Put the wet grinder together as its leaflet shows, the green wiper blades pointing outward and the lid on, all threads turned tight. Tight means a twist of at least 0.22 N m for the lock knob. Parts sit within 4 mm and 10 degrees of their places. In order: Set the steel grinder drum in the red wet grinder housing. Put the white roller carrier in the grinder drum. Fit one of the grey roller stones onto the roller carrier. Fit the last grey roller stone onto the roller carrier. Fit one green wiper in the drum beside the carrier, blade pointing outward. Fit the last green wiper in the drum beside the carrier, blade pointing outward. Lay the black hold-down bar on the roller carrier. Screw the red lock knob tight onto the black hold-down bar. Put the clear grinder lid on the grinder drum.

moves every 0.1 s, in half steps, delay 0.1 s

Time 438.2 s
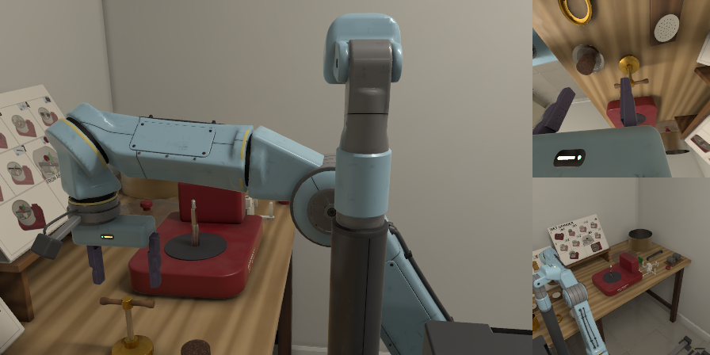C518 R440590407500600500401500513072e518554393

hold
R500496500
R500488500e500488500
R500478500e500474500
R500466500e500462500
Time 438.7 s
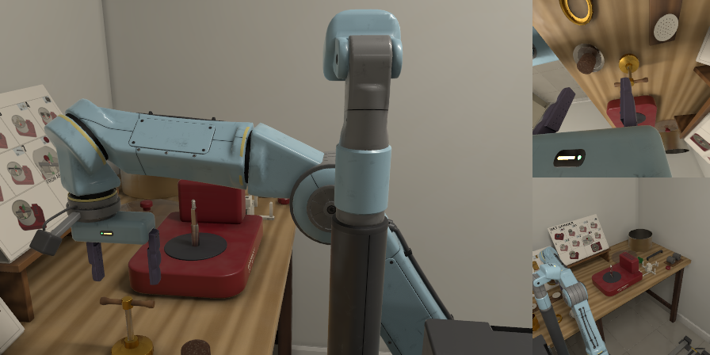C518 R440587407500600500401500513072e518552393

R500456500e500460500
R500448500e497460500
R500450500e497460500
R500458500e498460501
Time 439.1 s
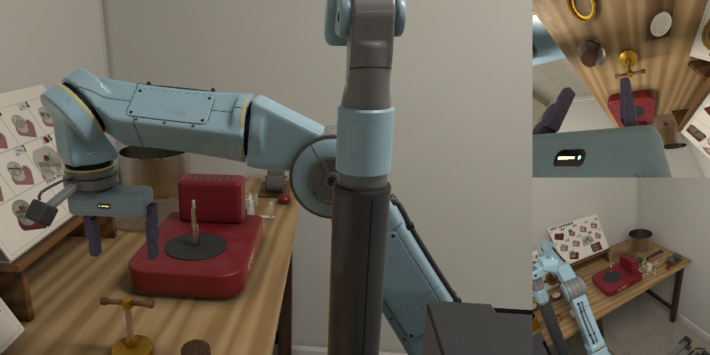C518 R440577407500600500401500514072e518543393

R500460500e500460500
R500462500e500460500
R500460500e500460500
R498460501e500460500
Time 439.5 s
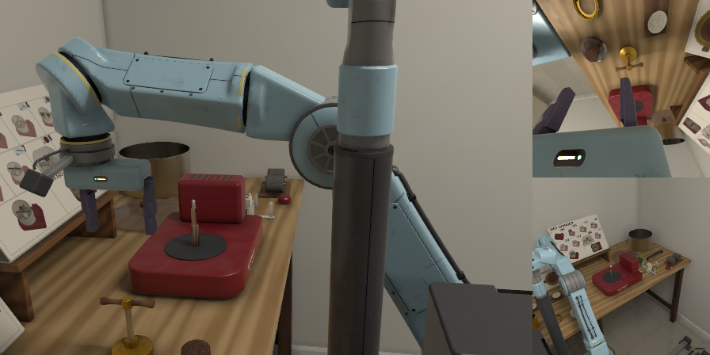C518 R440568407500600500401500514072e518534393

R500460500e500458500
R500460500e500458500
R500460500e500460500
R500460500e500460500
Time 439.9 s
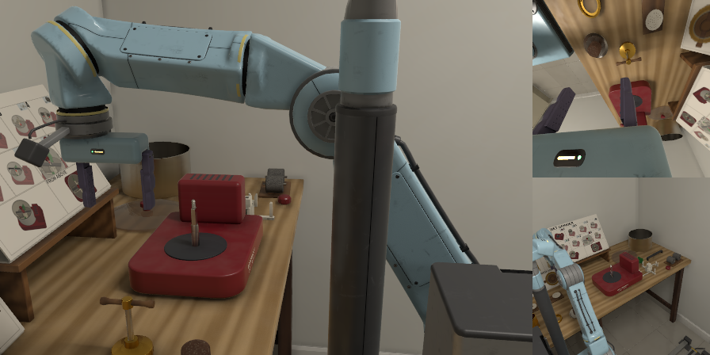C518 R439559407500600500401500514072e518525393

R500462500e500460500
R500460500e500460500
R500460500e500460500
R500460500e500460500
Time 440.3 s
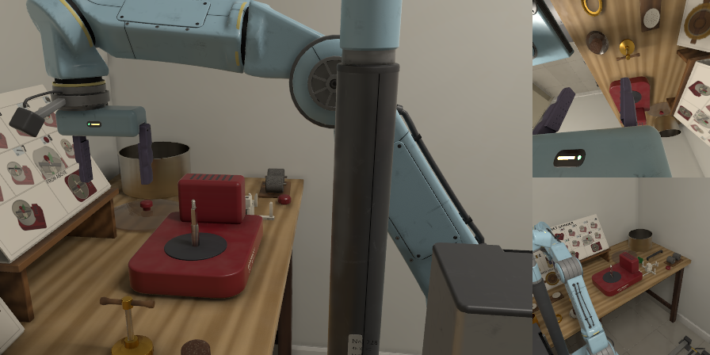C518 R440550407500600500401500514072e518516393

R500466500e501458502
R500474500e503458500
R500486500e502474499
hold
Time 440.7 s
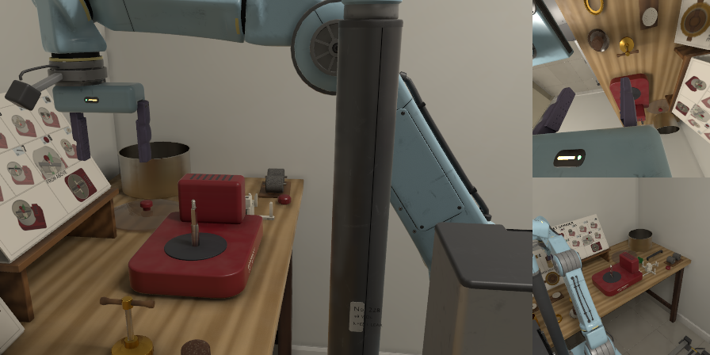C518 R440544407500600500401500513072e518509393

hold
hold
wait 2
B501500501
B503500504
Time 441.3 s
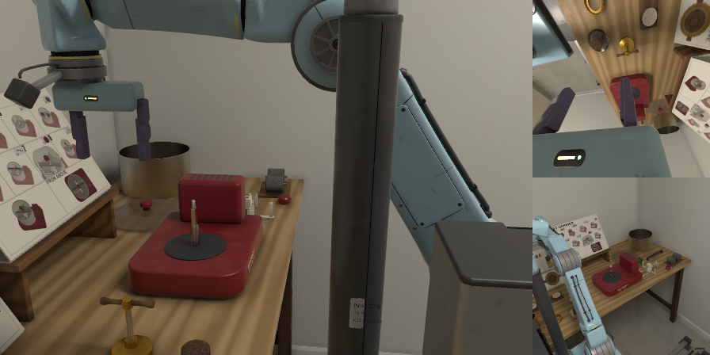C518 R439544407500600500401500513072e518508393

B507500510
B511500516
B515500521
B519499526
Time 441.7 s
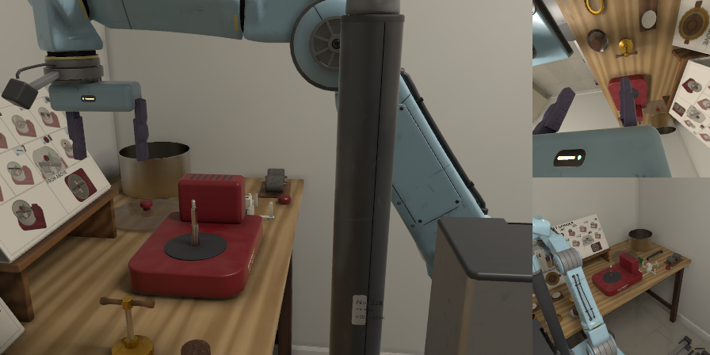C518 R438544406500600500400500509072e518508395

B524499531
B528499535
B532497540
B536495545
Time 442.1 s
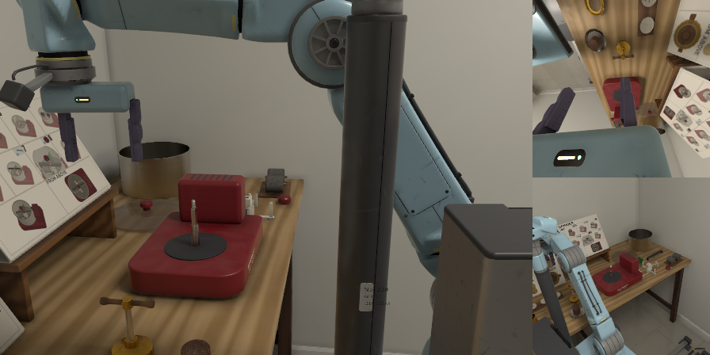C518 R437544404500600501400500498072e517508402

B541494550
B544492553
B548489557
B552486560
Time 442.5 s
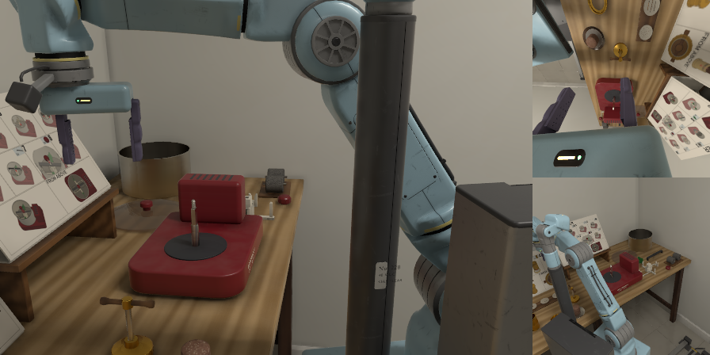C518 R438544401500600501402500482072e517508413

B554482562
B557478566
B559474568
B560470570
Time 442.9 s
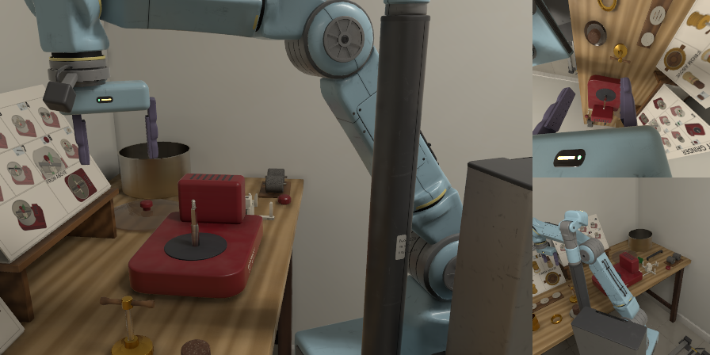C518 R444544401500600501407500463072e520508428

B560466571
B561461574
B559458574
B557454574
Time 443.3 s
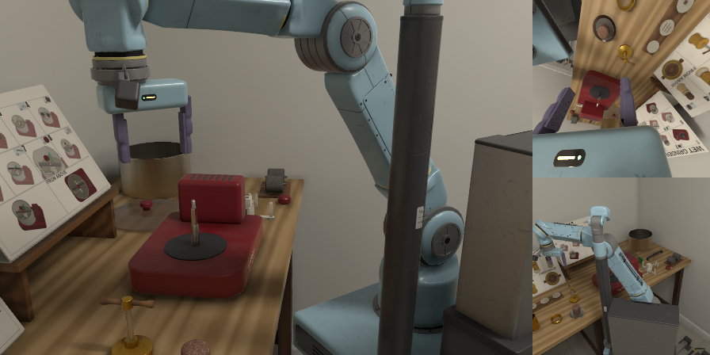C518 R458544404500600501418500443072e525508447

B554450574
R501498502 B550448573
B546447572
B542446571
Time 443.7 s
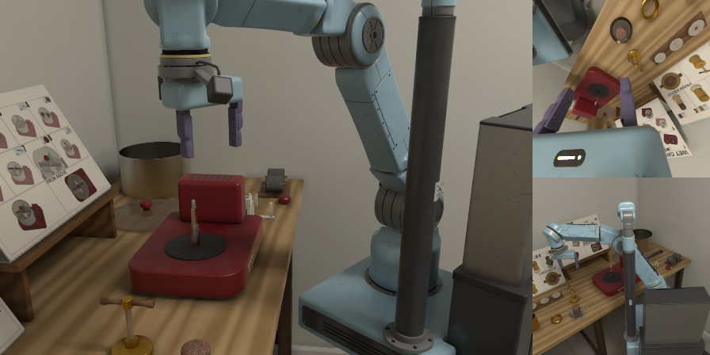C518 R478544410500600501433500426072e534508467

B538445570
B533445568
B529446566
B525449563
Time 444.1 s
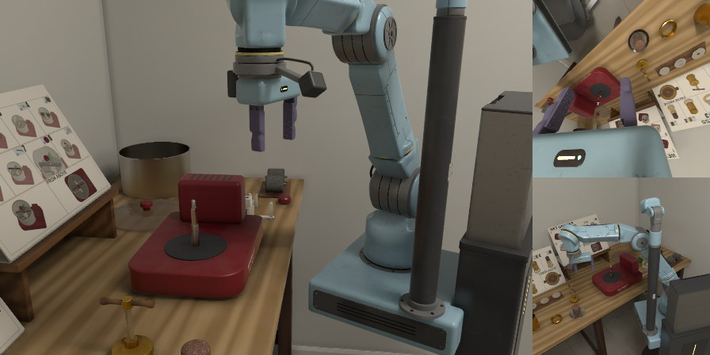C518 R502544418500600500450500413072e544508485

B520452559
B516455555
B513458552
B510461548
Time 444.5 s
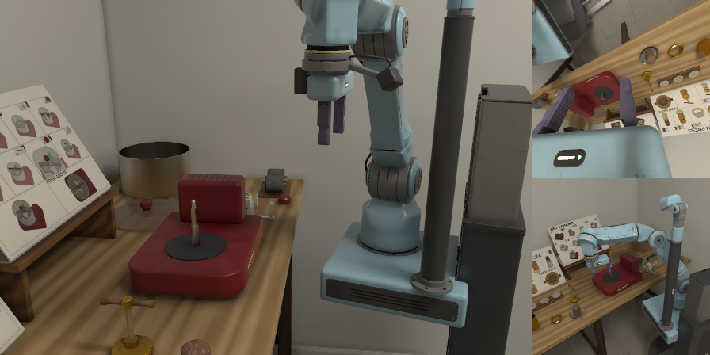C518 R523544426500600500466500406072e554508500

B508465544
B506470539
B503474535
B502478530
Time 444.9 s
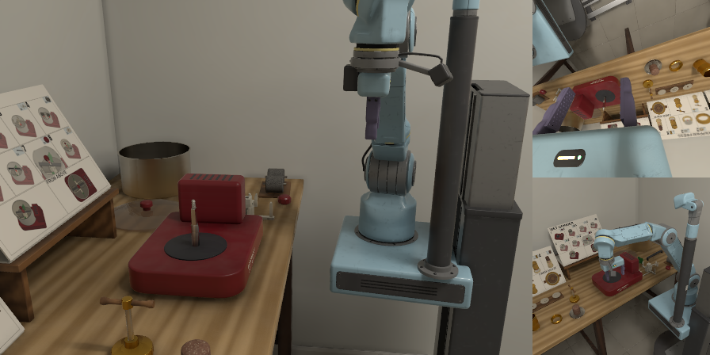C518 R540544432500600500477500403072e561508509

B502482525
B501486519
B501489514
B500493509
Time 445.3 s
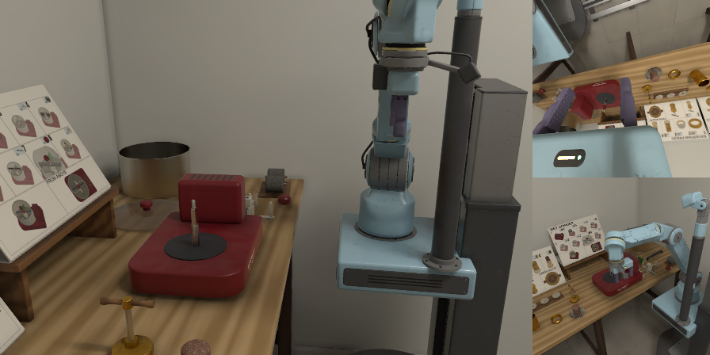C518 R549544436500600500484500401072e565508514

hold
hold
hold
hold
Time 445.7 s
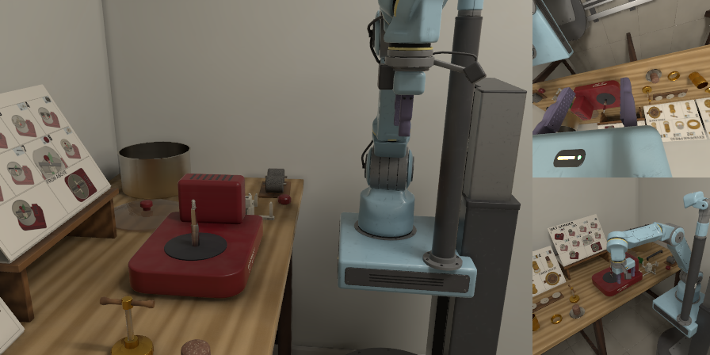C518 R549544436500600500484500401072e565508515

hold
hold
R494502512500496500472
R483506527499492498500
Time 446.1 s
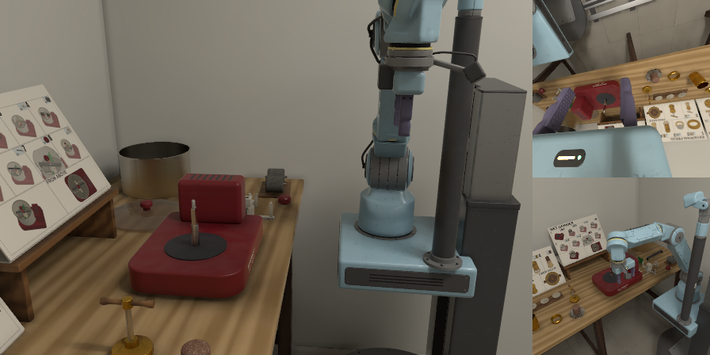C518 R549545437500600500485500401070e565508516

R467512550499486496500
R456518569501480494500
R448518582501476494500
R444518587501476494500
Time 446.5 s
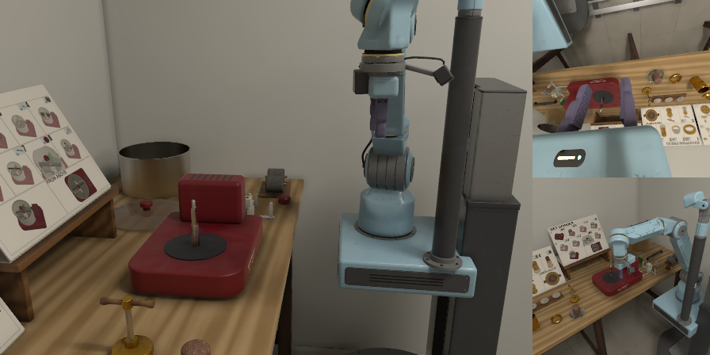C518 R540548451503600500500500400044e563502528

R444520587501476494500
R444522587501476494500
R443520589501474494500
R442520591501474494500
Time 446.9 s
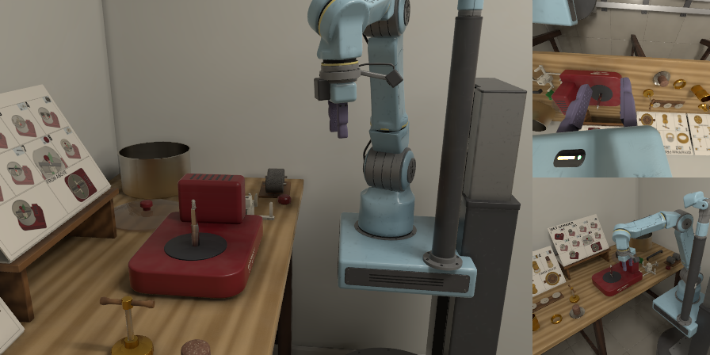C518 R529552468507600501516500401044e563499538

R442522588503474493500
R441522589504474495500
R442520588502476496500
R443520589502476496500
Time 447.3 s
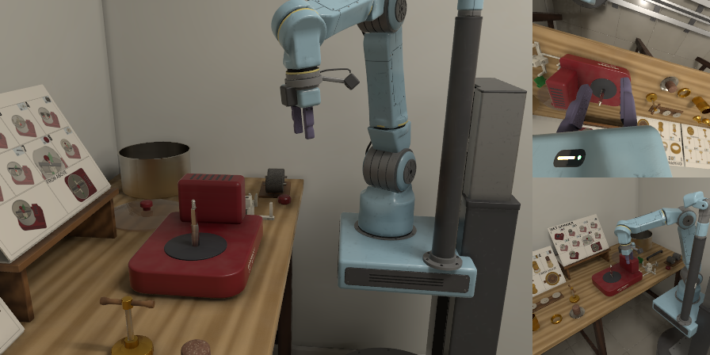C518 R516557488511599504536500407044e563497547

R443522589504474495500
R441522589504474495500
R442520591504474495500
R443520589504476495500
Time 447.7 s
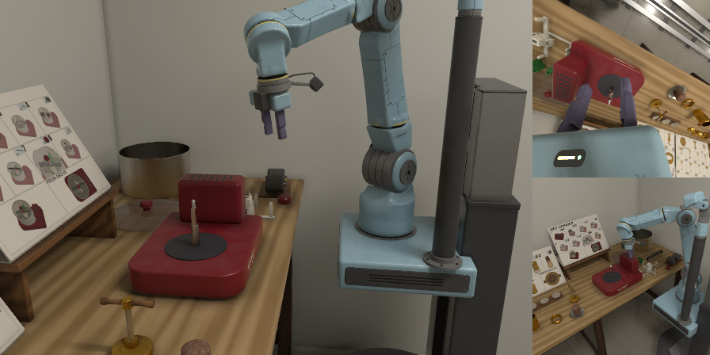C518 R502562511515599509555500417044e560496552

R441522589505476497500
R439522590505474497500
R442522588505474497500
R442522591505474497500
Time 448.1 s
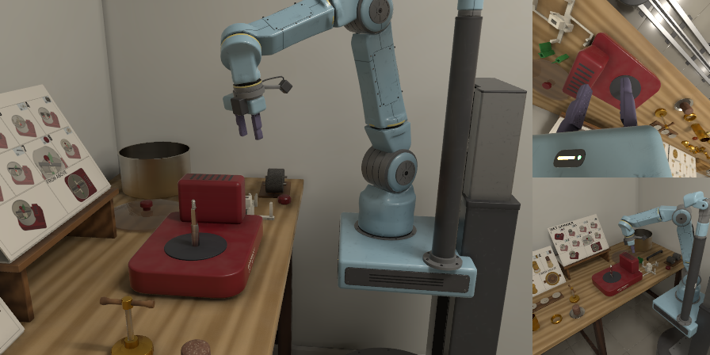C518 R489567531516598515570500429044e554497553

R442522588505474497500
R442520591506474498500
R442520591506476498500
R441522589506476498500e457514501
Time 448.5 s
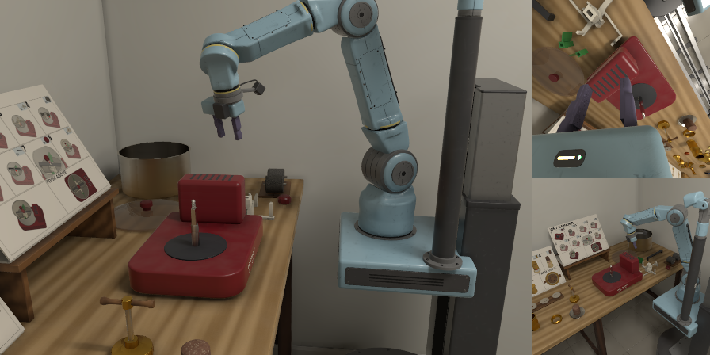C518 R478571548515597521582500442044e548499554

R441522589506474498500
R441520589506474498500
R440522592506474498500
R441522589506474498500
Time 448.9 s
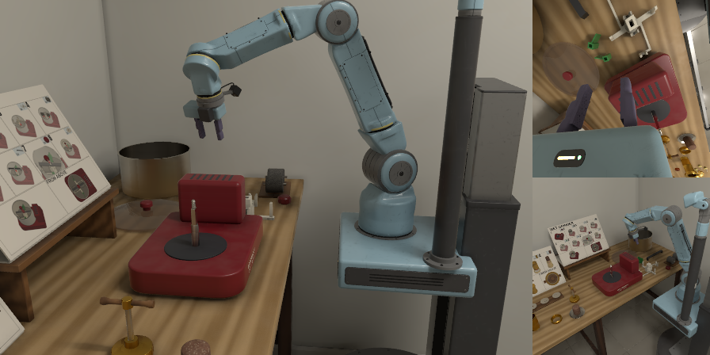C518 R463577571512595528592500461044e535504557

R441520589507474500500
R439522590507474500500
R439522587506476501500
R439520587506476501500
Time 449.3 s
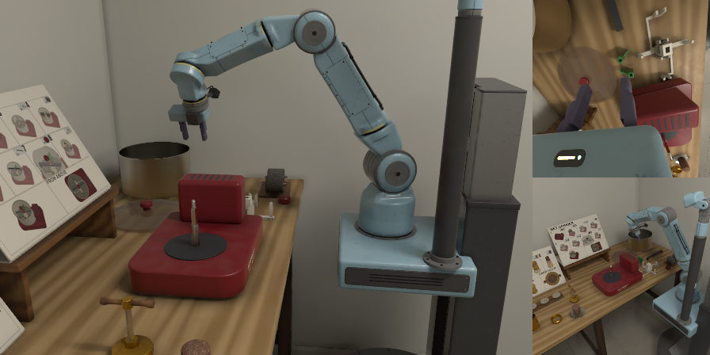C518 R450581591507593535598500480044e524510563

R439520590507474500500
R438522589507474500500
R438522589506474501500
R438522589507474503500
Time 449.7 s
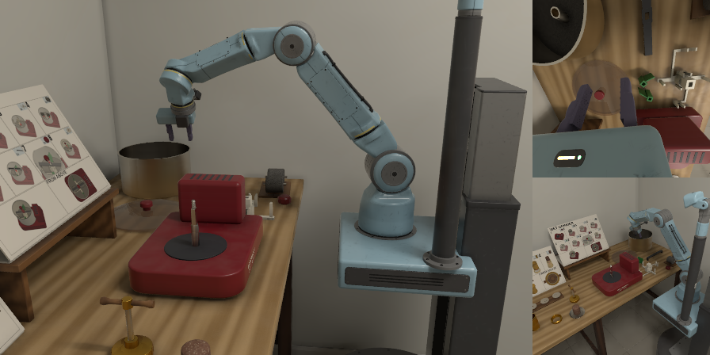C518 R437586611501592540600499499044e513518571

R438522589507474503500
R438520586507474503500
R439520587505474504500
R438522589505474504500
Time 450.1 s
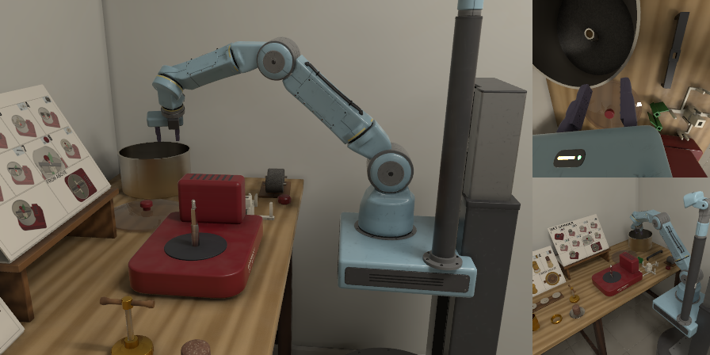C518 R424591631492590544598500519044e504529582

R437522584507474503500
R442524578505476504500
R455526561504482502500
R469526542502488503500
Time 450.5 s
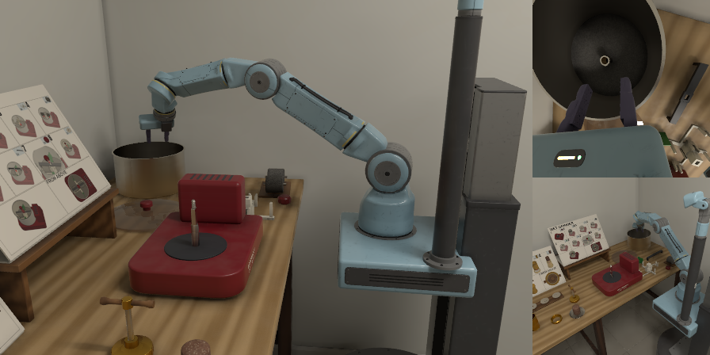C518 R413596648484588545594499535044e496543594

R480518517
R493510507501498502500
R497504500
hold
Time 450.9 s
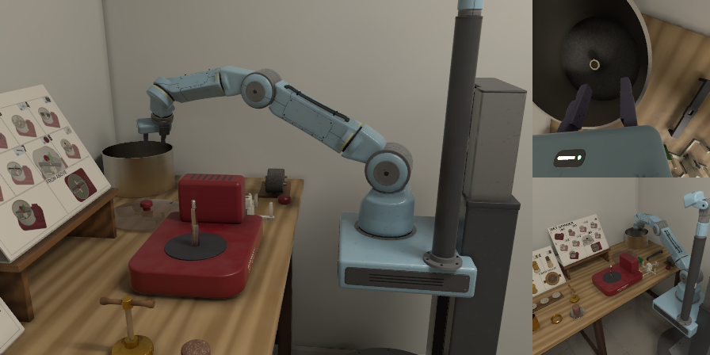C518 R410599650482587545593500538044e494547596

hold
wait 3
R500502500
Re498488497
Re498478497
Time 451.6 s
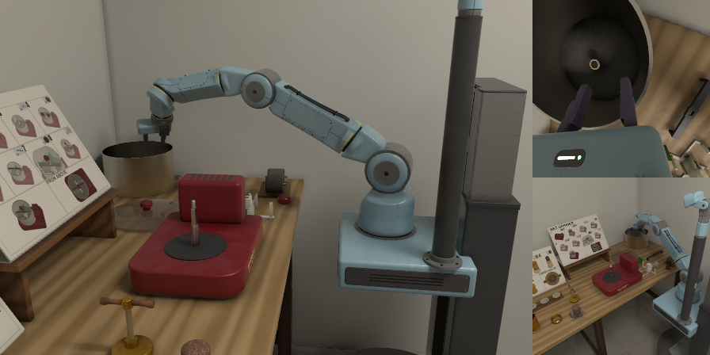C518 R410599650482587545593500538044e494546596

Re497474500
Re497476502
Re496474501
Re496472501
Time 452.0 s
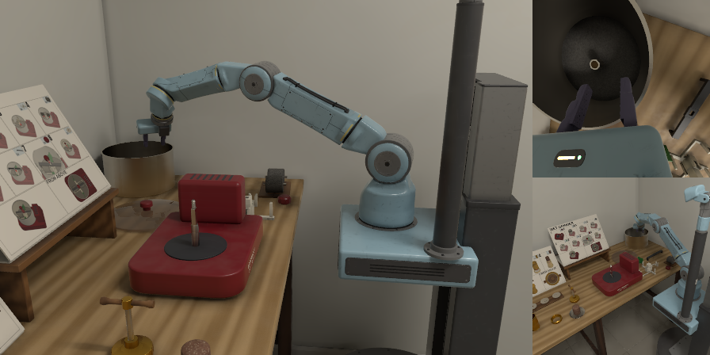C518 R410599650482587545593500538044e493540596

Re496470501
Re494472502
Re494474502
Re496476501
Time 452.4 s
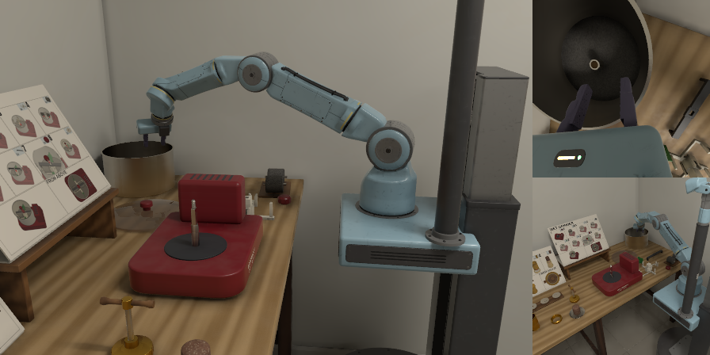C518 R410599650482587545593500538044e492534596

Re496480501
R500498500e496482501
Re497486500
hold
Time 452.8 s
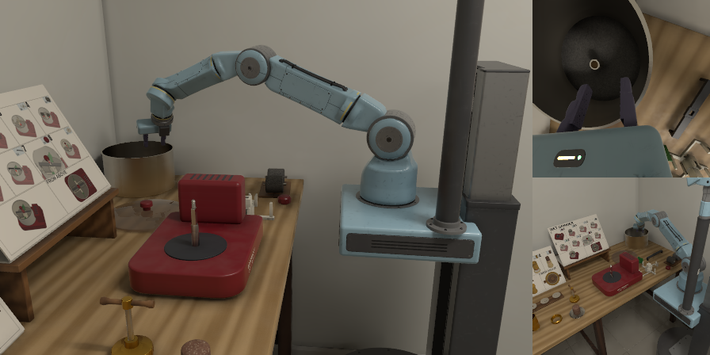C518 R410599650482587545592500538044e491530597

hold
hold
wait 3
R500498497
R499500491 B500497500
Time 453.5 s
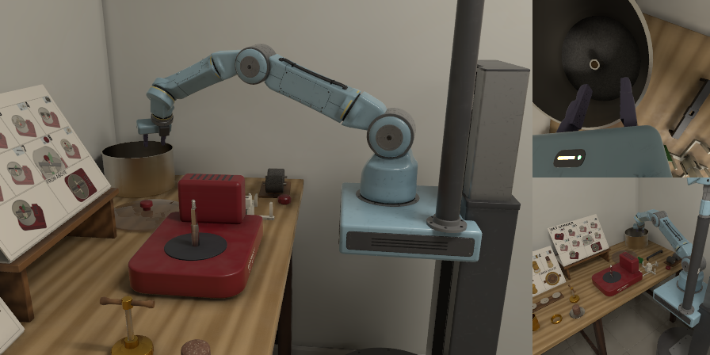C518 R410599650482587545592500538044e491530597

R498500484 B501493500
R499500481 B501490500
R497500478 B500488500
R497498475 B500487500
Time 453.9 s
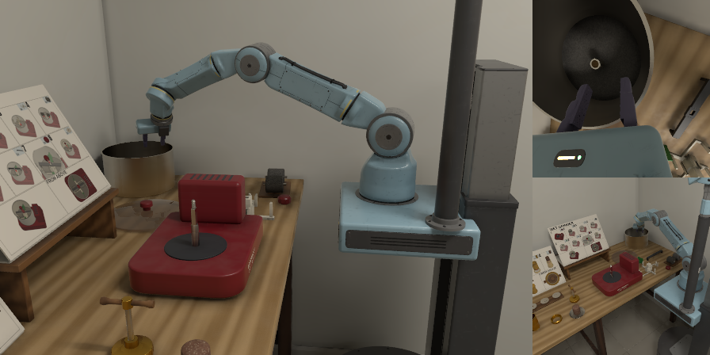C518 R410599650482587545593500538044e491529598

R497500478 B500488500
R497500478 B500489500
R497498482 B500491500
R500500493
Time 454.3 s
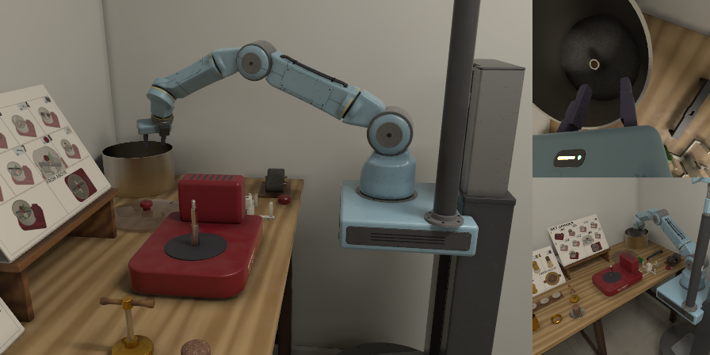C518 R410599650481587545592500538044e492528600

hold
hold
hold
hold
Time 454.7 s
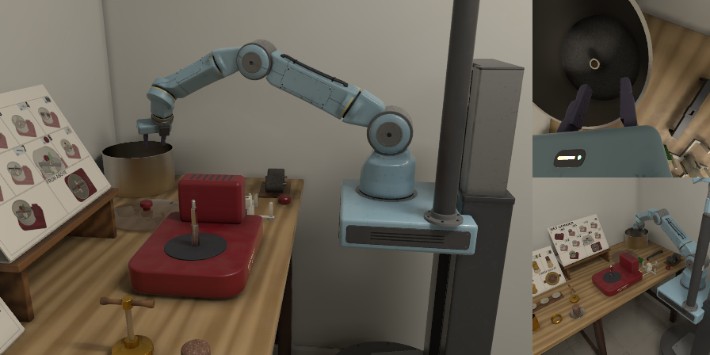C518 R410599650482587545592500538044e492528600

hold
R494500502500496500500
R483500504500488500500
R471502508500478500500
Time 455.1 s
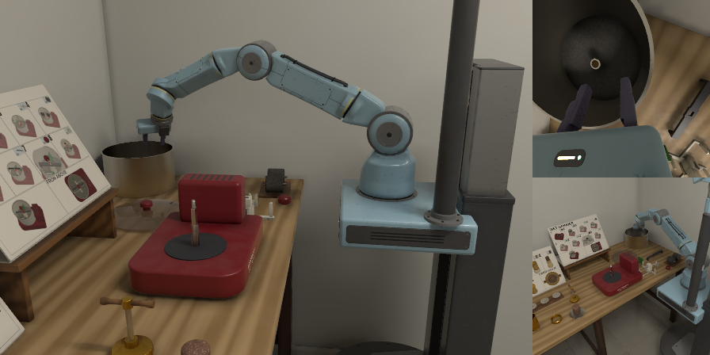C518 R408599651480587544591500542044e491529601

R459502512500470500500
R450504516500464500500
R447504516500462500500
R453502514500464500500
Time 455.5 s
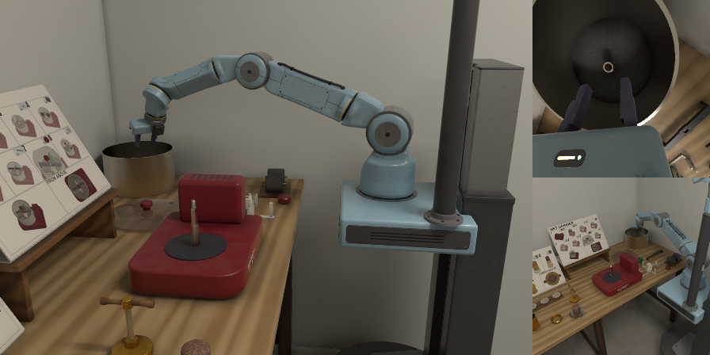C518 R398600654470588538577499564044e489539608

R464500511498472501500
R480500510498484501500
R491502504501492502500
R496500501501496502500
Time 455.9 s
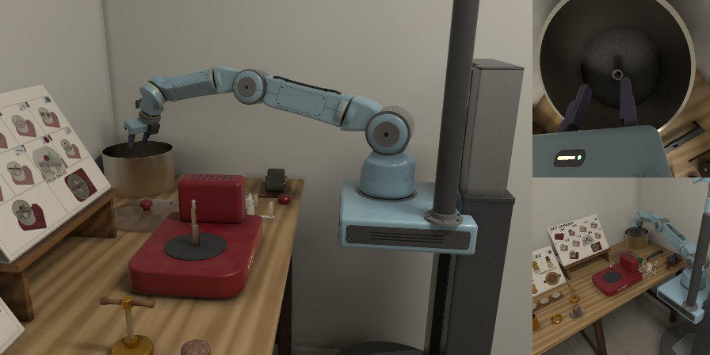C518 R393600655464588532567500574044e488548611

hold
hold
hold
hold
R500512500
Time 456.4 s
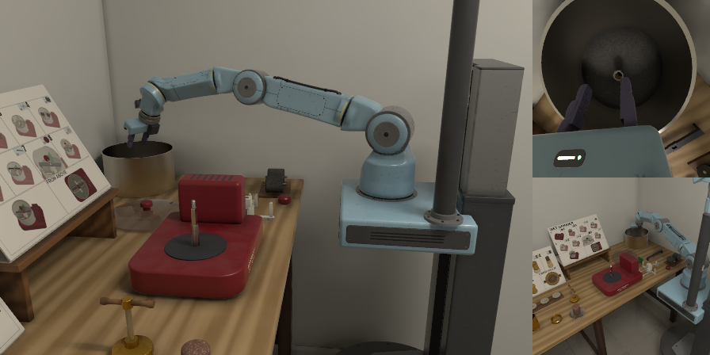C518 R393600655464587532567500575044e488548611

R500528500
R498552501
R498570501
R497582500
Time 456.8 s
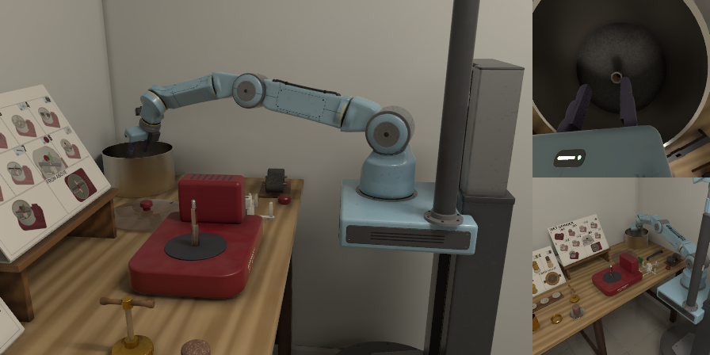C518 R393610655464587532567500575044e487553612

R499584498
R499572498
R499558498
R499542498
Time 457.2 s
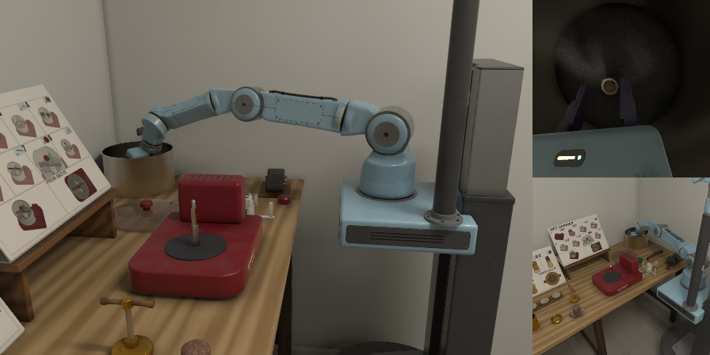C518 R392625655464587532567500575044e486560612

R498528497
R498512497
R498506497
hold
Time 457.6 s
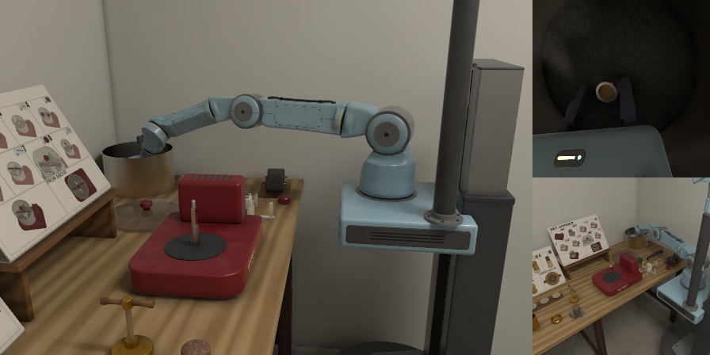C518 R392630655464587532567500575044e485566611

hold
R500498500500500500460
R500500500500500500460
R500500500500500500460
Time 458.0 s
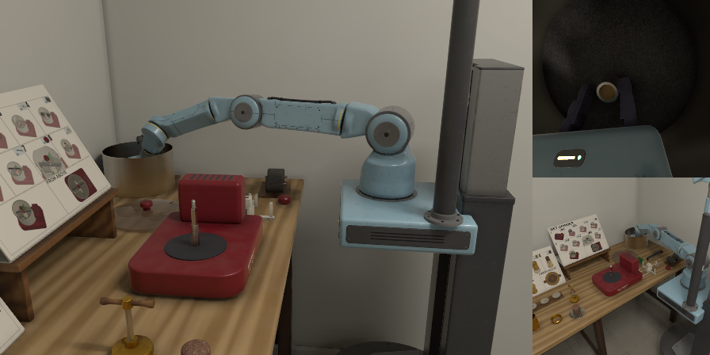C518 R392630654464587532567500575032e485566611

R500500500500500500468
hold
hold
hold
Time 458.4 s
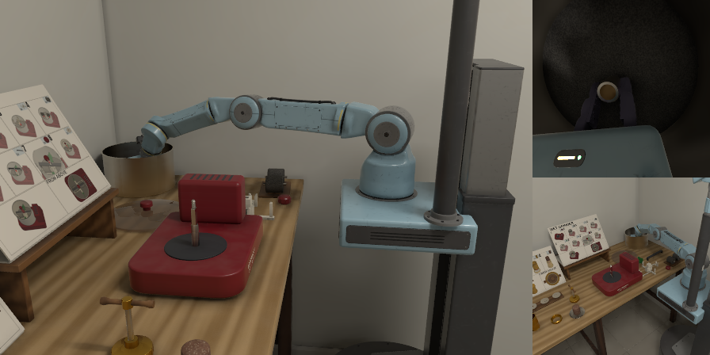C518 R392630654464587533567500575026e485566611

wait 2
R501498502
R501496502
R501492502
R501484502
R501476502
R498464501
R499450498
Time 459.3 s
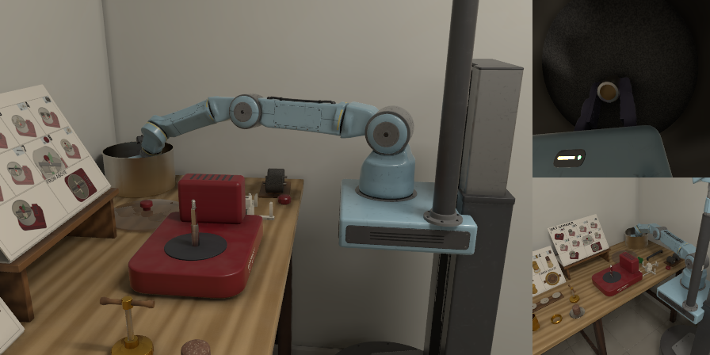C518 R392630655465588532567499575026e485565611

R501442492
R510432480
R520432463500502503500
R530434449500504503500
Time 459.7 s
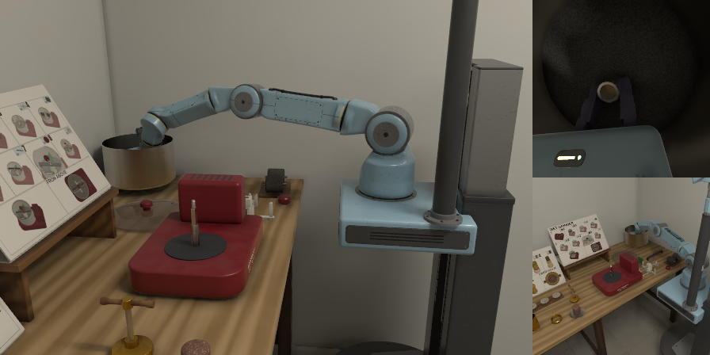C518 R393621653465588532567499575026e486555611

R540442435498504501500
R547440428500504503500
R552440418500504503500
R553440416498504501500
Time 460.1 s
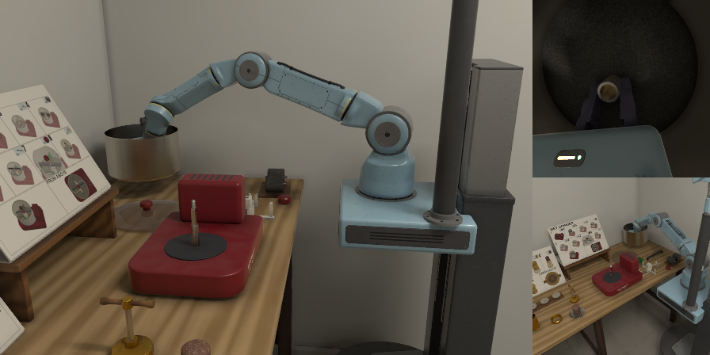C518 R402609638465587534569500572026e492526599

R550442415498504501500
R550442418500506503500
R551442417501506502500
R553442416
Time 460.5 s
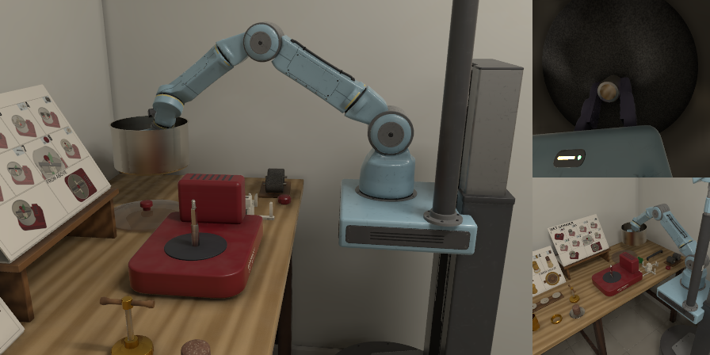C518 R413599619466587535572500570026e500510585

R551442417498504501500
R550444418498506501500
R551446417500506503500
R552450414501504502500
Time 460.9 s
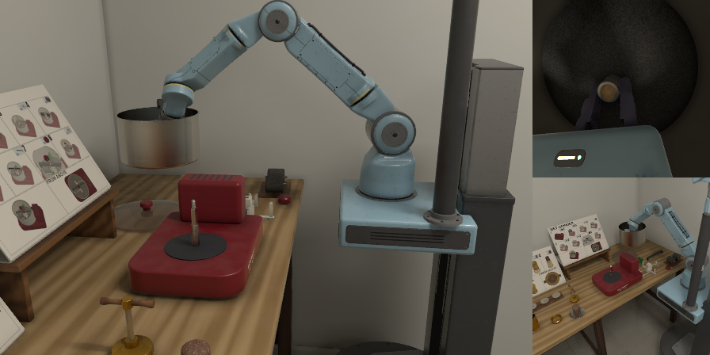C518 R424589601468588536574500567026e510498573

R549456411501504502500
R545466409500504503500
R543476405498504501500e535480443
R539482403500504500500e530488442
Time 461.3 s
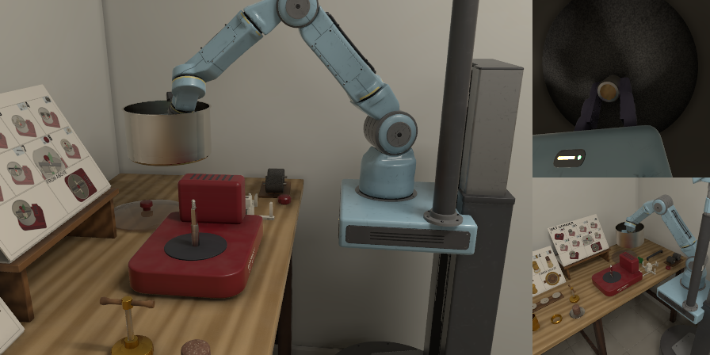C518 R435583582469587537576500564026e519491561

R537486400501506502500
R534488400
R535488397500504503500
R533490398498504501500
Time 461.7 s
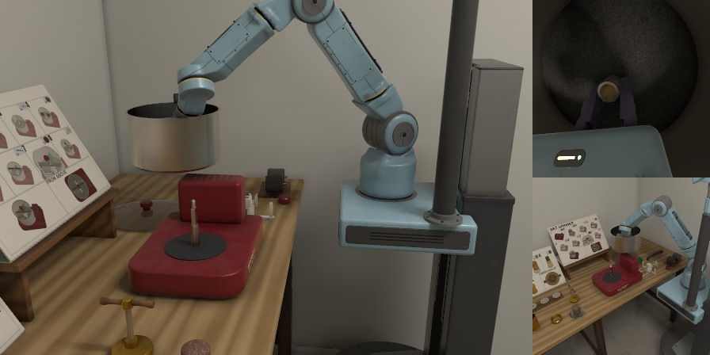C518 R442582561470587539579499561026e524490549

R531490399498504501500
R532490404500504503500
R532490404501504502500
R532490404501504502500
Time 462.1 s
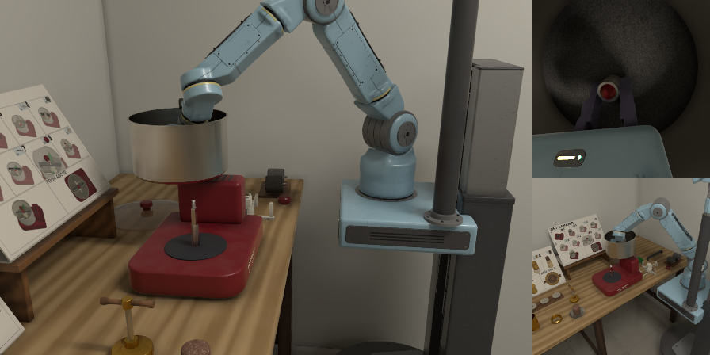C518 R449582539472587540582500558026e528492540

R530490405500504503500
R530490407
R529492413498502501500
R528494419498504501500
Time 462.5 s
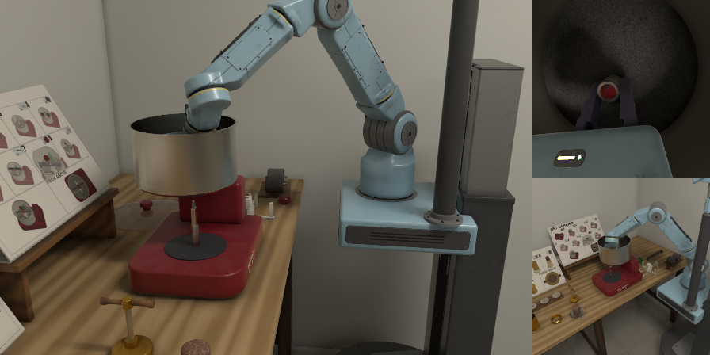C518 R456582519473587541583499555026e530495530

R524496437
R516494454500500503500
R509494474
R505496489
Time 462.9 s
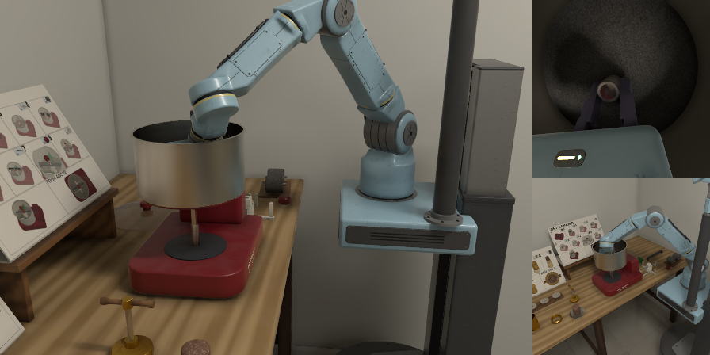C518 R459583506474587541584499554026e531497526

hold
R503490498
hold
hold
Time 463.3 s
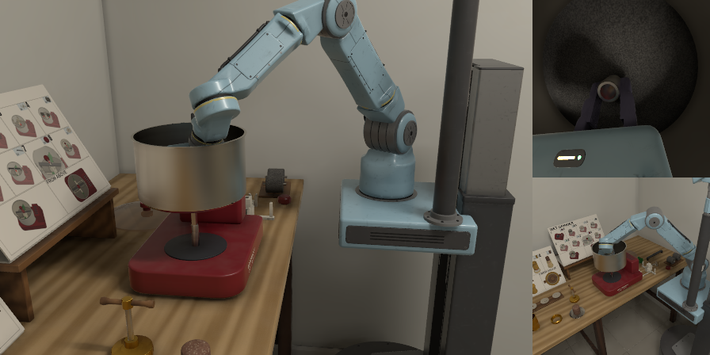C518 R460584505474587541584499554026e530498525

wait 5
R502488499
hold
hold
R501490502
R501494502
R501504502e500506490
R501512502e498508487
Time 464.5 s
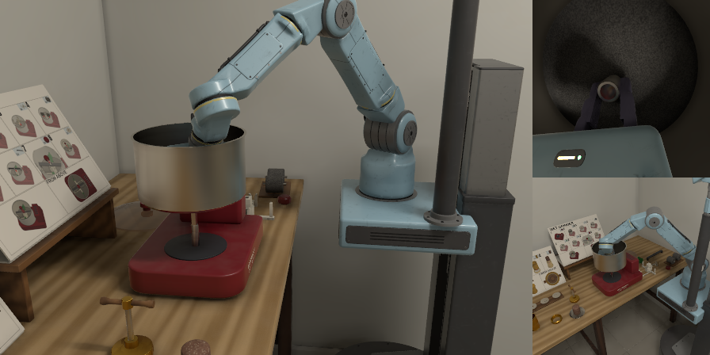C518 R460585505474587541584500554026e530499524

R503518500502500503500
R503522500
R503526498
R502528499
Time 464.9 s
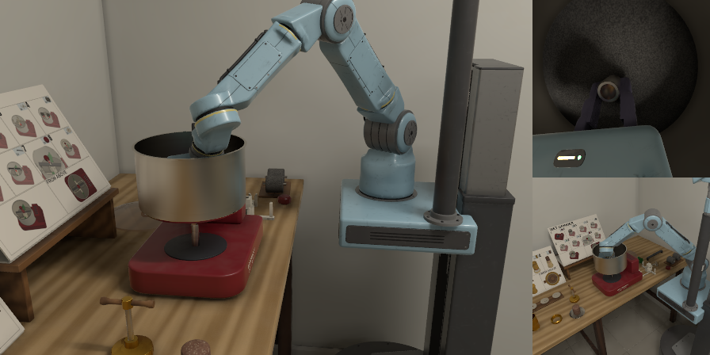C518 R460592506474587542585500553026e529502522

R502534499
R502538499
R503540500
R503536500
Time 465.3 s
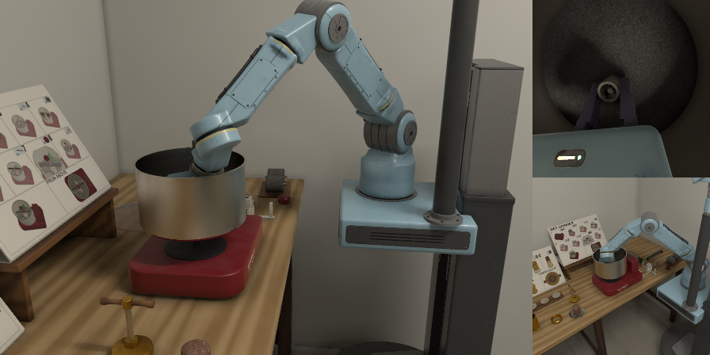C518 R459602506474587542584500554026e525506519

R502532499
R502528499
R503522500
R502514499
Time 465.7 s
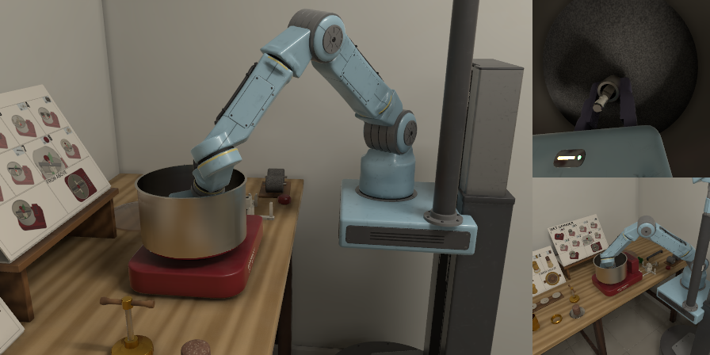C518 R460611506474587542584499554026e523511516

R502506499
R502502499
R502496499
R503498500
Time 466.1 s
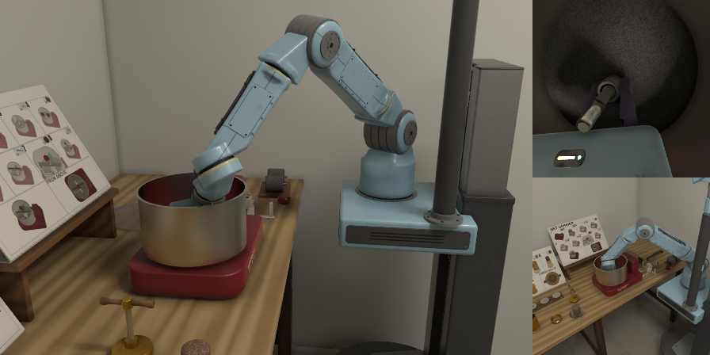C518 R459614506474587542584500553026e522512515

hold
hold
R501506502500500500510
R501508502500500500505
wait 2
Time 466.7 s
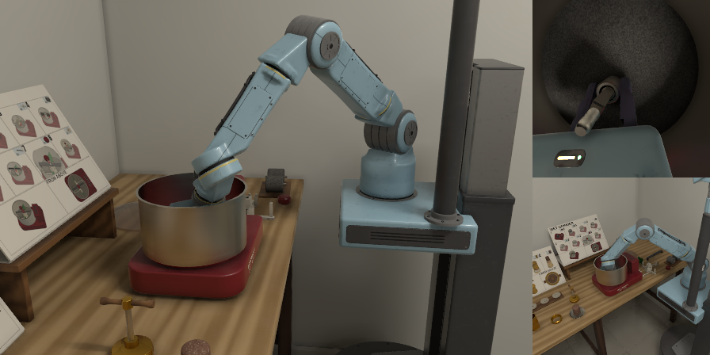C518 R459615506474587542585500553031e522513515

R503500500500500500509
R504500502
R504492502
R502480503
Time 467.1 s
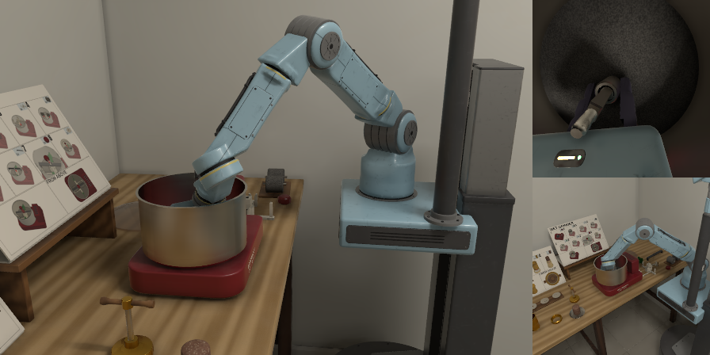C518 R460615506474587542585500553040e522512515

R501458502
R501430502
R503410500
R503402500
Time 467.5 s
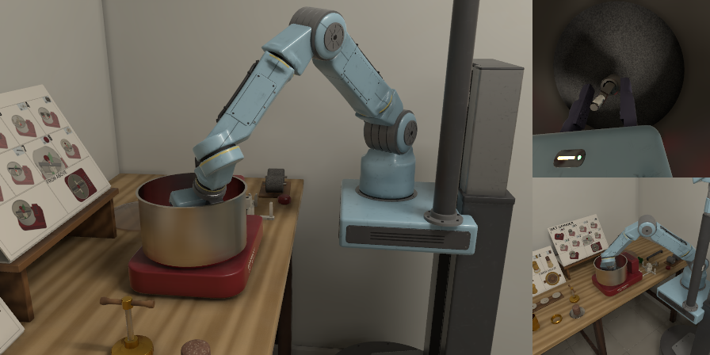C518 R460603506474587542585500553040e526504520

R503406505499502498500
R506418515498504497500
R510440532495508496500e523464533
R517468552492514496500
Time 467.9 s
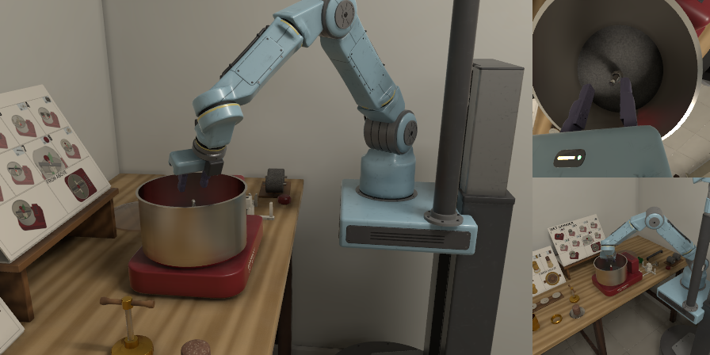C518 R461586508475588541585500552040e531497526

R523486567488518494500
R527496576487522492500
R530500580485522493500
R529500578487522495500
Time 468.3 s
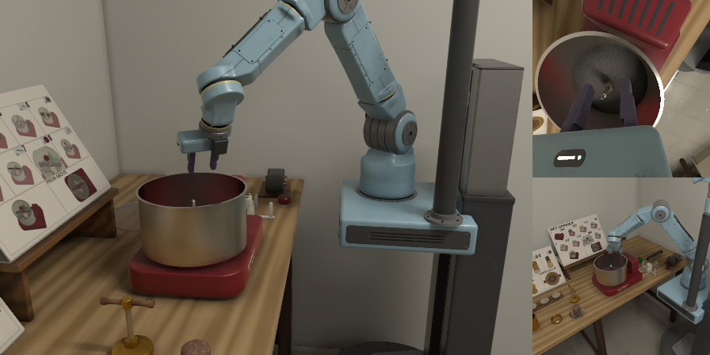C518 R466581522484592536591500541040e534490536

R530502580487522495500
R530508580484522494500
R529516582482524496500
R530524587483524497500
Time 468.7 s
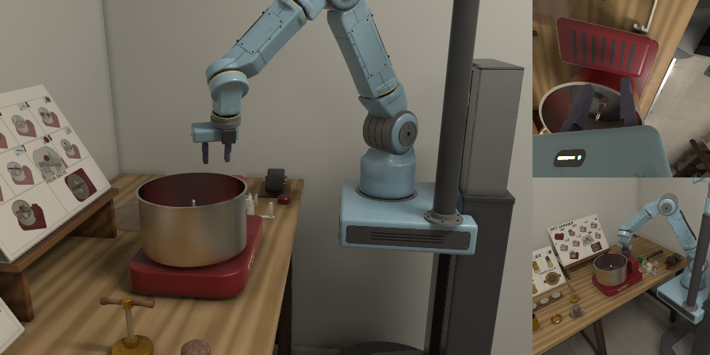C518 R474583541494596526597500523040e537483551

R531534588483524497500
R529544585483524497500
R526554582484524499500
R526562577486522500500
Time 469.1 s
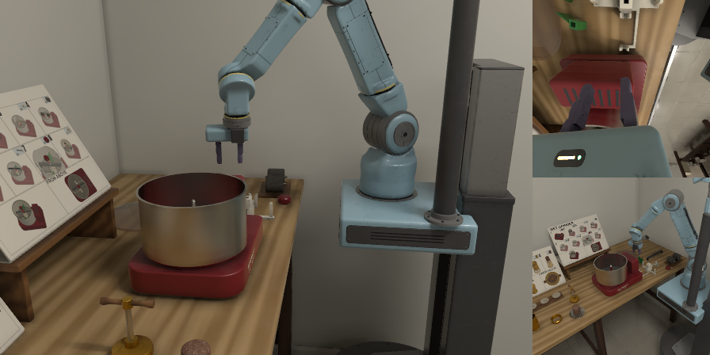C518 R480591560500599514600500504040e535481561

R526566570486520500500
R523570567486518500500
R520566559488516501500
R513554542493512500500
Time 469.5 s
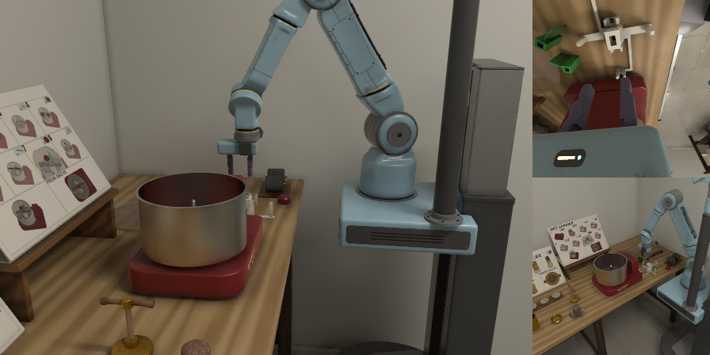C518 R485604574501600504600500491040e528484569

R507538524496508501500e470520519
R504522509e483510504
R501510502
R500502500
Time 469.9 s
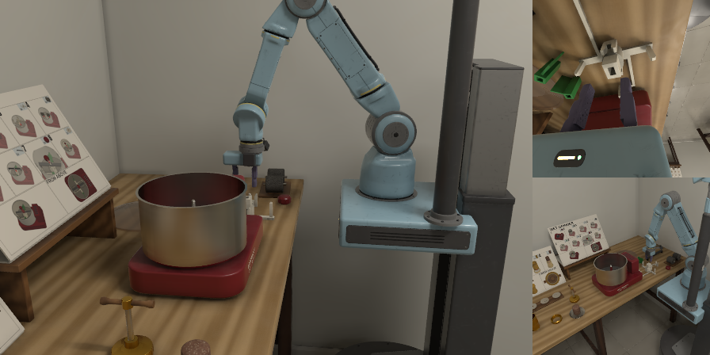C518 R487613580500600500599500484040e522488575

hold
hold
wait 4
R499502498
hold
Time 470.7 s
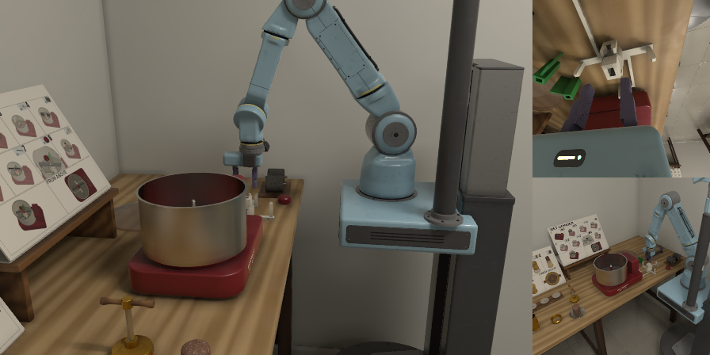C518 R487614580500600500599500484040e521489575

hold
hold
R500504500
R500510500
R502522499
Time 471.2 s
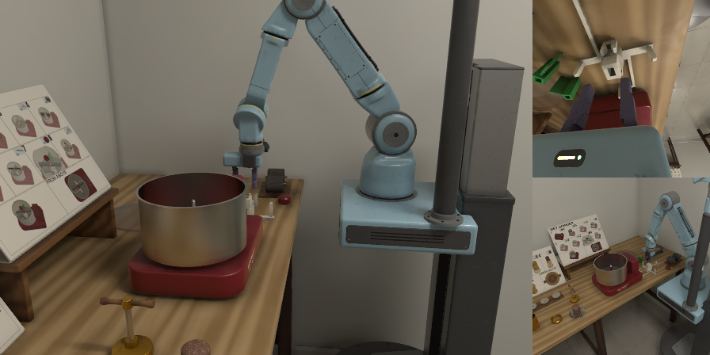C518 R487615580500600500599500484040e520489575

R500530497
R499536498
R497536500
R496530501
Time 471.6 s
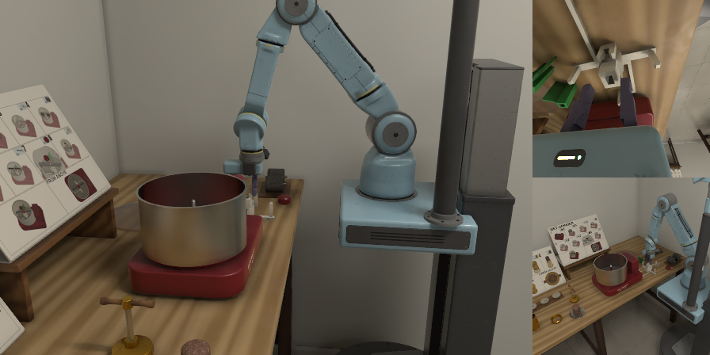C518 R487621580500600500599500484040e514494576

R496520501500500500460
R498510501
hold
hold
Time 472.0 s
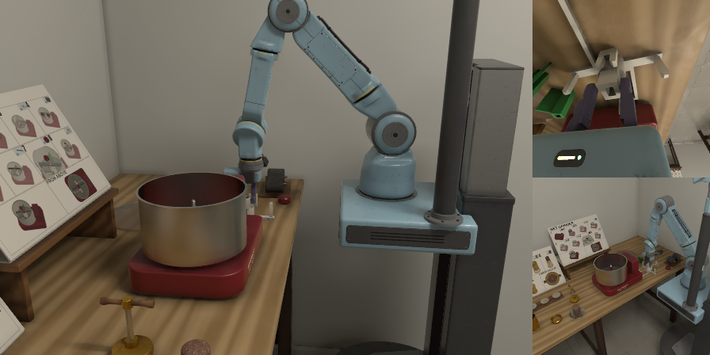C518 R487625580501600500599499484024e511497576

R500500500
hold
hold
hold
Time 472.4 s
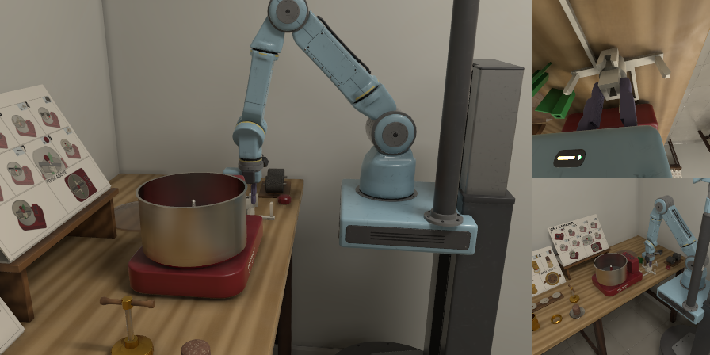C518 R487625580500600500599500484023e511497576

hold
R500494500
R500482500
R500460500
R499440498
R500420497
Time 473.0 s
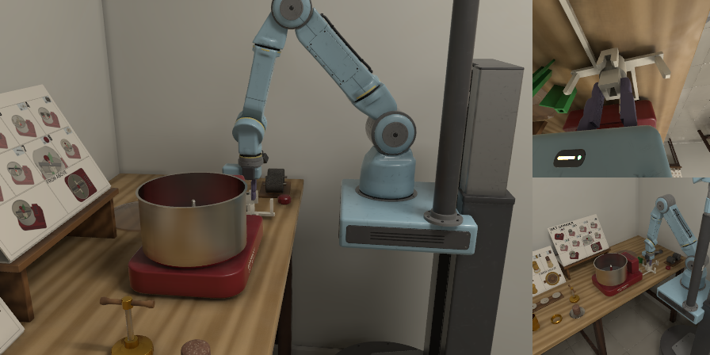C518 R487619580500600500599500484023e518491575

R499406496
R499398496
R497398495500500500500
R497398492
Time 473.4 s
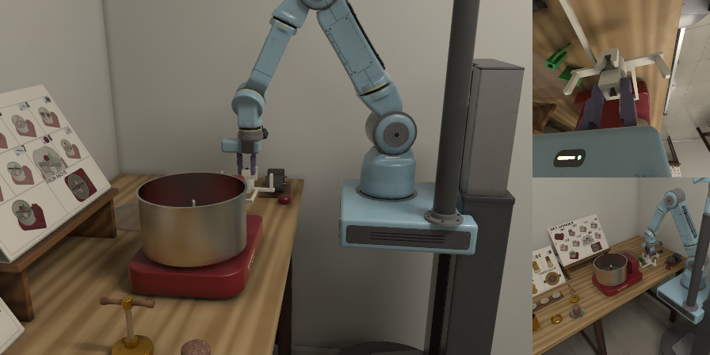C518 R487601579500600500599500484023e532482574

R495402486
R488414469
R481432450
R475452427
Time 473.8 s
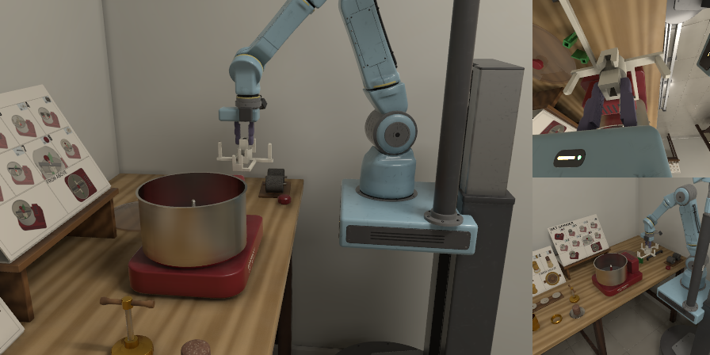C518 R485578574500600500599500484023e548475572

R472466412500498500500
R469476404
R468484403e475512461
R466490401
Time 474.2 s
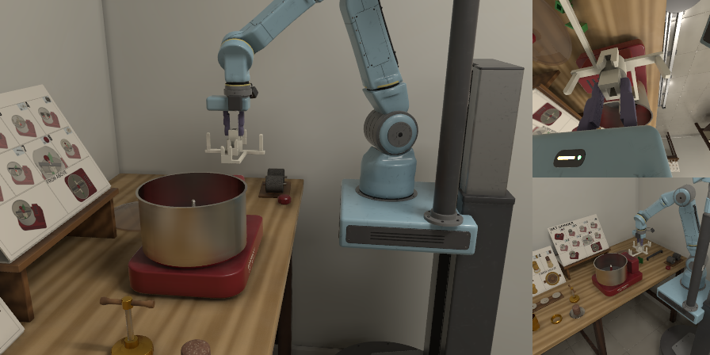C518 R479571557500600501599500485023e547476568

R466494401
R466496401
R468496400
R468496400499498498500
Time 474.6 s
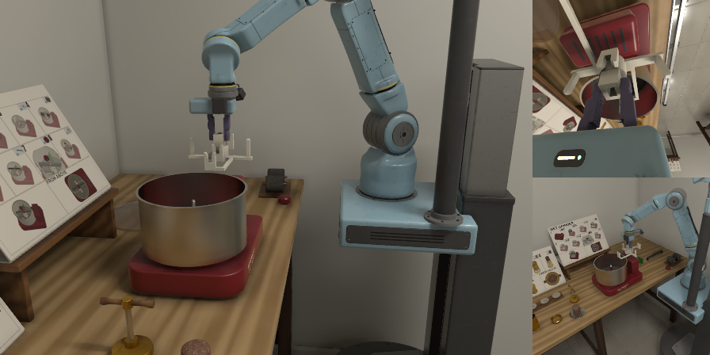C518 R471569533500600501599500485023e537481556

R466496401
R467500406
R471502410
R477508430
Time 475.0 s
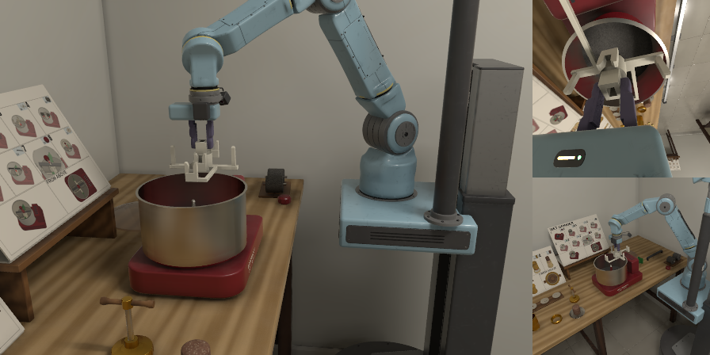C518 R463569511501600500599499486023e528489546

R485514454
R492512479
R497508492
hold
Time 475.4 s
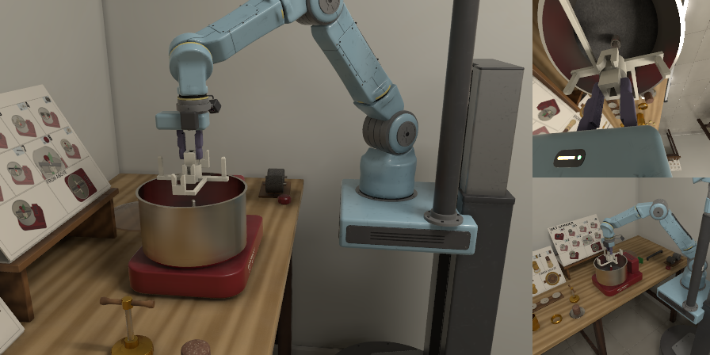C518 R460571503501600500599499486023e525492542

hold
hold
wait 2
R501506502
R501516502501500502500
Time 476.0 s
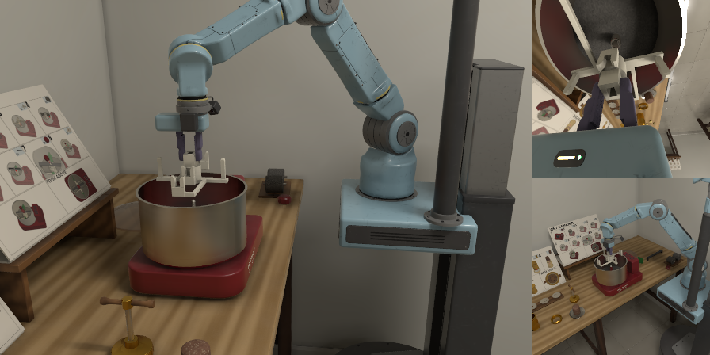C518 R460572503501600500599499486023e525492542

R501532502
R503548500
R500560500
R500562500
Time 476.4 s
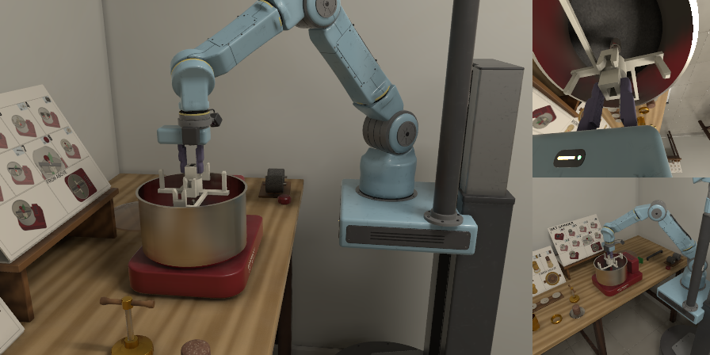C518 R461582503500600501599500486023e522495541

R500556500e488516484
R501544502
R502534499
R498530501
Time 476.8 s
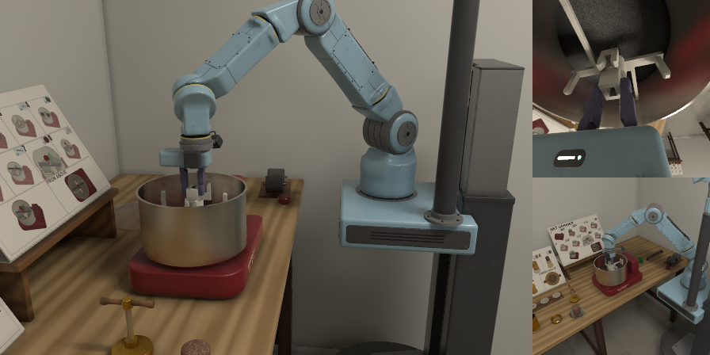C518 R461593503500600501599500486023e520498538

R500528500
R500530500
R501532502
R501534502
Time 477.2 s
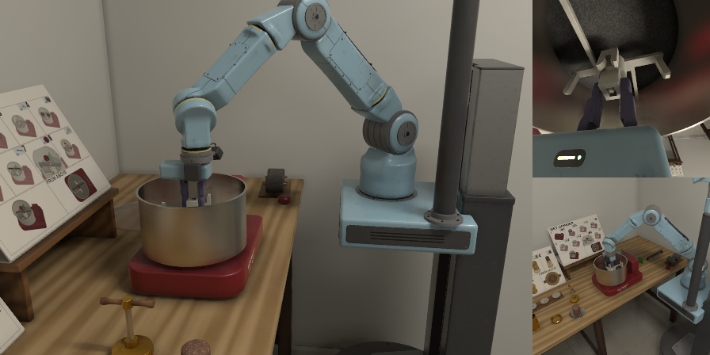C518 R460599503500600500599500486023e518500537

R501530502500500500500
R501522502
R501510502
R501506502
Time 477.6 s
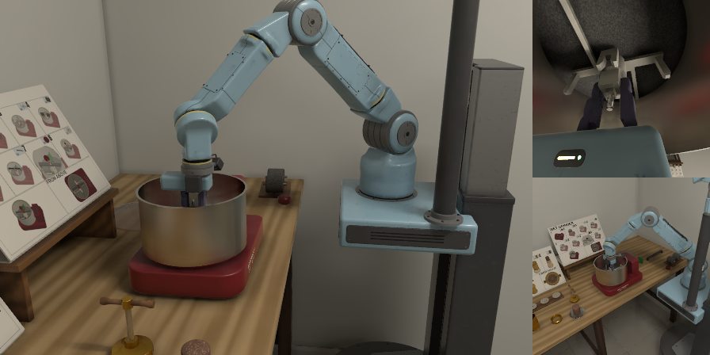C518 R460605503499600500599501486023e515503536

hold
hold
R501502502500500500510
R501502502500500500505
hold
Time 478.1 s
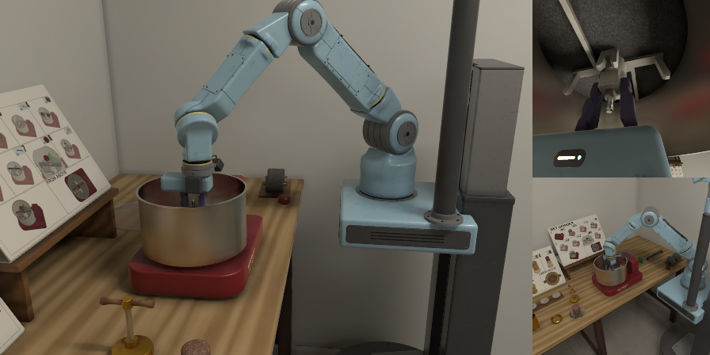C518 R461605503499600500599501486034e515503536

hold
hold
hold
R502500499500500500509
R503500498
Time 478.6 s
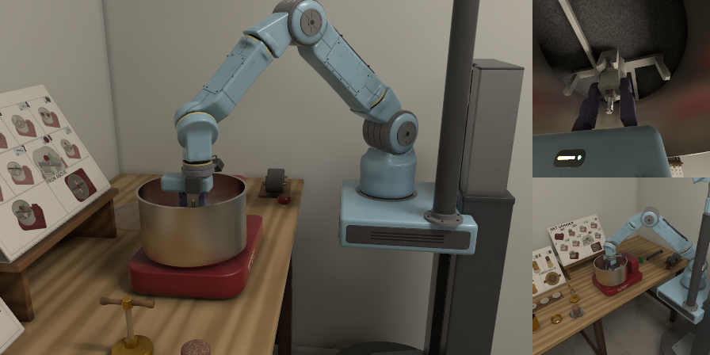C518 R461605503499600500599501486029e515503536

R504496499
R504488499
R503470500
R502446499
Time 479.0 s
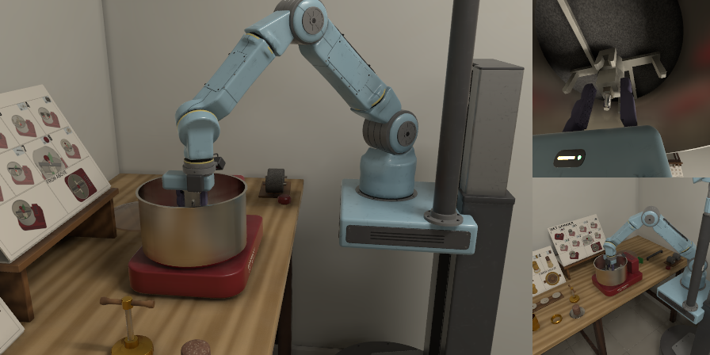C518 R462602503500600500599501486038e517501536

R504428502500502500500
R505418507
R506428523500506500529
R511450543501514502500
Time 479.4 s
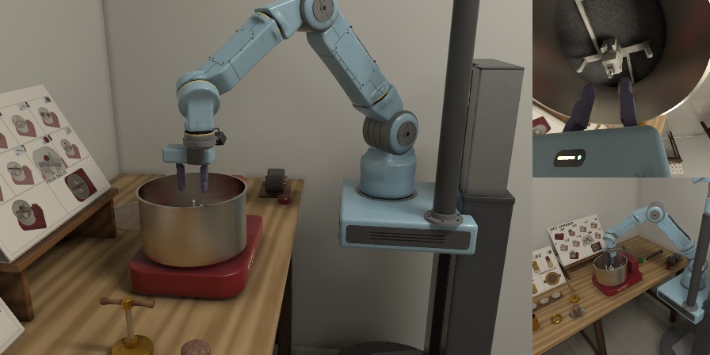C518 R463585505499600500599501484039e524494541

R520474562501520502500
R523490574501524502500
R525498583501526502500
R526500585502526503500
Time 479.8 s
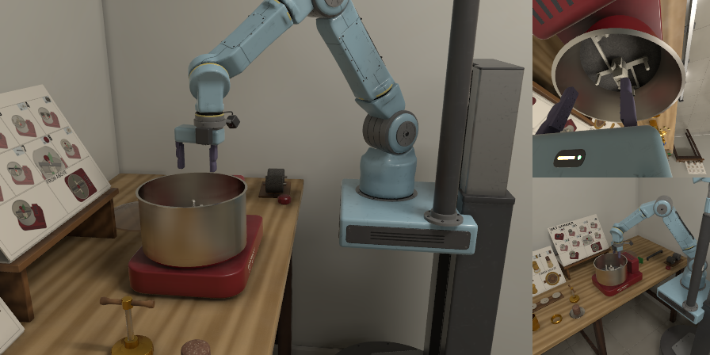C518 R467582521498600501594503467067e531486549

R527502586502526503500
R528508588501526502500
R529514592502528503500
R530520594502530503500e523486523
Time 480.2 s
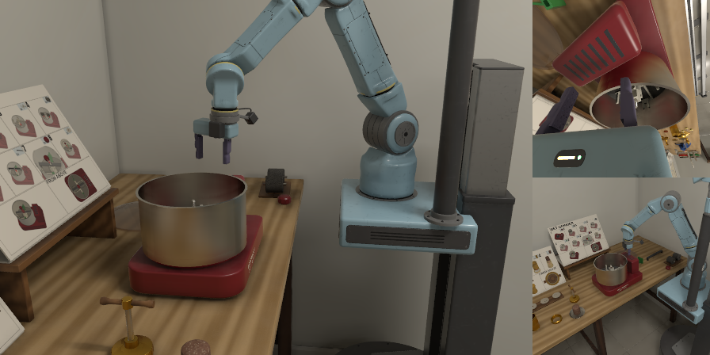C518 R474584540495600503585506448067e537481556

R531526596502530503500
R530530597502528503500
R531530598504530502500
R531530598504530502500
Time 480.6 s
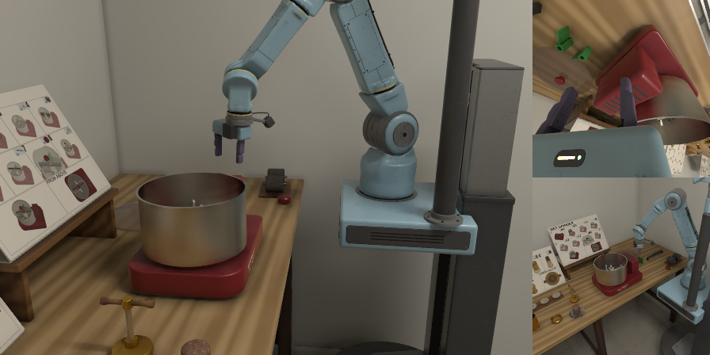C518 R481590562494600506571508430067e539480561

R531532598504530502500
R532534600504532502500
R532532597504530502500
R531532598504530502500
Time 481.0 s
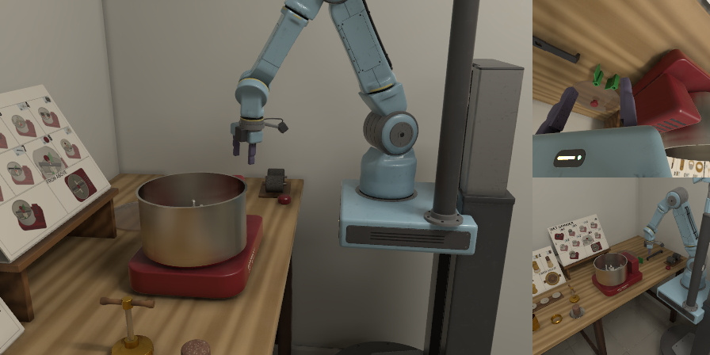C518 R488597583494599510552511415067e537480568

R531532598504530502500
R532534600504530502500
R532532600504530502500
R534532599504530502500
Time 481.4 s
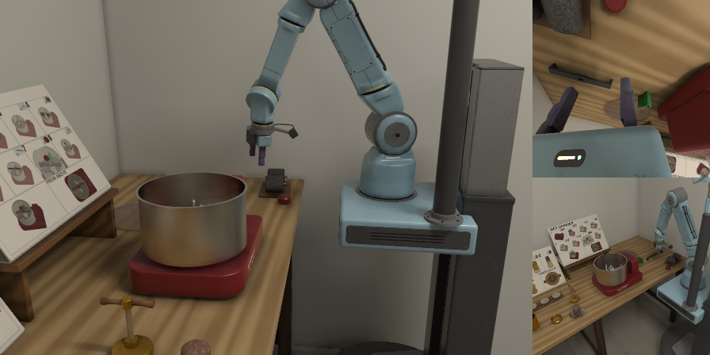C518 R495605605495599513531514406067e531483577

R534532599506530501500
R534532599504530499500
R531532596504530499500
R530534594504530499500
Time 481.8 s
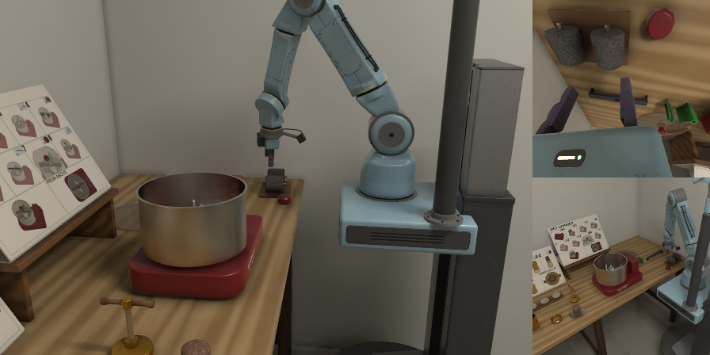C518 R502612627499599517509517402067e525488591

R526536577503524500500
R517536554503516500500
R510530532503510500500
R504520512
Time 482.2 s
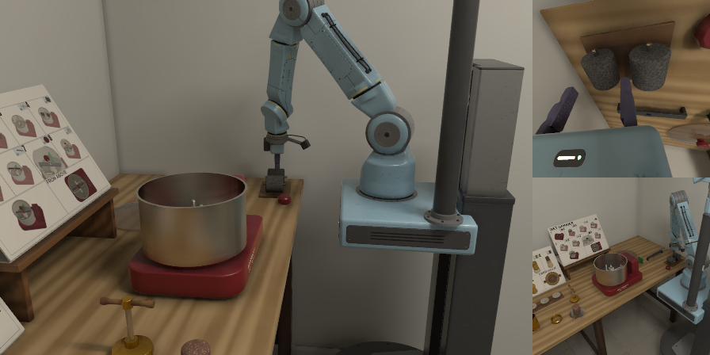C518 R507619640501598519495519402067e520494602

R501508502
hold
hold
R500500500
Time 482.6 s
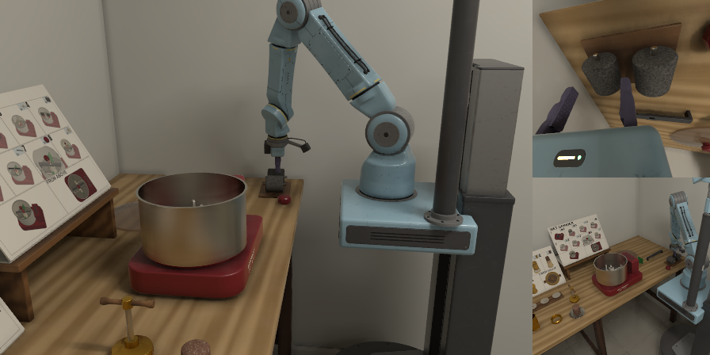C518 R507620640501598519495519402067e520495603

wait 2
R500504500500502500500
R500510503
R500520503500502500500
R501530504500504500500
R500536507
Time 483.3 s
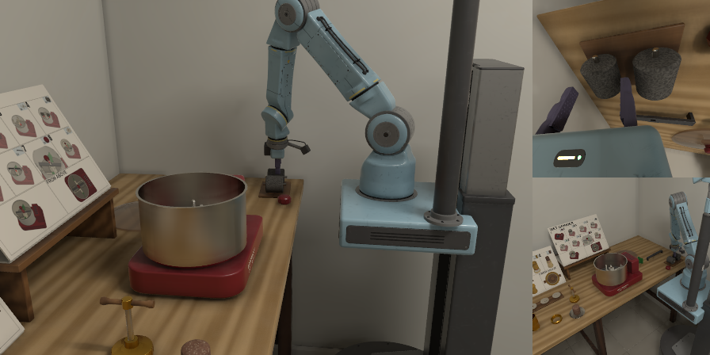C518 R507624640501598519493519402067e517498605

R500534510
R501526509
R499516506
R500508503
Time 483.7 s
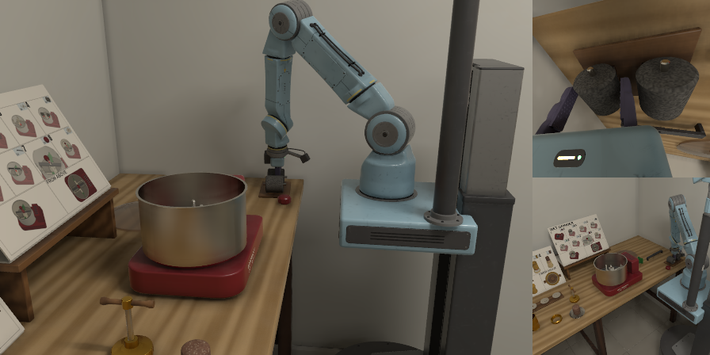C518 R507630642502598519492519402067e514503609

R501502502
hold
R500500500500500500460
R500500500500500500460
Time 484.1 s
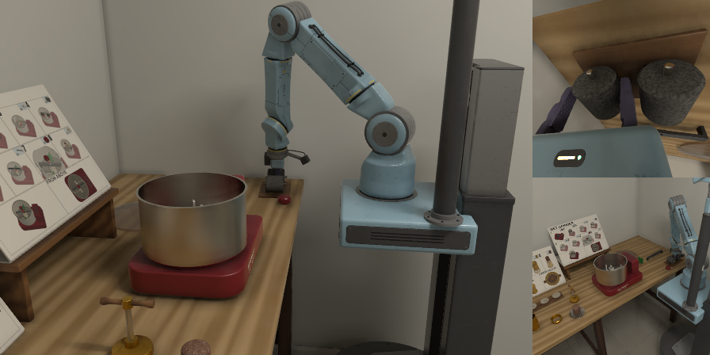C518 R507631643502598519492519402067e514503610

R500500500500500500460
R501500502500500500460
R500502500500500500490
R500502500500500500490
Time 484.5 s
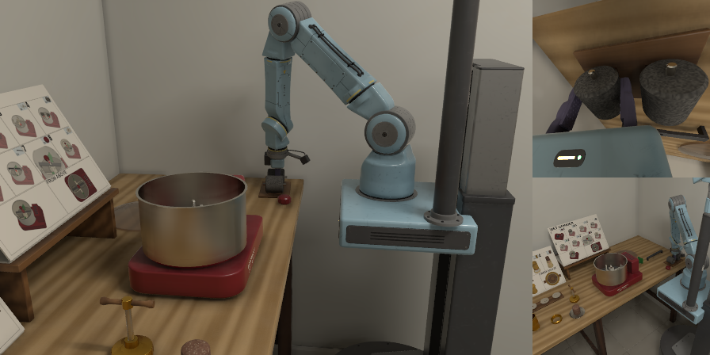C518 R507631643502598519492519402055e514503610

R499502498500500500490
hold
hold
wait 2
R500494500
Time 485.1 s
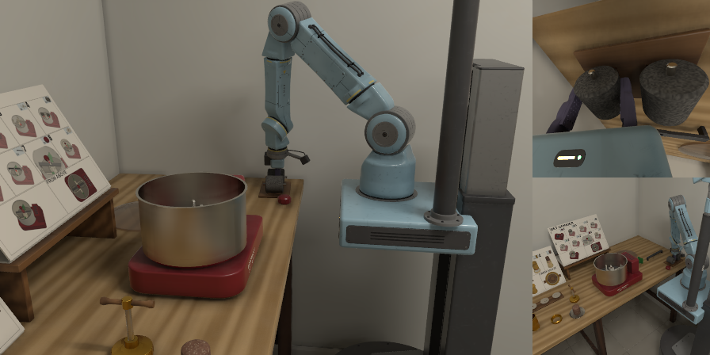C518 R507631643502598519492520402055e514503610

R499484498
R499462498
R497442492500498500500
R494432475500492500500
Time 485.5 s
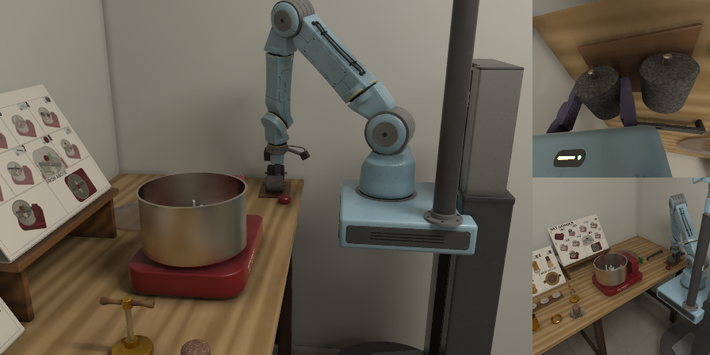C518 R506624642501598519493519402055e518497606

R489432457500488500500
R480440433498482501500e528458426
R474450418497476500500e525464425
R474460408497474500500e528470429
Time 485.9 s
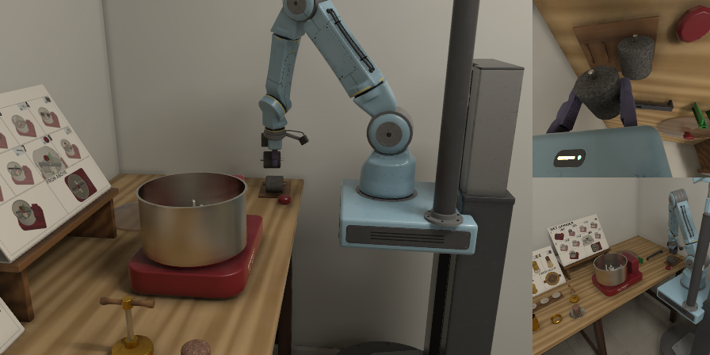C518 R502611628499598517506517402055e525488590

R473462404497472500500
R473462404497472500500
R470462403497472500500
R470462403497472500500
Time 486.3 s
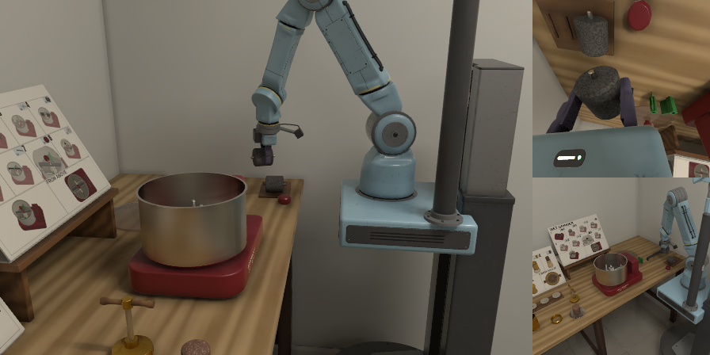C518 R496603607496599514527515405055e532482576

R470462403497474500500
R472462402496474498500
R473462404496472498500
R472462402497472500500
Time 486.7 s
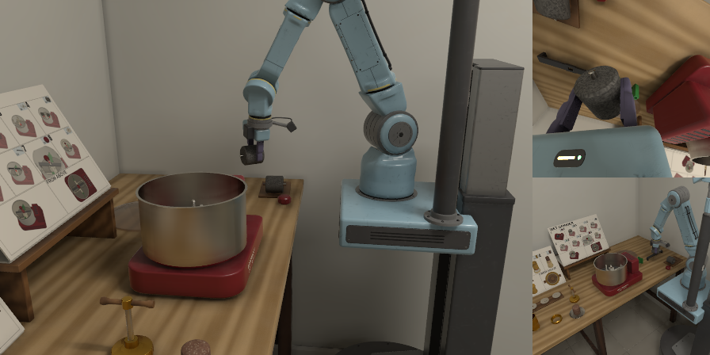C518 R490595586495599511546512412055e540479567

R472462402497472500500
R472462405496472498500
R473464407496474498500
R472464405497474500500
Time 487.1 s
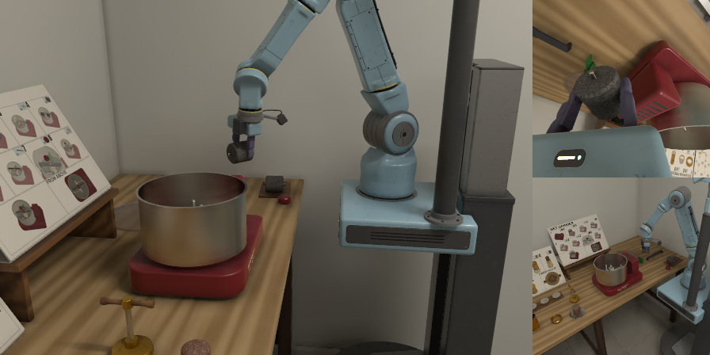C518 R484587565495600507564509423055e544477562

R473462404497472500500
R475464407497474500500
R475468410498474497500
R474476408498474497500e486512466
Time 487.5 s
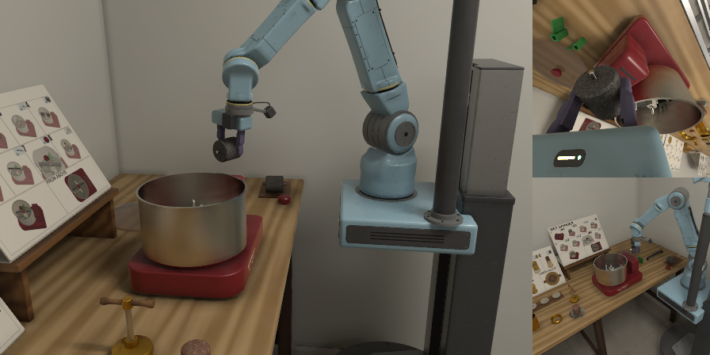C518 R478579544495600505578507438055e543478558

R473482411497476500500
R476490414497476500500
R476494419499476498500
R476498419499478498500
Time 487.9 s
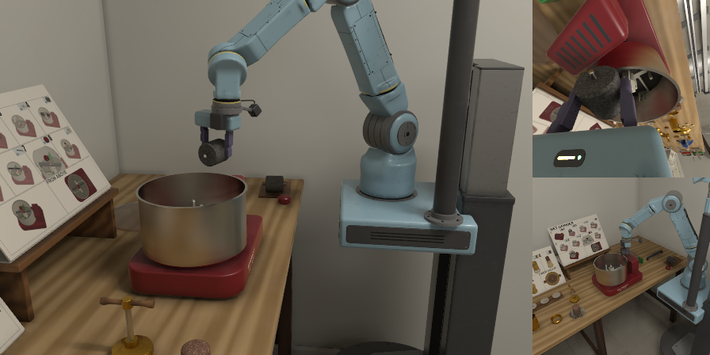C518 R472577525496600502589504454055e538482550

R477498416499476498500
R477498416499476498500
R477496416499476498500
R478498417499478498500
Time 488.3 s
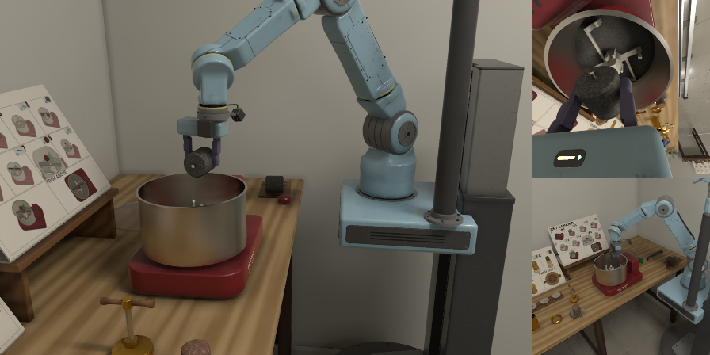C518 R468577508498600501595503469055e533487544

R479502422499478498500
R482520434499482498500
R485538452497486500500
R493562473497492500500
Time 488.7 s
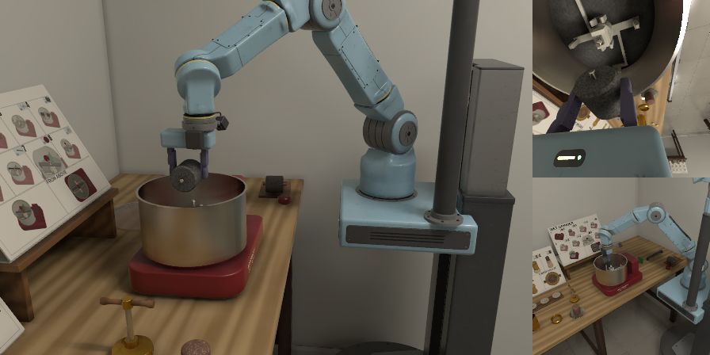C518 R464580492500600501599501484055e526495536

R497578490
R499578498e482528478
R500560503
R501534502
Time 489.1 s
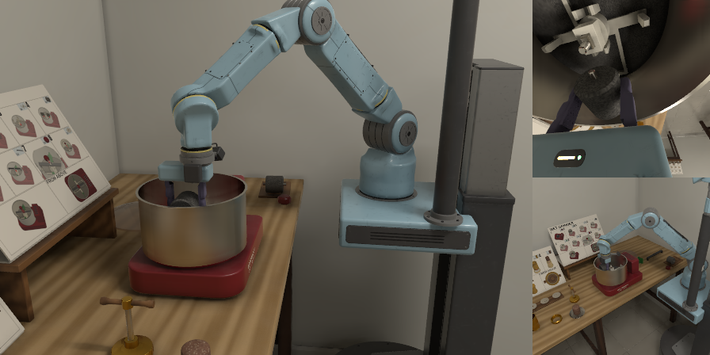C518 R463596490500600500599500486055e520502531

R501514502
R501504502501500502500
hold
hold
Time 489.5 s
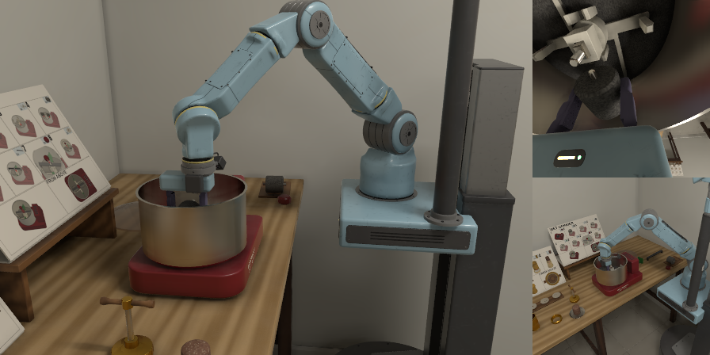C518 R463600490500600500599500486055e519504529

hold
R500496500
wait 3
R499500498
R499504498
R499512498500500503500
R499520498
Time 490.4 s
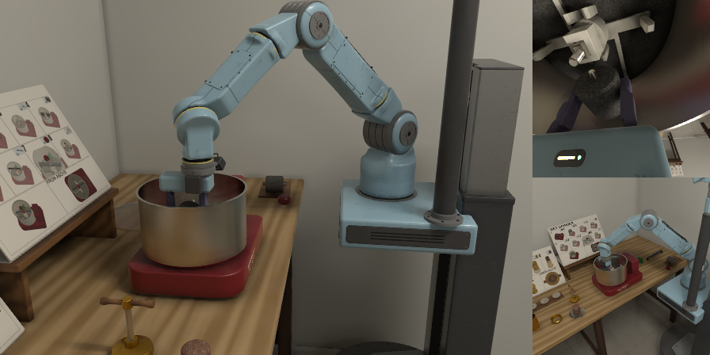C518 R463601490500600500599500486055e518505529

R500526500
R500528500
R500526500
R500524500
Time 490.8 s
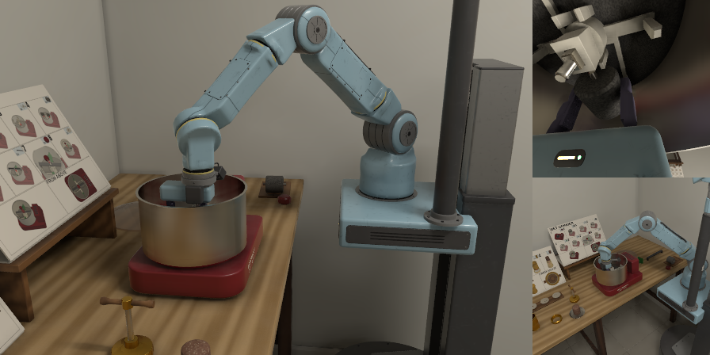C518 R463607490499600500599501486055e516508527

R498518501
R498514501
R500508500
hold
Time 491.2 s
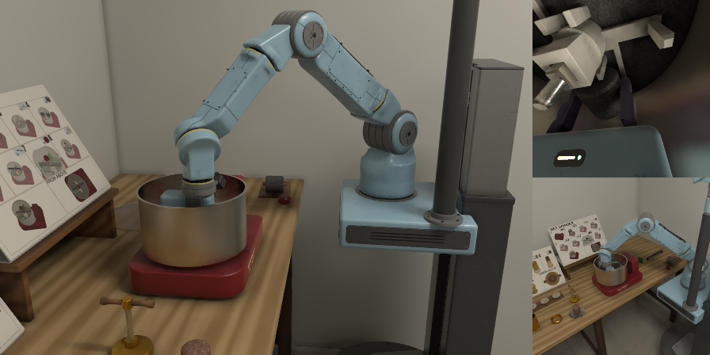C518 R462612490499600500599501486055e515510527

hold
R500498500
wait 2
R500500500500500500510
R500500500500500500506
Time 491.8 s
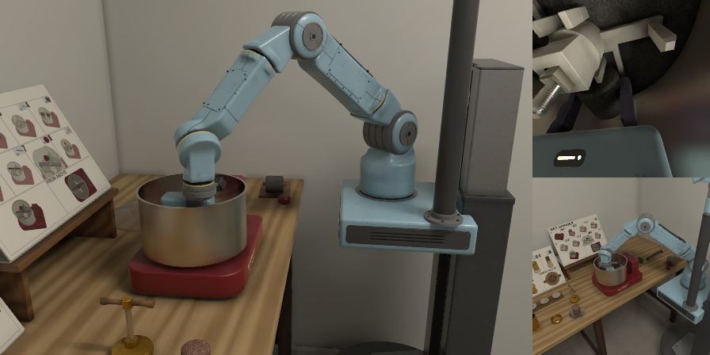C518 R462612489499600500599501486055e515510527

hold
hold
R501500502500500500509
R503500500
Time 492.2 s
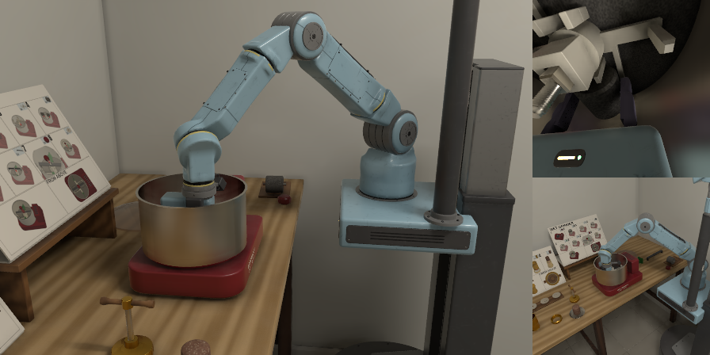C518 R462612490499600500599501486061e515510527

R504498499
R504492499
R504480499
R503458500
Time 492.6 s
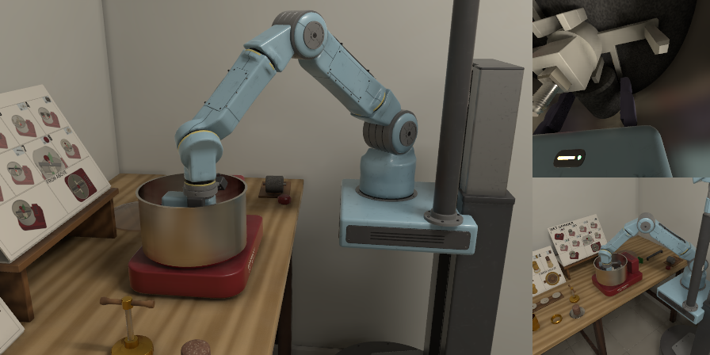C518 R463611490499600500599501486070e516508527

R503434500
R502412499
R502404503500500500497
R505412514500504500500
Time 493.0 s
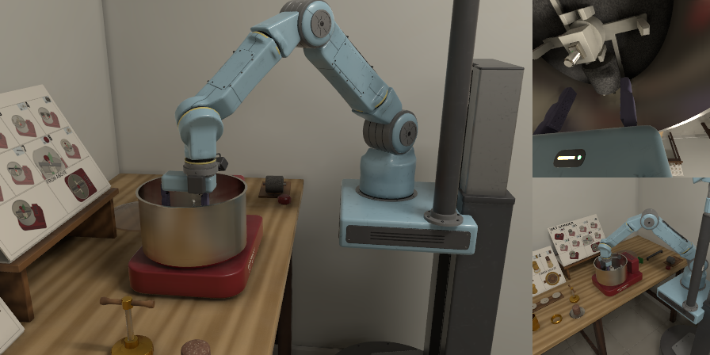C518 R464595489499600500599501486069e522500531

R509432530501510502500
R516460553501518502500
R521484571501524502500
R524494581501526502500
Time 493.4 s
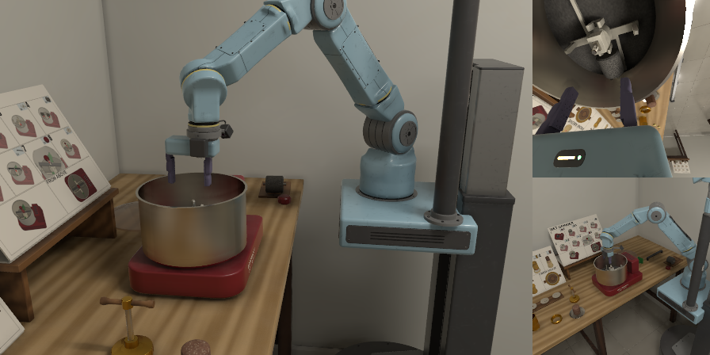C518 R467582498497600500597503476067e529492539

R526498585501528502500
R526500585502528503500e535470529
R526500585502528503500
R528500583502528503500
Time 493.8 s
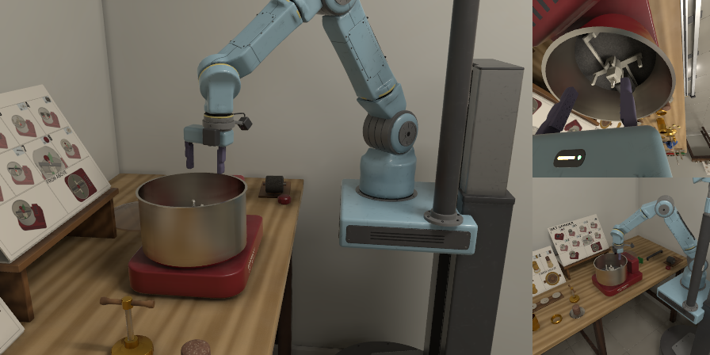C518 R472582517495600502590505456067e536484546

R527504589502530503500
R528512591501530502500
R530518597504532502500
R529522600504532502500
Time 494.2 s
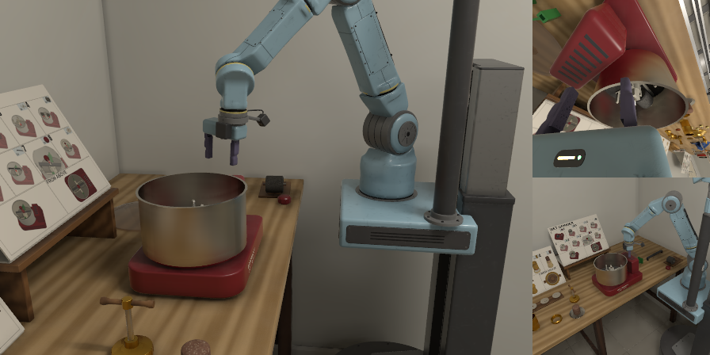C518 R478584537494600504577507437067e542480553

R531526598504532502500
R530532601504534502500
R531534598504532502500
R530538597504532502500
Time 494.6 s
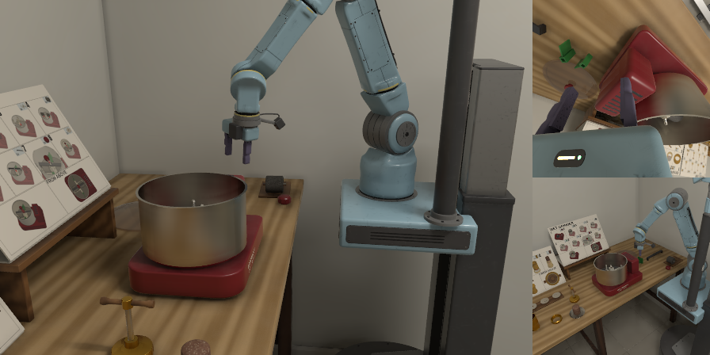C518 R485590559494599509558511419067e543479559

R530540597504532502500
R528542595504532502500
R530542594504530502500e467512516
R531542596504530502500
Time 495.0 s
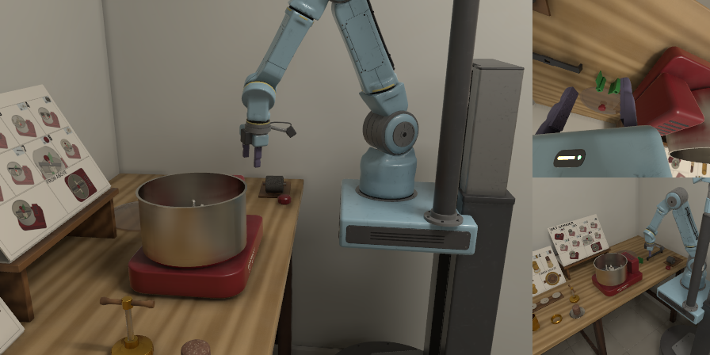C518 R492599580495599512537513408067e537480564

R530542597506532501500
R530542597504532499500
R530542594504530499500
R530542594504530502500
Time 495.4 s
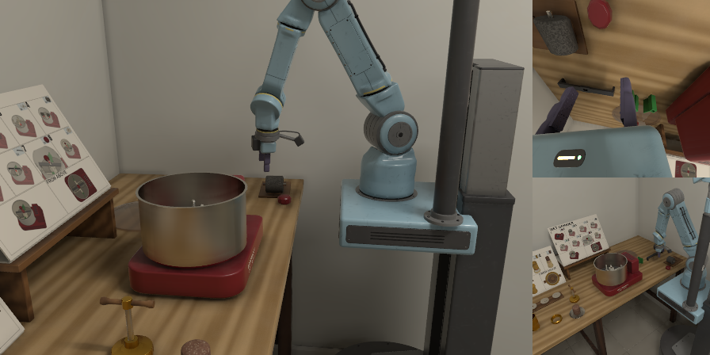C518 R499608601498599516514516402067e527485573

R527542586504530502500
R523540567503524500500
R515534546502514499500
R507524524502508499500
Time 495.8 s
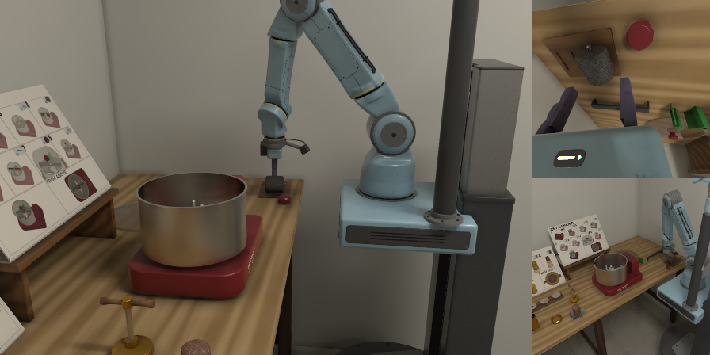C518 R505617618501598518494518402067e519491586

R501514509
hold
hold
hold
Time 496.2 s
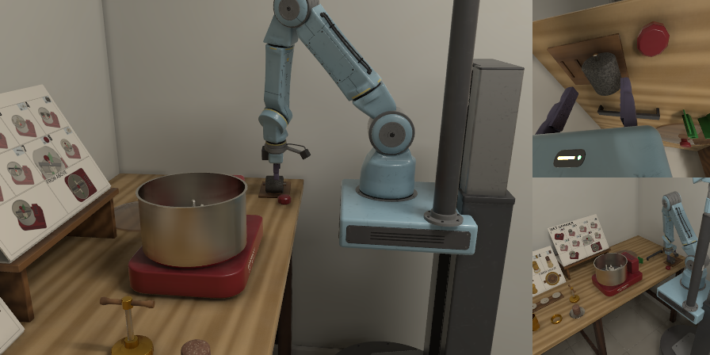C518 R505620620502598519492519402067e517493587

hold
hold
R500506500
R500512500
R500522503
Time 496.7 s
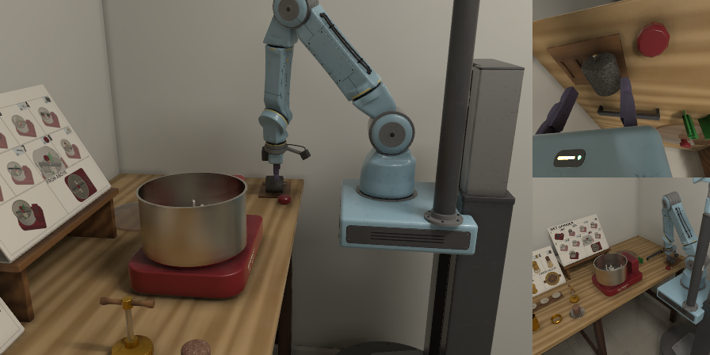C518 R505621620502598519492519402067e516494588

R499530506
R500536507
R501534509
R501526509
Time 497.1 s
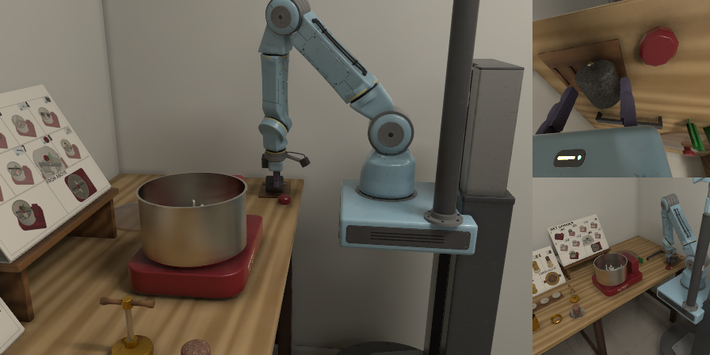C518 R505628621502598519492519402067e512498591

R500516507
R501508504
hold
R500500500
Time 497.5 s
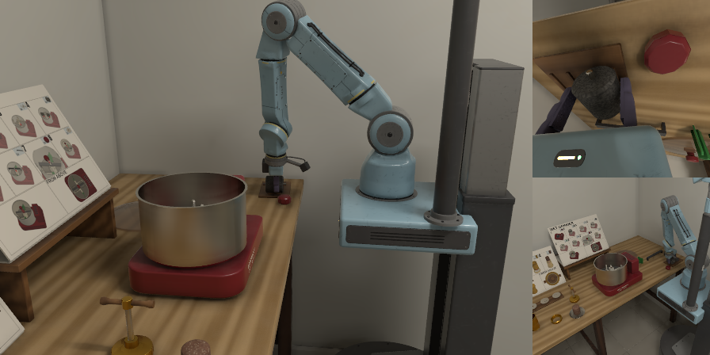C518 R505631622502598519492519402067e509501595

R500500500500500500460
R500500500500500500460
R500500500500500500460
R500500500500500500460
R500502500500500500490
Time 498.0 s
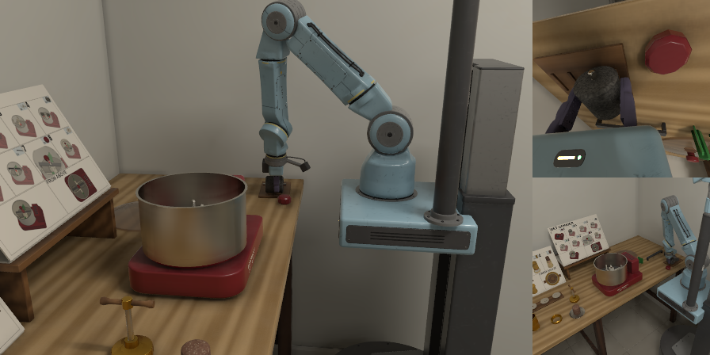C518 R505631622502598519492519402055e509501595

R500502500500500500490
R500500500500500500490
hold
hold
hold
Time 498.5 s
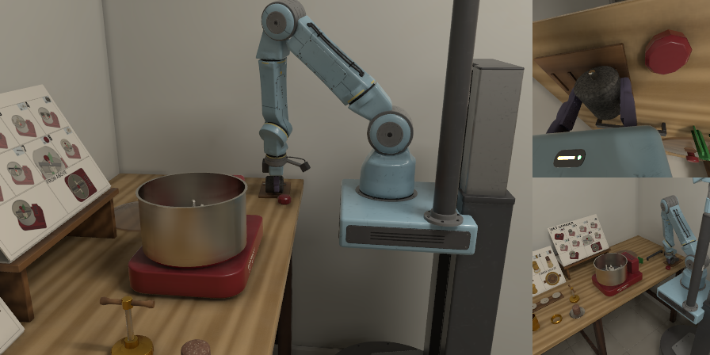C518 R505631622502598519492519402055e509501595

hold
R500494500
R499484498
R497464495500502500500
R494448487500506500500
R485438469500514500500
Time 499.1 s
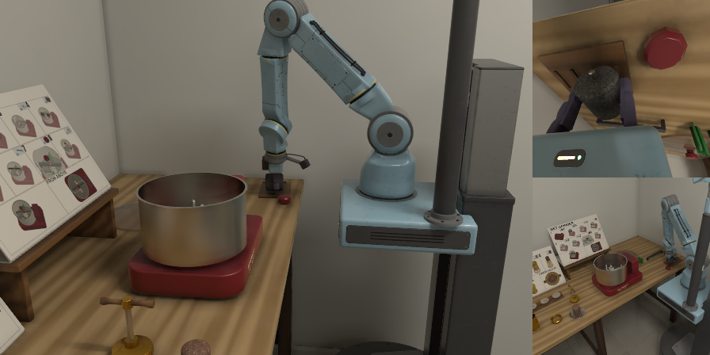C518 R505626622502598518491518402055e514496590

R476438449498522501500
R466444431498528501500
R460450420496534501500
R457452413496538501500
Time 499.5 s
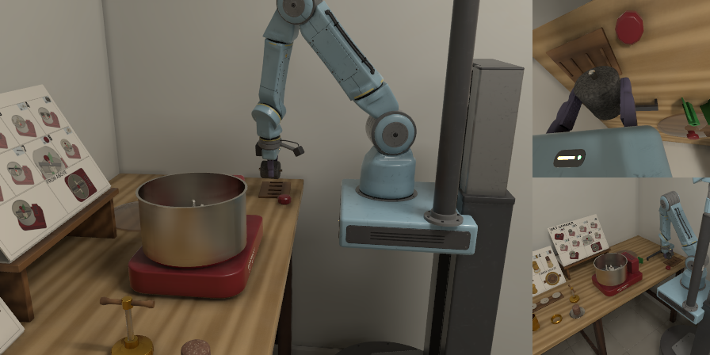C518 R499613609505599516473517405055e521489572

R458452414497538502500
R458454414497536502500
R458454414497536502500e527496431
R458454414497536502500
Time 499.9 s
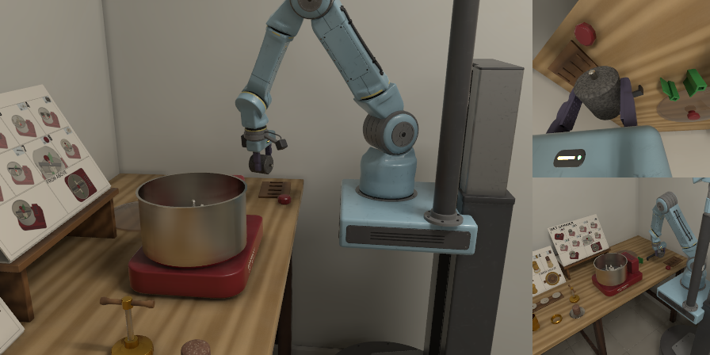C518 R490603590507599511447513417055e527487555

R457452413495538503500
R457452415495538503500
R457454415497536502500
R457454415498536504500
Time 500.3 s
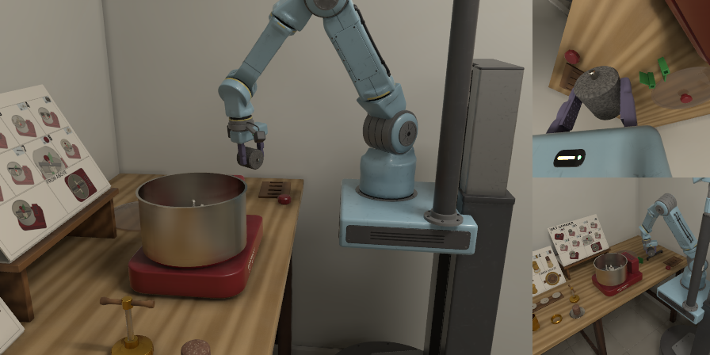C518 R481593572507600506425510435055e533486545

R457454415498538504500
R457456413498538504500
R456462411498538504500
R456466411498538504500e501524450
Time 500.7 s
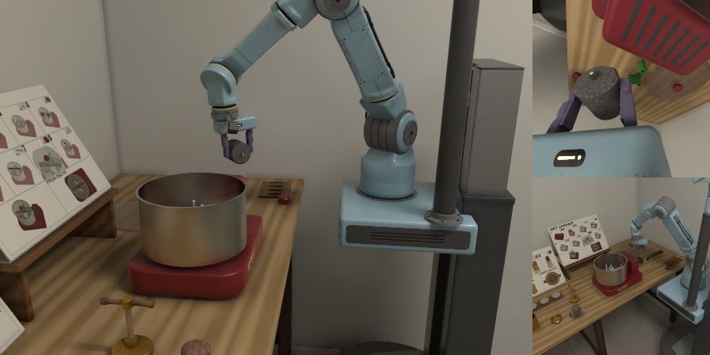C518 R471583552506600503409507459055e536489536

R455468412498538504500
R457478415498536504500
R459484419499536506500
R461492422499534506500
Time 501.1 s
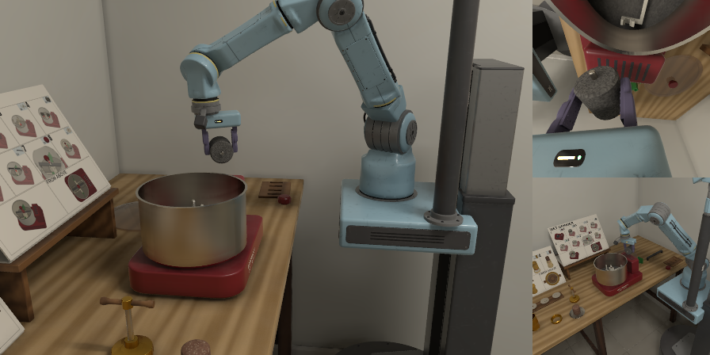C518 R461577533503600500401503488055e535495525

R462502426500532503500
R468520442500526503500
R477540457500520503500
R488564477
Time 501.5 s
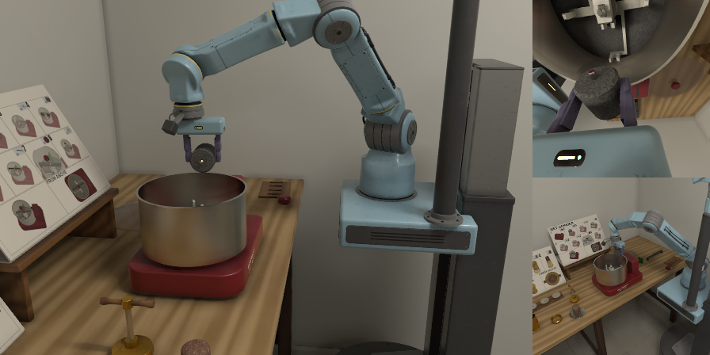C518 R454580518500600500401500510055e531504516

R494582492500504500500
R498576501e483538476
R502560503
R502536503
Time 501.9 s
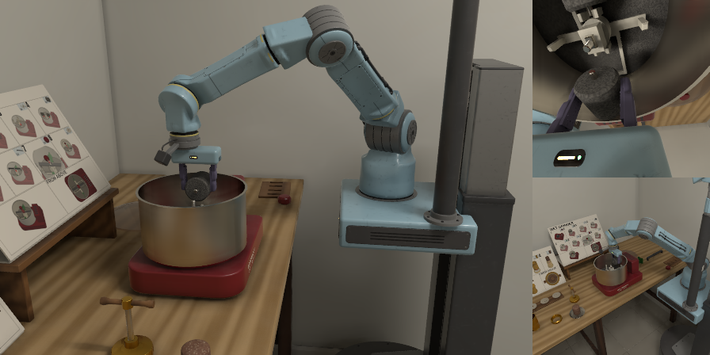C518 R452594516500600500401500514055e528511512

R500516503
R501504502
hold
hold
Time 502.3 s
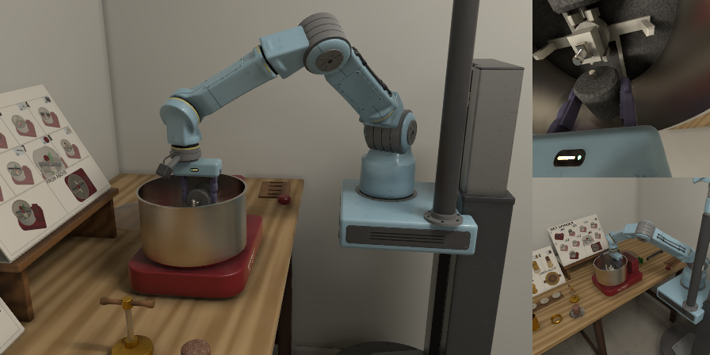C518 R453600516500600500401500514055e526514510

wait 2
R501500502502500499500
R501504502502502499500
R500512503502502499500
R500520503502502499500
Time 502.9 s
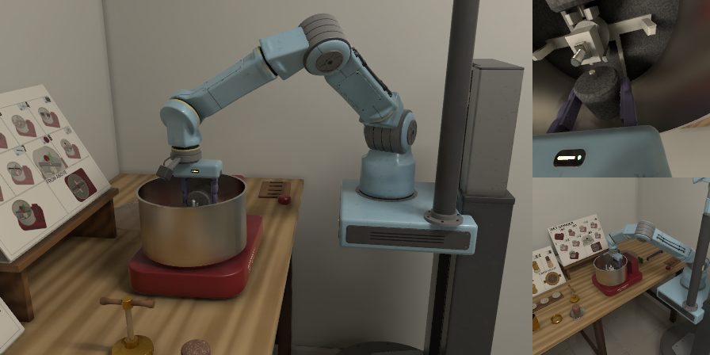C518 R453601517500600501401500515055e526514510

R501526502502502499500
R501528502
R500526500
R498522501
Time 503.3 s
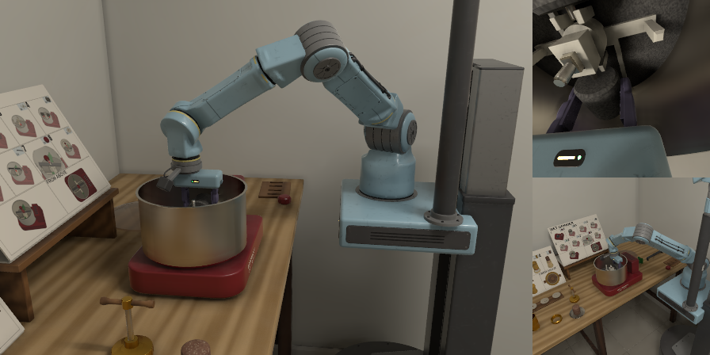C518 R453608517500600502401500516055e524518508

R500518500
R501516502
R500508500
R500502500
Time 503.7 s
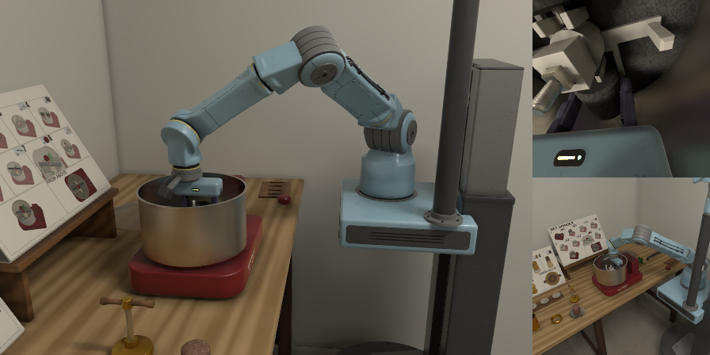C518 R452612517500600502401500516055e523520508

hold
hold
R500500500500500500510
R500500500500500500506
hold
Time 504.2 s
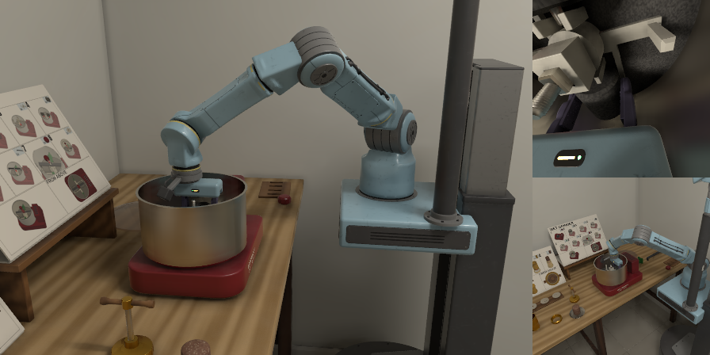C518 R452612517500600501401500516060e523520508

hold
R500500500500500500509
R497500500
R496498501
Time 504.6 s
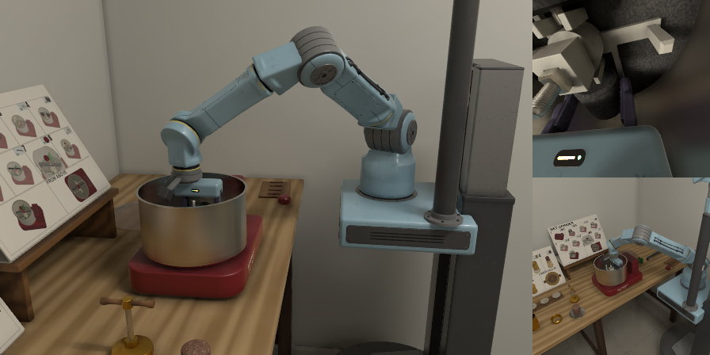C518 R452612517500600501401500516066e523520508

R496492501
R498482501
R498458501
R497436500
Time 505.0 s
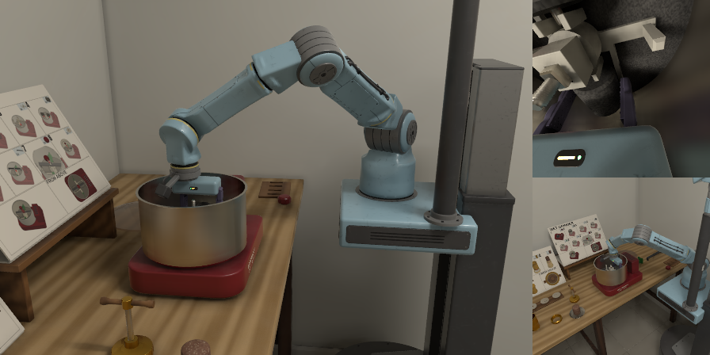C518 R452609517500600501401500516070e523518509

R499416498
R500408503500502500463
R499412516500504500500
R498430528500508500500
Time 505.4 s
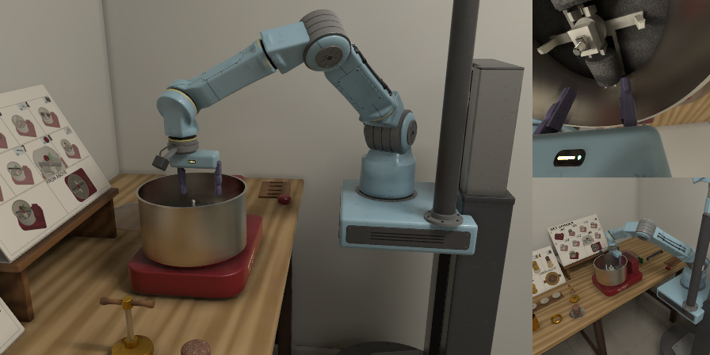C518 R451590518500600501401500517064e528509514

R497458551500516500500
R497482568499522498500
R496494584499526498500e485494520
R495500590500528500500
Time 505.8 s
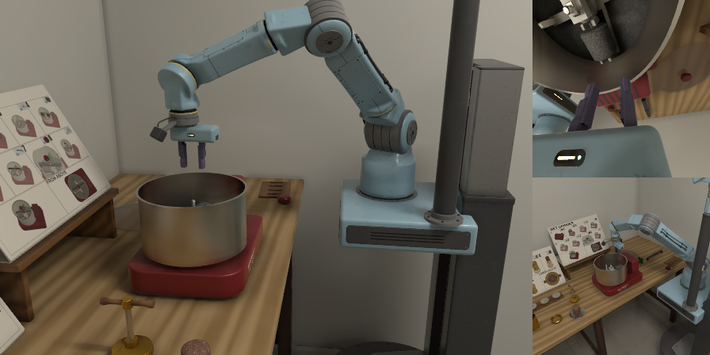C518 R451582530501600501404500529033e527505519

R495506597500532500500
R494512602500532500500
R496518601500532500500
R496524598500532500500
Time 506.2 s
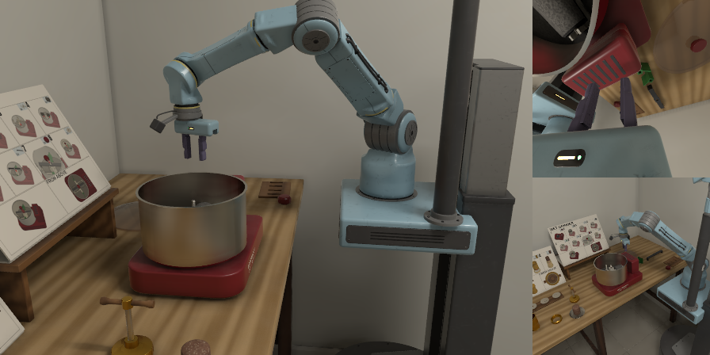C518 R450584552501600500414500551033e521505526

R496532598501530502500
R497540596501530502500
R497552586500528500500
R496564577500524500500
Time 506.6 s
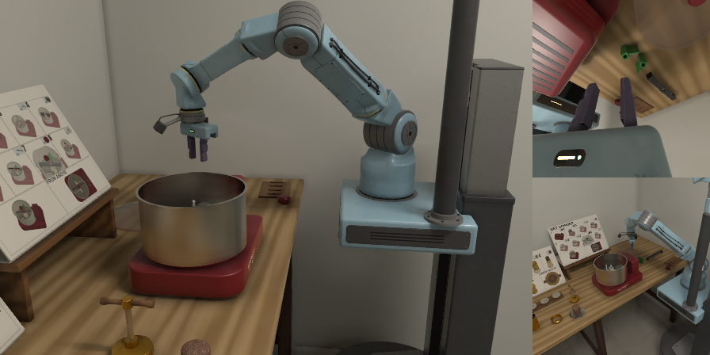C518 R449591573500600500429500570033e511510532

R497574571500522500500
R499572564500520500500e450550523
R497564551500516500500
R499552533500510503500
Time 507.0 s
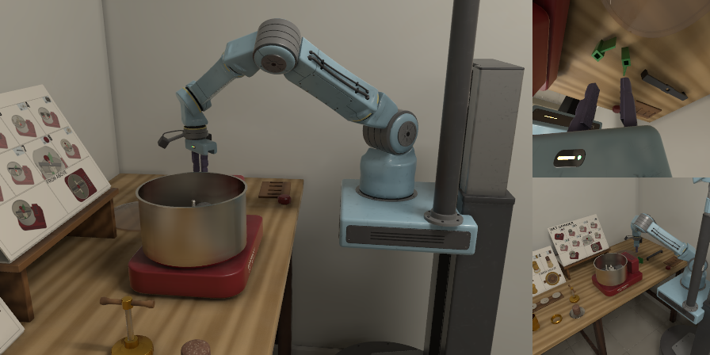C518 R449605586501600500440500580033e502518537

R500532517
R499514506500502500500
R500504500
hold
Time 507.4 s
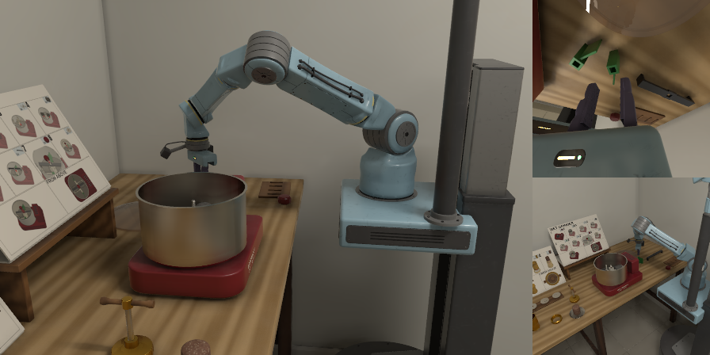C518 R448613591500600500444500583033e498523539

R500500500
hold
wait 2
R500504500
R502512499
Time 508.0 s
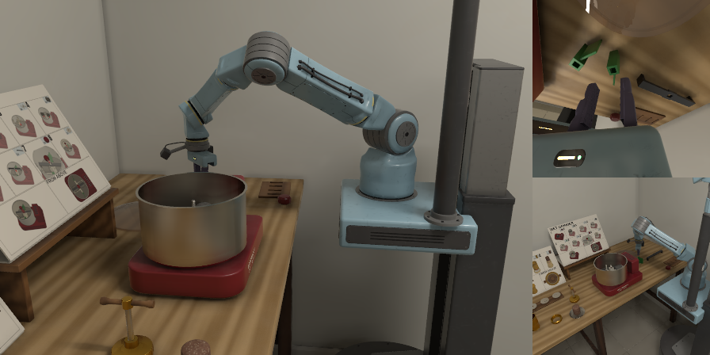C518 R449614591500600500444500583033e498523539

R502522499
R502532499
R502538499
R503536500
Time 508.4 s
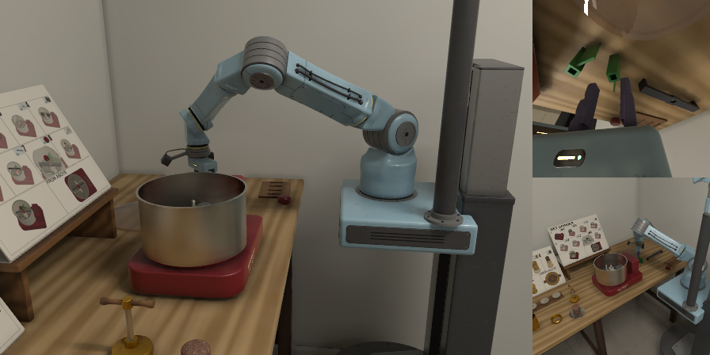C518 R449619591500600500444500583033e496525539

R503528498
R502520496
R500510497
hold
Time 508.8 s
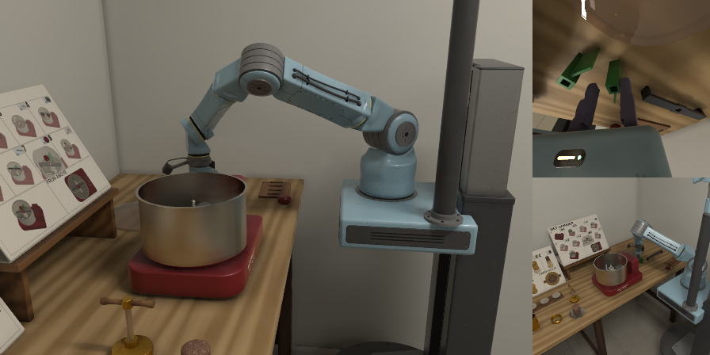C518 R449625590500600500444500583033e495529539

hold
R500500500500500500467
R502500499
R502502499
hold
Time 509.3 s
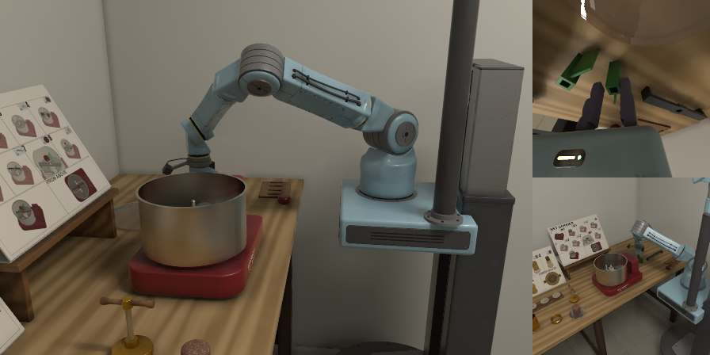C518 R449625590500600500444500583017e495529539

hold
hold
hold
hold
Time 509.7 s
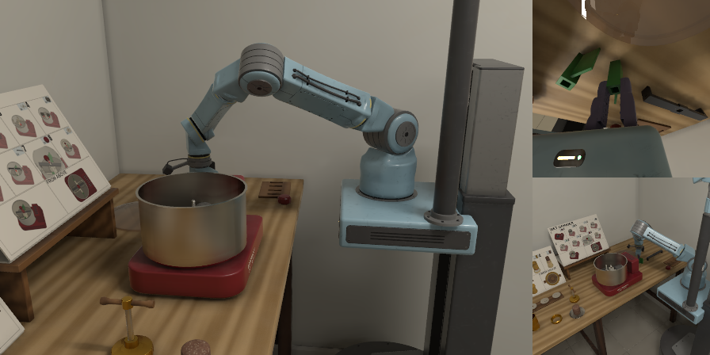C518 R450625590500600500444500583016e494529539

R500494500
R500484500
R499464498500498500500
R498444494500494500500
R500426483500486500500
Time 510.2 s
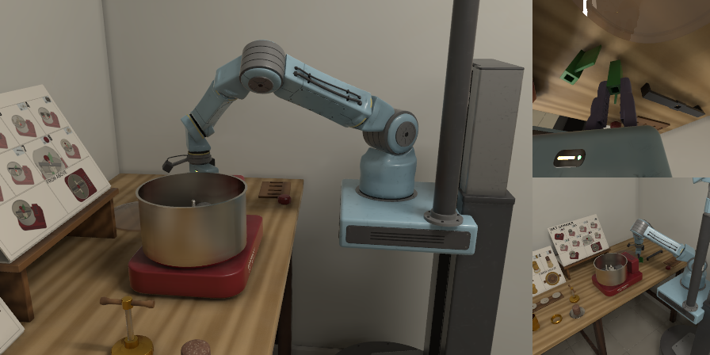C518 R449619590500600500443500582016e497524539

R498418470500476500500
R496416456500466500500
R495418445502456499500e547450484
R495418437502450499500e550452484
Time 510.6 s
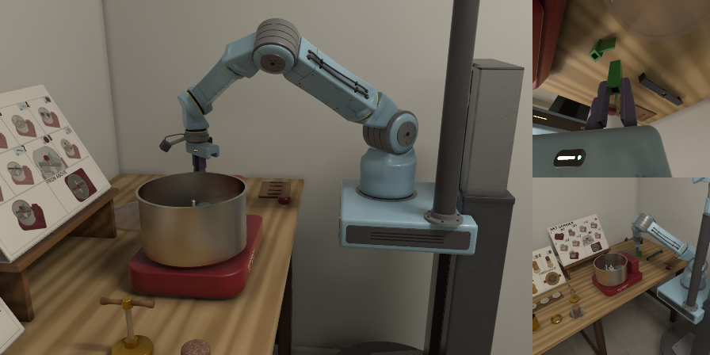C518 R449604584500600500430500571016e504514537

R494420433500450500500e549452492
R494420433500448500500e545454497
R496426432500446500500
R494440430500446500500
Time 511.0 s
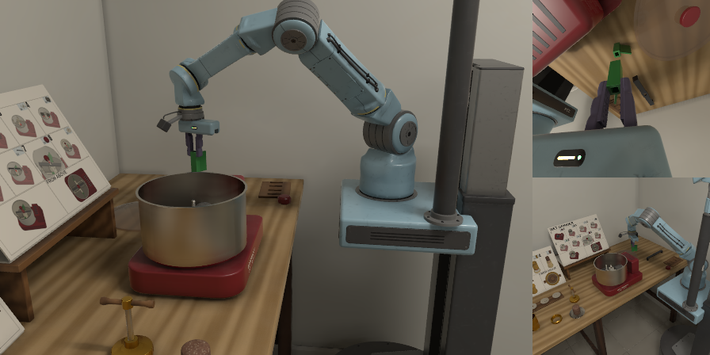C518 R448586569500600500408500539016e515504535

R492452427500444500500
R491464423500440500500
R493476421500438500500
R493480421500438500500
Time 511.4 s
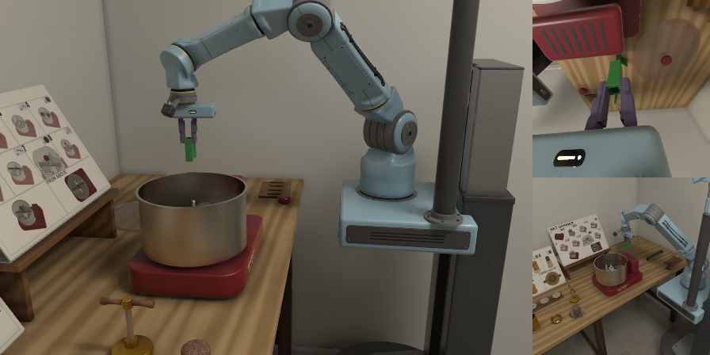C518 R446574553500600500400500496016e522498535

R494482423500438500500
R494486423500438500500
R493492424500440500500
R494498426500444500500
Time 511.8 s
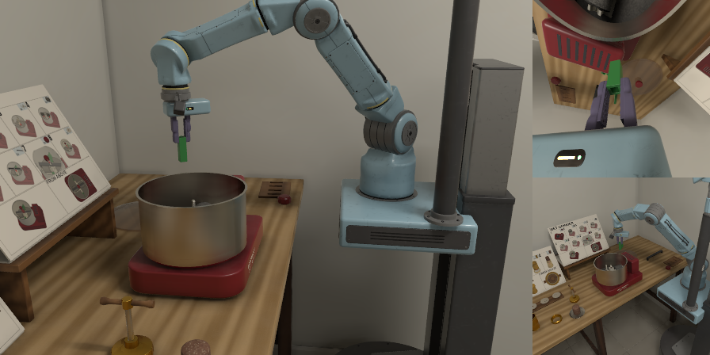C518 R445570534499600500417500445016e523498534

R495500427500444500500
R495500435500448500500
R494500440498452501500
R495500442498454501500e491516484
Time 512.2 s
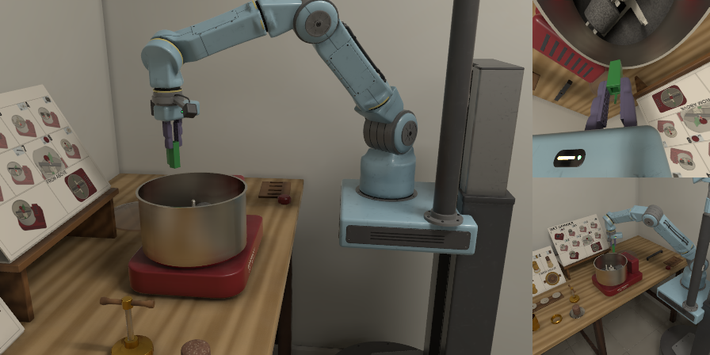C518 R443570519500600500446500416016e522500531

R494502443500456500500
R496508446500458500500
R496518456500464500500
R497542468500474500500
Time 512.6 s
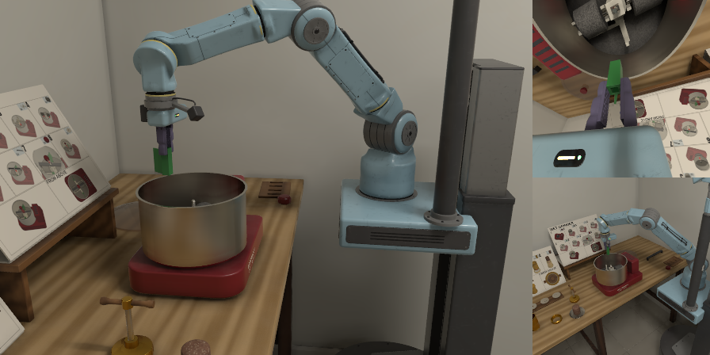C518 R442571507500600500476500403016e519505528

R499564481500486500500
R500568493
R500556497
R500536500
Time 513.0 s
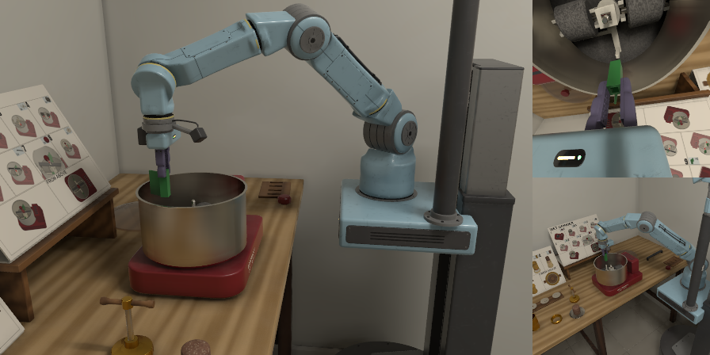C518 R442584503500600500486500401016e516509525

R500516500
hold
R500502500
hold
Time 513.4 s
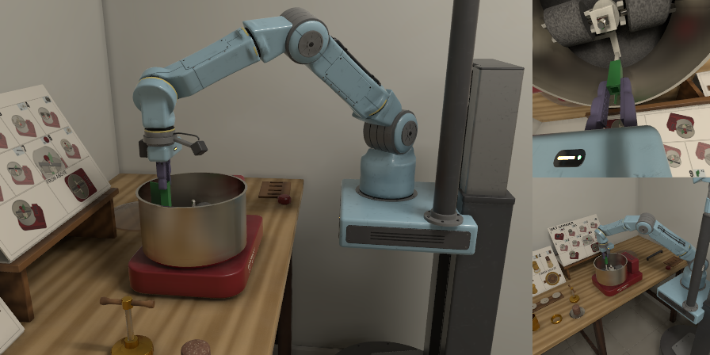C518 R442588503500600500486500401016e516510525

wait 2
R497500502
R495502503
R492508503
R492512503
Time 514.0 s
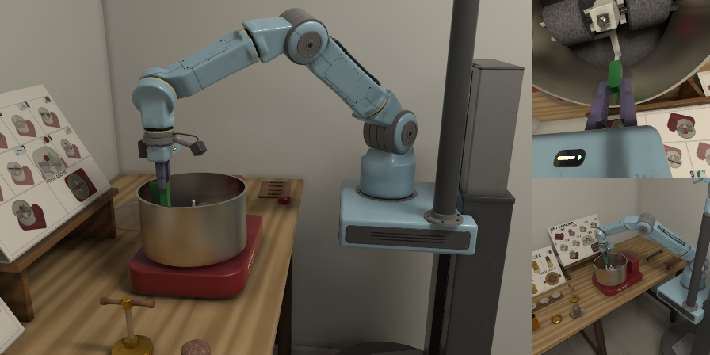C518 R441588504500600500486500401016e515511525

R494516502
R496520501
R499528498
R500534500
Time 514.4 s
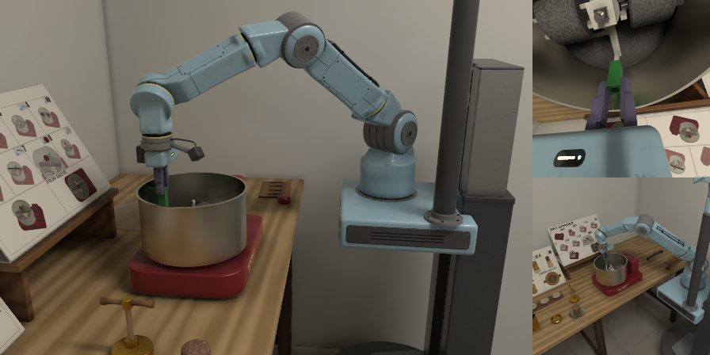C518 R440591504500600500486500401016e514512525

R500538500
R500538500500502500500
R502532499
R500522500
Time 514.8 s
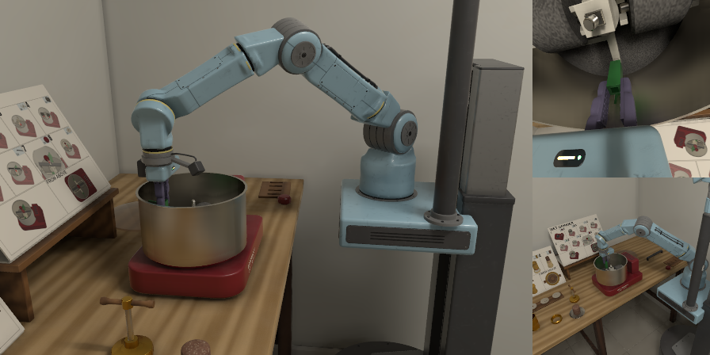C518 R440600504500600500485500401016e512516523

R500512500
hold
R500500500
hold
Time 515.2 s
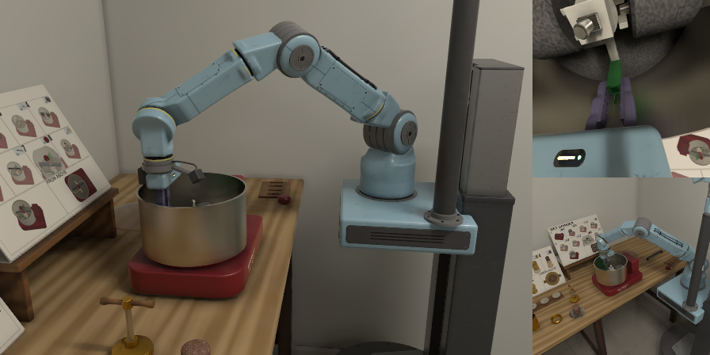C518 R440603504500600500485500401016e511517523

hold
R500500500500500500510
R500500500500500500506
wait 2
R500500497500500500509
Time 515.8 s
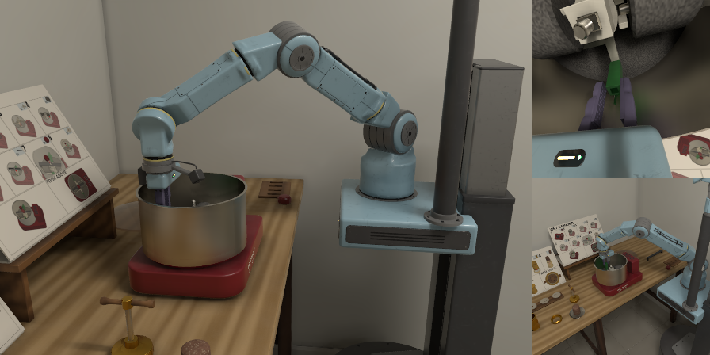C518 R440603504500600500485500401022e511517523

R499500496
R499496496
R499488496
R500468497
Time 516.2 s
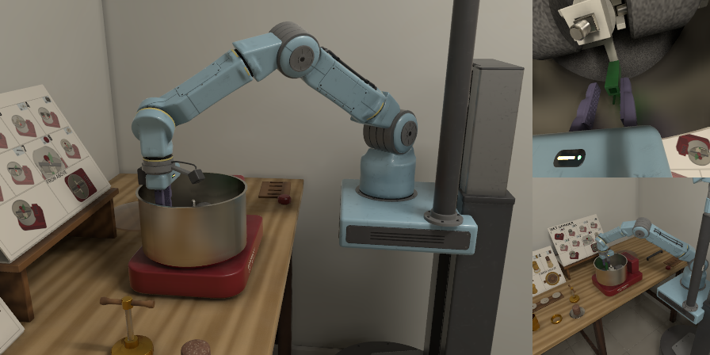C518 R440602503500600500485500401031e511517523

R499444498
R501430504e517474507
R503424515
R508436536496504501500
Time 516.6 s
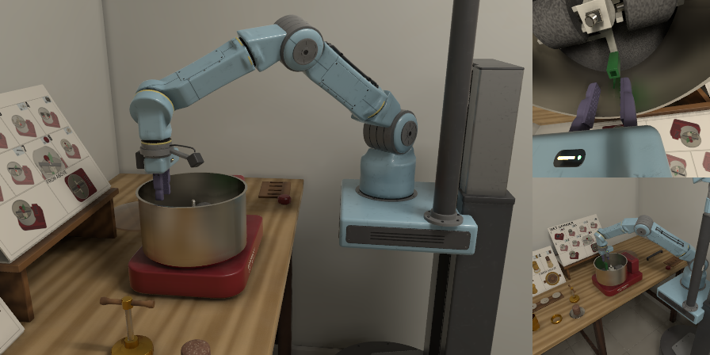C518 R440590503500600500485500401031e515511525

R510458566491508501500
R514480586488510501503
R518492590488512501500
R520500594490512503500
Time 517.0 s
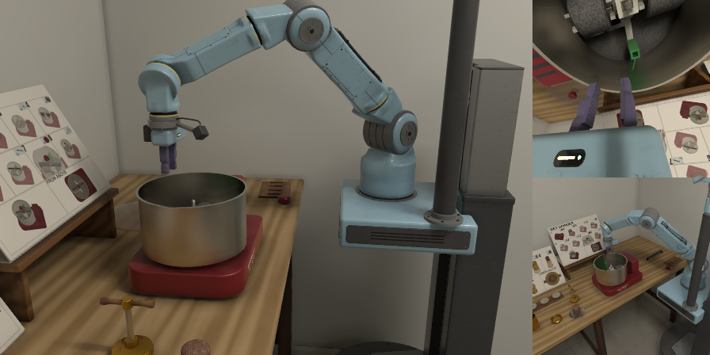C518 R442582516499600494480494402031e518502533

R518504595490512503500
R517510593490512503500
R517518596490512503500e505478548
R519524599490512503500
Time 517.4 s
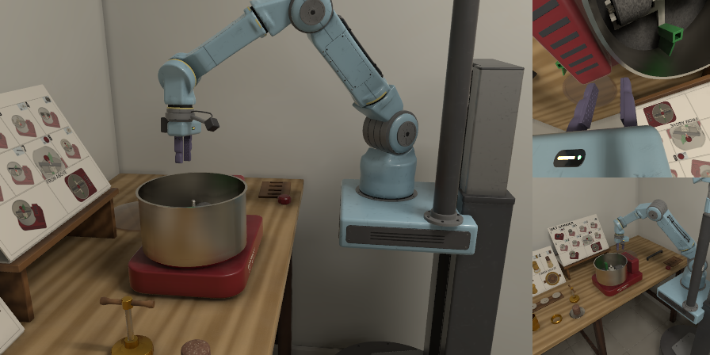C518 R447583536496599486471485405034e521494546

R518528598489512505500
R518538595489512505500
R515552583491510504500
R512570568494508502500
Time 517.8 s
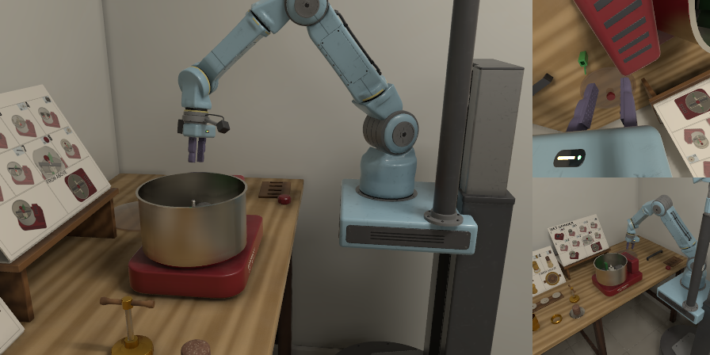C518 R451591560490597477462475411034e518492561

R509584555496506501500
R509584540496504501500
R506574530497504502500
R503554518
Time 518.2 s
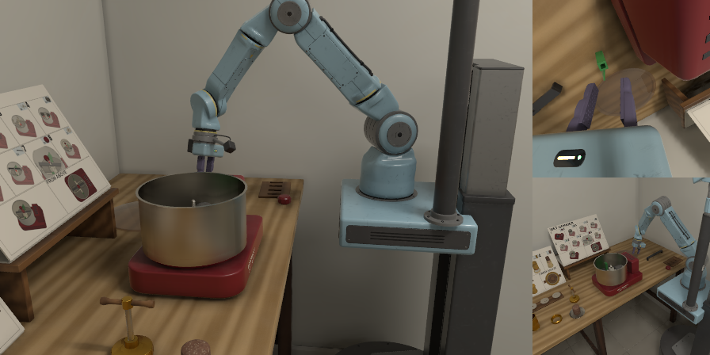C518 R453609571488596474459471413034e509499569

R502530506
R501510502
hold
R500500500
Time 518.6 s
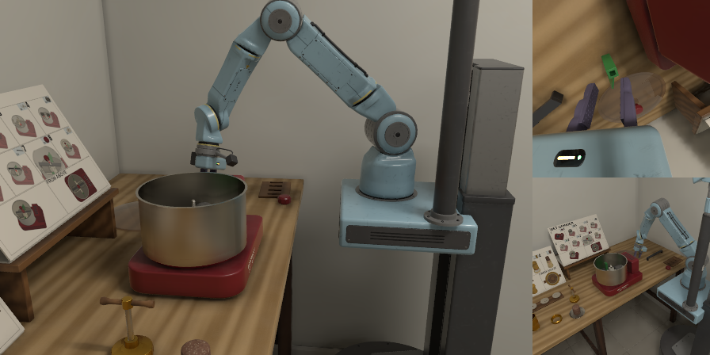C518 R454614573487596474459471414034e507501571

hold
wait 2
R499504498
R497510500e492508496
R496520498e488514496
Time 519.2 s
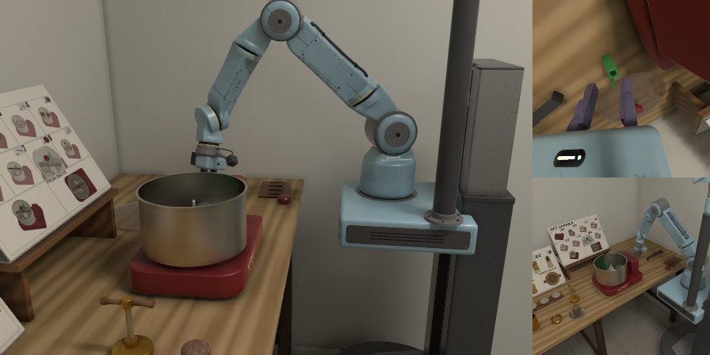C518 R454615573487596474459471414034e506501570

R497528495500498500500e483520500
R495532493
R495534493
R497528495
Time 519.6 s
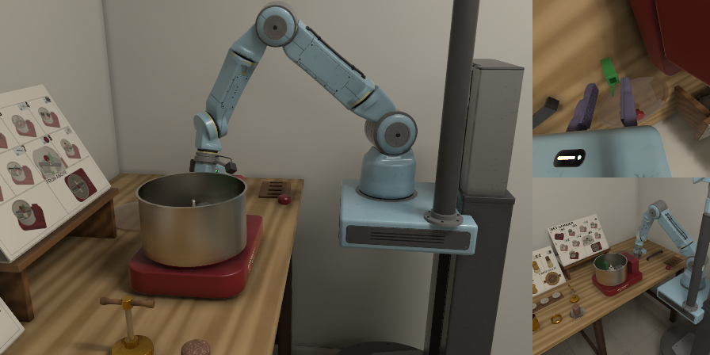C518 R453620572488596474460471413034e503505570

R498520497
R500510497
hold
hold
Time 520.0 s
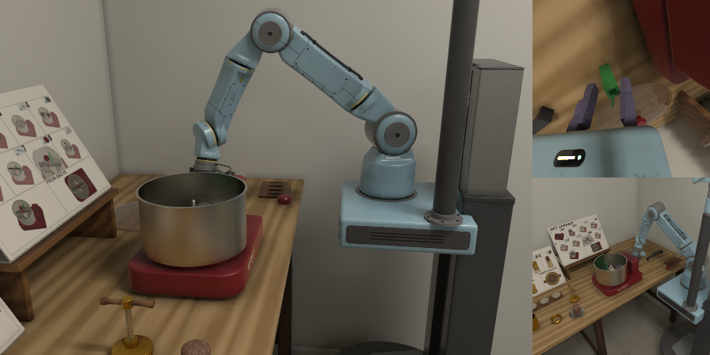C518 R452625571488596474460471413034e501508571

R500500500500500500466
hold
hold
hold
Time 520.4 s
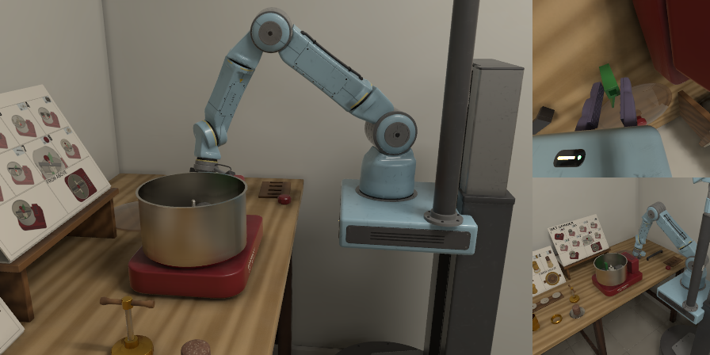C518 R452625571488596474460471413021e501508571

R500502500
hold
hold
hold
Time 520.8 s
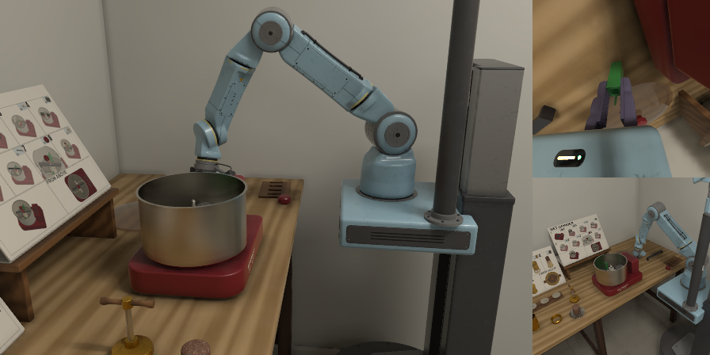C518 R452625571488596474460471413016e501508571

hold
R499494498
R499484498
R500460500500498500500
R502438496500494500500
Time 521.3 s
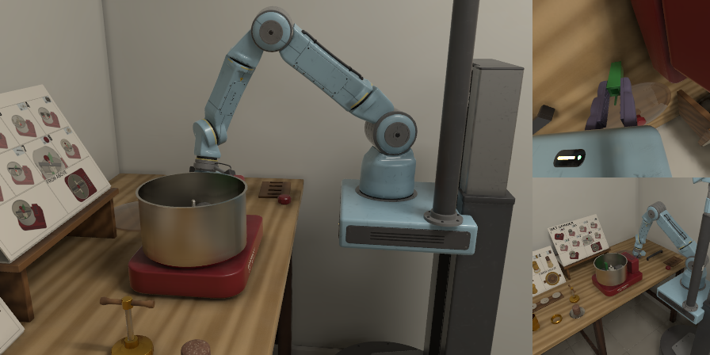C518 R452622571488596474460471413016e503505570

R505420489500484500500
R506408481502474499500
R508400477503468498500
R509400474503464498500
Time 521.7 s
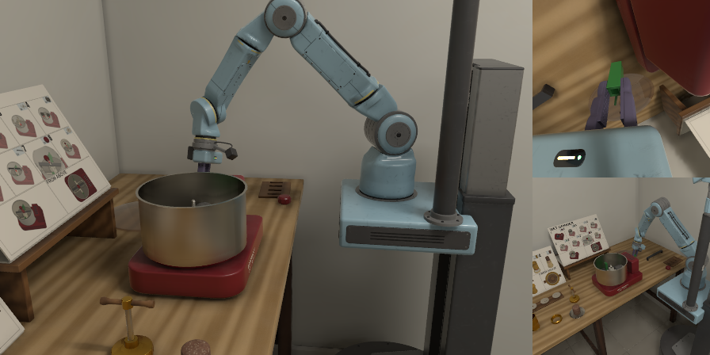C518 R453604568492596473473472408016e514495567

R510400473502462499500
R510404473503460500500
R512418469504454499500
R513438464504448499500e523486488
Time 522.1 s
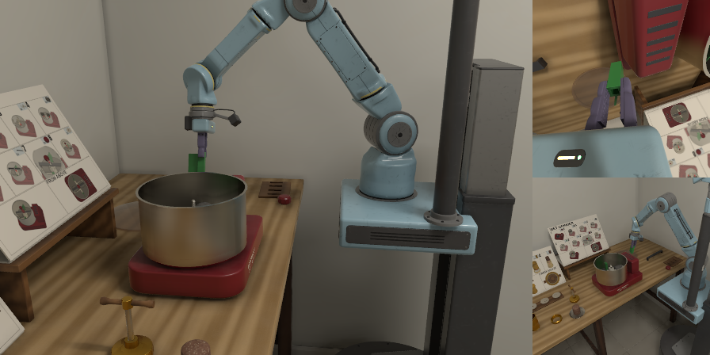C518 R456582562500597474501474403016e524487566

R511460460506444501500e514492485
R514474458506438501500e506496488
R516482457504436502500
R516484457504436502500
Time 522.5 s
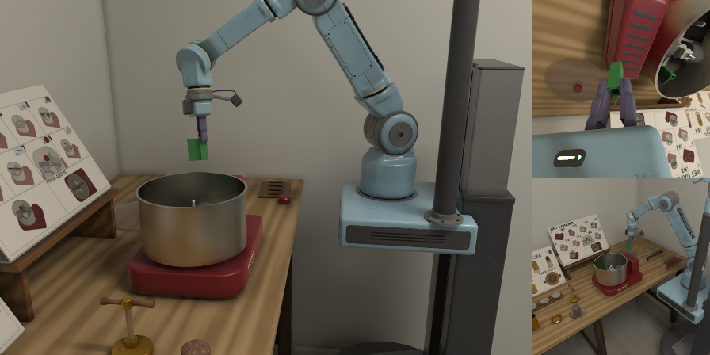C518 R459574553510598481543478413016e526486563

R516484457504436502500
R513484456503436505500
R514488458503438505500
R514494461503440505500
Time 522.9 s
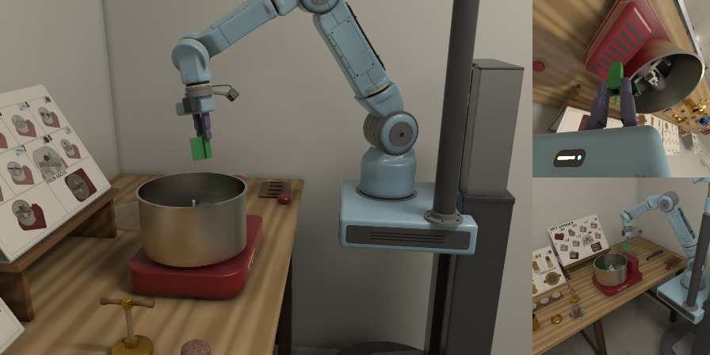C518 R462570544514598490581482443016e528485561

R511498460501440504500
R511500460501442504500
R511500460501444504500
R511500460499444506500
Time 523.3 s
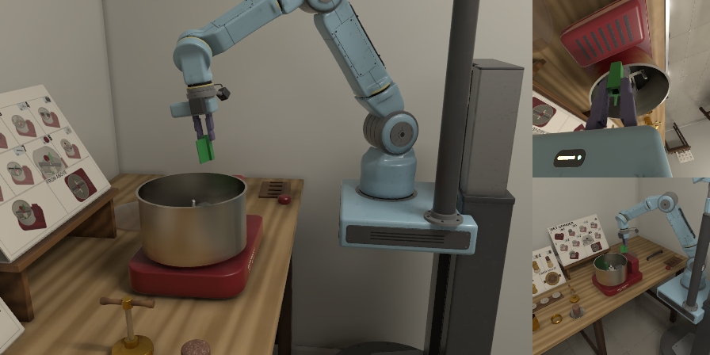C518 R465570535514599498598486485016e528486559

R512500462499442506500
R512500462499442506500
R511502460499444506500
R511502460499444506500e507500485
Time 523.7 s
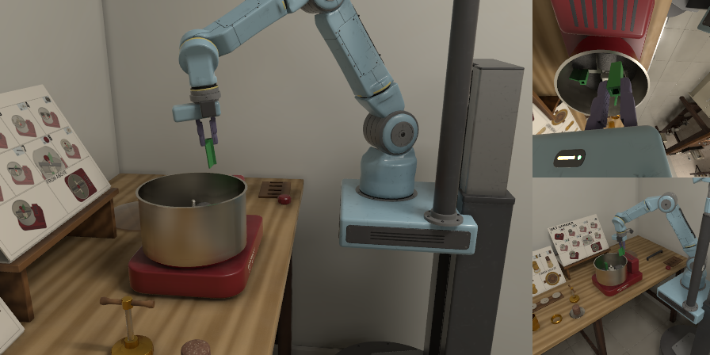C518 R467570527510599502597490524016e529485557

R513500459498442504500e507500485
R513500459496442505500
R510500459496442505500
R510500459495442503500
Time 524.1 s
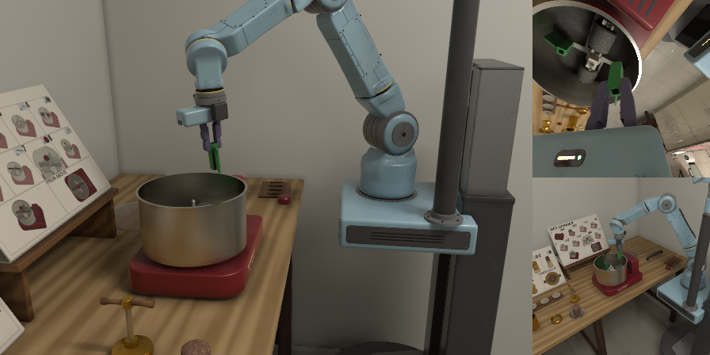C518 R470570517504600504574494567016e530485554

R511502457495442503500
R511502460495442503500
R512506462496446501500
R510516466496452501500
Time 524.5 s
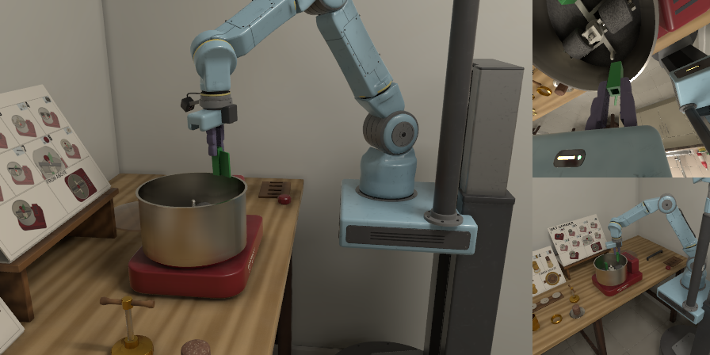C518 R472570509501600502542498591016e530486554

R506540474497466502500
R504562485498480501500
R503568493499490498500
R502560499
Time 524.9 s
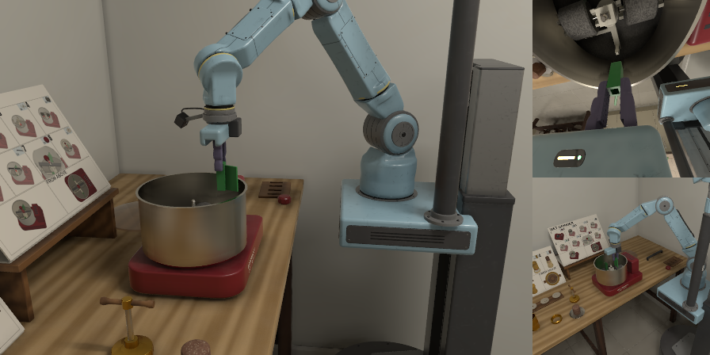C518 R473581503500600500515500599016e524490551

R500540500
R498520501
hold
hold
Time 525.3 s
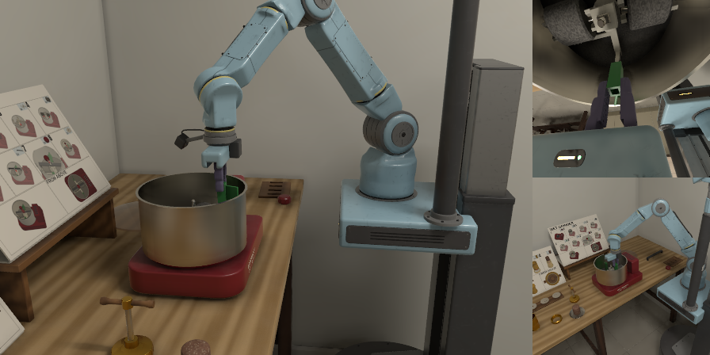C518 R473588503500600500514500599016e522492551

R500500500
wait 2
R502502499
R503504498500500503500
R505508497
R506512498498502501500
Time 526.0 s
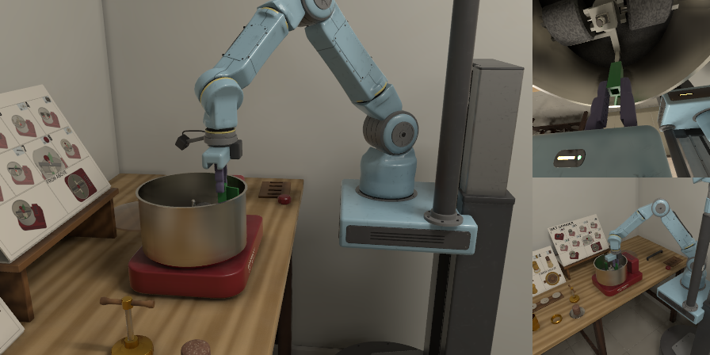C518 R474589503499600500515500599016e522492550

R503518498498502501500
R502522499
R502528499
R501534502
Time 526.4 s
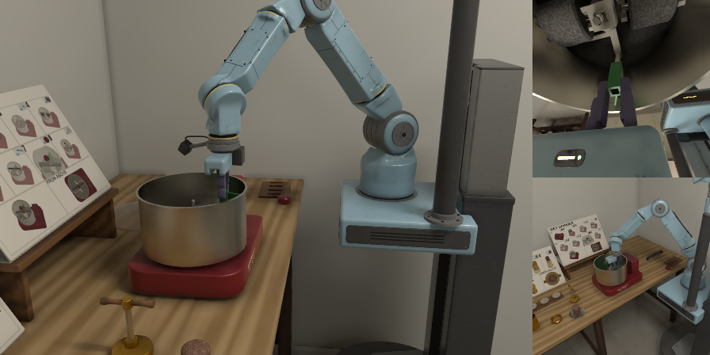C518 R474593502499600499515501599016e520493549

R501536502
R501536502
R500530500
R500522500
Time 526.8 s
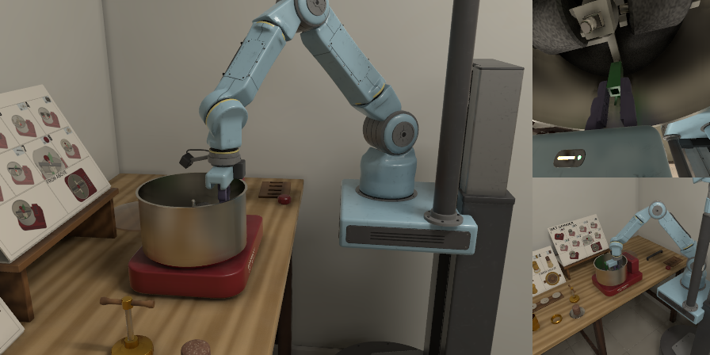C518 R475600503499600499515501599016e518496548

R500512500
R498506501
hold
hold
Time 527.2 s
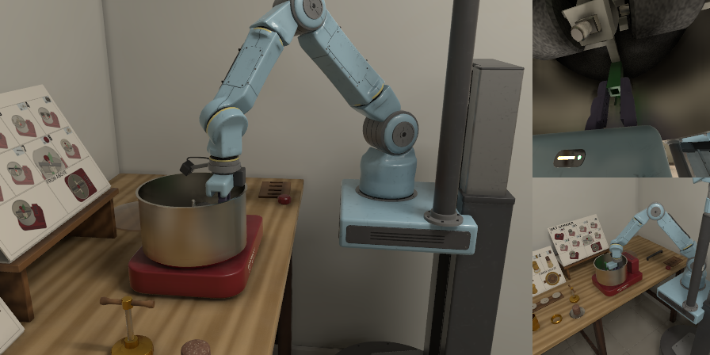C518 R475603503499600499515501599016e516497547

hold
R500500500500500500510
R500500500500500500506
hold
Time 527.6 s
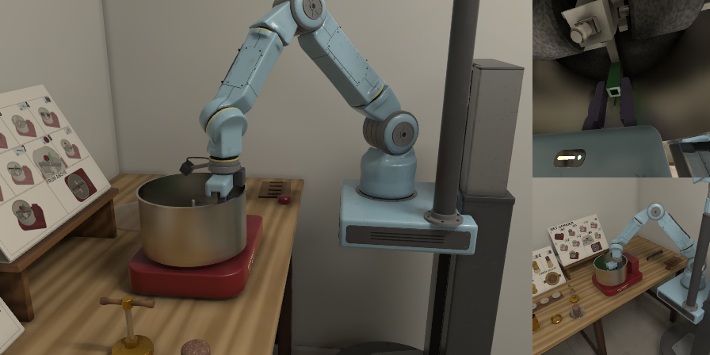C518 R474603503499600499515501599025e516497547

hold
R501500502500500500509
R501500504
R501494504
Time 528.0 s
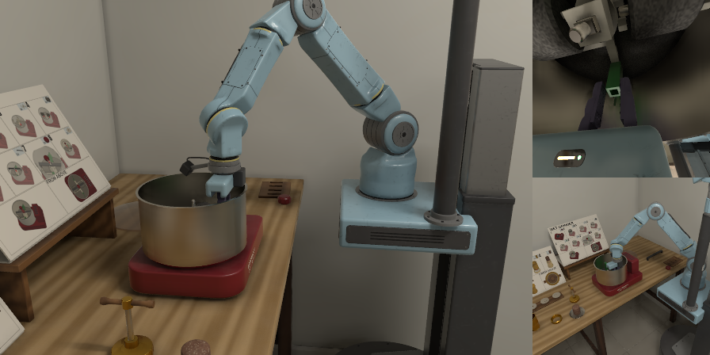C518 R475603503499600499515501599031e516497547

R502488503
R501472502e517486503
R500452503
R501432504
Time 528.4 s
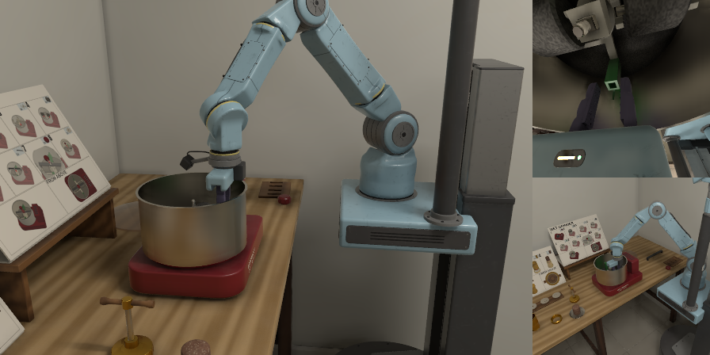C518 R475599504499600499515501599031e518495548

R501424512500504500500
R499434526500510500512
R496458547500516500500
R493476566500522500500
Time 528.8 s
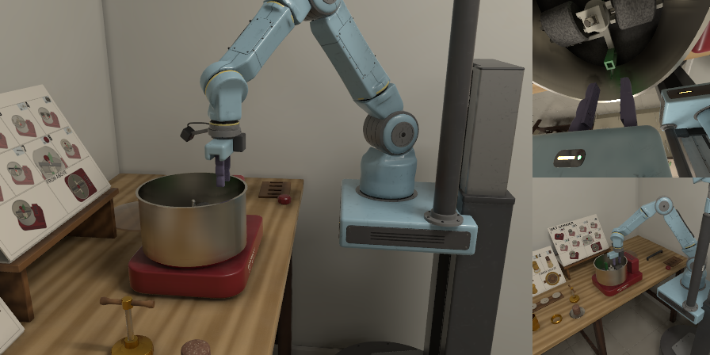C518 R474583510498600499522502597041e527487555

R494492578502526499500
R494500585500528497500
R493500586500530500500
R492500592500532500500
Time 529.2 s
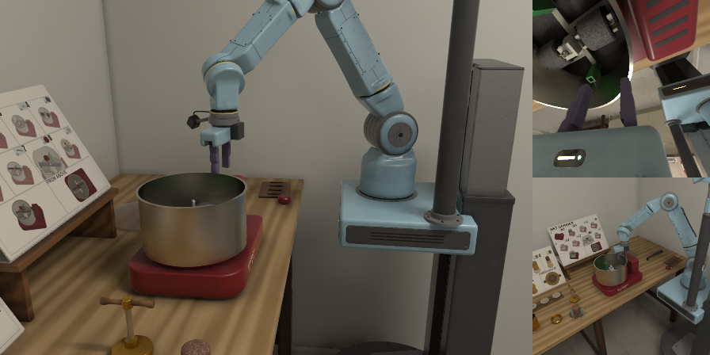C518 R473582526499600499540501592043e530485561

R494502595500532500500
R492508599502534499500
R492512599502534499500
R492520596500534500500e497500524
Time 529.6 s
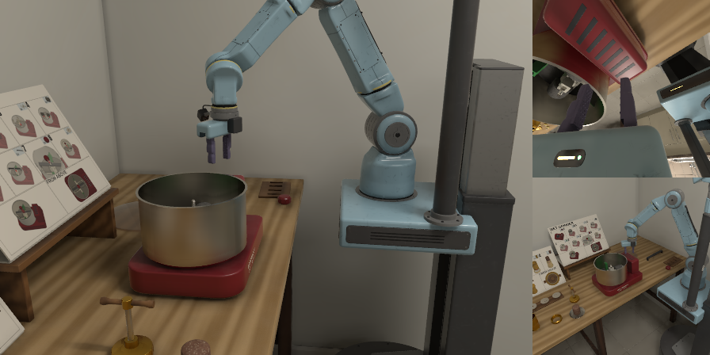C518 R472583547499600500562501579043e533482569

R492528596500532500500e492504523
R493534593500532500500
R492538596500532500500
R494538598502532499500
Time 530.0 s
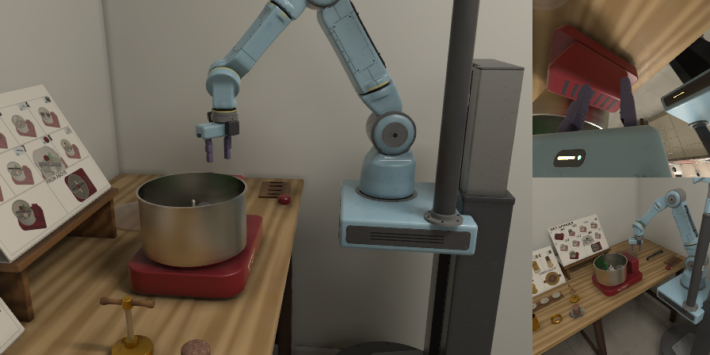C518 R470591571499600500581501558043e529484577

R494540595502532499500
R493540593500532500500
R493540593500532500500
R492542596500534500500
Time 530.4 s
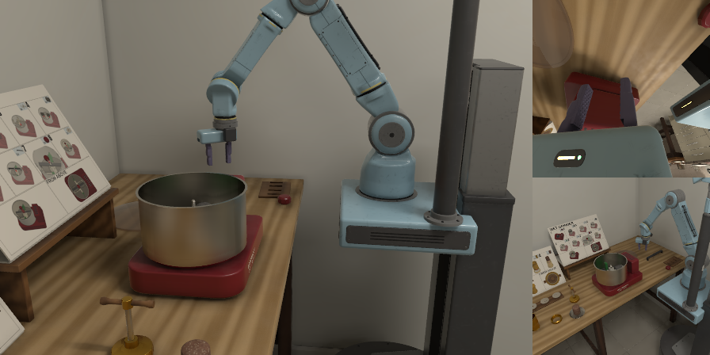C518 R469600592500600500593500536043e523488585

R492542596500532500500
R494540595500532500500
R494542595500532500500e469534542
R493542593500532500500
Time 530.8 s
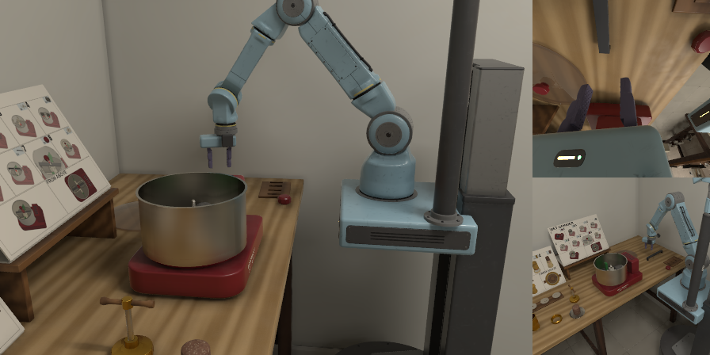C518 R467609613500600500599500512043e516495596

R492542589500530500500
R496540577500526500500
R497538554501518502500
R498528531501510502500
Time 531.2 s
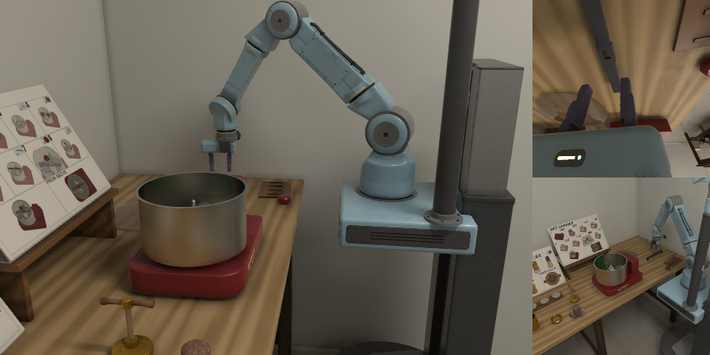C518 R466618629500600500600500492043e511503605

R499518513
R500508503500502500500
hold
hold
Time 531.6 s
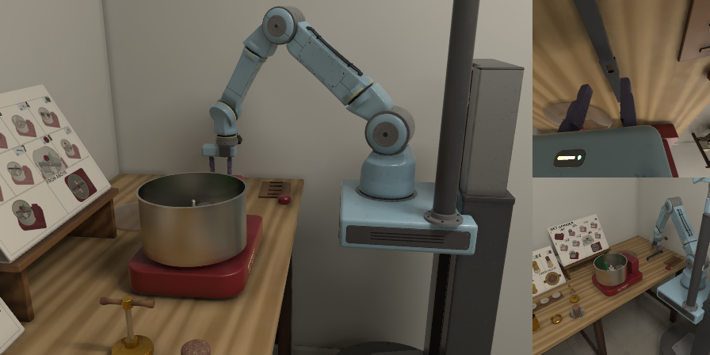C518 R466620631500600500599500490043e510505607

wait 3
R500506500
R500512500
R497522500
R497530500
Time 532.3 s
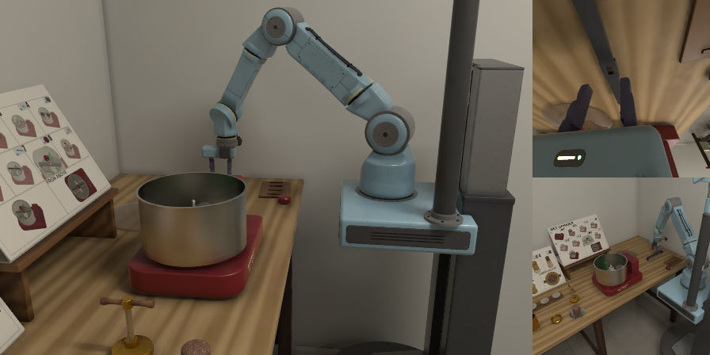C518 R466623631500600500600500490043e509507607

R497536500
R498536501
R497530500
R497520500500500500460
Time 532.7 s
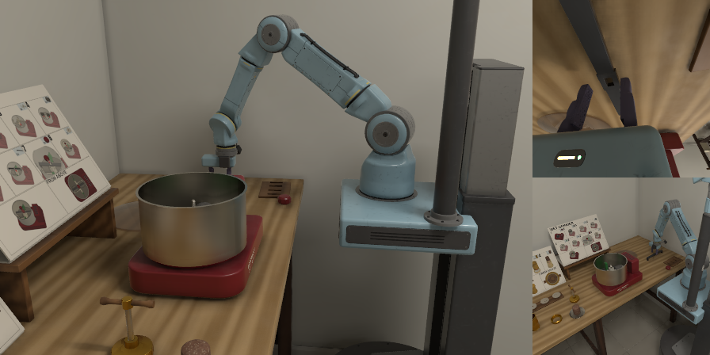C518 R465630631500600500599500490043e505512609

R497510500500500500460
R498502501500500500460
R498500501500500500467
hold
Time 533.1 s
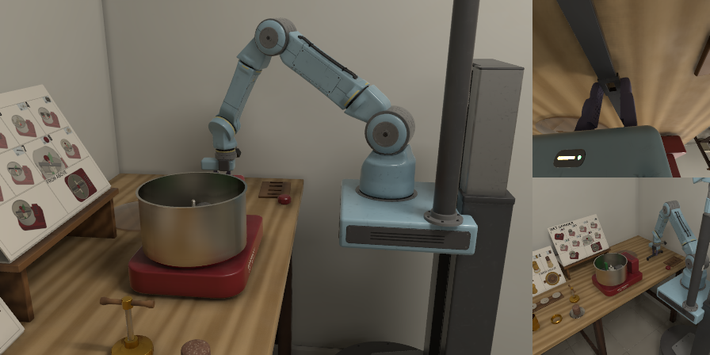C518 R465632631500600500599500490026e504513609

R500500500
hold
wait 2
R500494500
R500482500
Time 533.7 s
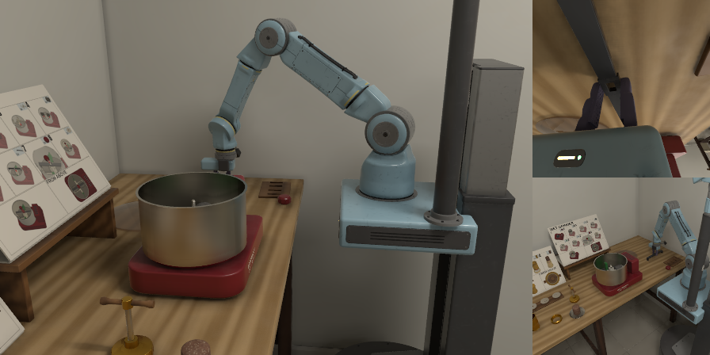C518 R465632631500600500599500490025e505513609

R499462496
R501446487
R500436468
R499432447
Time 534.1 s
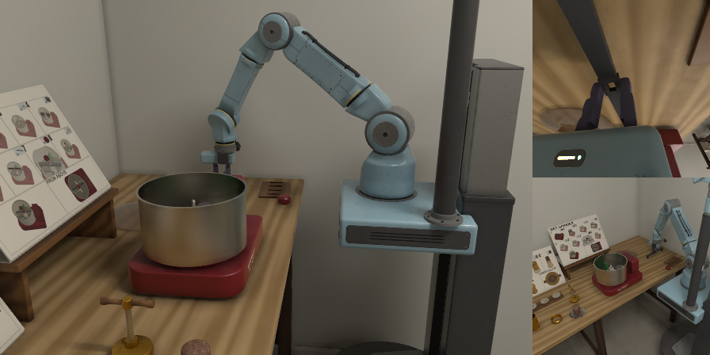C518 R465622629500600500599500490025e509505605

R498432428e524450434
R498434421e526454430
R496436415e531456436
R498436415
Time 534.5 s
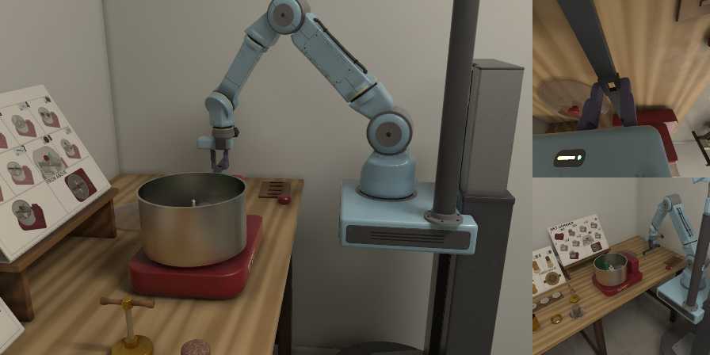C518 R464607613500600500599500490025e516495591

R497436416500502500500
R497436416
R498436415
R499438412
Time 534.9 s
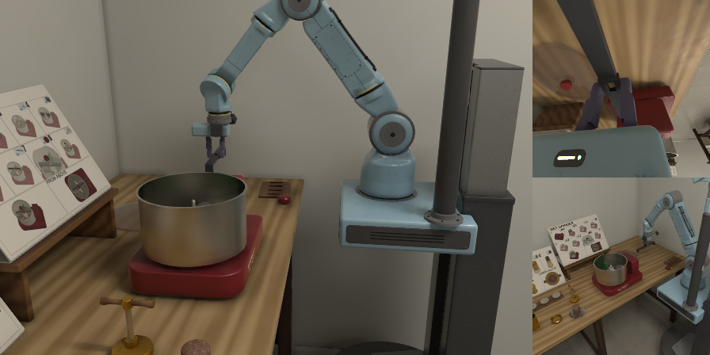C518 R464595597500600500599500489025e522489582

R498446411
R495452407499502498500
R496460405
R498468404
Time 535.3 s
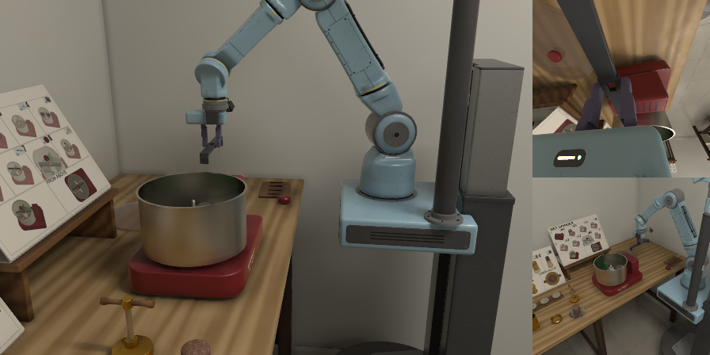C518 R463582574500600500599500488025e530483571

R498476404
R497484409500502500500
R498492411
R499498412
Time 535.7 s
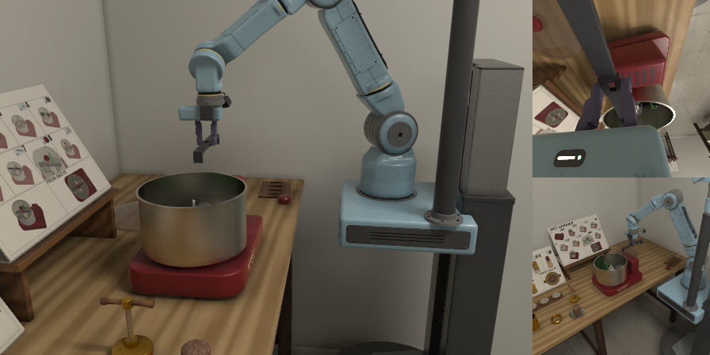C518 R462577554500600500599500487025e531483563

R497500414e494512457
R496500415
R496500412
R498500415500502500500
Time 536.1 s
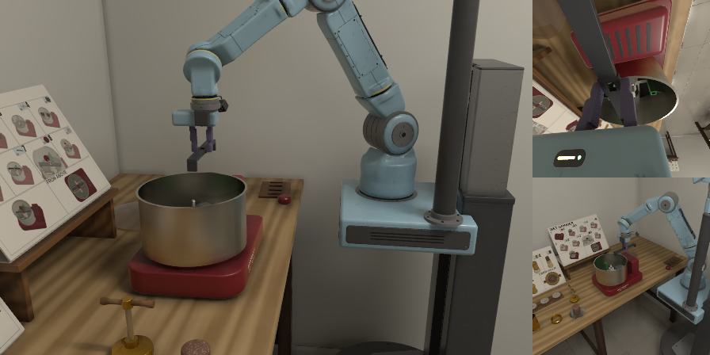C518 R462577534500600500599500487025e529486554

R498500415
R498500415
R497502416
R498508421
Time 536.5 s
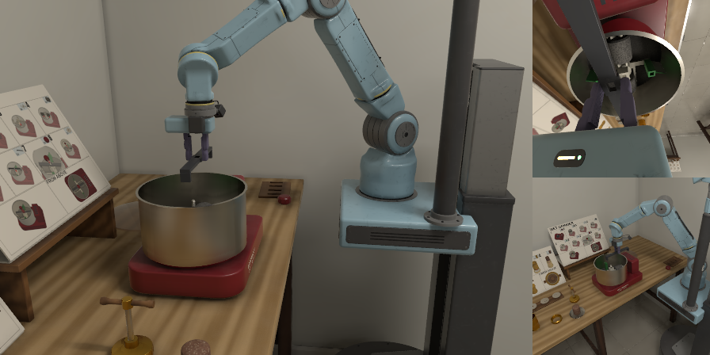C518 R461577515500600500599500486025e527490545

R499528437
R500546456
R498556477497502500500
R500552493
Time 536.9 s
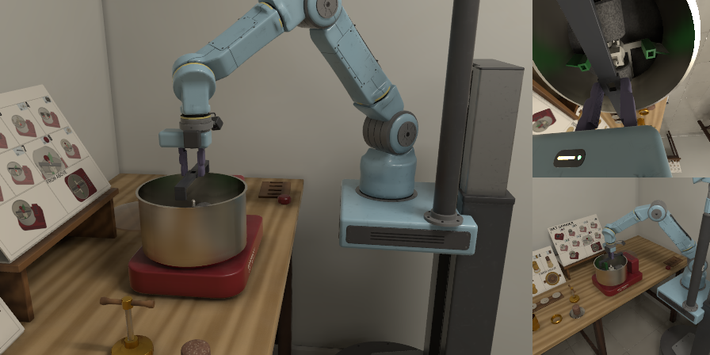C518 R461583504500600500599500486025e524495540

R500538500500500500500
R500518500
hold
hold
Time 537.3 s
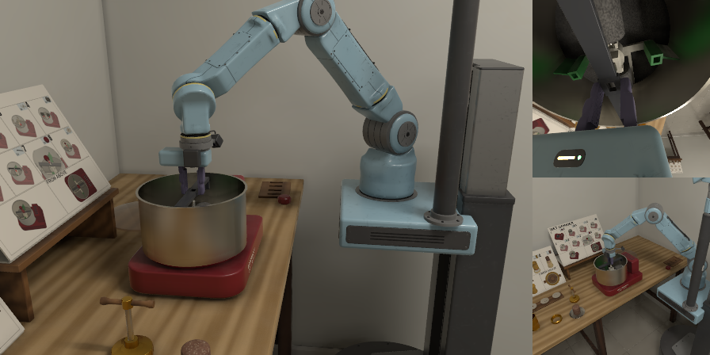C518 R461591502501600500599499486025e521498538

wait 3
R500502500
R500508500
R500516500
R500520500501502502500
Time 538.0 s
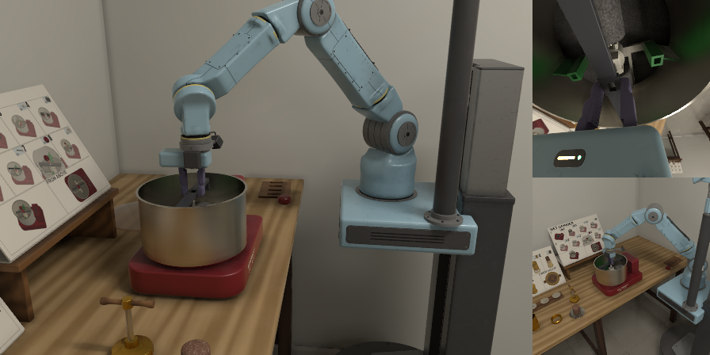C518 R461592503501600500599499486025e520498538

R498522501
R500524500500500500500
R500522500
R500520500
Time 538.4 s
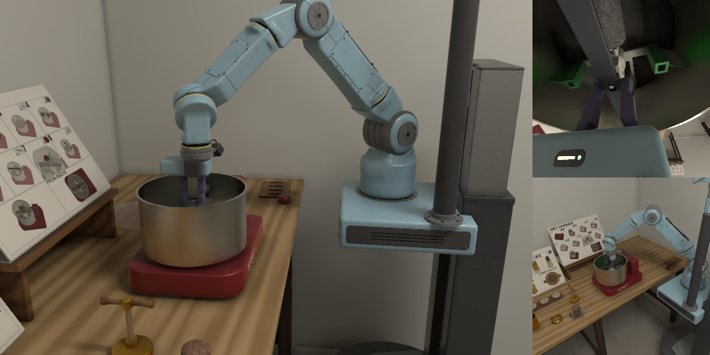C518 R461597503500600500599500485025e518500536

R500516500
R500514500
R500508500
R500504500
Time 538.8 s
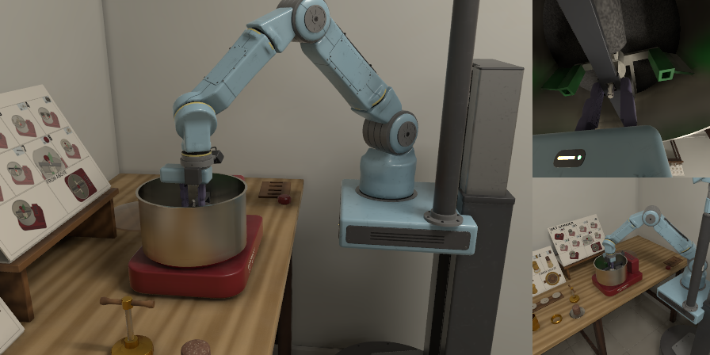C518 R461600503500600500599500485025e517501536

hold
hold
R500502500500500500510
R500502500500500500506
hold
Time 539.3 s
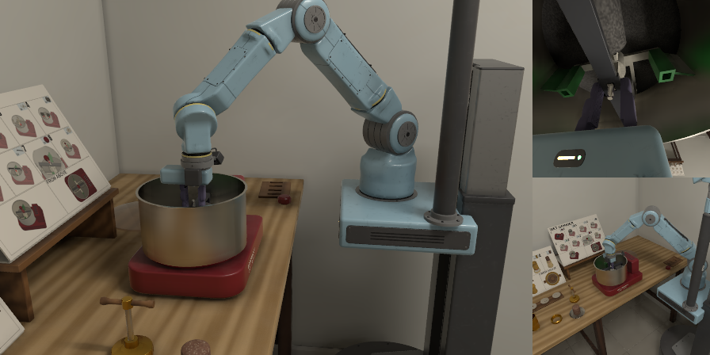C518 R461601502500600500599500485031e517502536

hold
R501500502500500500509
R503500500
R504494499
R504488499e511492495
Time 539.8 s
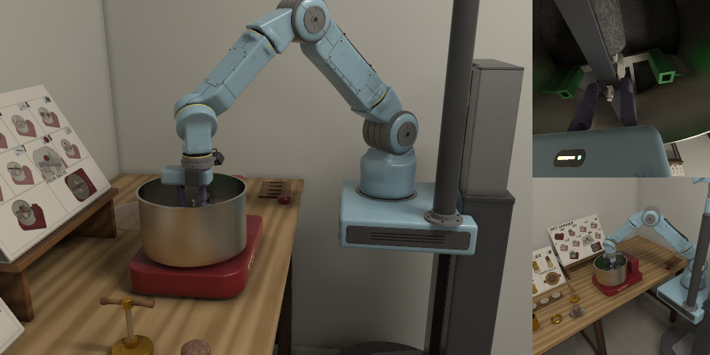C518 R461601503500600500599500485040e518501536

R503472500
R503450498
R505434507500500500518
R510430517500498500500
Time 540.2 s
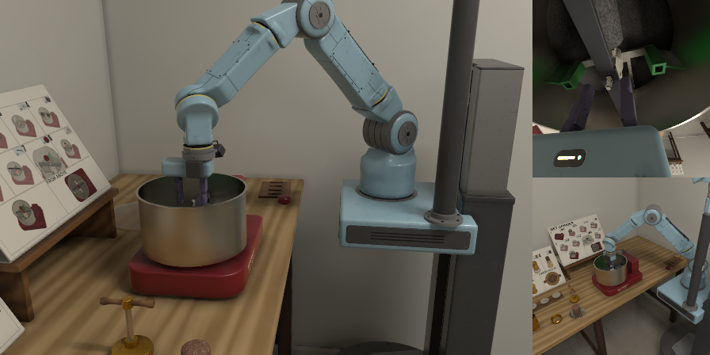C518 R462594502500600500599500485040e521498536

R519442538500494500500
R531466561500490500500
R539486578500488500500
R543496587502488499500
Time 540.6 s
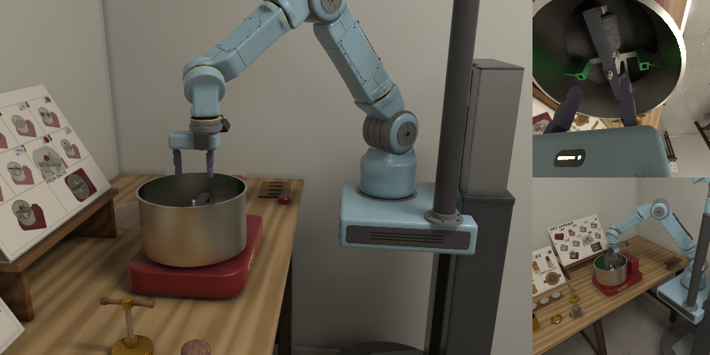C518 R467582513500600500600500491058e530488547

R545500591502488499500
R545500591500488500500
R546504592500488500500
R545510591500488500500
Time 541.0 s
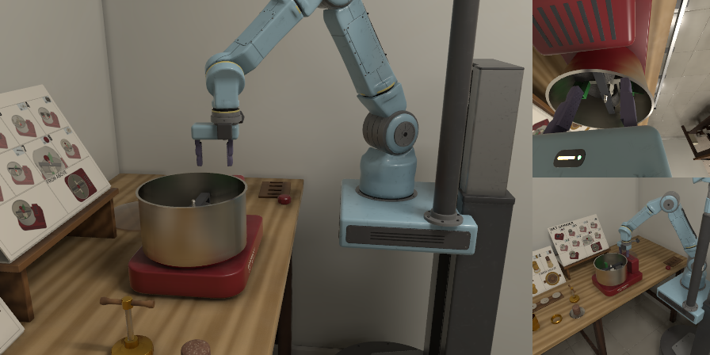C518 R477582533500600500600500500058e538481558

R544516589500486500500
R544522586502488499500
R543528585502488499500
R540534584500488500500
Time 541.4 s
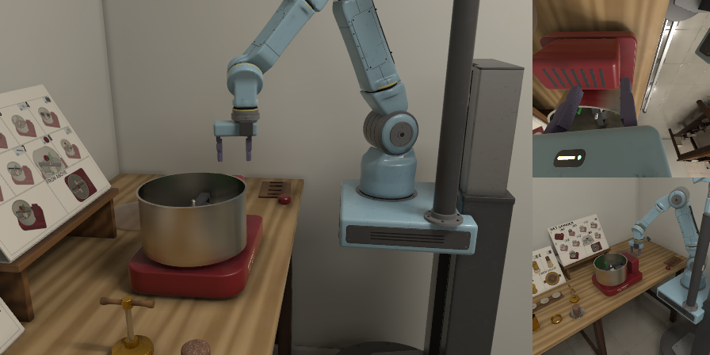C518 R487586552500600500600500510058e543477567

R542538586500488500500
R542544583500488500500e495502523
R541548581500488500500
R541550581502490499500
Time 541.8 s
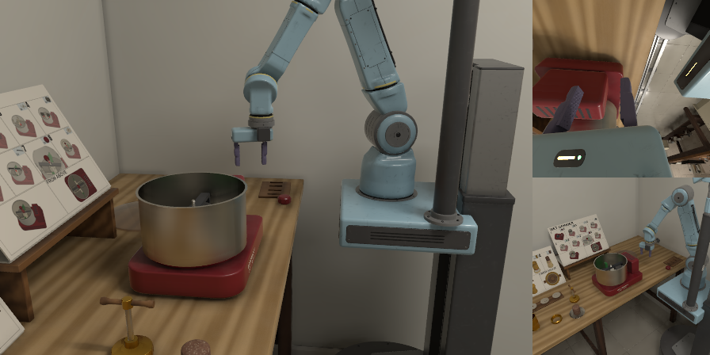C518 R497596571500600500598500519058e542478573

R539550583502490499500
R541552581500488500500
R541550581501488502500
R542550583501488502500
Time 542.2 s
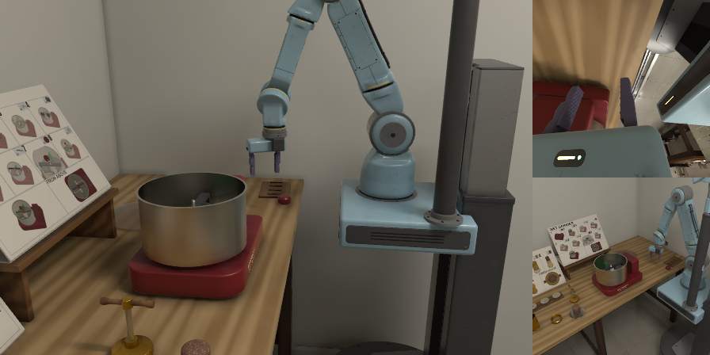C518 R504606587500600500596500527058e537480581

R540550580500490500500
R537550579500490500500
R532548568500490500500
R522542548
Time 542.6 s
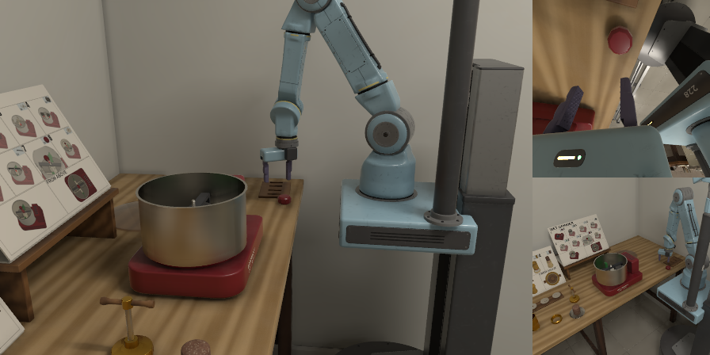C518 R514618606500600500593500536058e529488602

R513532528502496499500
R506520513
R502510503
hold
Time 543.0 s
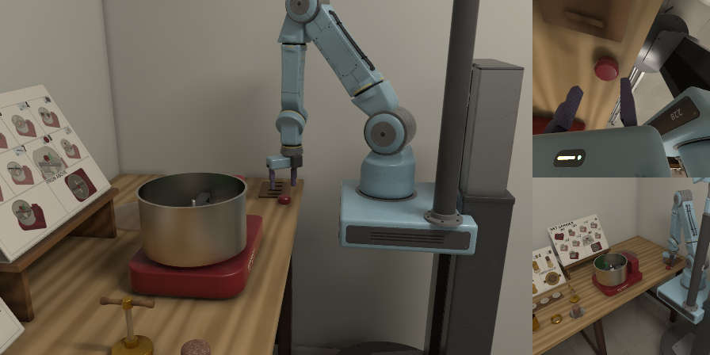C518 R517624612501600500592500538058e525492606

hold
hold
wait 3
R499504498
R499510498
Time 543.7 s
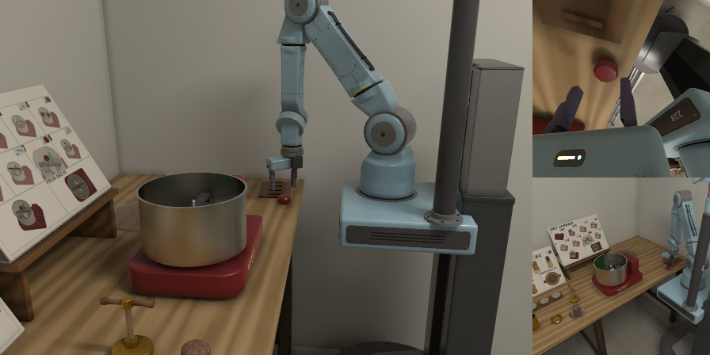C518 R517624612500600500592500538058e525493606

R502522499
R502530499
R500534497
R500534497
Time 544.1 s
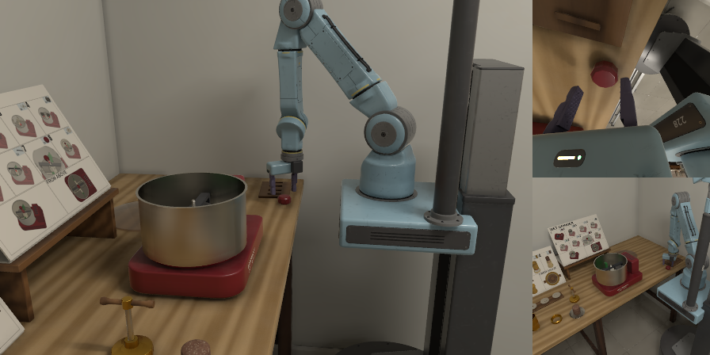C518 R517629611501600500592499538058e521496608

R499528498
R496518498
R499510498
hold
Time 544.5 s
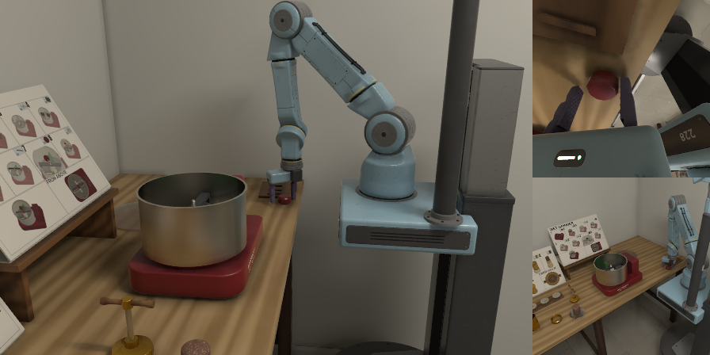C518 R516635611501600500592499538058e514503609

hold
R500498500500500500460
R499500498500500500460
R497502500500500500460
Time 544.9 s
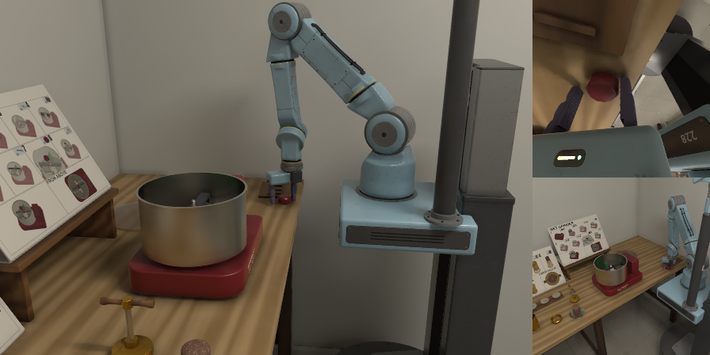C518 R517635611501600500592499538055e514503609

R498502501500500500460
R500500500501500502460
hold
hold
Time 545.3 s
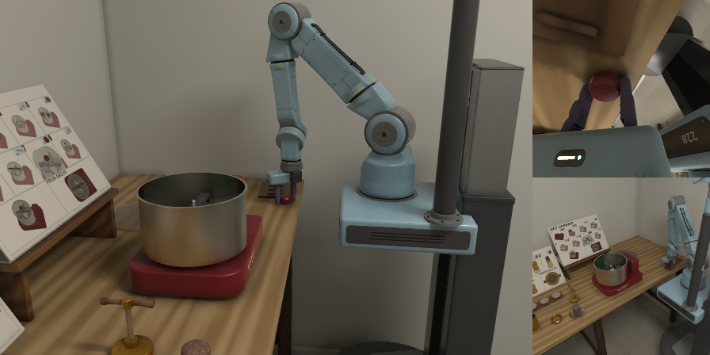C518 R516635611500600500592500538040e514503609

hold
R500492500
R500482500
R498464497
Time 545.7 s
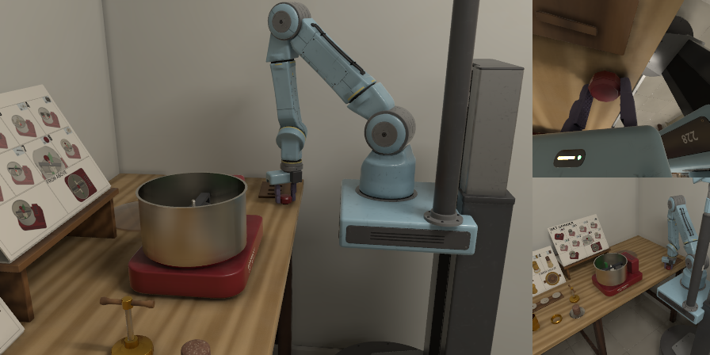C518 R516635611500600501593500538040e514502609

R492446489499498498500
R482436468499492498500
R473432448500488500500
R464436432500486500500
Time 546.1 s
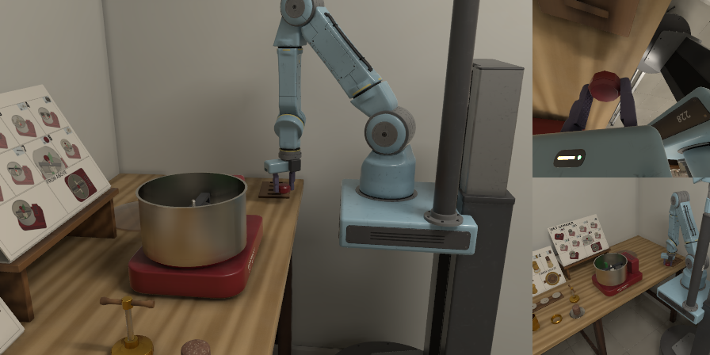C518 R514624607500600500591500540040e523492602

R460438423500486500500e541458427
R458440420500484500500e541464429
R456440421498484501500e540472439
R457440423497484500500
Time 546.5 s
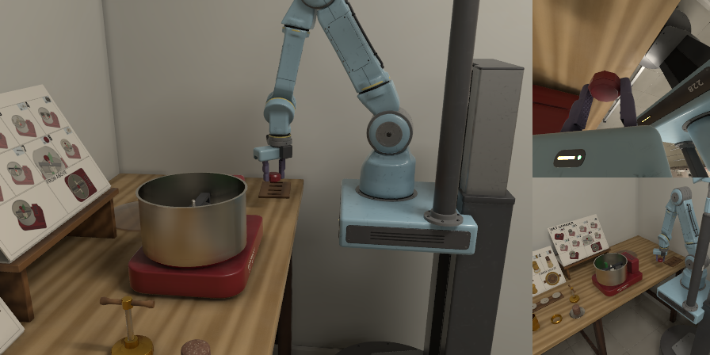C518 R506610591500600501586500551040e533482586

R459442421499484498500
R459442421500484500500
R458442420500482500500
R456446421500482500500
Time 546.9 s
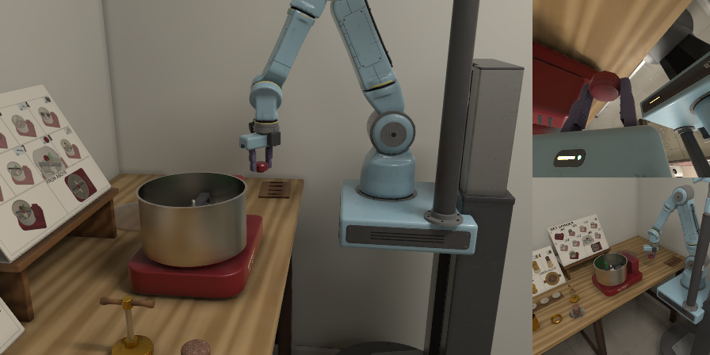C518 R496597574500600500579500561040e541478576

R456454421500484500500
R456462418500484500500
R454468415500482500500
R455474416498482501500
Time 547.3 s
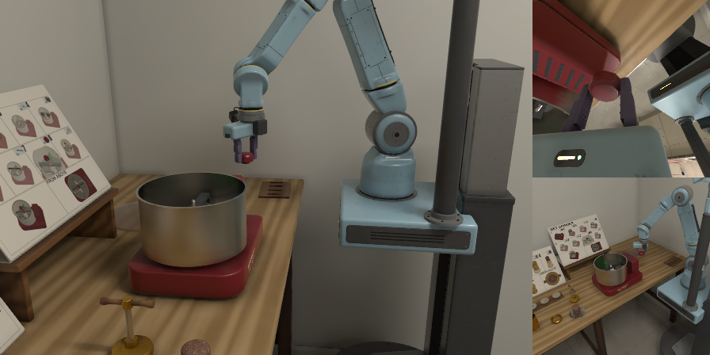C518 R487586556500600501570499571040e542477571

R456478418498484501500
R456482421500484500500
R457490423500484500500
R459496421500484500500
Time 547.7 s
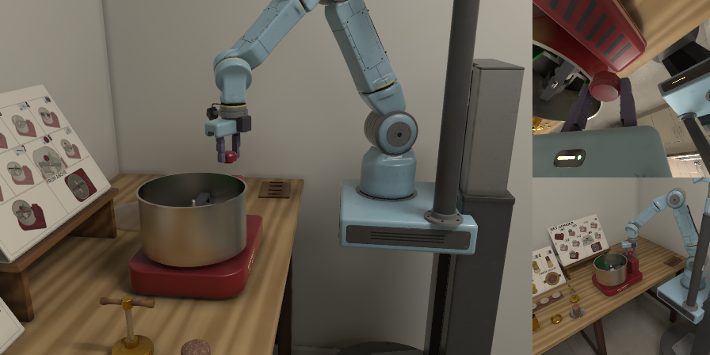C518 R475581536500600501559499581040e533482563

R459500421500484500500
R457500423498482501500e461532459
R458502424498482501500
R466510431500486500500
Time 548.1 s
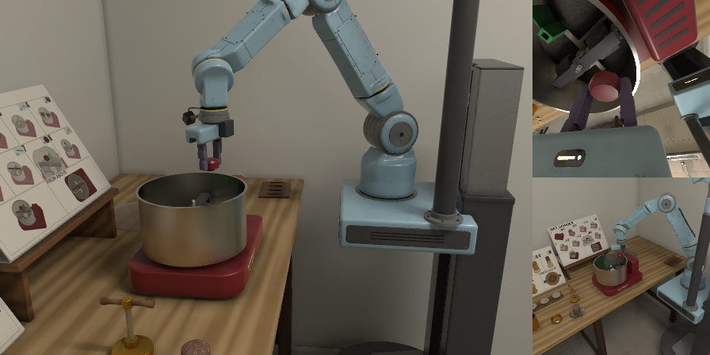C518 R466580518500600500548500588040e524489555

R471522445500490500500
R479534463500492500500
R490538483
R497528495498498501500
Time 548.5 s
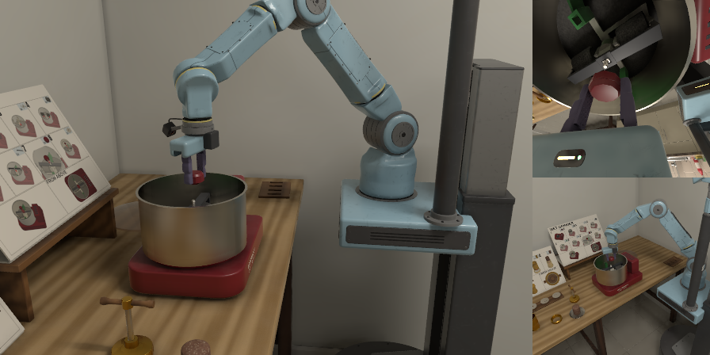C518 R460586508500600501542499591040e517496549

R499514498
hold
hold
hold
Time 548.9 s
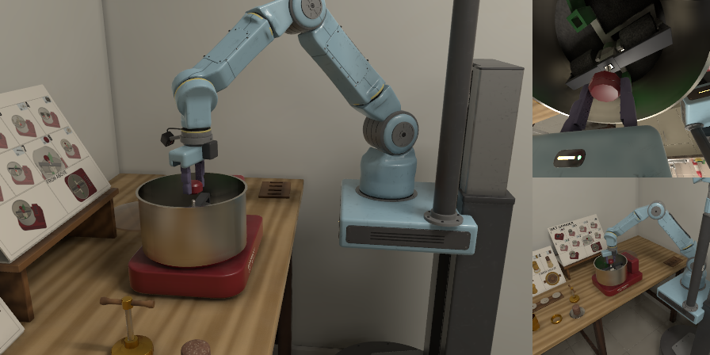C518 R460589508499600500541500591040e517496549

R501500502
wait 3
R500502500
R500506500
R500514500503500500500
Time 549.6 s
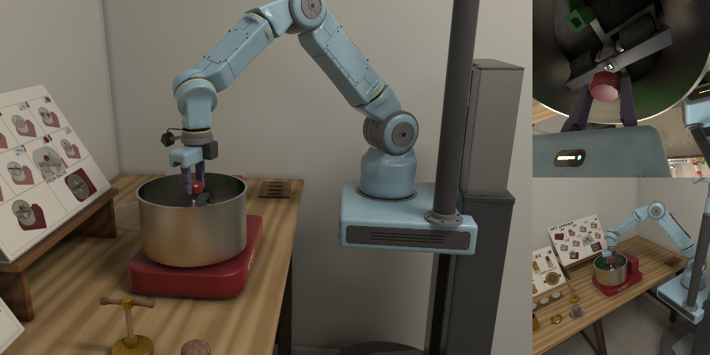C518 R460590508499600500541500591040e516496549

R500518500
R500522500
R498522501
R498522501
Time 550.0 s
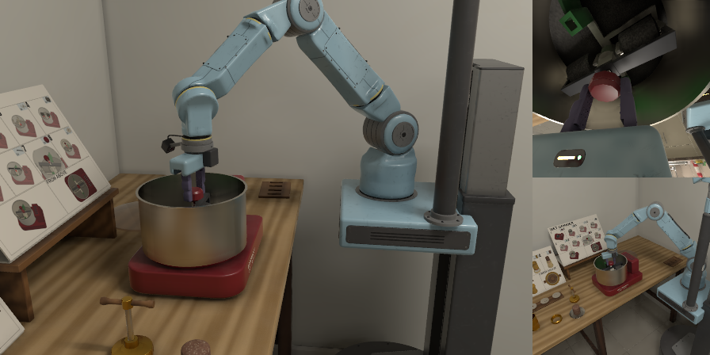C518 R460594508499600501541500591040e515498548

R500520503
R501510502
R501506502
hold
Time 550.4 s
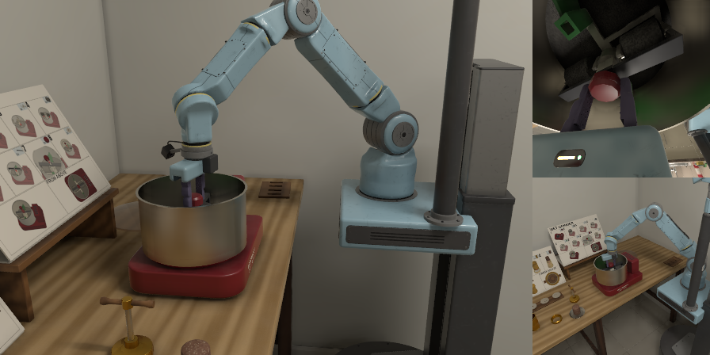C518 R460596507499600501541499591040e514499548

hold
R504504499500522500500
R508506497500548500500
R510506493500576500500
R512506489500598500500
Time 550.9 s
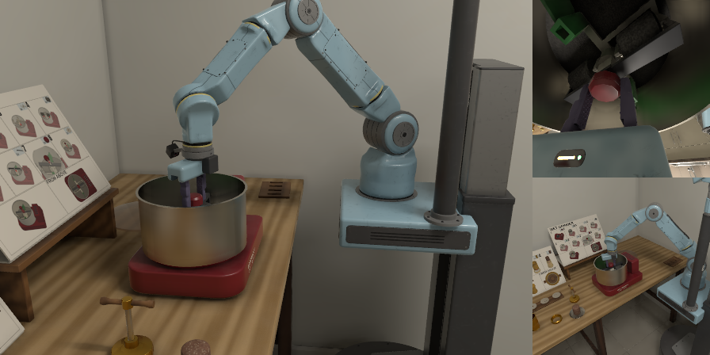C518 R461596507499600501562500578039e516499545

R511506485499610498500
R507506483499612498500e522504455
R504506482500612497500
R500506483500612497500
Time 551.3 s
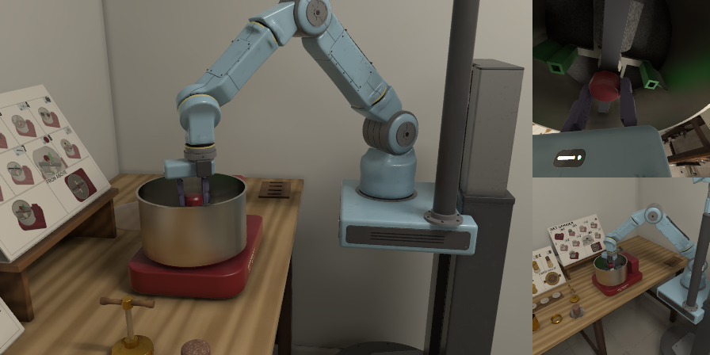C518 R462596503500600501600500508039e520499536

R496506483500614497500
R493506483500614497500
R490506485499614498500
R487506489499612498500
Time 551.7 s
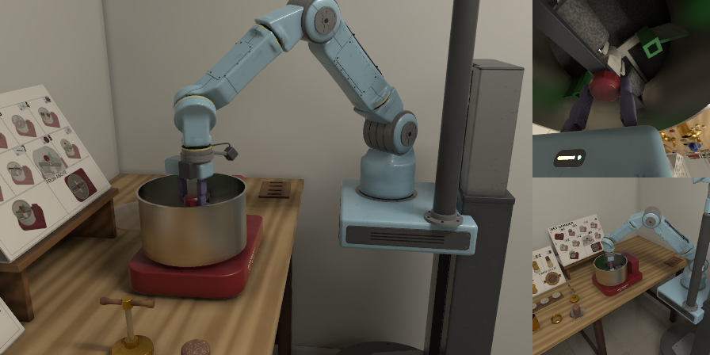C518 R461596499500600501572500430039e523502527

R485506493499614498500e509522457
R485506496499612498500e509524457
R483506500499614498500e506524464
R483506504497612500500e506524467
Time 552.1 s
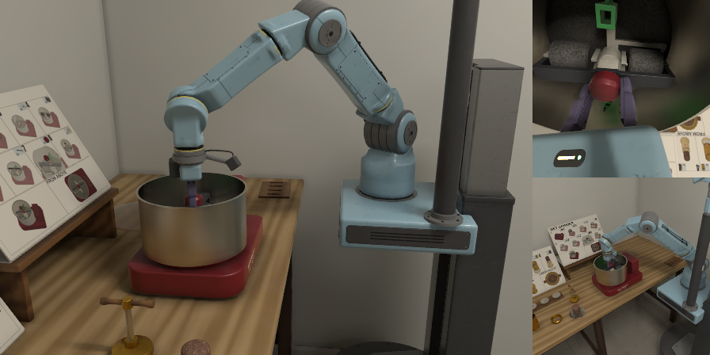C518 R457596498500600500495500400039e525507518

R486506508497612500500
R487506509497614500500
R489506513497612500500
R493506515498612501500
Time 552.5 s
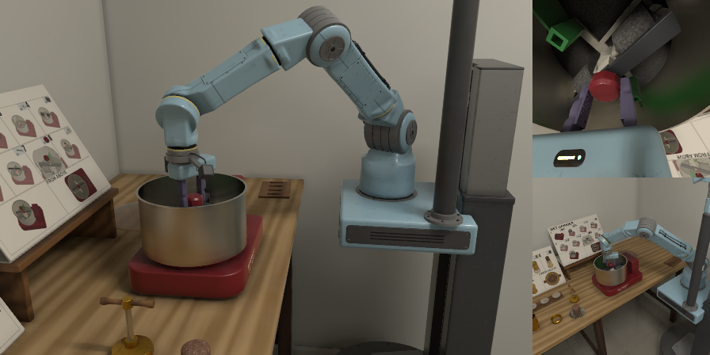C518 R453596500500600500429500430039e526511513

R497506517498612501500
R500506517498612501500e518528463
R503506518498612501500e520532459
R507506517498608501500
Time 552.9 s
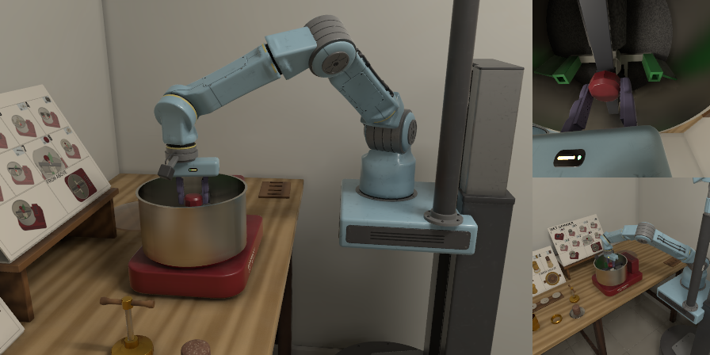C518 R453596505500600499402500517039e530517504

R506506513500586500500
R506506508500560500500
R502506503501532502500
hold
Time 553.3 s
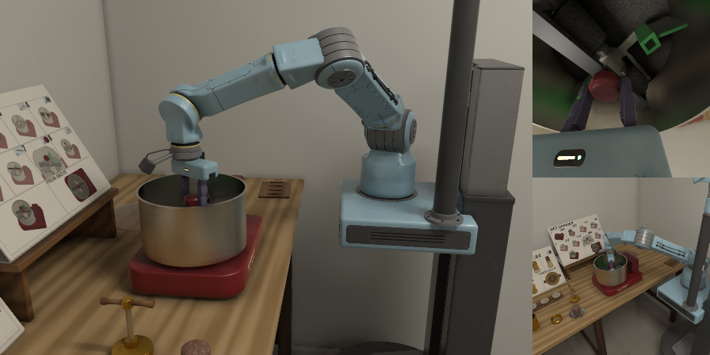C518 R454596507499600499424500565039e532520501

hold
R500506500500502500510
R500506500500502500506
hold
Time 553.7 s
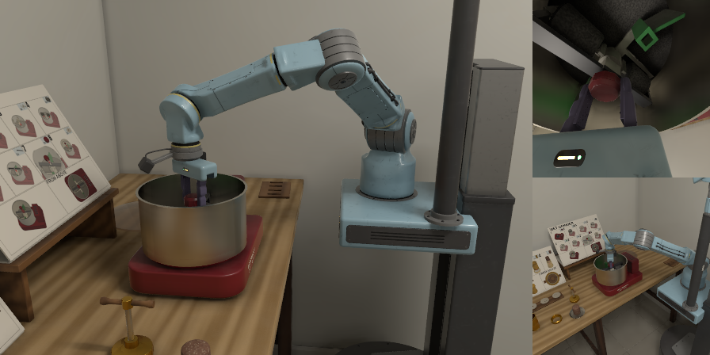C518 R454597507499600499428500569048e532521500

hold
R500498500500500500507
R497498502
R495496503500496500500
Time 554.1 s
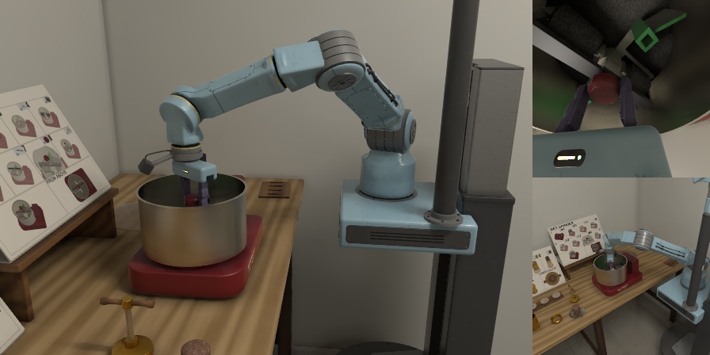C518 R454597507499600500428500569053e532521500

R494498499500478500500
R493500493500456500500
R491500487501428502500
R492500481500402500500
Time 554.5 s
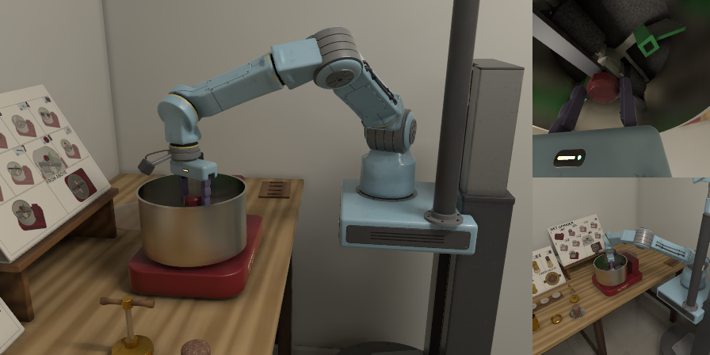C518 R452597506499600500413500550053e530519503

R495498479500394500500
R498500480500392500500e488480528
R504500478500392500500e490482524
R508500477500390500500
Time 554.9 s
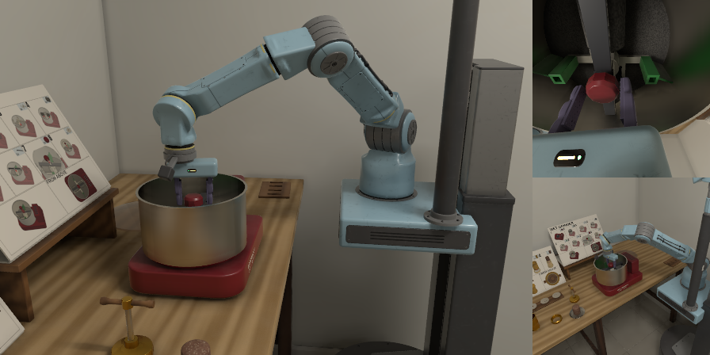C518 R452597503500600499402499482053e527515509

R513500481500392500500
R516500484500392500500
R519500489500392500500
R521498492500392500500
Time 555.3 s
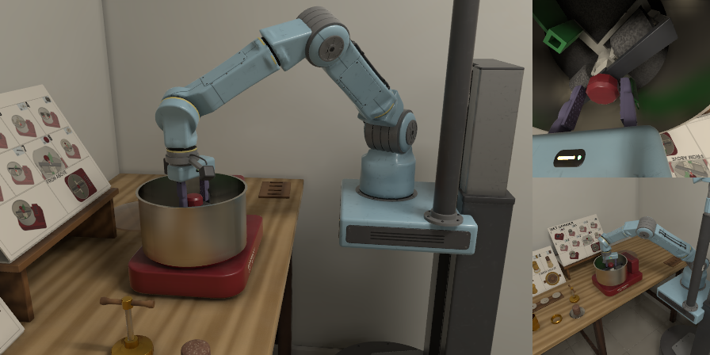C518 R455597498501600499457499409053e525508517

R522498497500394500500
R523500501500392500500e498478528
R522500507500390500500e498478531
R521500512500392500500e494480536
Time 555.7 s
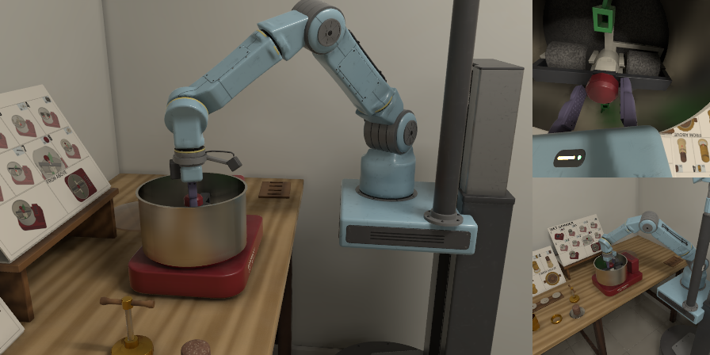C518 R460597497501600500539499408053e524503524

R516500516500394500500
R514500517500394500500
R511500519500390500500
R506500523500392500500
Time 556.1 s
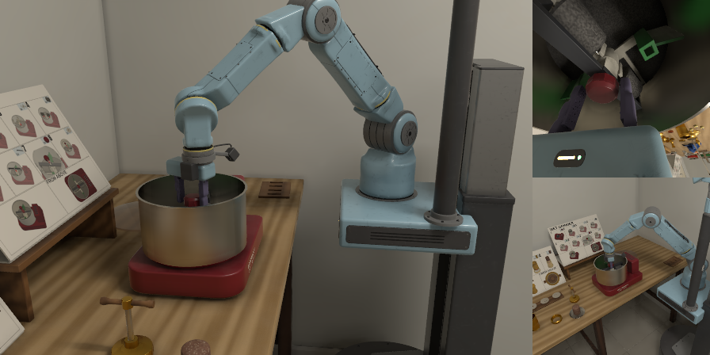C518 R463597501501600501594499466053e521499533

R500500524498392501500
R496500522498390501500
R492500520500394500500e483498534
R488500518500398500500
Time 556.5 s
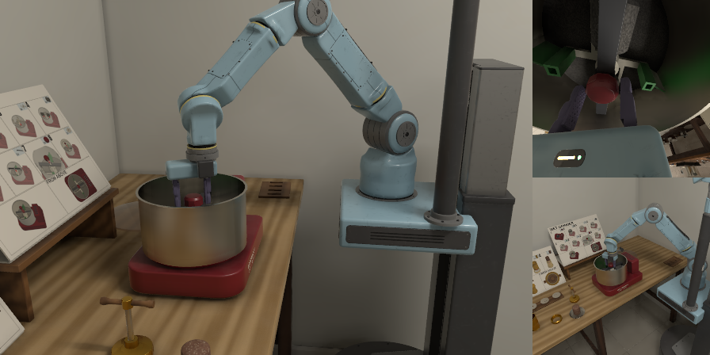C518 R463597505500600501592500538053e518498541

R487500512500416500500
R489500505500444500460
R494500499500472500460
R497500500500490500460
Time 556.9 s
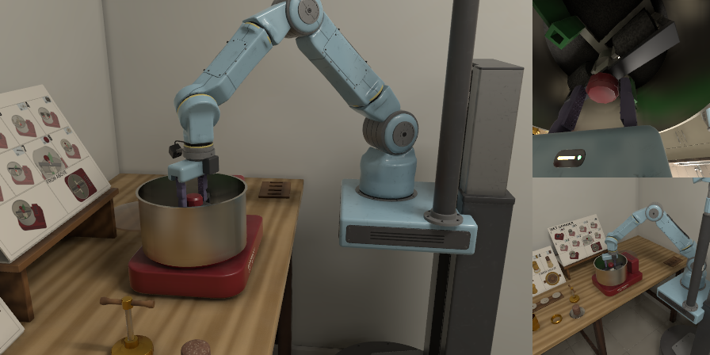C518 R461597508499600501550499587046e514499547

R500500500500500500460
R501500502500502500490
R502500503500502500490
R502500503500504500490
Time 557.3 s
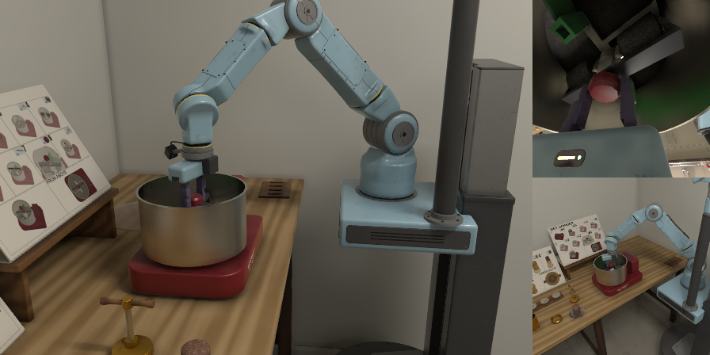C518 R460597507499600501548499588040e514499547

R504500499500522500500
R508500497500546500500
R510500493500574500500
R511500487499598498500
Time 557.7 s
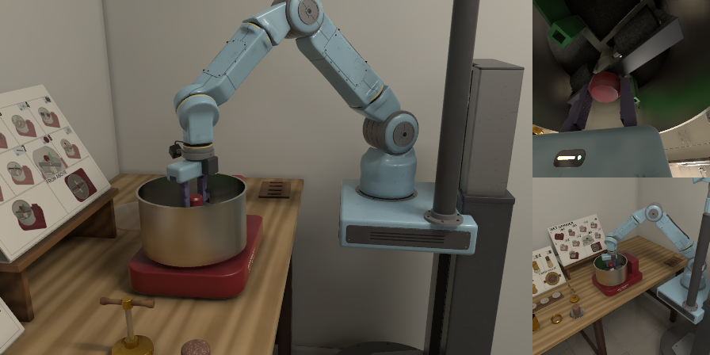C518 R461597507499600501562499579040e515499545

R508500484499608498500
R507500483500610500500e524502454
R502500482500610500500
R499500481499610498500
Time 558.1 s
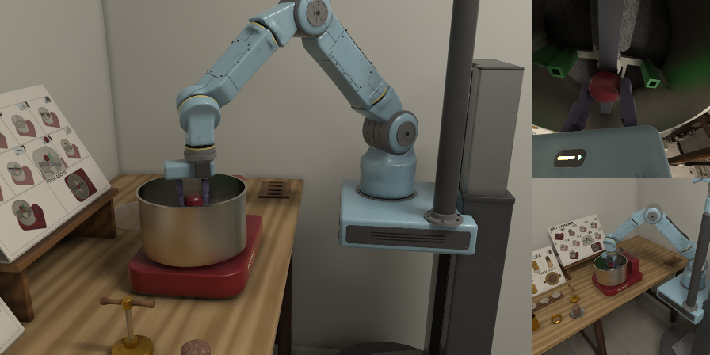C518 R462597503500600501600500503040e520499535

R496500483499610498500
R492500486499608498500
R489500488499608498500
R487500489499608498500e510520459
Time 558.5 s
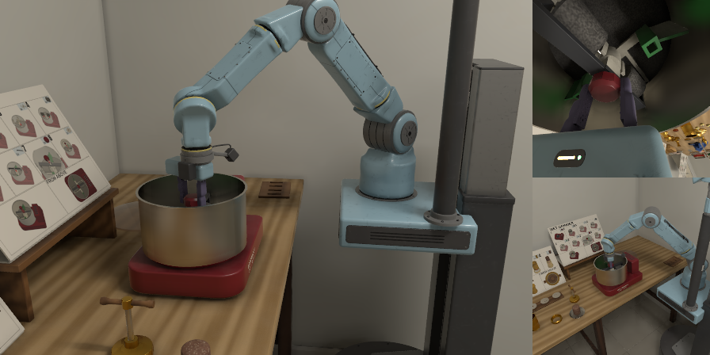C518 R461597499501600500569500428040e523502527

R485500493499608498500e510522459
R483500497499610498500
R483500500499610498500
R483500504499608498500
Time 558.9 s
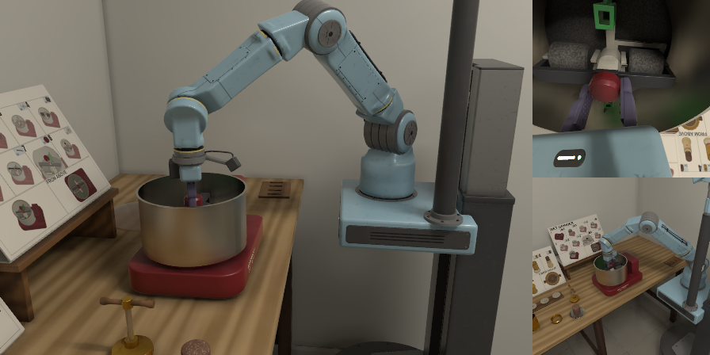C518 R457597498501600500494500400040e525507519

R486502508497608500500
R488502511497608500500
R489502513497606500500e511524467
R493502515498606501500
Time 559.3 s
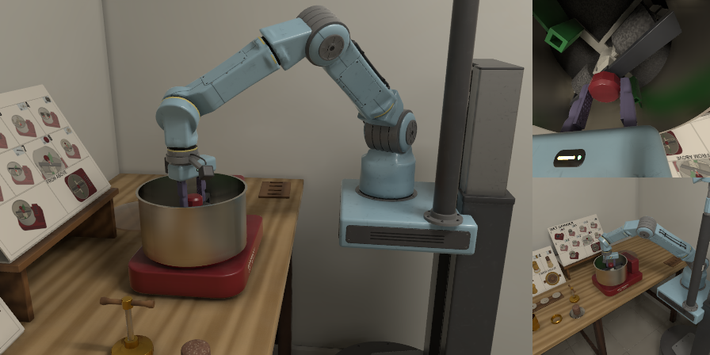C518 R453597500500600499423500437040e526512512

R497502517500608500500
R500502517500608500500
R503502518500608500500
R506502515500604500500
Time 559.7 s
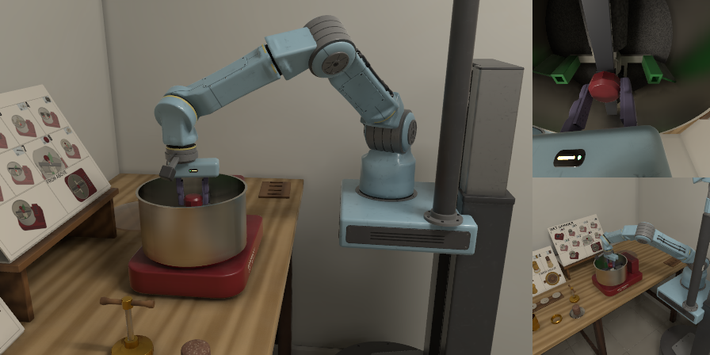C518 R452597504499600499401500514040e529517505

R506502513500582500500
R506502508500558500500e513520476
R502502503500530500500
hold
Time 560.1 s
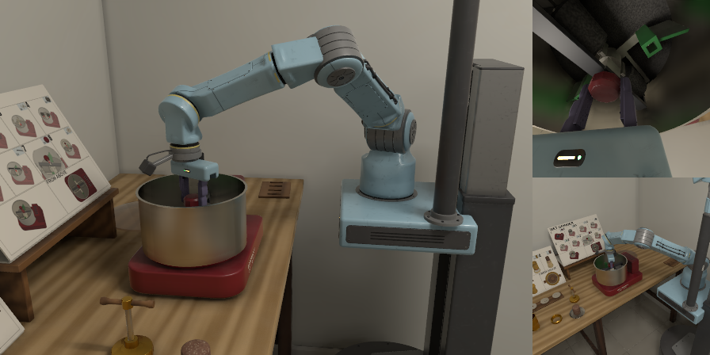C518 R454597507499600500423499564040e532521500

hold
R500502500500500500510
R500502500500500500506
hold
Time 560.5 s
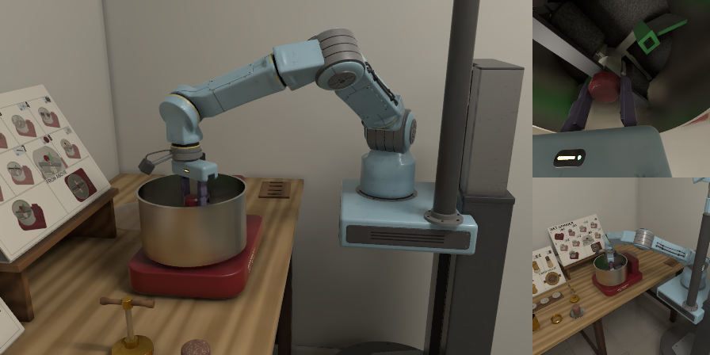C518 R454597507499600500424499565046e532521500

hold
R500500500500498500507
R498500501
R495498503500496500500
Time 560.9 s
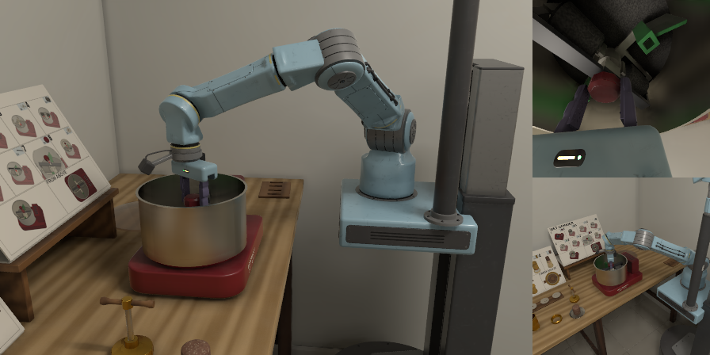C518 R454597507499600500424499565053e532521501

R493498500500480500500
R493500493500458500500
R492500486500428500500
R492500481500404500500
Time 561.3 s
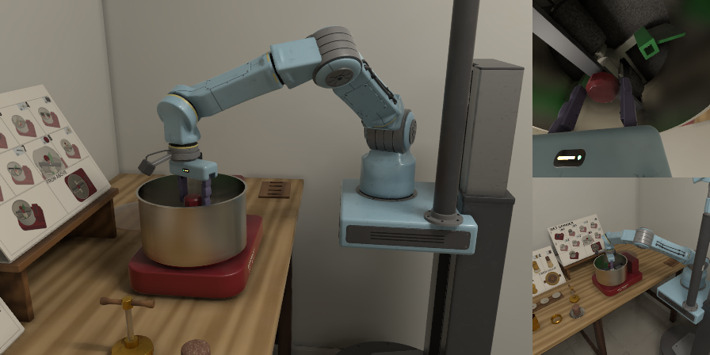C518 R452597506499600500411499545053e529518504

R496498481500394500500
R501498477500394500500
R505500477500392500500e491480526
R508500480500392500500e493482525
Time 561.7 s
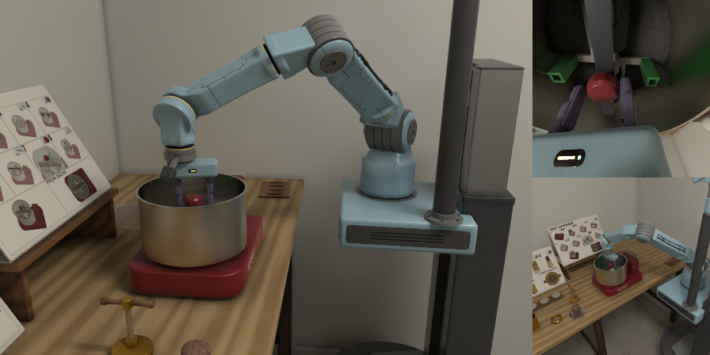C518 R452597501500600499406499467053e526513511

R513500484500394500500e494480526
R517498486500392500500
R519500489500394500500
R521500492500394500500
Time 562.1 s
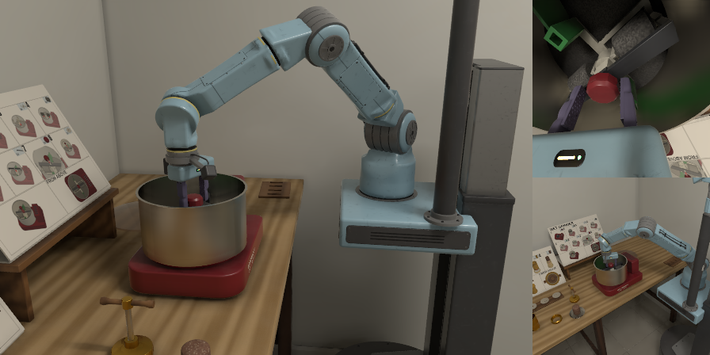C518 R455597498501600499461500408053e525508517

R523500498500394500500
R524500503500392500500
R520498508500394500500
R520500510500392500500e496480532
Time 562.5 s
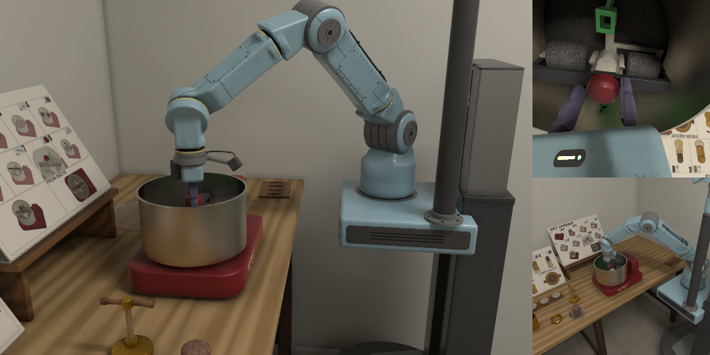C518 R460597498501600500541499409053e523503525

R518500514500394500500
R513500518500394500500
R508500521498394501500
R505500521498394501500
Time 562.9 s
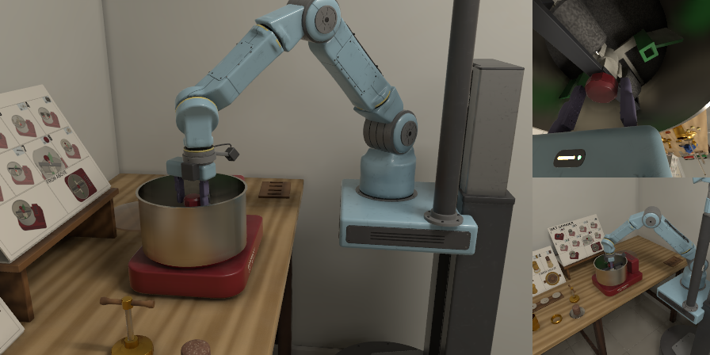C518 R463597501501600501595499469053e521499534

R501498522500394500500
R496500522500392500500
R491500521500392500500e483498534
R488500518500398500500
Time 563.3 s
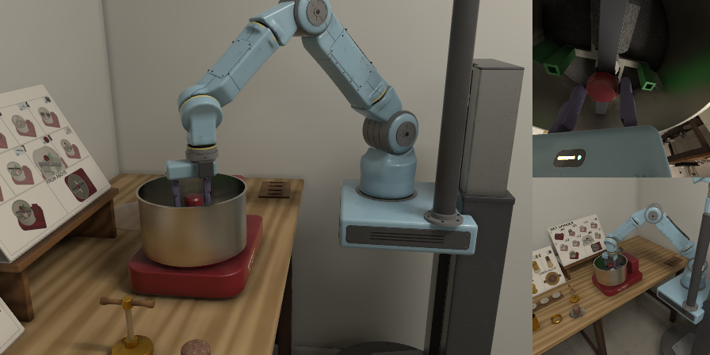C518 R463597506500600501588499548053e517498543

R488500511500418500500
R489500505500444500460
R493500500500472500460
R497502500500492500460
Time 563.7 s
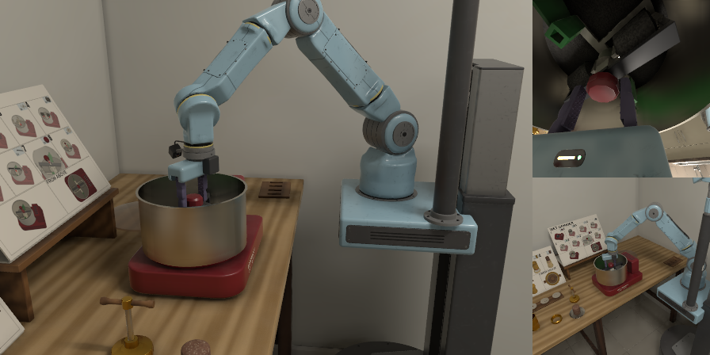C518 R461597508499600501551499586052e515499547

R500500500500500500460
R501500502500502500490
R501500502500502500490
R504500502500504500490
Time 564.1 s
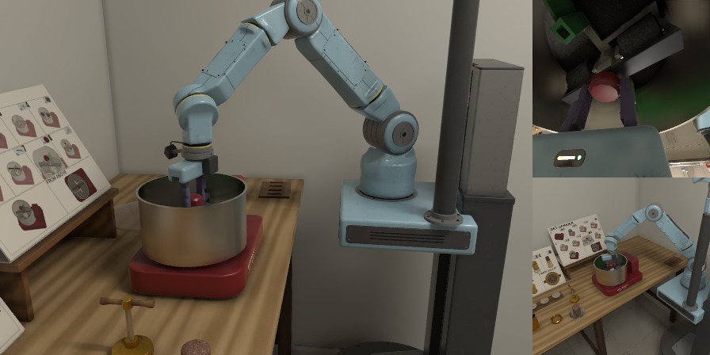C518 R460597507499600501548499588041e514499547

R504500499500522500500
R508500497500544500500
R510500490500574500500
R512500486500598500500
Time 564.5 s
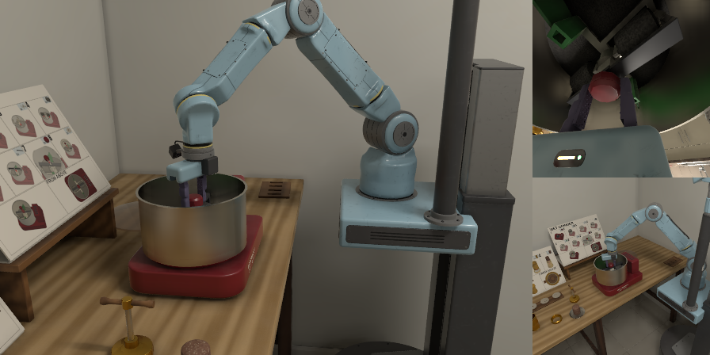C518 R461597507499600501561499579040e515499545

R510502483499608498500
R507502483499610498500
R502502482500608500500e520506456
R499502481500610500500e519510454
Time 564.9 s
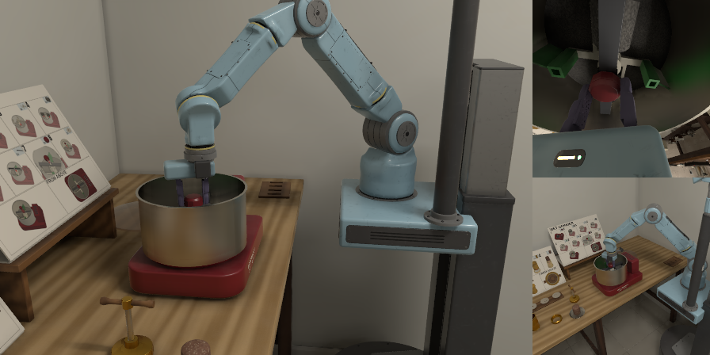C518 R462597503500600501600500503040e520499535

R494502482499610498500e516514457
R491502484499608498500
R488502487499608498500
R486502490499608498500
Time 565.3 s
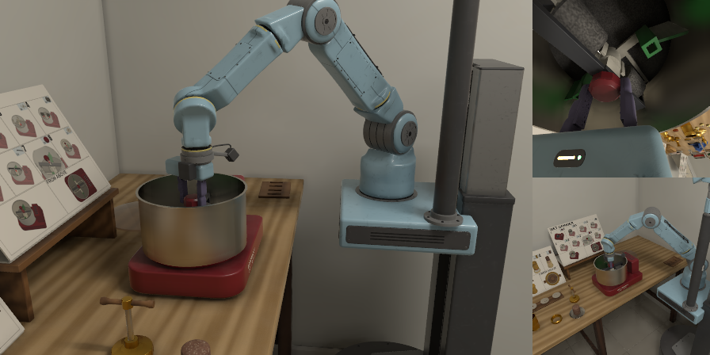C518 R461597500501600501577500436040e523501528

R485502493499610498500
R483502497499610498500
R483502500499608498500
R483502504499608498500e507524465
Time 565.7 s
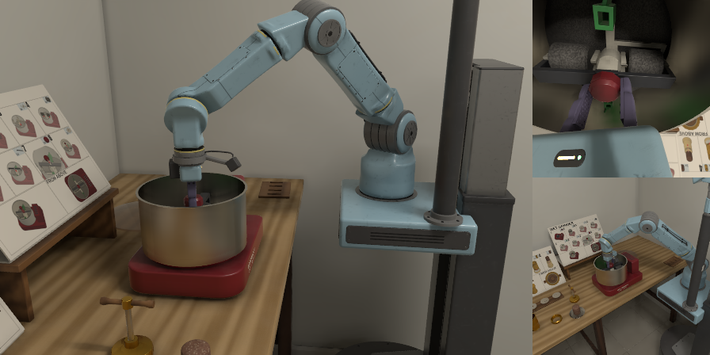C518 R457597498501600500504500400040e524506521

R484502509499610498500e509524464
R487502512497610500500
R490502514498608501500
R492502516500608500500
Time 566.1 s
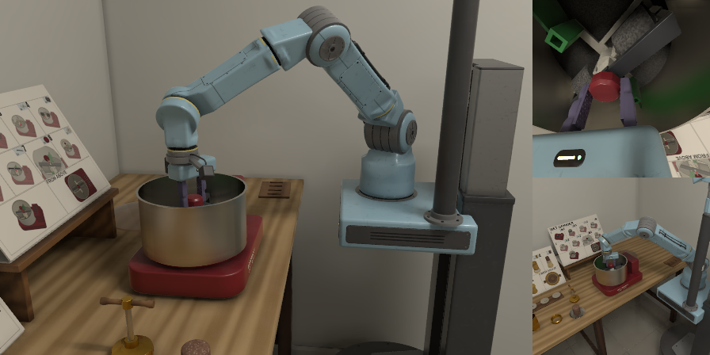C518 R453597500500600499422500437040e526512512

R496502518498608501500
R498502518498610501500e517526466
R504502519500608500500e519528462
R507502517500602500500e519526464
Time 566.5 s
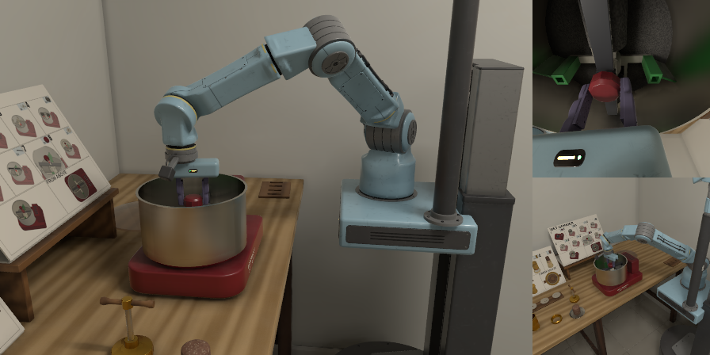C518 R452597504499600499401500514040e529517505

R506502513500584500500
R506502508500558500500
R503502505500528500500
R501502502500510500500
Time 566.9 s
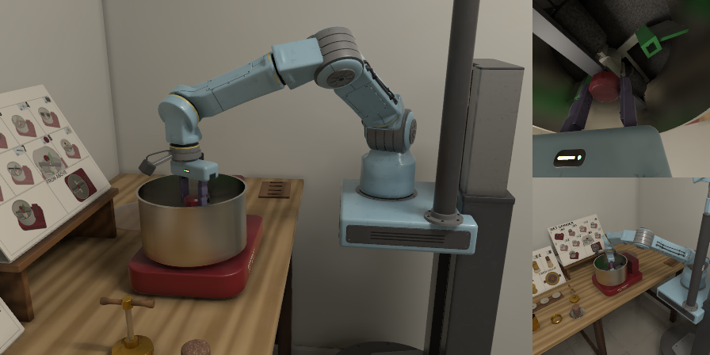C518 R454597507499600500423499564040e532521501

hold
hold
R500502500500500500510
R500502500500500500505
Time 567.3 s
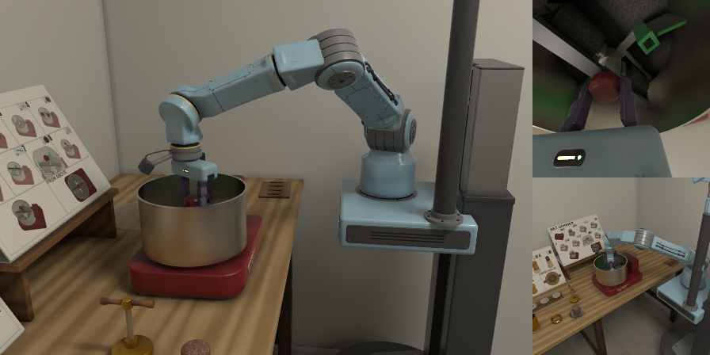C518 R454597507499600500424500565040e532521501

hold
hold
R500500500500500500507
R497498502
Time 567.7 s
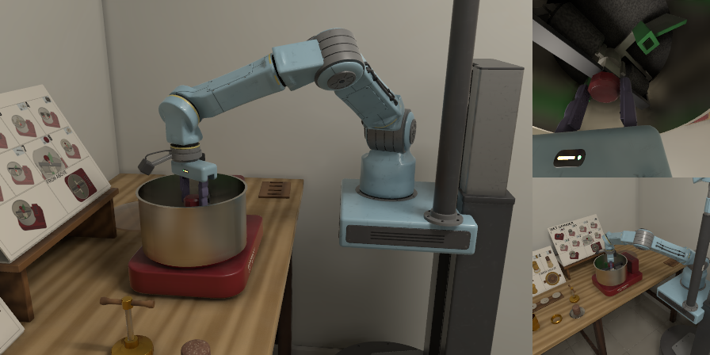C518 R454597507499600500424499566046e532521500

R494498502500488500500
R493500497500468500500
R493500490500442500500
R493500483500414500500
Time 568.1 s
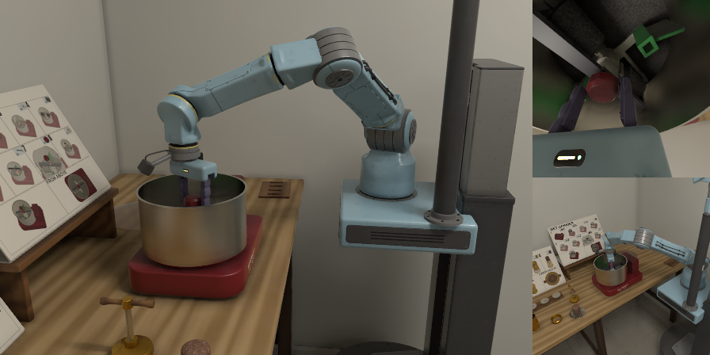C518 R453597507499600500414500552053e530519503

R493498480498398501500
R497498478498392501500
R504498478500392500500e490480527
R508500480501392502500e492484523
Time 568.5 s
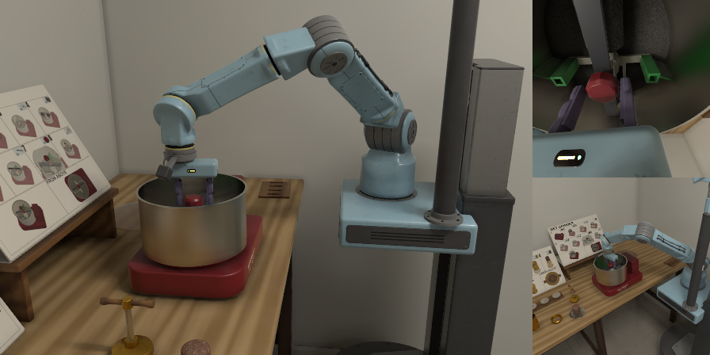C518 R452597502500600498403499477053e527513510

R510500480500392500500
R513498484500394500500
R518500487500392500500
R523500491500392500500
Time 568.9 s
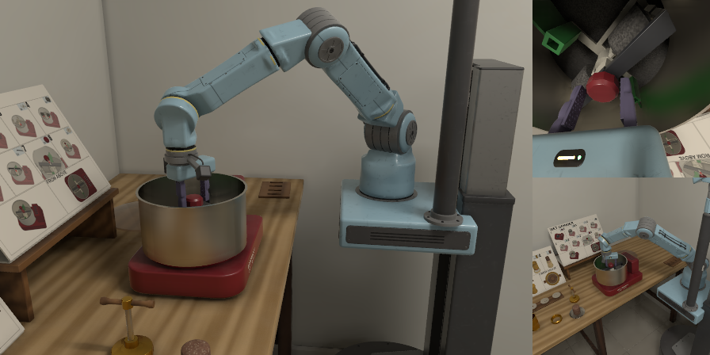C518 R454597498501600499451499413053e525509517

R524500495500392500500
R522500499500394500500
R521500505501392502500e496478530
R520500510501392502500e498478531
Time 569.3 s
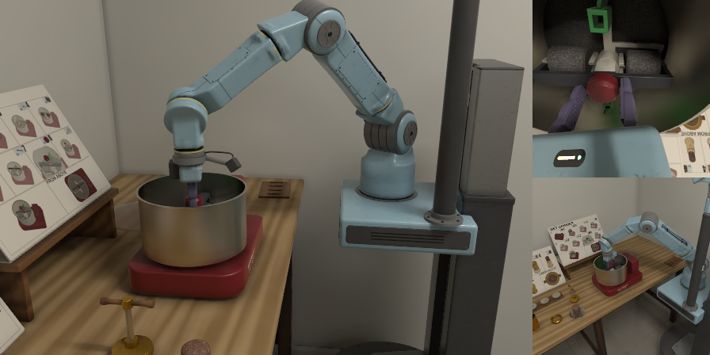C518 R459597497502600499522499402053e524505523

R521500512500392500500e494480536
R514500517500394500500e491482539
R511498519500394500500e489484540
R508500521500392500500e487486541
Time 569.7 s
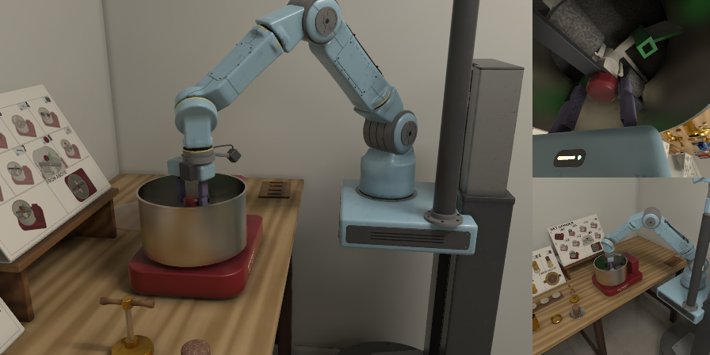C518 R463597500501600501591500459053e522500532

R502500523500390500500e486490542
R499500523500390500500
R493500522500394500500
R490500520500392500500
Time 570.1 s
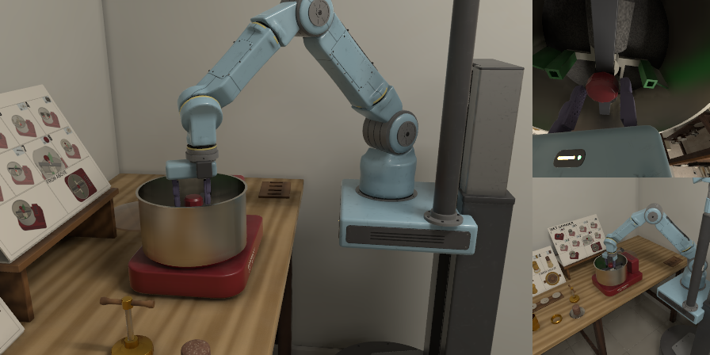C518 R463597505500600502591499541053e518498542

R488500514500408500500
R487500506500432500500
R491500501499458498460
R496500501499482498460
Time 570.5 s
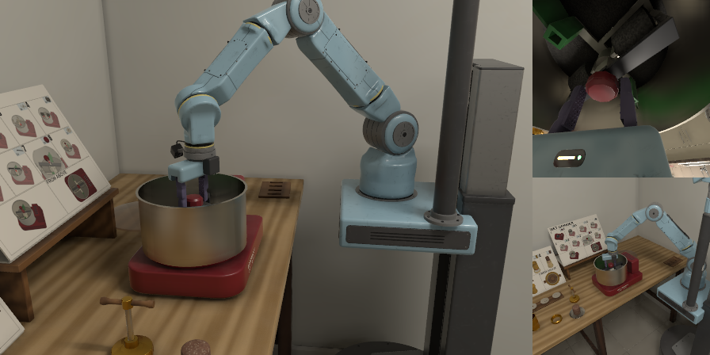C518 R461597508499600502550499586053e514499548

R498500501500498500460
R500500500500500500460
R501500502500500500490
R501500502500502500490
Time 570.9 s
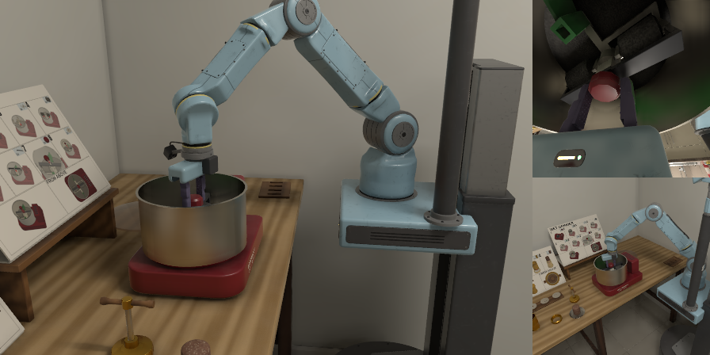C518 R460597507499600501546499589041e514499548

R503500500500512500490
R506500498500532500500
R510500493500560500500
R512500489500588500500e523494464
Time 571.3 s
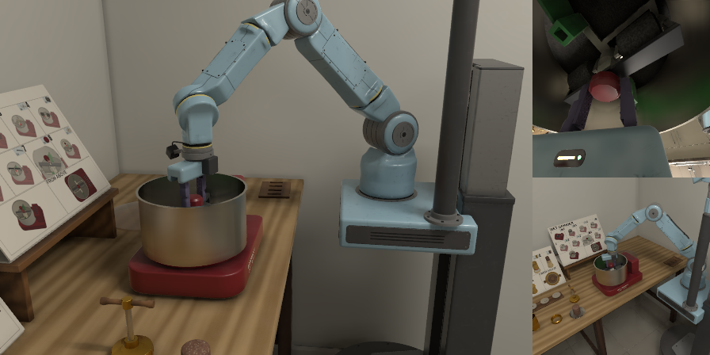C518 R461597507500600501556499583041e514499547

R511500485500606500500
R509500481500610500500
R504500482500612500500
R502500482500610500500
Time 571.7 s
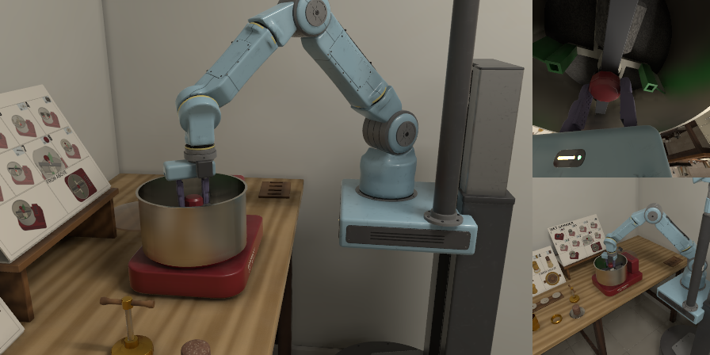C518 R462597504500600501597500524041e519499539

R497500482500610500500
R493500483499610498500
R490500485499612498500e515518455
R486500488499610498500
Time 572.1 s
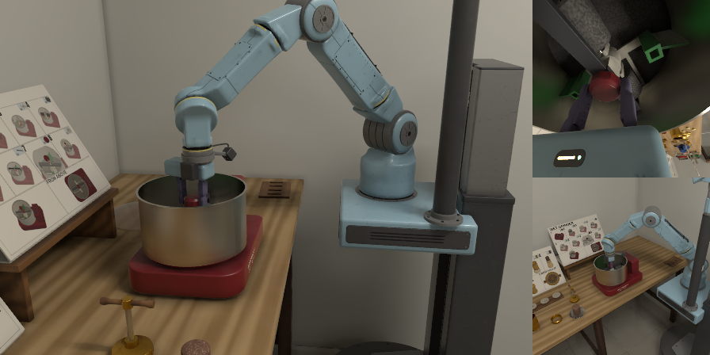C518 R461597500501600500577500436041e523502528

R484500492499610498500
R484500494499608498500
R483500500499608498500
R482500503499610498500
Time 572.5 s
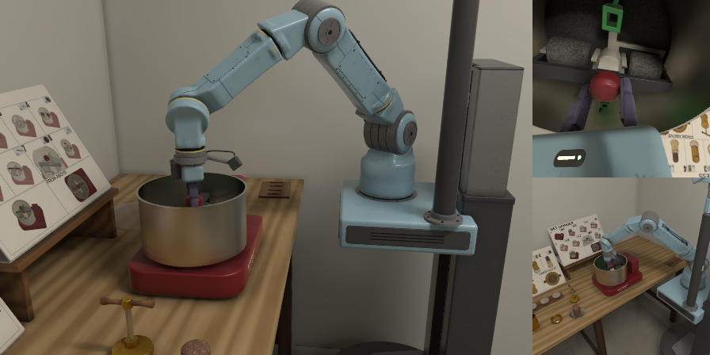C518 R458597498501600500515500401041e524505522

R483500507499610498500
R485500510497610500500e507522465
R488502514497608500500
R492502516498608501500
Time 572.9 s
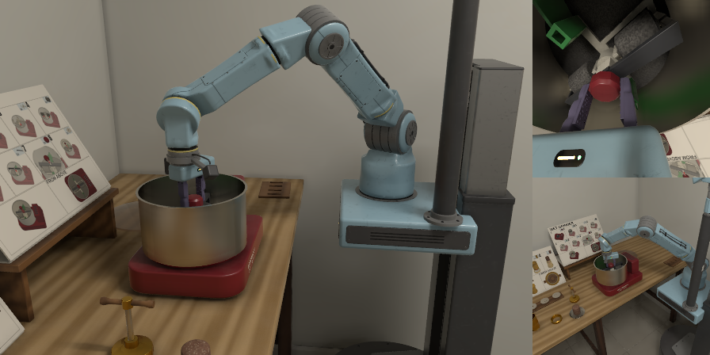C518 R454597500500600499429500430041e526511513

R494502516500610500500
R498502518498608501500
R501502519498608501500
R506502518500610500500e520530463
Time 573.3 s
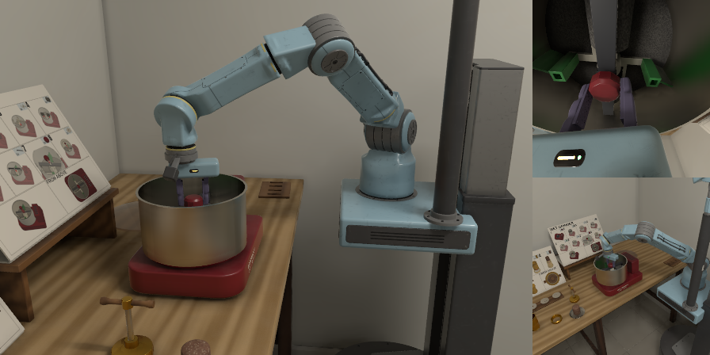C518 R452597503500600499400500495041e528515508

R509502516500596500500e519530464
R508502511500574500500
R506502508500546500500
R502502503501520502490
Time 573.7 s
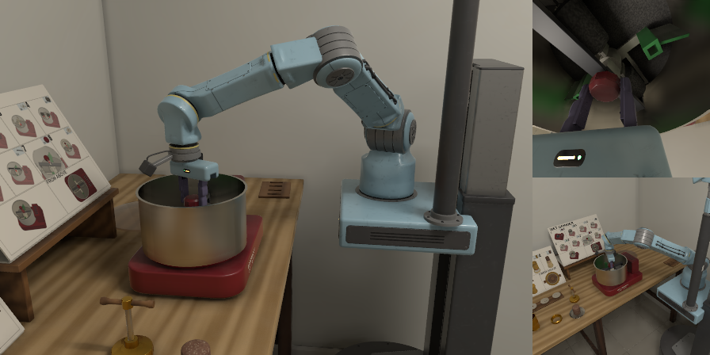C518 R454597507499600499422500562039e532520501

R501502502501508502490
R501502502500504500490
hold
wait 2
R501502502500504500510
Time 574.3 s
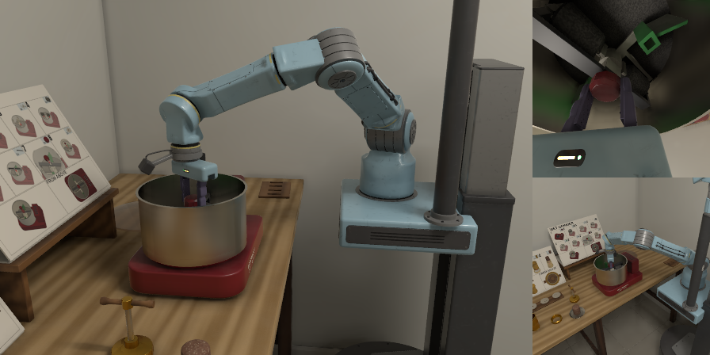C518 R454597507499600499424500565039e532521501

R500502503502504499507
hold
hold
R500498500498500501509
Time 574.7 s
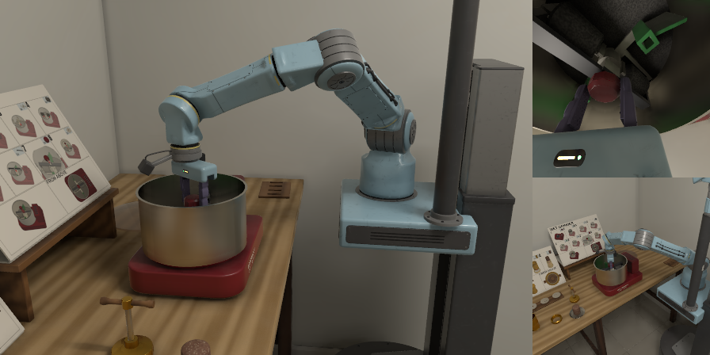C518 R454597507499600500425500567046e532521500

R497498502
R497496502
R497488502
R498470504
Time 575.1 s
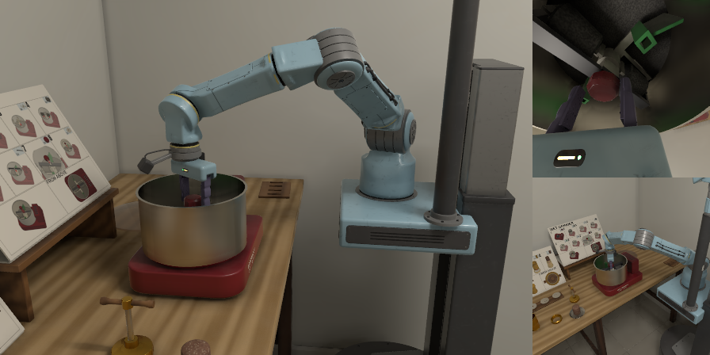C518 R453596507499600499425500566055e532520501

R498448504
R495442513
R490446531500500503500
R483464552496500505500
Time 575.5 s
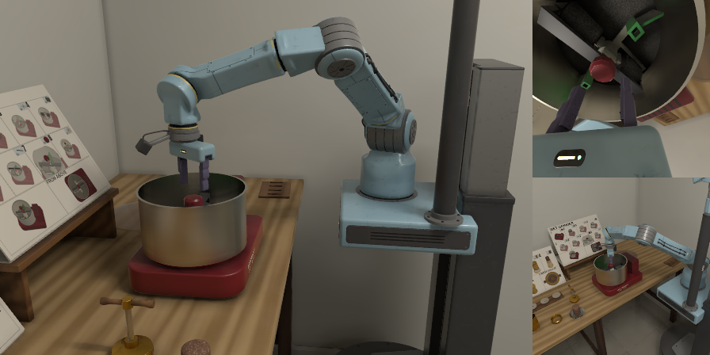C518 R452584511498600499425499566055e532514506

R480482568493498505500
R475494579493498505500
R475500582493498505500
R475500579493498505500
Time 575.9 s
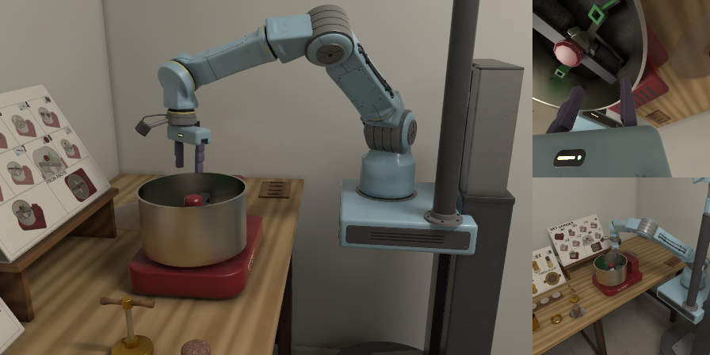C518 R447582528494600494424500565055e527509514

R475500582495498506500e469490539
R474502585493498507500e466494542
R473506583492498506500
R467512585493498505500
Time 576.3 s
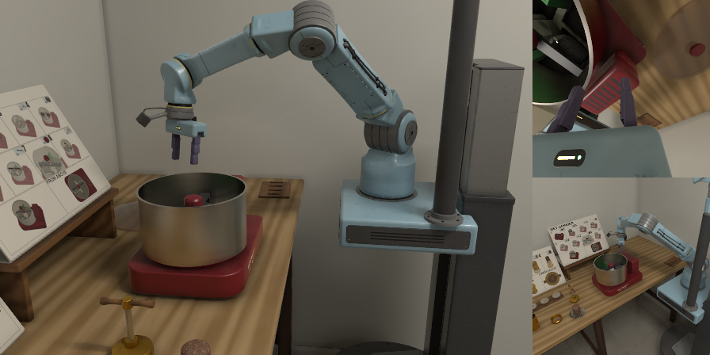C518 R441583546490599488423500564055e519507524

R457518585492498506500
R448526582492498506500
R440530577493498507500
R439538570493498507500
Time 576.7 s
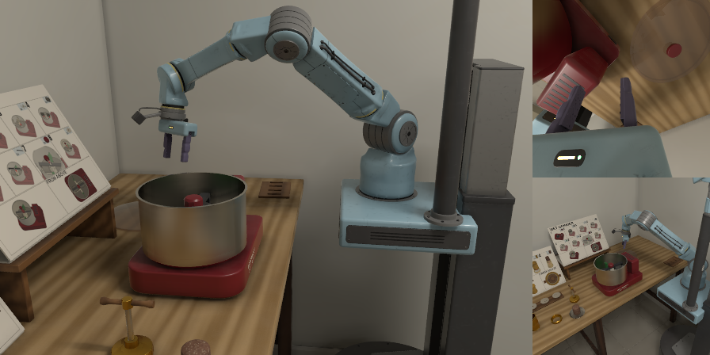C518 R430588564486597483422500563055e507512538

R444552567492498506500
R446562563493498505500
R447568560495500506500
R450572558495500506500
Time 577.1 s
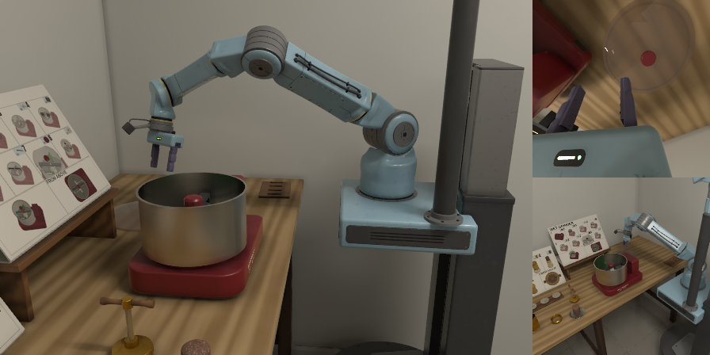C518 R418601578482596478422500562055e493523551

R452572556493498505500
R458568547493498505500
R468560535
R481542518498500504500e482540520
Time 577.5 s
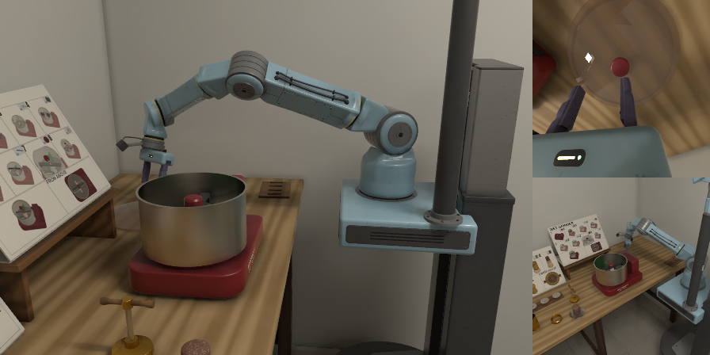C518 R409615589480594474421500561055e485537563

R491524509e490524507
R498510501
hold
hold
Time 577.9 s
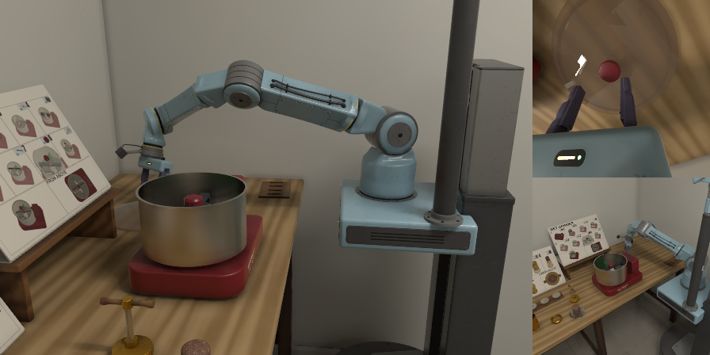C518 R408619590479594473421500561055e484540564

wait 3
R498504501
R497510500
R493522497
R491530494
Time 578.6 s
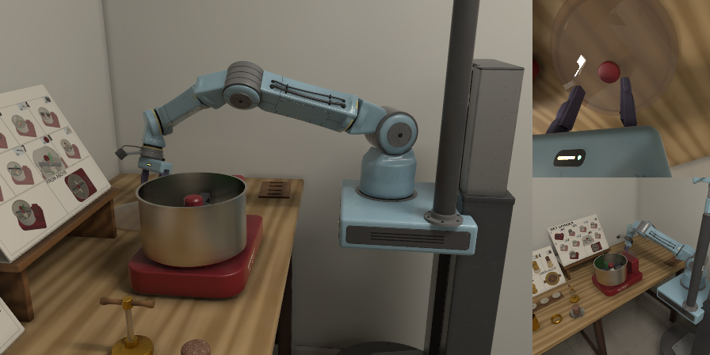C518 R408620590479594473421500561055e483541564

R493534493
R496534491
R497526490
R499520491500500500460
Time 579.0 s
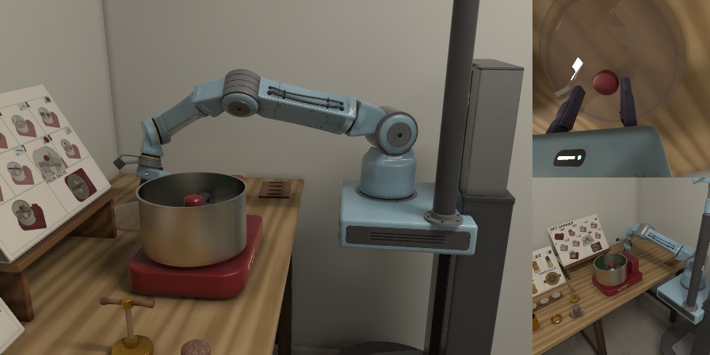C518 R406628588479594473421500561055e482547564

R499510496500500500460
R500504497500500500460
R502500499500500500460
R500500500500500500490
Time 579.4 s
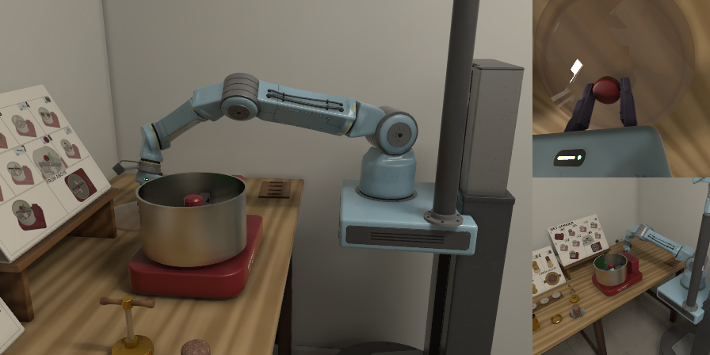C518 R406630587479594473421500561035e481548564

R500500500500500500490
R500500500500500500490
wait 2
R500492500
R500482500
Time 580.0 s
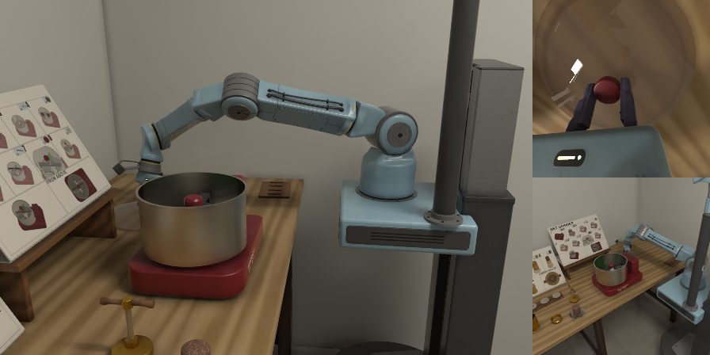C518 R406630587479594473421500561034e481547564

R503458500
R508436501
R521416502
R531408502
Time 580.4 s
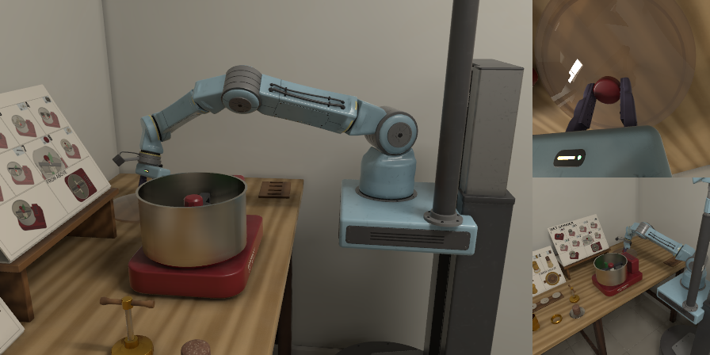C518 R407621587479594473421500561034e483542563

R540402504e534424483
R545402505
R547402504
R548406502
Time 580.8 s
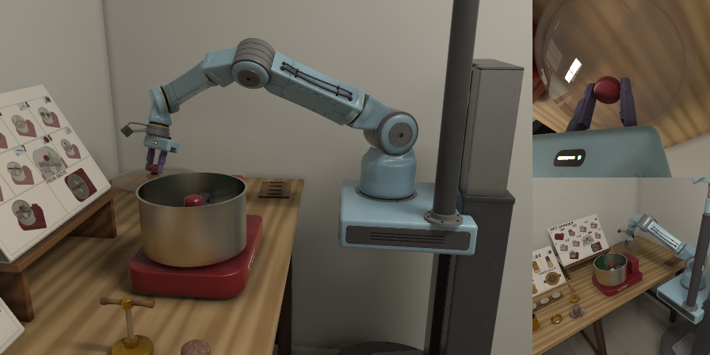C518 R417598588478594473421499561034e493521559

R551416496
R553430484
R547448459
R540464432
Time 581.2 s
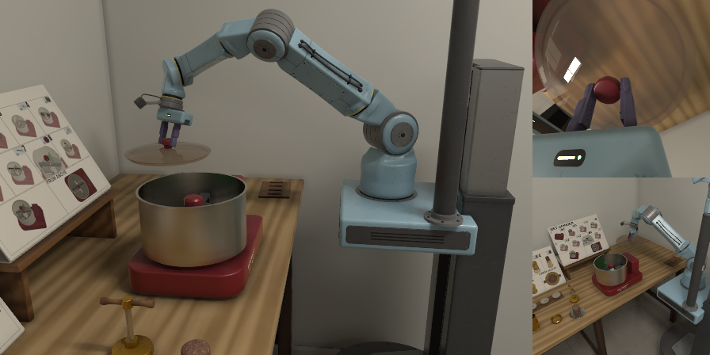C518 R426582587478594473421500561034e502509557

R535472411e549468438
R532476404
R531480399
R532484396
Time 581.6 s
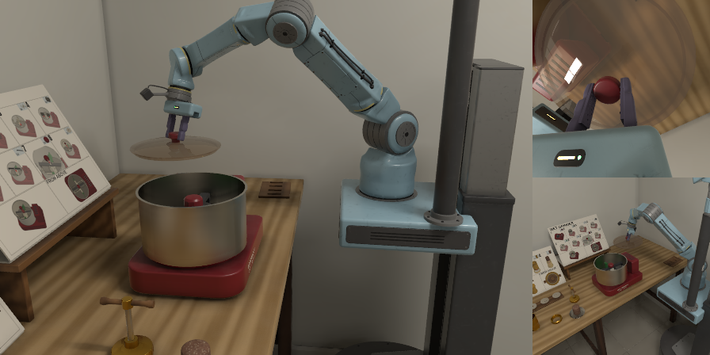C518 R435575566479594473421500561034e516500542

R533488395
R532490396
R532490396
R532490396e551496447
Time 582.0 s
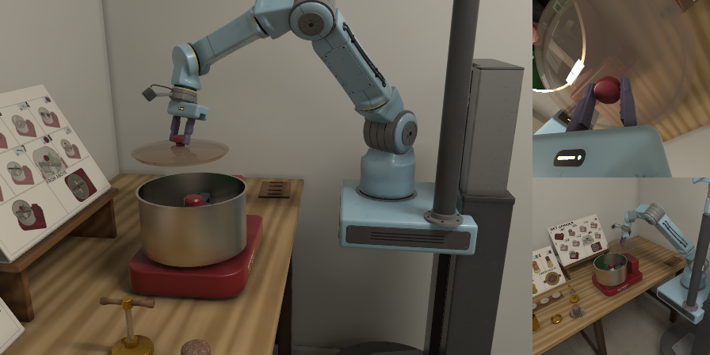C518 R441573546479594473421500562034e524497533

R532488396498500501500
R532490396
R532492401
R530496405
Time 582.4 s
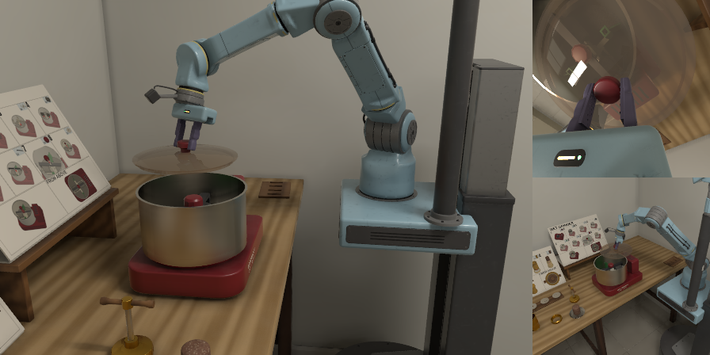C518 R449570521478594473421500562034e538497520

R524502424
R517510448
R509510474
R503508490
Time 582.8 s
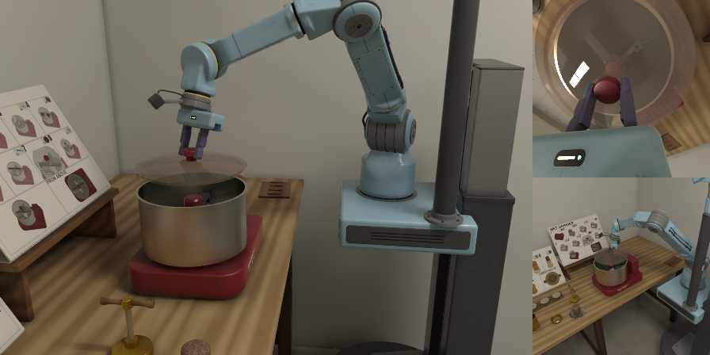C518 R454572506478594473421500562034e542498515

R499504498
hold
hold
hold
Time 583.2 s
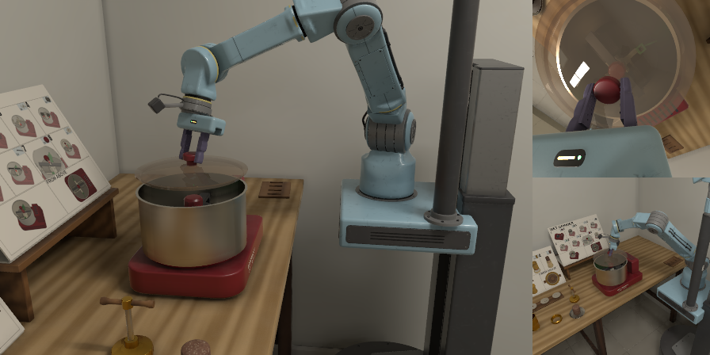C518 R454573505478594473421500562034e542499515

R501500502500502500500
hold
R500498500
R500498500
hold
R500502500
R500506500
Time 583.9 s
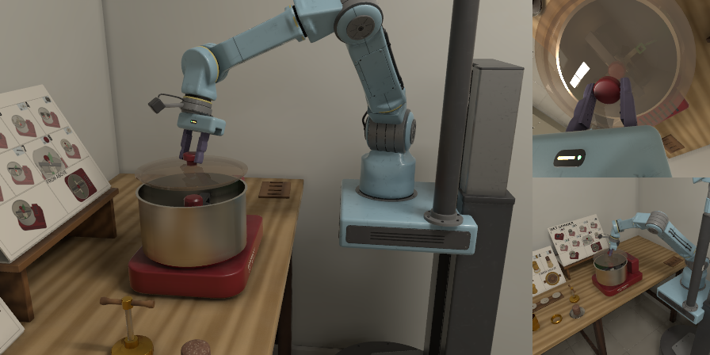C518 R454573505478594473422500562034e542499514

R498516501
R498522501
R500526500
R500526500
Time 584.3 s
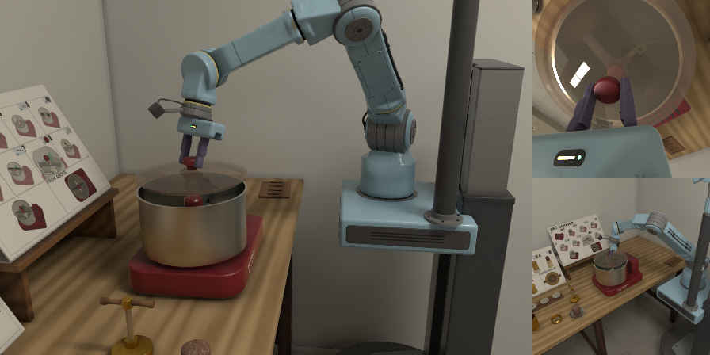C518 R453576505478594473422500562034e541500513

R500524500
R500520500
R500514500
R500510500
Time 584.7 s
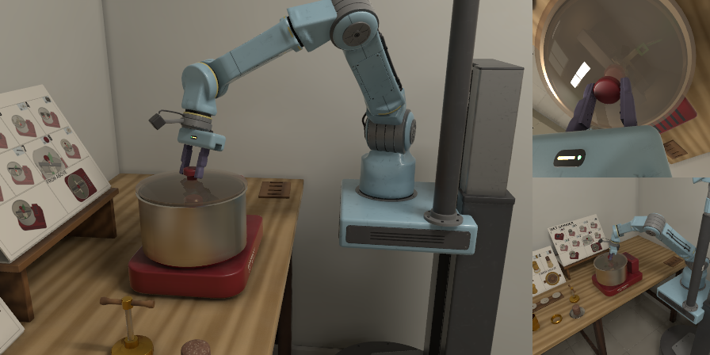C518 R453582505478594473422499562034e540502512

Re498506494
R500504500
hold
hold
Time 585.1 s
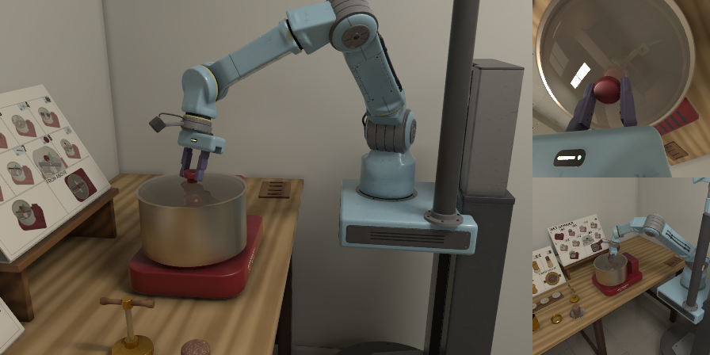C518 R453582505478594473422500562034e539503512

R500504500500500500510
R500504500500500500506
hold
hold
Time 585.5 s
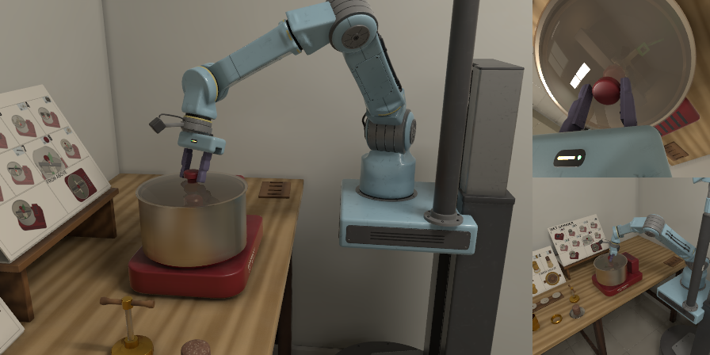C518 R453583505478594473422500562041e539503512

R498500501500500500509
R497500502
R498496504
R502488506
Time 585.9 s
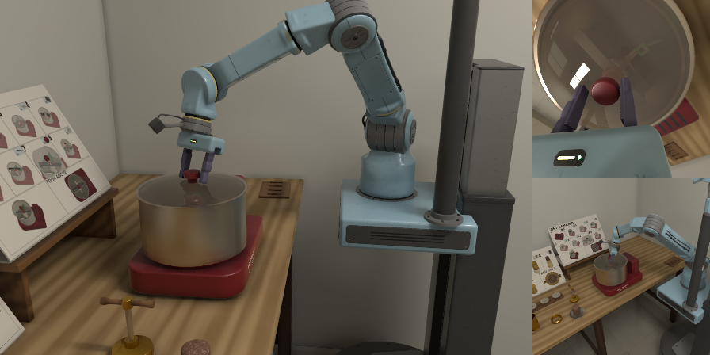C518 R453583506478594473422500562050e539503512

R510472510
R522452517
R535434522
R550424526
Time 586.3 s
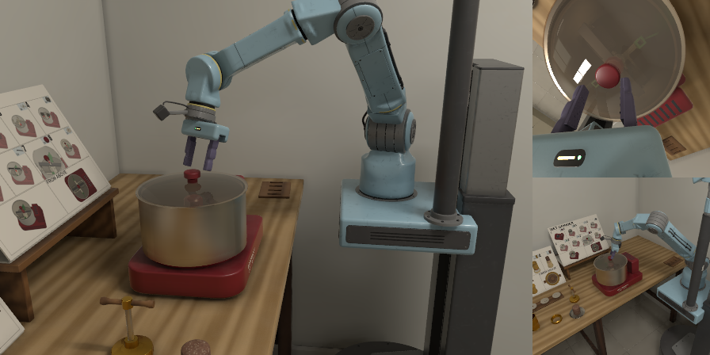C518 R458573509478594473422500562050e545496516

R553424526
R552430524
R540448518
R523470511
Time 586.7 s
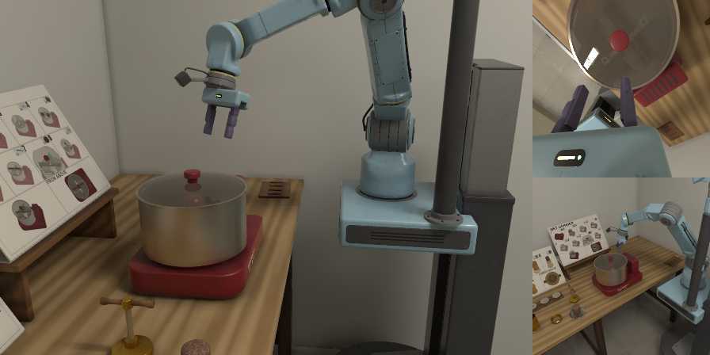C518 R468558514478593472422500562050e557485526

R508486504
R503496500
hold
hold
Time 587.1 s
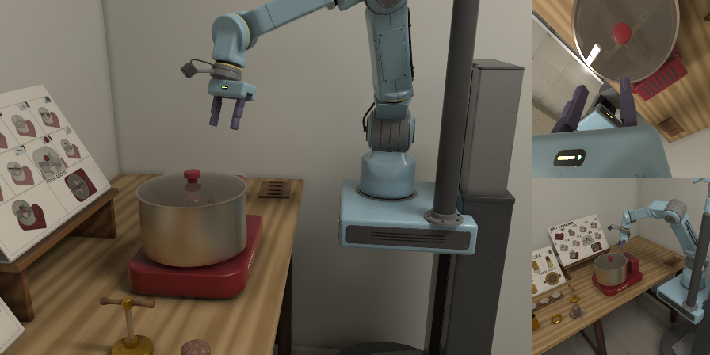C518 R470556515478594473422500562050e559484527

hold
hold
hold
hold
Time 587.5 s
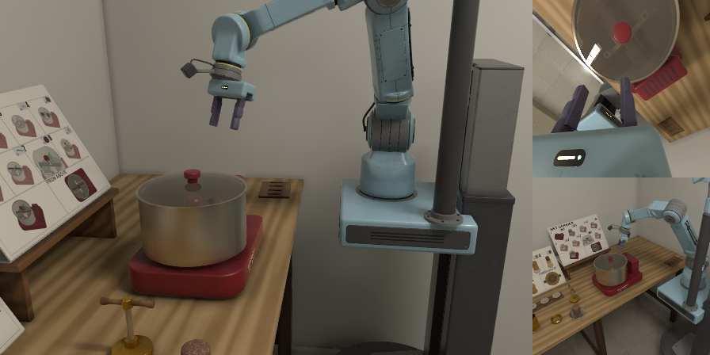C518 R470556515478594473422500562050e559484527

hold
hold
hold
hold
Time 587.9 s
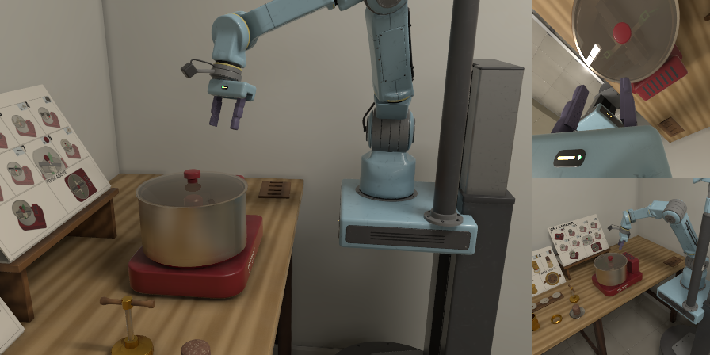C518 R470556515478594473422500562050e559484527

done
